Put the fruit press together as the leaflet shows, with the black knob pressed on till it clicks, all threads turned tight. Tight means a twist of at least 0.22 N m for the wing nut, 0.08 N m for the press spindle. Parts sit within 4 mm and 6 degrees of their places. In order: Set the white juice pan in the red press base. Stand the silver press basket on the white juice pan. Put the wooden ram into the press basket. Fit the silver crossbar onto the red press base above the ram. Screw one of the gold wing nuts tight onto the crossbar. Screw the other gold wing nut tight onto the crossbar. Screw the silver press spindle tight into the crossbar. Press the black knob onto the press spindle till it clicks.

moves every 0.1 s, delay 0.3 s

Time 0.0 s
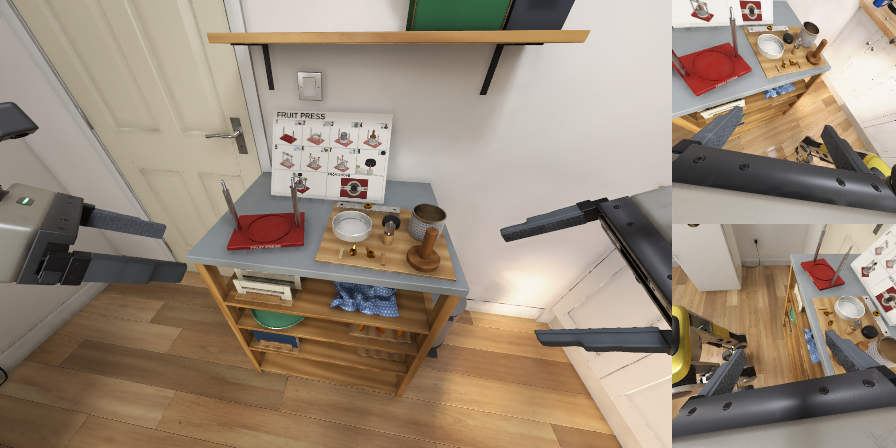C538 R552552289429565529515475596110e621570234 L448551300559567544568487428110e382570245 E496538

hold
R500497500 L500497500
R500490500e500490500 L500490500e500491500
R500482500e499482499 L500482500e500482499
R500477500e500477500 L500477500e500477500
R500476500e501476501 L500476500e499476502
R500477500e501477501 L500477500e499477501
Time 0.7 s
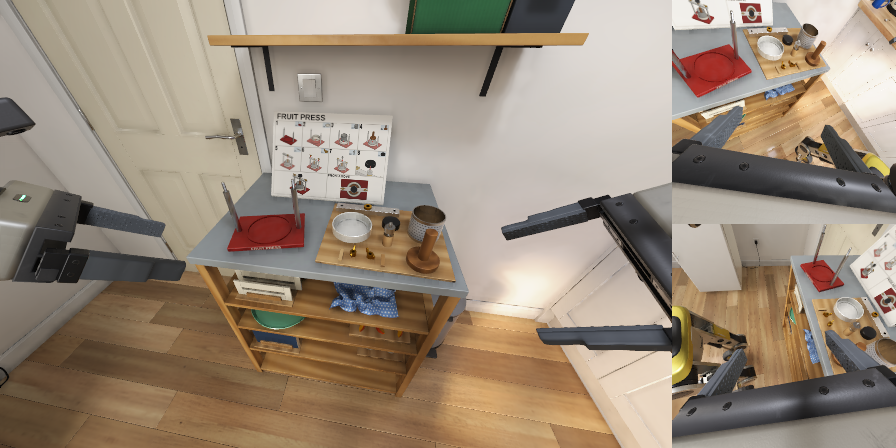C539 R552552289429565529515475596110e621570235 L448550300559567544568487428110e382571245 E496538

R500481500e499481499 L500481500e500481499
R500489500e497489497 L500489500e502488497
hold
hold
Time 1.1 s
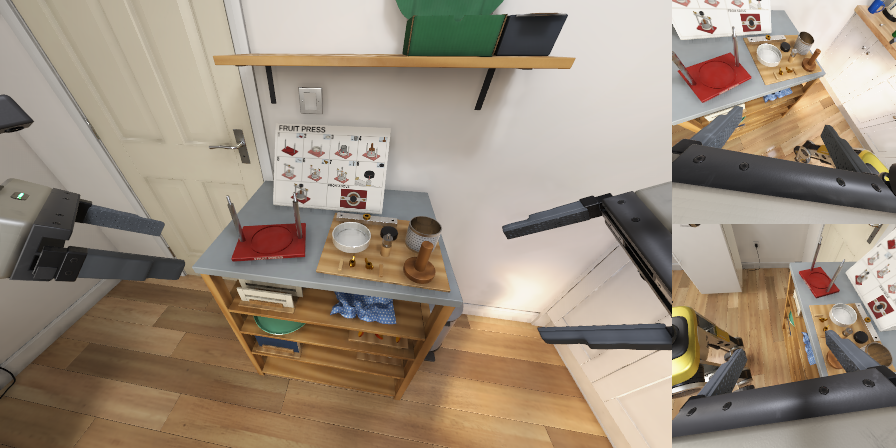C538 R552551289429565529515475596110e622570235 L448550300559568544568487428110e382570246 E496538

hold
hold
hold
B501500496
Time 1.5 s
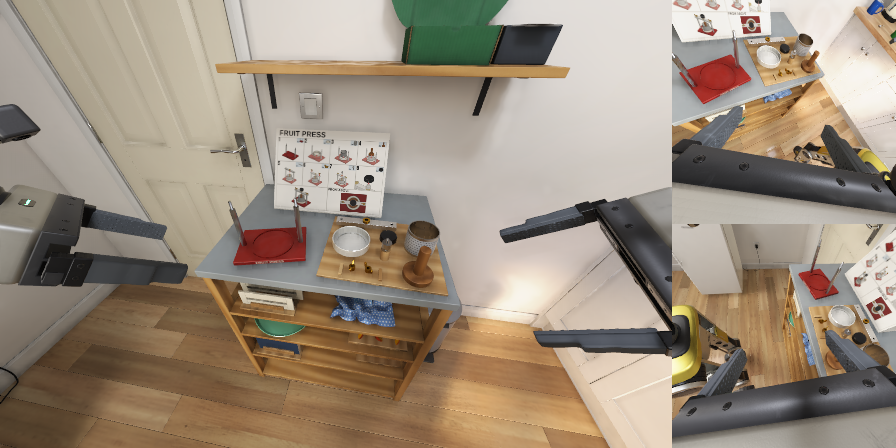C538 R552553289429565528515475596110e621570234 L448551300559568544568487428110e382570245 E496538

B506500485
B512500470
B519499455
R501500501 L501500501 B523499443
R501500500 L502500501 B526498435
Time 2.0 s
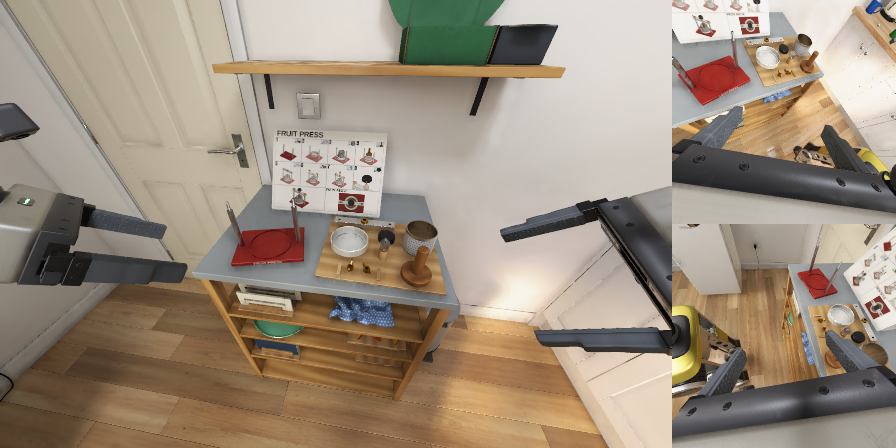C538 R552553289429565529515474595110e621570235 L448551300559567544568487428110e383570246 E496538

B528498431
B528498431
B525499435
B522499444
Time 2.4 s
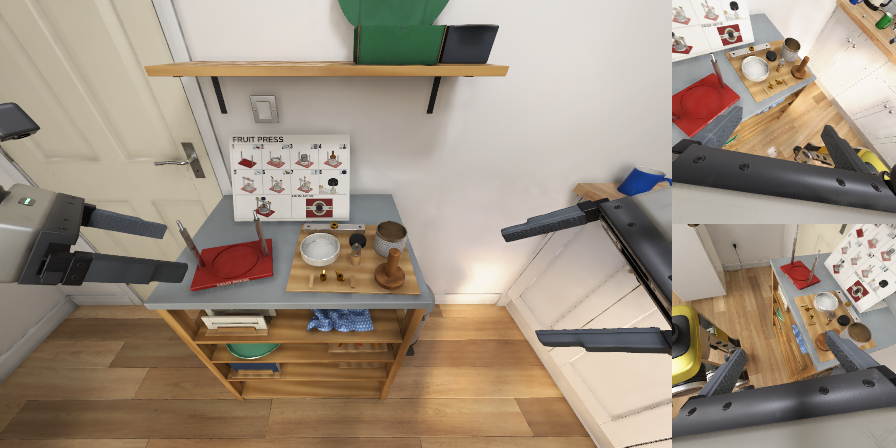C538 R552553289429565529515475595110e621570234 L449551300559567544568487428110e383570245 E496538

B518499455
B512499469
L499500499 B505500485
R499500499
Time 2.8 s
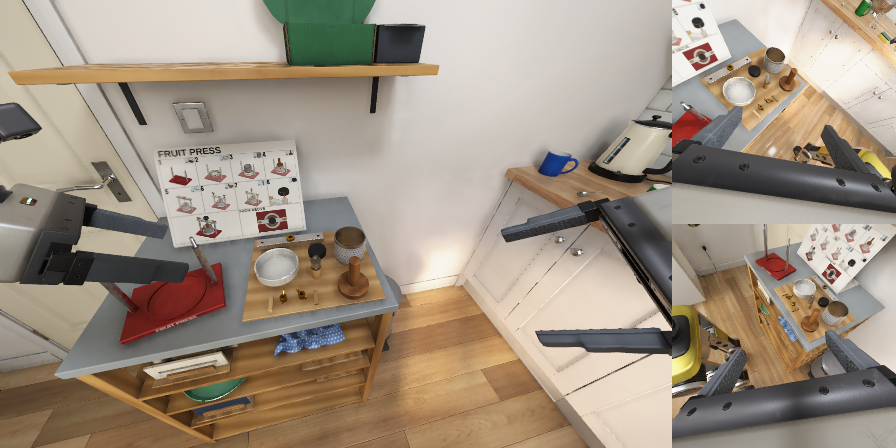C539 R552553289429565529515475595110e621570234 L449551300559568544568487428110e382570245 E496538

hold
hold
L500500501
hold
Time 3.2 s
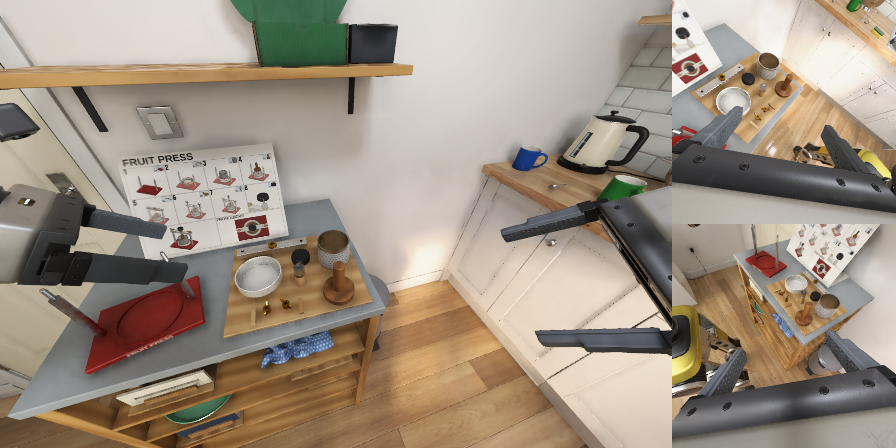C538 R552553289429565529515475596110e621570234 L448551300559568544568487428110e382570245 E496538

hold
hold
hold
E512501
E539503
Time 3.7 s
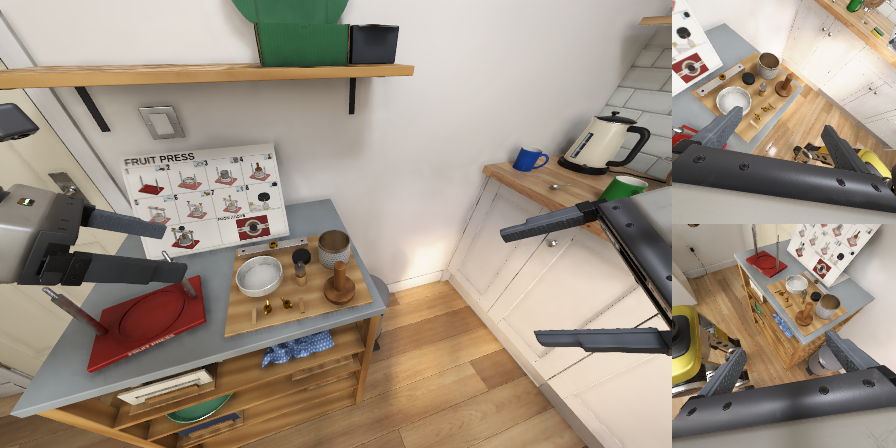C538 R552553289429565529515475596110e621570234 L448551300559567544568487428110e382570245 E496538

E572505
E600508
E613509
E607508
E581506
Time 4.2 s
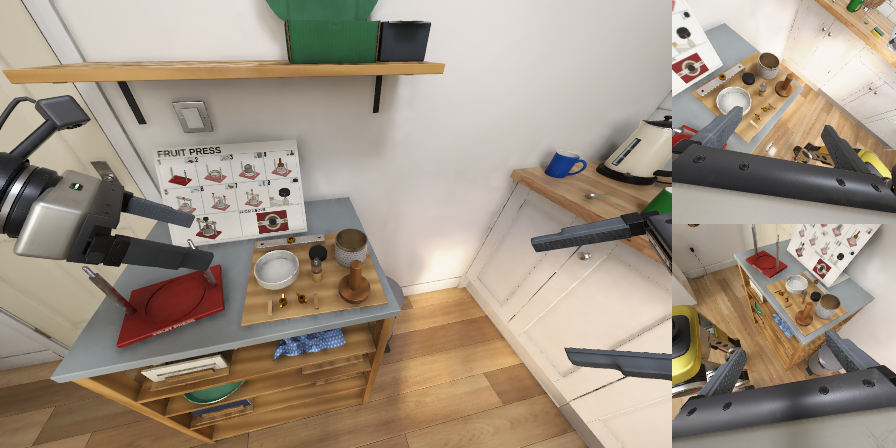C539 R560553282434565538528475593110e621570218 L459551306565567536558487419110e386570261 E504539

E547503
hold
hold
hold
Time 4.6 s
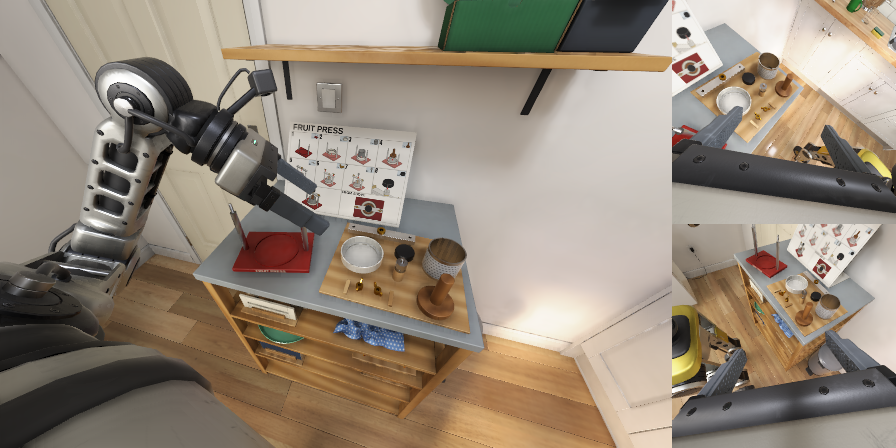C541 R577552251457565563566475571110e604569167 L497550317574567504516487402110e412569308 E530541

hold
hold
hold
L506504504500499500460
L513510508501498499460
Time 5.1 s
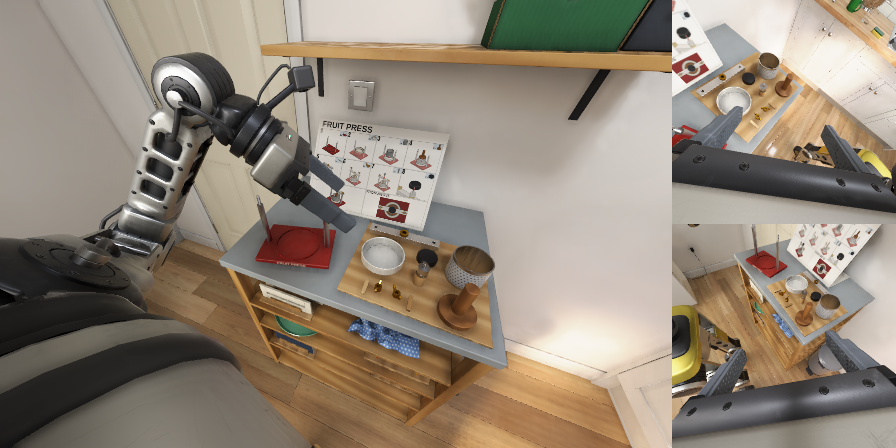C541 R579552245462565566571475566110e599569159 L504550317574567498509487401110e418569314 E534541

L519521512502497498460
L522533514502495498460
L523539515503494498466
L524541516504494498500
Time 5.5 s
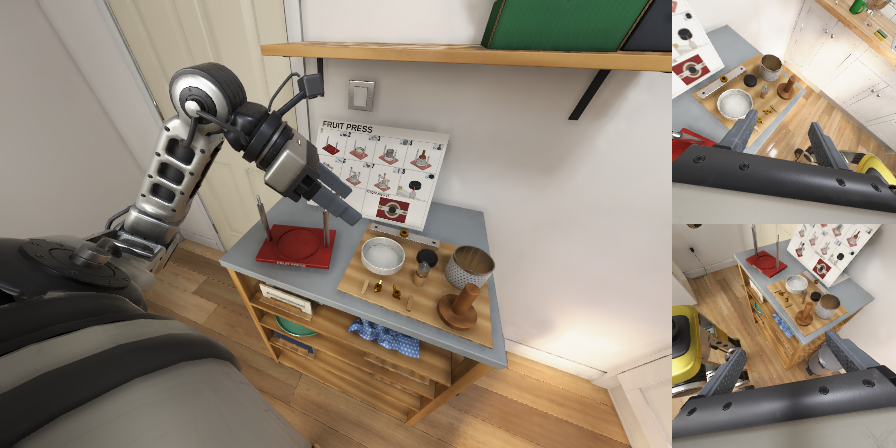C541 R579552245462565566571475566110e599569159 L508553320574567500511488401061e419570315 E534541

L524541516503494497500
L523542516503494497500
L523542516504493498500
L523542516504493498500
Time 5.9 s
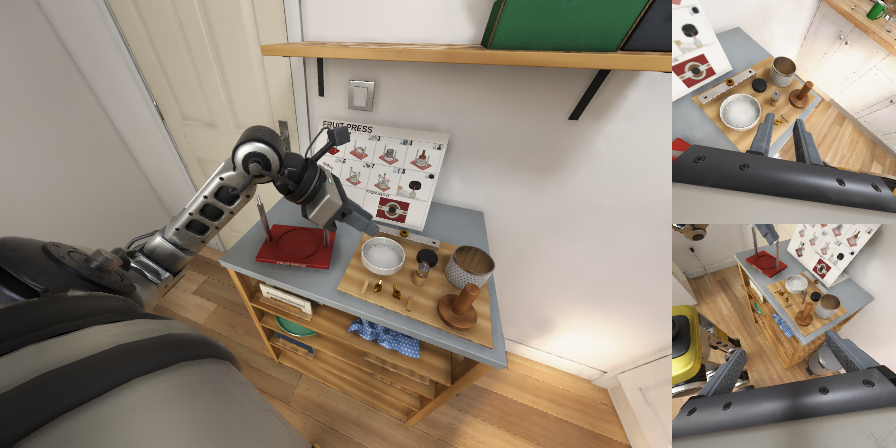C541 R579552245462565566571475566110e599569159 L518570326576564509519492402027e421579309 E534541

L522542516504494498500e515522480
L522542515504494498500
L520540513503494498500
L517537511502495498500
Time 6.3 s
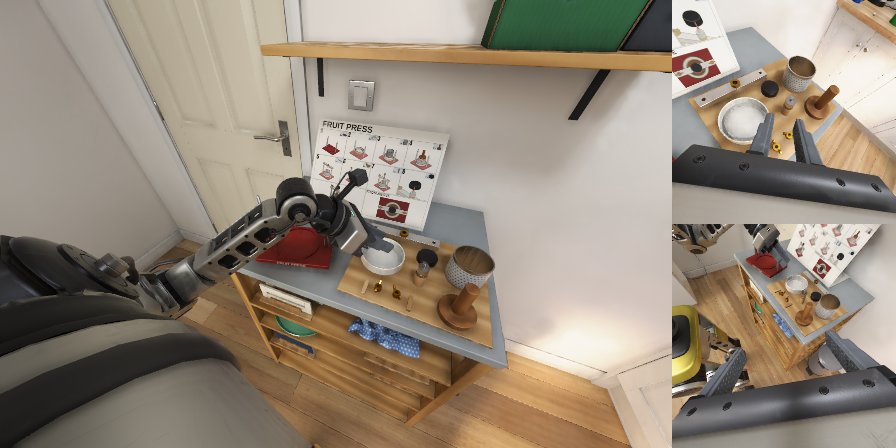C541 R579552245462565566571475566110e599569159 L528589333577561519527496404027e426588301 E534541

L511530508502497499500
L505522504501498500500
L502511502
L500504501
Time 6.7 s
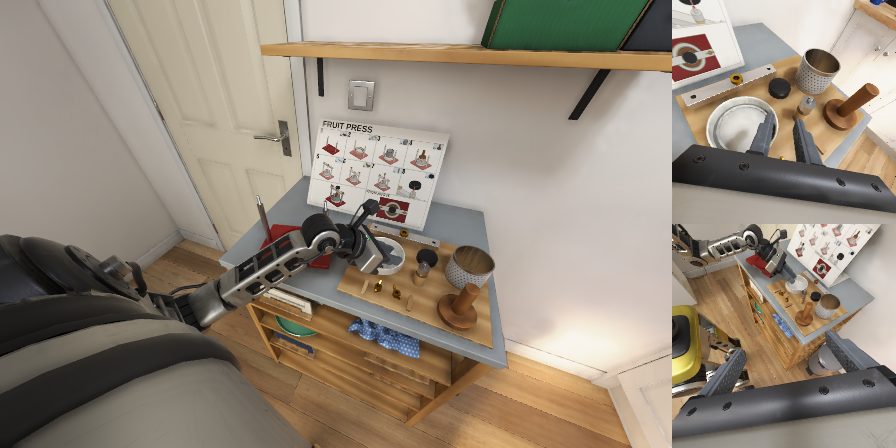C541 R579552245462565566571475566110e599569159 L537605338577558527534499406027e433596293 E534541

hold
L500501500
hold
hold
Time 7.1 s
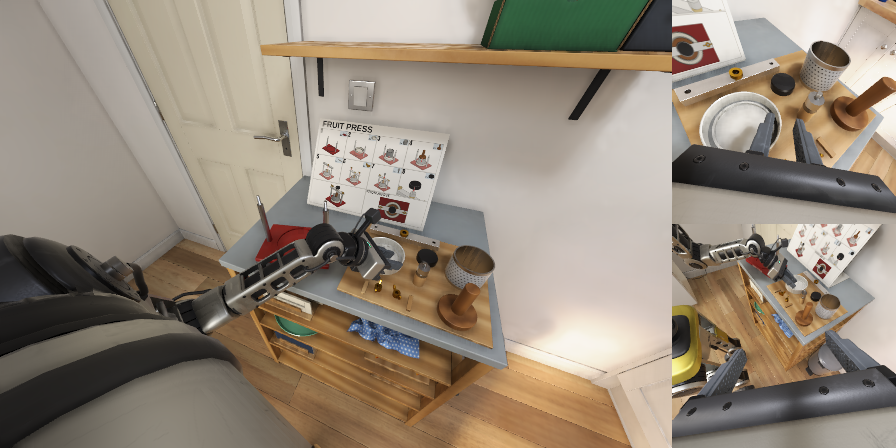C541 R579552245462565566571475566110e599569159 L537610339577558529535500406027e434597291 E534541

hold
L503510502
L507519503
L508521503501500499500
L506517503
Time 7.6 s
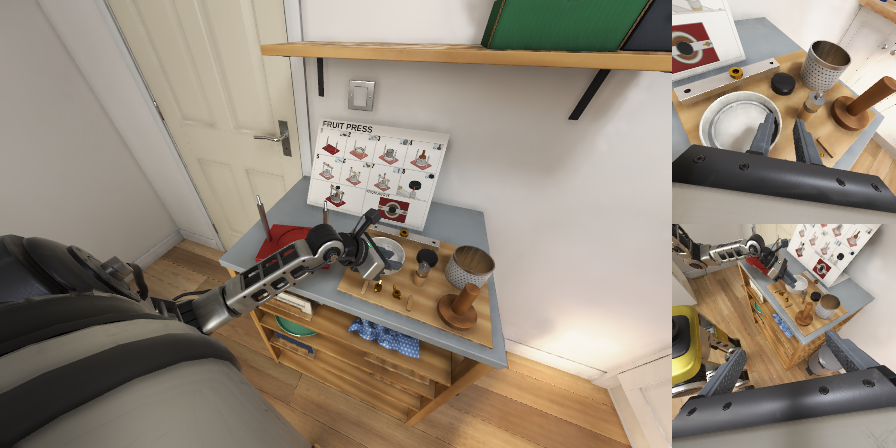C541 R579552245462565566571475566110e599569159 L538610339577557529535500406027e434597291 E534541

L503511501
hold
hold
L500500500
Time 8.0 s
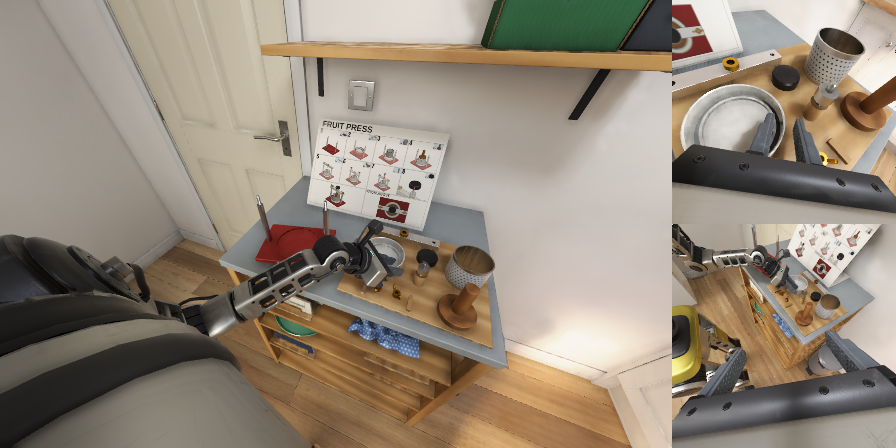C541 R579552245462565566571475566110e599569159 L540618341577557529535500406027e436599290 E534541

hold
hold
L500500500500500500473
hold
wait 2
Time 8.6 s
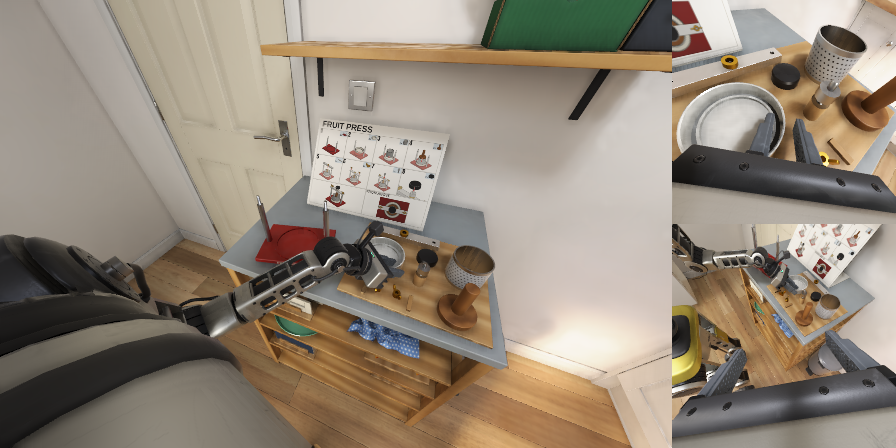C541 R579552245462565566571475566110e599569159 L541619341577557529535500406027e436599289 E534541

L500497501
L500486501500499500500
L500471501
L500458500500499500500
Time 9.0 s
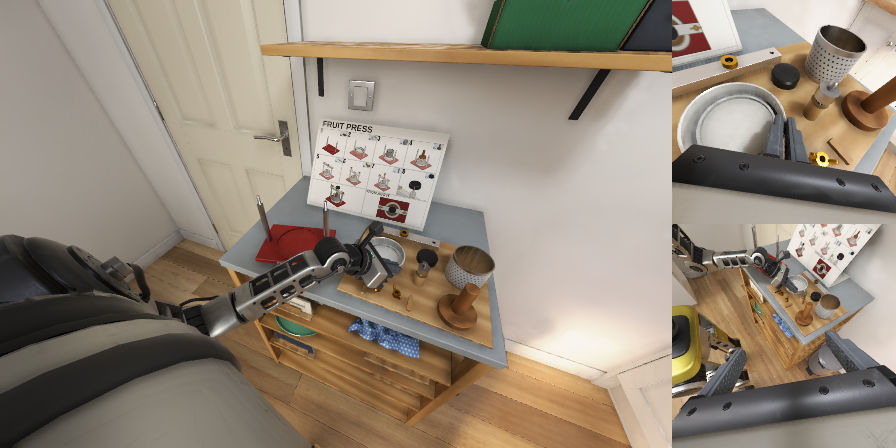C541 R579552245462565566571475566110e599569159 L541619340577557529535500406005e436599289 E534541

L499449501501498500500
L495447502501498500500
L491447503500498500500
L483450504500498500500
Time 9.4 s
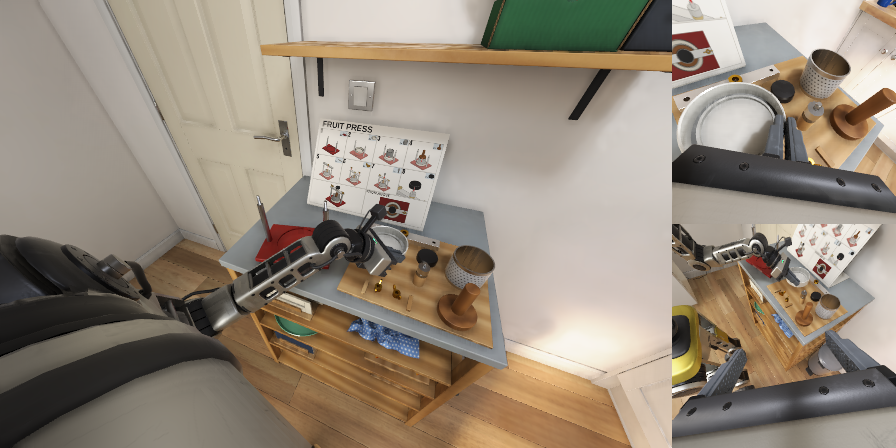C541 R579552245462565566571475566110e599569159 L541605341576557530537499407005e437598292 E534541

L476453506500497500500
L468458508501497500500
L462464509501498500500
L457471511500498500500e474486504
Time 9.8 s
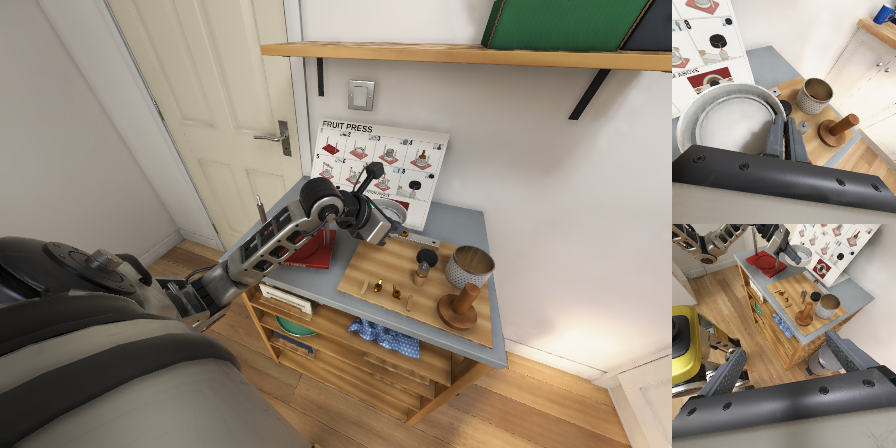C541 R579552245462565566571475566110e599569159 L535582342575557533541500409005e439594301 E534541

L453476512500497500500e472488497
L451480512501497500500e470490492
L450485512500497500500e471492488
L449493513500497500500e474498481
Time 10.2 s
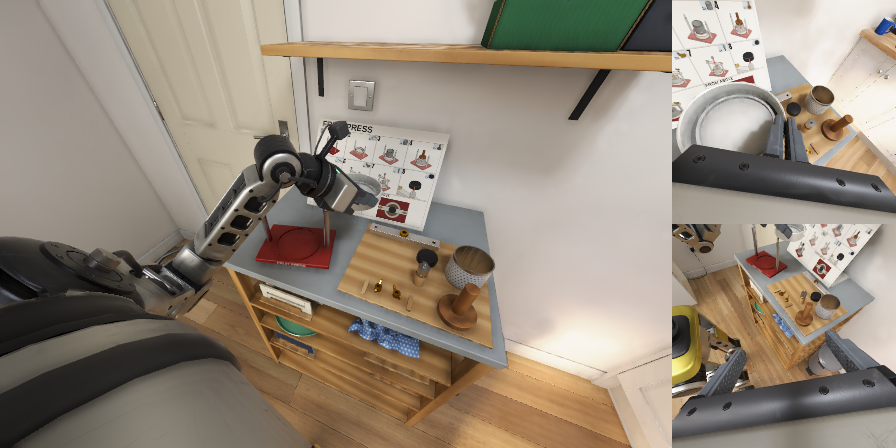C541 R579552245462565566571475566110e599569159 L517568346574557536544500410005e431587306 E534541

L449504513501497500500e480504474
L457521512501497500500e488513466
L467537509500497500500e495519460
L479548506500497500500e501520457
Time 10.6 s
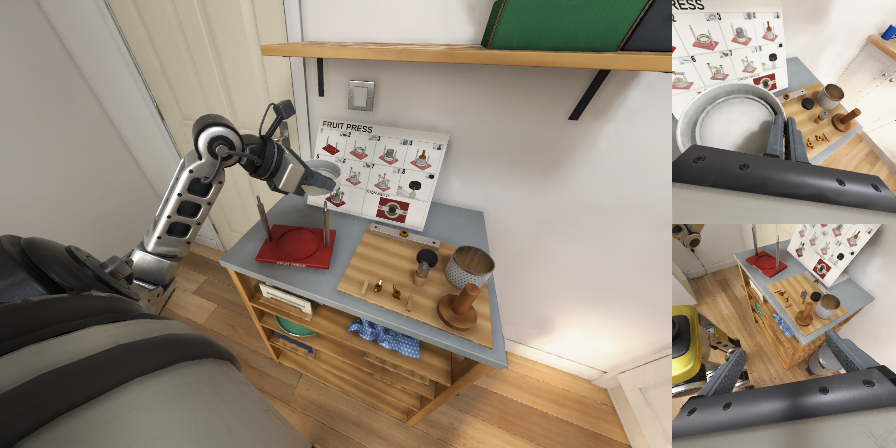C541 R579552245462565566571475566110e599569159 L495562351572557540548500412005e419584301 E534541

L489553504500497501500e505518459
L496554502500497501500
L499554500500497500500
L499552500500497500500
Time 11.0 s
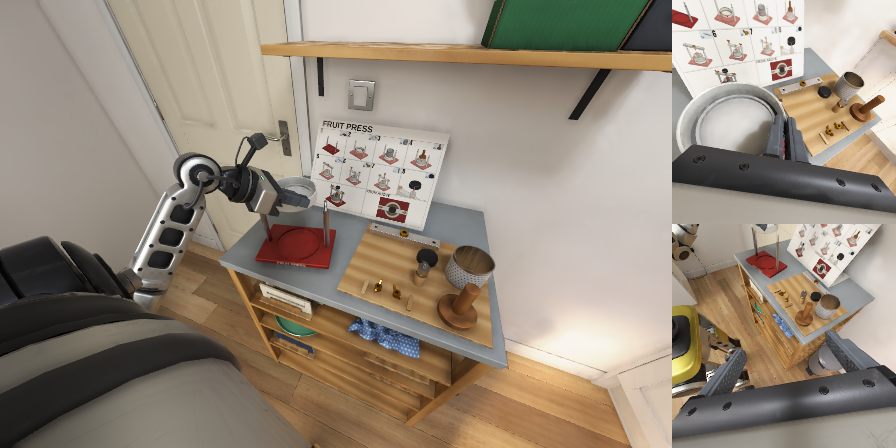C541 R579551245462565566571475566110e599569159 L483579355571556543552500414005e416591284 E534541

L499548500
L500537500500498501500
L500525500
L500513500
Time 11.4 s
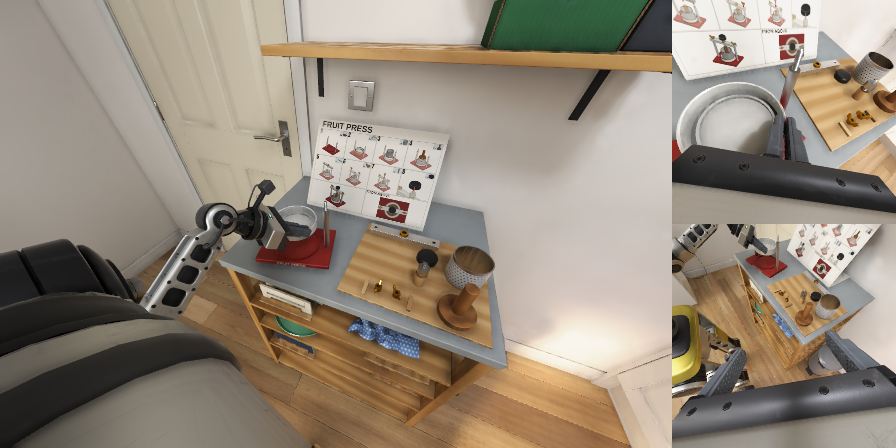C541 R579552245462565566571475566110e599569159 L482602355569557545555500416005e419597269 E534541

hold
L500500500
L500500500501500500500
hold
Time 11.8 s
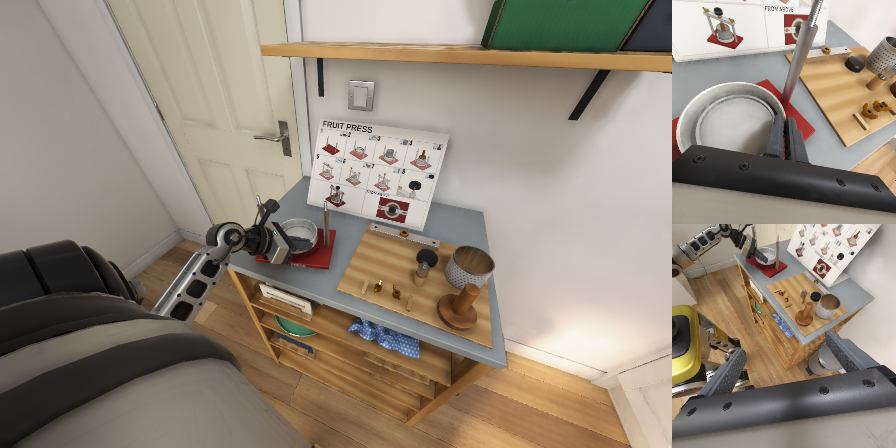C541 R579552245462565566571475566110e599569159 L482612355568557546556500417005e421598264 E534541

hold
hold
L499504500
L499508501500500499500
L499509501
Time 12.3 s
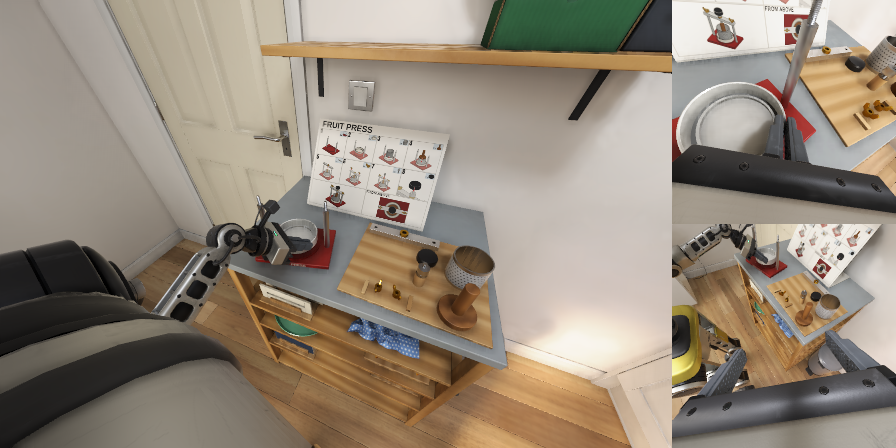C541 R579552245462565566571475566110e599569159 L483612355568557546556500417005e421599264 E534541

L500508501500500500500e504503498
L500506500
L500503500
L500502500
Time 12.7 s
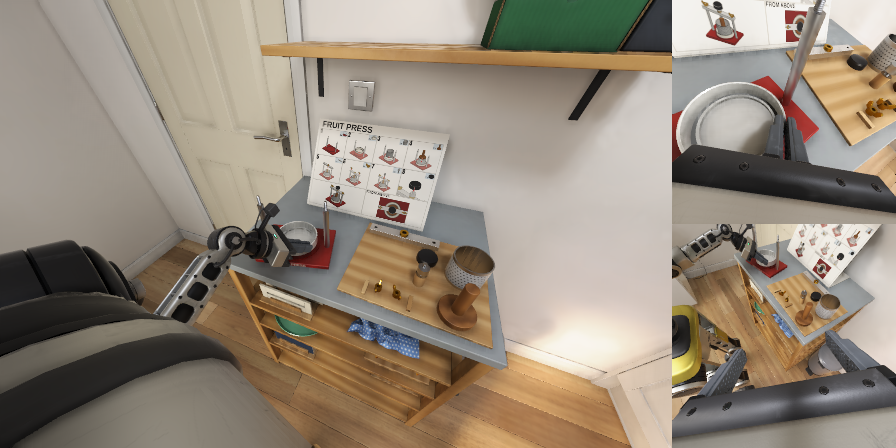C541 R579552245462565566571475566110e599569159 L482615356569556546556500417005e422599263 E534541

L500502500
hold
hold
L500501500500500500520
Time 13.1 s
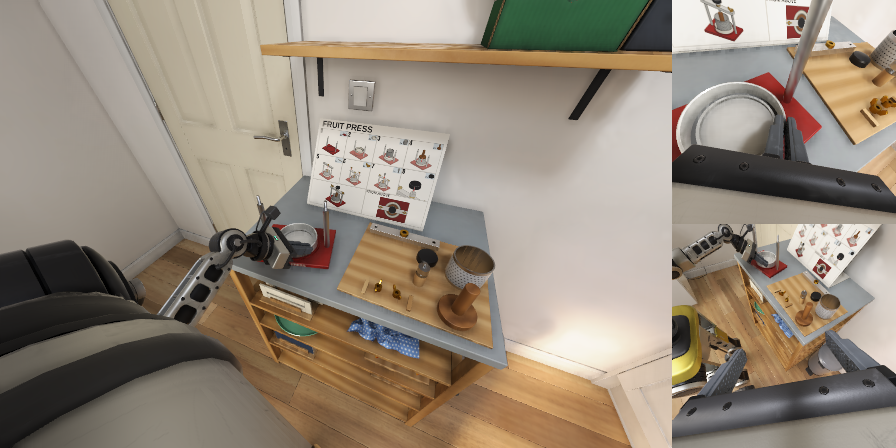C541 R579552245462565566571475566110e599569159 L482617356569556546556500417005e423599263 E534541

hold
hold
hold
L501493499
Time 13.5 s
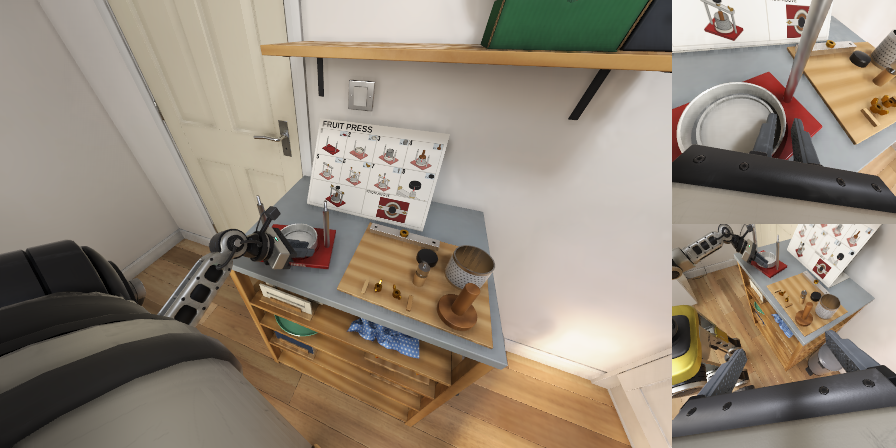C541 R579552245462565566571475566110e599569159 L482617356569556546556500417025e423599263 E534541

L503480499
L515474497499502501500
L534478494498504502500
L548485491498505503500e519506523
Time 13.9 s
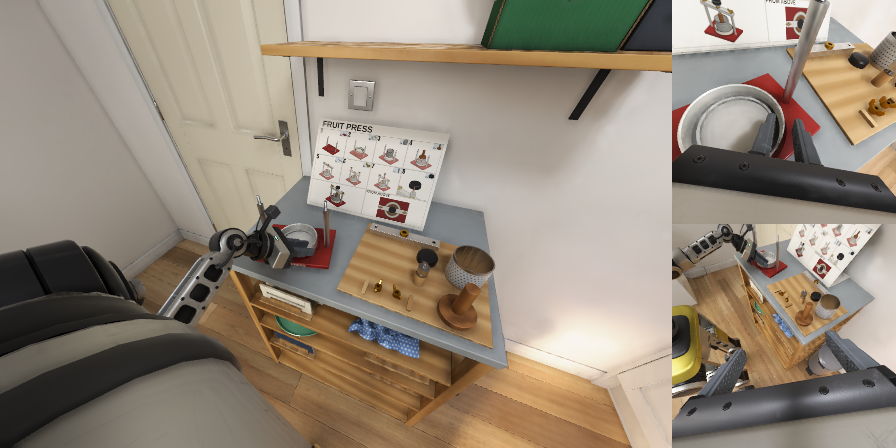C541 R579552245462565566571475566110e599569159 L483615355569556546556500417025e423599263 E534541

L553489489498506504500e525507524
L553491488498507504500e528506526
L553492488498507504500e530505526
L553492489498507504500e533503526
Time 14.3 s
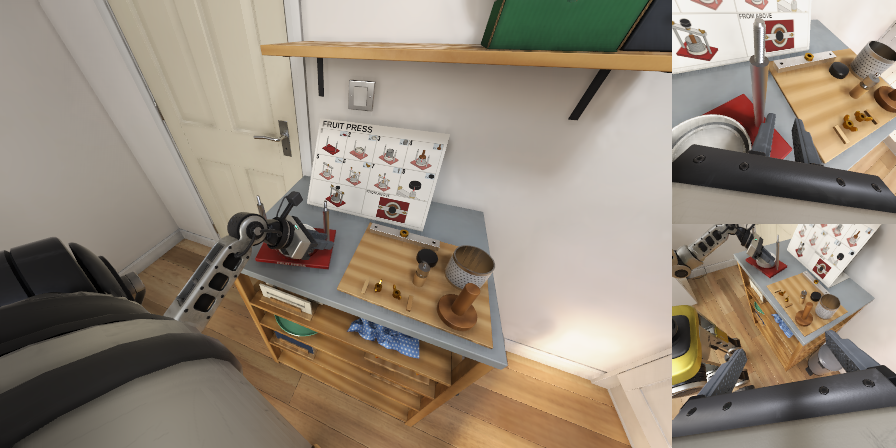C541 R579552245462565566571475566110e599569159 L498606352569560541551500414025e426600271 E534541

L553493489498507504500e537501526
L553493488498507504500e539498524
L553493488498507504500e541495522
L553492489499507504500e543493521
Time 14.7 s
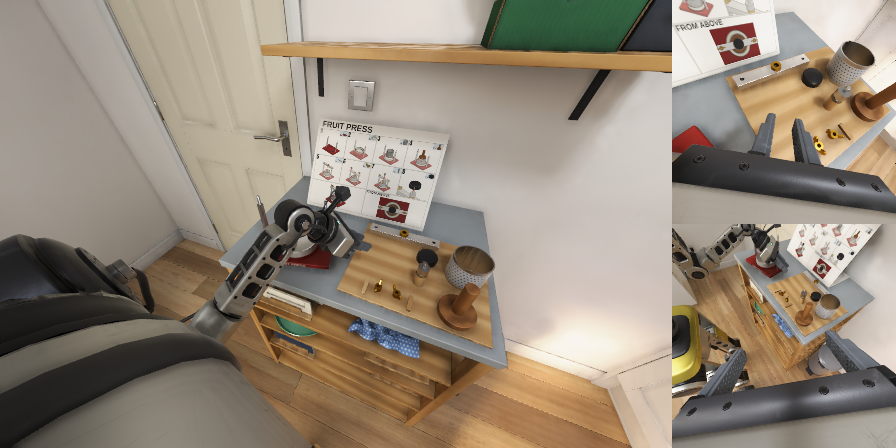C541 R579552245462565566571475566110e599569159 L522603347569565532542500409025e440602282 E534541

L553492489499507504500e544491519
L553492489499507504500e544487516
L553493488499507504500e539482519
L551495488499506504500e533479522
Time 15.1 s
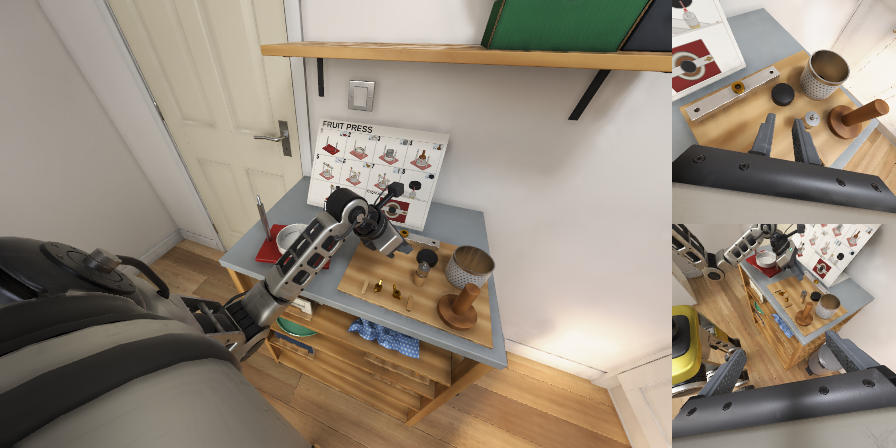C541 R579552245462565566571475566110e599569159 L545600343567571523532500405025e458600292 E534541

L549497490499506503500e529477522
L540501492499505502500e524481514
L525507495
L513509497499501500500
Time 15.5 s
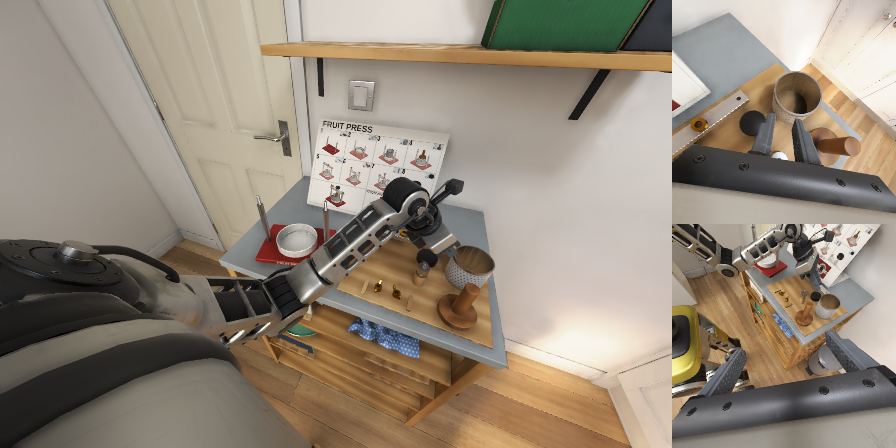C541 R579552245462565566571475566110e599569159 L568597337564575515522501403025e475593301 E534541

L505505499e500498502
L501502500e496497506
L500501500e496497506
Le497498504
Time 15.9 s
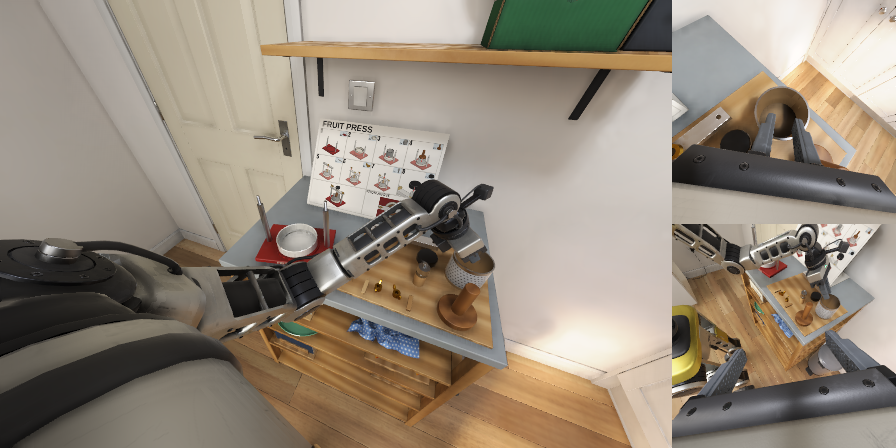C541 R579552245462565566571475566110e599569159 L579600335563577512519500402025e483588304 E534541

hold
hold
hold
L500500500500500500540
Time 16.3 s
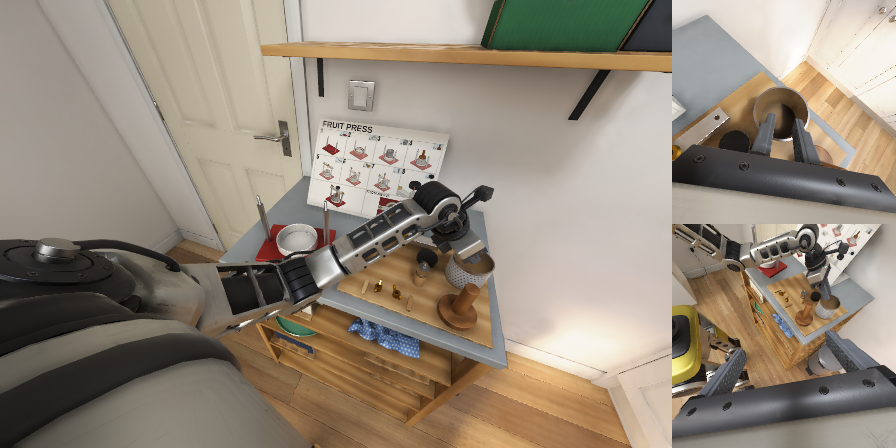C541 R579552245462565566571475566110e599569159 L579600335563577512519500402025e482587306 E534541

L500500500500500500540
L500500500500500500540
L500500500500500500540
L500500500500500500540
L500500500500500500513
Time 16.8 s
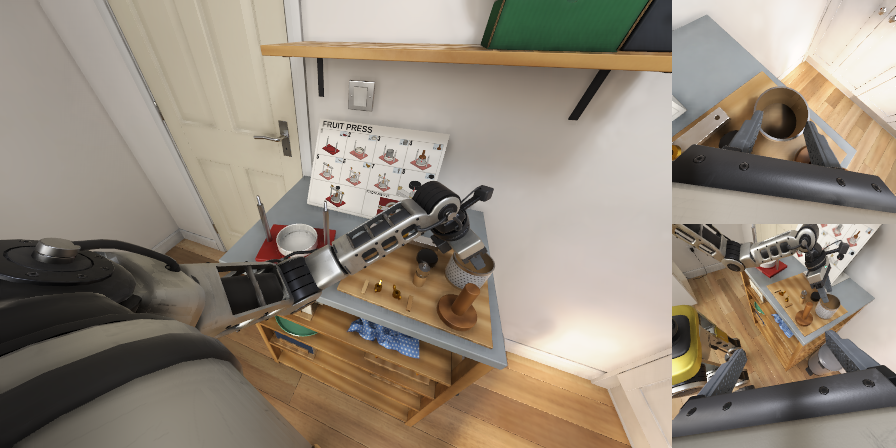C541 R579552245462565566571475566110e599569159 L579600335563576512519500402065e482587306 E534541

hold
hold
L502505501
L506513503
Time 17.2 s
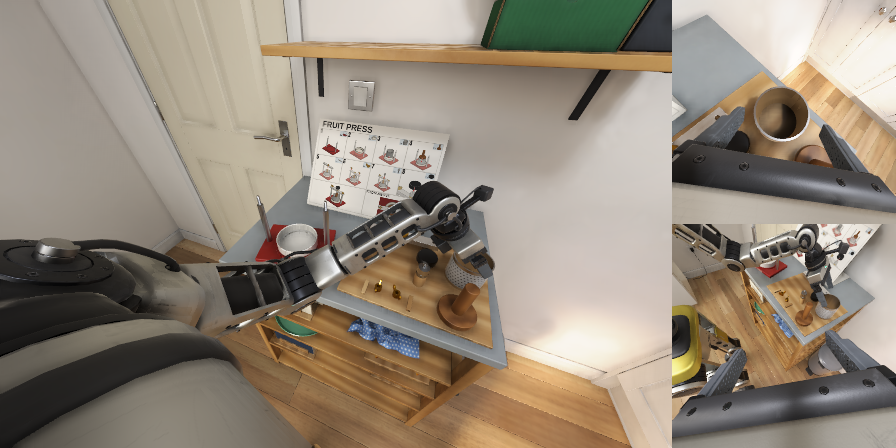C541 R579552245462565566571475566110e599569159 L579600335563576512519500402106e482587306 E534541

L509520504
L510522504
L509520502
L508517501
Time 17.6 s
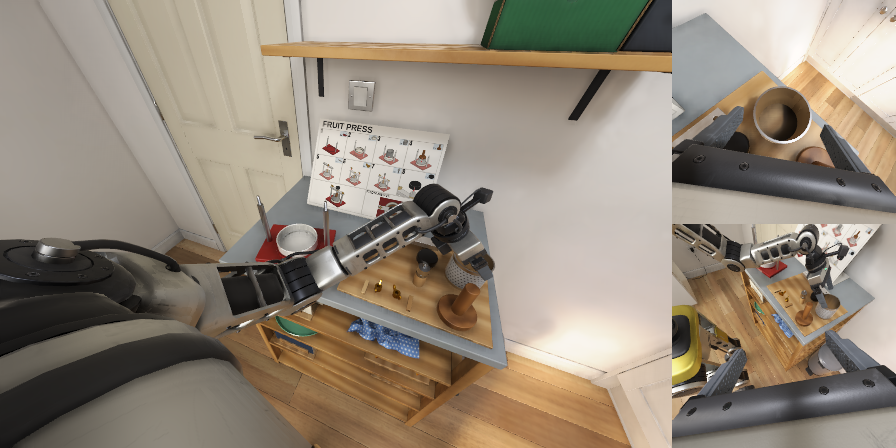C541 R579552245462565566571475566110e599569159 L580603336563576512519500402107e482587306 E534541

L506512501
L503506501
hold
hold
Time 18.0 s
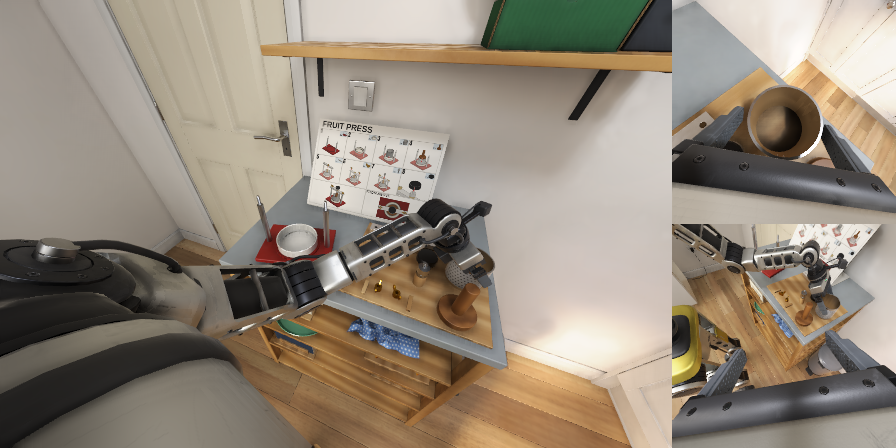C541 R579552245462565566571475566110e599569159 L584611337563576512519500402107e484587304 E534541

L500500500500500500460
L500500500500500500460
L500500500500500500460
L499500500500500500490
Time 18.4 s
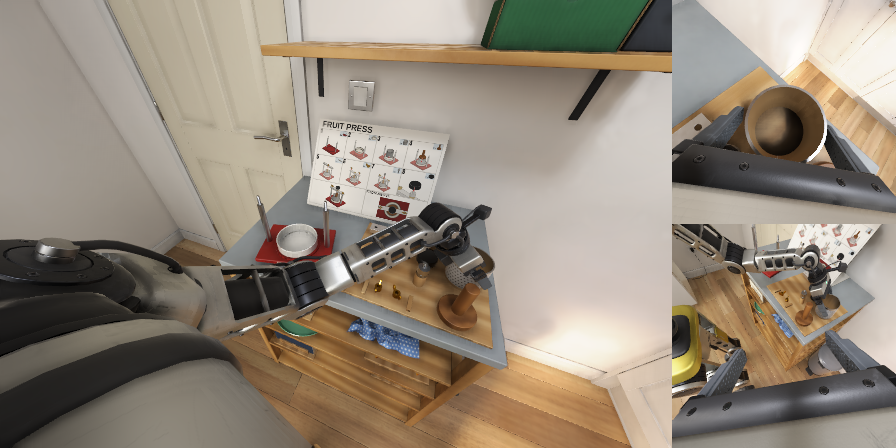C541 R579552245462565566571475566110e599569159 L585613337563576512519500402107e485587304 E534541

L499497500500500500490
L498485501500499500490
L496471502501497500500
L486461504500495500500e497496507
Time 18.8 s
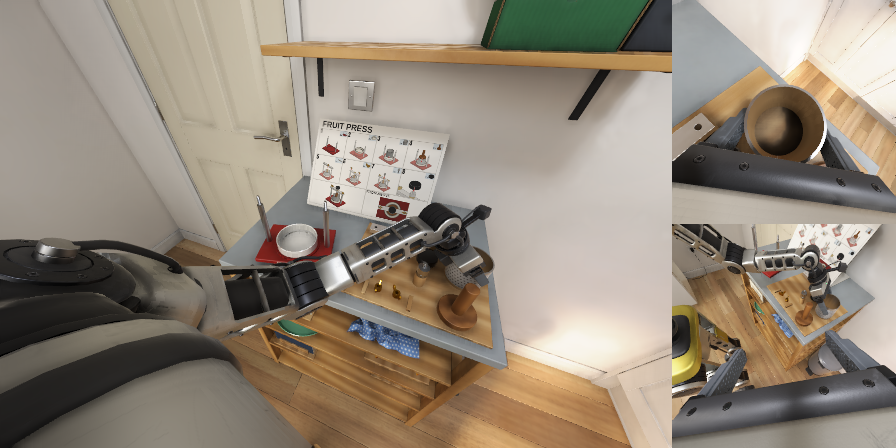C541 R579552245462565566571475566110e599569159 L585613337563577512519500402089e485587304 E534541

L475458507500494500500e491498508
L465462510500492500500
L458467512500491500500
L454473513500491500500
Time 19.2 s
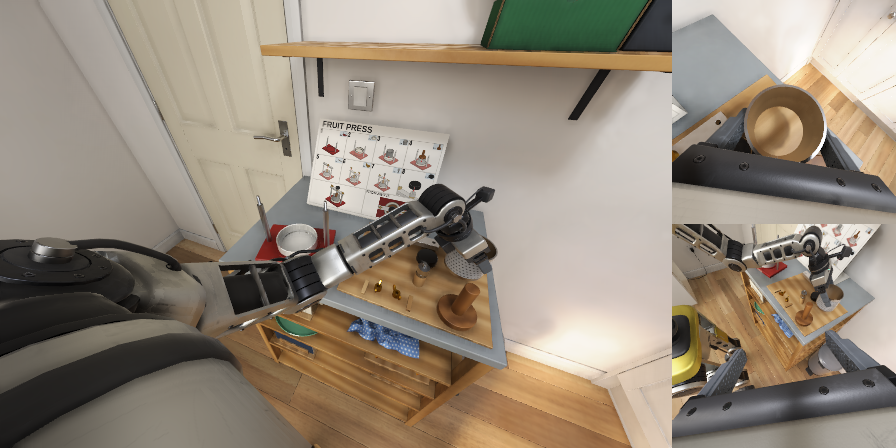C541 R579552245462565566571475566110e599569159 L580600339563576516524500403089e484585306 E534541

L451477513500491500500
L449480514499491500500e465497513
L449480514499490500500e464495513
L449480514500490500500e462491513
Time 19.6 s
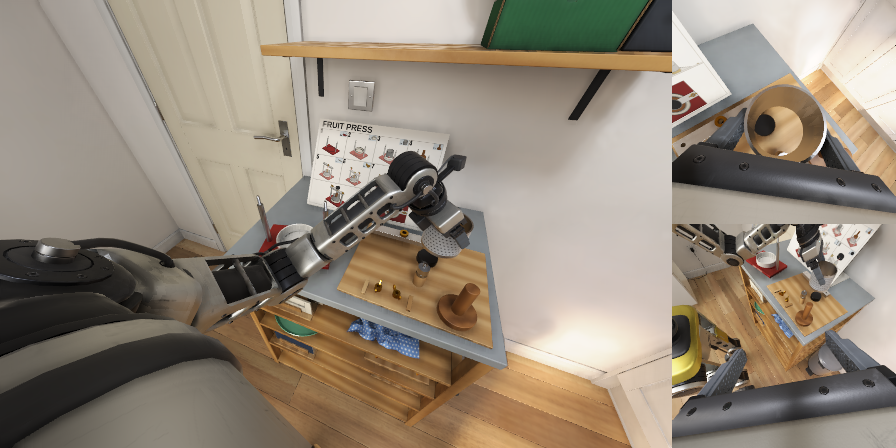C541 R579552245462565566571475566110e599569159 L562586344560576524537500407089e475586310 E534541

L449481513500490501500e459488513
L448481514500490501500e461488510
L448481514500490500500e457484509
L449481514499489500500e458483506
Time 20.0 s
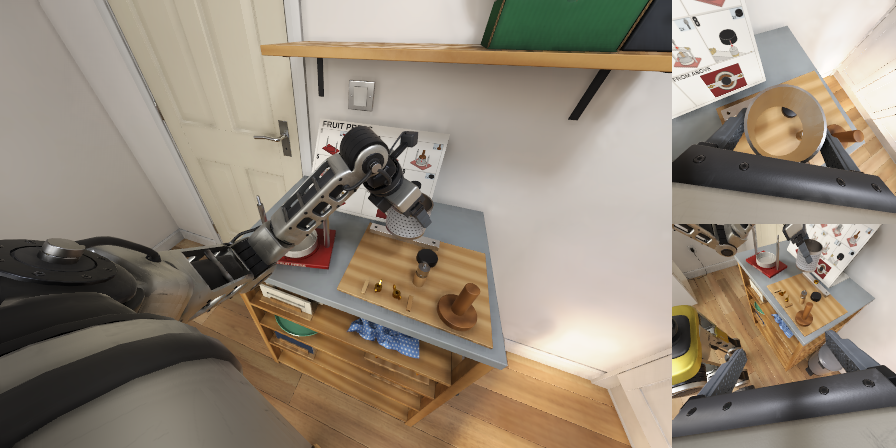C541 R579552245462565566571475566110e599569159 L539577350556576532550500413089e459584316 E534541

L448481514499489500500e464486501
L448481514500490500500e460483499
L449481514500490500500e456478497
L448482514500489500500
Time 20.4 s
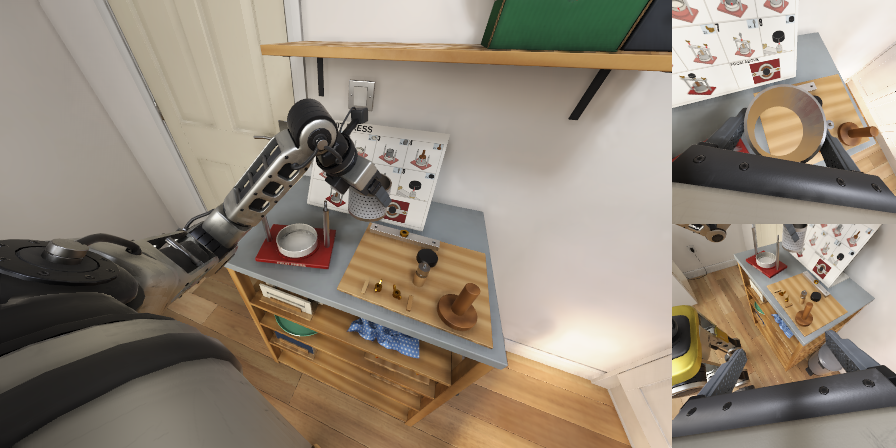C541 R579552245462565566571475566110e599569159 L517569356550577540563500422089e441577319 E534541

L448487513500490500500
L449498513500490501500e469498481
L451511513500490501500e475509474
L462529510500490500500e483521468
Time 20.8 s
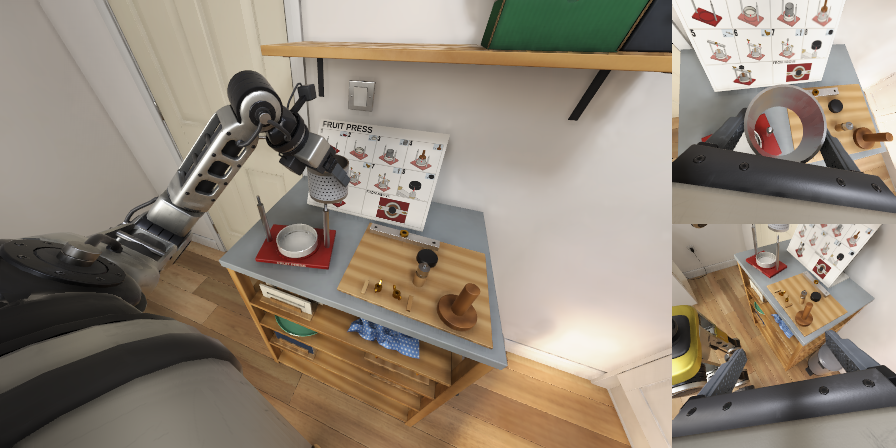C541 R579552245462565566571475566110e599569159 L494561362544576548574499433089e423570318 E534541

L474545507500490500500e491528465
L486553504500491501500e497529466
L493554502500492501500
L498553501500492500500
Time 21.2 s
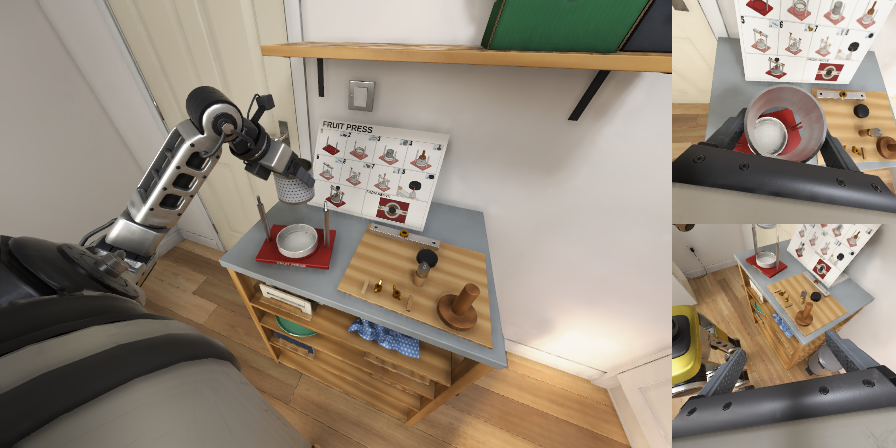C541 R579552245462565566571475566110e599569159 L476569366536576553583499445089e412573307 E534541

L499549500500493500500
L499538499500495500500
L500526499500497500500
L500513500
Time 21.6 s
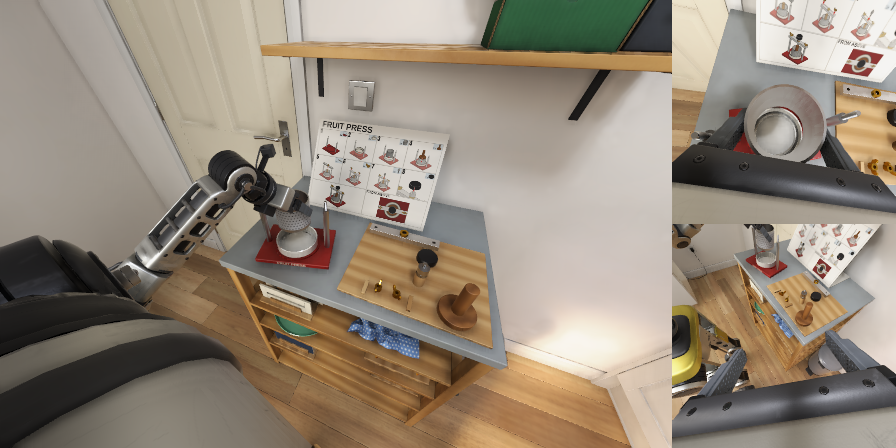C541 R579552245462565566571475566110e599569159 L473592368529577557590500455089e412584293 E534541

L500505500500499500500
hold
hold
hold
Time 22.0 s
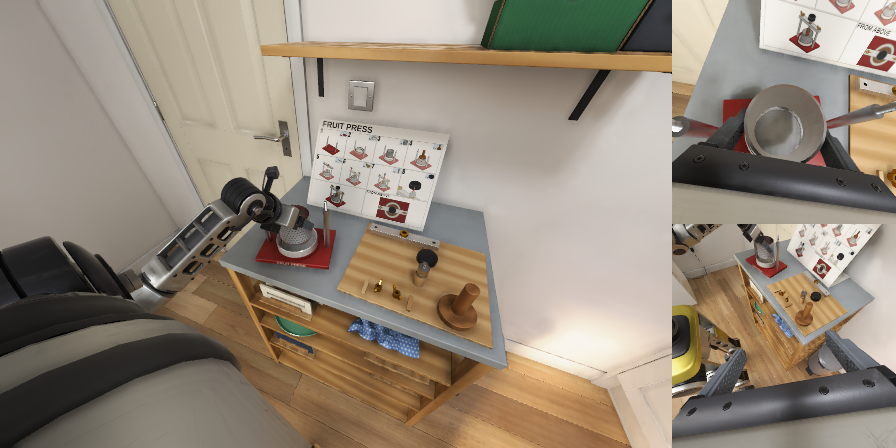C541 R579552245462565566571475566110e599569159 L472602367526577559591500459089e413588286 E534541

hold
L500506500
L500513500
L500514499
L500511499
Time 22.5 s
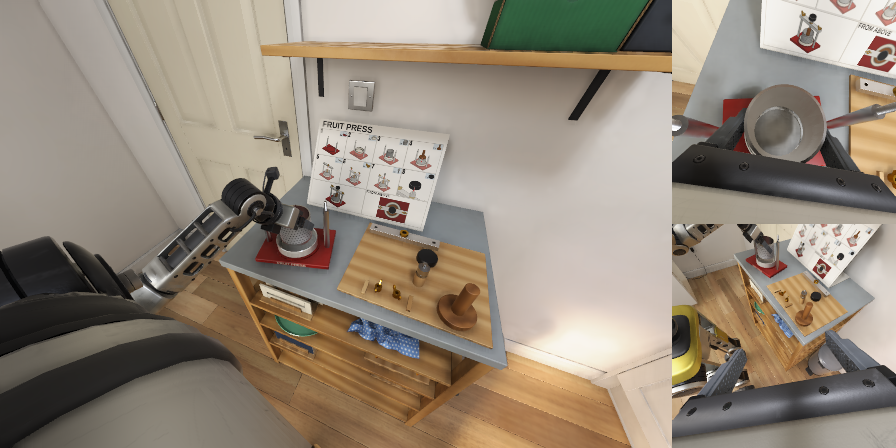C541 R579552245462565566571475566110e599569159 L473603368526576559591500460089e413588286 E534541

L500509500
L500507500
L500505500
L500503500
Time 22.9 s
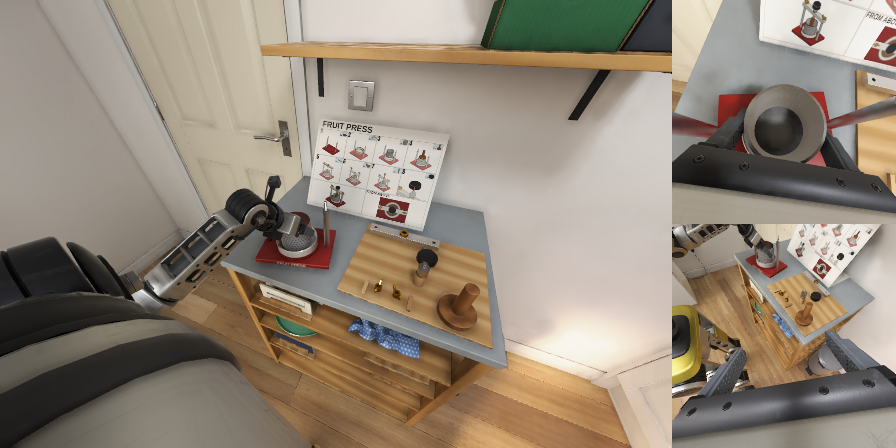C541 R579552245462565566571475566110e599569159 L473608367526577559591500459089e413590284 E534541

hold
hold
L500502500500500500517
hold
hold
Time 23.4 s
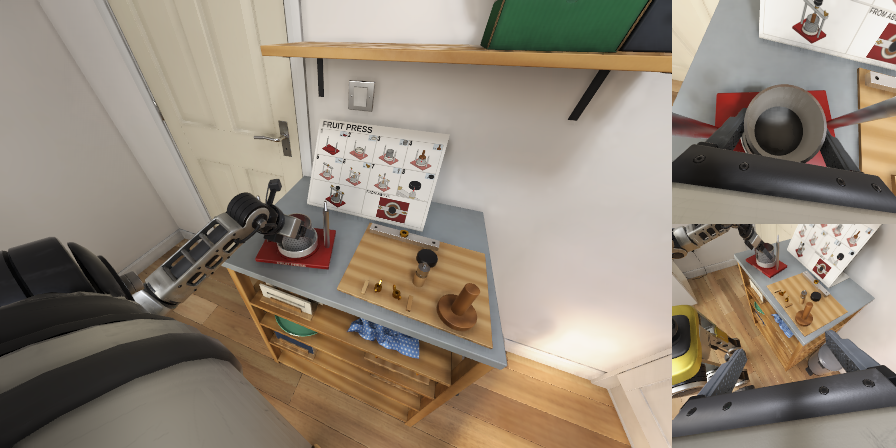C541 R579552245462565566571475566110e599569159 L473610368526576559591500459089e414590283 E534541

hold
L498495494500501500500
L494488485500502500500
L496476480501505499500
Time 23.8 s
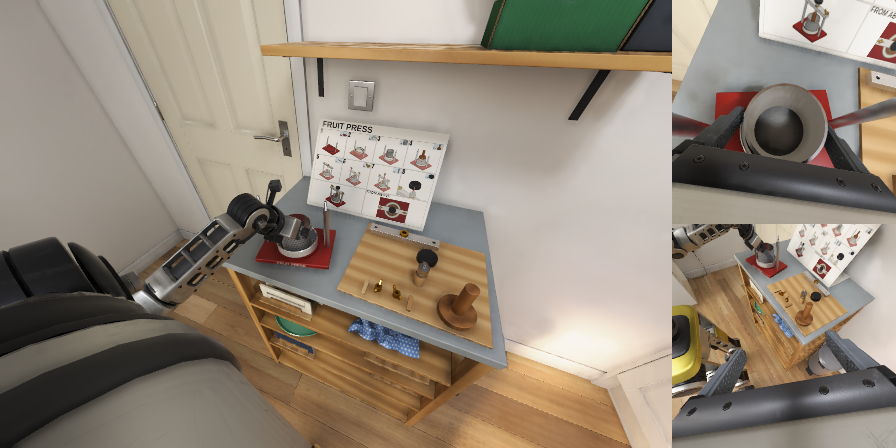C541 R579552245462565566571475566110e599569159 L473611367526576559591500459106e414590282 E534541

L505463480502509499500
L521463480503512499500
L538476478503514498500
L548488475503516498500
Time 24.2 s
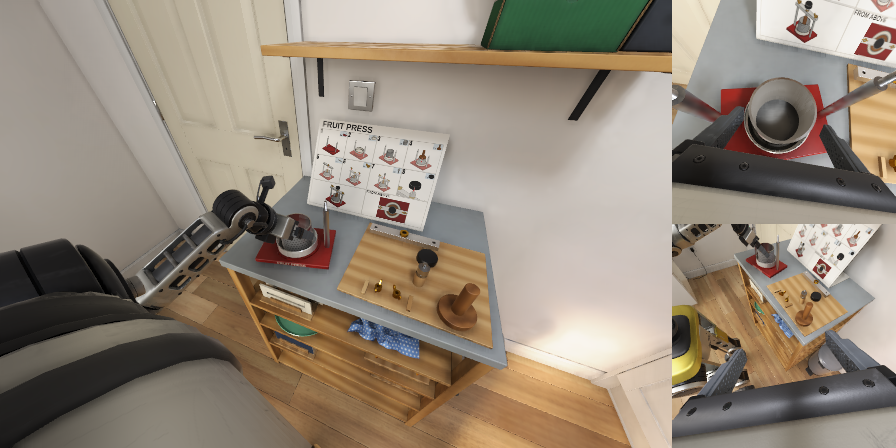C541 R579552245462565566571475566110e599569159 L472603361530576558589499454106e410588280 E534541

L552493475503517498500
L553495475502517497500e519508516
L553496475502517497500
L553496474503518497500
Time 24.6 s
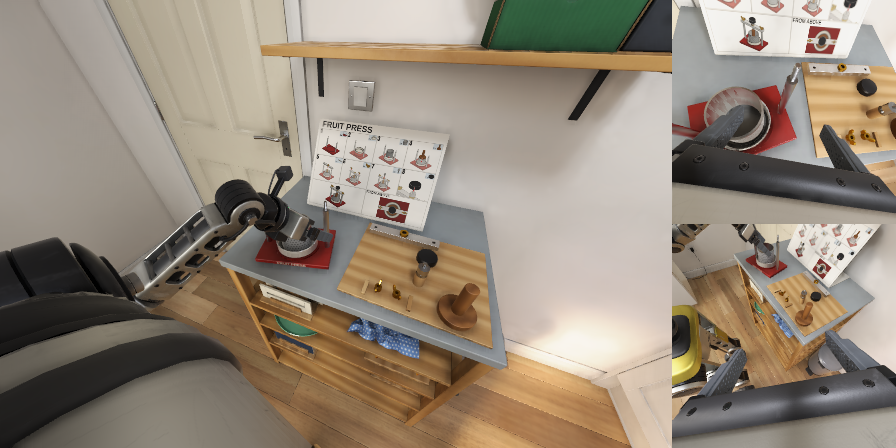C541 R579552245462565566571475566110e599569159 L488593351544572553577500436106e410587285 E534541

L553496474503518496500
L553496474502518496500
L553496474501518496500
L552496473501518496500
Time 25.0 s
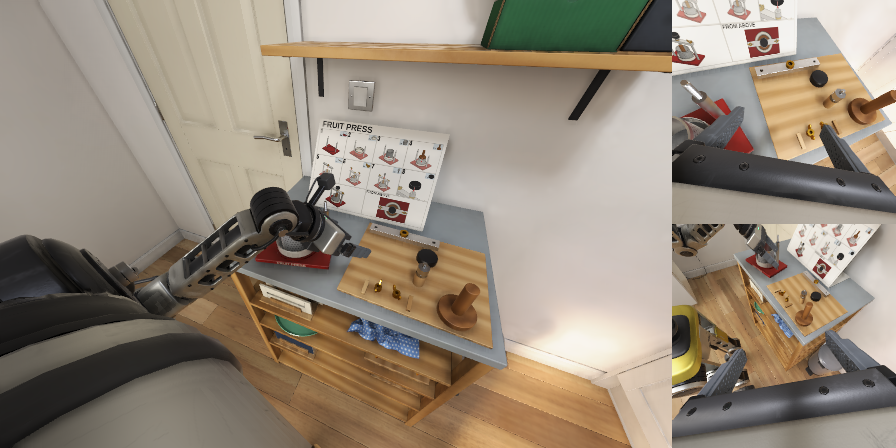C541 R579552245462565566571475566110e599569159 L512591340560568542557501418106e419590292 E534541

L552496473501517496500
L552496473501517496500
L551496474501516496500e541506505
L550497474500515496500
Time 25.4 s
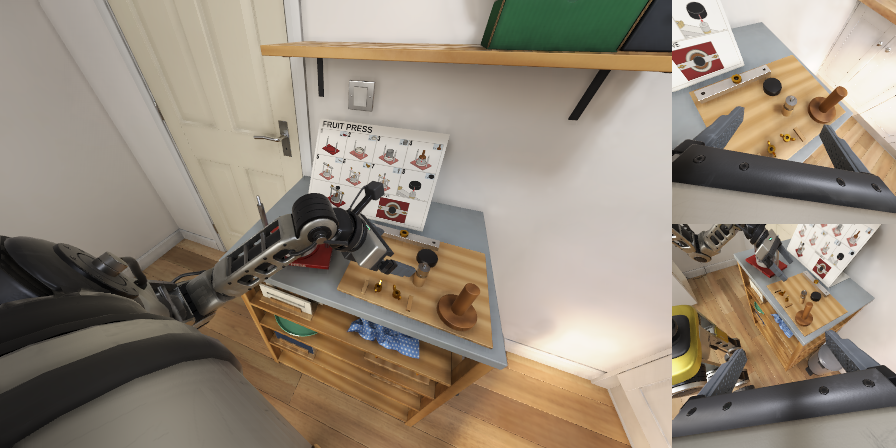C541 R579552245462565566571475566110e599569159 L535590328573564526534500406106e434593298 E534541

L548499475500514497500
L538504480500511497500
L523511488500506498500
L510512495500503499500
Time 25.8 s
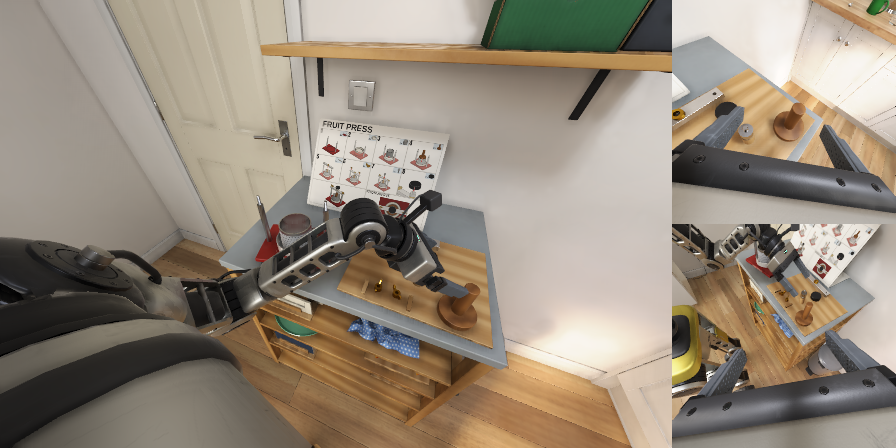C541 R579552245462565566571475566110e599569159 L557588316580559508511500401106e451595302 E534541

L503507498
hold
L500501500
hold
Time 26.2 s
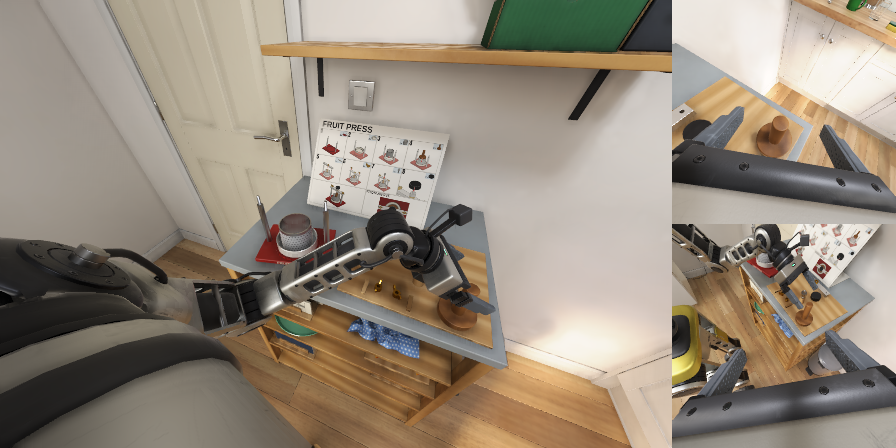C541 R579552245462565566571475566110e599569159 L566592312582558501502500400106e459596301 E534541

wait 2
L506510502500501500460
L511520503500501499460
L512522502500500499460
L510518501500500500482
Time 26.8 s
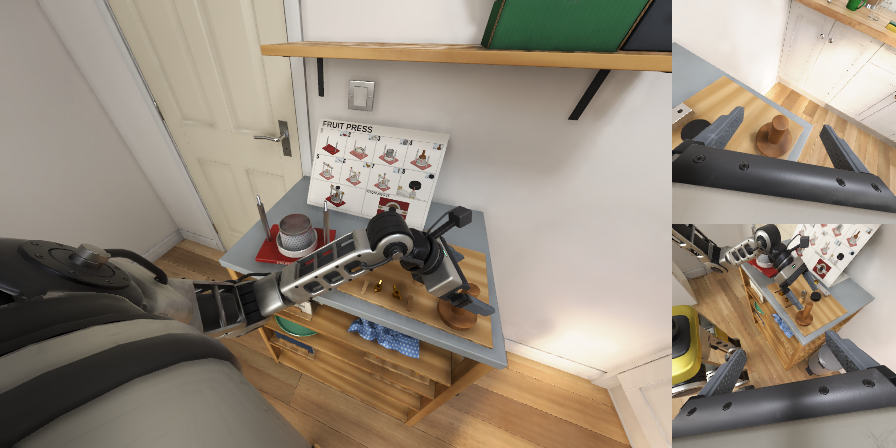C541 R579552245462565566571475566110e599569159 L566592311582558501502500400106e459596301 E534541

L506511500
hold
hold
hold
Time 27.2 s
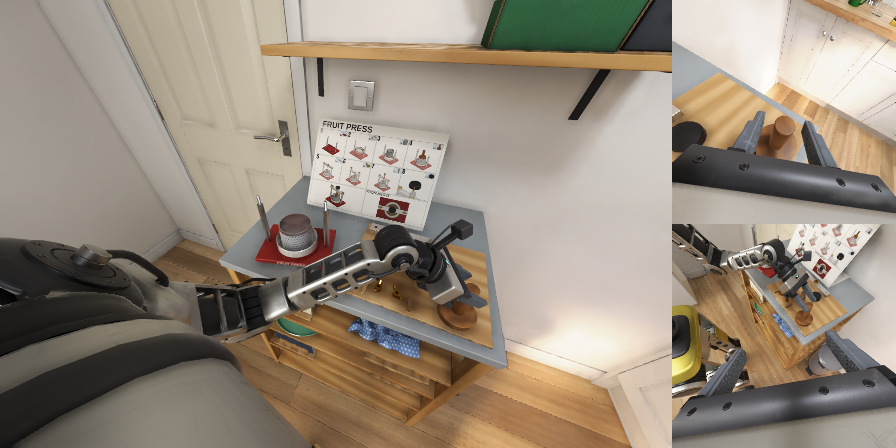C541 R579552245462565566571475566110e599569159 L571601312582557501501500400052e460597299 E534541

L500500500500499500460
L500501500500500500460
L500500500500500500473
hold
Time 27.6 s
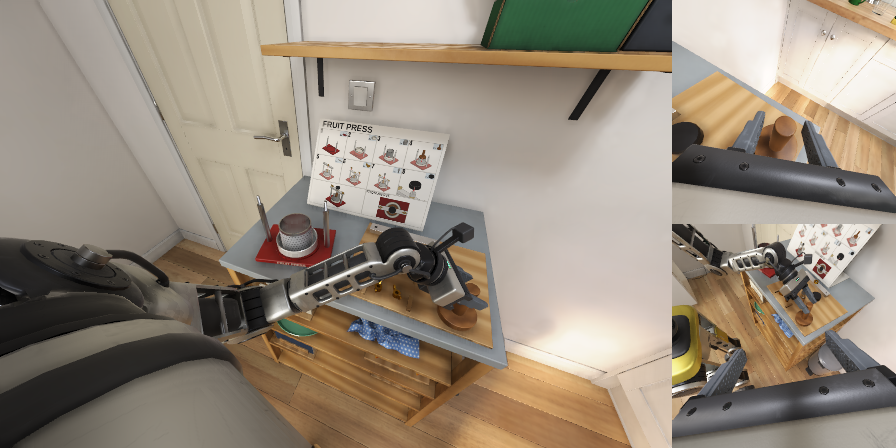C541 R579552245462565566571475566110e599569159 L571602312582557501501500400037e460597299 E534541

L500493500
L500479500500498500500
L500464501500496500500
L500453501500495500500
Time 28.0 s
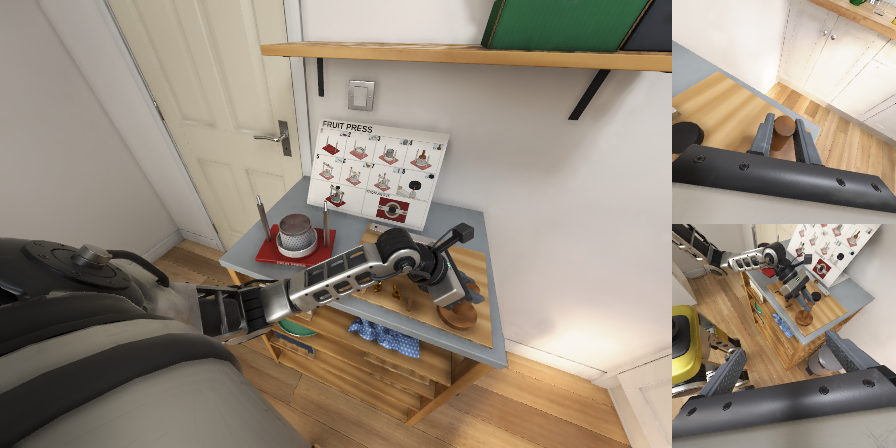C541 R579552245462565566571475566110e599569159 L571602312582557501501500400027e460597298 E534541

L500448501500494500500
L500446502500493500500e529486511
L497447504500492500500e529484511
L490449508500492500500
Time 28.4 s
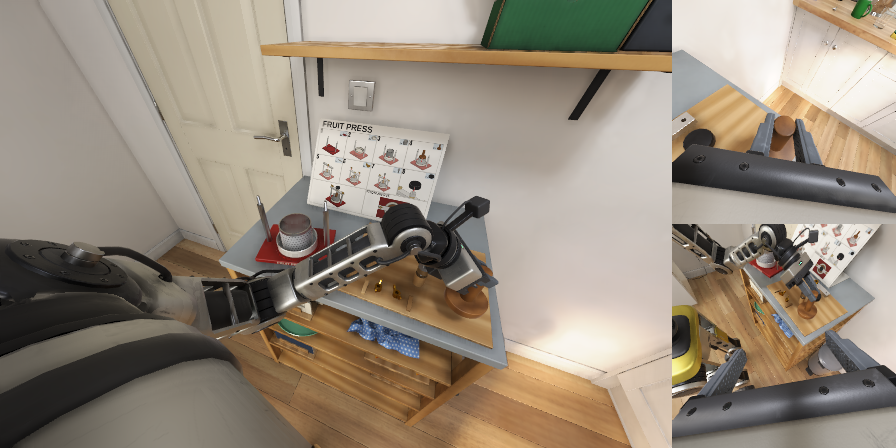C541 R579552245462565566571475566110e599569159 L571585313582557506507500400027e466595302 E534541

L478460514500492500500
L464476521500491499500
L455489526500491499500e474502508
L452495527500491500500e469504505
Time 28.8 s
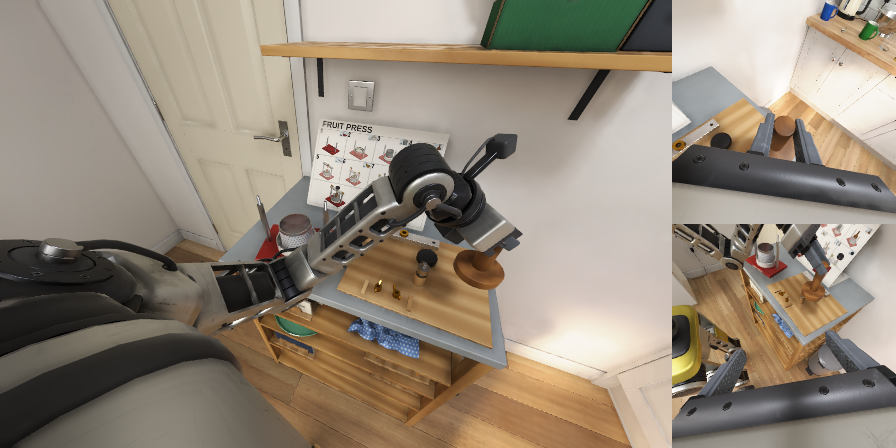C541 R579552245462565566571475566110e599569159 L568562315580557515519500402027e477587308 E534541

L452497527500491501500e465502505
L452498528500491501500e454496510
L452498528500491500500e451495508
L451498528500491500500e457498501
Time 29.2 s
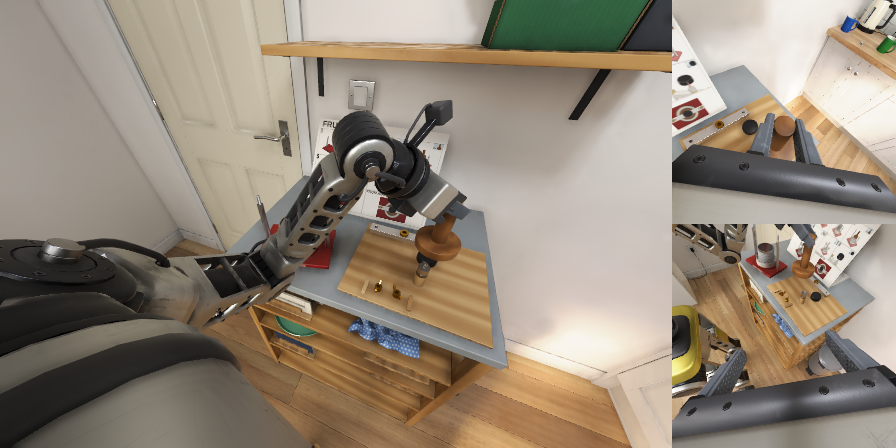C541 R579552245462565566571475566110e599569159 L548557326578557526533500405027e468587312 E534541

L452498527500491500500
L452498527501490500500
L451498528501490500500
L451498528500491501500e471499490
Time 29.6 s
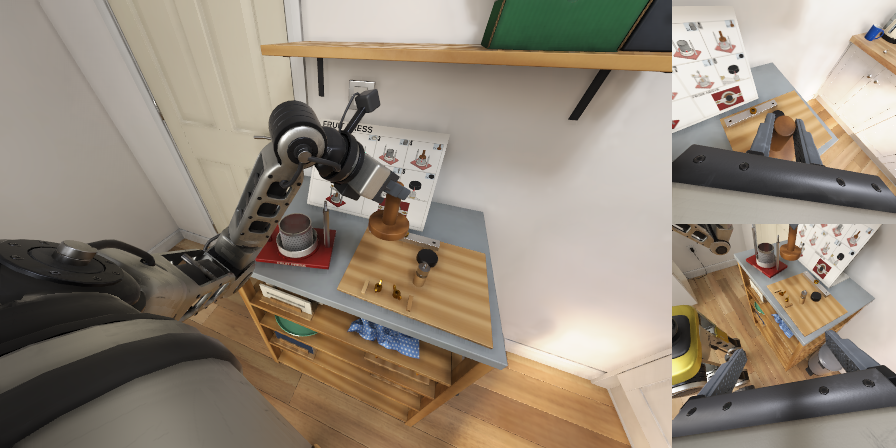C541 R579552245462565566571475566110e599569159 L527556338573557537545499411027e449585314 E534541

L452497528500491501500e476500489
L452497527500491500500e478500489
L451498527500491500500e480500489
L451498528500491500500e484499490
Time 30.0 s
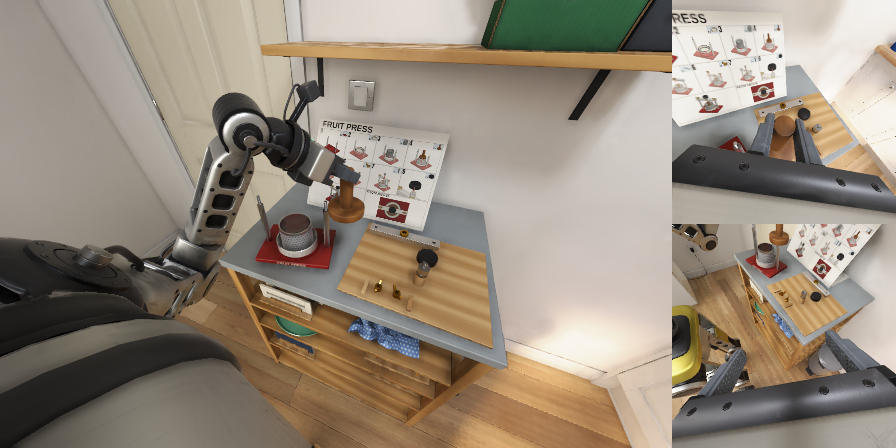C541 R579552245462565566571475566110e599569159 L505555350567557547557500418027e434585310 E534541

L455506526500492500500e488503486
L460520522500492501500e492511479
L472533516500492501500
L486542508500493500500
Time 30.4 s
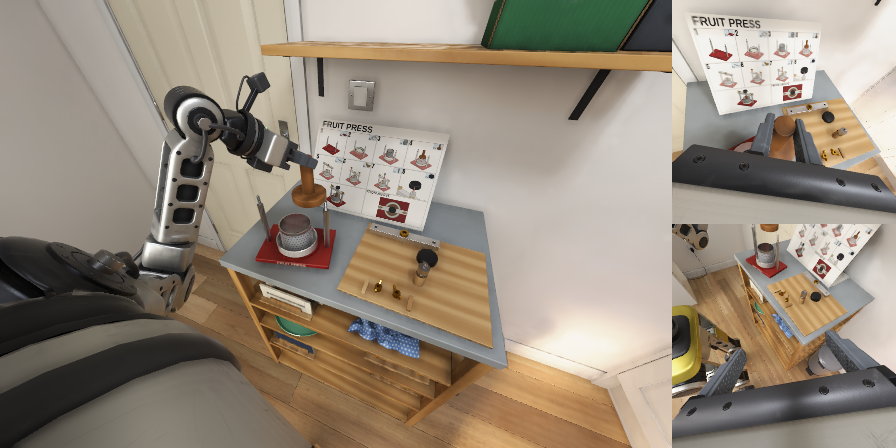C541 R579552245462565566571475566110e599569159 L484554362561557555567500426027e425585305 E534541

L496541502500494500500
L499532500500496500500
L500520500500498500500
L500509500
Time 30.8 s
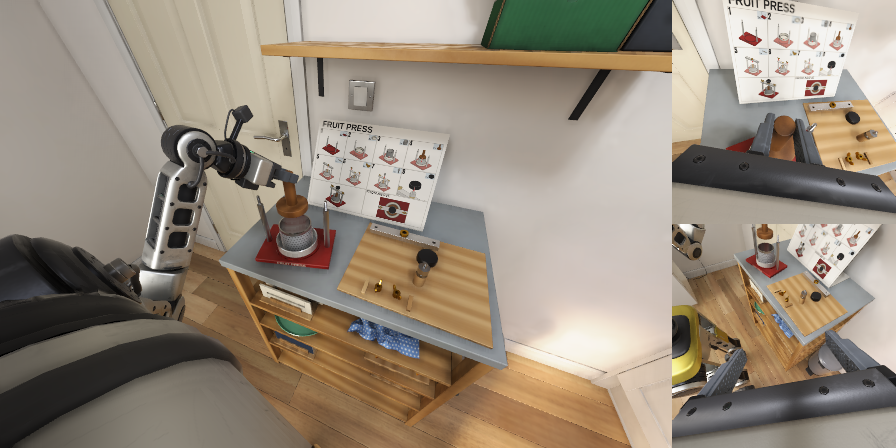C541 R579552245462565566571475566110e599569159 L474570368554557561575500434026e423591294 E534541

L501502500
L501500500
L500500500
hold
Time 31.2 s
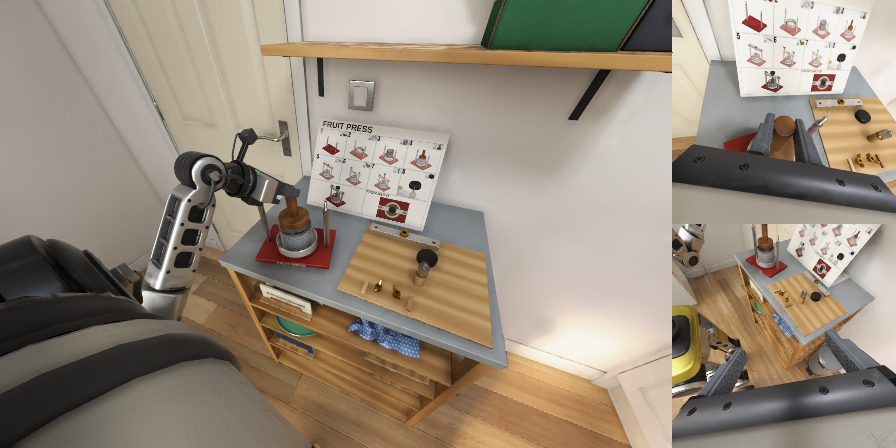C541 R579552245462565566571475566110e599569159 L474577368553557563577500436027e425596286 E534541

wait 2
L500503500
L499507500
L499510500
L499510500
L500506500
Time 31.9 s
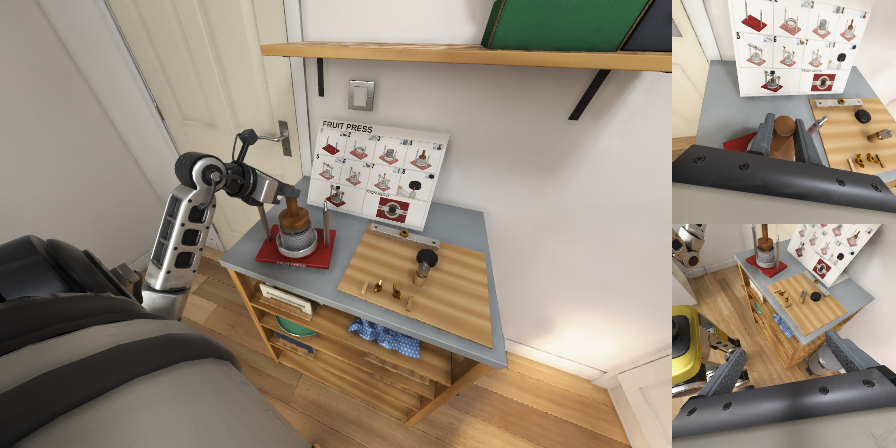C541 R579552245462565566571475566110e599569159 L474578368553557563577500436026e425596285 E534541

hold
hold
L500510500
L500521500e507508485
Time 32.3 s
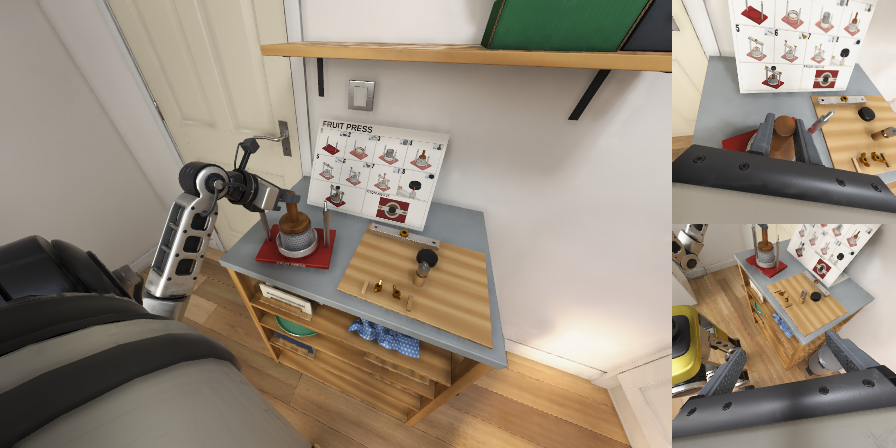C541 R579552245462565566571475566110e599569159 L473581368553557563577500436026e425597282 E534541

L500526499e508508482
L500525499e504506483
L500522500
L500520500
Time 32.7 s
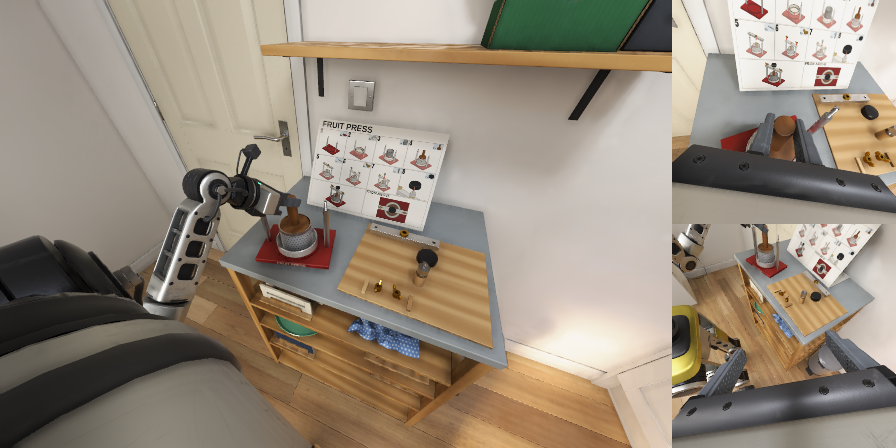C541 R579552245462565566571475566110e599569159 L474586368553557563577500436026e426599279 E534541

L500515500
L500511500
L500505500
hold
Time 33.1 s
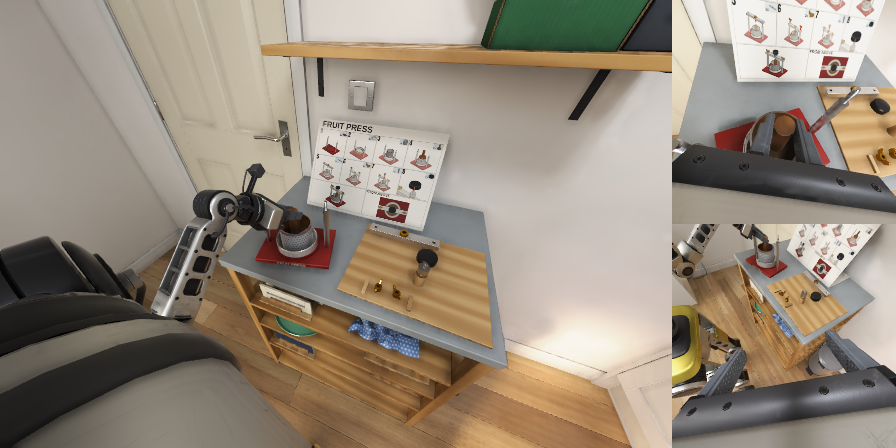C541 R579552245462565566571475566110e599569159 L474596368553557563577500436026e428601273 E534541

hold
L500501500500500500521
hold
hold
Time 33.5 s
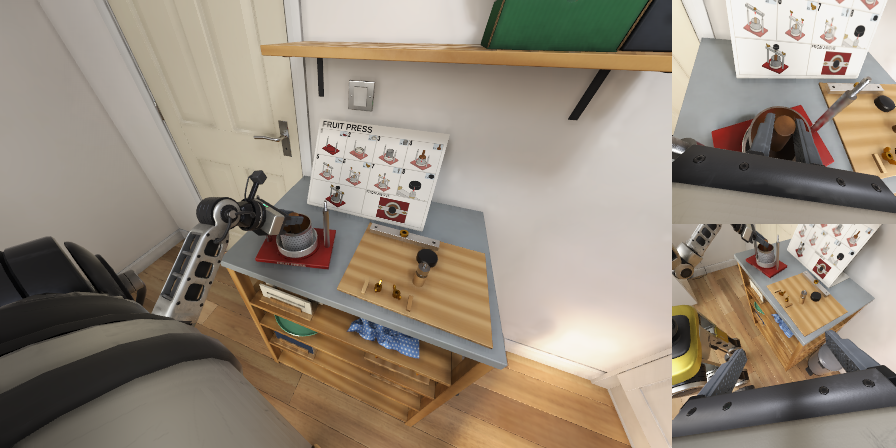C541 R579552245462565566571475566110e599569159 L474599368553557563577500436026e428601272 E534541

hold
L500492500499499500500
L500479500
L504467501496499503500
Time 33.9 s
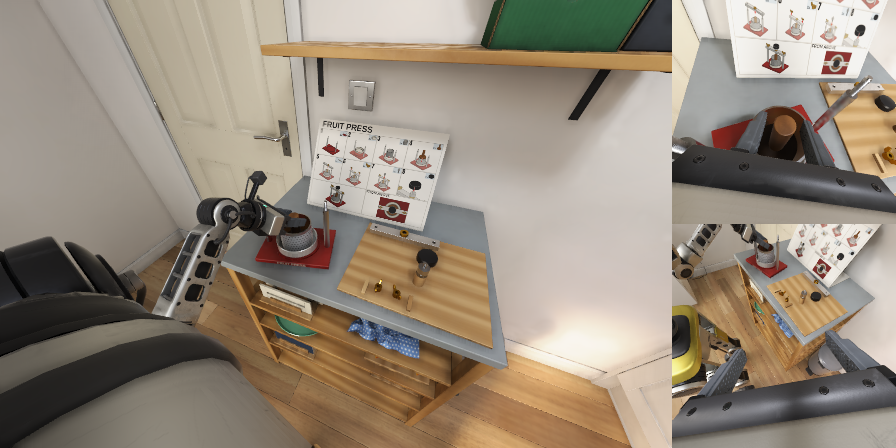C541 R579552245462565566571475566110e599569159 L474599368553557563577500436047e428601272 E534541

L511460503491498507500
L520461506487497510500e505476568
L529468509486496511500e509465572
L535476511485495511500e507454569
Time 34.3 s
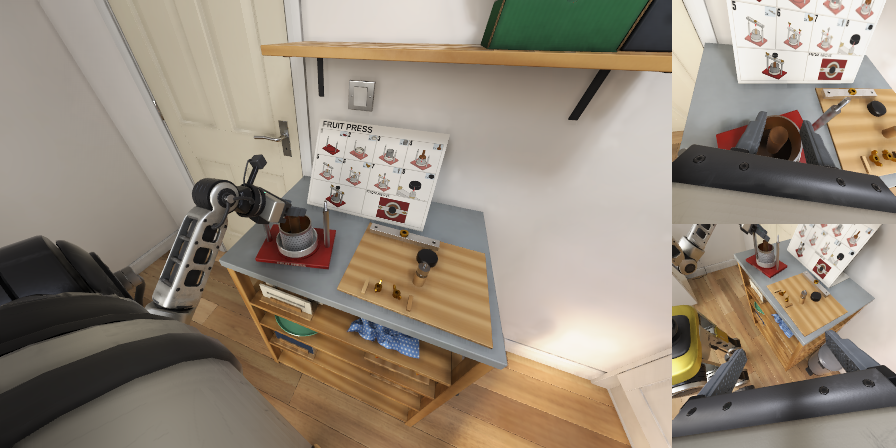C541 R579552245462565566571475566110e599569159 L475588369550561561578500437047e427599278 E534541

L538483512485495511500e511449562
L540489513486496510500e522452552
L542492513486496508500e532457542
L537496511489497506500e531466529
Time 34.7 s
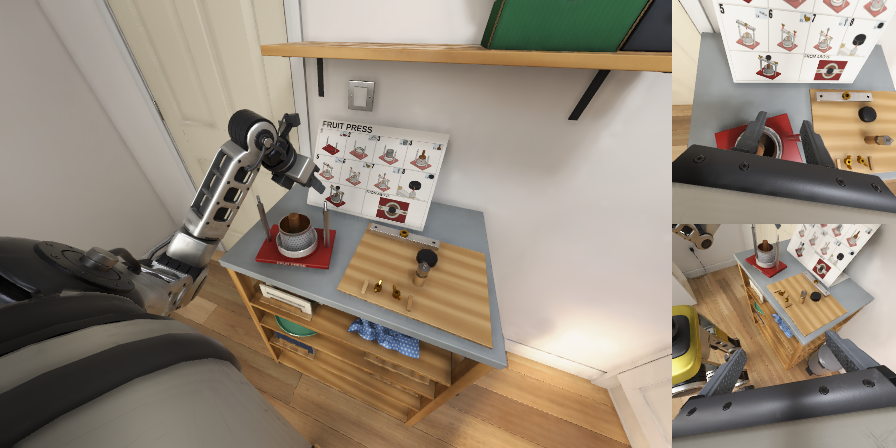C541 R579552245462565566571475566110e599569159 L488576373534580549582500442047e429584308 E534541

L528502508492499504500e524477517
L518506504495500502500e514488508
L509504501
hold
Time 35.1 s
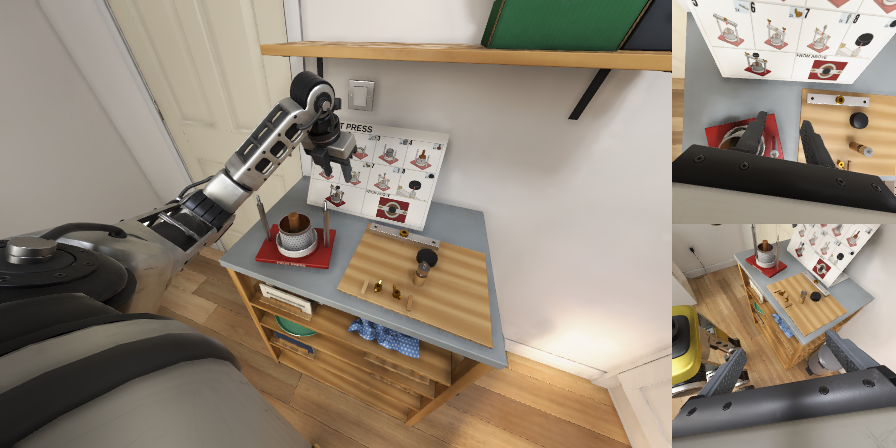C541 R579552245462565566571475566110e599569159 L504573378521592535585501447047e441565327 E534541

hold
L500500500500500500500
hold
hold
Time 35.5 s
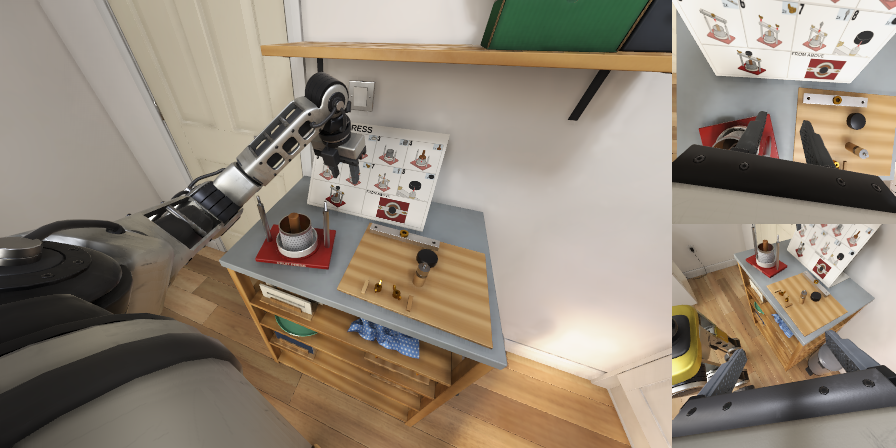C541 R579552245462565566571475566110e599569159 L507574379520593532585500448047e445562329 E534541

B502500495
B509500481
L502500500 B518499463
R502501501 B524499452
R502501500 L503501501 B525499451
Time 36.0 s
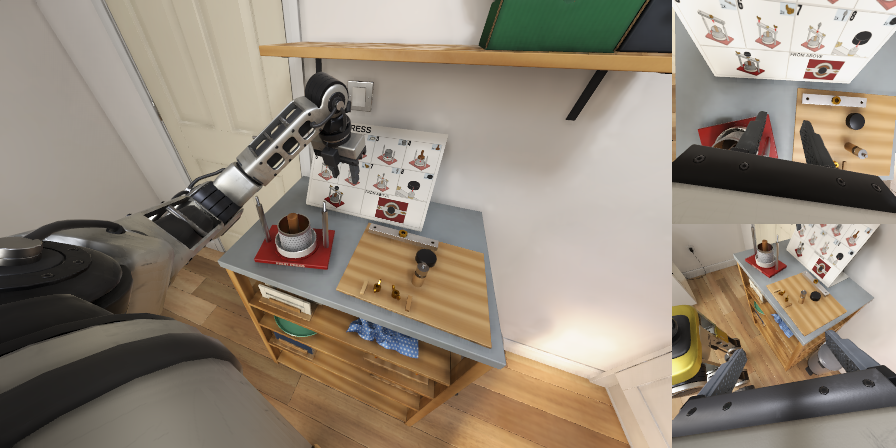C541 R579552245462565566571475566110e600569160 L507574379520593532585500448047e444562329 E534541

B520499460
B511500477
L498499499
R498499500 L496499499
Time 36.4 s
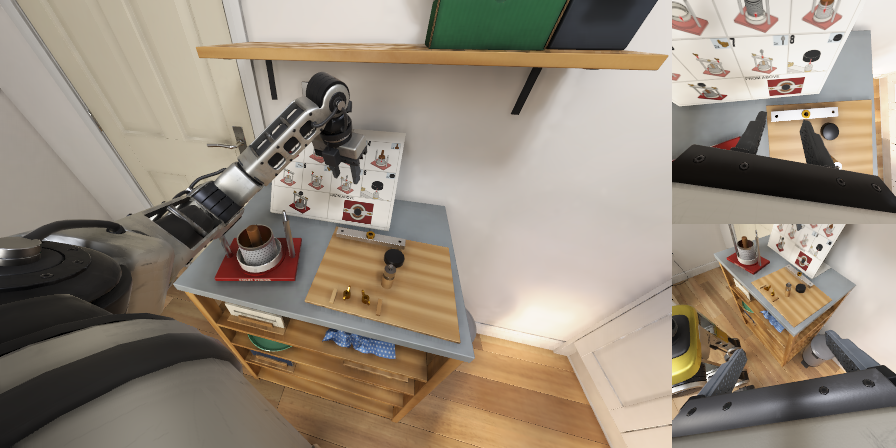C541 R579552245462565566571475566110e599569160 L507575379519593532585500448047e442562327 E534541

hold
hold
hold
hold
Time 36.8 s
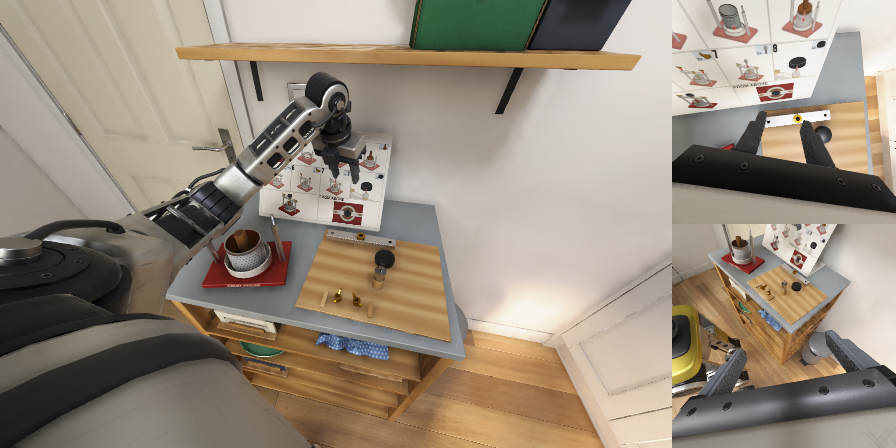C541 R579552245462565566571475566110e599569159 L507574379519593532585500448047e445562329 E534541

hold
L503501498499504501500
L506503497498508501500e500495502
L508509496497511502500e497493502
L508514495497514503500
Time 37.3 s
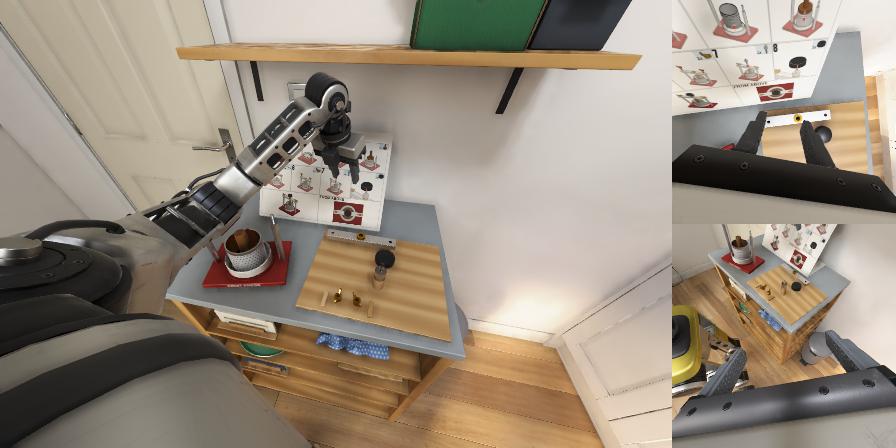C541 R579552245462565566571475566110e599569159 L507574379520593531585500447047e445562329 E534541

L508518495496516503500
L507518495496517503500
L506518495497517504500
L506517495497517504500
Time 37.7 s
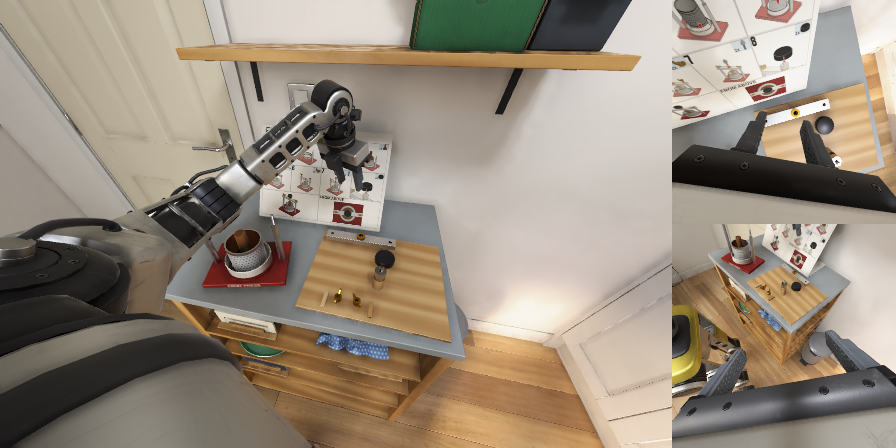C541 R579552245462565566571475566110e599569159 L511579377521595523573500432047e445561330 E534541

L506516496497517504500
L505516497498517504500
L505516496498517505500
L505515496498517505500
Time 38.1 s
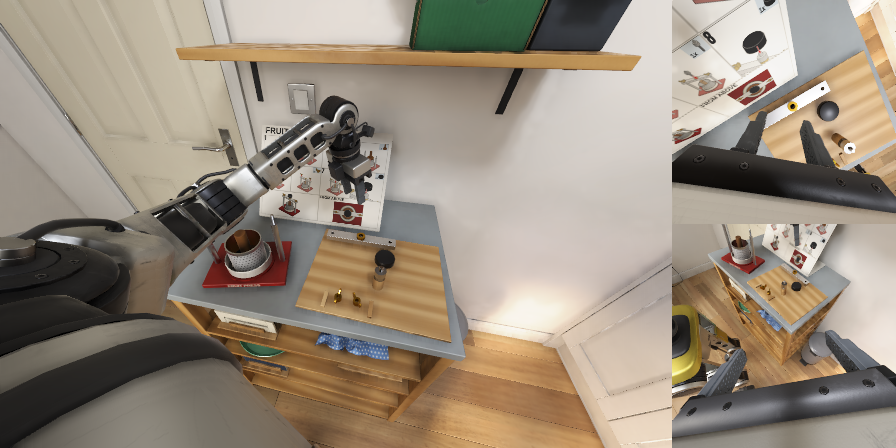C541 R579552245462565566571475566110e599569159 L513587374520597513553500415047e447561330 E534541

L505515496498517505500
L505517496499517505500
L504517497499517505500
L504516498499516505500
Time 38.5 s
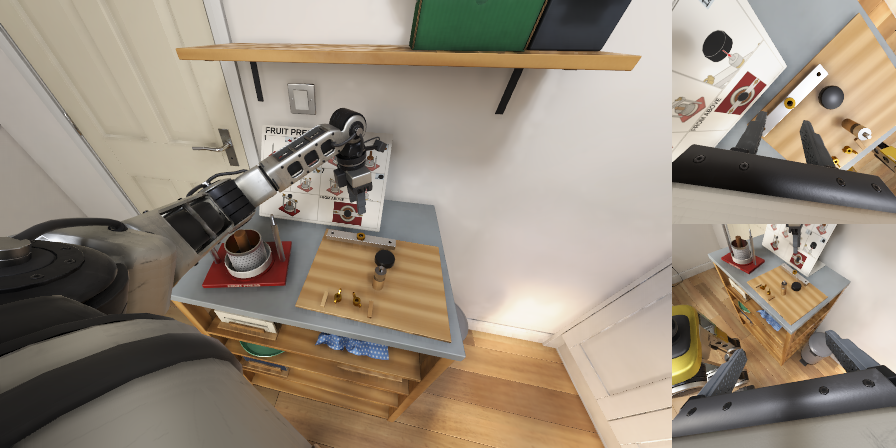C541 R579552245462565566571475566110e599569159 L515594373515599505530500404047e450561330 E534541

L505517497500516505500
L505518497501517505500
L504518498500516505500
L503518498500514504500
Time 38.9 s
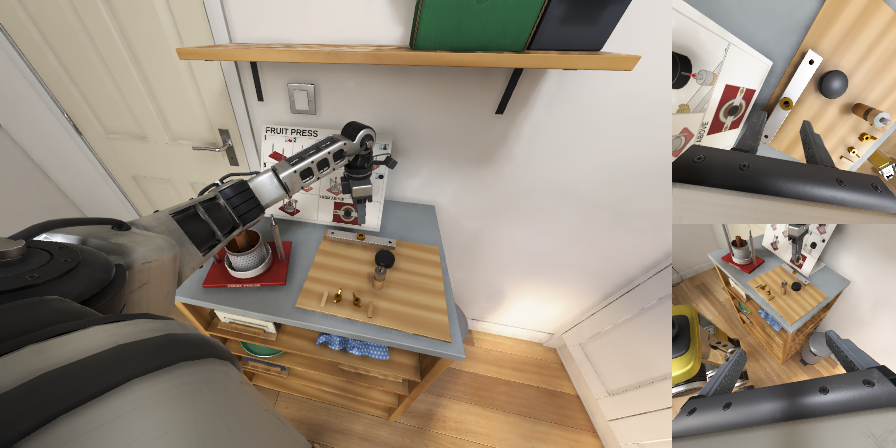C541 R579552245462565566571475566110e599569159 L517602371508600500504500400047e455561330 E534541

L502516499501510503500
L501513499501506502500
L500507500500503501500
L500503500
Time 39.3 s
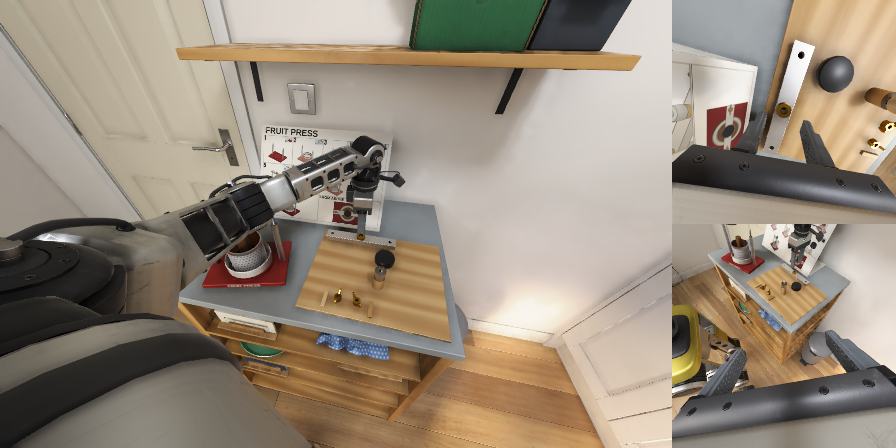C541 R579552245462565566571475566110e599569159 L519610370501600500481500402047e459562330 E534541

L500501500
hold
hold
hold
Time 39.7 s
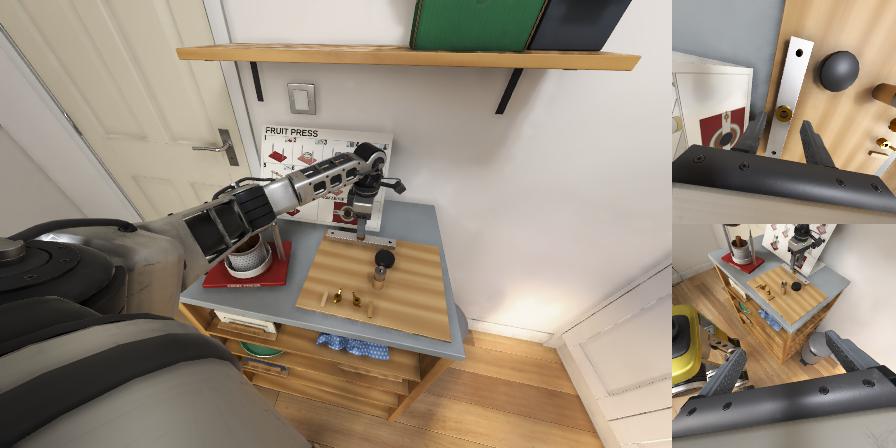C541 R579552245462565566571475566110e599569159 L519612370500600500478500403047e460563330 E534541

L500512500
L499524500
L499526500
L500521501
L500513500
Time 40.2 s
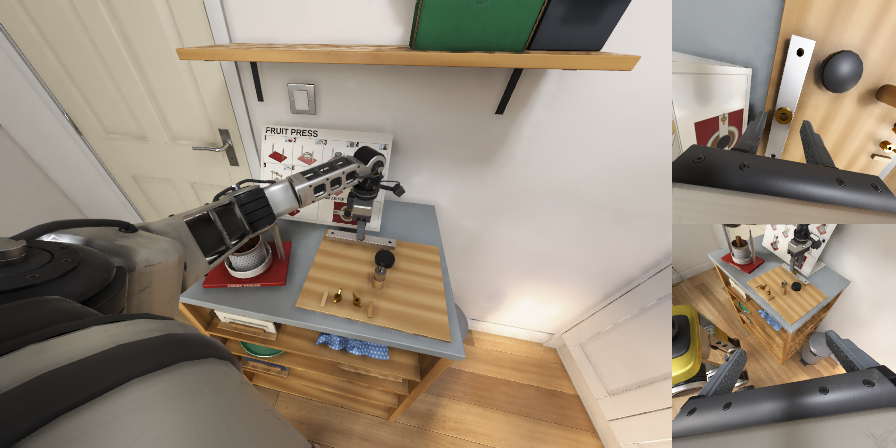C541 R579552245462565566571475566110e599569159 L519616370500600500478500403047e460564329 E534541

L500505500
hold
hold
L500500500500500499460
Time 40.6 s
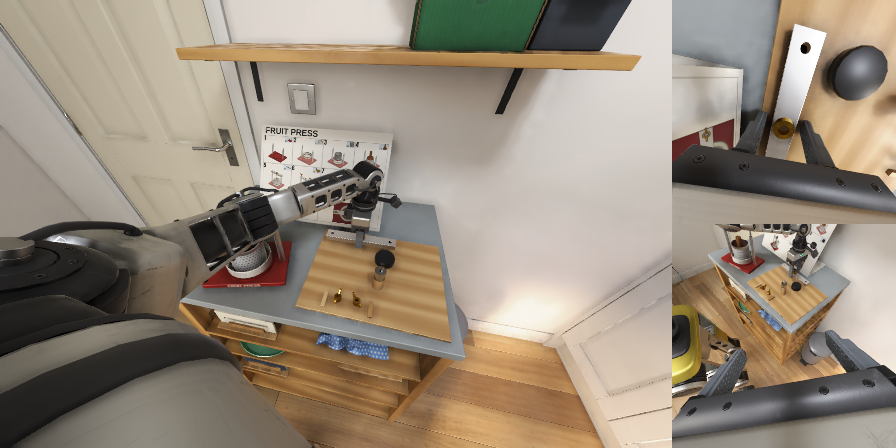C541 R579552245462565566571475566110e599569159 L519624370500600500478500403047e461566328 E534541

L500500500500500499460
L500500500500500500467
hold
L500498500
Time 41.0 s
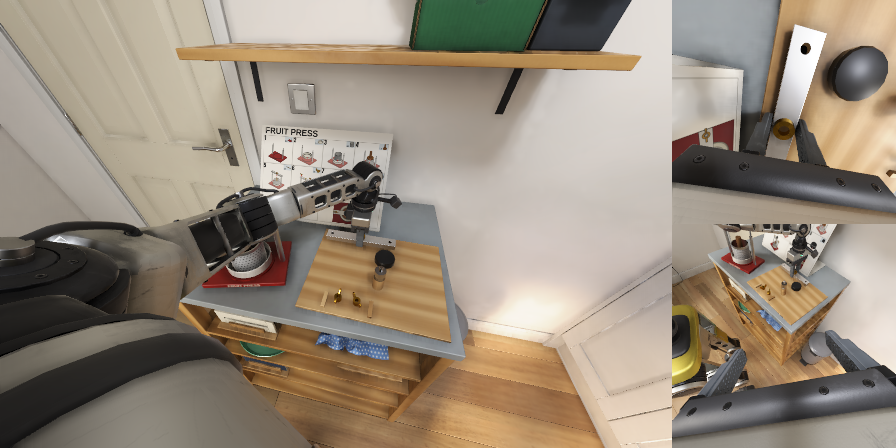C541 R579552245462565566571475566110e599569159 L519624371501600500478500403029e461567328 E534541

L499486500e498499501
L497472500
L493460498500498500500
L487453496500497500500
L479453494500497500500
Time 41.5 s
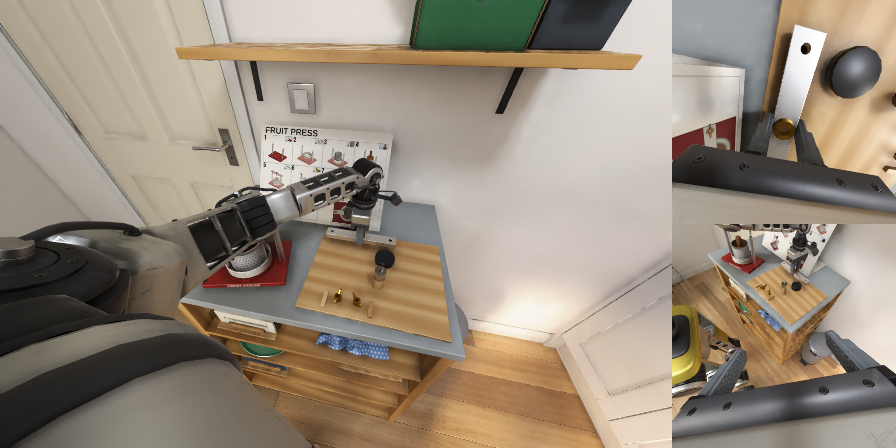C541 R579552245462565566571475566110e599569159 L519620370500600500478500403030e460566328 E534541

L471457493500496500500
L465462491500496500500e462479504
L461467489500496500500e454470502
L457472488499496500500e453472497
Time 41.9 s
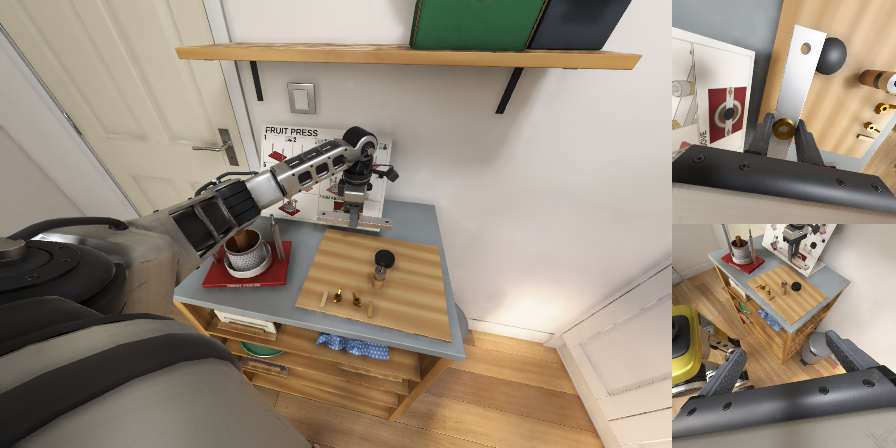C541 R579552245462565566571475566110e599569159 L512601368500600500482501402030e453561330 E534541

L455476488499496500500e455480491
L454477488499496501500
L454477487499496501500
L454477487499496500500
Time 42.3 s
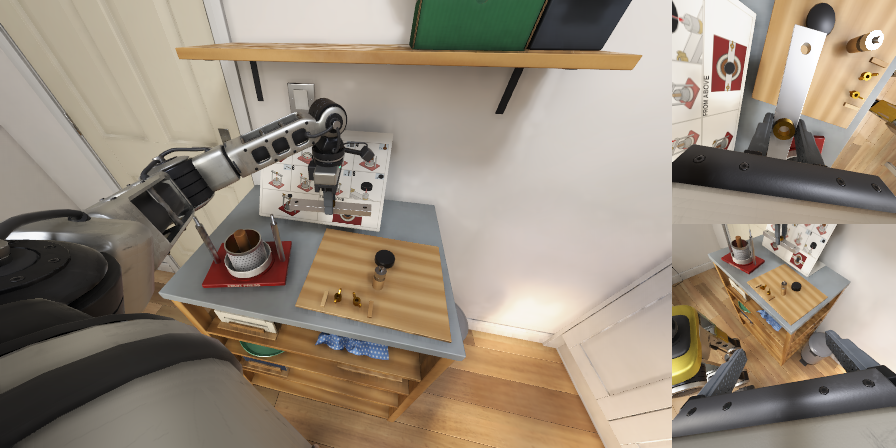C541 R579552245462565566571475566110e599569159 L494587364501600501488501401030e435551331 E534541

L453478487500496500500
L453478488500496500500
L453479488500496500500
L452483487499496500500
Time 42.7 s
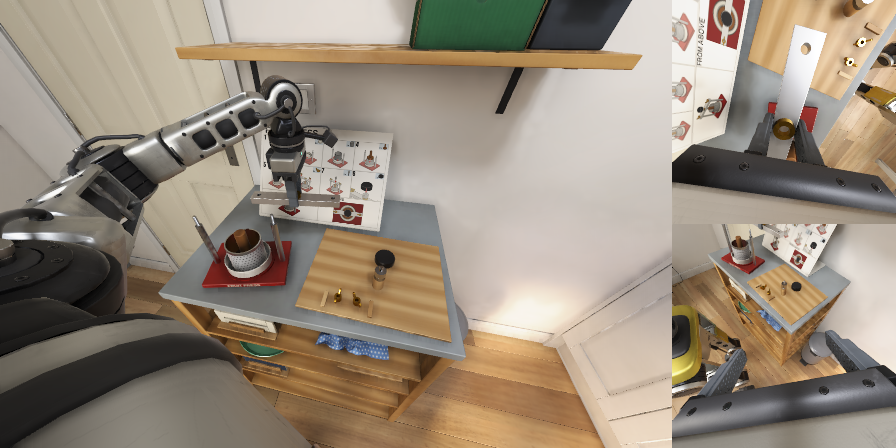C541 R579552245462565566571475566110e599569159 L474577358500600500494500400030e417544324 E534541

L453489487499496500500
L458503489500497500500
L466517491500497501500
L480522495
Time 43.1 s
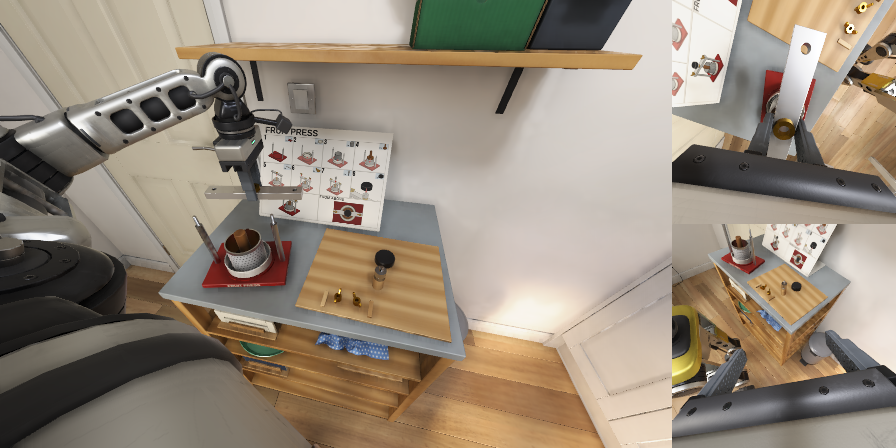C541 R579552245462565566571475566110e599569159 L453570353500600500500500400030e400534311 E534541

L493519498500499500500
L499512500
L500504500
hold
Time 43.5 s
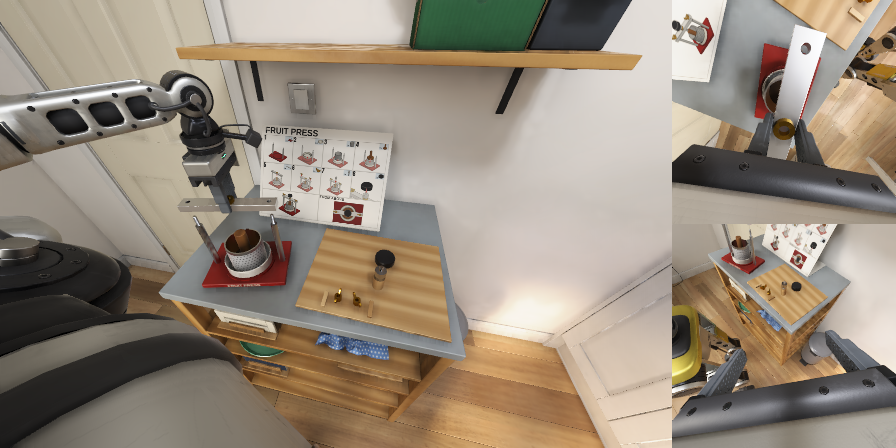C541 R579552245462565566571475566110e599569159 L441577350500600500503500400030e391524298 E534541

L500499500
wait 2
L501502499
L501504499
L500505500
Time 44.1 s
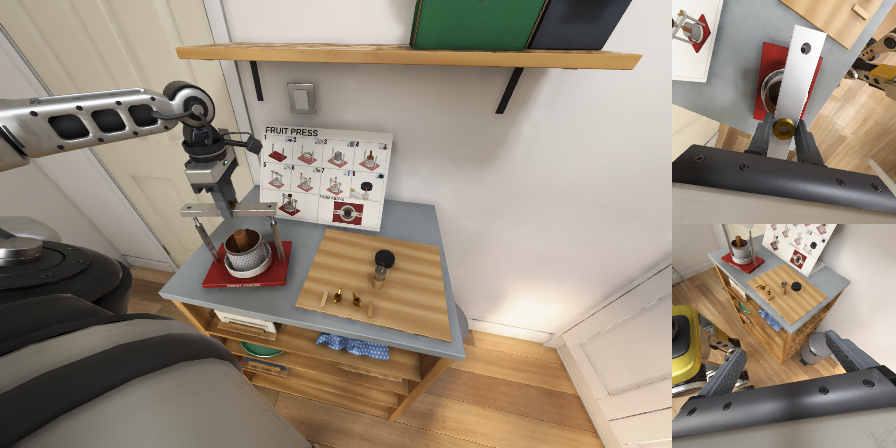C541 R579552245462565566571475566110e599569159 L441579350500600500503500400030e391524297 E534541

L500505500
L500505500
L500505500
hold
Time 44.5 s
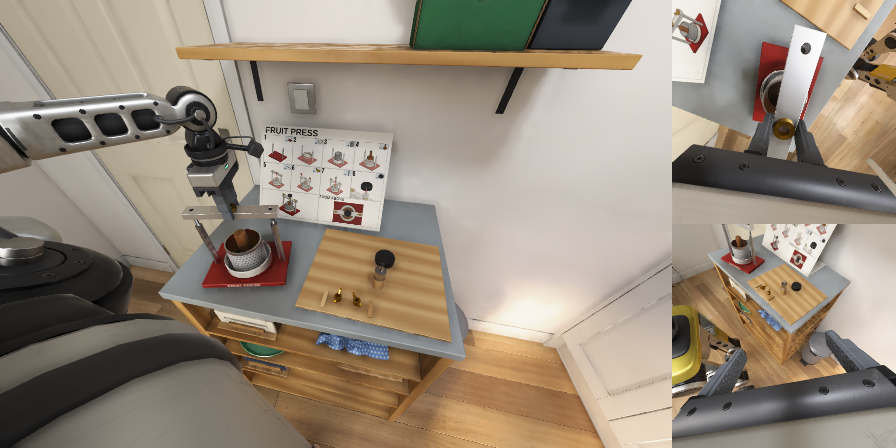C541 R579552245462565566571475566110e599569159 L441581349500600500503500400030e391524297 E534541

hold
hold
L500506500
L500512500
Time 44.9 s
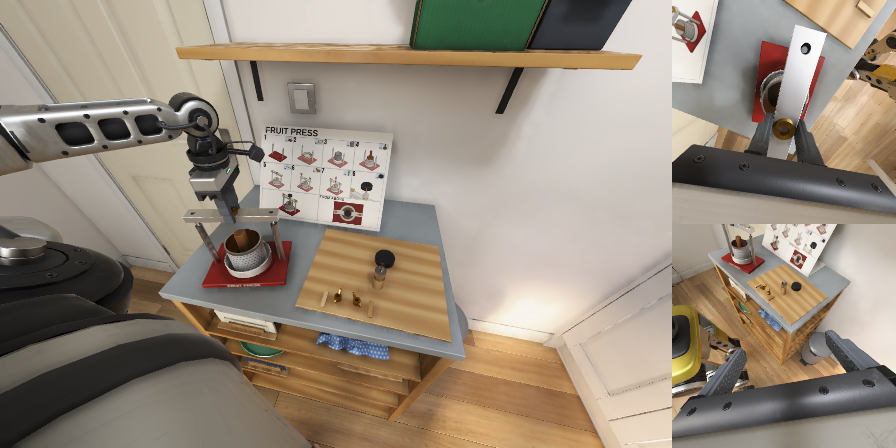C541 R579552245462565566571475566110e599569159 L441583349500600500503500400030e391524298 E534541

L500512499
L500508499
L500503500
L500501500
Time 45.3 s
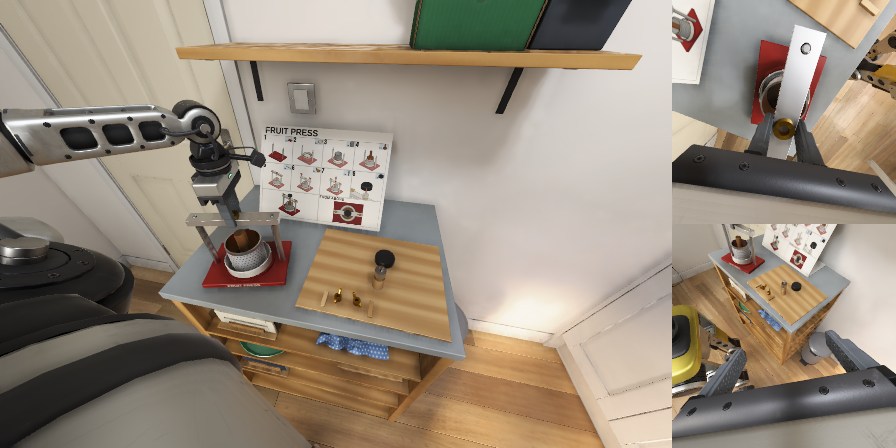C541 R579552245462565566571475566110e599569159 L441587349500600500503500400030e391524298 E534541

hold
hold
L500502500500499500514
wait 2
L500500500
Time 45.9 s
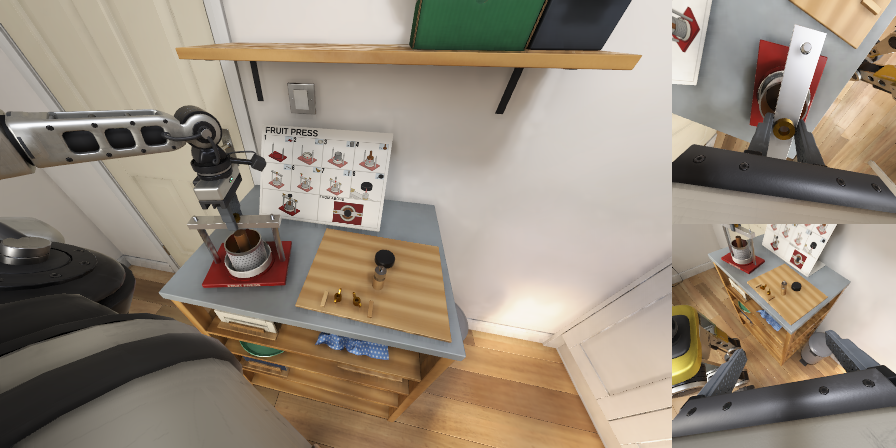C541 R579552245462565566571475566110e599569159 L441588349500600500503500400030e391524298 E534541

L500492500500501501500
L501479500500502500500
L509470496500504500500
L521468490500508500500
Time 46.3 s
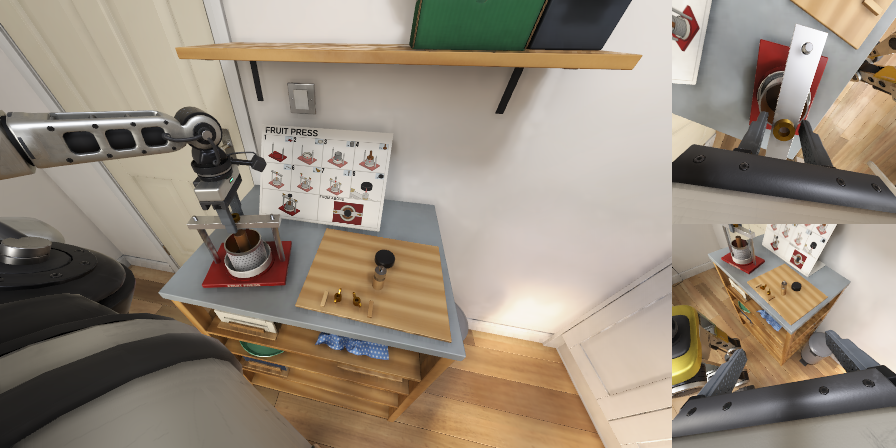C541 R579552245462565566571475566110e599569159 L441588349500600500504500400044e391524298 E534541

L534477485500511500500
L543493482500512500500
L547506480499513500500
L547513480499514500500
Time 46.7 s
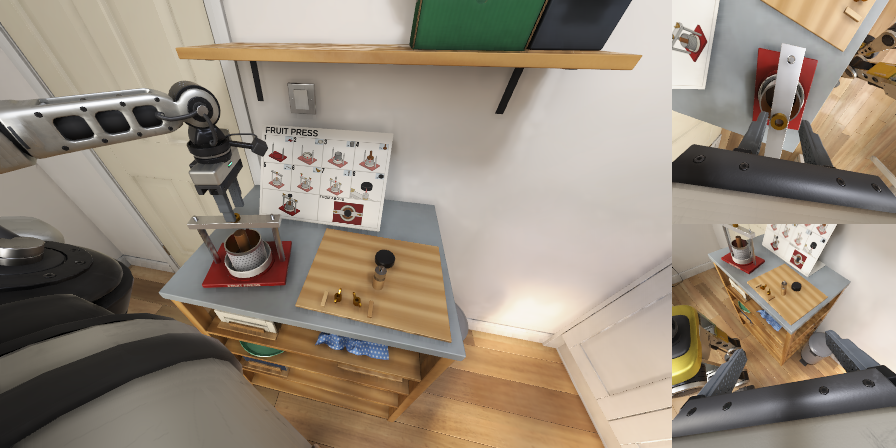C541 R579552245462565566571475566110e599569159 L446577347500600500497500400044e392525299 E534541

L546516480500514500500
L546518480500514500500
L546518480500515500500
L546517480500515500500e540525525
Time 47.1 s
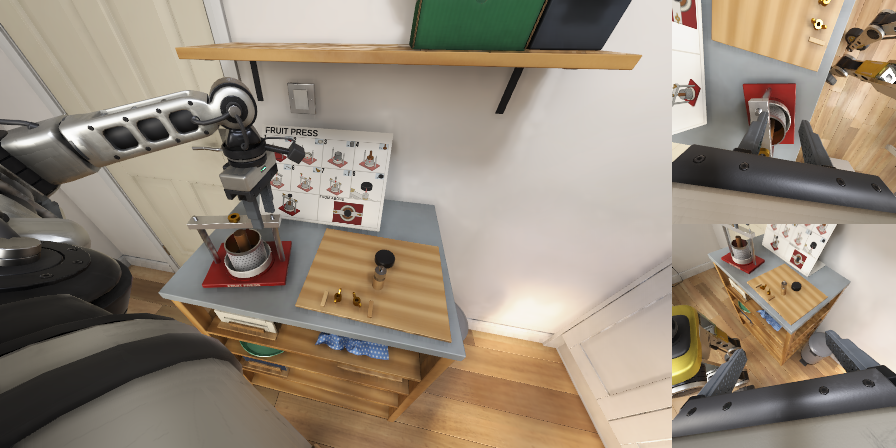C541 R579552245462565566571475566110e599569159 L465578339500600500477500403044e400534311 E534541

L545518480500514500500
L545520481500514500500
L543524482500514499500e540516514
L540529483500513499500e537513510
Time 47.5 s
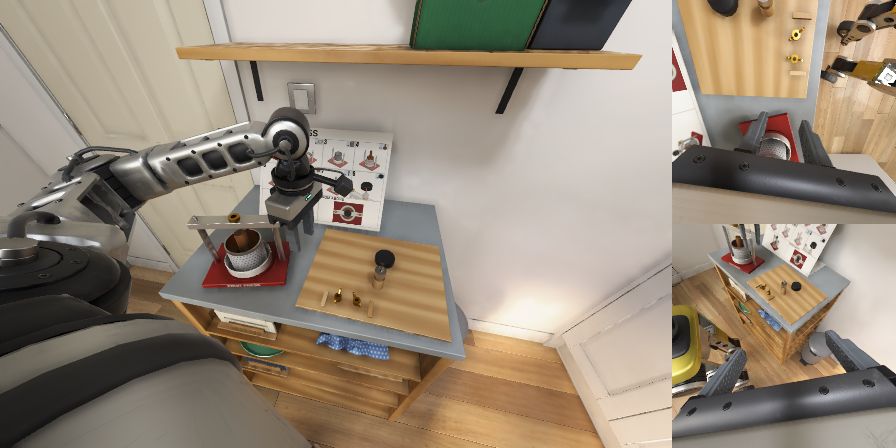C541 R579552245462565566571475566110e599569159 L485585330500600500456500410044e416547323 E534541

L534534485500512500500e532516505
L526538489500511500500e524520499
L516536493500509499500e512517496
L507529497500506499500
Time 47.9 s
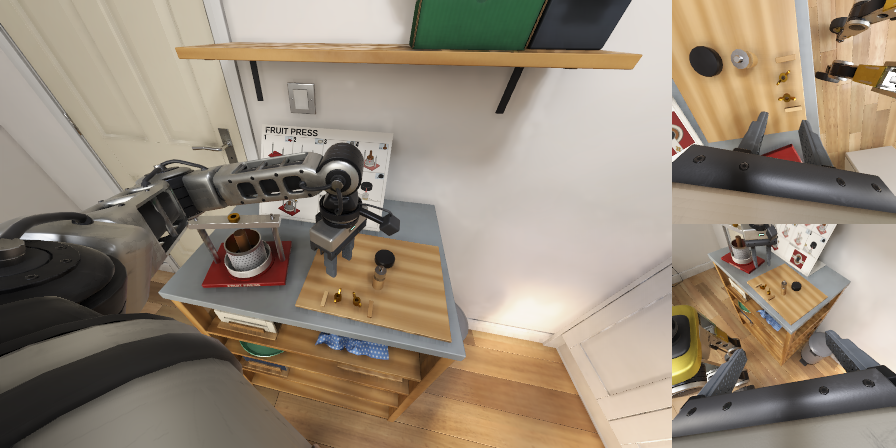C541 R579552245462565566571475566110e599569159 L504596322500600500439500421044e434555329 E534541

L502518499
L500508500
hold
L500500500500500500500
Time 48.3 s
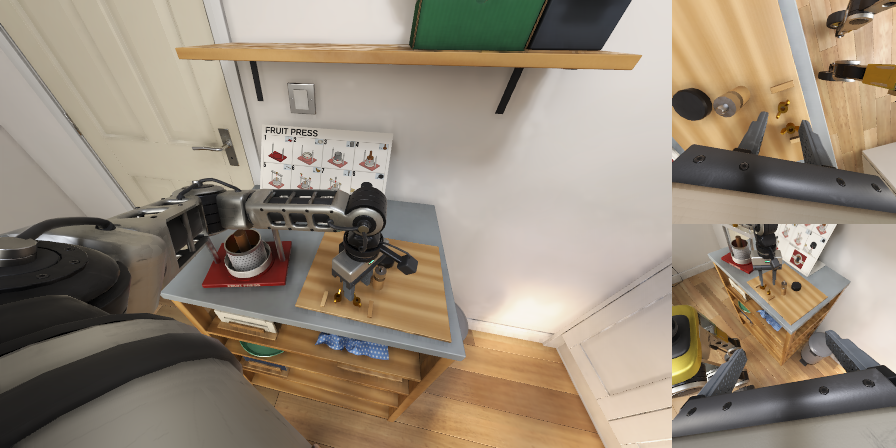C541 R579552245462565566571475566110e599569159 L512611319500600500428500430044e441562328 E534541

hold
hold
L500512501
L500522502500499500500
L500524501499499500500
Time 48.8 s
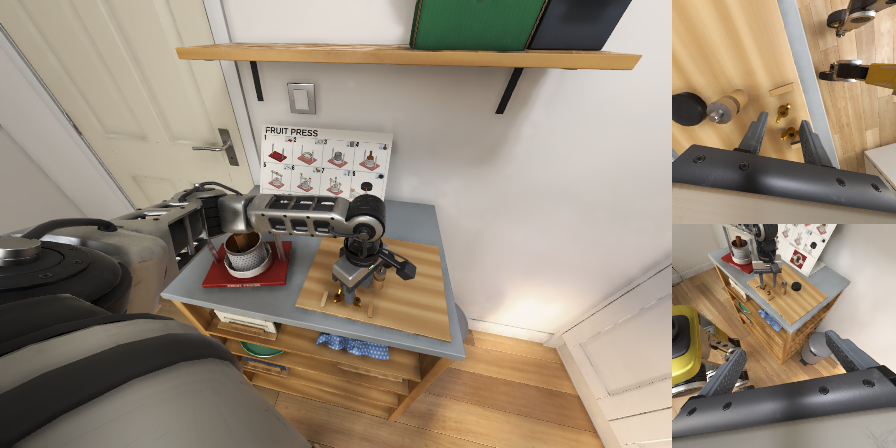C541 R579552245462565566571475566110e599569159 L512613319500600500428500430044e441563328 E534541

L500520500
L500512499
L500504500
hold
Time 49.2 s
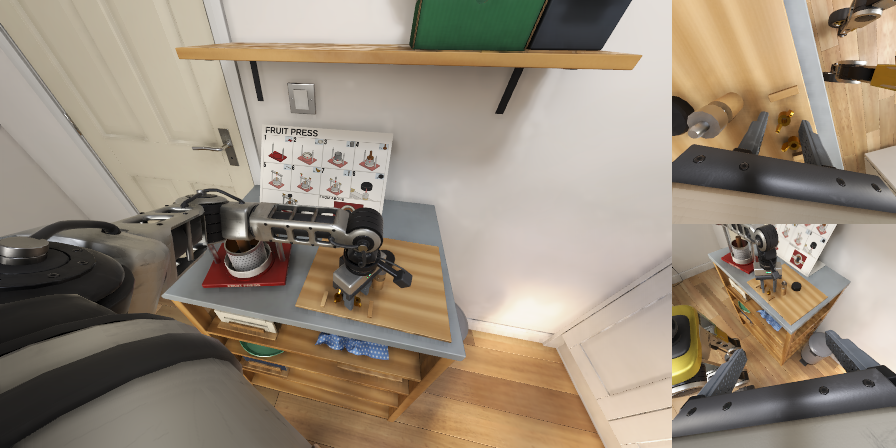C541 R579552245462565566571475566110e599569159 L513622319500600499429499430044e441566327 E534541

hold
L500500500
hold
L500500500500500500460
L500500500500500500460
L500500500500500500460
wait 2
L500500500500500500480
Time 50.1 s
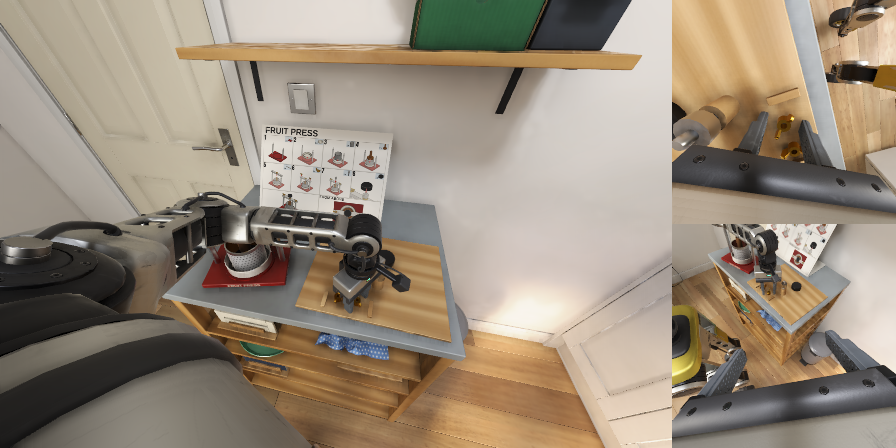C541 R579552245462565566571475566110e599569159 L512624319500600500429500430044e441567326 E534541

L500498500500499500500
L499487500500497500500
L496474501500495500500
L488464504500491500500
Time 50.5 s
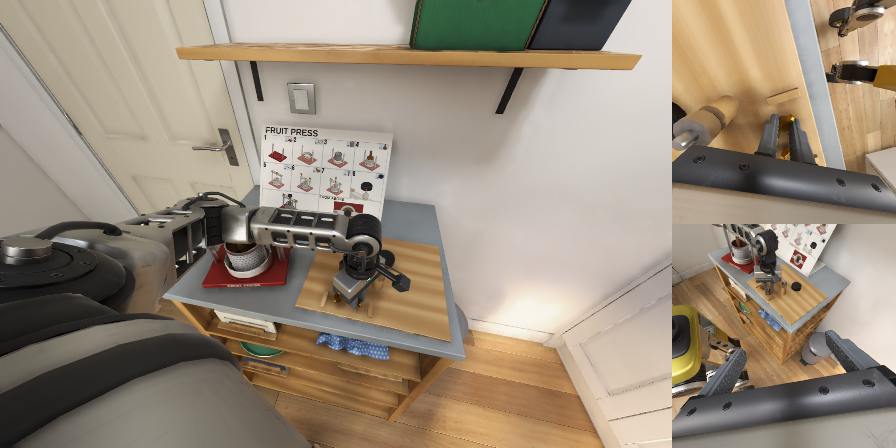C541 R579552245462565566571475566110e599569159 L512624319500600500429500430016e441567326 E534541

L480460507500488500500
L471463510500485500500
L463468512500484500500
L458472513500483501500
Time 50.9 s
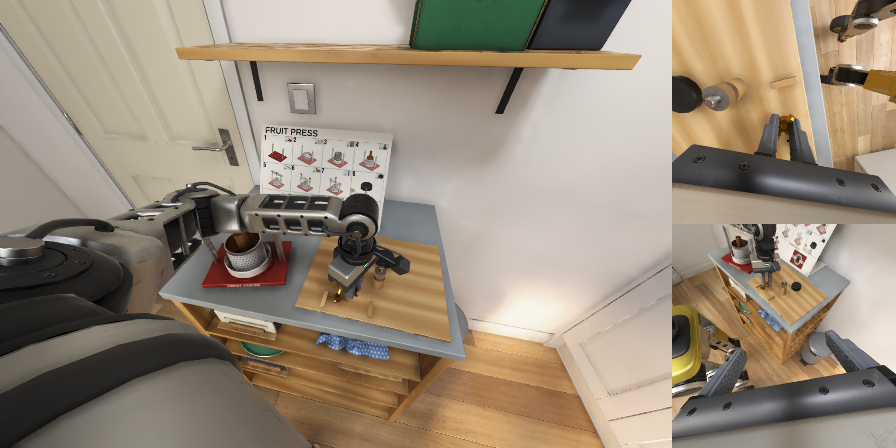C541 R579552245462565566571475566110e599569159 L509611320500600500437500422016e438563327 E534541

L457476514500482501500
L457480514500482500500
L456482514500483500500
L456483513500483500500
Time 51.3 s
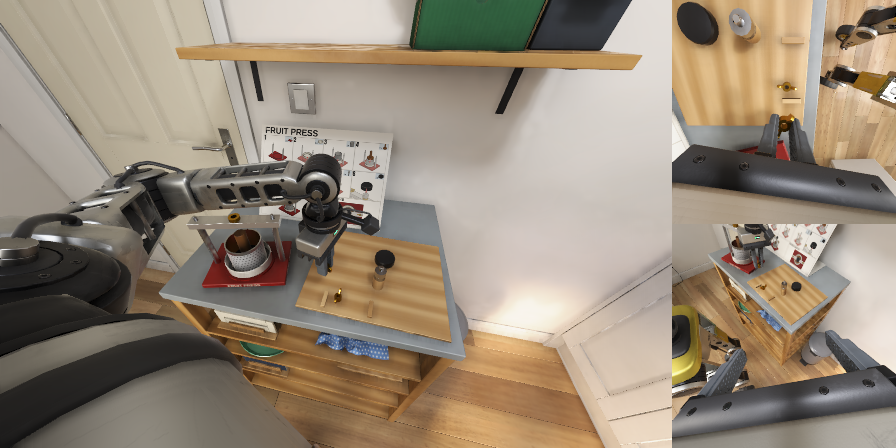C541 R579552245462565566571475566110e599569159 L492598325500600500458500409016e423553325 E534541

L457483513500482501500
L458483514500482501500
L457483515500482500500
L456483514500482500500
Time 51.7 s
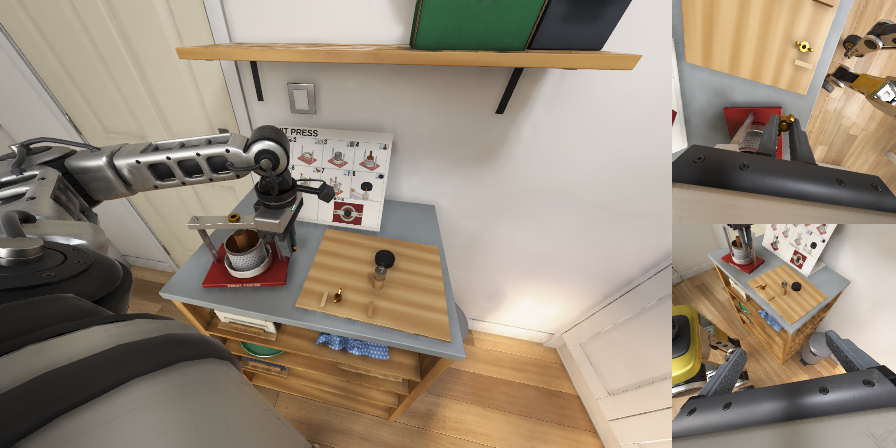C541 R579552245462565566571475566110e599569159 L473590331500600500484500401016e405540315 E534541

L456482514500482500500
L456481514500483500500
L454482514500483500500e489486473
L453484515500483501500e491489476
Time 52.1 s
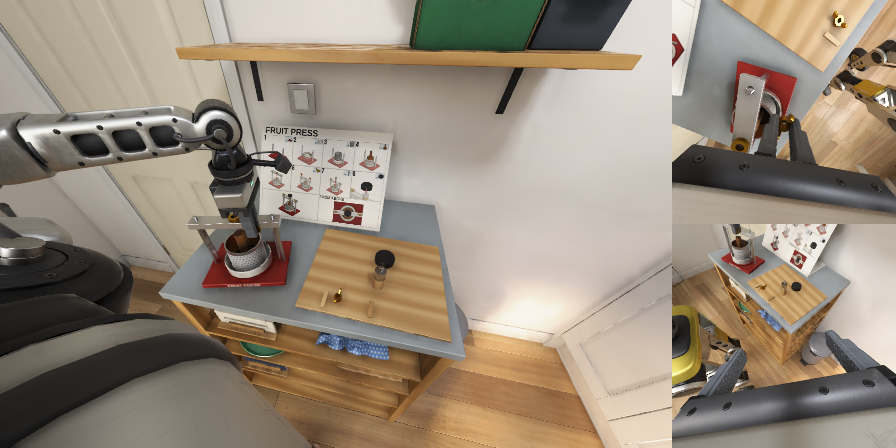C541 R579552245462565566571475566110e599569159 L454582338500600500512500401016e393527302 E534541

L454487515500484501500e494489480
L456494514500486501500e496491485
L460502513500488500500
L474511509500491500500
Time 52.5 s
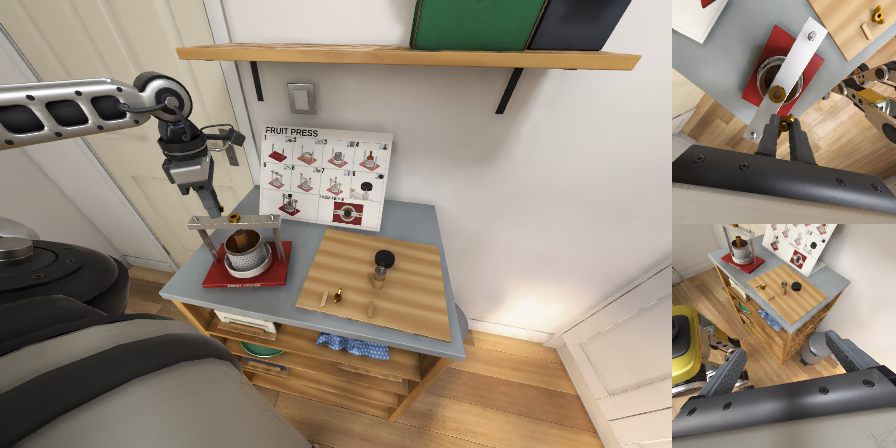C541 R579552245462565566571475566110e599569159 L434574344500600500537500407016e388519289 E534541

L488515504500494501500
L497511501
L500505500
hold
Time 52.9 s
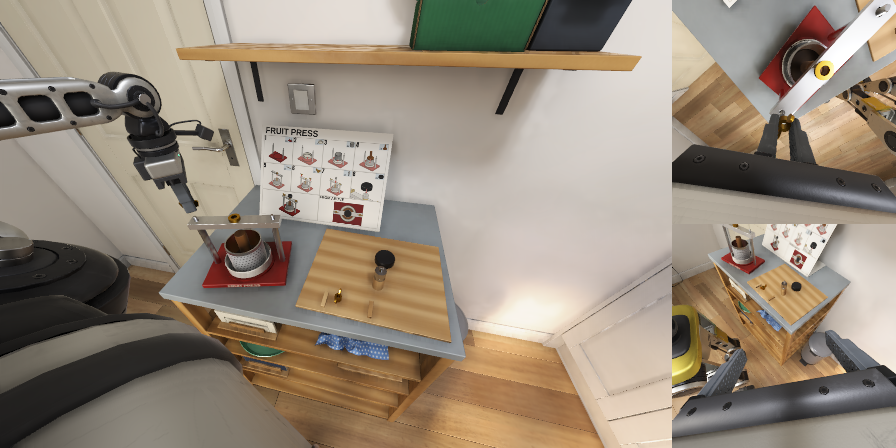C541 R579552245462565566571475566110e599569159 L420577349500600500552500414016e387516285 E534541

L500501500
hold
hold
hold
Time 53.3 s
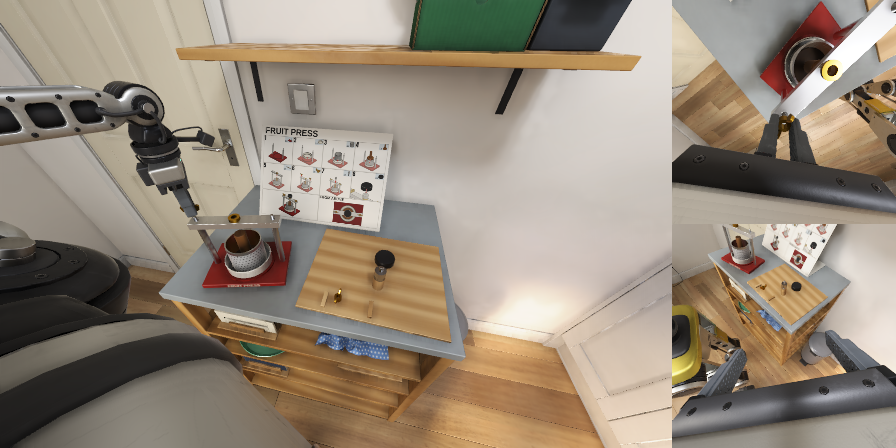C541 R579552245462565566571475566110e599569159 L419579349500600500553500415016e387516285 E534541

L500502500500499499500
L500505499
L500507499
L500508499
L501507500
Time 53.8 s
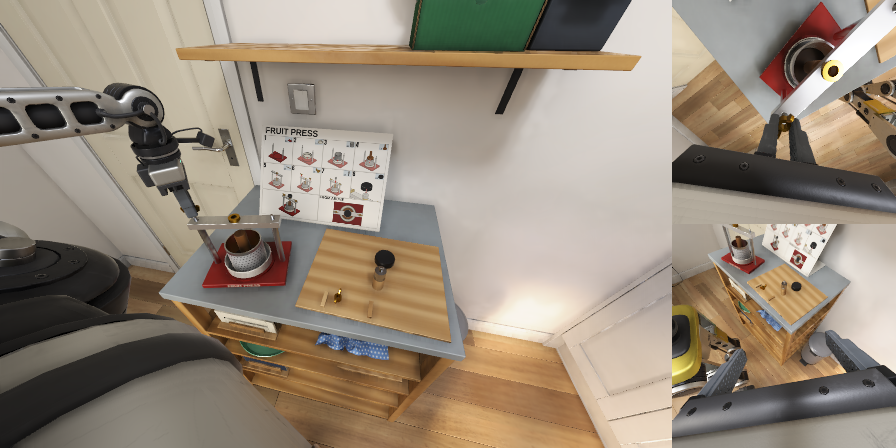C541 R579552245462565566571475566110e599569159 L419580349500600500553500415016e387516285 E534541

L501506500500504500500
L500504500500521500500
L500502500500540499500
L500502500500549500500
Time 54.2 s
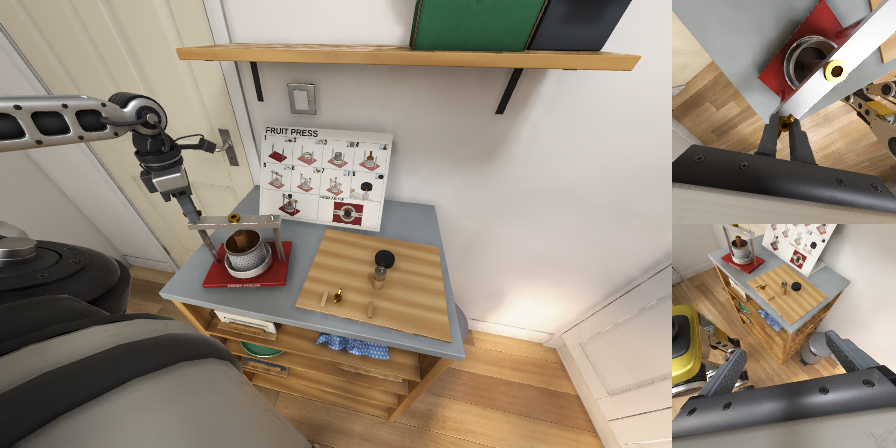C541 R579552245462565566571475566110e599569159 L419583348500600500553500415016e387516285 E534541

L500502500500551500500e499505500
L501502500500552499500
L501502500500552500500
L500502500501552500500
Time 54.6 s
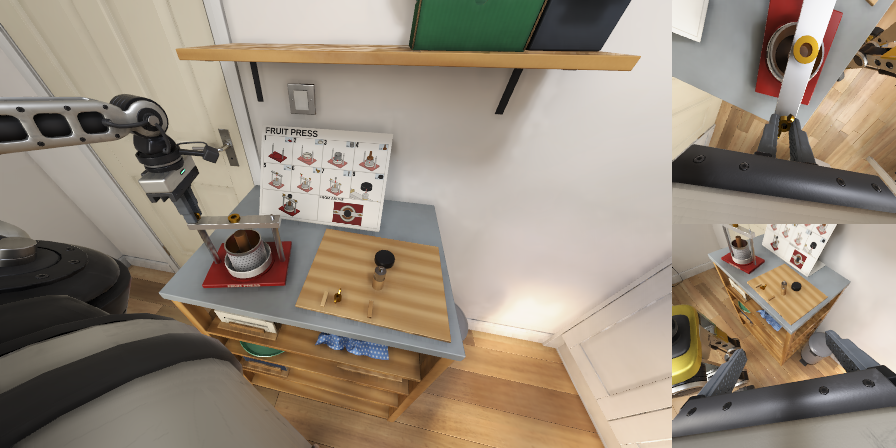C541 R579552245462565566571475566110e599569159 L419583349500600500497500400016e387517285 E534541

L500502500500552499500
L500502500500551500500e499505500
L500502499500548500500
L500502499500530500500
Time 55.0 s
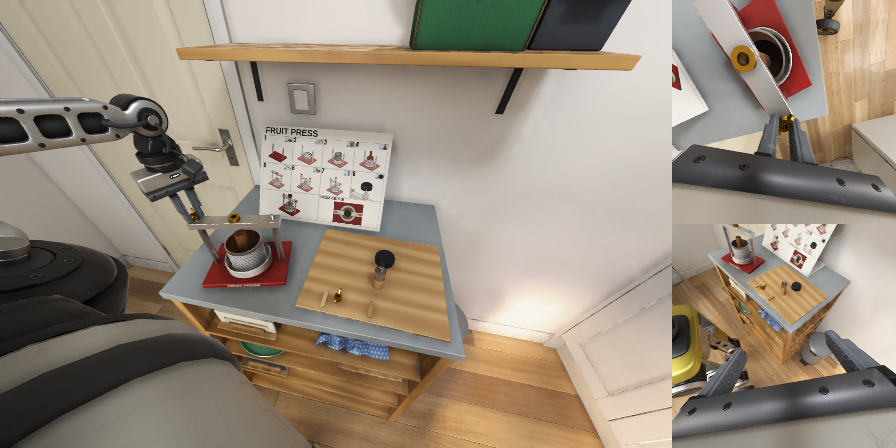C541 R579552245462565566571475566110e599569159 L419583349500600500428500430016e387518285 E534541

L500502499500511500500
hold
hold
L500502499500500500522
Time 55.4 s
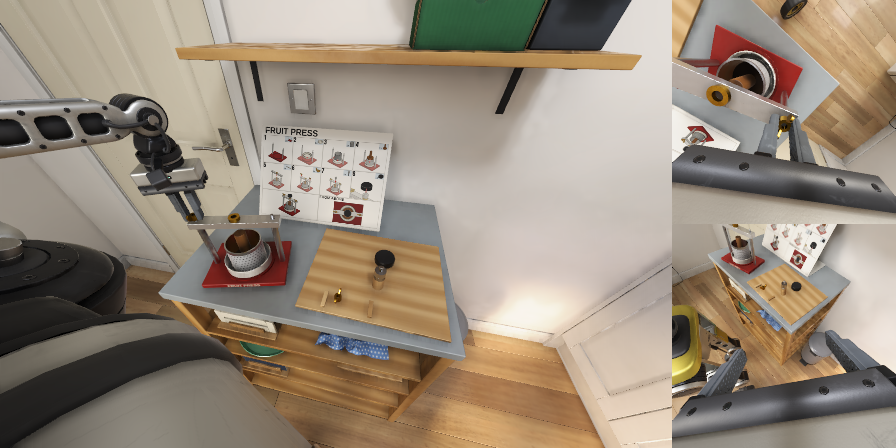C541 R579552245462565566571475566110e599569159 L419583349500600500402500478016e386519285 E534541

hold
hold
hold
L501498501
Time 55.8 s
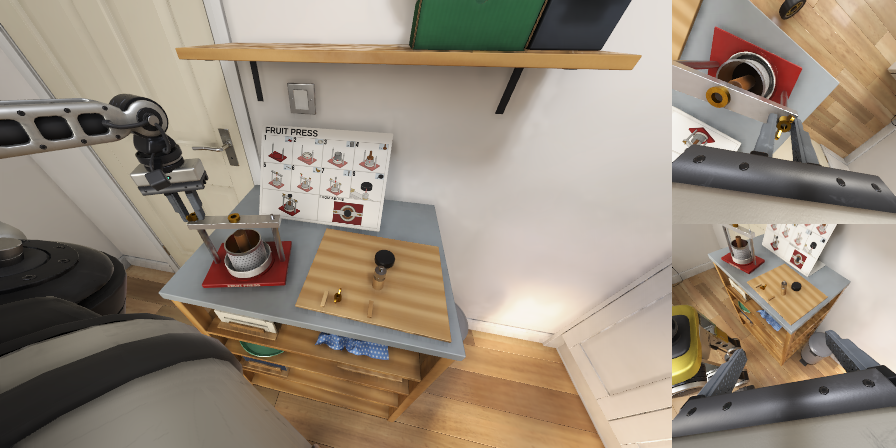C541 R579552245462565566571475566110e599569159 L419583348500600500402500479035e386519285 E534541

L503493501
L505488503
L502491509500496500500
L500497516500492499500
L504501517499490500500
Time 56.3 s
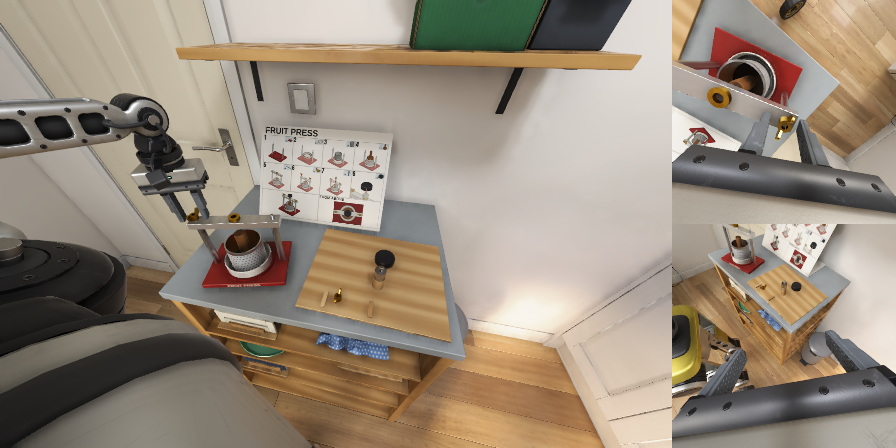C541 R579552245462565566571475566110e599569159 L420582349500600500402500479038e386519285 E534541

L510500514500490500500
L514500509500490500500
L515500504500490500500
L515500497500490500500
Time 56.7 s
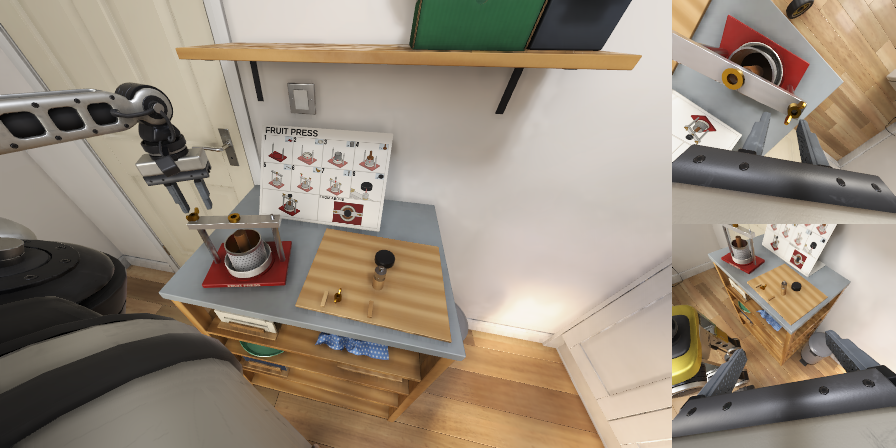C541 R579552245462565566571475566110e599569159 L421580354501600500405501469038e388521290 E534541

L513500490500490500500
L509500486500490500500
L507500484500490499500
L500500485500490500500
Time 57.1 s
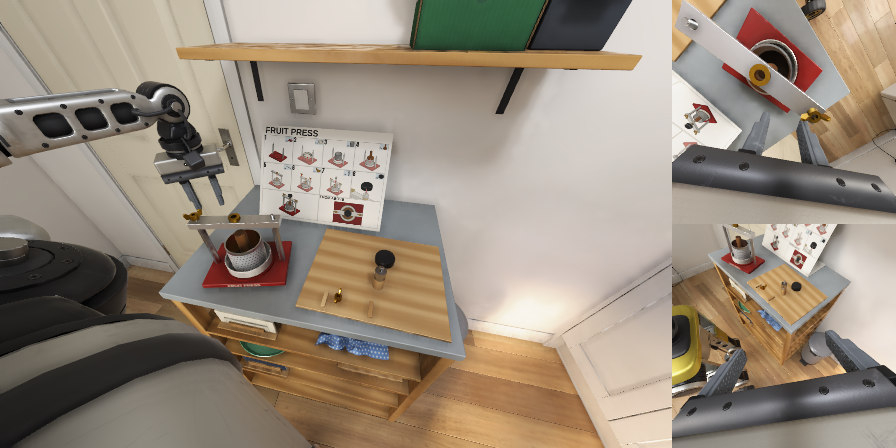C541 R579552245462565566571475566110e599569159 L427580356500600500411500455038e390523294 E534541

L492500487500490500500
L486500490500490500500
L483500493499490500500e496496487
L482500501499490500500e498500494
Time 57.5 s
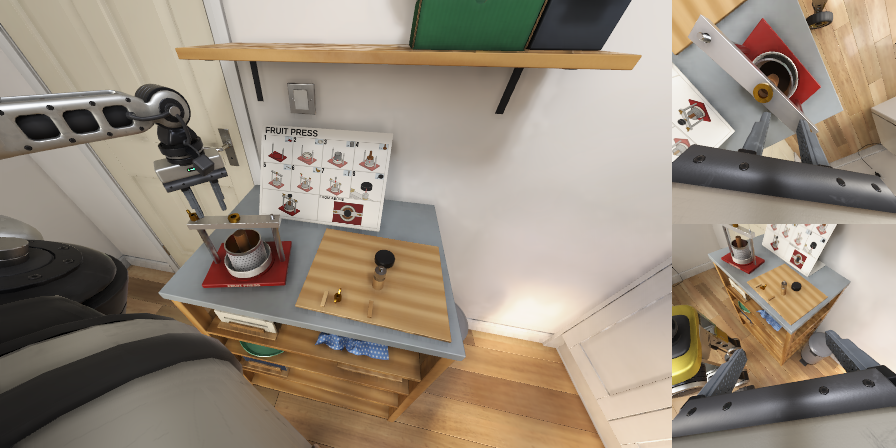C541 R579552245462565566571475566110e599569159 L429580350500600500419500442037e388521291 E534541

L482500509500490500500e500503501
L483501513500490500500e501502504
L485501515500490500500
L492500517500490500500
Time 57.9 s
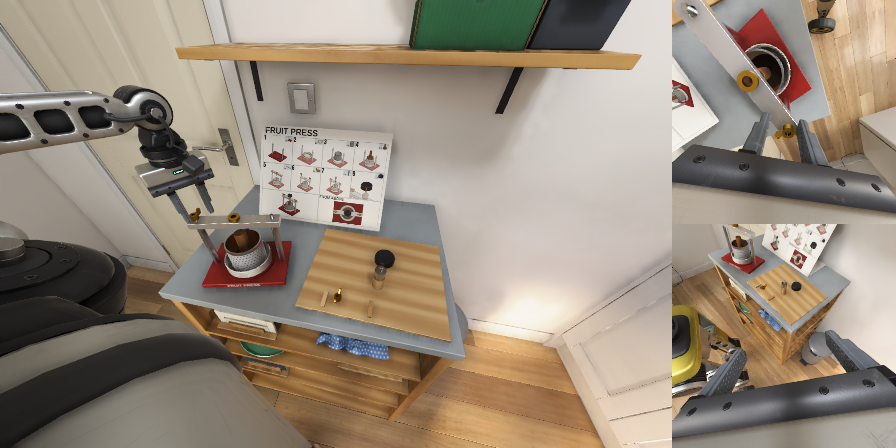C541 R579552245462565566571475566110e599569159 L423580348501600500428501430037e387519286 E534541

L500500518500490501500
L506500517500490501500
L510500514501491500500
L514500507501491500500
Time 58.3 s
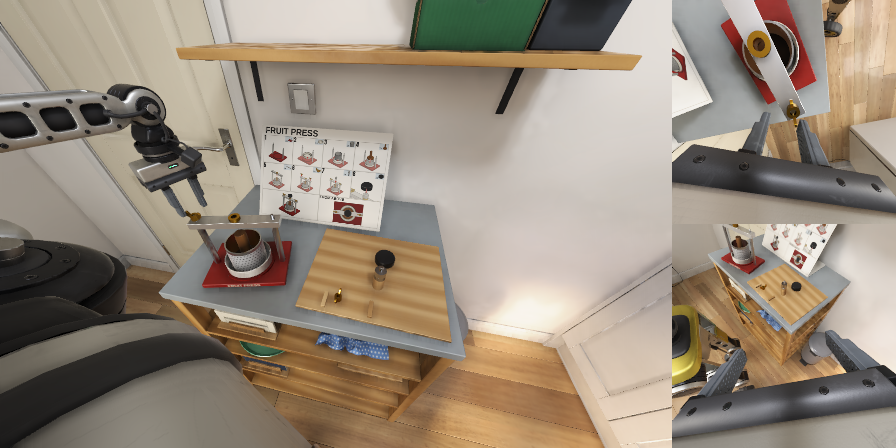C541 R579552245462565566571475566110e599569159 L417580354501600500440500420038e387520288 E534541

L516500499500490500500
L517500494500490500500
L515500492500490499500
L510500488500490499500
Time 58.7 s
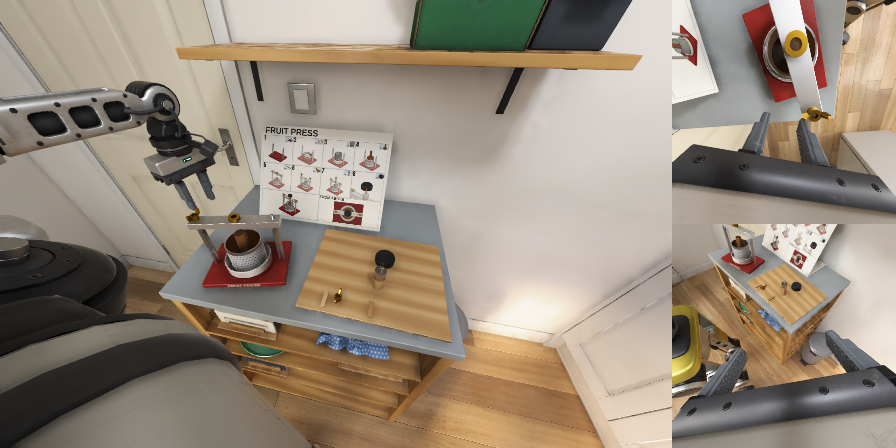C541 R579552245462565566571475566110e599569159 L421580359500600500452500412038e390523294 E534541

L502500485500490500500
L496500483500490500500
L491500484499490500500
L485500490499490500500
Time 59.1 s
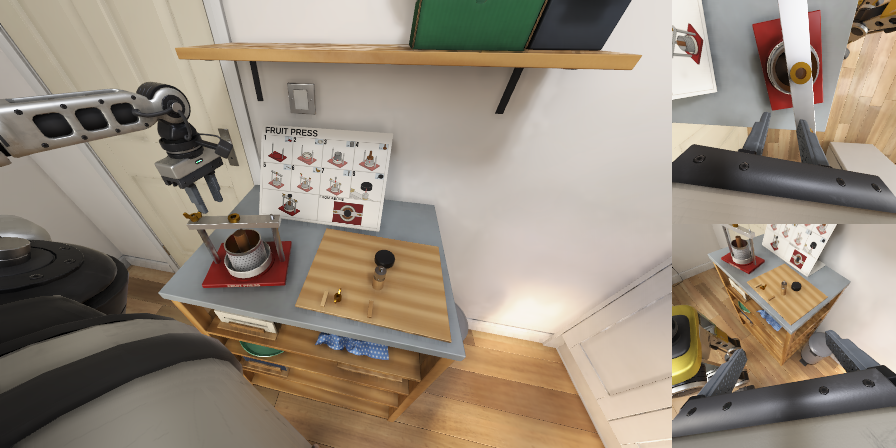C541 R579552245462565566571475566110e599569159 L427580356501600500466500406037e389523294 E534541

L480500497500490500500
L478500501500490500500
L478501503500490500500
L482501509500490500500
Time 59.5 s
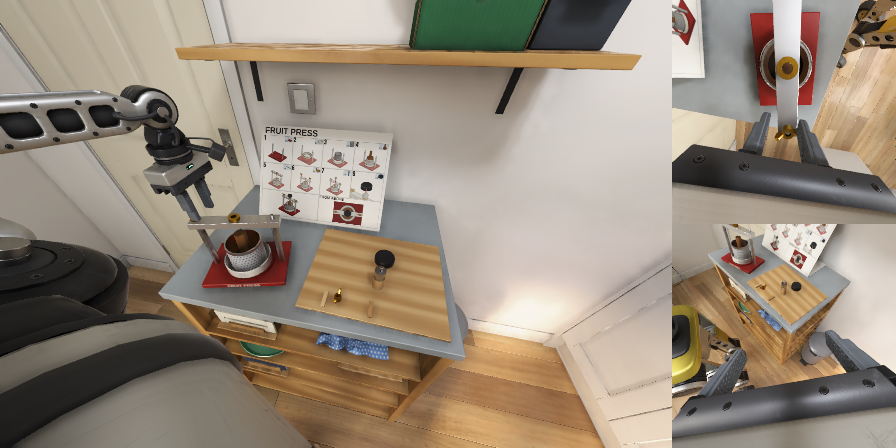C541 R579552245462565566571475566110e599569159 L423580350501600500481500402037e387519288 E534541

L488500514500490500500
L495500517500490501500
L500500517500490501500
L507500514500491500500
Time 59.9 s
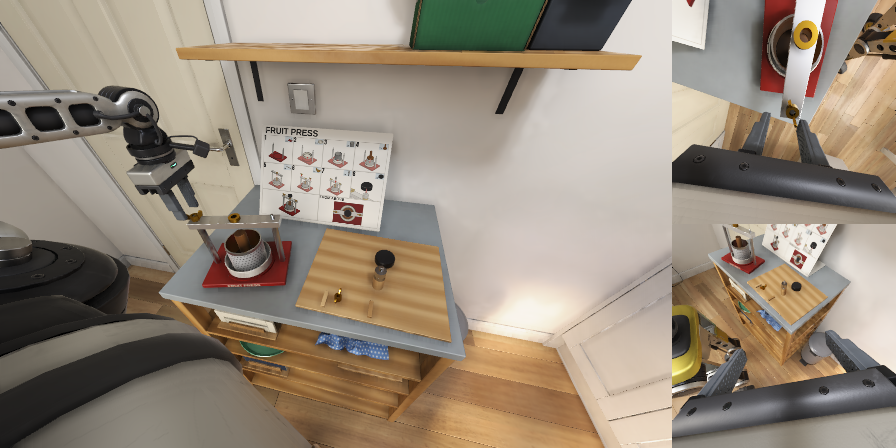C541 R579552245462565566571475566110e599569159 L415581352501600500497500400038e387517285 E534541

L513500509500491500500
L516500506501490500500
L518500503501490500500
L516500496500490500500
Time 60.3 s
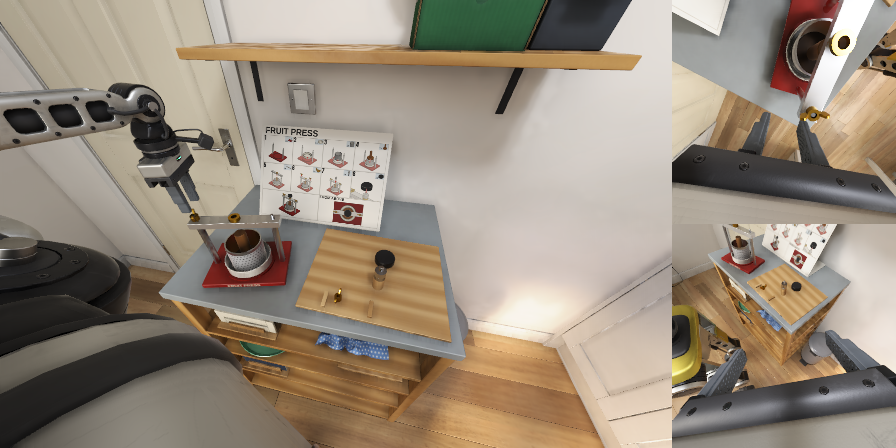C541 R579552245462565566571475566110e599569159 L414581358501600499511499401038e389520291 E534541

L511500490500490500500e498501496
L506500485500490500500
L502500482500490500500
L495500483500490499500
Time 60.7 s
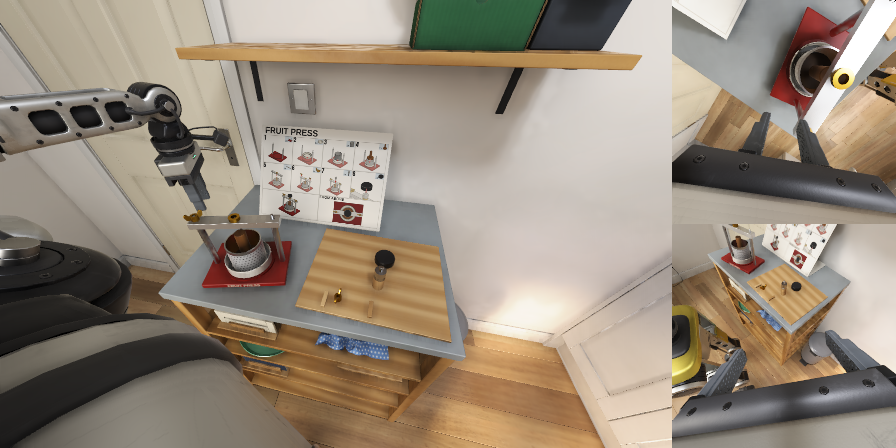C541 R579552245462565566571475566110e599569159 L421581359500600500526500404037e389522294 E534541

L487500486499490499500
L482500488499490500500
L480500490499490501500
L480500496500490500500
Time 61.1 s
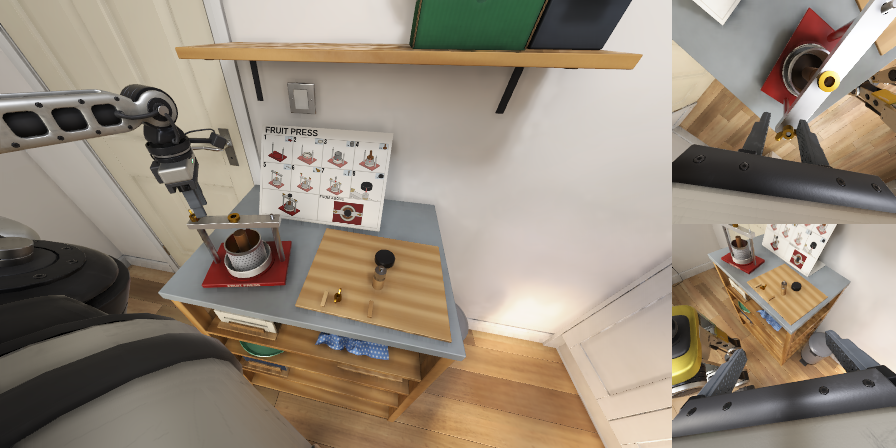C541 R579552245462565566571475566110e599569159 L422581352500600501541500409037e387519288 E534541

L482500504500490500500
L485500510500490500500
L490500514500491500500
L497500515500491501500
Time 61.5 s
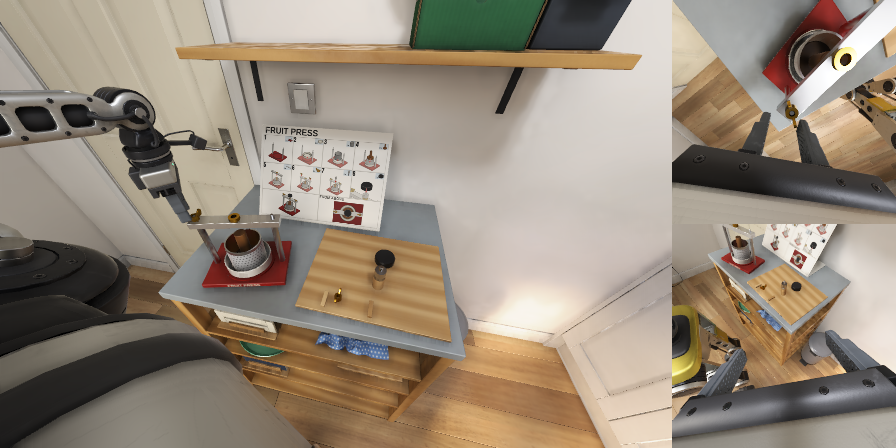C541 R579552245462565566571475566110e599569159 L414581349501600500554500416038e386516283 E534541

L505500515500490501500
L510500514500490500500
L512500512500490500500
L514500506501490500500
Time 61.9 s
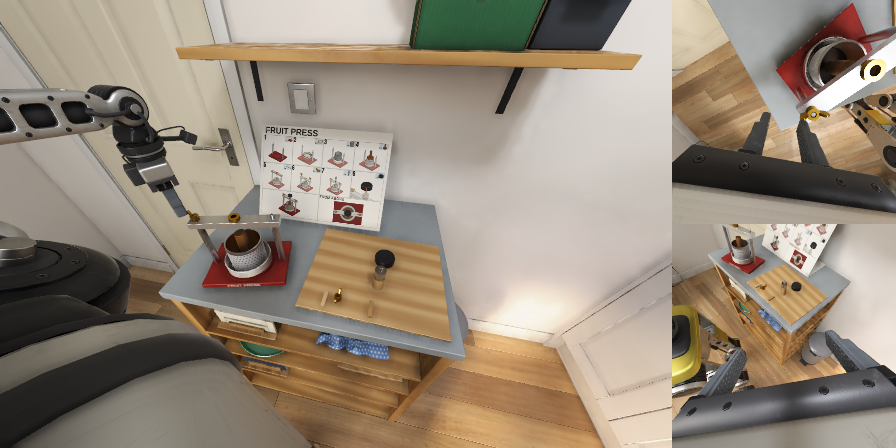C541 R579552245462565566571475566110e599569159 L410581353501600500566499425038e387517286 E534541

L515501499500490500500
L515500492500490500500
L513500488500490500500
L506500484500490499500e496496488
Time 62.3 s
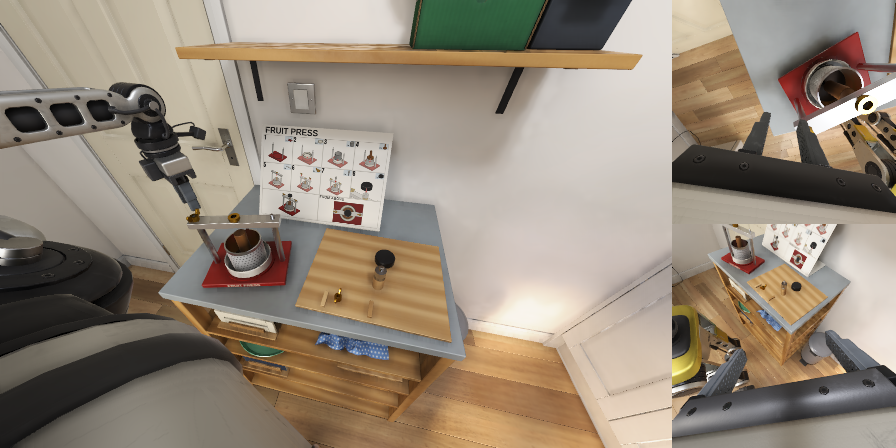C541 R579552245462565566571475566110e599569159 L415581358500600500577500436037e389519291 E534541

L498500481500490499500
L493500480500490500500
L492501481499491500500
L499505492499495500500
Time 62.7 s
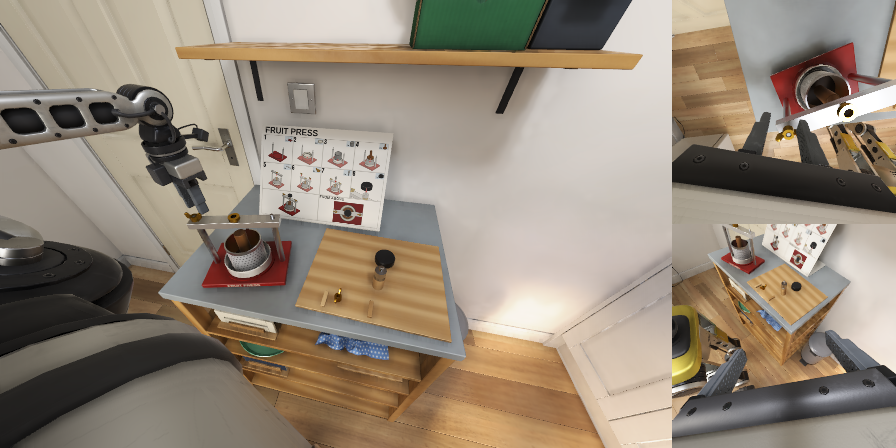C541 R579552245462565566571475566110e599569159 L419581353500600500586500448037e388518288 E534541

L507509505
L507508507
hold
hold
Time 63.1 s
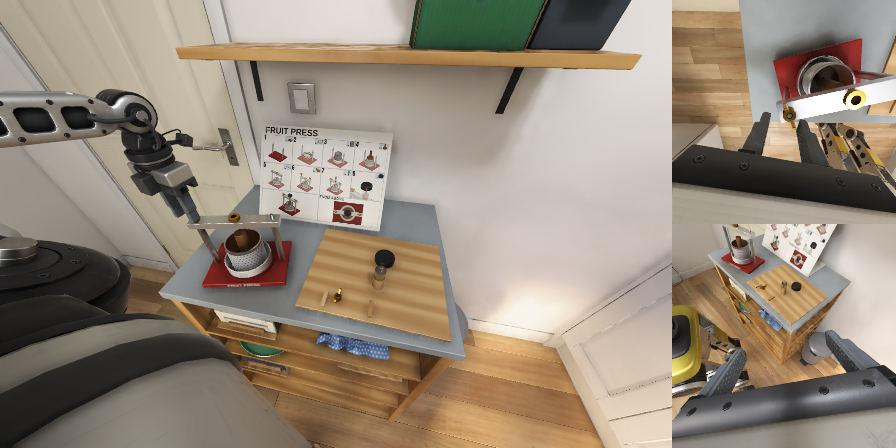C541 R579552245462565566571475566110e599569160 L417582347501600500591499459038e387515283 E534541

hold
L501500500500500500462
hold
L500500500
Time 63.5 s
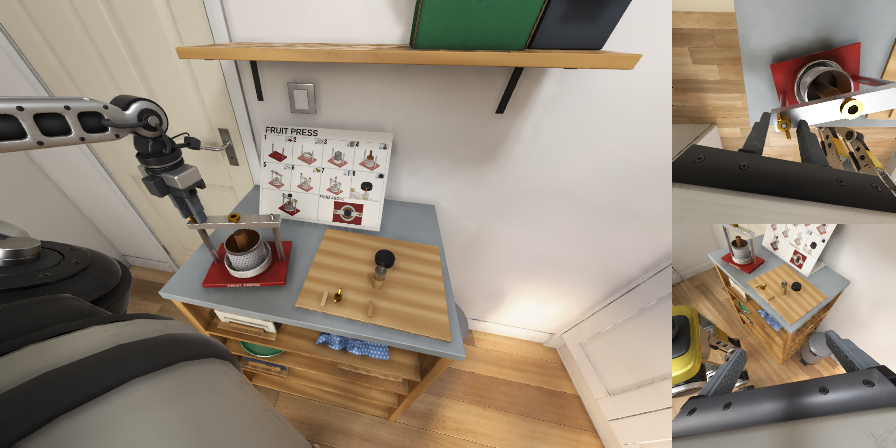C541 R579552245462565566571475566110e599569159 L419584349501600500591499459038e387516285 E534541

hold
L500500500500503500500
L500500500500520500500
L500500500500539500500
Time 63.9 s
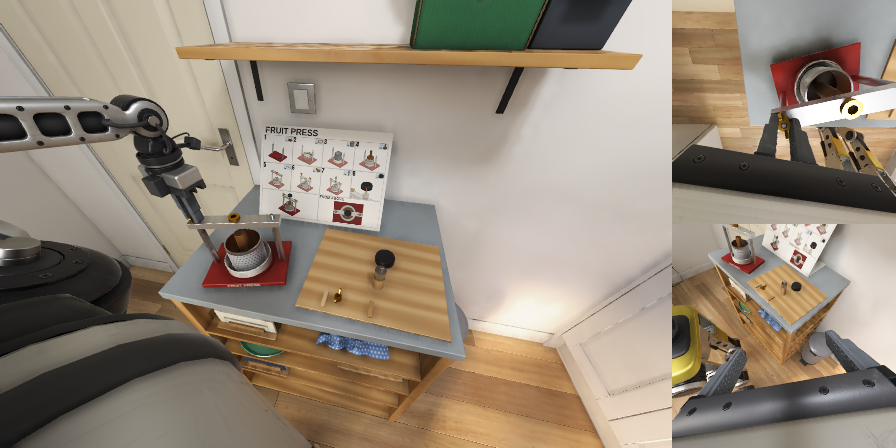C541 R579552245462565566571475566110e599569159 L419584349500600500591500459016e387516285 E534541

L500500500500547500500
L500500500501548500500e499505500
L500500500501548500500
L500500500500549500500
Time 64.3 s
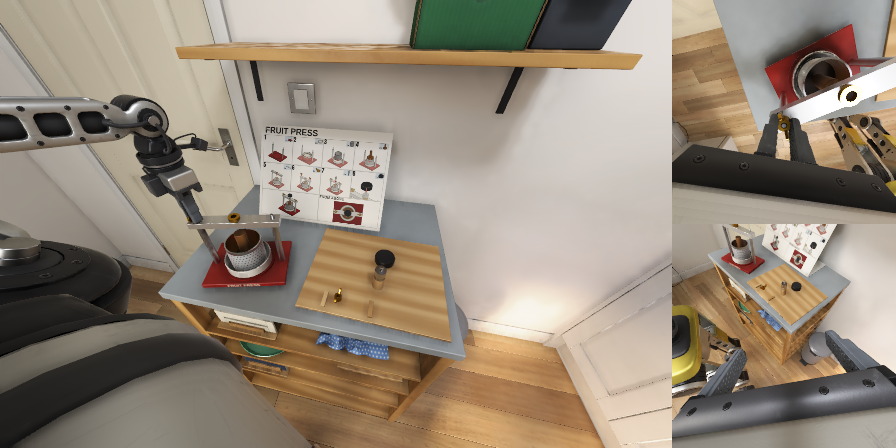C541 R579552245462565566571475566110e599569159 L419584349500600500575500434016e387516285 E534541

L500500500500549500500
L500500500500548500500
L500500500500548500500
L500500500500545499500e499505500
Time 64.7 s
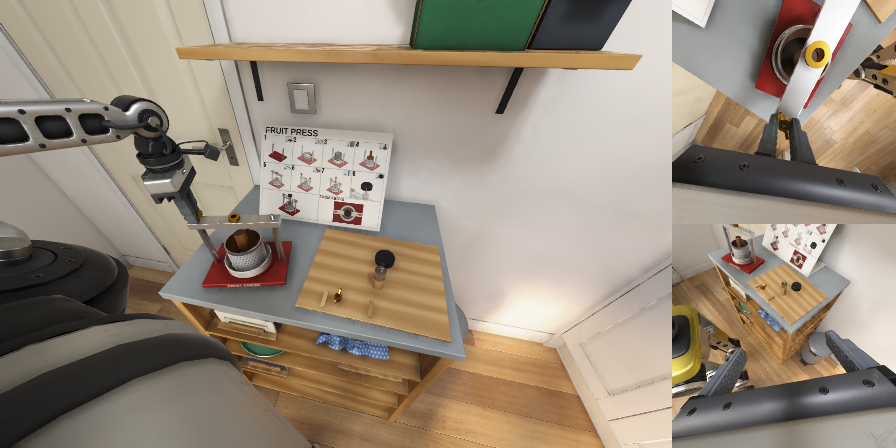C541 R579552245462565566571475566110e599569159 L419584349500600500512500401016e387518285 E534541

L500500500500529499500
hold
hold
L500500500500502500500
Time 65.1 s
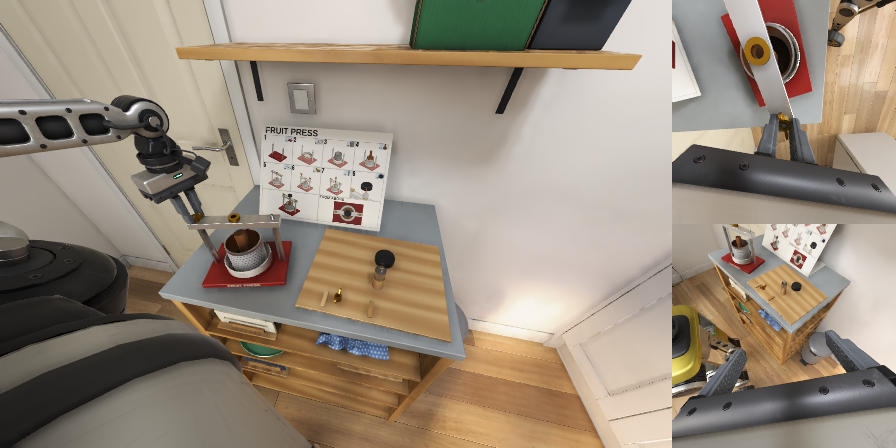C541 R579552245462565566571475566110e599569159 L419584349500600500445500416016e387519285 E534541

L500500500500502500526
hold
hold
hold
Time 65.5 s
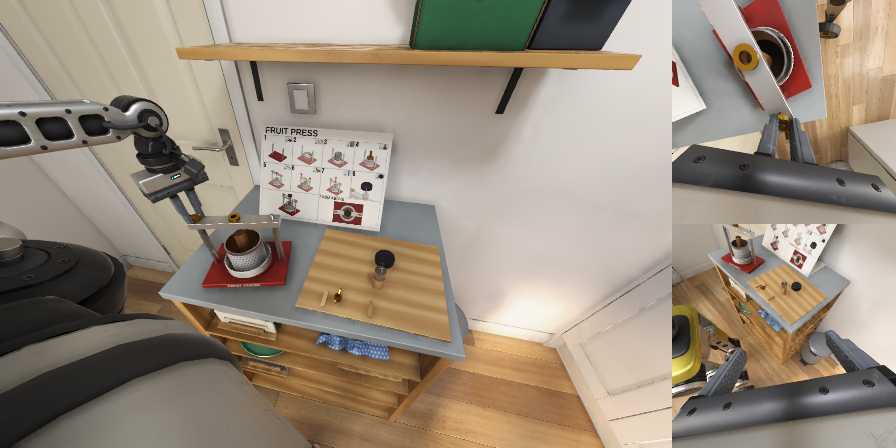C541 R579552245462565566571475566110e599569159 L419584349501600500438500421016e386519285 E534541

L501498500
L504489499500499500500
L510481496501497500500
L525485491500493500500
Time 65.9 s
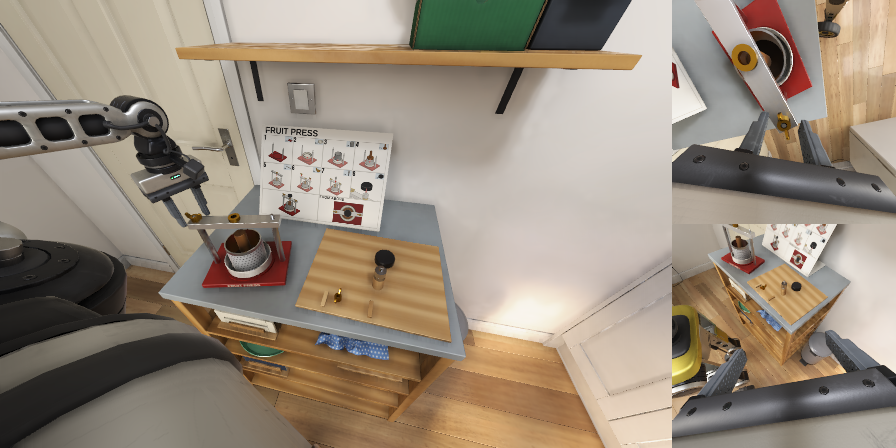C541 R579552245462565566571475566110e599569159 L419584349501600500437500422042e386519285 E534541

L540493487500489500500
L547500485500486500500
L549502484500485500500
L549503483499485500500
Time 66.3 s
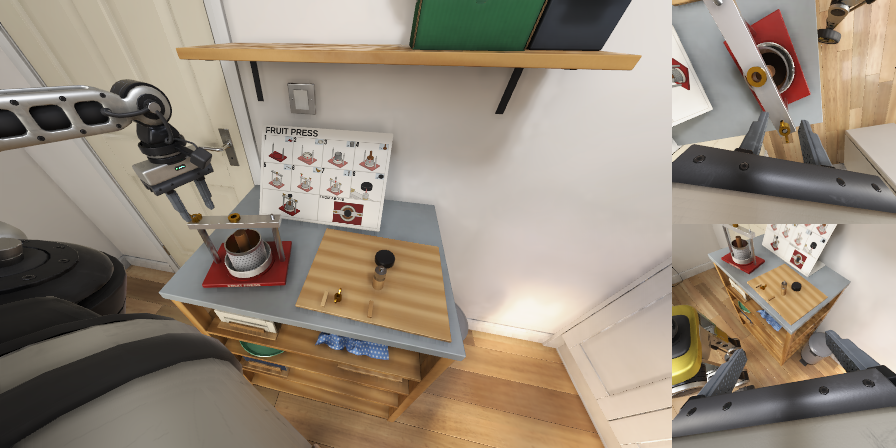C541 R579552245462565566571475566110e599569159 L427578346501600500443501417042e387519285 E534541

L549504483499484500500
L548504484500483500500
L548504484500482500500
L549504484500482500500
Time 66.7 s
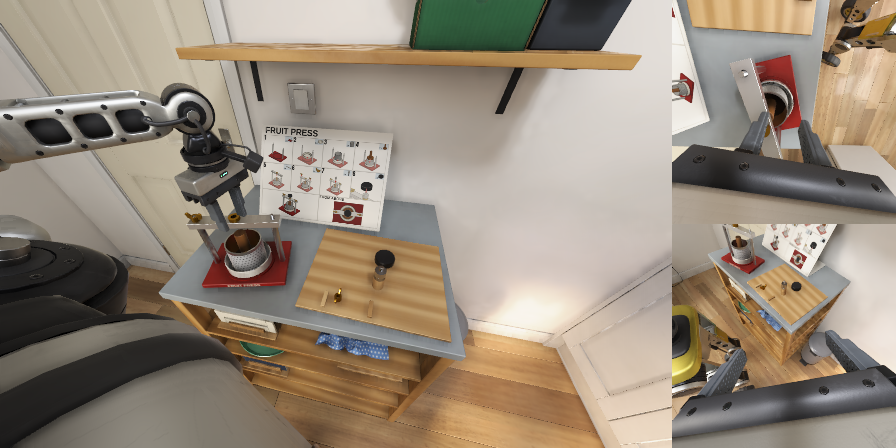C541 R579552245462565566571475566110e599569159 L449579339500600500463500407042e390523294 E534541

L549504484500482500500
L548506484500482500500e538525536
L547510484500482500500e542523532
L545517485500483500500
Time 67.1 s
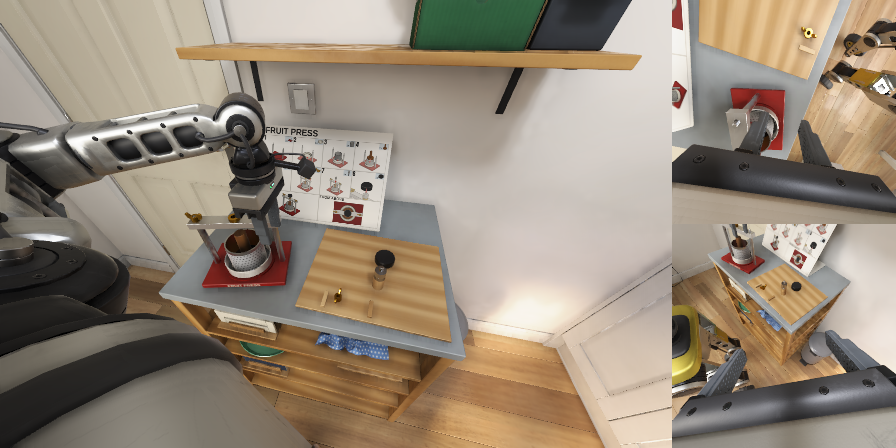C541 R579552245462565566571475566110e599569159 L470580332500600500488500401042e399534310 E534541

L542525486500483499500
L534533489500484499500
L526540491500485500500
L517544494500486500500
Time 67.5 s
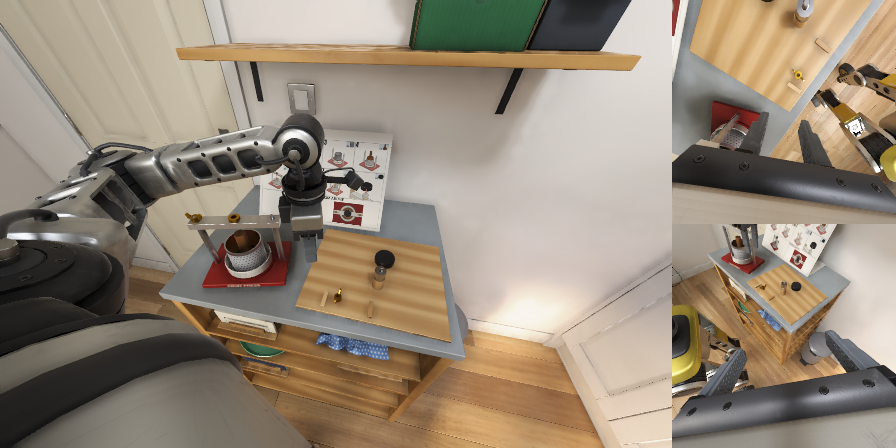C541 R579552245462565566571475566110e599569159 L490586325499600500515500401042e418545324 E534541

L510542497500488499500
L504533498500492499500
L501523499500496500500
L500513500500498500500
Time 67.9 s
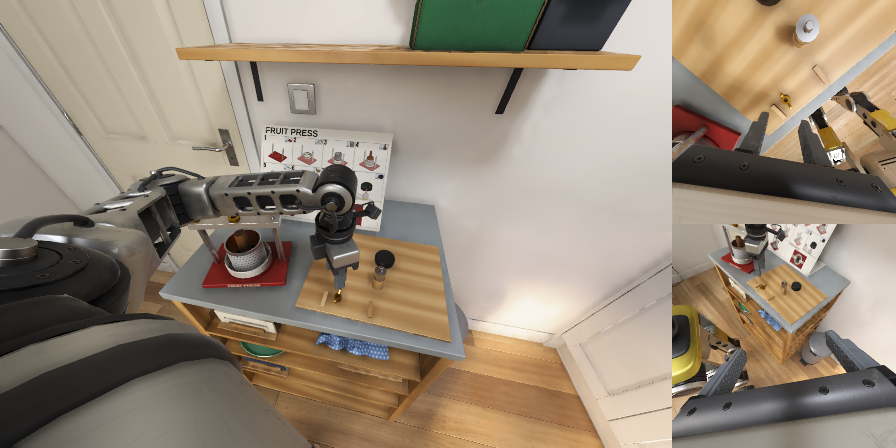C541 R579552245462565566571475566110e599569159 L500604321499600500536500407042e429556327 E534541

hold
L500501500
hold
hold
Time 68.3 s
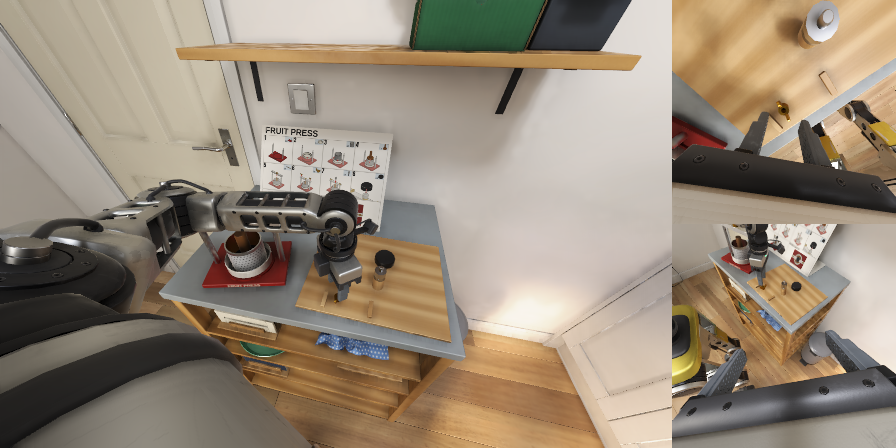C541 R579552245462565566571475566110e599569159 L501613321500600500542500409042e429561326 E534541

hold
L500511501
L501523502
L501525501
L500521500500500499500
L500512500
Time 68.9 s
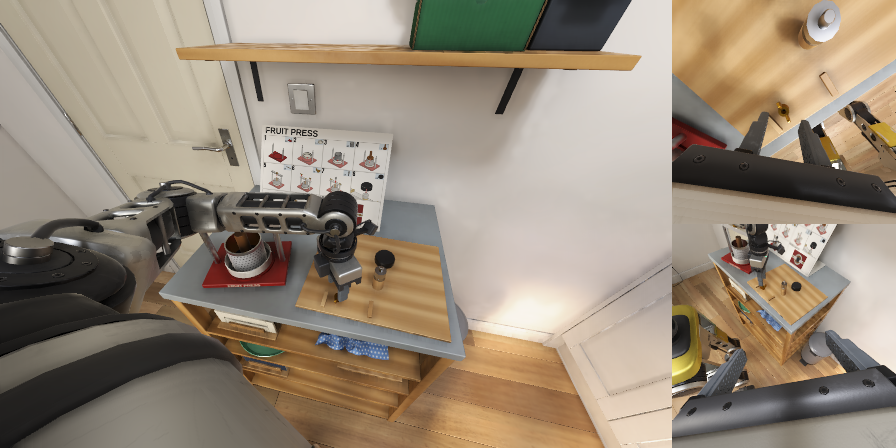C541 R579552245462565566571475566110e599569159 L501615321500600500542500409042e429561325 E534541

L500505500
hold
hold
hold
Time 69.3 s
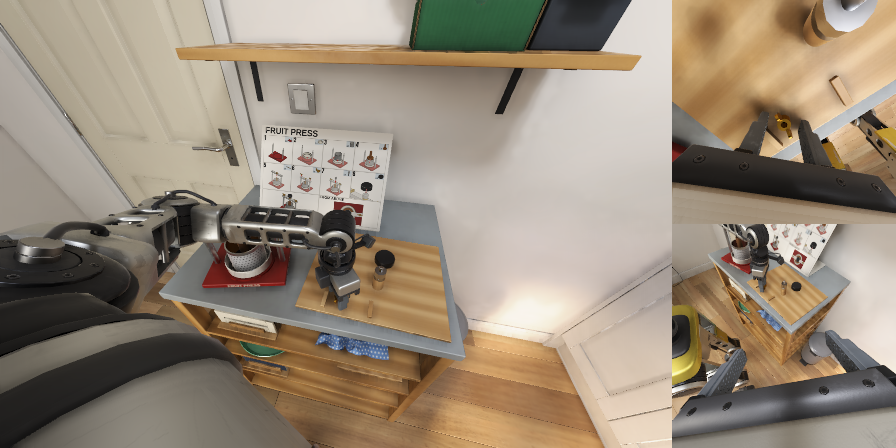C541 R579552245462565566571475566110e599569159 L501624322500600500542500409042e429564324 E534541

L500499501500500500460
L500499501500500500460
L500500500500500500463
hold
L499493500500499500500
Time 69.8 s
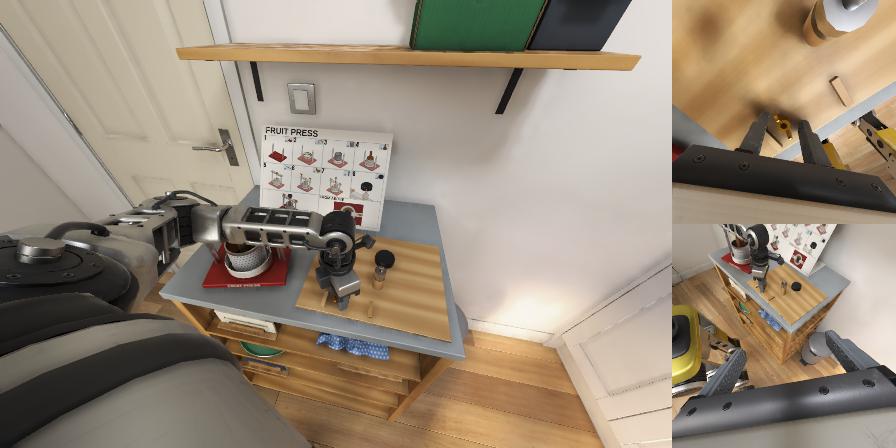C541 R579552245462565566571475566110e599569159 L502624322501600500542500409037e429564324 E534541

L499481500500496500500
L497469502500492500500
L493460505500489500500
L488456510500486501500
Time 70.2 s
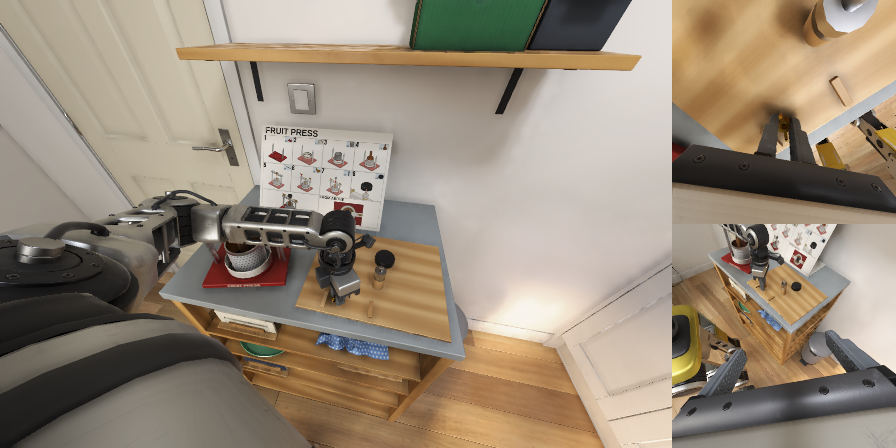C541 R579552245462565566571475566110e599569159 L501623322501600500542500409016e429564324 E534541

L482457513499484501500
L477461517499483500500
L474465519500482500500
L472470521500482501500
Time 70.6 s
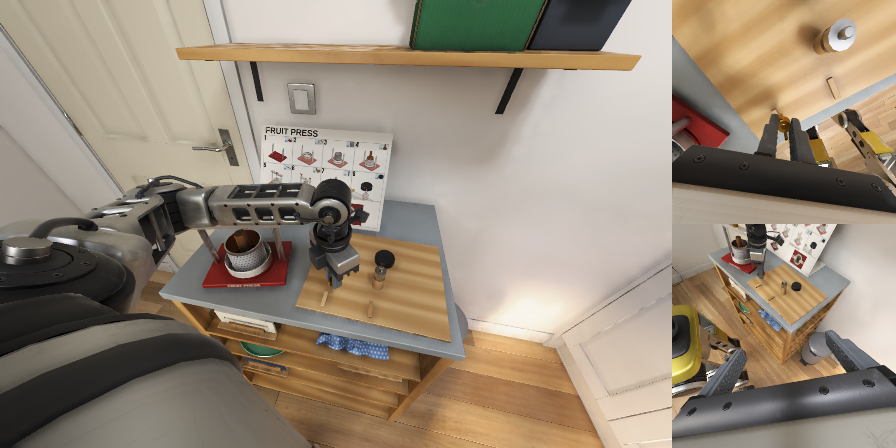C541 R579552245462565566571475566110e599569159 L498606324500600500556500417016e426558325 E534541

L469474524500483501500
L467476525500483500500
L465477526500483500500
L466479526500484500500
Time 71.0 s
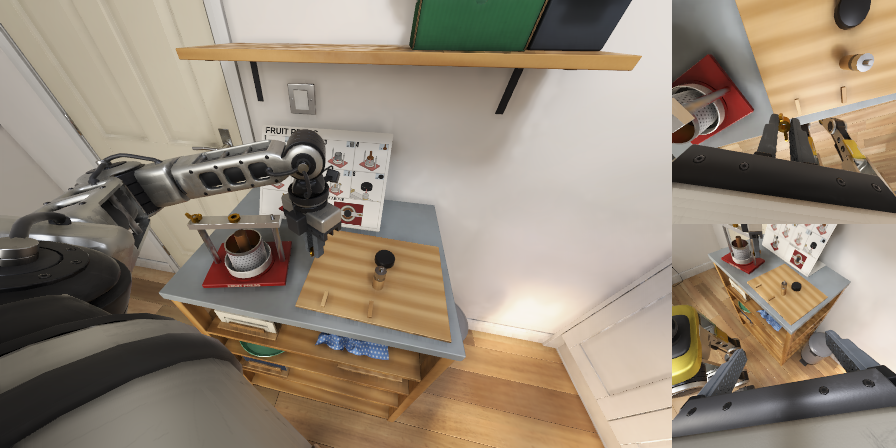C541 R579552245462565566571475566110e599569159 L487591332500600500576500435016e417548323 E534541

L467482525500485501500
L473489521501489501500
L482498514501493500500
L490503507500496500500
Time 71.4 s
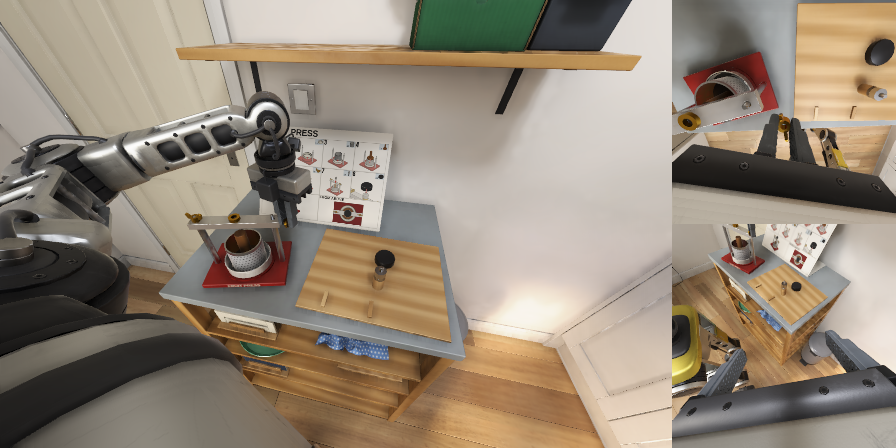C541 R579552245462565566571475566110e599569159 L472581343501600500590499457016e407540317 E534541

L496503503
L499502501
hold
L499500500
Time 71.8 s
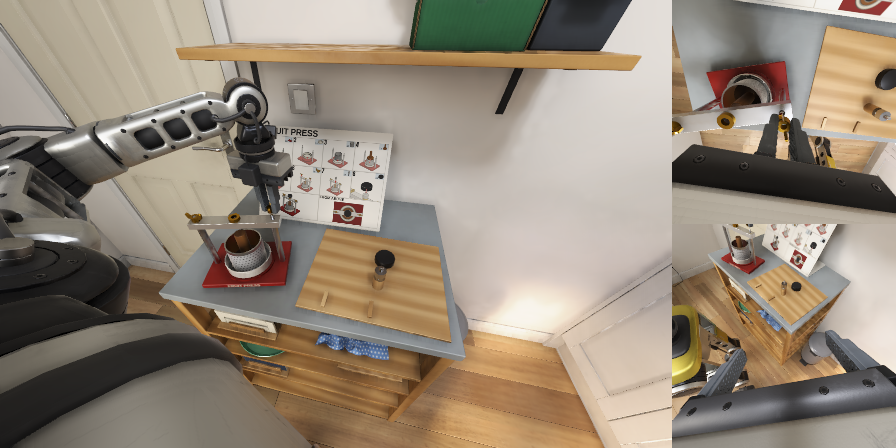C541 R579552245462565566571475566110e599569159 L464578350500600500595500469016e403537314 E534541

hold
hold
hold
L501504500
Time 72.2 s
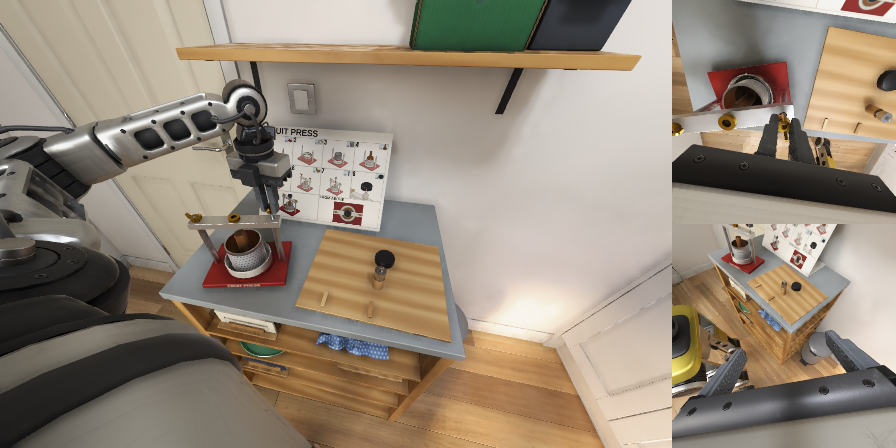C541 R579552245462565566571475566110e599569159 L463579350500600500595500469016e402537313 E534541

L501507500500499500500
L500508500
L500507500
L500507500
L500507500500504500500
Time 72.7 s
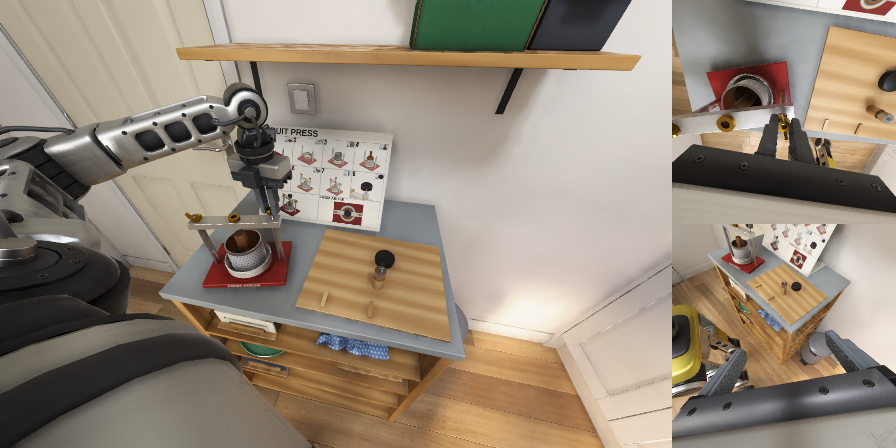C541 R579552245462565566571475566110e599569159 L463580350500600500595500469016e402537313 E534541

L500504499500522500500
L500503499500540500500
L500503499500549500500
L500503499500552500500
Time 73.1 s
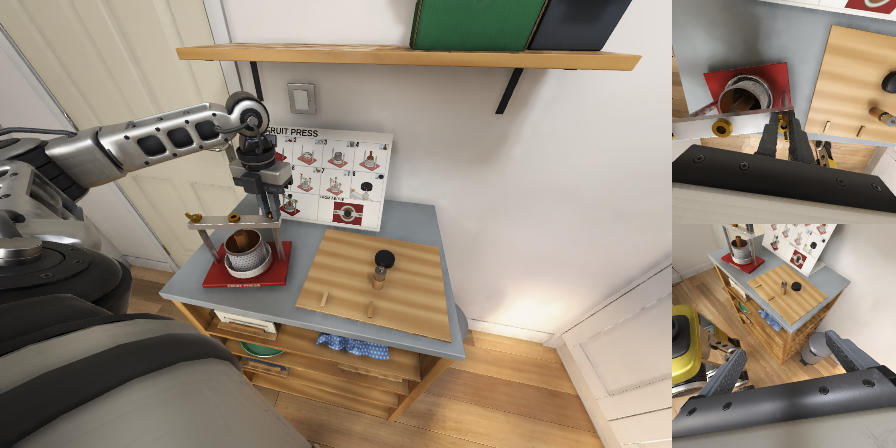C541 R579552245462565566571475566110e599569159 L463583350500600500595500467016e402537313 E534541

L500503500500552500500
L500503500500551500500
L499503500500551500500
L499503500500552501500
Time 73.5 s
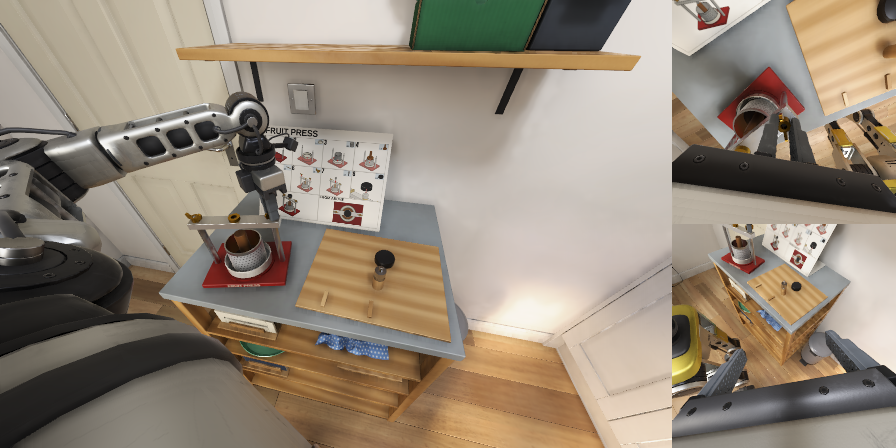C541 R579552245462565566571475566110e599569159 L463583350500600501554500416016e402537313 E534541

L499503500500552501500
L499503500500548500500
L499503501500530500500
L500503501500511500500
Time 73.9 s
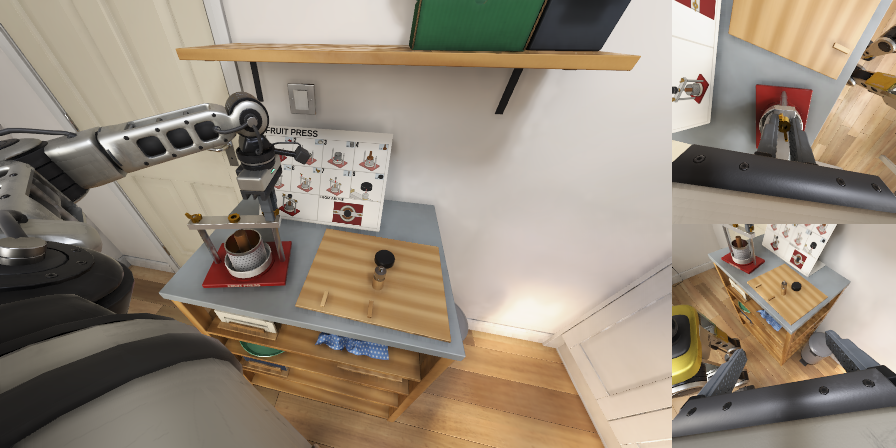C541 R579552245462565566571475566110e599569159 L463583350500600500480500402016e402537313 E534541

hold
hold
L500503501500501500522
hold
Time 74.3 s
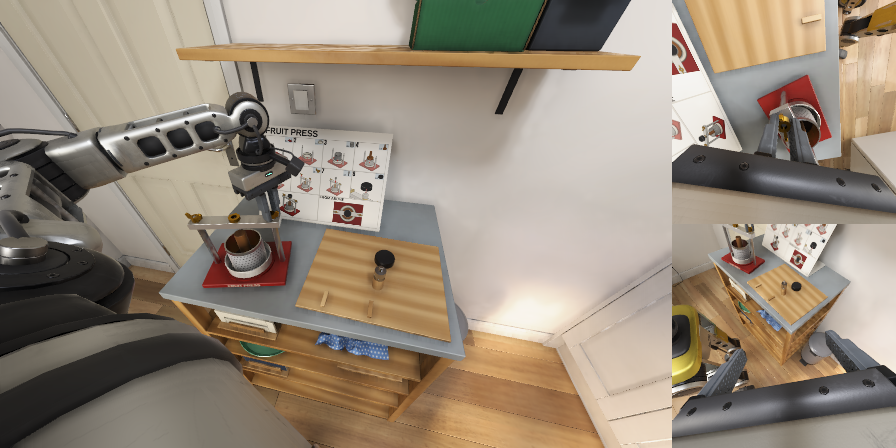C541 R579552245462565566571475566110e599569160 L463583350500600500439500421016e402537313 E534541

L500502500500500500500
hold
L500496501
L502489503
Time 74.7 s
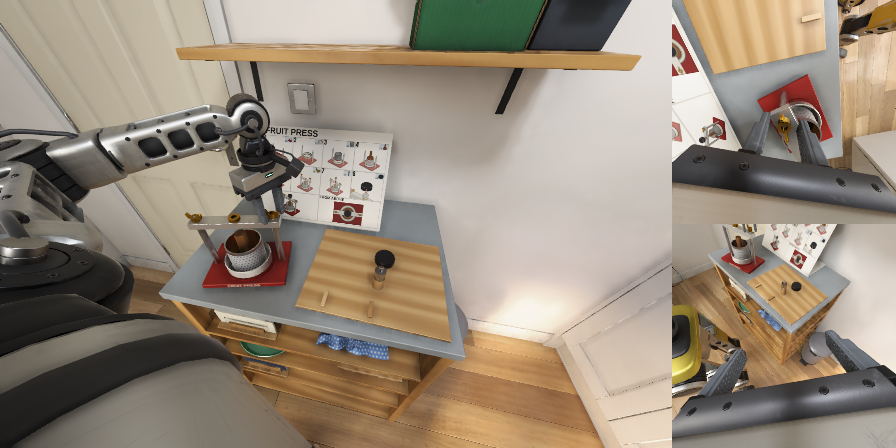C541 R579552245462565566571475566110e599569159 L463584350500600500438500421038e402537313 E534541

L499488506500497500500
L492494510500491500500
L489499514500488500500
L494500517500487500500
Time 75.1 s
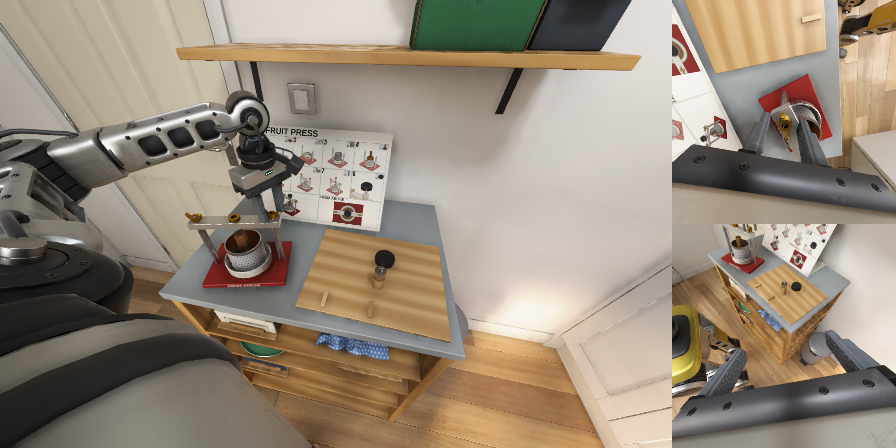C541 R579552245462565566571475566110e599569159 L464582351500600500439500421038e403538314 E534541

L501500517500487500500e508504508
L506500516500486500500e511505510
L510500511500486500500e510505509
L513501504501487500500
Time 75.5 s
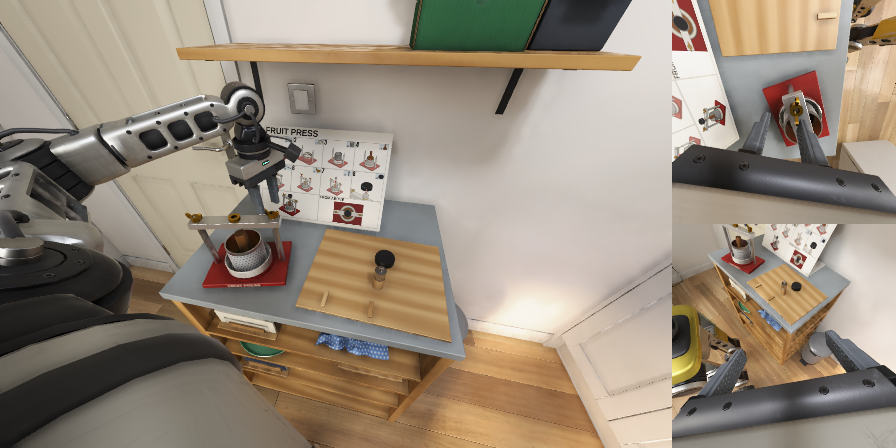C541 R579552245462565566571475566110e599569159 L461580356500600500452500412038e403538314 E534541

L515500499501487500500
L516500496500487500500
L513500493500487500500
L507500488500487500500
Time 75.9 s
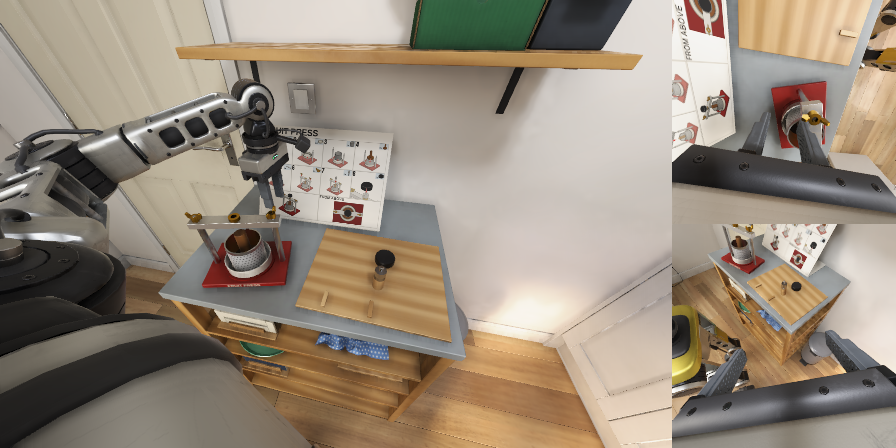C541 R579552245462565566571475566110e599569159 L464580361500600500471500404038e408540318 E534541

L500500484500486500500
L496500483500486500500
L491500485499487500500
L484500490499487500500
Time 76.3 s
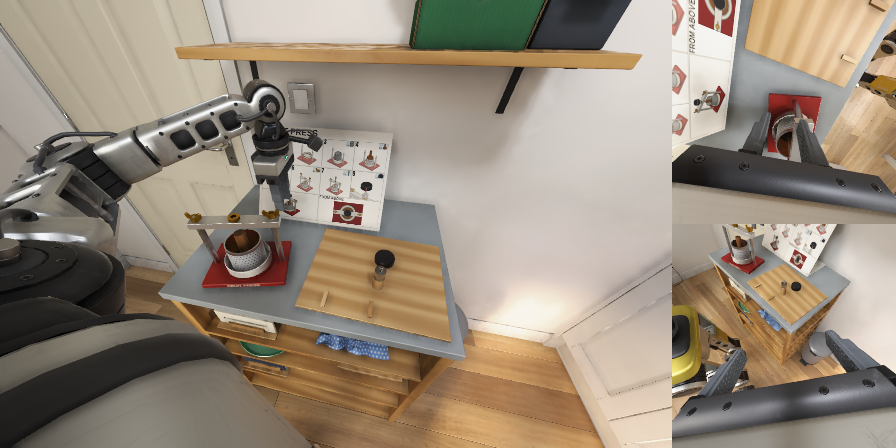C541 R579552245462565566571475566110e599569159 L469580358500600500491500400037e410541320 E534541

L480501494500487500500
L478500496500487500500
L479500500500487500500
L483500506500487500500
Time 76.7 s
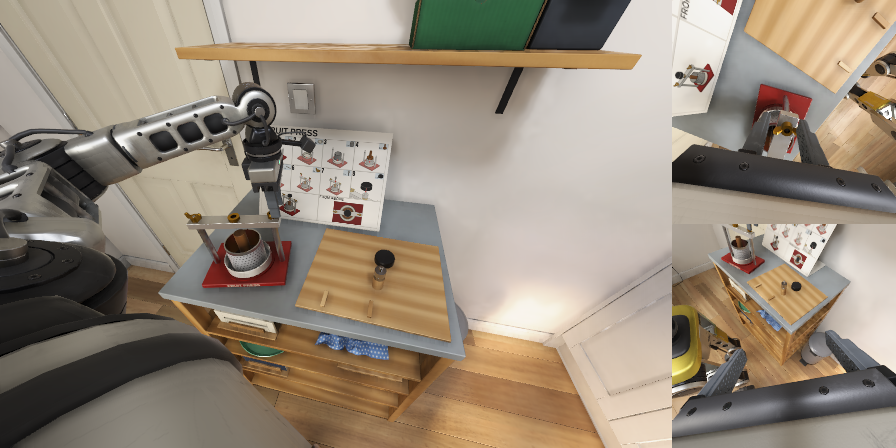C541 R579552245462565566571475566110e599569159 L465580352500600500511500401037e404538315 E534541

L487500512499487500500
L491500515500486500500
L498500515500486501500
L506501513500487501500
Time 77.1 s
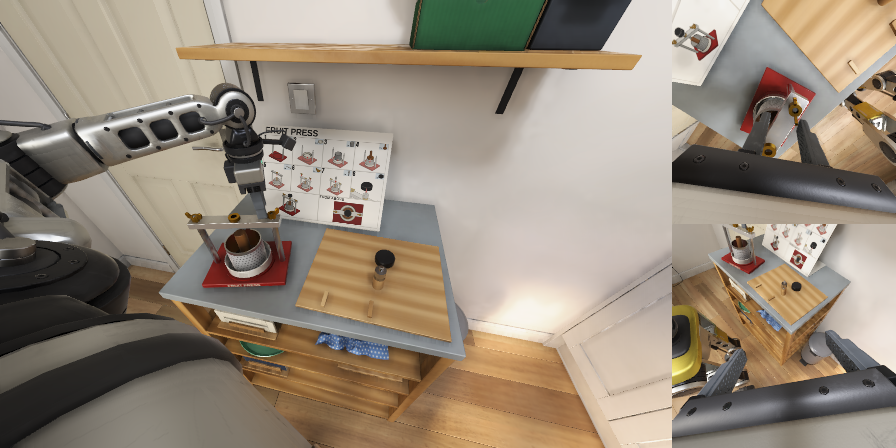C541 R579552245462565566571475566110e599569159 L457580352500600500531500405038e399534310 E534541

L511501511500487500500
L513500510501487500500
L514500505501487500500
L514500498500487500500
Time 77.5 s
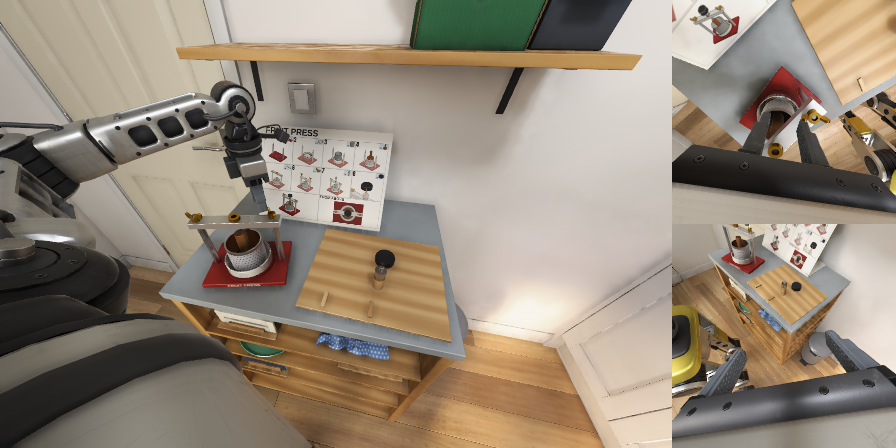C541 R579552245462565566571475566110e599569159 L456580358500600499550500413038e401536312 E534541

L512500491500487500500
L510500486500487500500
L506500483500486499500
L498500481500486499500
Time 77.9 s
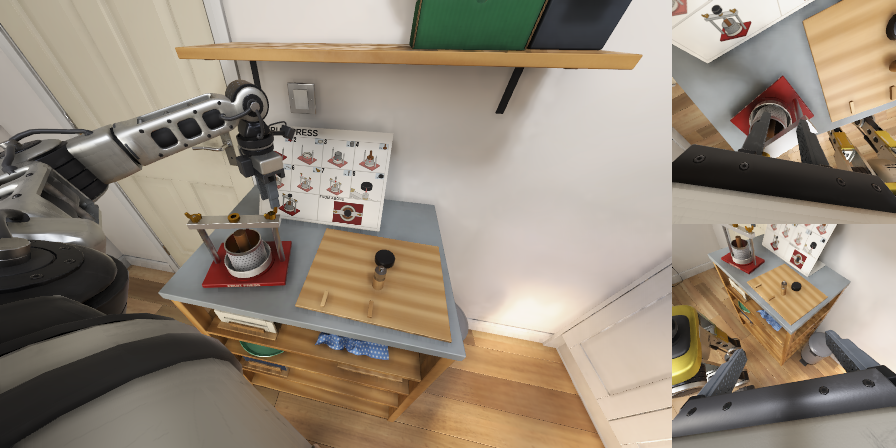C541 R579552245462565566571475566110e599569159 L461580360500600500566500425037e406539316 E534541

L491500481500487500500
L488500481499487500500
L486500484499487500500
L484500491500487500500
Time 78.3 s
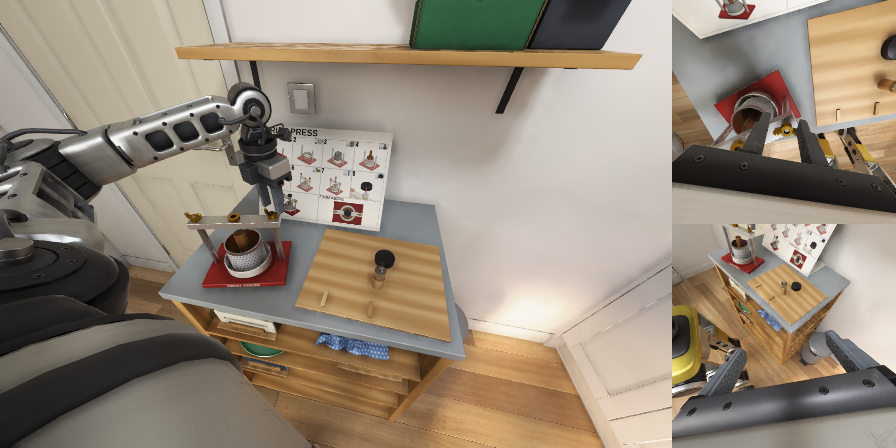C541 R579552245462565566571475566110e599569159 L463580353500600500580500441037e403537314 E534541

L483500498500487500500
L483500504499487500500
L486500509499487501500
L493500513500486501500
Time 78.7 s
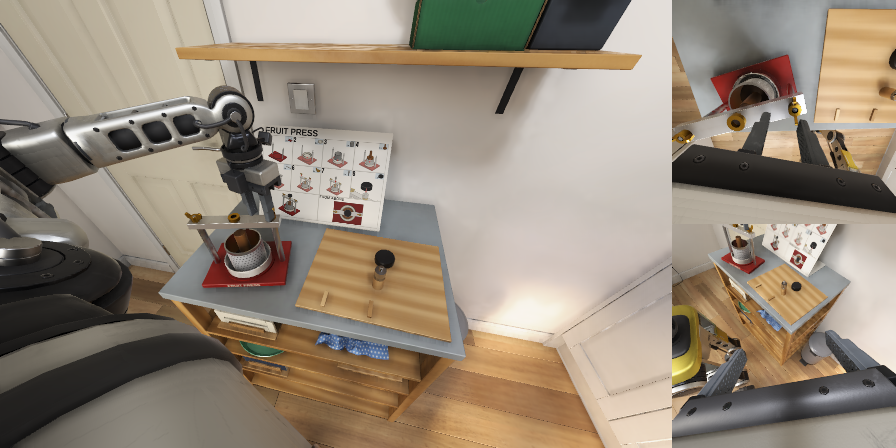C541 R579552245462565566571475566110e599569159 L458580347500600500591500458038e397532308 E534541

L499501515500486500500
L502501516500487500500
L505500514501487500500
L511500510501487500500
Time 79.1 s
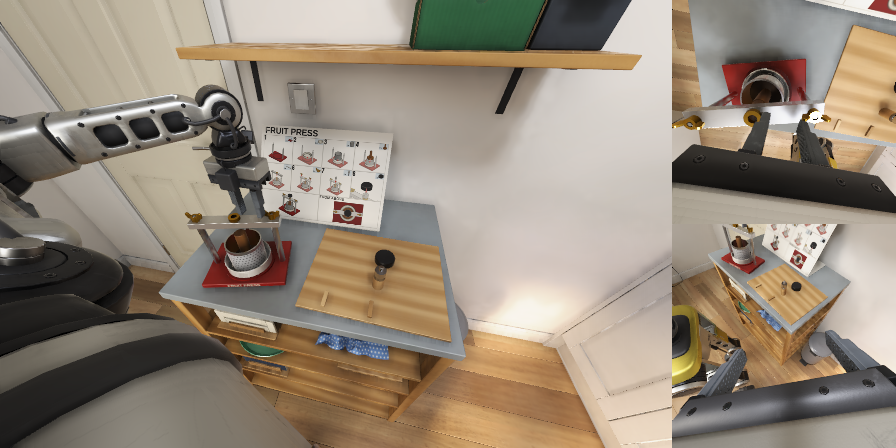C541 R579552245462565566571475566110e599569159 L453580350500600500597500477038e396530306 E534541

L515500504500487500500
L517500499500487500500
L516500493501486500500
L513500486500486500500
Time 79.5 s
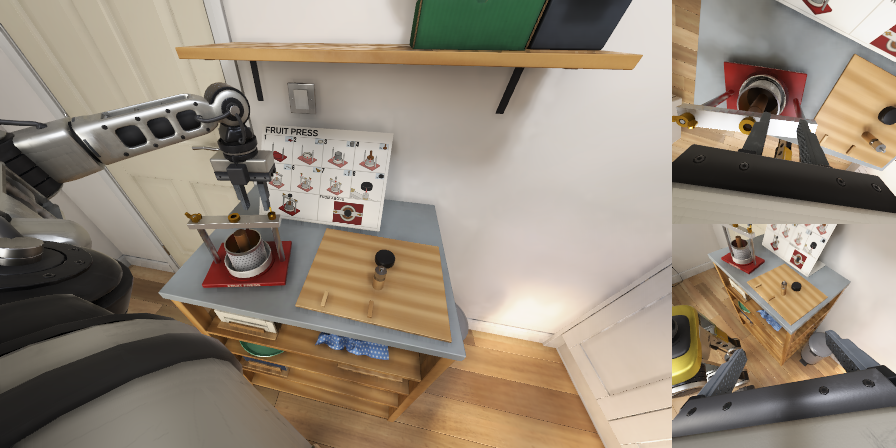C541 R579552245462565566571475566110e599569159 L455581355500600500600500497037e399534310 E534541

L508500481500487500500
L506500478500487500500
L502500479499487500500
L496500482499487500500
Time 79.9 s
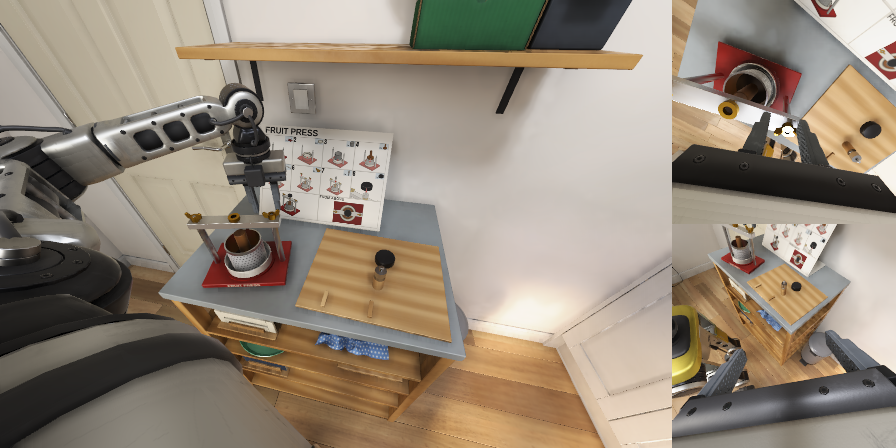C541 R579552245462565566571475566110e599569159 L461581353500600500598500518037e402536313 E534541

L490500485500487500500
L487500488500487500500
L485500495499487500500
L486500503499487500500
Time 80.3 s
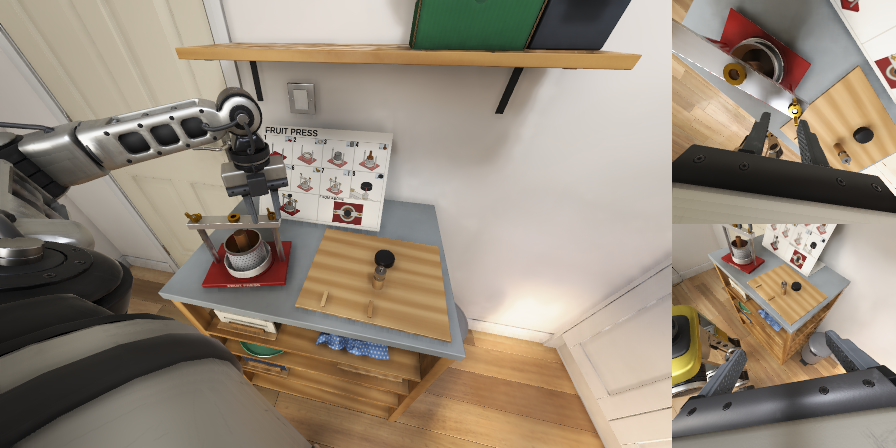C541 R579552245462565566571475566110e599569159 L462581344500600500593500537038e399534310 E534541

L488500510500486500500
L489501512500486500500
L492500513500486500500
L499500514500487500500
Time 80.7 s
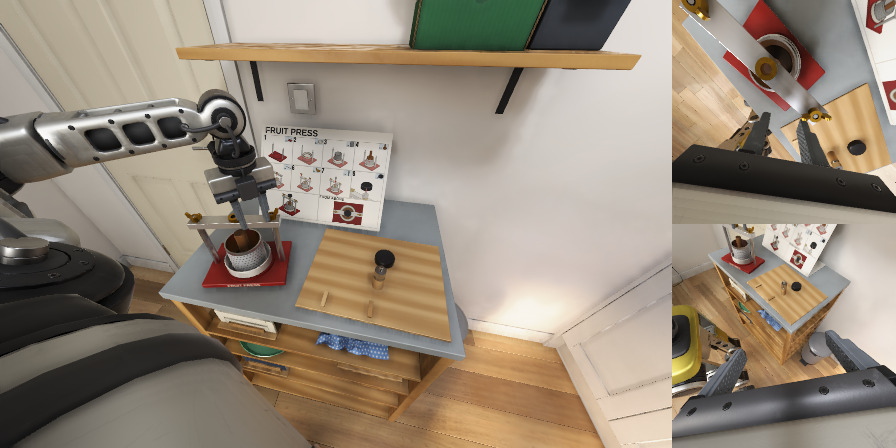C541 R579552245462565566571475566110e599569159 L456581342500600500584500555038e395529304 E534541

L507500514500487501500
L512500513500487501500
L516500507501487500500
L518500500501487500500
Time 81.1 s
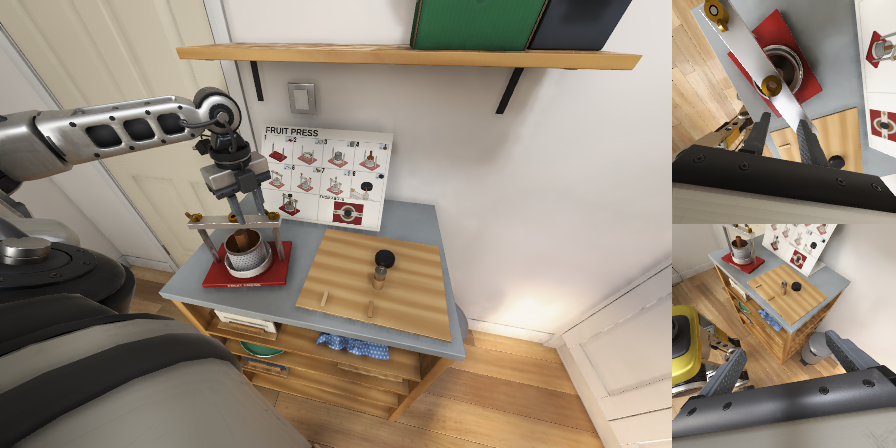C541 R579552245462565566571475566110e599569159 L454581347501600500570500571037e395529305 E534541

L520500494501487499500
L521500491500487499500
L514503494500490500500
L501509504500495500500
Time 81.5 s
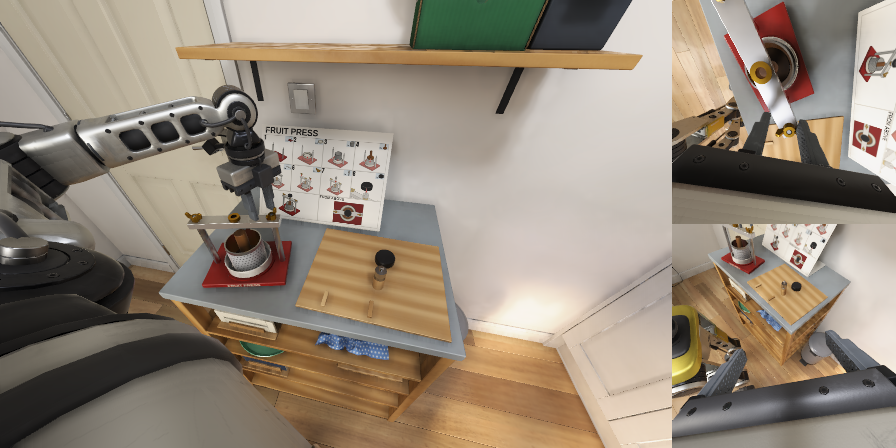C541 R579552245462565566571475566110e599569159 L459581350499600500555500584037e400535311 E534541

L494510508
L495505505
hold
hold
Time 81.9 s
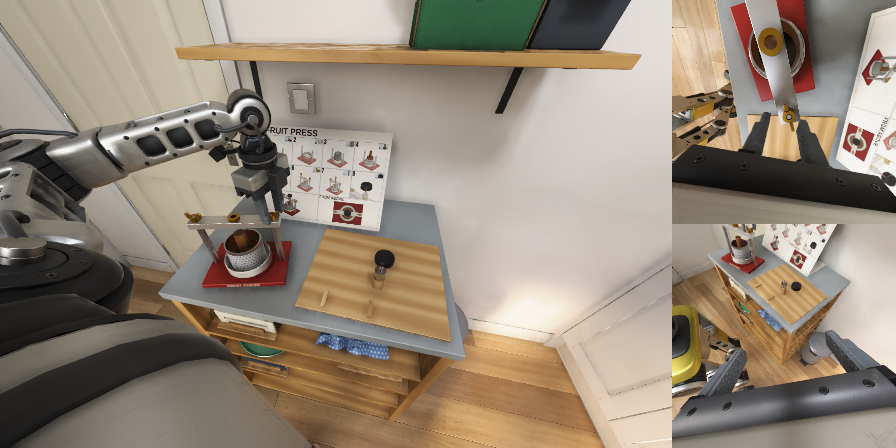C541 R579552245462565566571475566110e599569159 L464582349500600500542500591038e402537313 E534541

hold
L500500500500500500462
hold
hold
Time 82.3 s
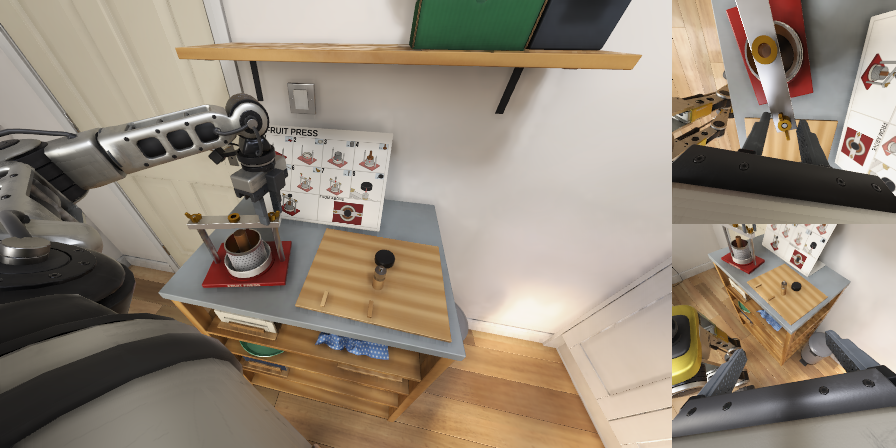C541 R579552245462565566571475566110e599569159 L463584350500600500542500591038e402537313 E534541

hold
L500500499500511500500
L500500499500531500500
L500500499500544500500
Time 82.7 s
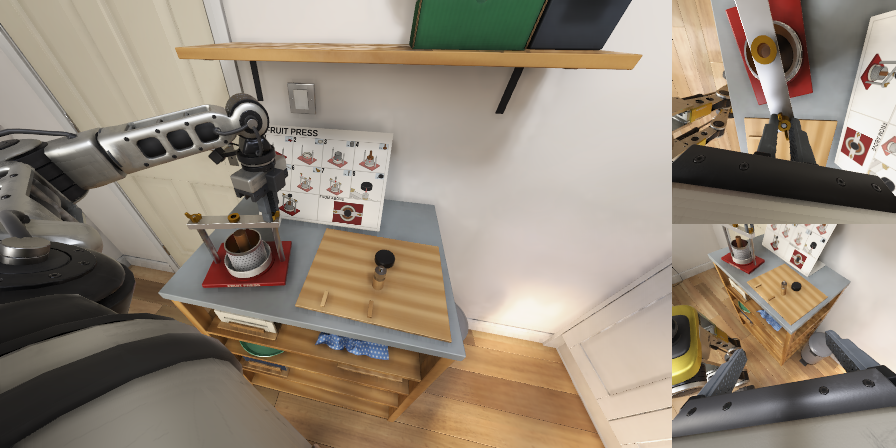C541 R579552245462565566571475566110e599569159 L463584350500600500542500591016e402537313 E534541

L500500499500548500500
L500500499500549500500
L500500499500550500500
L500500499500550500500
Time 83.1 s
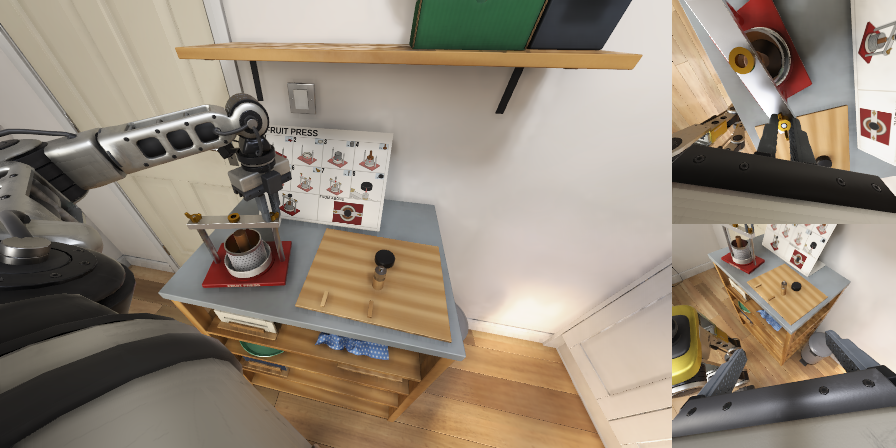C541 R579552245462565566571475566110e599569159 L463584350500600500573500569016e402537313 E534541

L500500499500549500500
L500500499500549500500
L500500499500549500500e500497501
L500500499500538500500
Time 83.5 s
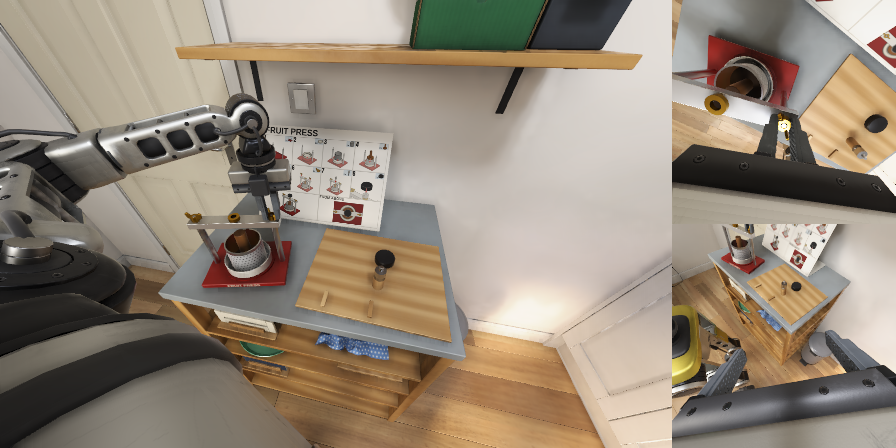C541 R579552245462565566571475566110e599569159 L463584350500600500600500502016e402537313 E534541

L500500499500519500500
hold
hold
L500500499500512500500
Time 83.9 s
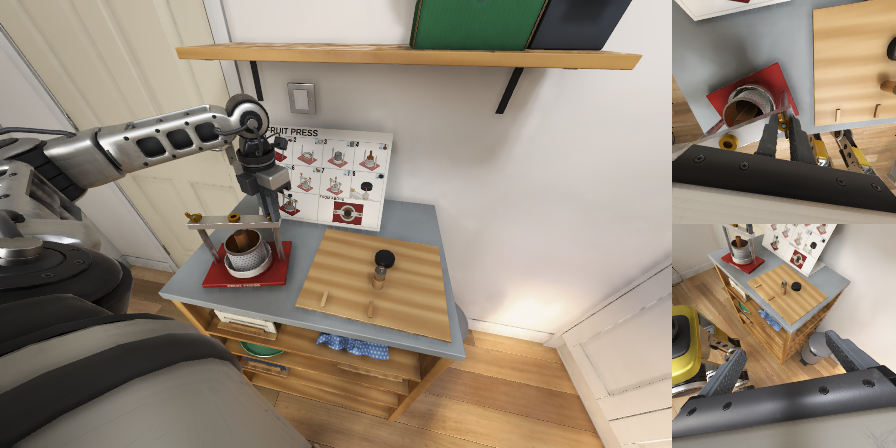C541 R579552245462565566571475566110e599569159 L463584350500600500580500440016e402537313 E534541

L500500499500520500500
L500500499500515500500
hold
hold
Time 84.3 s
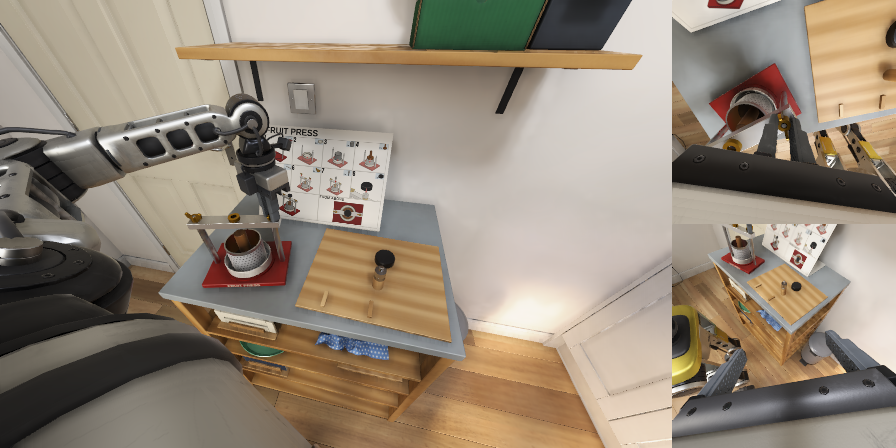C541 R579552245462565566571475566110e599569159 L463584350500600500574500433016e402537313 E534541

L500500499500502500530
hold
hold
L500500501500501500500
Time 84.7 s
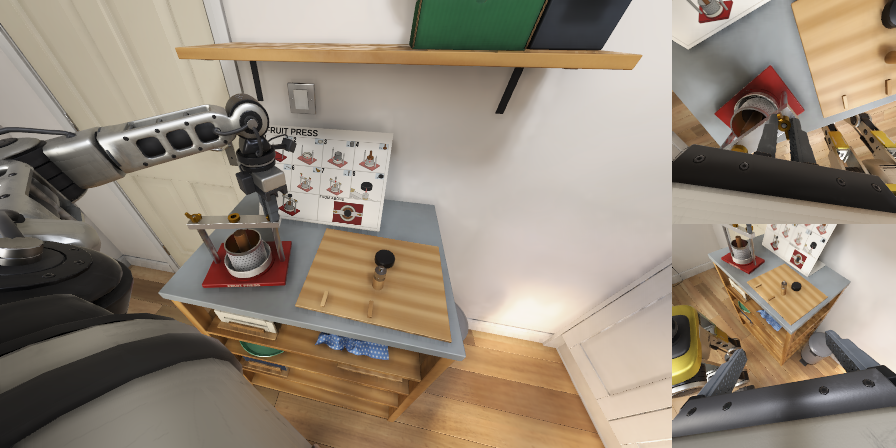C541 R579552245462565566571475566110e599569159 L463584350500600500566500425016e402537313 E534541

L500498501
L502486500500499500500
L507476498500496500500
L524480493500491500500
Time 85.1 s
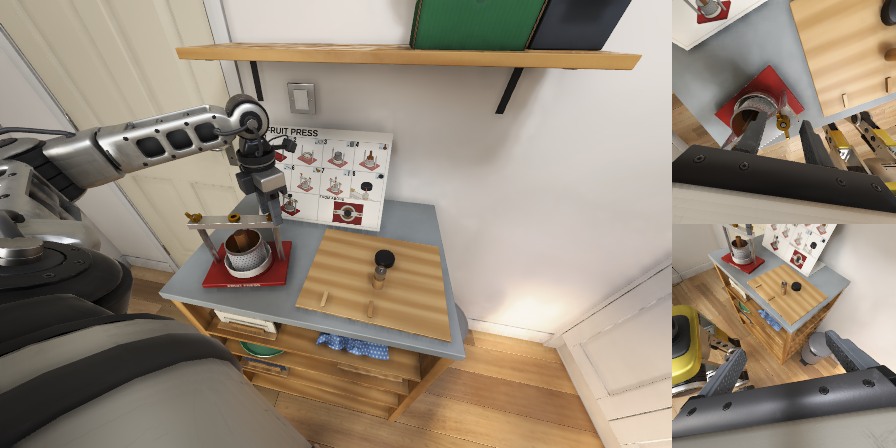C541 R579552245462565566571475566110e599569159 L463584350500600500565500424046e402537313 E534541

L540492487500486500500
L548504485500483500500
L549512485500481500500e537516523
L547517486500481500500e536510520
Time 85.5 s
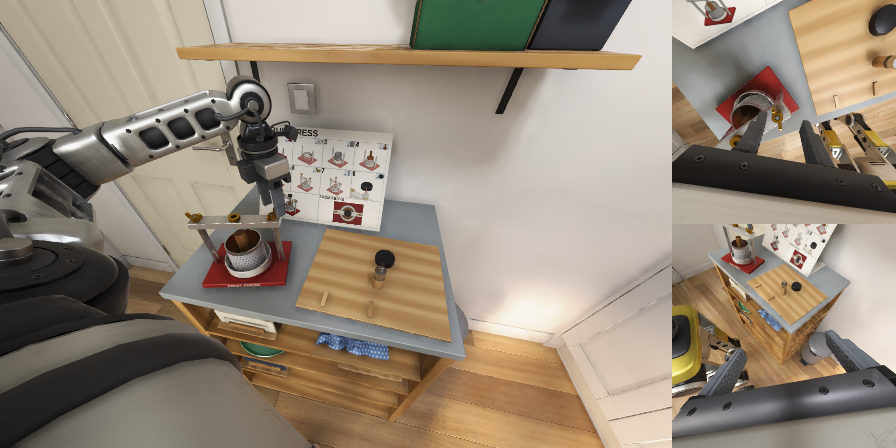C541 R579552245462565566571475566110e599569159 L468577349500600500570500428046e406539317 E534541

L545518486500481500500e536508517
L545519486500481500500e536506515
L545519486500481500500e538507513
L545519486500481499500
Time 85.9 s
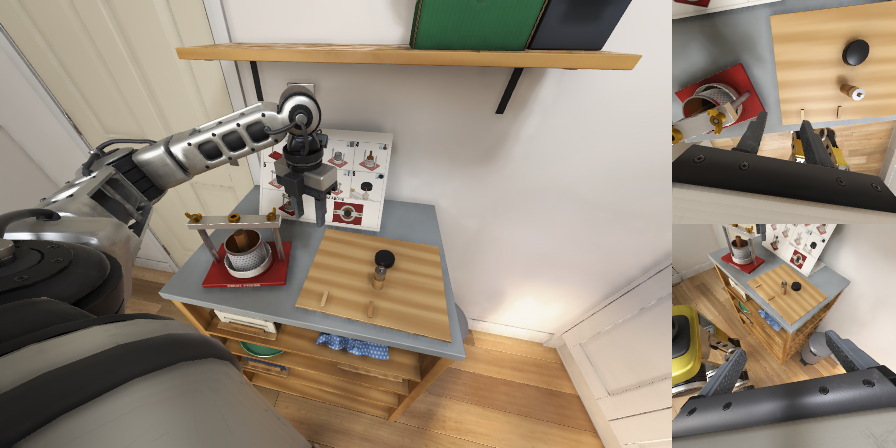C541 R579552245462565566571475566110e599569159 L489581342500600500586500450046e421546326 E534541

L546520486500481499500
L544522487500483500500
L540523488500485500500
L527521491500489499500
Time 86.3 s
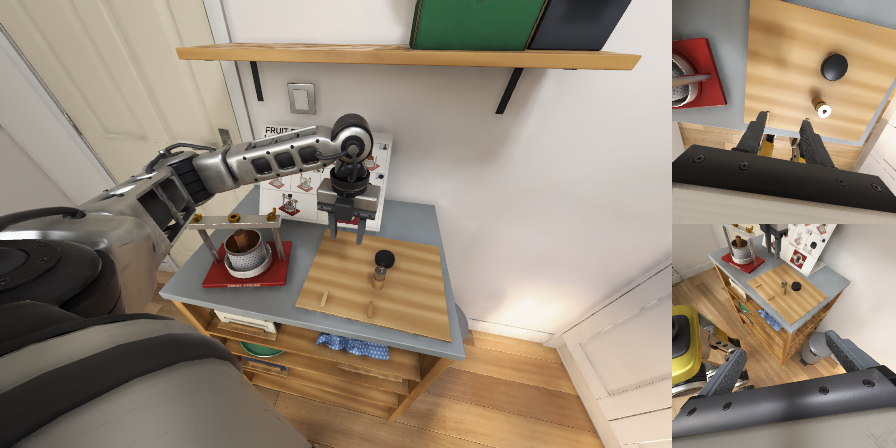C541 R579552245462565566571475566110e599569159 L509589336500600500597500476046e438550332 E534541

L514518495500494499500
L506510499
L502504500500499500500
L501501500
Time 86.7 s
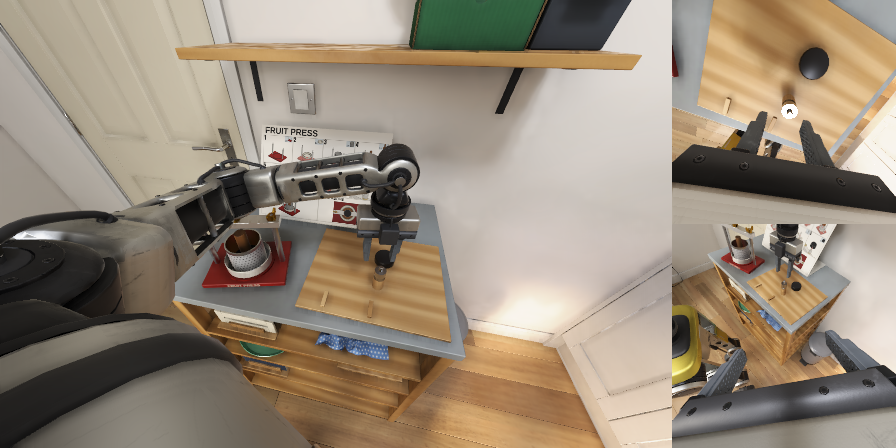C541 R579552245462565566571475566110e599569159 L525599331500600500600500498046e454556332 E534541

hold
hold
L500513500
L499525501
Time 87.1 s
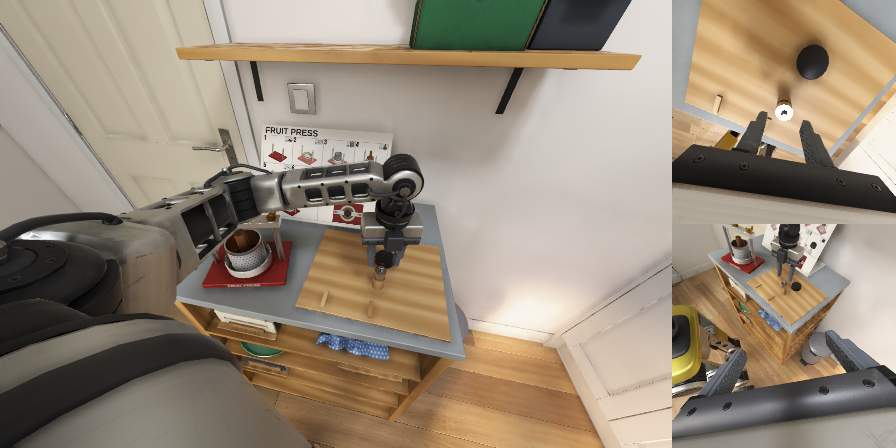C541 R579552245462565566571475566110e599569159 L527602330500600500600500501046e456557332 E534541

L499527501
L500522501
L500513500
L500505500
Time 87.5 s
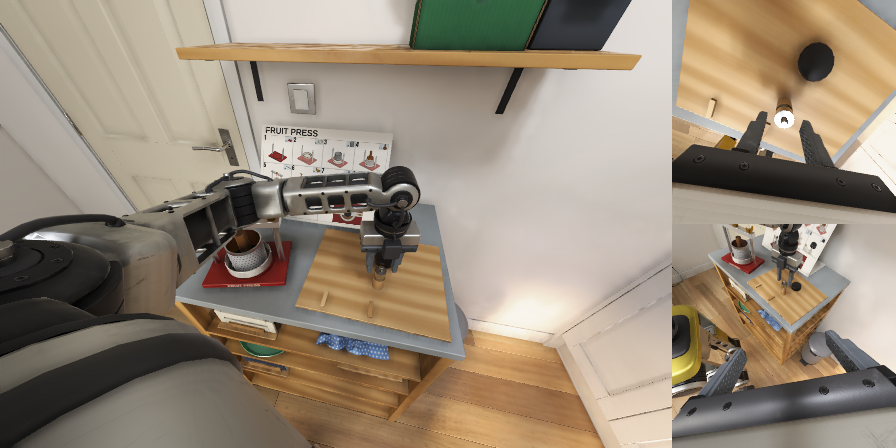C541 R579552245462565566571475566110e599569159 L527609331500600500600500501046e455560331 E534541

hold
hold
hold
L500499500500500499460
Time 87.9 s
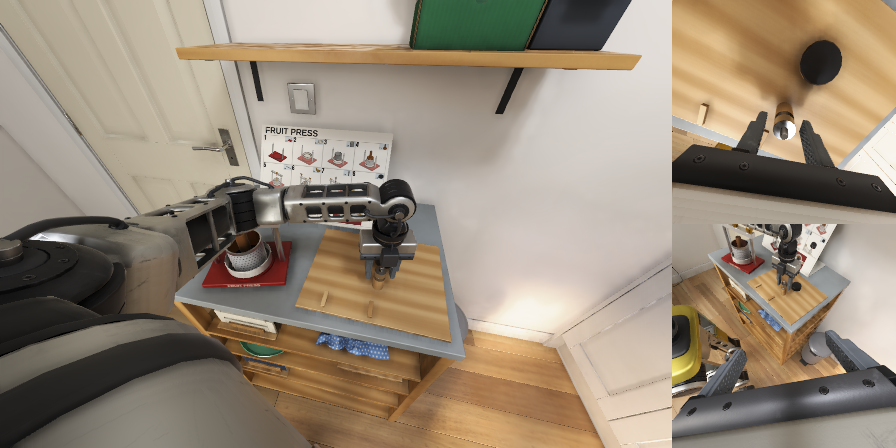C541 R579552245462565566571475566110e599569159 L527613331500600500600500501046e455562330 E534541

L500500500500500499460
L500500500500500500465
hold
L500493499
L500479499
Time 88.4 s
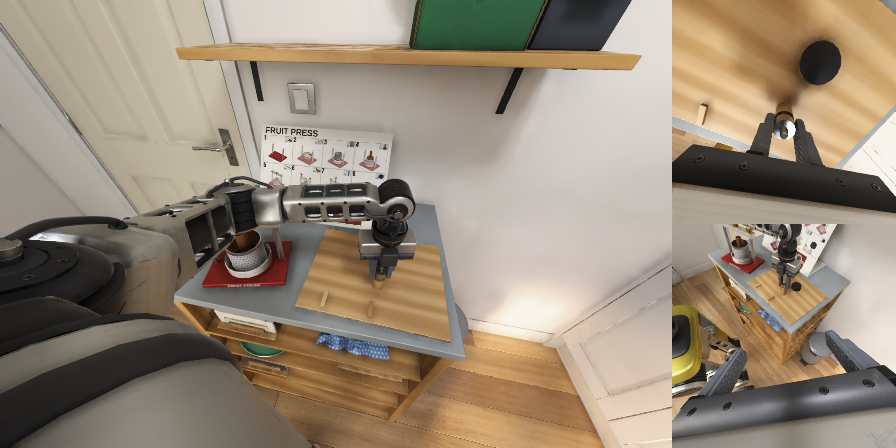C541 R579552245462565566571475566110e599569159 L527613331501600500600499501027e454562330 E534541

L499463501500497500500
L497452501500493500500
L491448502500488500500e495468510
L482450504500484500500e484456511
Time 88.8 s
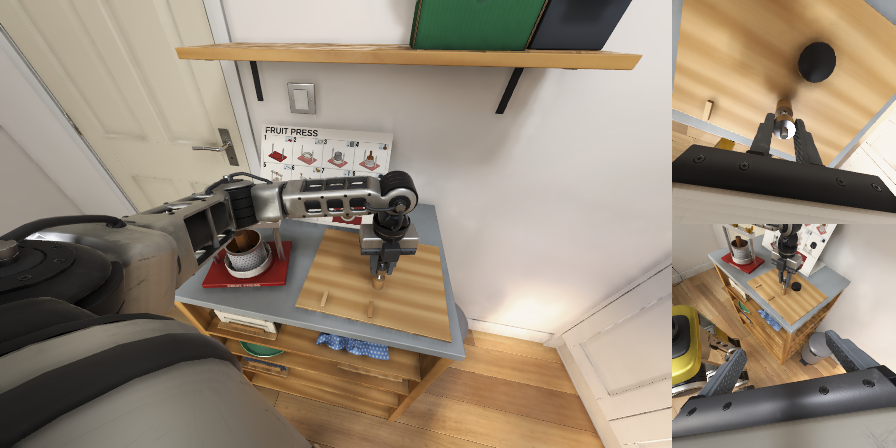C541 R579552245462565566571475566110e599569159 L527607331500600500600500501027e455560331 E534541

L473456506500482500500e475459506
L466464507499481501500e469470501
L461472508499481501500
L458479509500481500500
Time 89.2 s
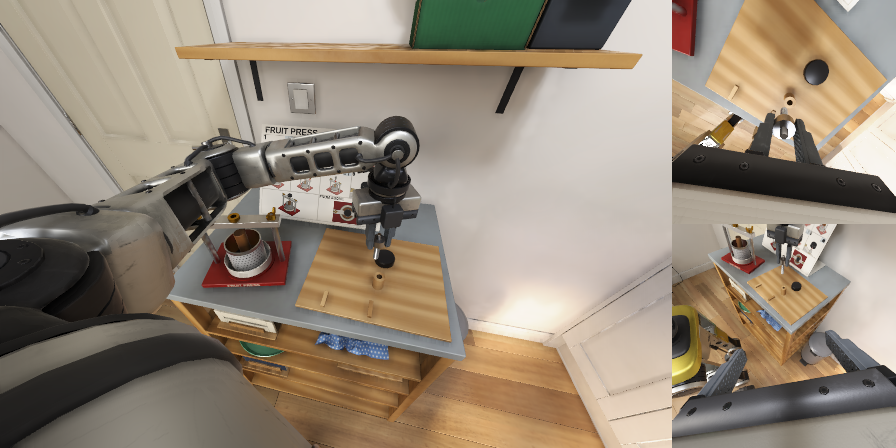C541 R579552245462565566571475566110e599569159 L521585332501600501598499521027e452547335 E534541

L458484510500481500500
L457488510500481501500
L457488510500481501500
L457489509500481500500
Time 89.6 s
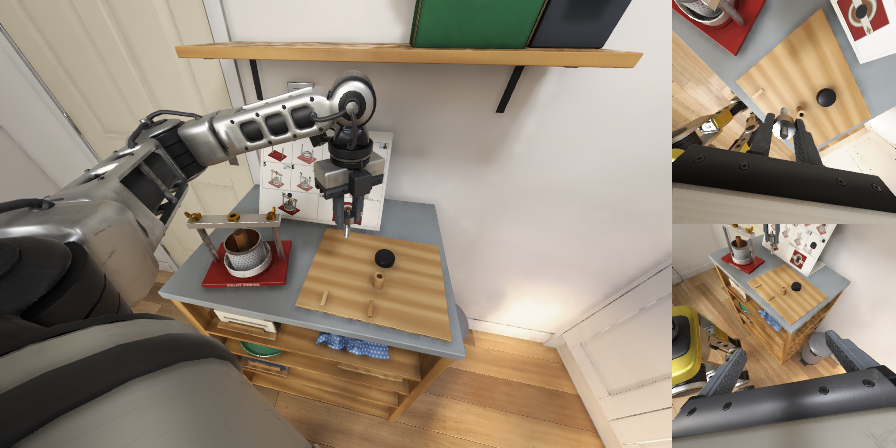C541 R579551245462565566571475566110e600569159 L504573335501600500588499548027e436537333 E534541

L457489509500481500500
L457489510500481501500
L457489510499481501500
L456489510500481500500
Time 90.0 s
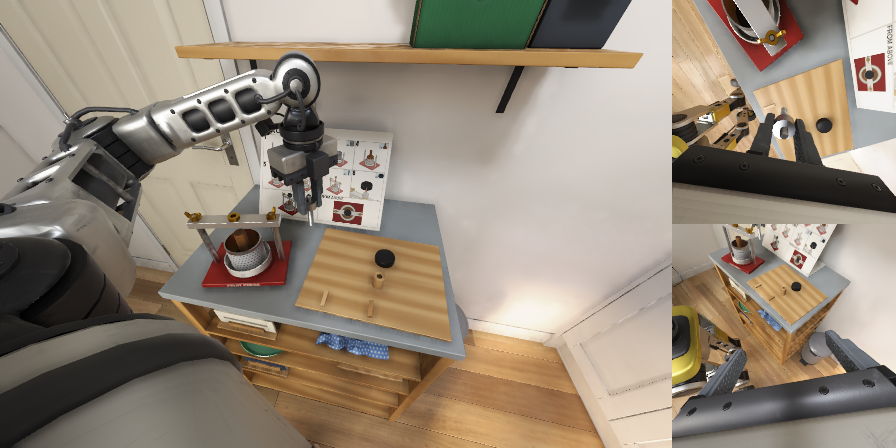C541 R579551245462565566571475566110e600569159 L485569340500600500570499572027e419535327 E534541

L454489510500481500500
L451491510500481500500
L451496510500482500500
L453502510500483501500
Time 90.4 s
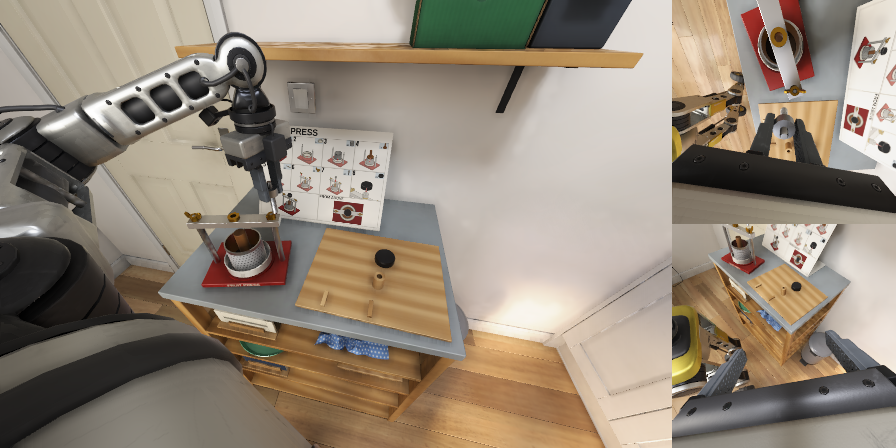C541 R579551245462565566571475566110e600569159 L466564344500600500546500589027e405532316 E534541

L463510508500486501500
L479517505500491500500
L492515502500495500500
L498508501
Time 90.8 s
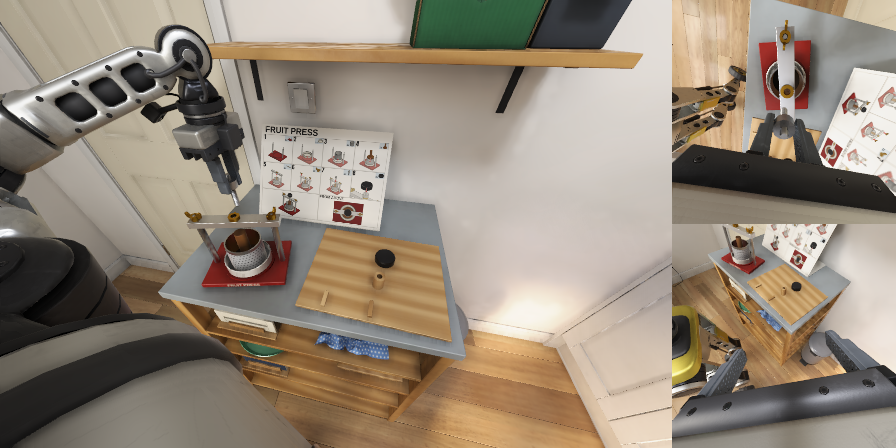C541 R579551245462565566571475566110e600569159 L445563348500600500521500598027e395530304 E534541

hold
L500500500
hold
hold
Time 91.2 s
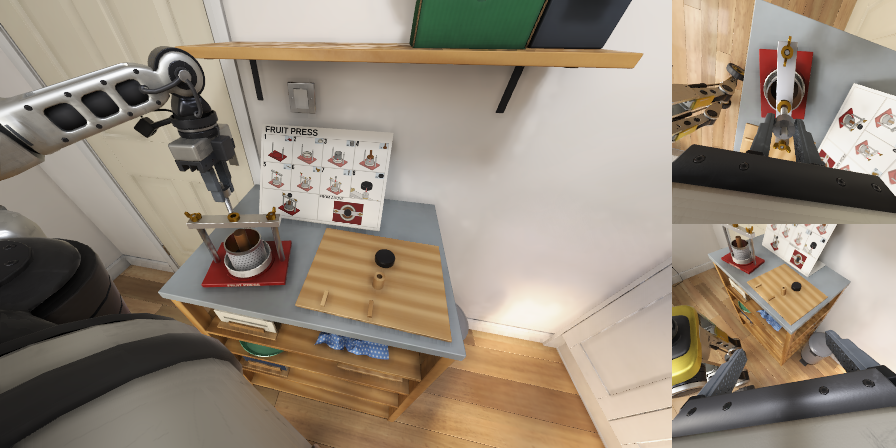C541 R579551245462565566571475566110e600569159 L441568349500600500514500599027e392529299 E534541

L501504500
L501508499500499500500
L501508499
L500507500
L500506500
L500506500
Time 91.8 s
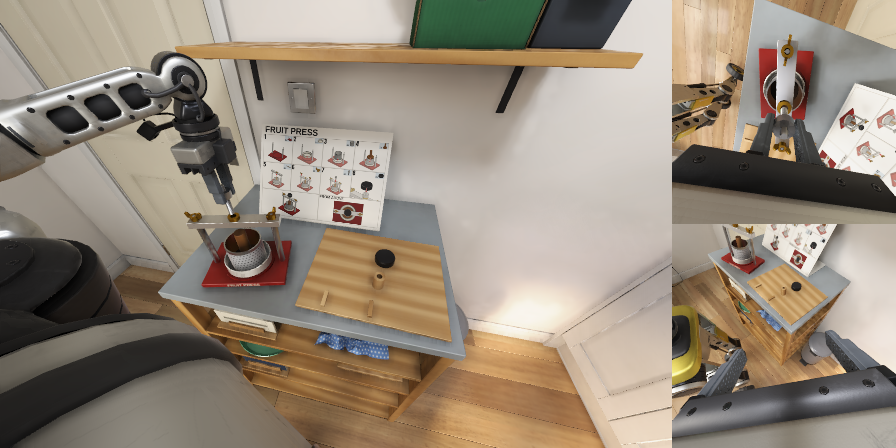C541 R579551245462565566571475566110e600569159 L441570349500600500514500599027e392529299 E534541

hold
L500501500
hold
hold
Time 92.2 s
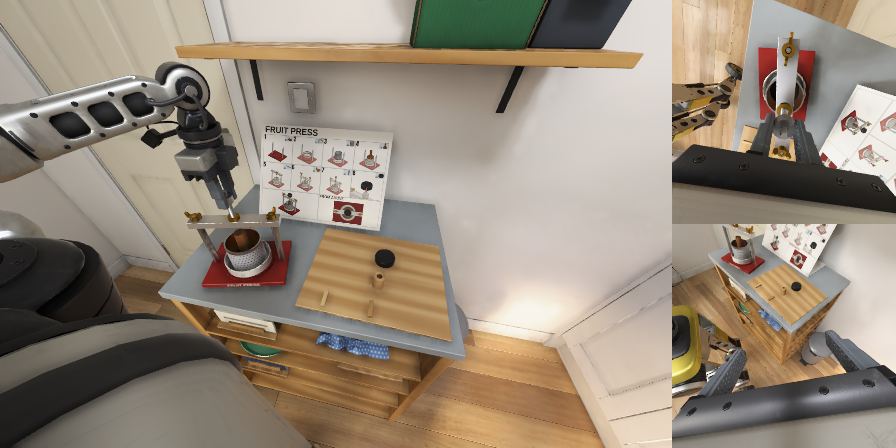C541 R579551245462565566571475566110e600569159 L441573349500600500513500599027e391529299 E534541

L500507500
L500515500
L500517500
L500513500501504500500
L500507500501523500500
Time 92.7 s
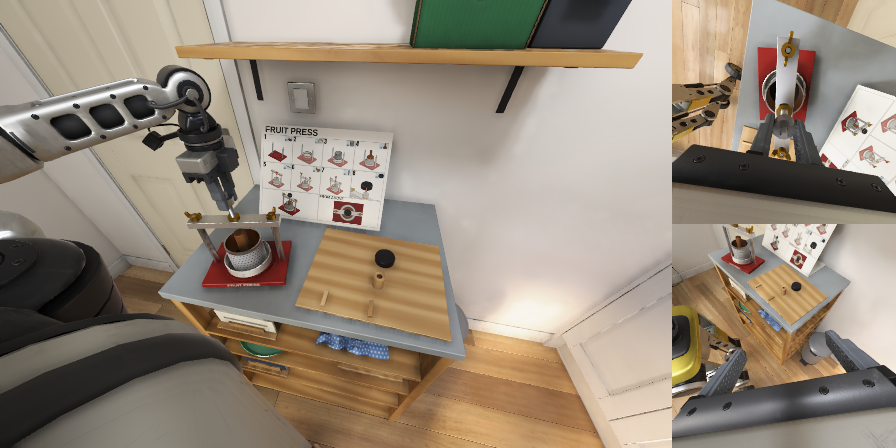C541 R579551245462565566571475566110e600569159 L441575349500600500513500599027e391529298 E534541

L500503500500543500500
L500503500500552500500
L500503500500554500500
L500503500500555500500
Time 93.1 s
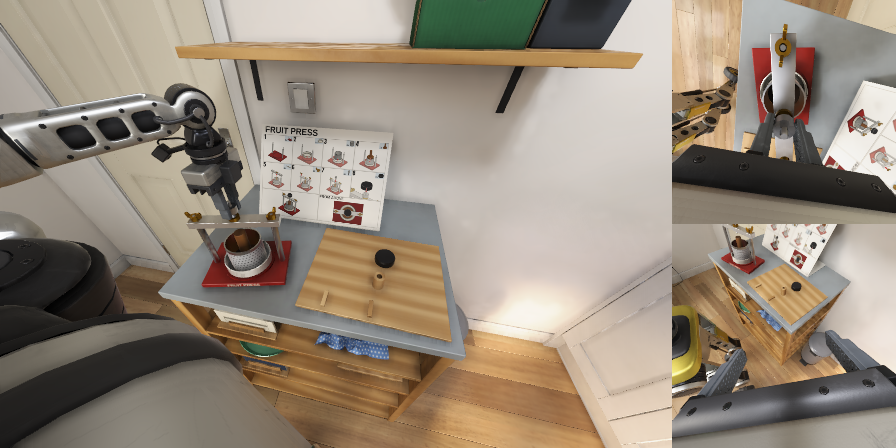C541 R579551245462565566571475566110e600569160 L441580350500600500528500596027e391529298 E534541

L500503500500555500500
L500503500500554500500
L500503500500554500500
L500503500500555500500
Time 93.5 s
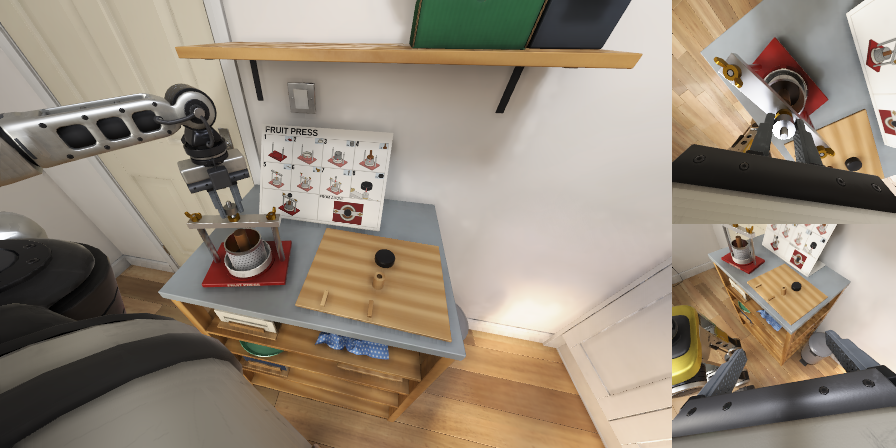C541 R579551245462565566571475566110e599569160 L441580350500600500588500548027e391528298 E534541

L500503500500555500500
L500503500500555500500e499503500
L500503500500555500500
L501503500500555500500
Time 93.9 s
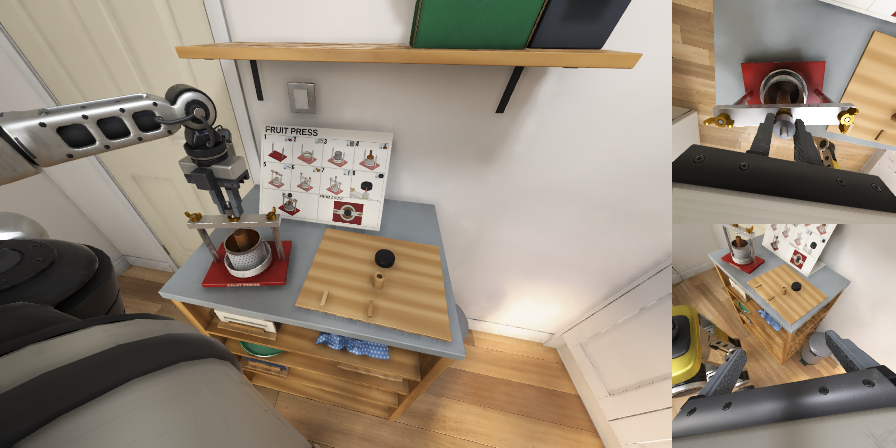C541 R579551245462565566571475566110e600569160 L441580350500600500595500469027e391528298 E534541

L501503500500555500500
L501503500500555500500
L501503500500554500500
L500503500500554500500
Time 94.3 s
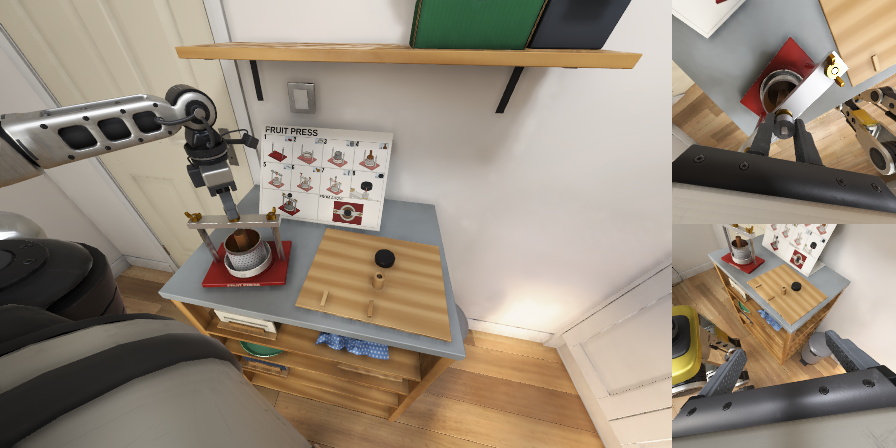C541 R579551245462565566571475566110e600569160 L441580350500600500542500409027e391529298 E534541

L500503499500555500500
L501503499500555500500e499503501
L501503499500555500500
L501503499500555500500
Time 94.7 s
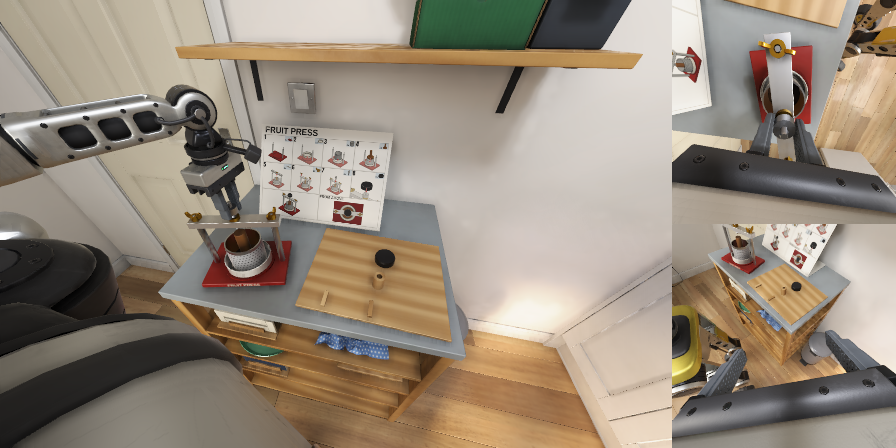C541 R579551245462565566571475566110e600569160 L441580350500600500463500407027e391528298 E534541

L501503499500555500500
L500503499500555500500
L500503499500551500500
L500503499500532500500
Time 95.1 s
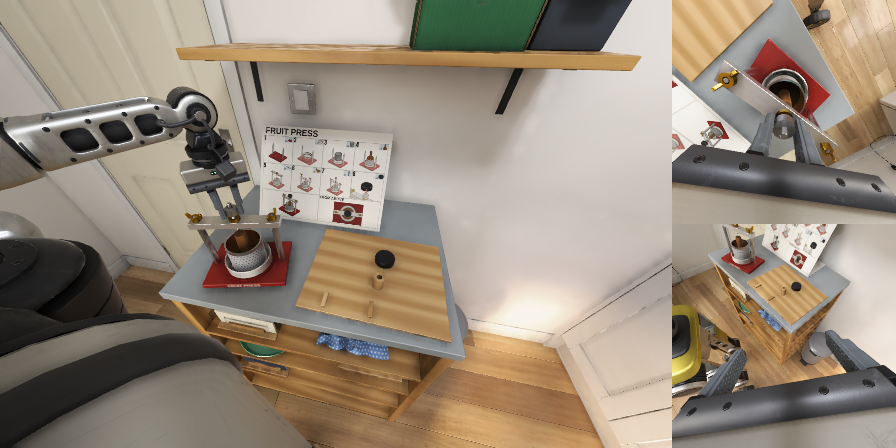C541 R579552245462565566571475566110e599569159 L441581350500600500407500463027e391529298 E534541

L500503499500512500500
hold
hold
L500503499499500500510
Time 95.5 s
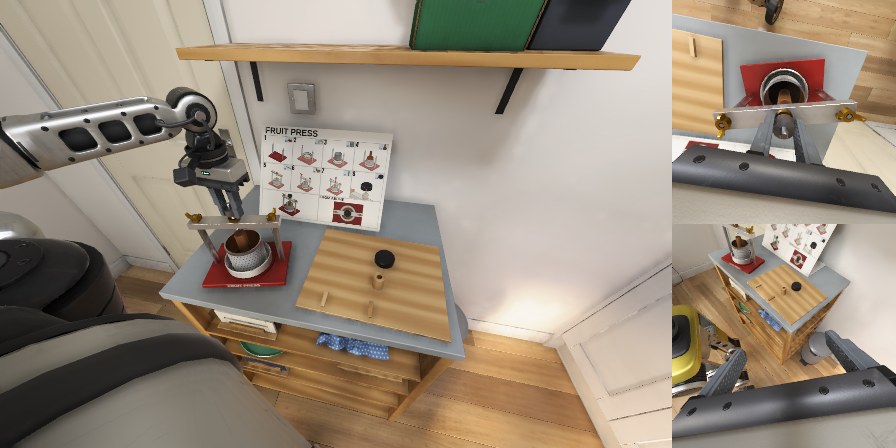C541 R579552245462565566571475566110e599569159 L441581350500600501404500529027e391529298 E534541

L500503499499500500507
L500501500500496500500
L500500500501478500500
L500500500501458500500
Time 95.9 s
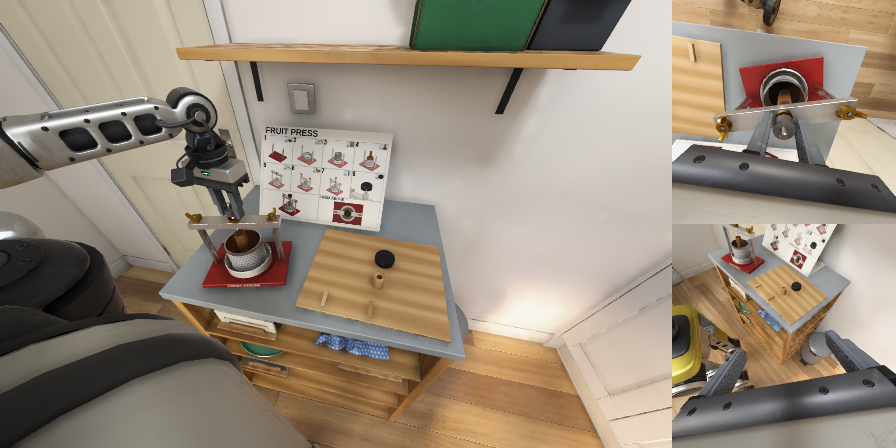C541 R579552245462565566571475566110e599569159 L441582349500600500405500531037e391529298 E534541

L500499500500448500500
L500499501500447500500e500502501
L500500500500447500500
L500500500500447500500
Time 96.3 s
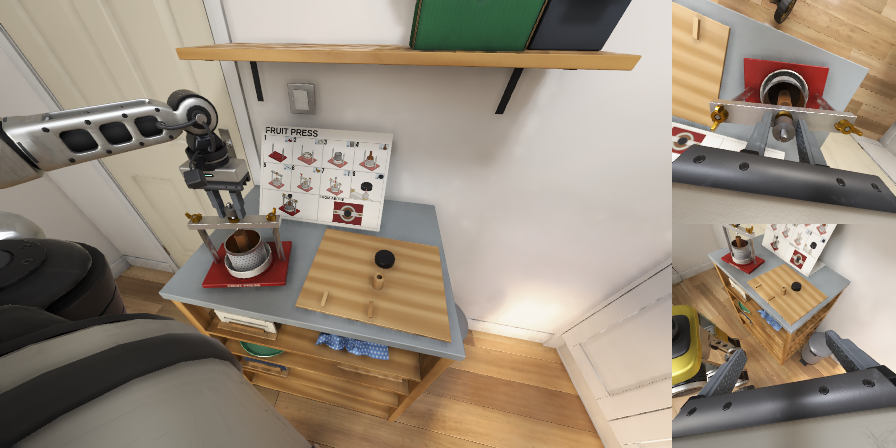C541 R579552245462565566571475566110e599569159 L441582349500600500400500499034e391529298 E534541

L500499500500447500500
L501499500500446500500
L500500500500446500500
L500500500500447500500e500502501
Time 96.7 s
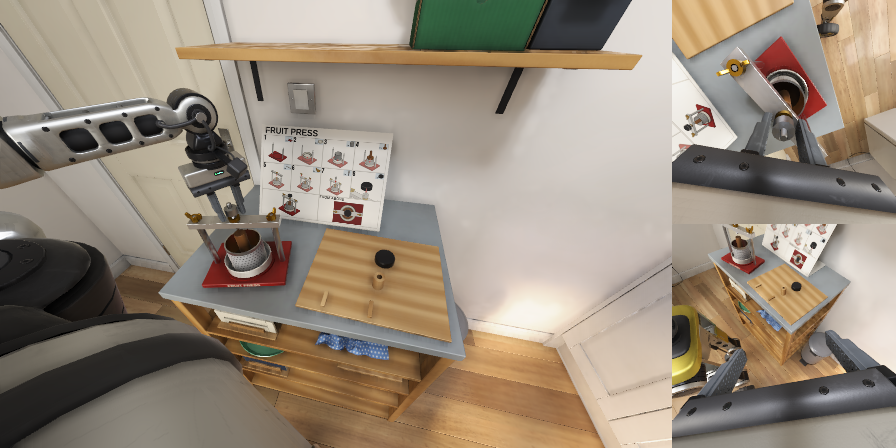C541 R579552245462565566571475566110e599569159 L441582349500600500431500427034e391529298 E534541

L500499500500447500500
L500499500500447500500
L500500500500447500500
L500500500501446500500
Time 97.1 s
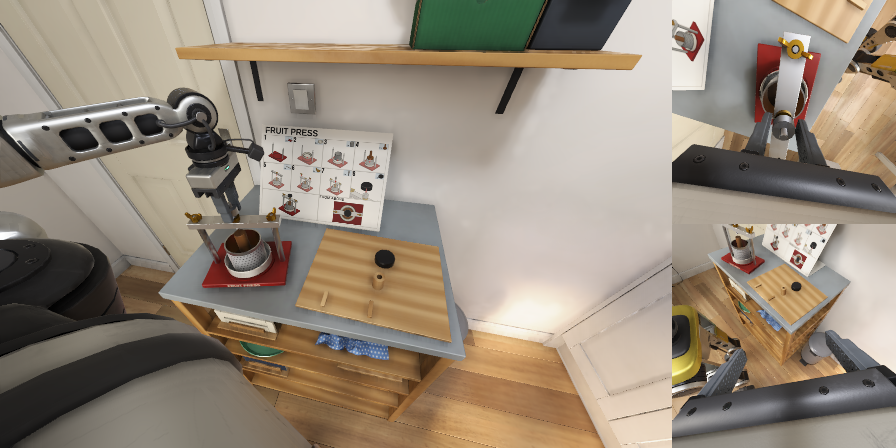C541 R579552245462565566571475566110e599569159 L441581349500600500505500400034e391529298 E534541

L500500500500446500500
L500500500500447500500
L500499500500447500500e500502501
L500499500500447500500
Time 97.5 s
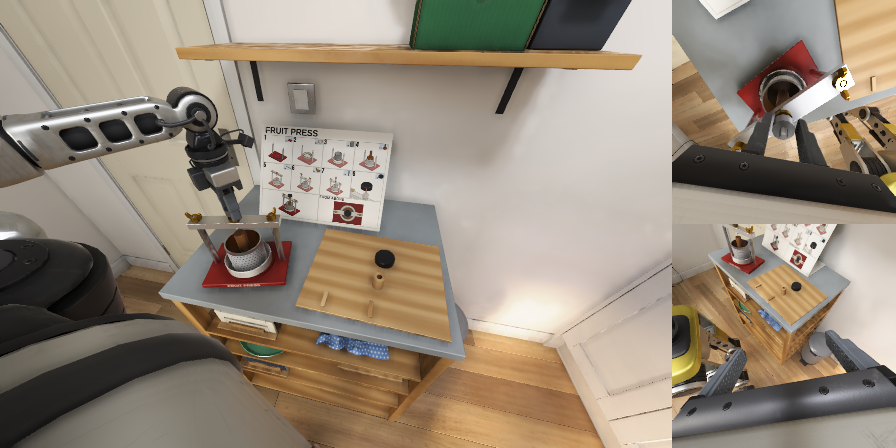C541 R579552245462565566571475566110e599569159 L441581349500600500576500434034e391528298 E534541

L500500500500447500500
L500500500500447500500
L500499500500446500500
L500500500500446500500
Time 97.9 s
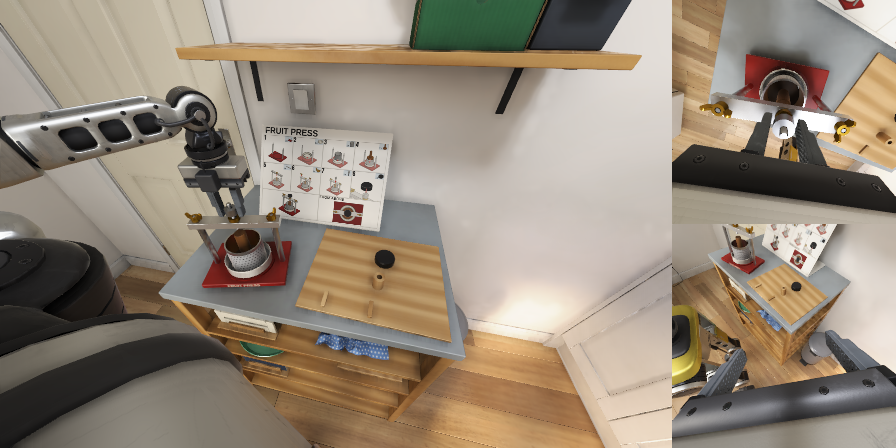C541 R579552245462565566571475566110e599569159 L441581349500600500600500509034e391529298 E534541

L500500500500447500500e500503501
L500499500500447500500
L500499500500447500500
L500500500500450500500
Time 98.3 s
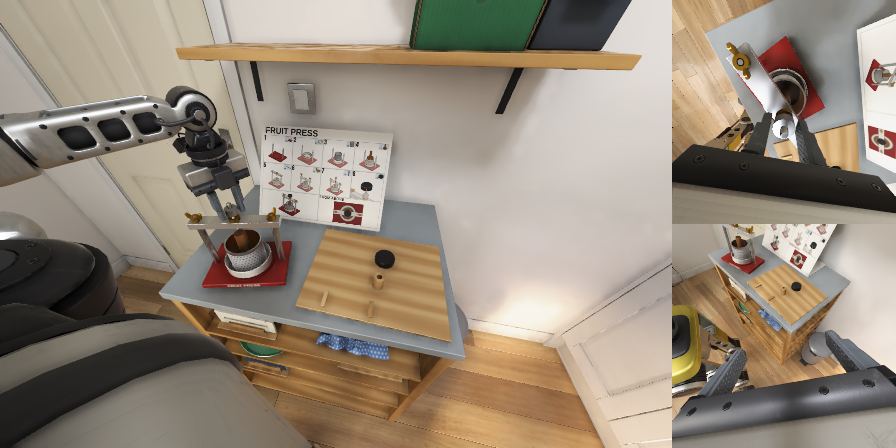C541 R579552245462565566571475566110e599569159 L441581349500600500562500578034e391528298 E534541

L500500500500469500500
L500500500500489500500
hold
hold
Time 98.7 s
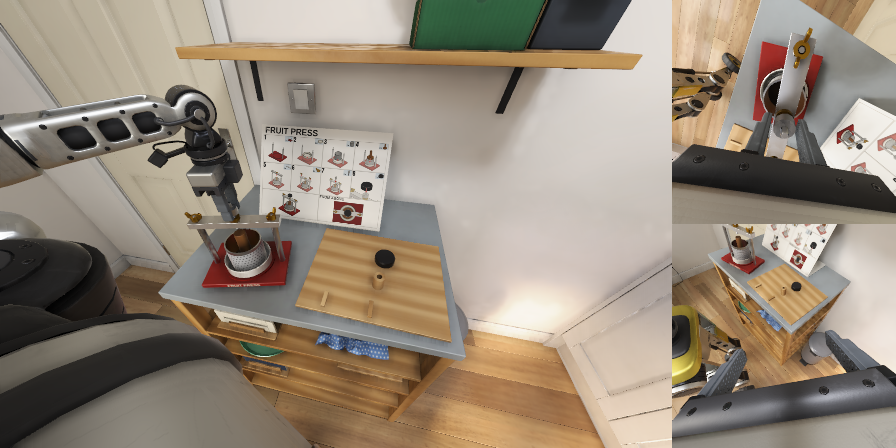C541 R579552245462565566571475566110e599569159 L441580349500600500489500599034e391529298 E534541

L500500500500500500489
hold
hold
hold
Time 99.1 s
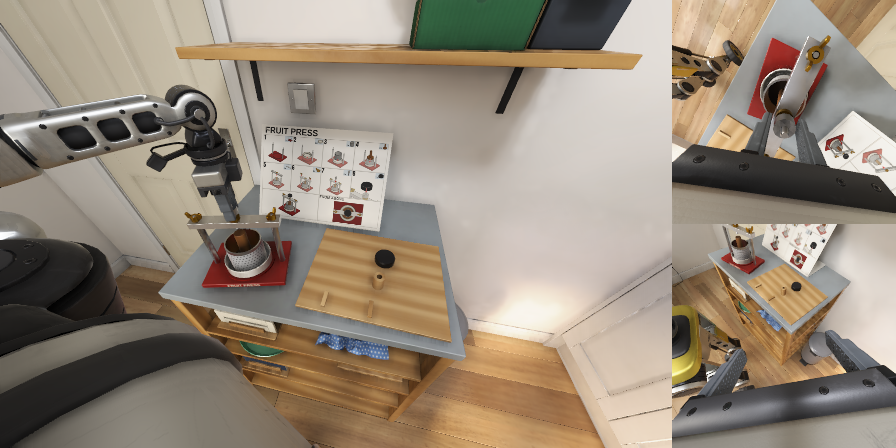C541 R579552245462565566571475566110e599569159 L441580349500600500479500598034e391528298 E534541

L500500499499504500495
L500500499499523500500
L500500499500543500500
L500500499500551500500
L500500500500553500500
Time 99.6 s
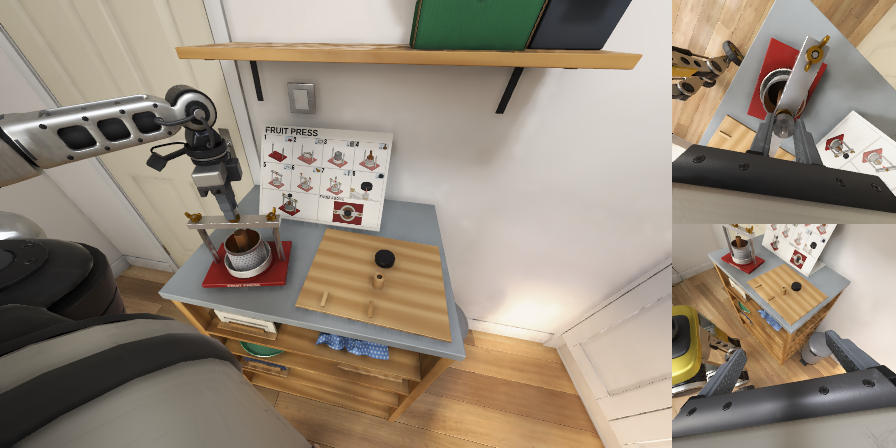C541 R579552245462565566571475566110e599569159 L441580349500600500481500598027e391528298 E534541

L500500500500554500500
L500500500500553500500e500504502
L500500500500553500500
L500500500500553500500
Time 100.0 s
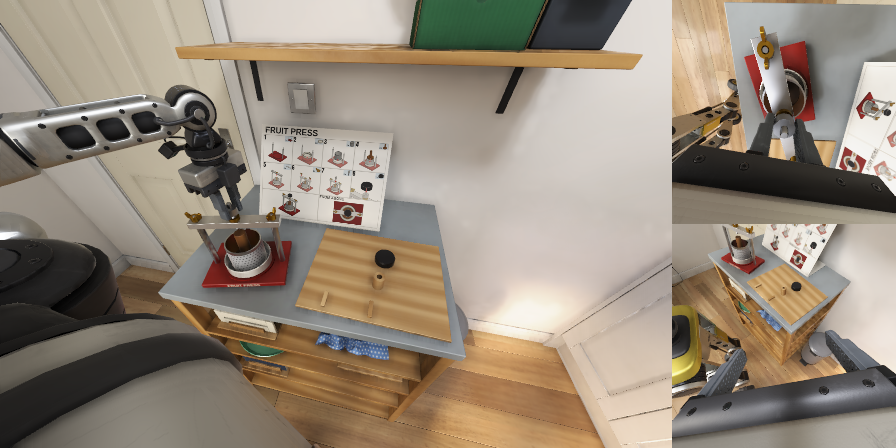C541 R579552245462565566571475566110e599569159 L441580349500600500550500587027e391528298 E534541

L500500500500553500500
L500500500500554500500
L500500500500554500500
L500500500500553500500
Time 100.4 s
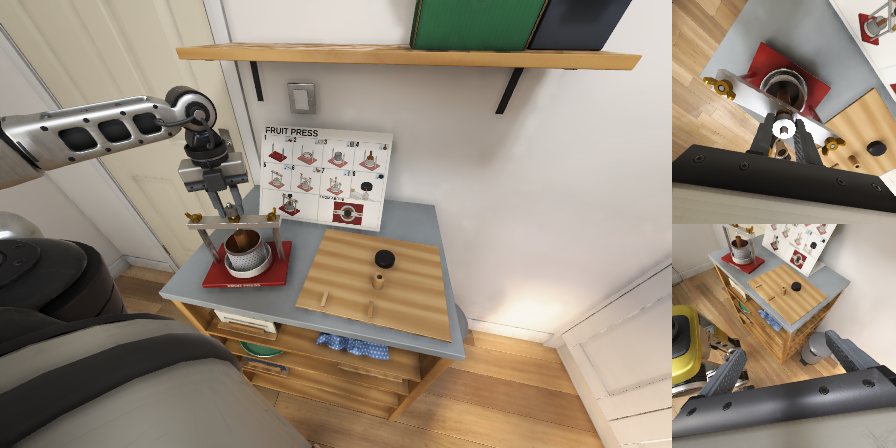C541 R579552245462565566571475566110e599569159 L441581349500600500597500524027e391529298 E534541

L500500500500553500500
L501500500500553500500
L501500500500553500500
L501500500500554500500e499502500
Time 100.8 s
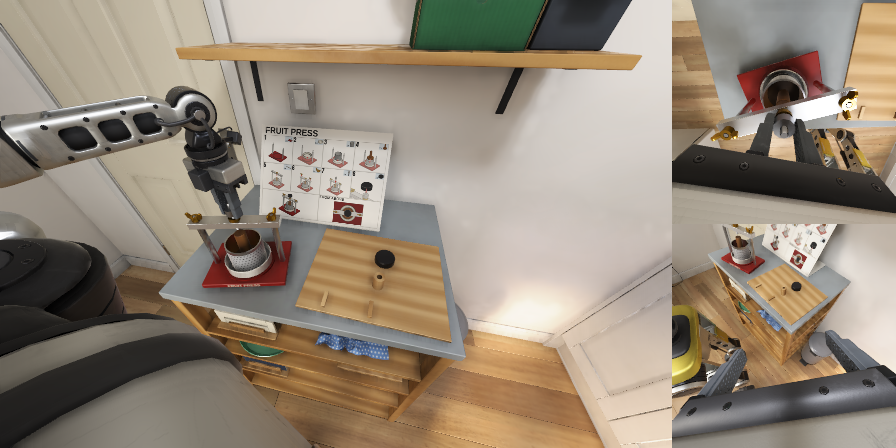C541 R579552245462565566571475566110e599569159 L441581349500600500585500447027e391529298 E534541

L501500500500554500500
L501500500500554500500
L501500500500553500500
L501500499500553500500
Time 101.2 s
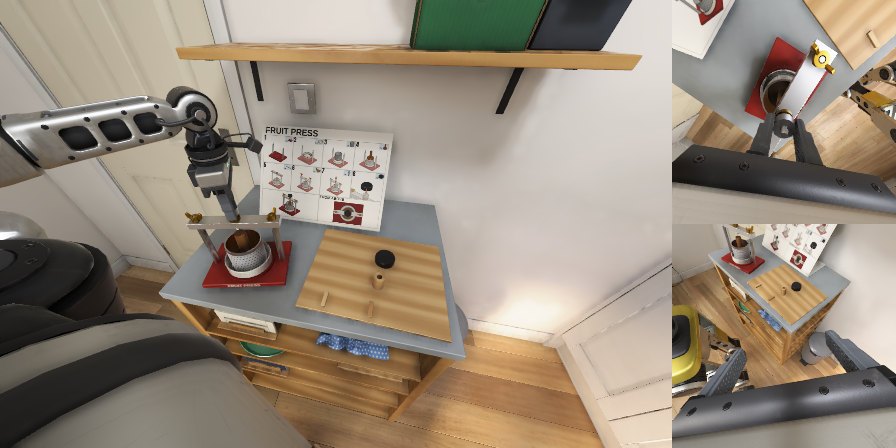C541 R579552245462565566571475566110e599569159 L441581349500600500520500402027e391529298 E534541

L501500499500554500500
L501500499500554500500e499503500
L501500499500553500500
L501500499500553500500
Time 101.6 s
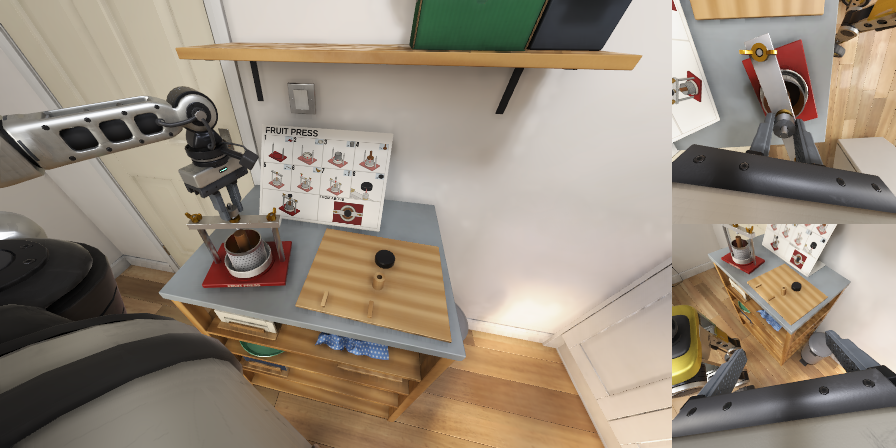C541 R579552245462565566571475566110e599569159 L441581349500600500443500418027e391529298 E534541

L501500499500554500500
L501500499500550500500
L500500499500531500500
L500500499500511500500
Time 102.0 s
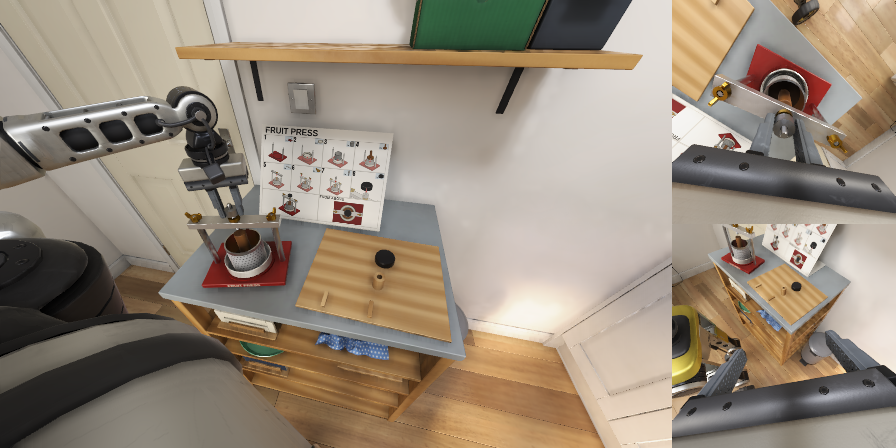C541 R579552245462565566571475566110e599569159 L441581349500600500401500484027e391529298 E534541

hold
hold
L500500499500500500510
L500500499500500500507
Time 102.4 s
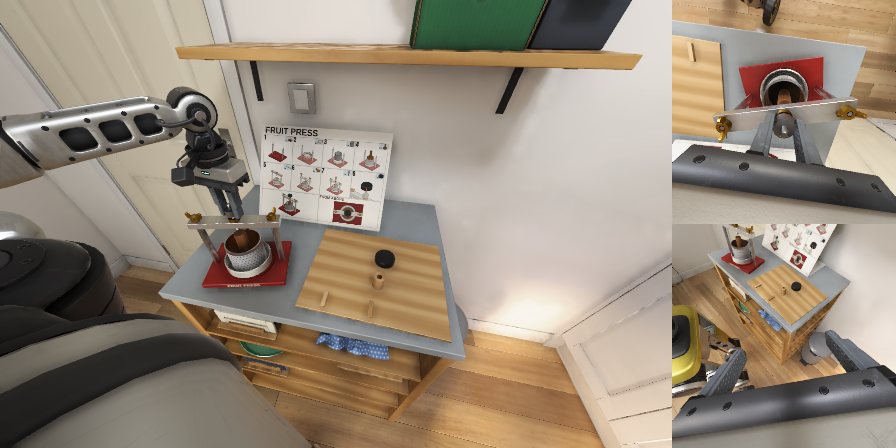C541 R579552245462565566571475566110e599569159 L441581349500600500405499532027e391529298 E534541

hold
hold
L500500500500487500500
L500500500500466500500
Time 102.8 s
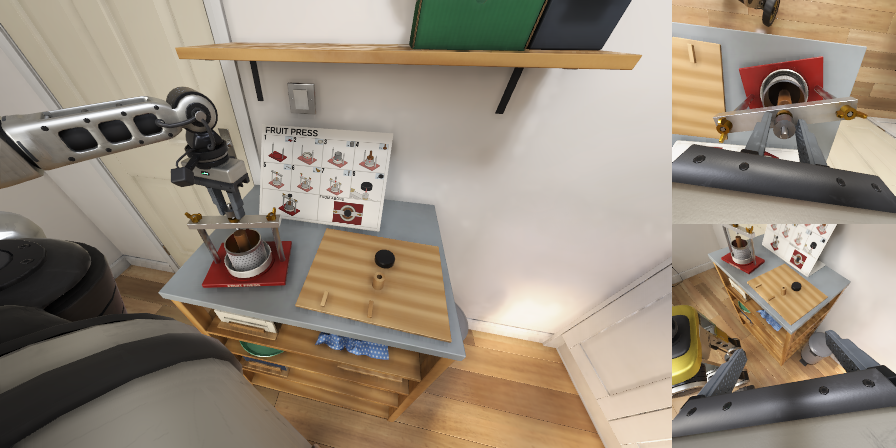C541 R579552245462565566571475566110e599569159 L441581349500600500405500532034e391529298 E534541

L500500500500452500500
L500500500500447500500
L500500500500447500500e499502500
L500500500500447499500
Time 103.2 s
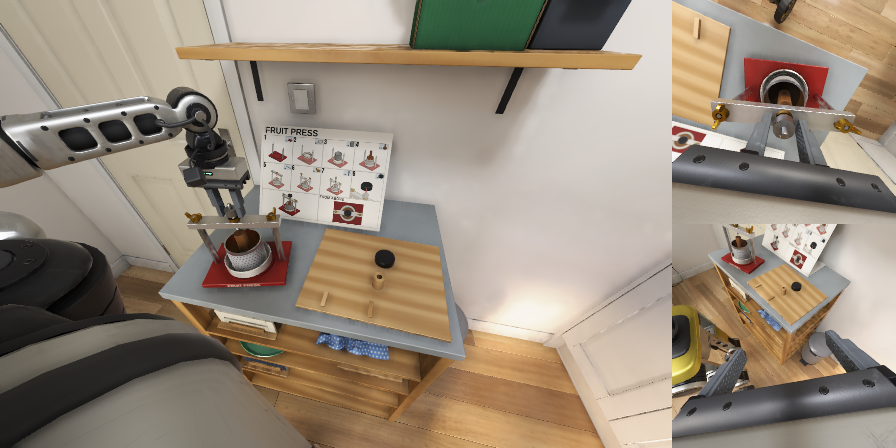C541 R579552245462565566571475566110e599569159 L441581349500600500400500499034e391529298 E534541

L500500501500447500500
L500500500500446500500
L500500500500446500500
L500500500500447500500
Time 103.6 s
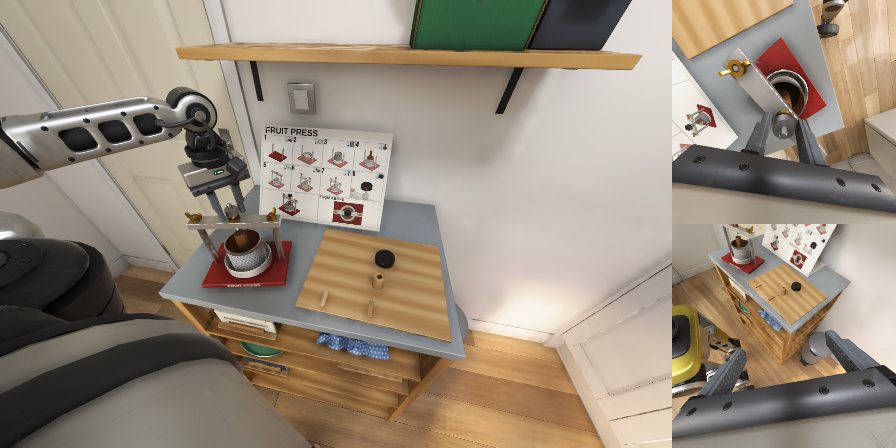C541 R579552245462565566571475566110e599569159 L441581349500600500431500427034e391529298 E534541

L500500500500447500500e500502501
L500500500500447500500
L500500500500447500500
L500500500500447500500
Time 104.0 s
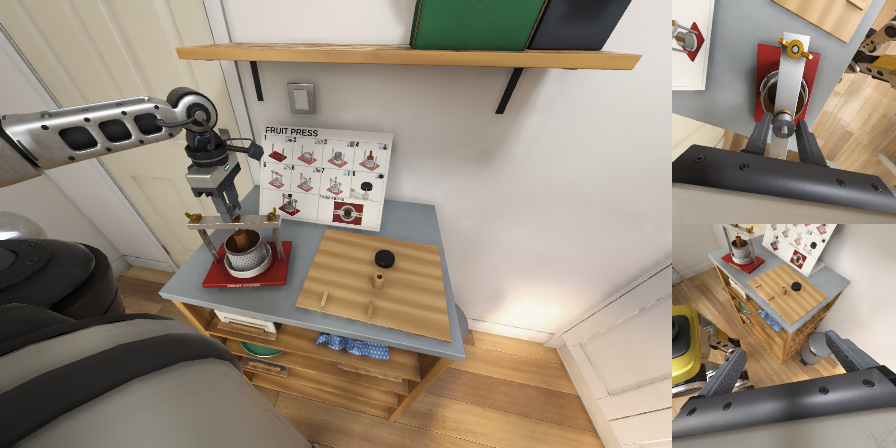C541 R579552245462565566571475566110e599569159 L441581349500600500505500400034e391528298 E534541

L500500500500446500500
L500500500500446500500
L500500500500447500500
L500500500500447500500e499503500
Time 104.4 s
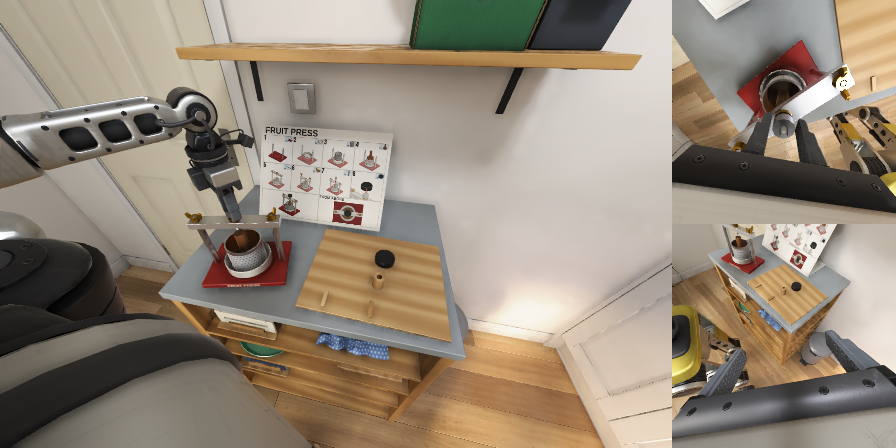C541 R579552245462565566571475566110e599569159 L441581349500600500575500434034e391529298 E534541

L500500500500447500500
L500500500500447501500
L500500500500447501500
L501500500500446500500
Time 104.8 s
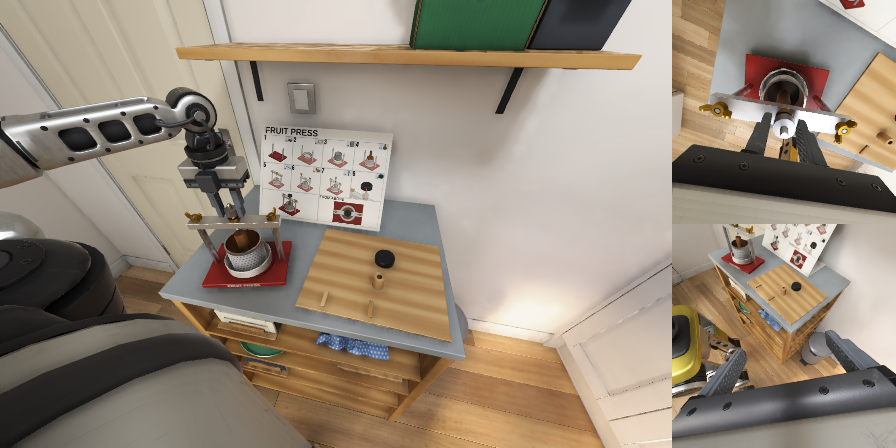C541 R579552245462565566571475566110e599569159 L441581349500600500600500509034e391529298 E534541

L500500500500446500500
L500500500500447500500
L500500500500447500500
L500500500500447500500
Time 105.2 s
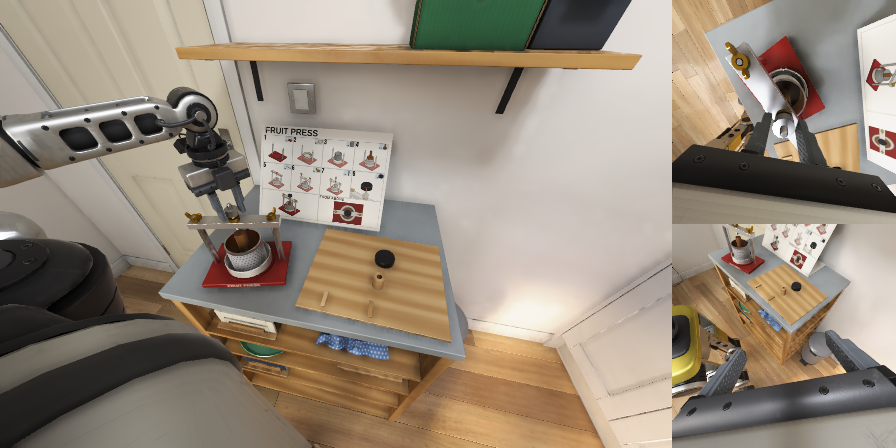C541 R579552245462565566571475566110e599569159 L441581349500600500562500578034e391529298 E534541

L500500500500459500500e500502501
L500500500500480500500
hold
hold
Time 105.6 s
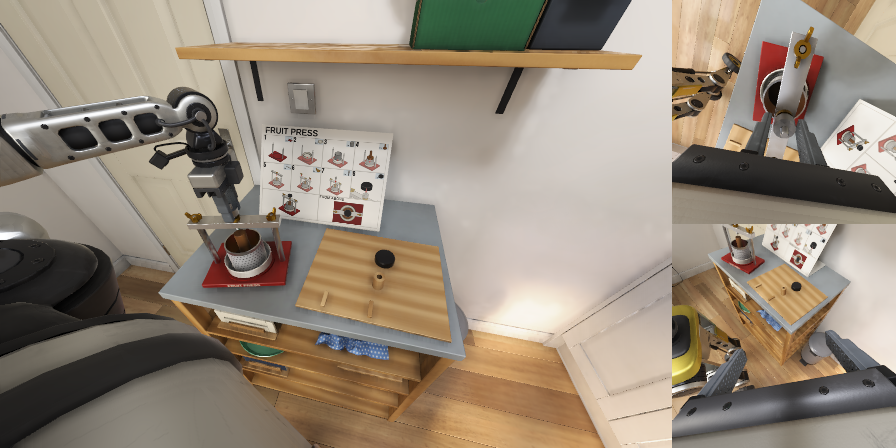C541 R579552245462565566571475566110e599569159 L441581349500600500490500599034e391528298 E534541

L500500500500500500500
hold
hold
L500500500500500500488
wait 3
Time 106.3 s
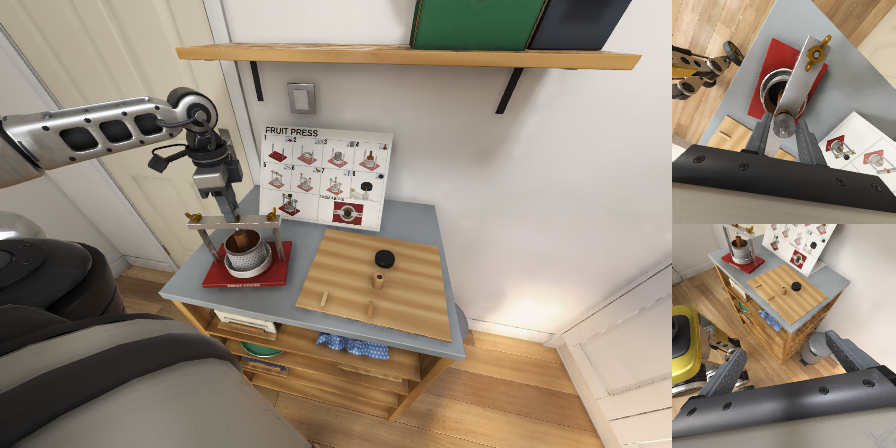C541 R579552245462565566571475566110e599569159 L441581349500600500479500598034e391529298 E534541

L500500499500512500500
L500500499500534500500
L500500499500549500500
L500500500500553500500
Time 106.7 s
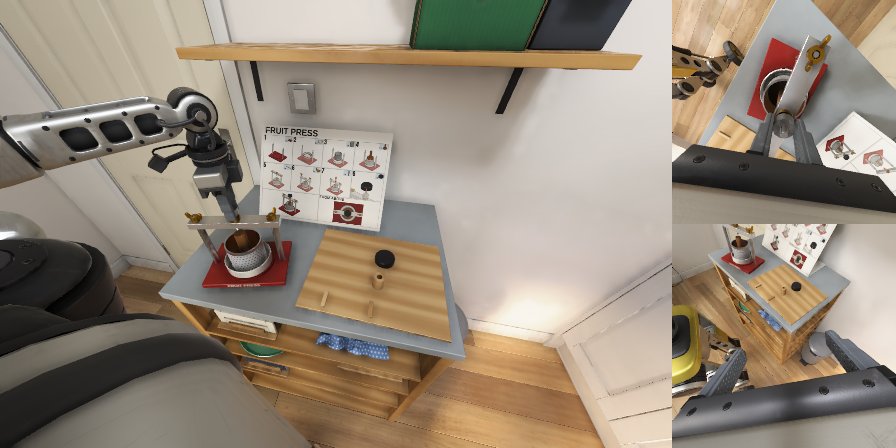C541 R579552245462565566571475566110e599569159 L441581349500600500481500598027e391529298 E534541

L500500500500553500500
L500500500500553500500
L500500500500553500500e499503500
L500500500500553500500
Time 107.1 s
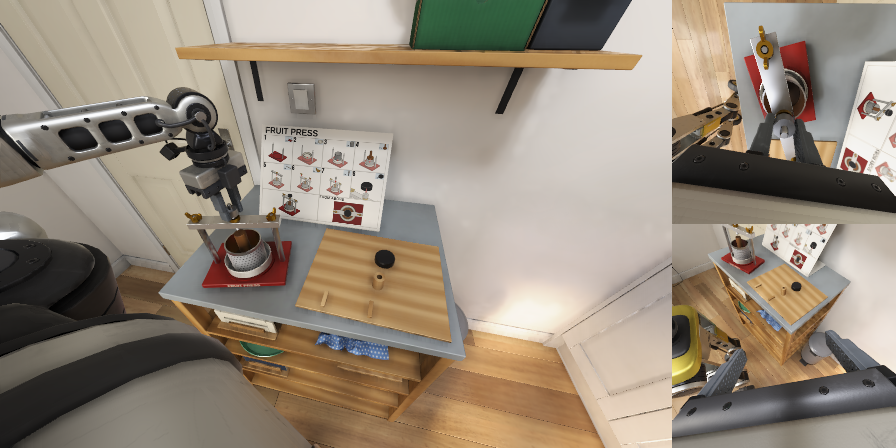C541 R579552245462565566571475566110e599569159 L441581349500600500550500586027e391528298 E534541

L500500500500554500500
L500500500500554500500
L500500500500553500500
L500500500500553500500
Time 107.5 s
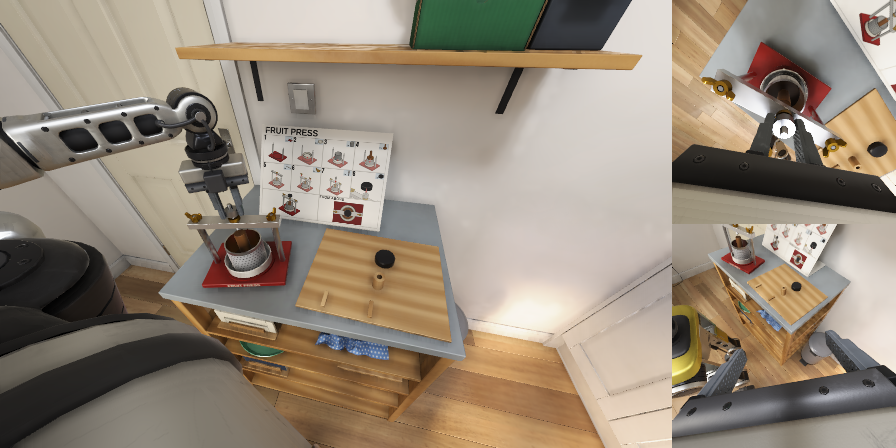C541 R579552245462565566571475566110e599569159 L441581349500600500597500524027e391529298 E534541

L500500500500553500500
L501500500500553500500
L501500500500554500500e500502501
L501500500500554500500
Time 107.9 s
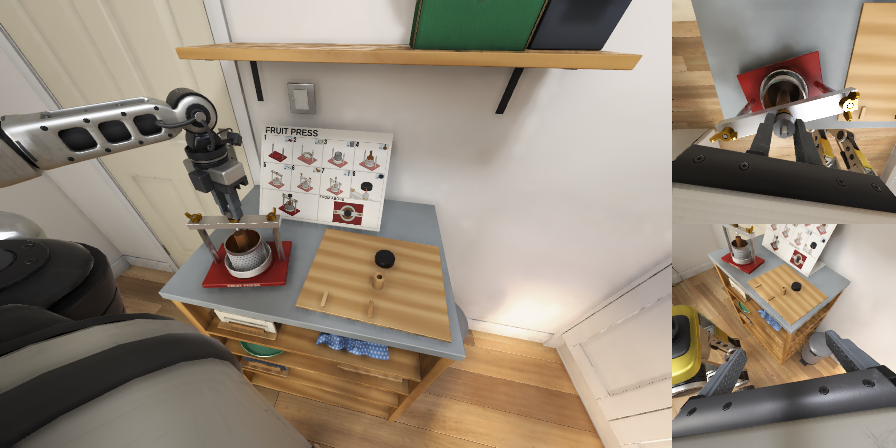C541 R579552245462565566571475566110e599569159 L441581349500600500584500447027e391528298 E534541

L501500500500553500500
L501500500500553500500
L501500500500554500500
L501500499500554500500
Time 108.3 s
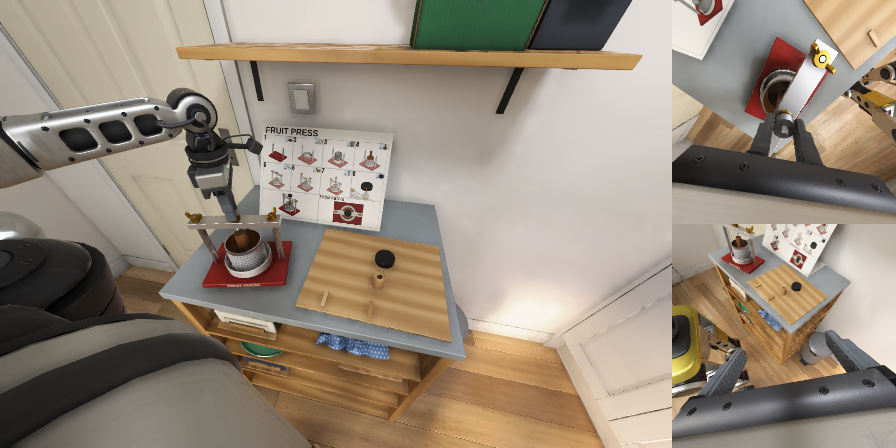C541 R579552245462565566571475566110e599569159 L441582349500600500520500402027e391529298 E534541

L501500499500553500500e500502501
L501500499500553500500
L501500499500554500500
L501500499500554500500
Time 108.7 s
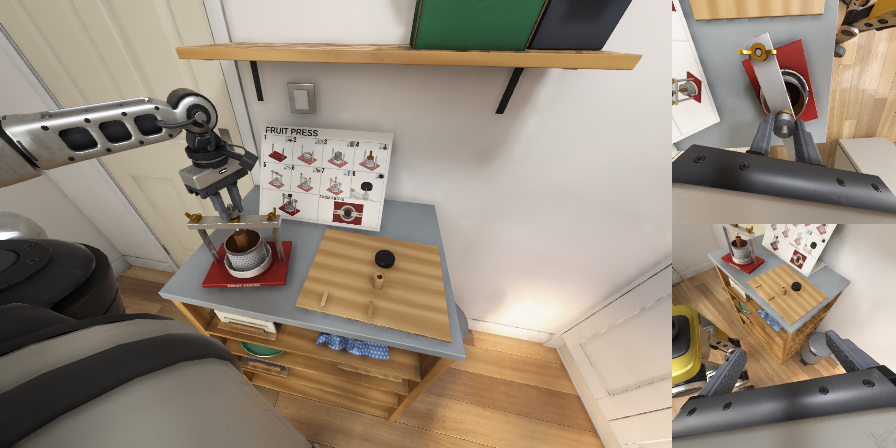C541 R579552245462565566571475566110e599569159 L441582349500600500443500418027e391528298 E534541

L501500499500553500500
L501500499500553500500
L500500499500542500500
L500500499500520500500
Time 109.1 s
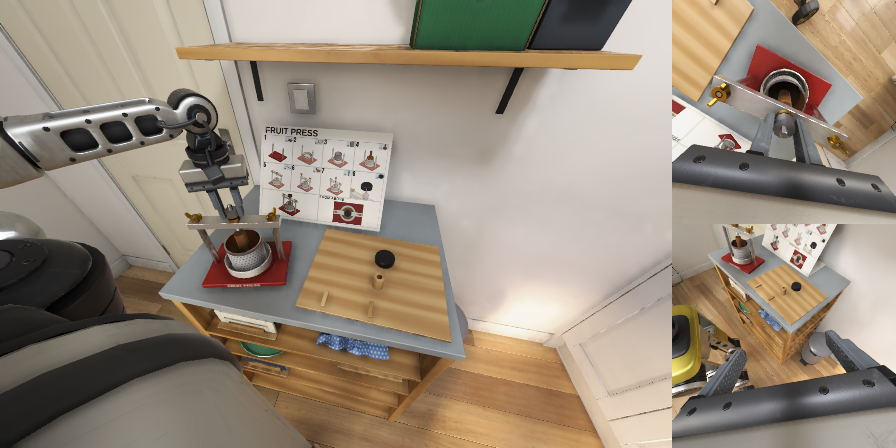C541 R579552245462565566571475566110e599569159 L441582349500600500401500484027e391529298 E534541

L500500499500505500500
hold
hold
L500500499500499500510
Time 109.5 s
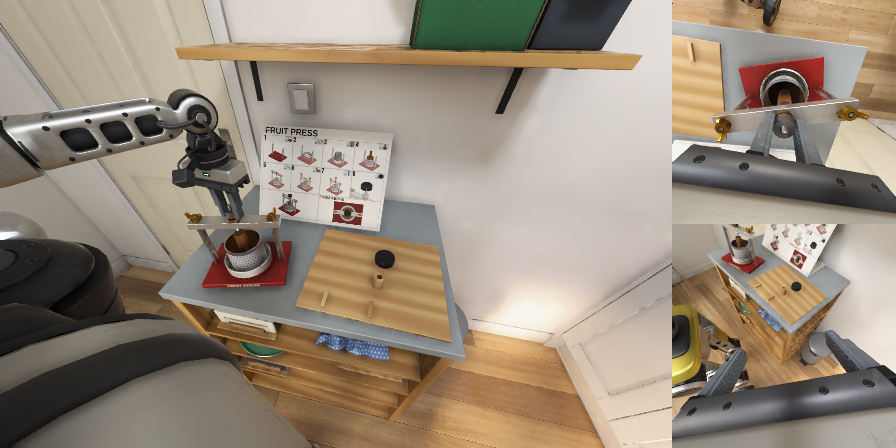C541 R579552245462565566571475566110e599569159 L441582349500600500405500531027e391528298 E534541

L500500499500499500507
hold
L500500500
L500500500500488500500e500503501
L500500500500467500500
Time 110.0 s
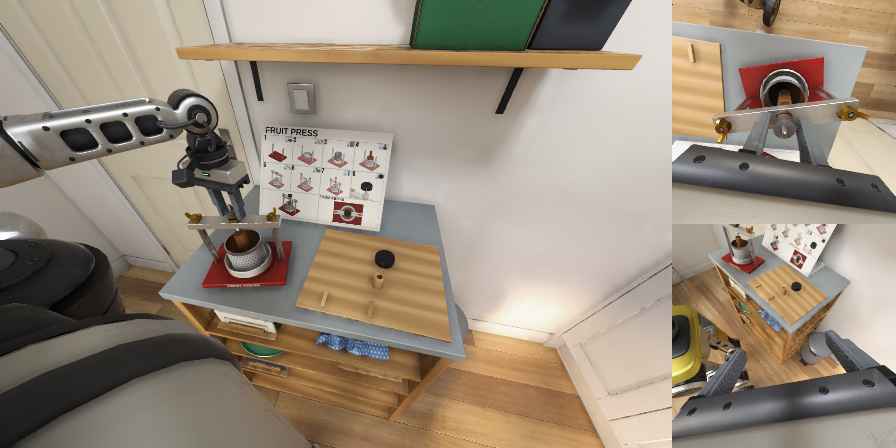C541 R579552245462565566571475566110e599569159 L441582349500600500405500531034e391528298 E534541

L500500500500452500500
L500500500500447500500
L500500500500447500500
L500500500500447500500
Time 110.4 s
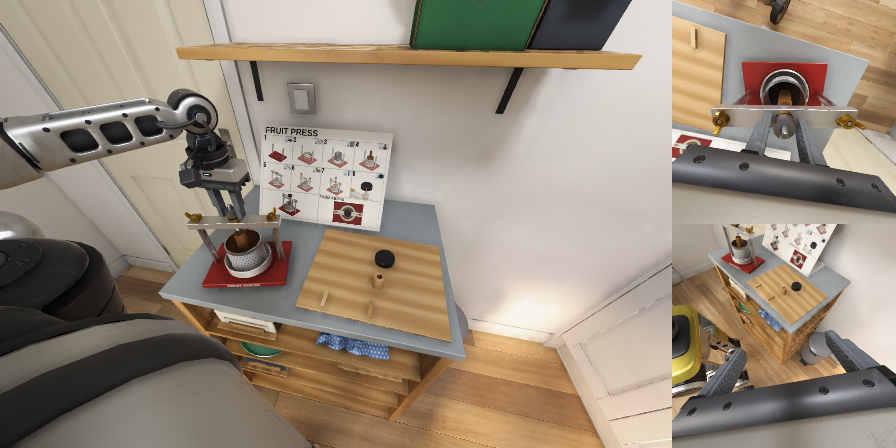C541 R579552245462565566571475566110e599569159 L441582349500600500400500509034e391529298 E534541

L500500500500446500500
L500500500500446500500e500502501
L500500500500447500500
L500500500500447500500
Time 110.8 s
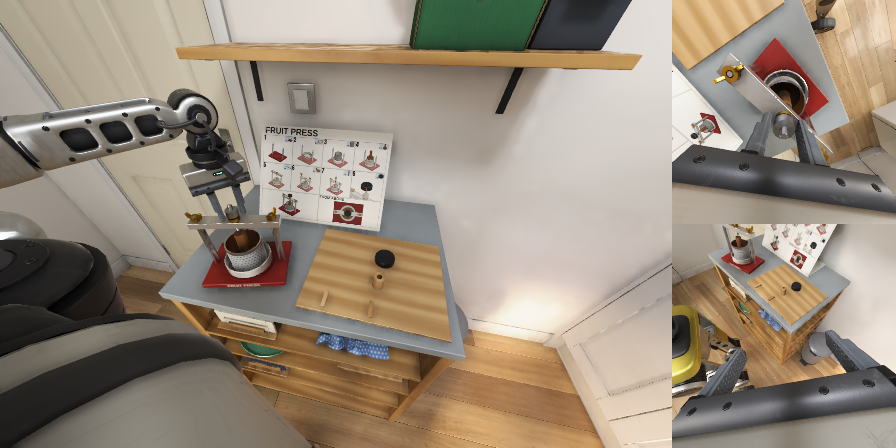C541 R579552245462565566571475566110e599569159 L441582349500600500424500435034e391528298 E534541

L500500500500447500500
L500500500500447500500
L500500500500446500500
L500500500500446500500e500502501
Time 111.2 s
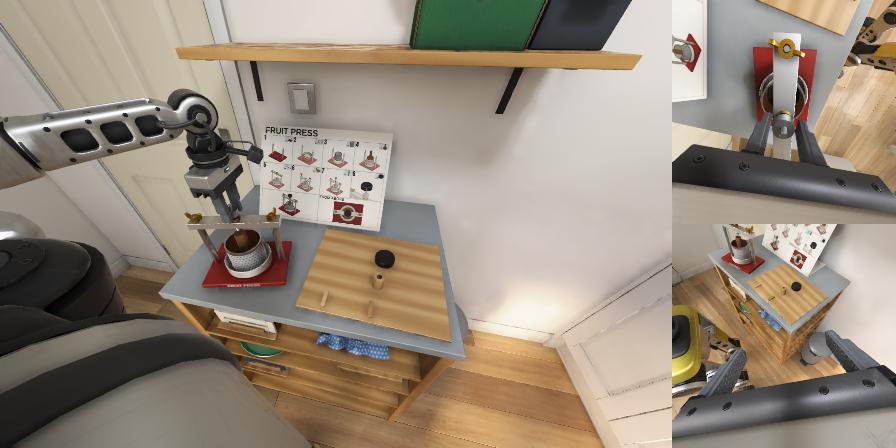C541 R579552245462565566571475566110e599569159 L441582349500600500495500400034e391529298 E534541

L500500500500447500500
L500500500500447500500
L500500500500447500500
L500500500500447500500
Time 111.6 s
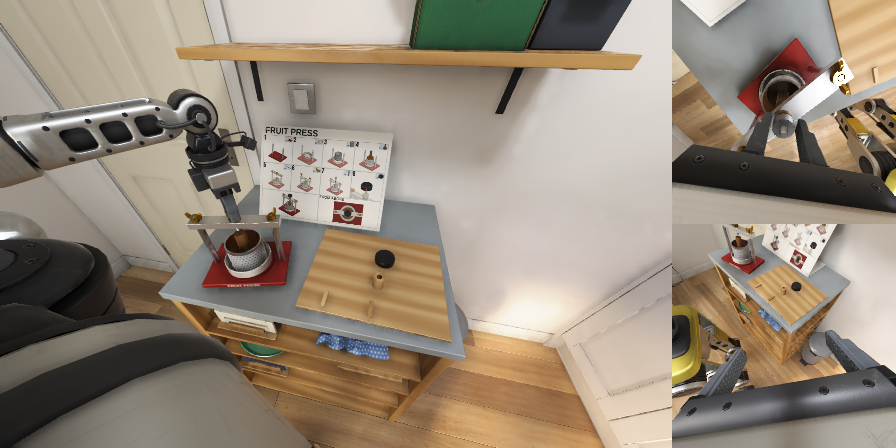C541 R579552245462565566571475566110e599569159 L441582349500600500569500427034e391529298 E534541

L500500500500447501500
L500500500500446501500
L500500500500446500500e499503500
L500500500500447500500
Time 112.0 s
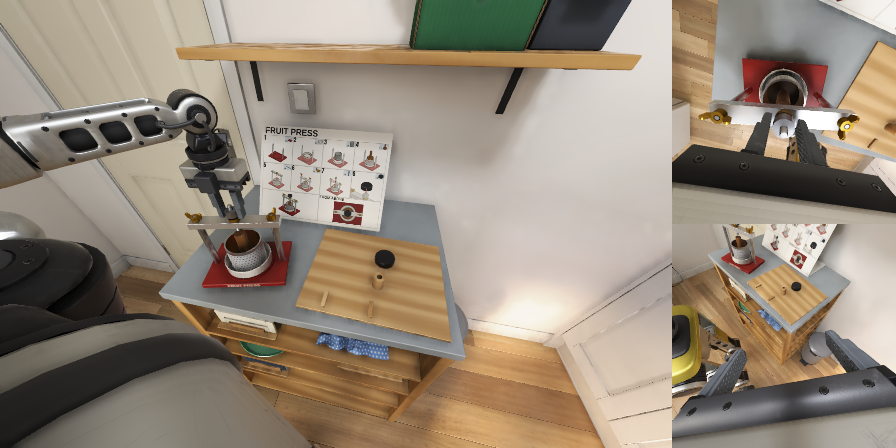C541 R579552245462565566571475566110e599569159 L441582349500600500600500499034e391528298 E534541

L500500500500447500500
L500500500500447500500
L500500500500447500500
L500500500500447500500
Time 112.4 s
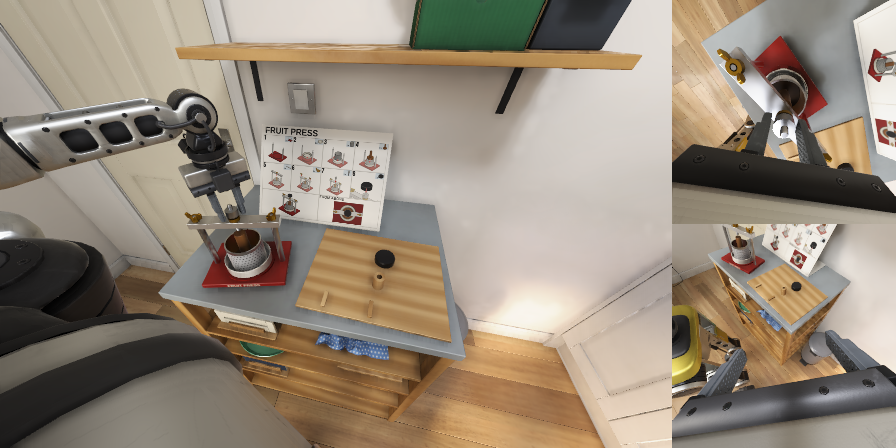C541 R579552245462565566571475566110e599569159 L441582349500600500570500571034e391529298 E534541

L500500500500458500500
L500500500500480500500
L500500500500495500500
hold
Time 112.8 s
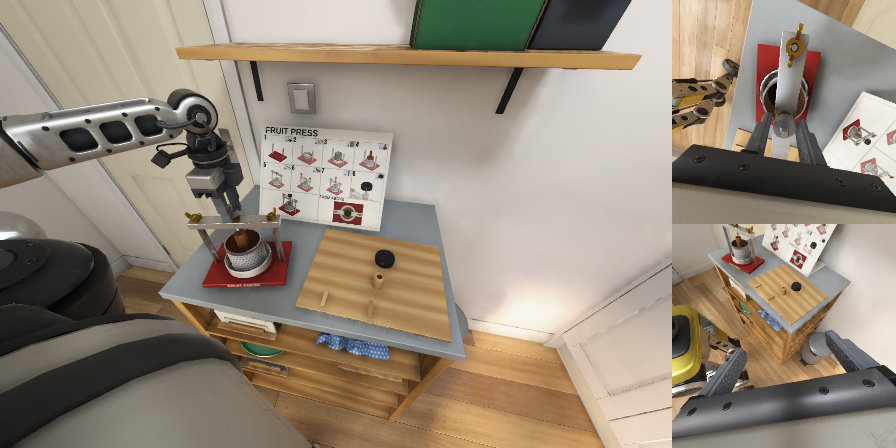C541 R579552245462565566571475566110e599569159 L441582349500600500497500600034e391528298 E534541

hold
L500500500500500500488
hold
hold
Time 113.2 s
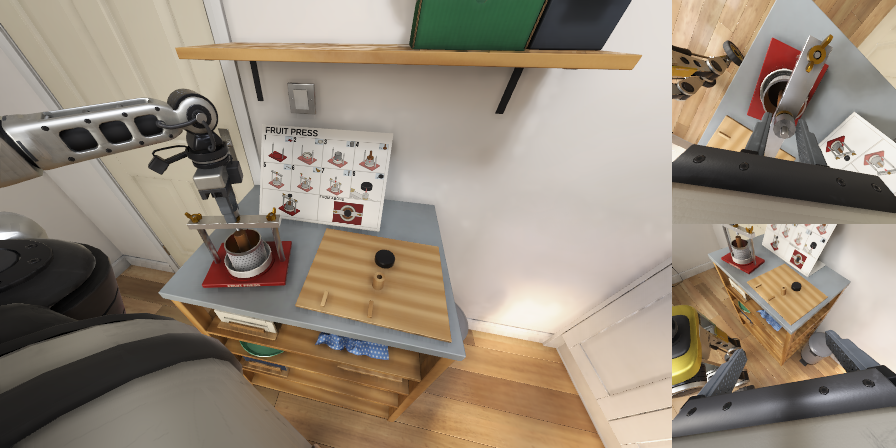C541 R579552245462565566571475566110e599569159 L441582349500600500479500598034e391528298 E534541

hold
L500500500500513500500
L500500500500534500500
L500500500500548500500
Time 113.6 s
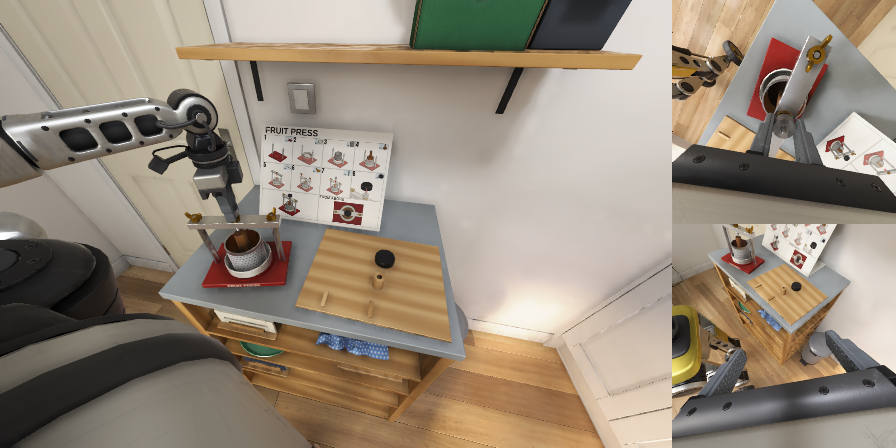C541 R579552245462565566571475566110e599569159 L441582349500600500479500598027e391528298 E534541

L500500499500552500500e500503501
L500500499500553500500
L500500500500554500500
L500500500500554500500
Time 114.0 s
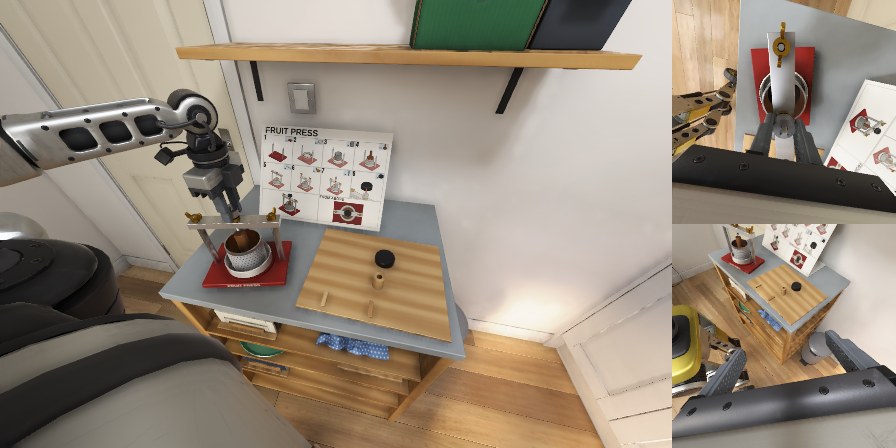C541 R579552245462565566571475566110e599569159 L441582349500600500532500595027e391528298 E534541

L500500500500553500500
L500500500500553500500
L500500500500553500500
L500500500500553500500
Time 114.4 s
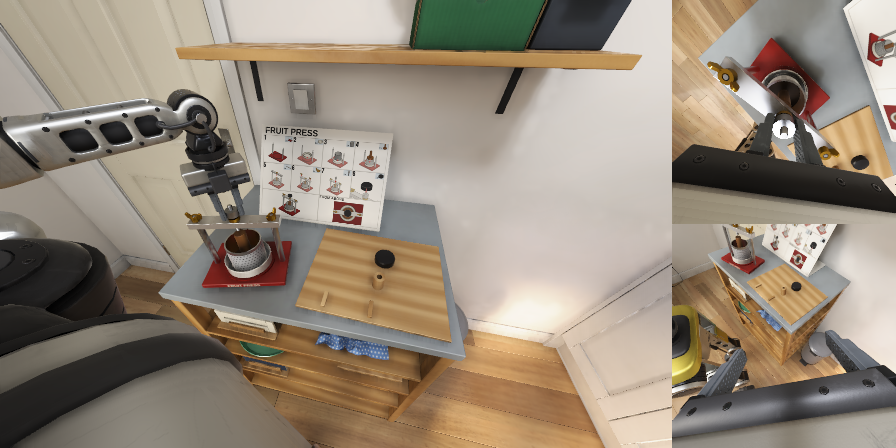C541 R579552245462565566571475566110e599569159 L441582349500600500590500543027e391529298 E534541

L500500500500554500500e500502501
L500500500500554500500
L500500500500553500500
L500500500500553500500
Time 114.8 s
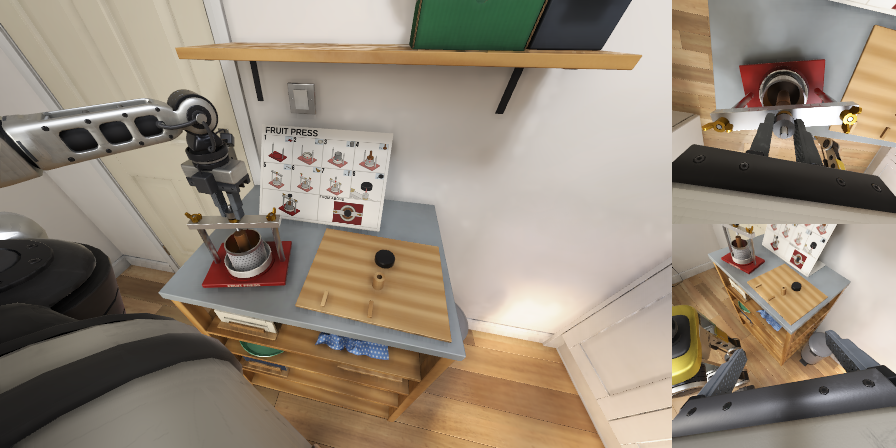C541 R579552245462565566571475566110e599569159 L441582349500600500594500465027e391528298 E534541

L500500500500553500500
L500500500500553500500
L500500500500554500500
L500500500500554500500e499503500
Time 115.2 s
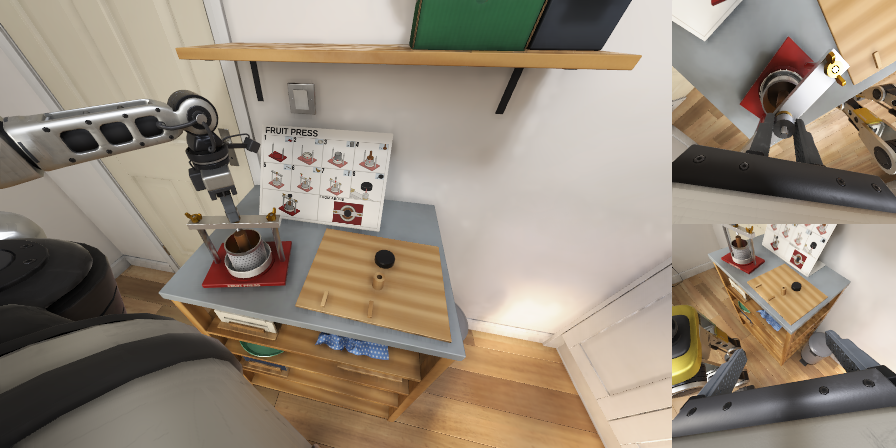C541 R579552245462565566571475566110e599569159 L441582349500600500539500408027e391529298 E534541

L500500500500553500500
L500500500500553500500
L500500500500553500500
L500500499500553500500
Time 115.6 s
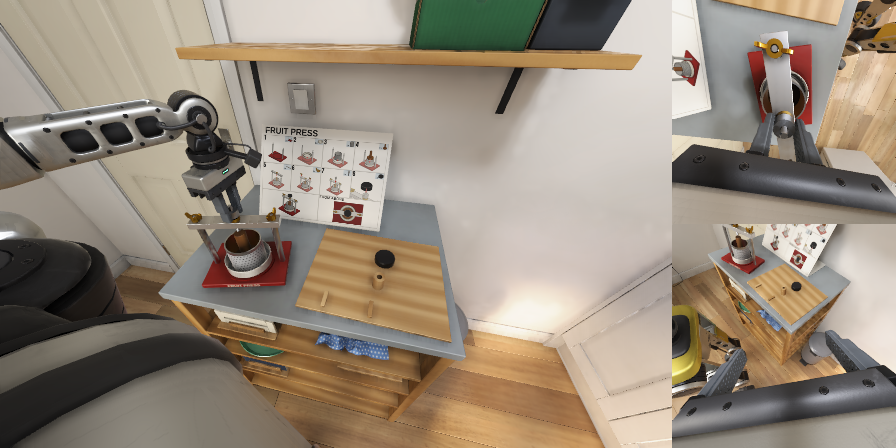C541 R579552245462565566571475566110e599569159 L441582349500600500461500408027e391529298 E534541

L500500499500554500500
L500500500500554500500
L500500500500553500500
L500500500500541500500e500502501
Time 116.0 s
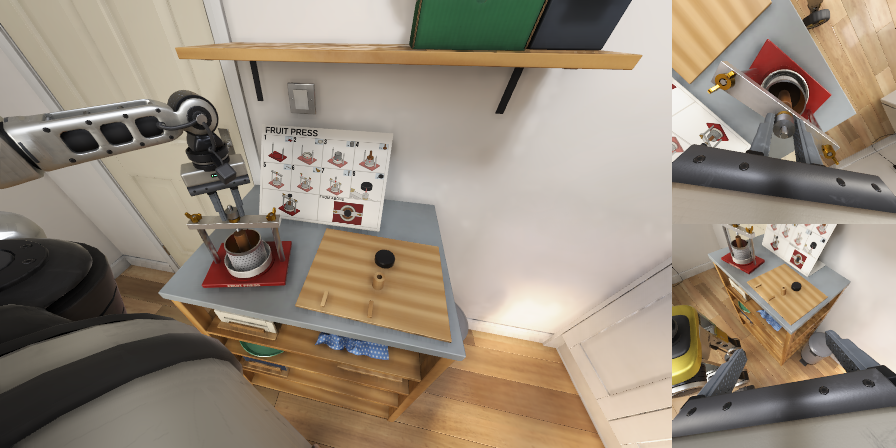C541 R579552245462565566571475566110e599569159 L441582349500600500407500464027e391529298 E534541

L500500499500520500500
hold
hold
L500500500500500500510
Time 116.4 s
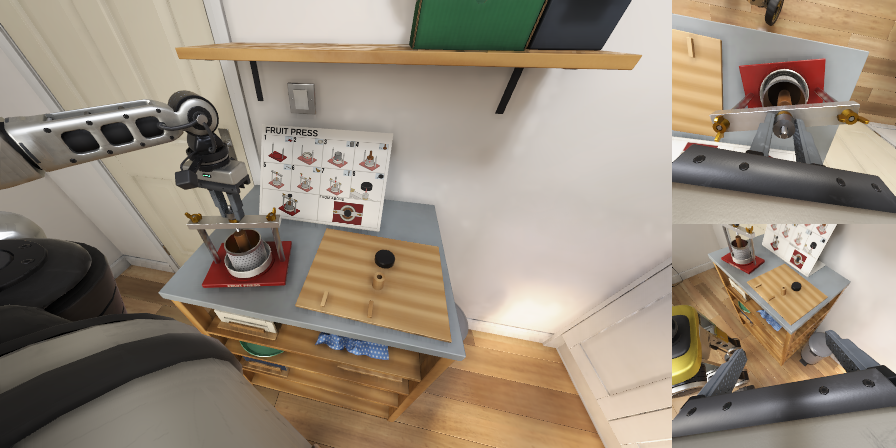C541 R579552245462565566571475566110e599569159 L441582349500600500405500530027e391529298 E534541

L500500500500500500507
L500500500500496500500
L500500500500477500500
L500500500500458500500
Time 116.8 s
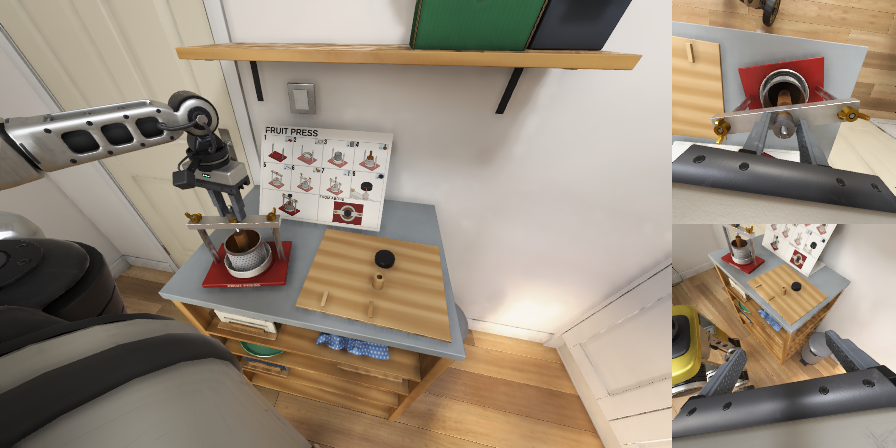C541 R579552245462565566571475566110e599569159 L441582349500600500405500532037e391529298 E534541

L500500500500449500500
L500500500500447500500
L500500500500446500500
L500500500500446500500e500502501
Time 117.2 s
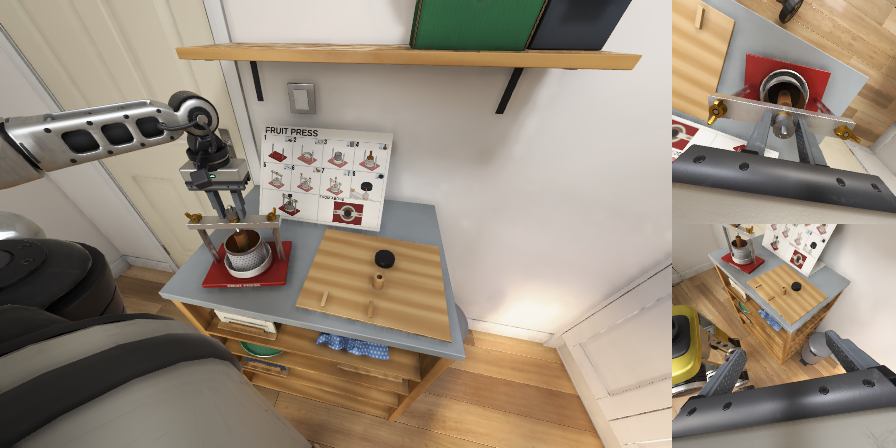C541 R579552245462565566571475566110e599569159 L441583349500600500401500489034e391529298 E534541

L500500500500447500500
L500500500500447500500
L500500500500447500500
L500500500501447500500
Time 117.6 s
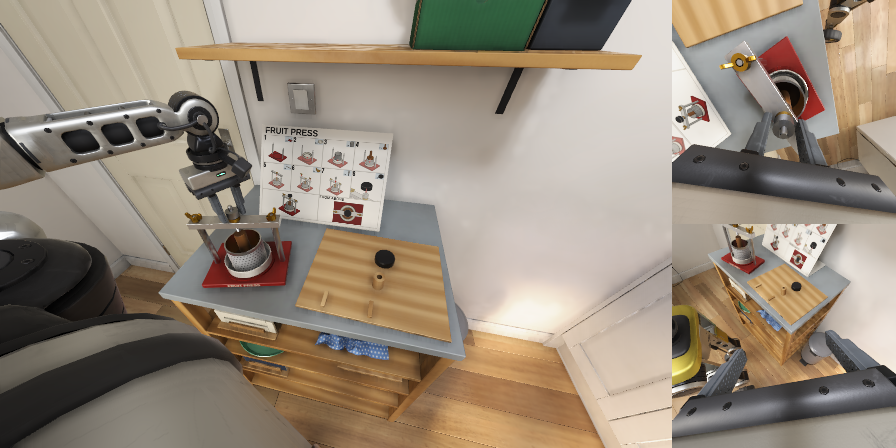C541 R579552245462565566571475566110e599569159 L441582349500600500439500421034e391529298 E534541

L500500500500446500500
L500500500500446500500e500502501
L500500500500447500500
L501500500500447500500
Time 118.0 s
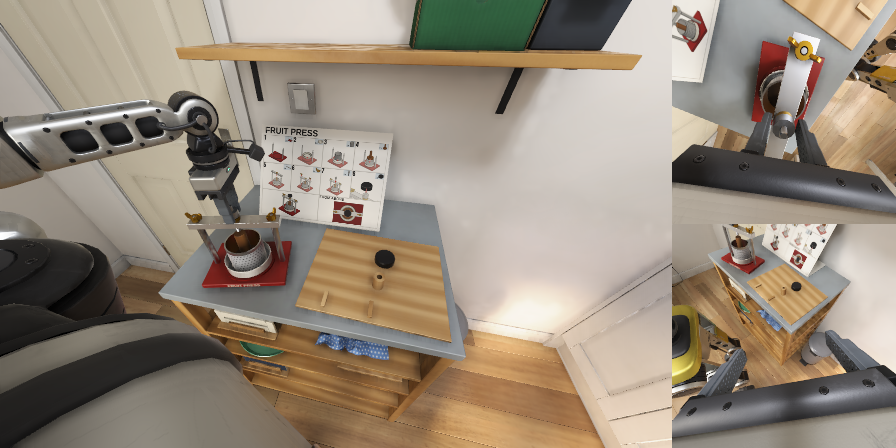C541 R579552245462565566571475566110e599569159 L441583349500600500515500401034e391528298 E534541

L500500500500447500500
L500500500500447500500
L500500500500446500500
L500500500500446500500
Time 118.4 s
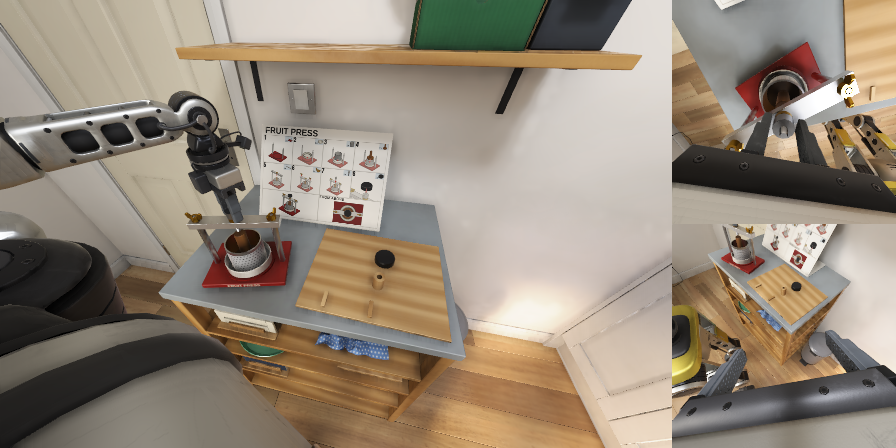C541 R579552245462565566571475566110e599569159 L441583349500600500582500442034e391529298 E534541

L500500500500447500500e499503500
L500500500500447500500
L500500500500447500500
L500500500500447500500
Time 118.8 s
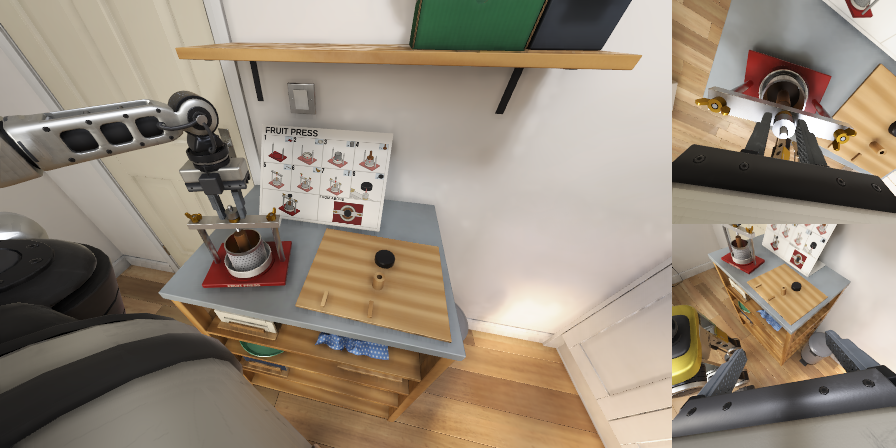C541 R579552245462565566571475566110e599569159 L441583349500600500598500519034e391528298 E534541

L500500500500447500500
L500500500500447500500
L500500500500446500500
L500500500500450500500
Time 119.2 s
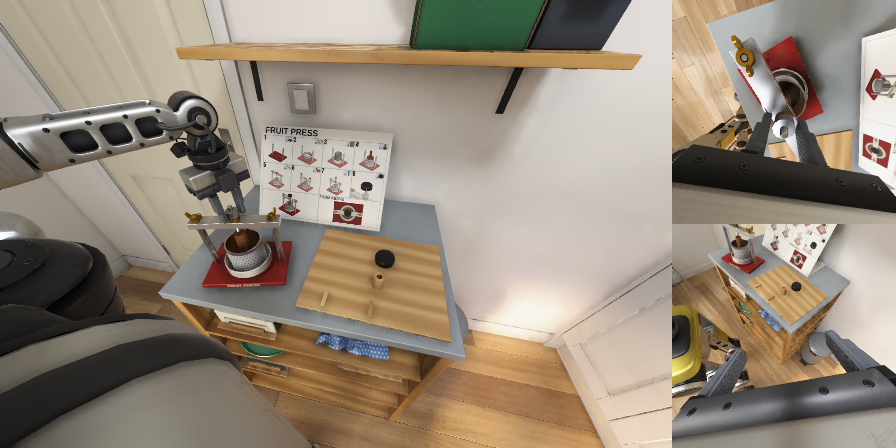C541 R579552245462565566571475566110e599569159 L441582349500600500555500584034e391529298 E534541

L500500500499469500500
L500500499499489500500
hold
L500500500
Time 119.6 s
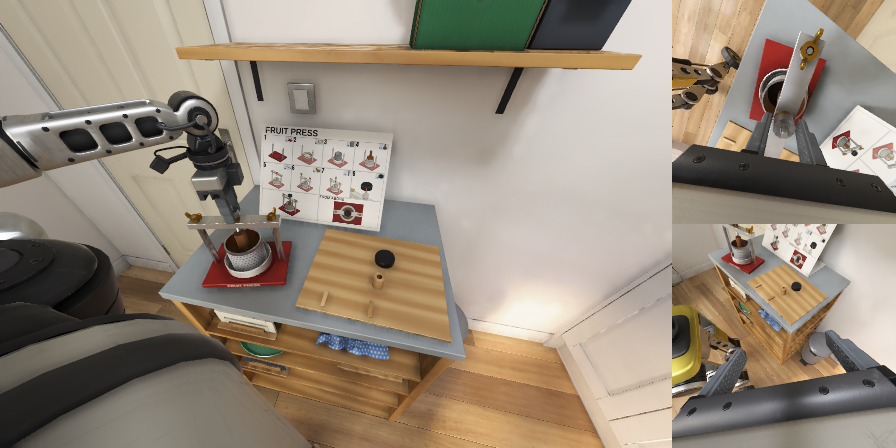C541 R579552245462565566571475566110e599569159 L441582349500600500484500599034e391528298 E534541

L500500500500500500488
hold
hold
hold
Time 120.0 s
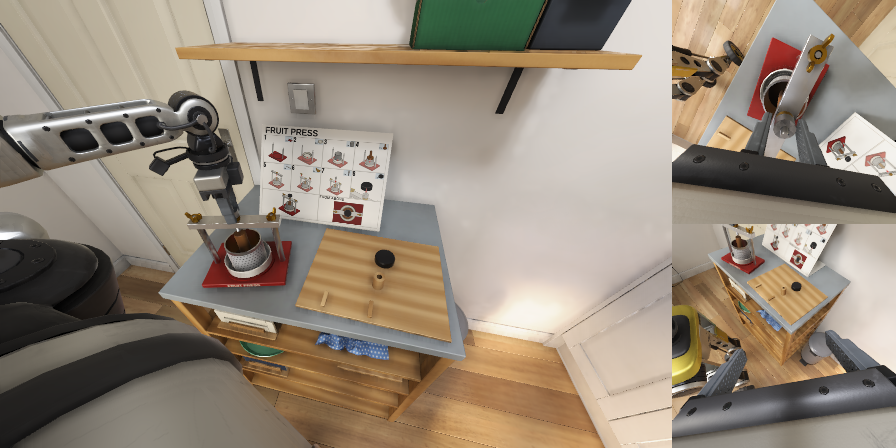C541 R579552245462565566571475566110e599569159 L441582349500600500479500598034e391528298 E534541

L500500500500504500500
L500500500500522500500e499503500
L500500500500541500500
L500500500500550500500
L500500500500551500500
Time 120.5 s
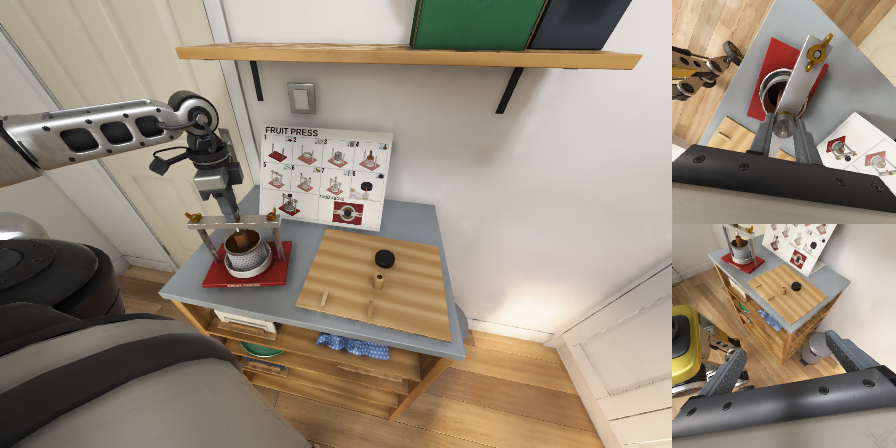C541 R579552245462565566571475566110e599569159 L441582349500600500481500598027e391528298 E534541

L500500500500551500500
L500500500500552500500
L500500500500552500500
L500500500500551500500
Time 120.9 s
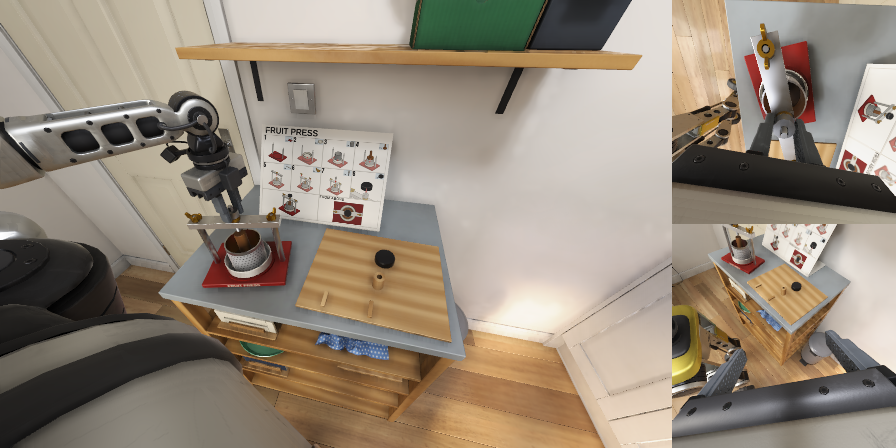C541 R579552245462565566571475566110e599569159 L441583349500600500548500588027e391529298 E534541

L500500500500551500500e499503500
L500500500500552500500
L500500500500552500500
L500500500500551500500
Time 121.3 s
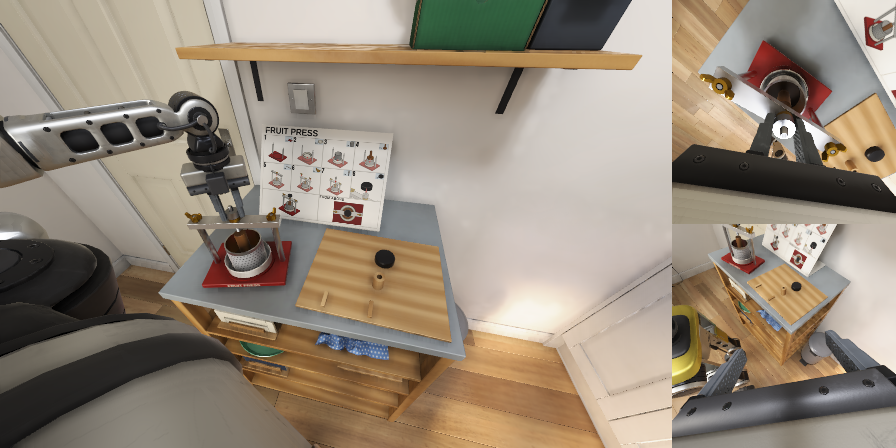C541 R579552245462565566571475566110e599569159 L441583349500600500596500529027e391528298 E534541

L500500500500551500500
L501500500500552500500
L501500500500552500500
L501500500500551500500
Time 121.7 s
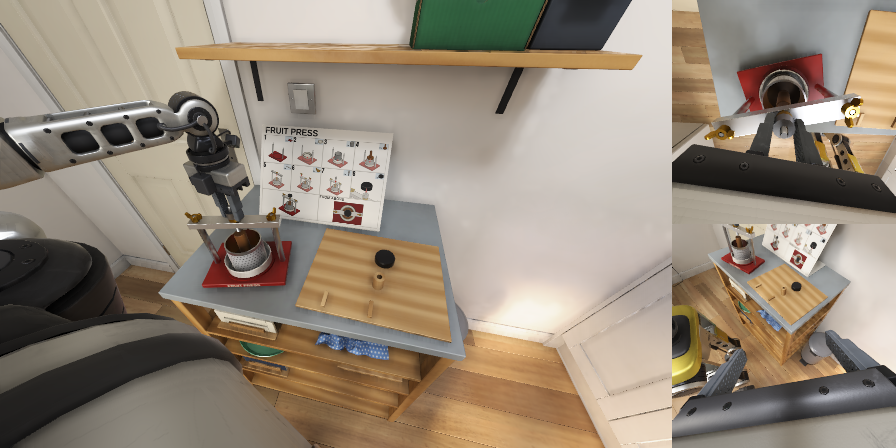C541 R579552245462565566571475566110e599569159 L441583349500600500589500454027e391529298 E534541

L500500500500551500500e499503500
L501500500500552500500
L501500500500552500500
L501500500500552500500
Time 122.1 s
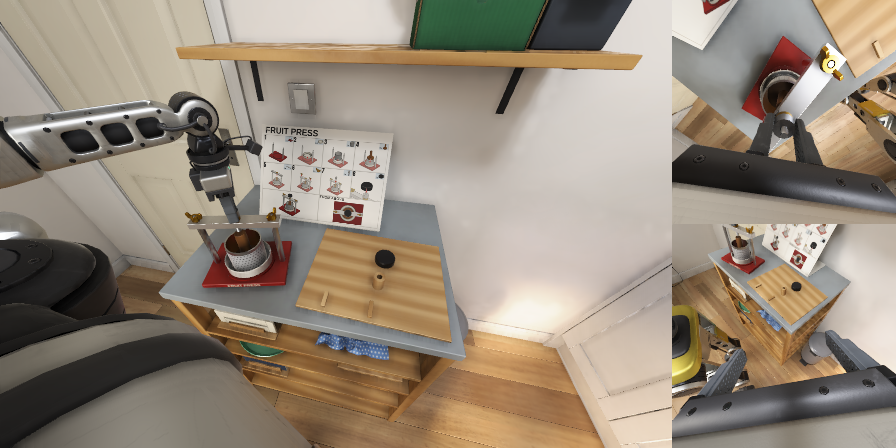C541 R579552245462565566571475566110e599569159 L441583349500600500531500405027e391528298 E534541

L501500499500551500500
L501500499500551500500
L501500499500552500500
L501500499500552500500
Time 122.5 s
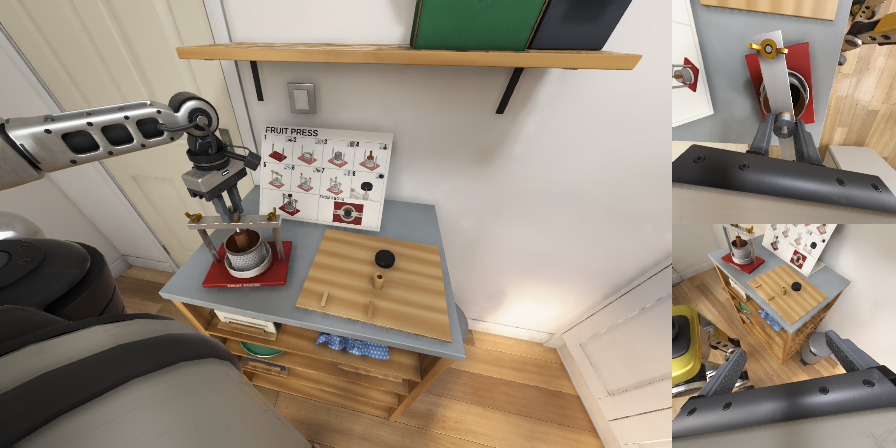C541 R579552245462565566571475566110e599569159 L441583349500600500455500411027e391529298 E534541

L500500499500552500500
L500500499500549500500e499503500
L500500500500531500500
L501500500500512500500
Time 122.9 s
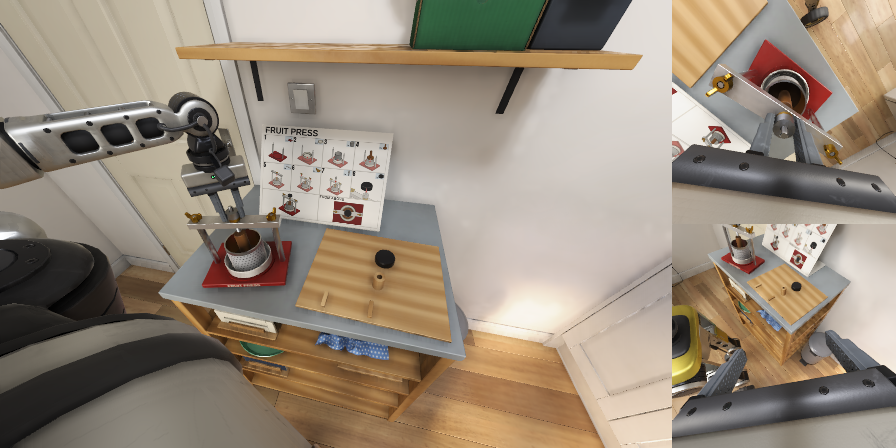C541 R579552245462565566571475566110e599569159 L441583349500600500405500467028e391528298 E534541

hold
hold
L500500500500510500500
L500500500500518500500
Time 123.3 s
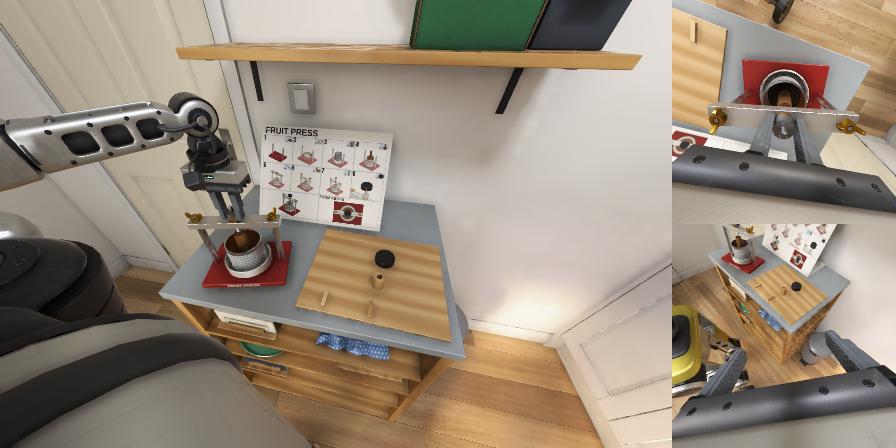C541 R579552245462565566571475566110e599569159 L441583349500600500401500513027e391529298 E534541

L501500501500514500500
hold
L501500500
hold
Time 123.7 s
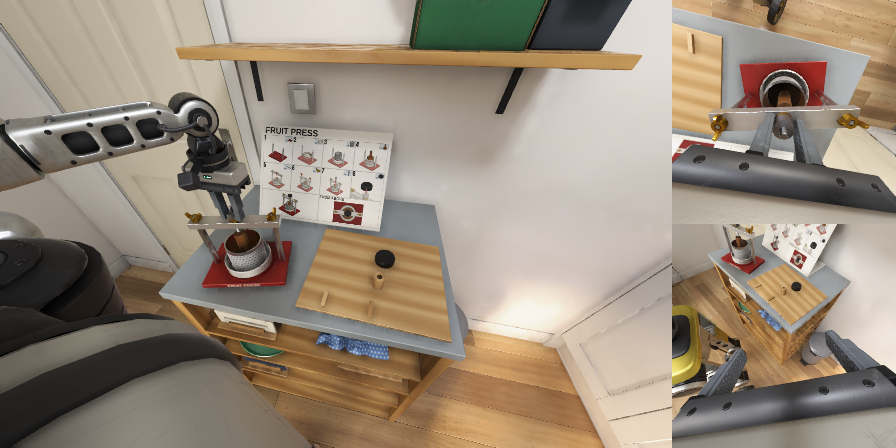C541 R579552245462565566571475566110e599569159 L441583349500600500403500526028e391529298 E534541

L501500500500501500540
L501500500500501500540
L500500500500501500528
hold
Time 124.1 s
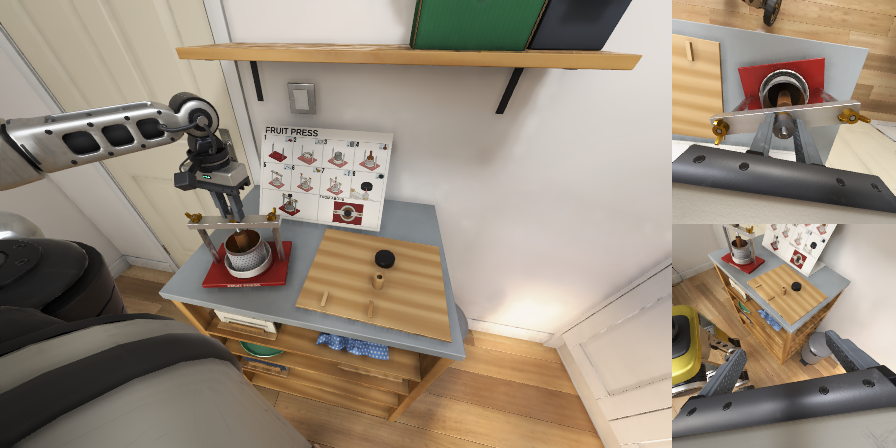C541 R579552245462565566571475566110e599569159 L441583349500600500405500530027e391529298 E534541

L499498500500499500500
L500486500500498500500
L504473500500497500500
L518468500500494500500
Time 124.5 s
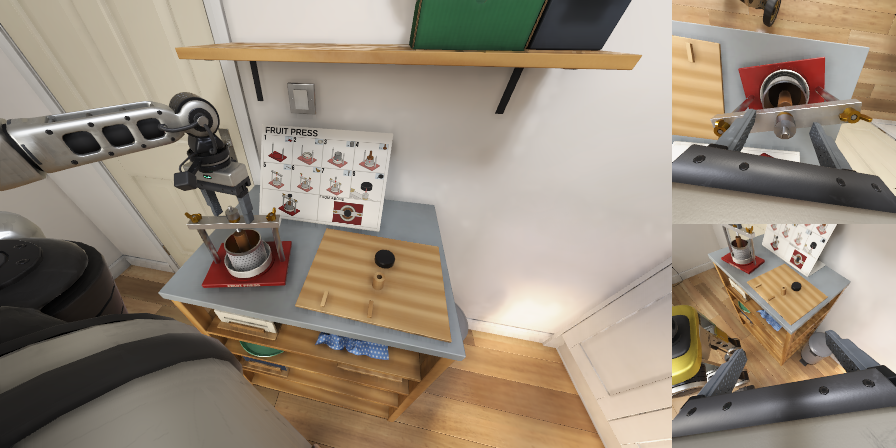C541 R579552245462565566571475566110e599569159 L442583349500600500405500531076e391529298 E534541

L533472501500490500500
L545486501500487500500
L552501501500486500500
L554512501500486500500
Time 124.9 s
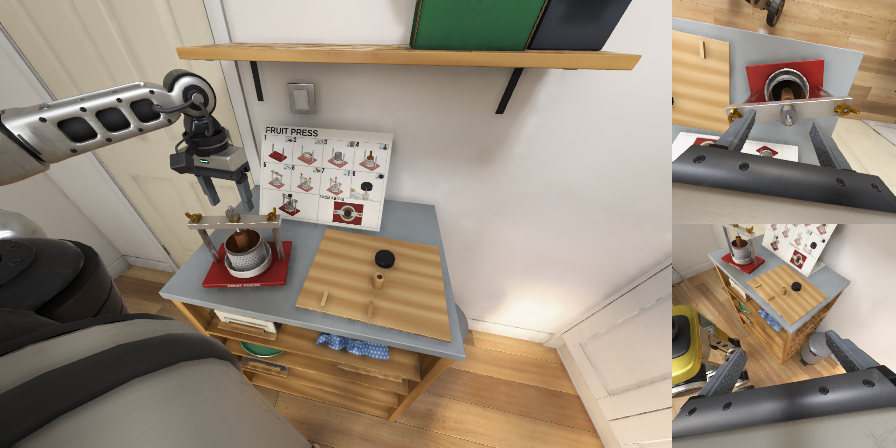C541 R579552245462565566571475566110e599569160 L445573349500600500403500526076e393530301 E534541

L553517501500485500500
L552518501500485500500e536508529
L552518501500485500500
L552518501500484499500
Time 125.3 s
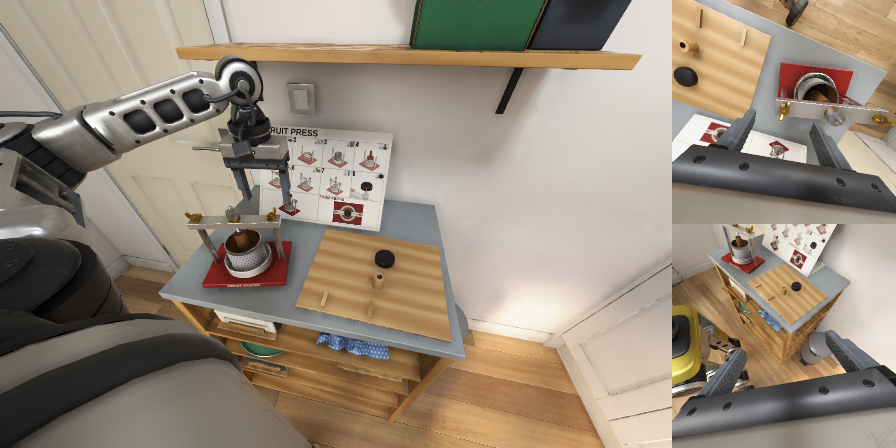C541 R579552245462565566571475566110e599569159 L466572350500600500400500506076e405534316 E534541

L552519500500484499500
L551518500500484500500
L551518501500484500500
L551520501501485499500
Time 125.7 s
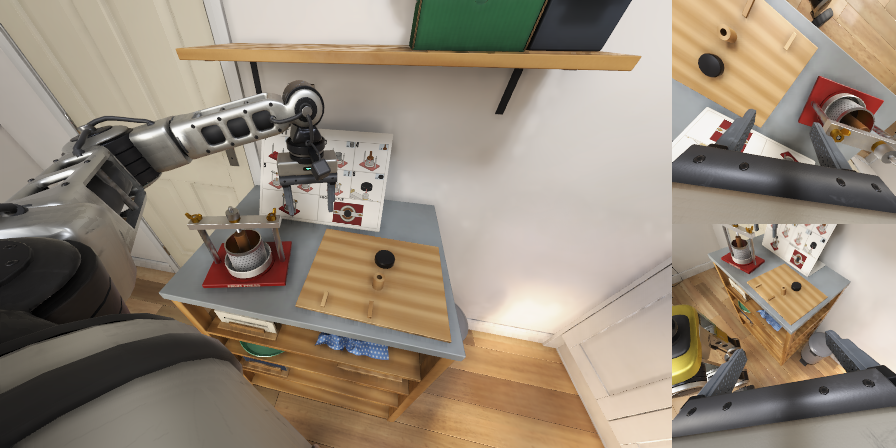C541 R579552245462565566571475566110e599569159 L489580350500600500402500482076e422538328 E534541

L550522501501485499500
L548526501500486500500
L544531501500487500500
L535537501501488499500
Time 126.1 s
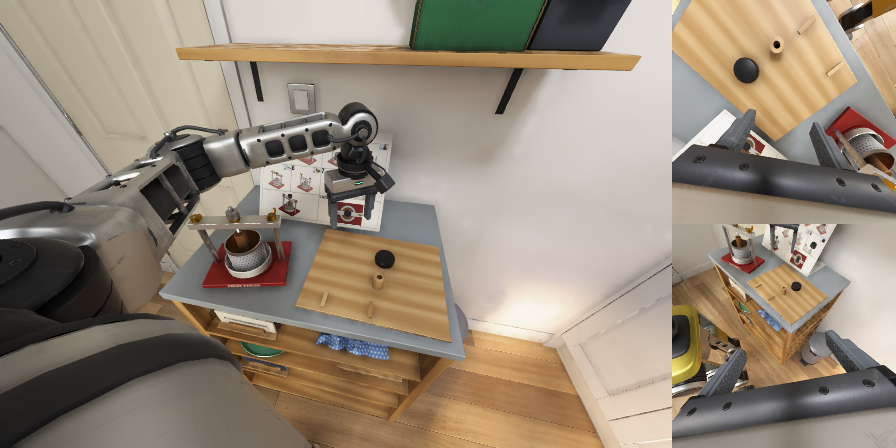C541 R579552245462565566571475566110e599569159 L512589350500600500409500460076e443543334 E534541

L525539501501489499500
L513534500500492500500
L505525501500495500500
L501514501
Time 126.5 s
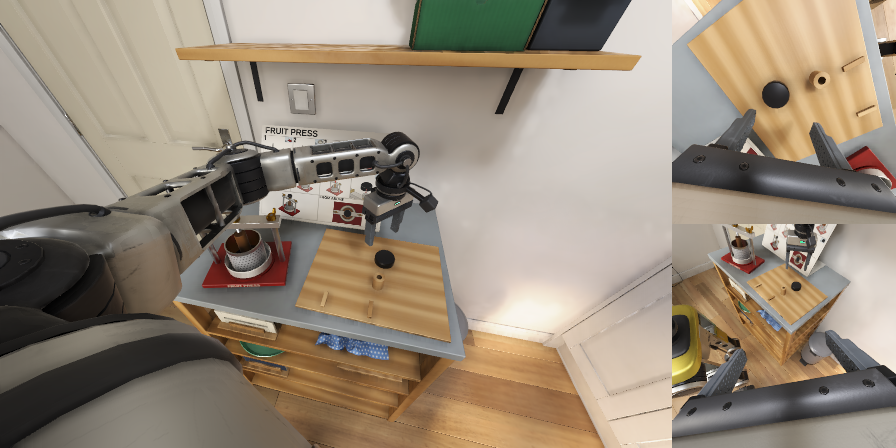C541 R579552245462565566571475566110e599569159 L531602351500600500419499442076e461549334 E534541

hold
L500501500
hold
hold
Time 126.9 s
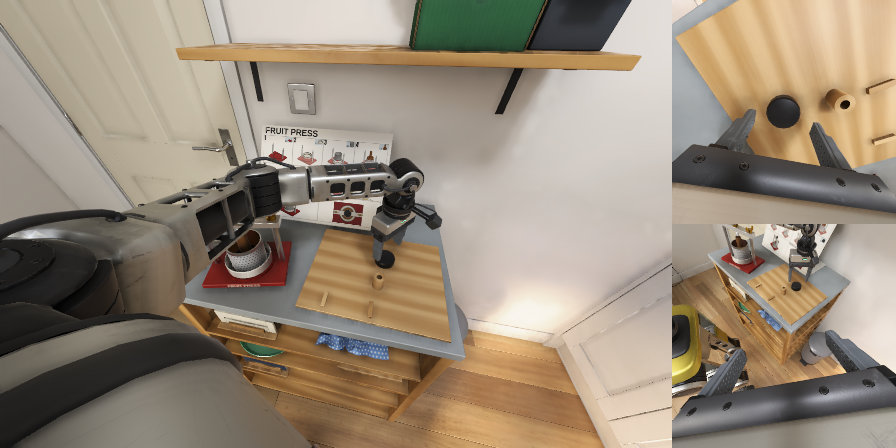C541 R579552245462565566571475566110e599569159 L535613351499600500424499435076e466554332 E534541

hold
L499511501500500499500
L498522502
L499524502
L500520500
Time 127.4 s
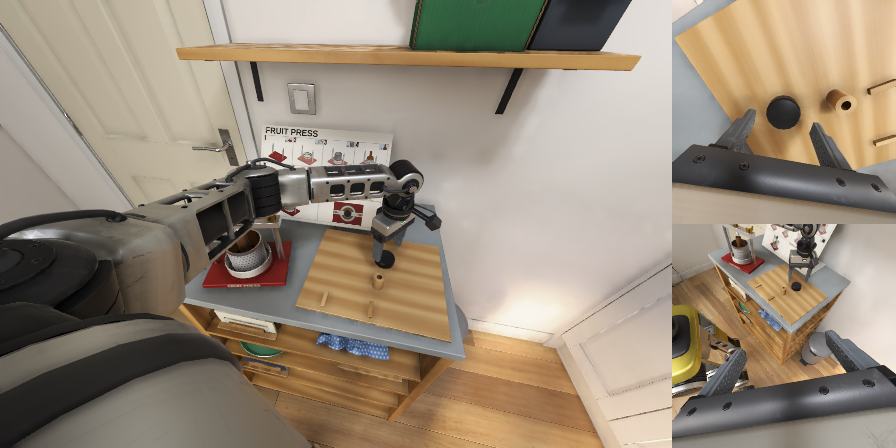C541 R579552245462565566571475566110e599569159 L535614351500600500424500435076e465554332 E534541

L500512500
hold
hold
L500500500
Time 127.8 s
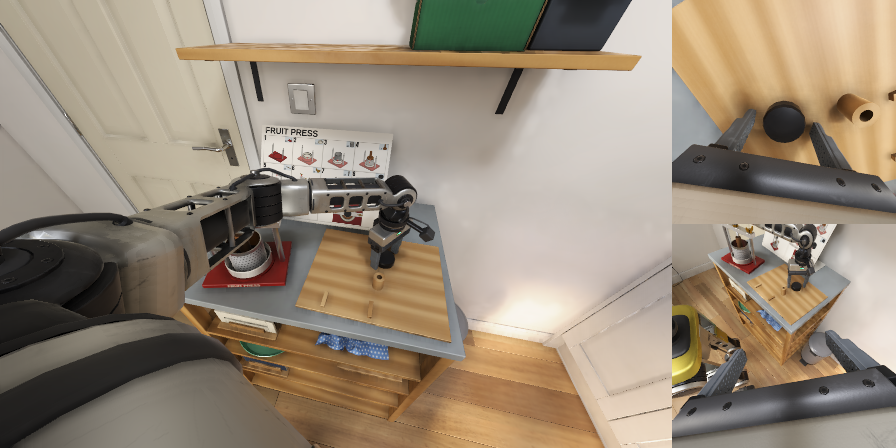C541 R579552245462565566571475566110e599569159 L534624351500600500424500435076e466558331 E534541

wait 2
L500500500500499500460
L500500500500499500460
L500500500500500500460
L500500500500500500490
L500493500500501500490
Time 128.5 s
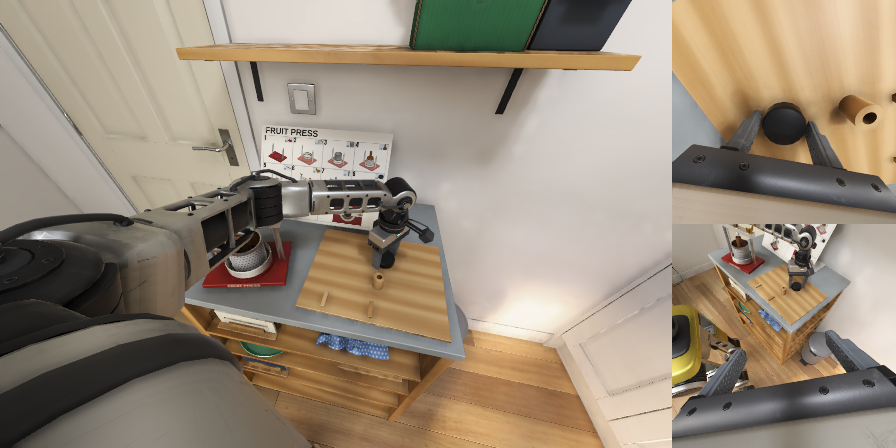C541 R579552245462565566571475566110e599569159 L534624351500600500424500435055e466559331 E534541

L499481500500503500490
L496468500500506500500
L490458499500508500500
L482455500500510500500
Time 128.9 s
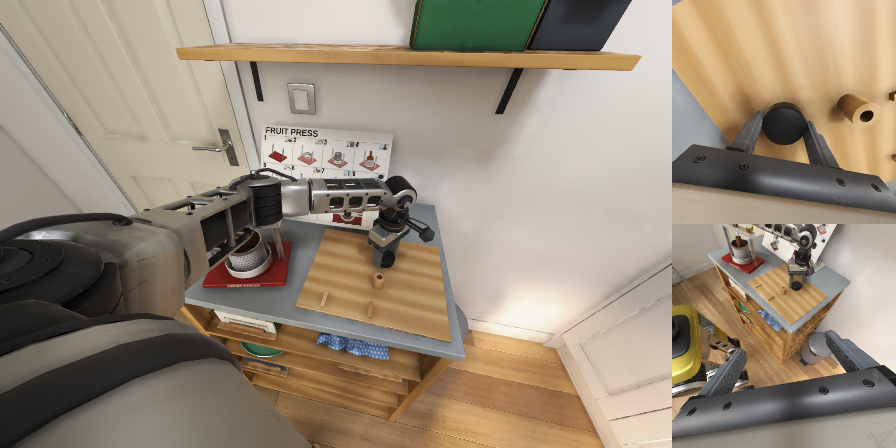C541 R579552245462565566571475566110e599569159 L534622351500600500424500435054e466558331 E534541

L474458500500512500500
L467462499500512500500
L462467499500513501500
L458473499499514501500
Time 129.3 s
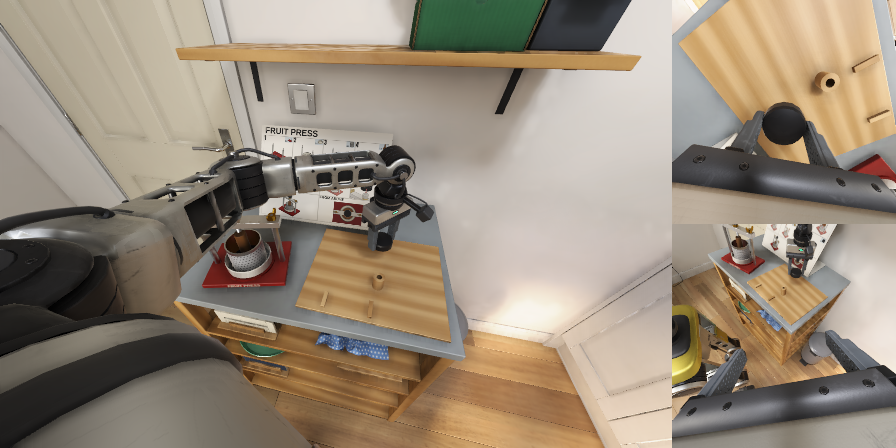C541 R579552245462565566571475566110e599569159 L528604351501600500416501446054e459551334 E534541

L455477500499514500500
L453480500500513500500
L453480499500514501500
L453481499499514501500
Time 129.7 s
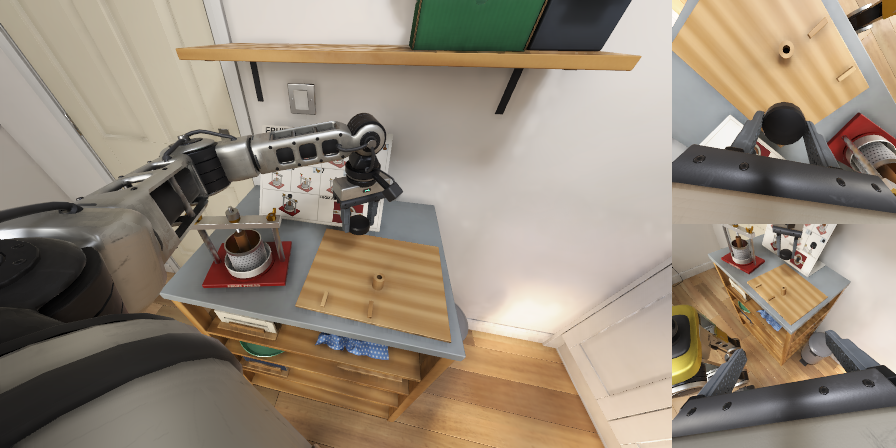C541 R579552245462565566571475566110e599569159 L511590351501600500406501465054e444544334 E534541

L453481500499514500500
L453481500500514500500
L453480499500514501500
L453481499500514501500
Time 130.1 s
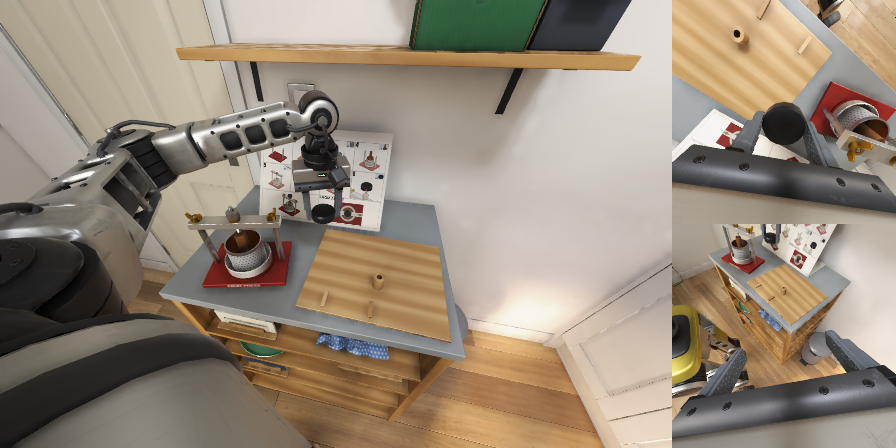C541 R579552245462565566571475566110e599569159 L490582351501600500401501485054e425539329 E534541

L453481499500513500500
L452482499500513500500
L452483500500513501500
L453489500500511501500
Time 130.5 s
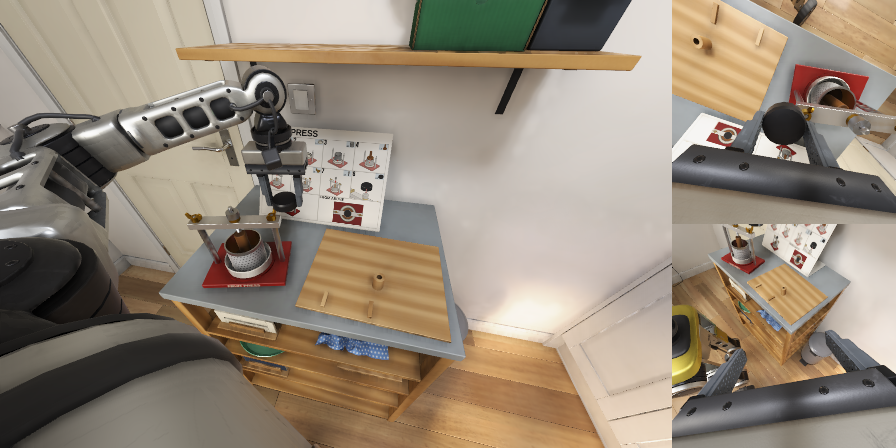C541 R579552245462565566571475566110e599569159 L470573350501600500400501506054e409535319 E534541

L455498499499510500500
L466506499499508500500
L482513500500505501500
L493514501500503501500
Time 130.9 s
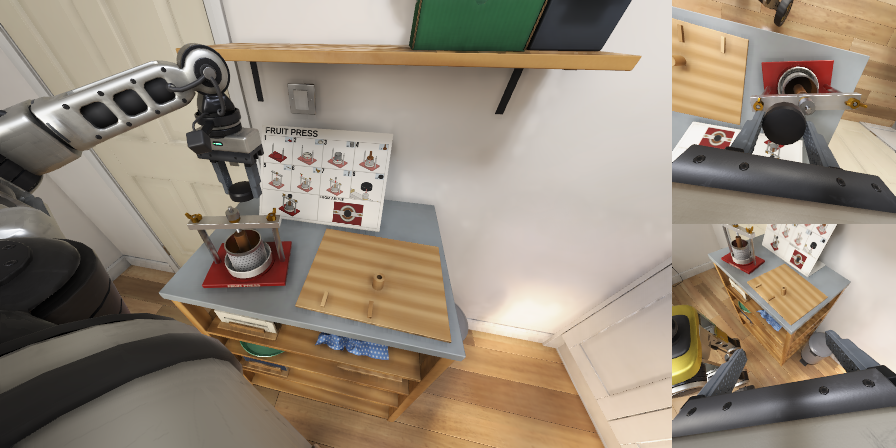C541 R579552245462565566571475566110e599569159 L449567350500600500403500524054e396531307 E534541

L498508501e498502498
Le499504500
L500500500
hold
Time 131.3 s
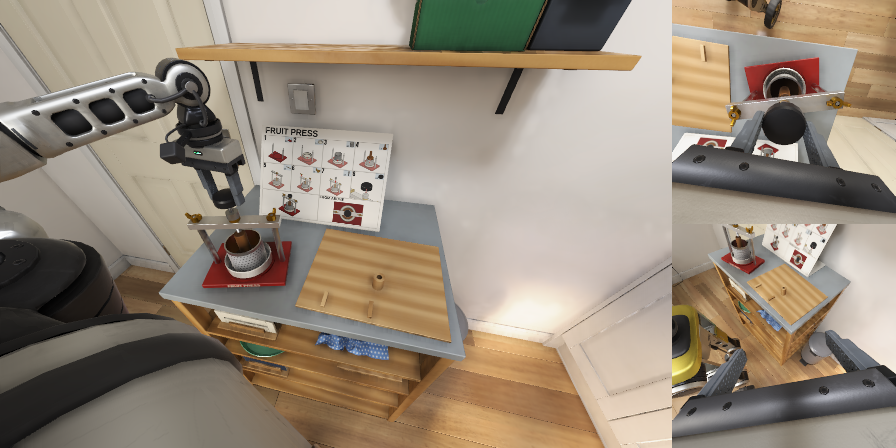C541 R579552245462565566571475566110e599569159 L441572350500600499405500531054e392529299 E534541

hold
hold
L501503499501500500500
L501507498
L500508499
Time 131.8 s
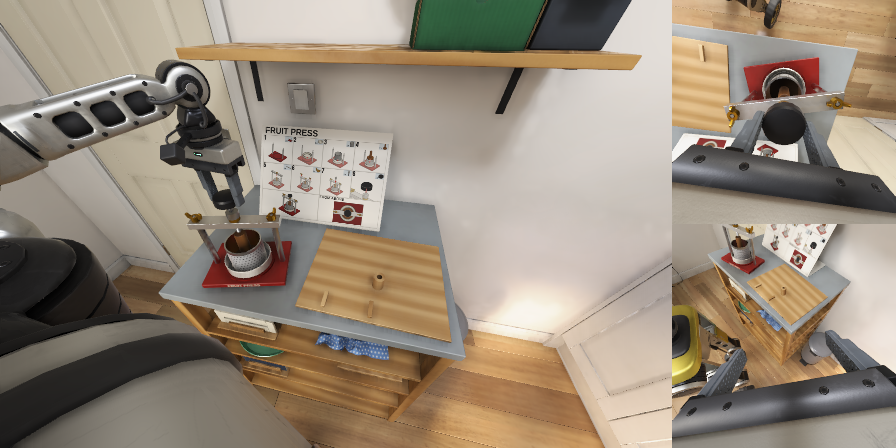C541 R579552245462565566571475566110e599569159 L441572350500600499405500531054e392530299 E534541

L500508500
L500508500
L500507500
L500505500
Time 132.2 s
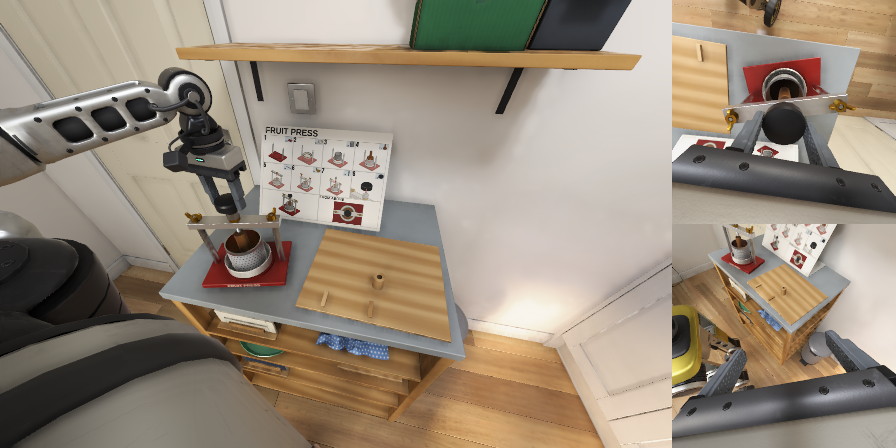C541 R579552245462565566571475566110e599569159 L441575350500600500405500531054e391530299 E534541

L500504500
hold
hold
L500504500
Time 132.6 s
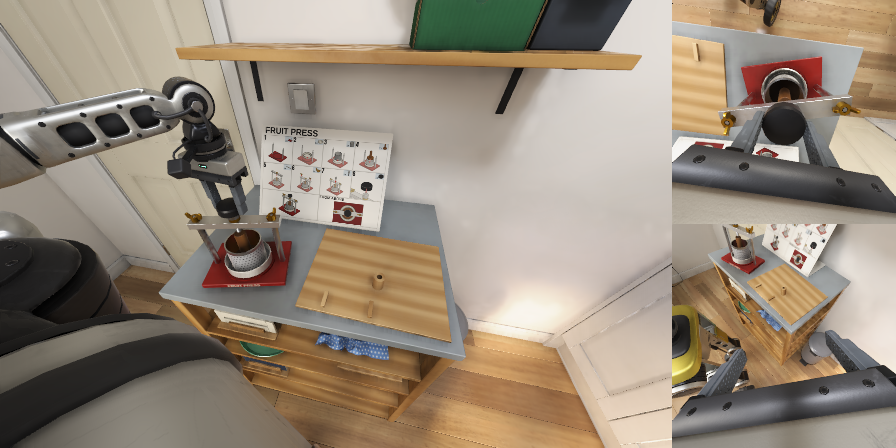C541 R579552245462565566571475566110e599569159 L441578350500600500405500531054e391530298 E534541

L500507500
L500511500
L500513500
L500514500
hold
L500513499
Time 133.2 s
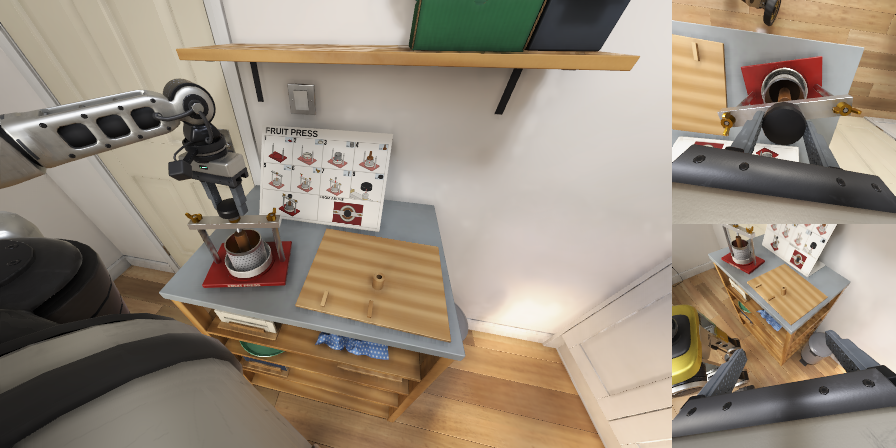C541 R579552245462564566571475566110e599569160 L441578350500600501405500531054e391530299 E534541

hold
L500512499
L500507499
L500501499
L500499499
L500498499
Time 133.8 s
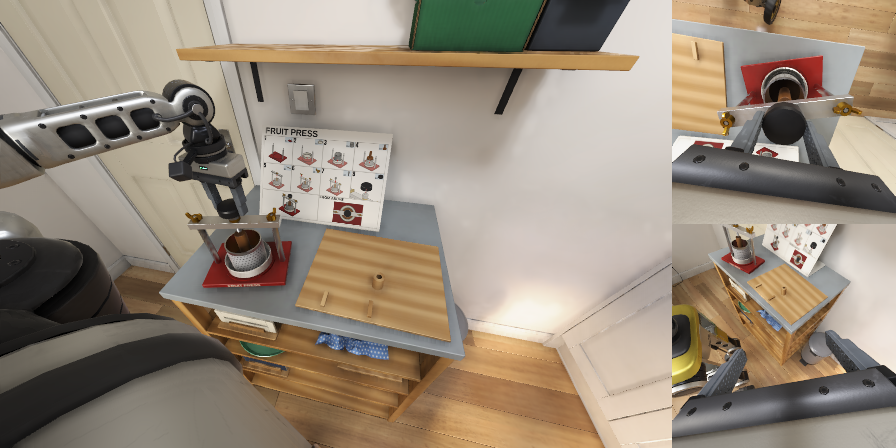C541 R579552245462564566571475566110e599569160 L441578350500600501405500531054e391529299 E534541

hold
L500497499
hold
hold
L500497499500500500518
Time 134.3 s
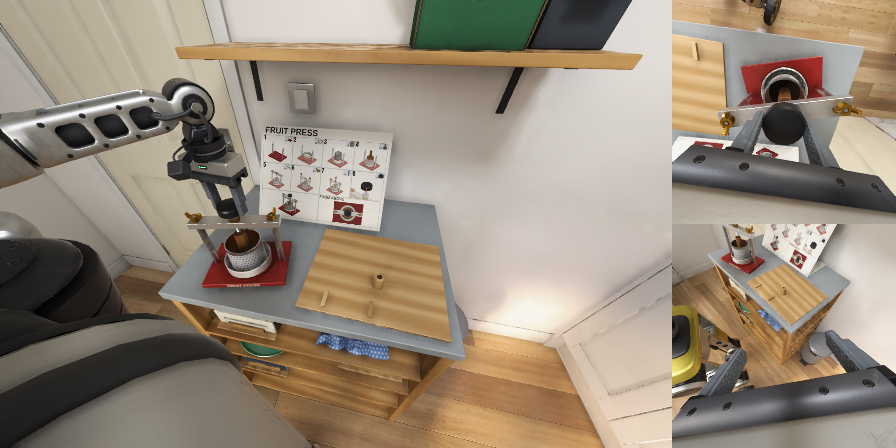C541 R579552245462565566571475566110e599569159 L441578349500600501405500531054e391529298 E534541

hold
hold
hold
L502495500
L505482498
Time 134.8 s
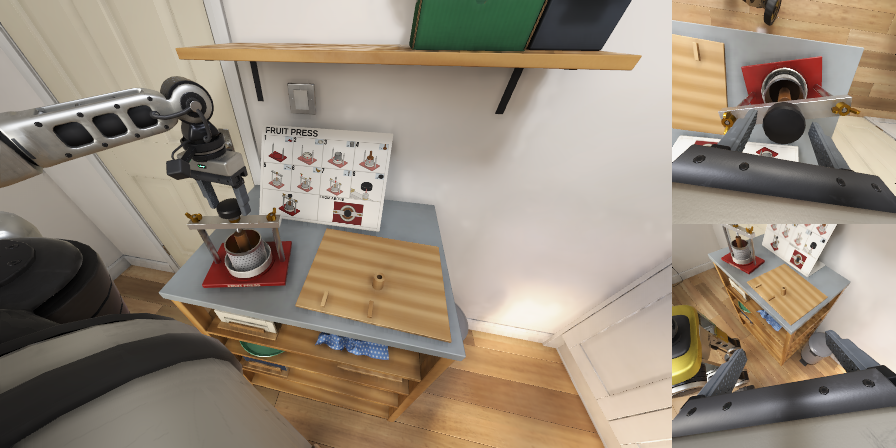C541 R579552245462565566571475566110e599569160 L441577349500600501405500531072e391529298 E534541

L515475493
L530475487
L541477483
L544480481
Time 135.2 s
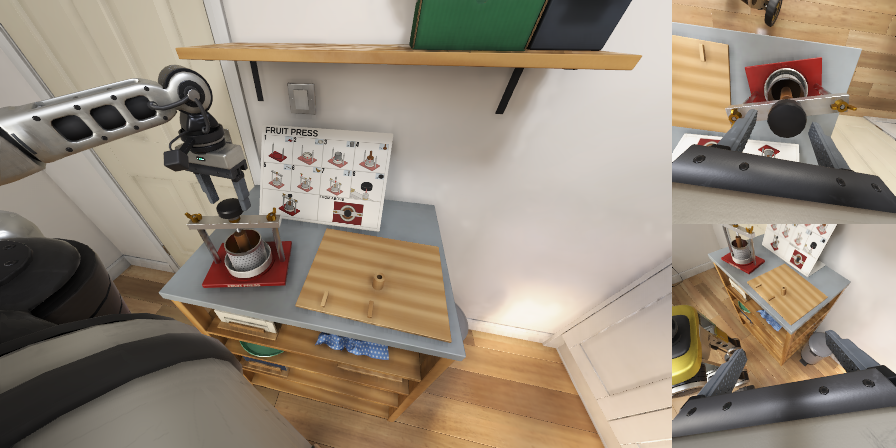C541 R579552245462565566571475566110e599569159 L443572349500600501405500531072e391529299 E534541

L544483481
L543486481
L537491484
L528499488
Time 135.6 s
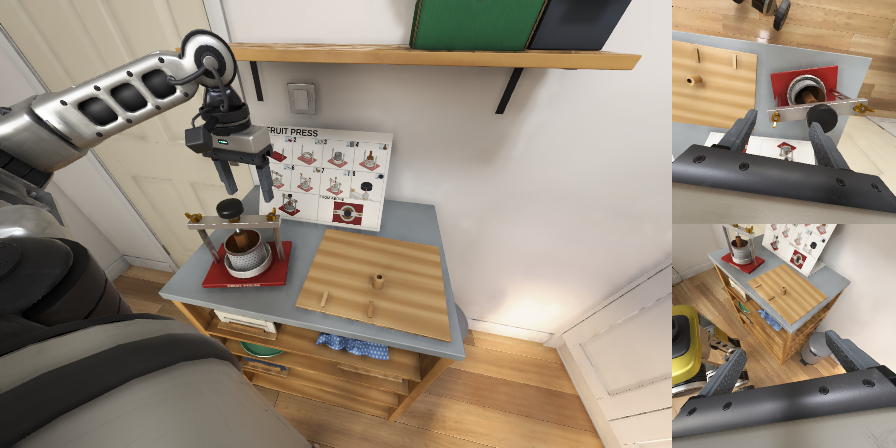C541 R579552245462565566571475566110e599569159 L461563341500600501405500531072e398531309 E534541

L517503492
hold
hold
hold
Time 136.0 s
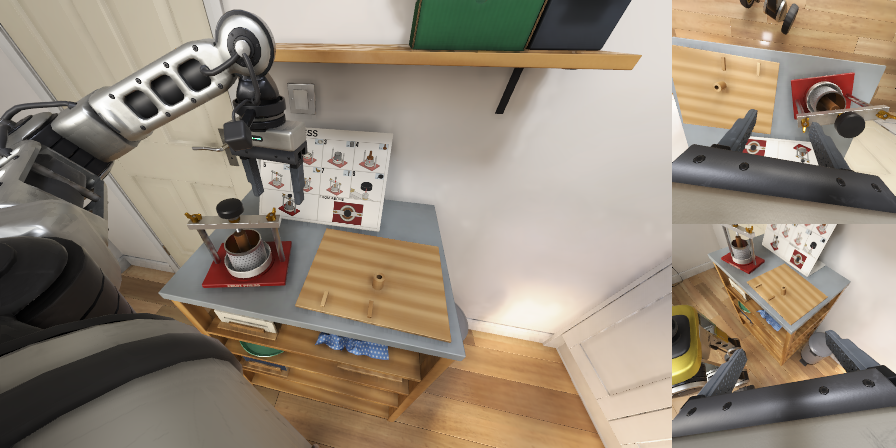C541 R579552245462565566571475566110e599569159 L475560335500600501405500531072e409532320 E534541

hold
hold
hold
hold
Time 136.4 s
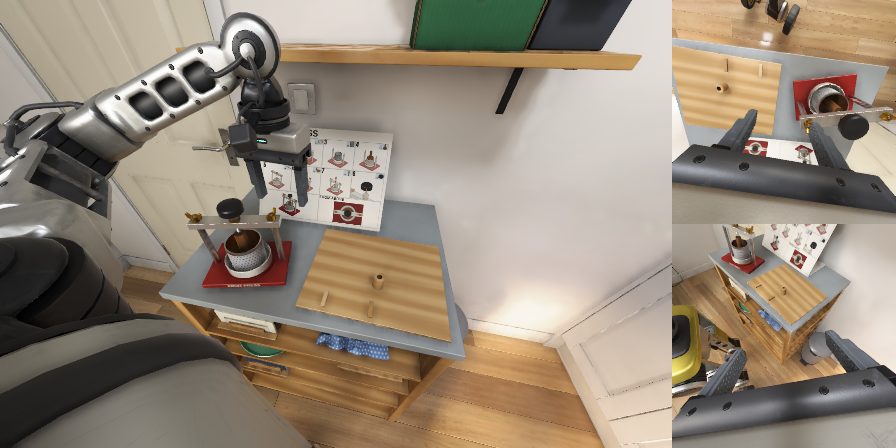C541 R579552245462565566571475566110e599569159 L476560334500600501405500531072e410533321 E534541

hold
hold
hold
hold
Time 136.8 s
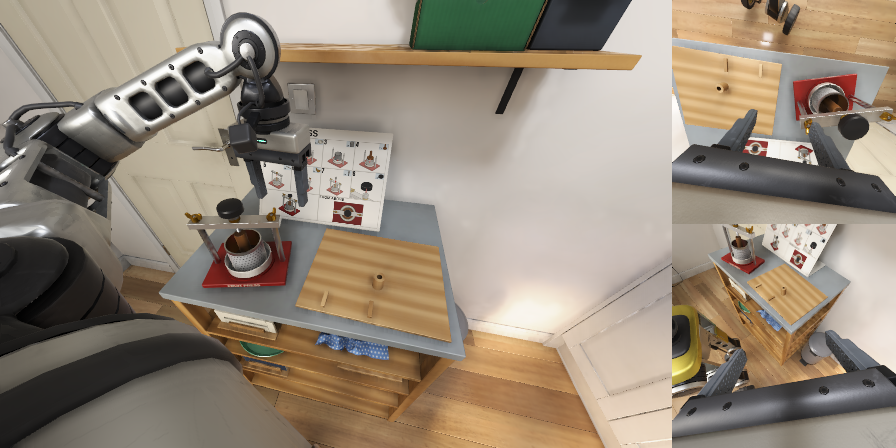C541 R579552245462565566571475566110e599569159 L476560334500600501405500531072e410533321 E534541

hold
hold
hold
hold
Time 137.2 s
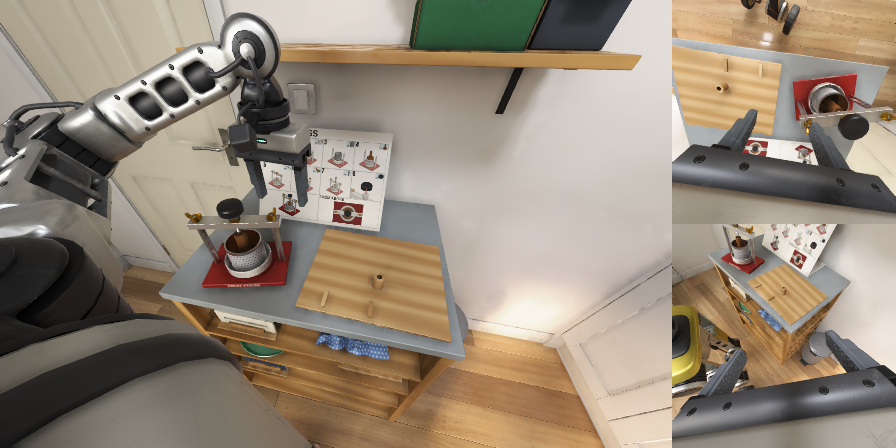C541 R579552245462565566571475566110e599569159 L476560334500600501405500531072e410533321 E534541

done
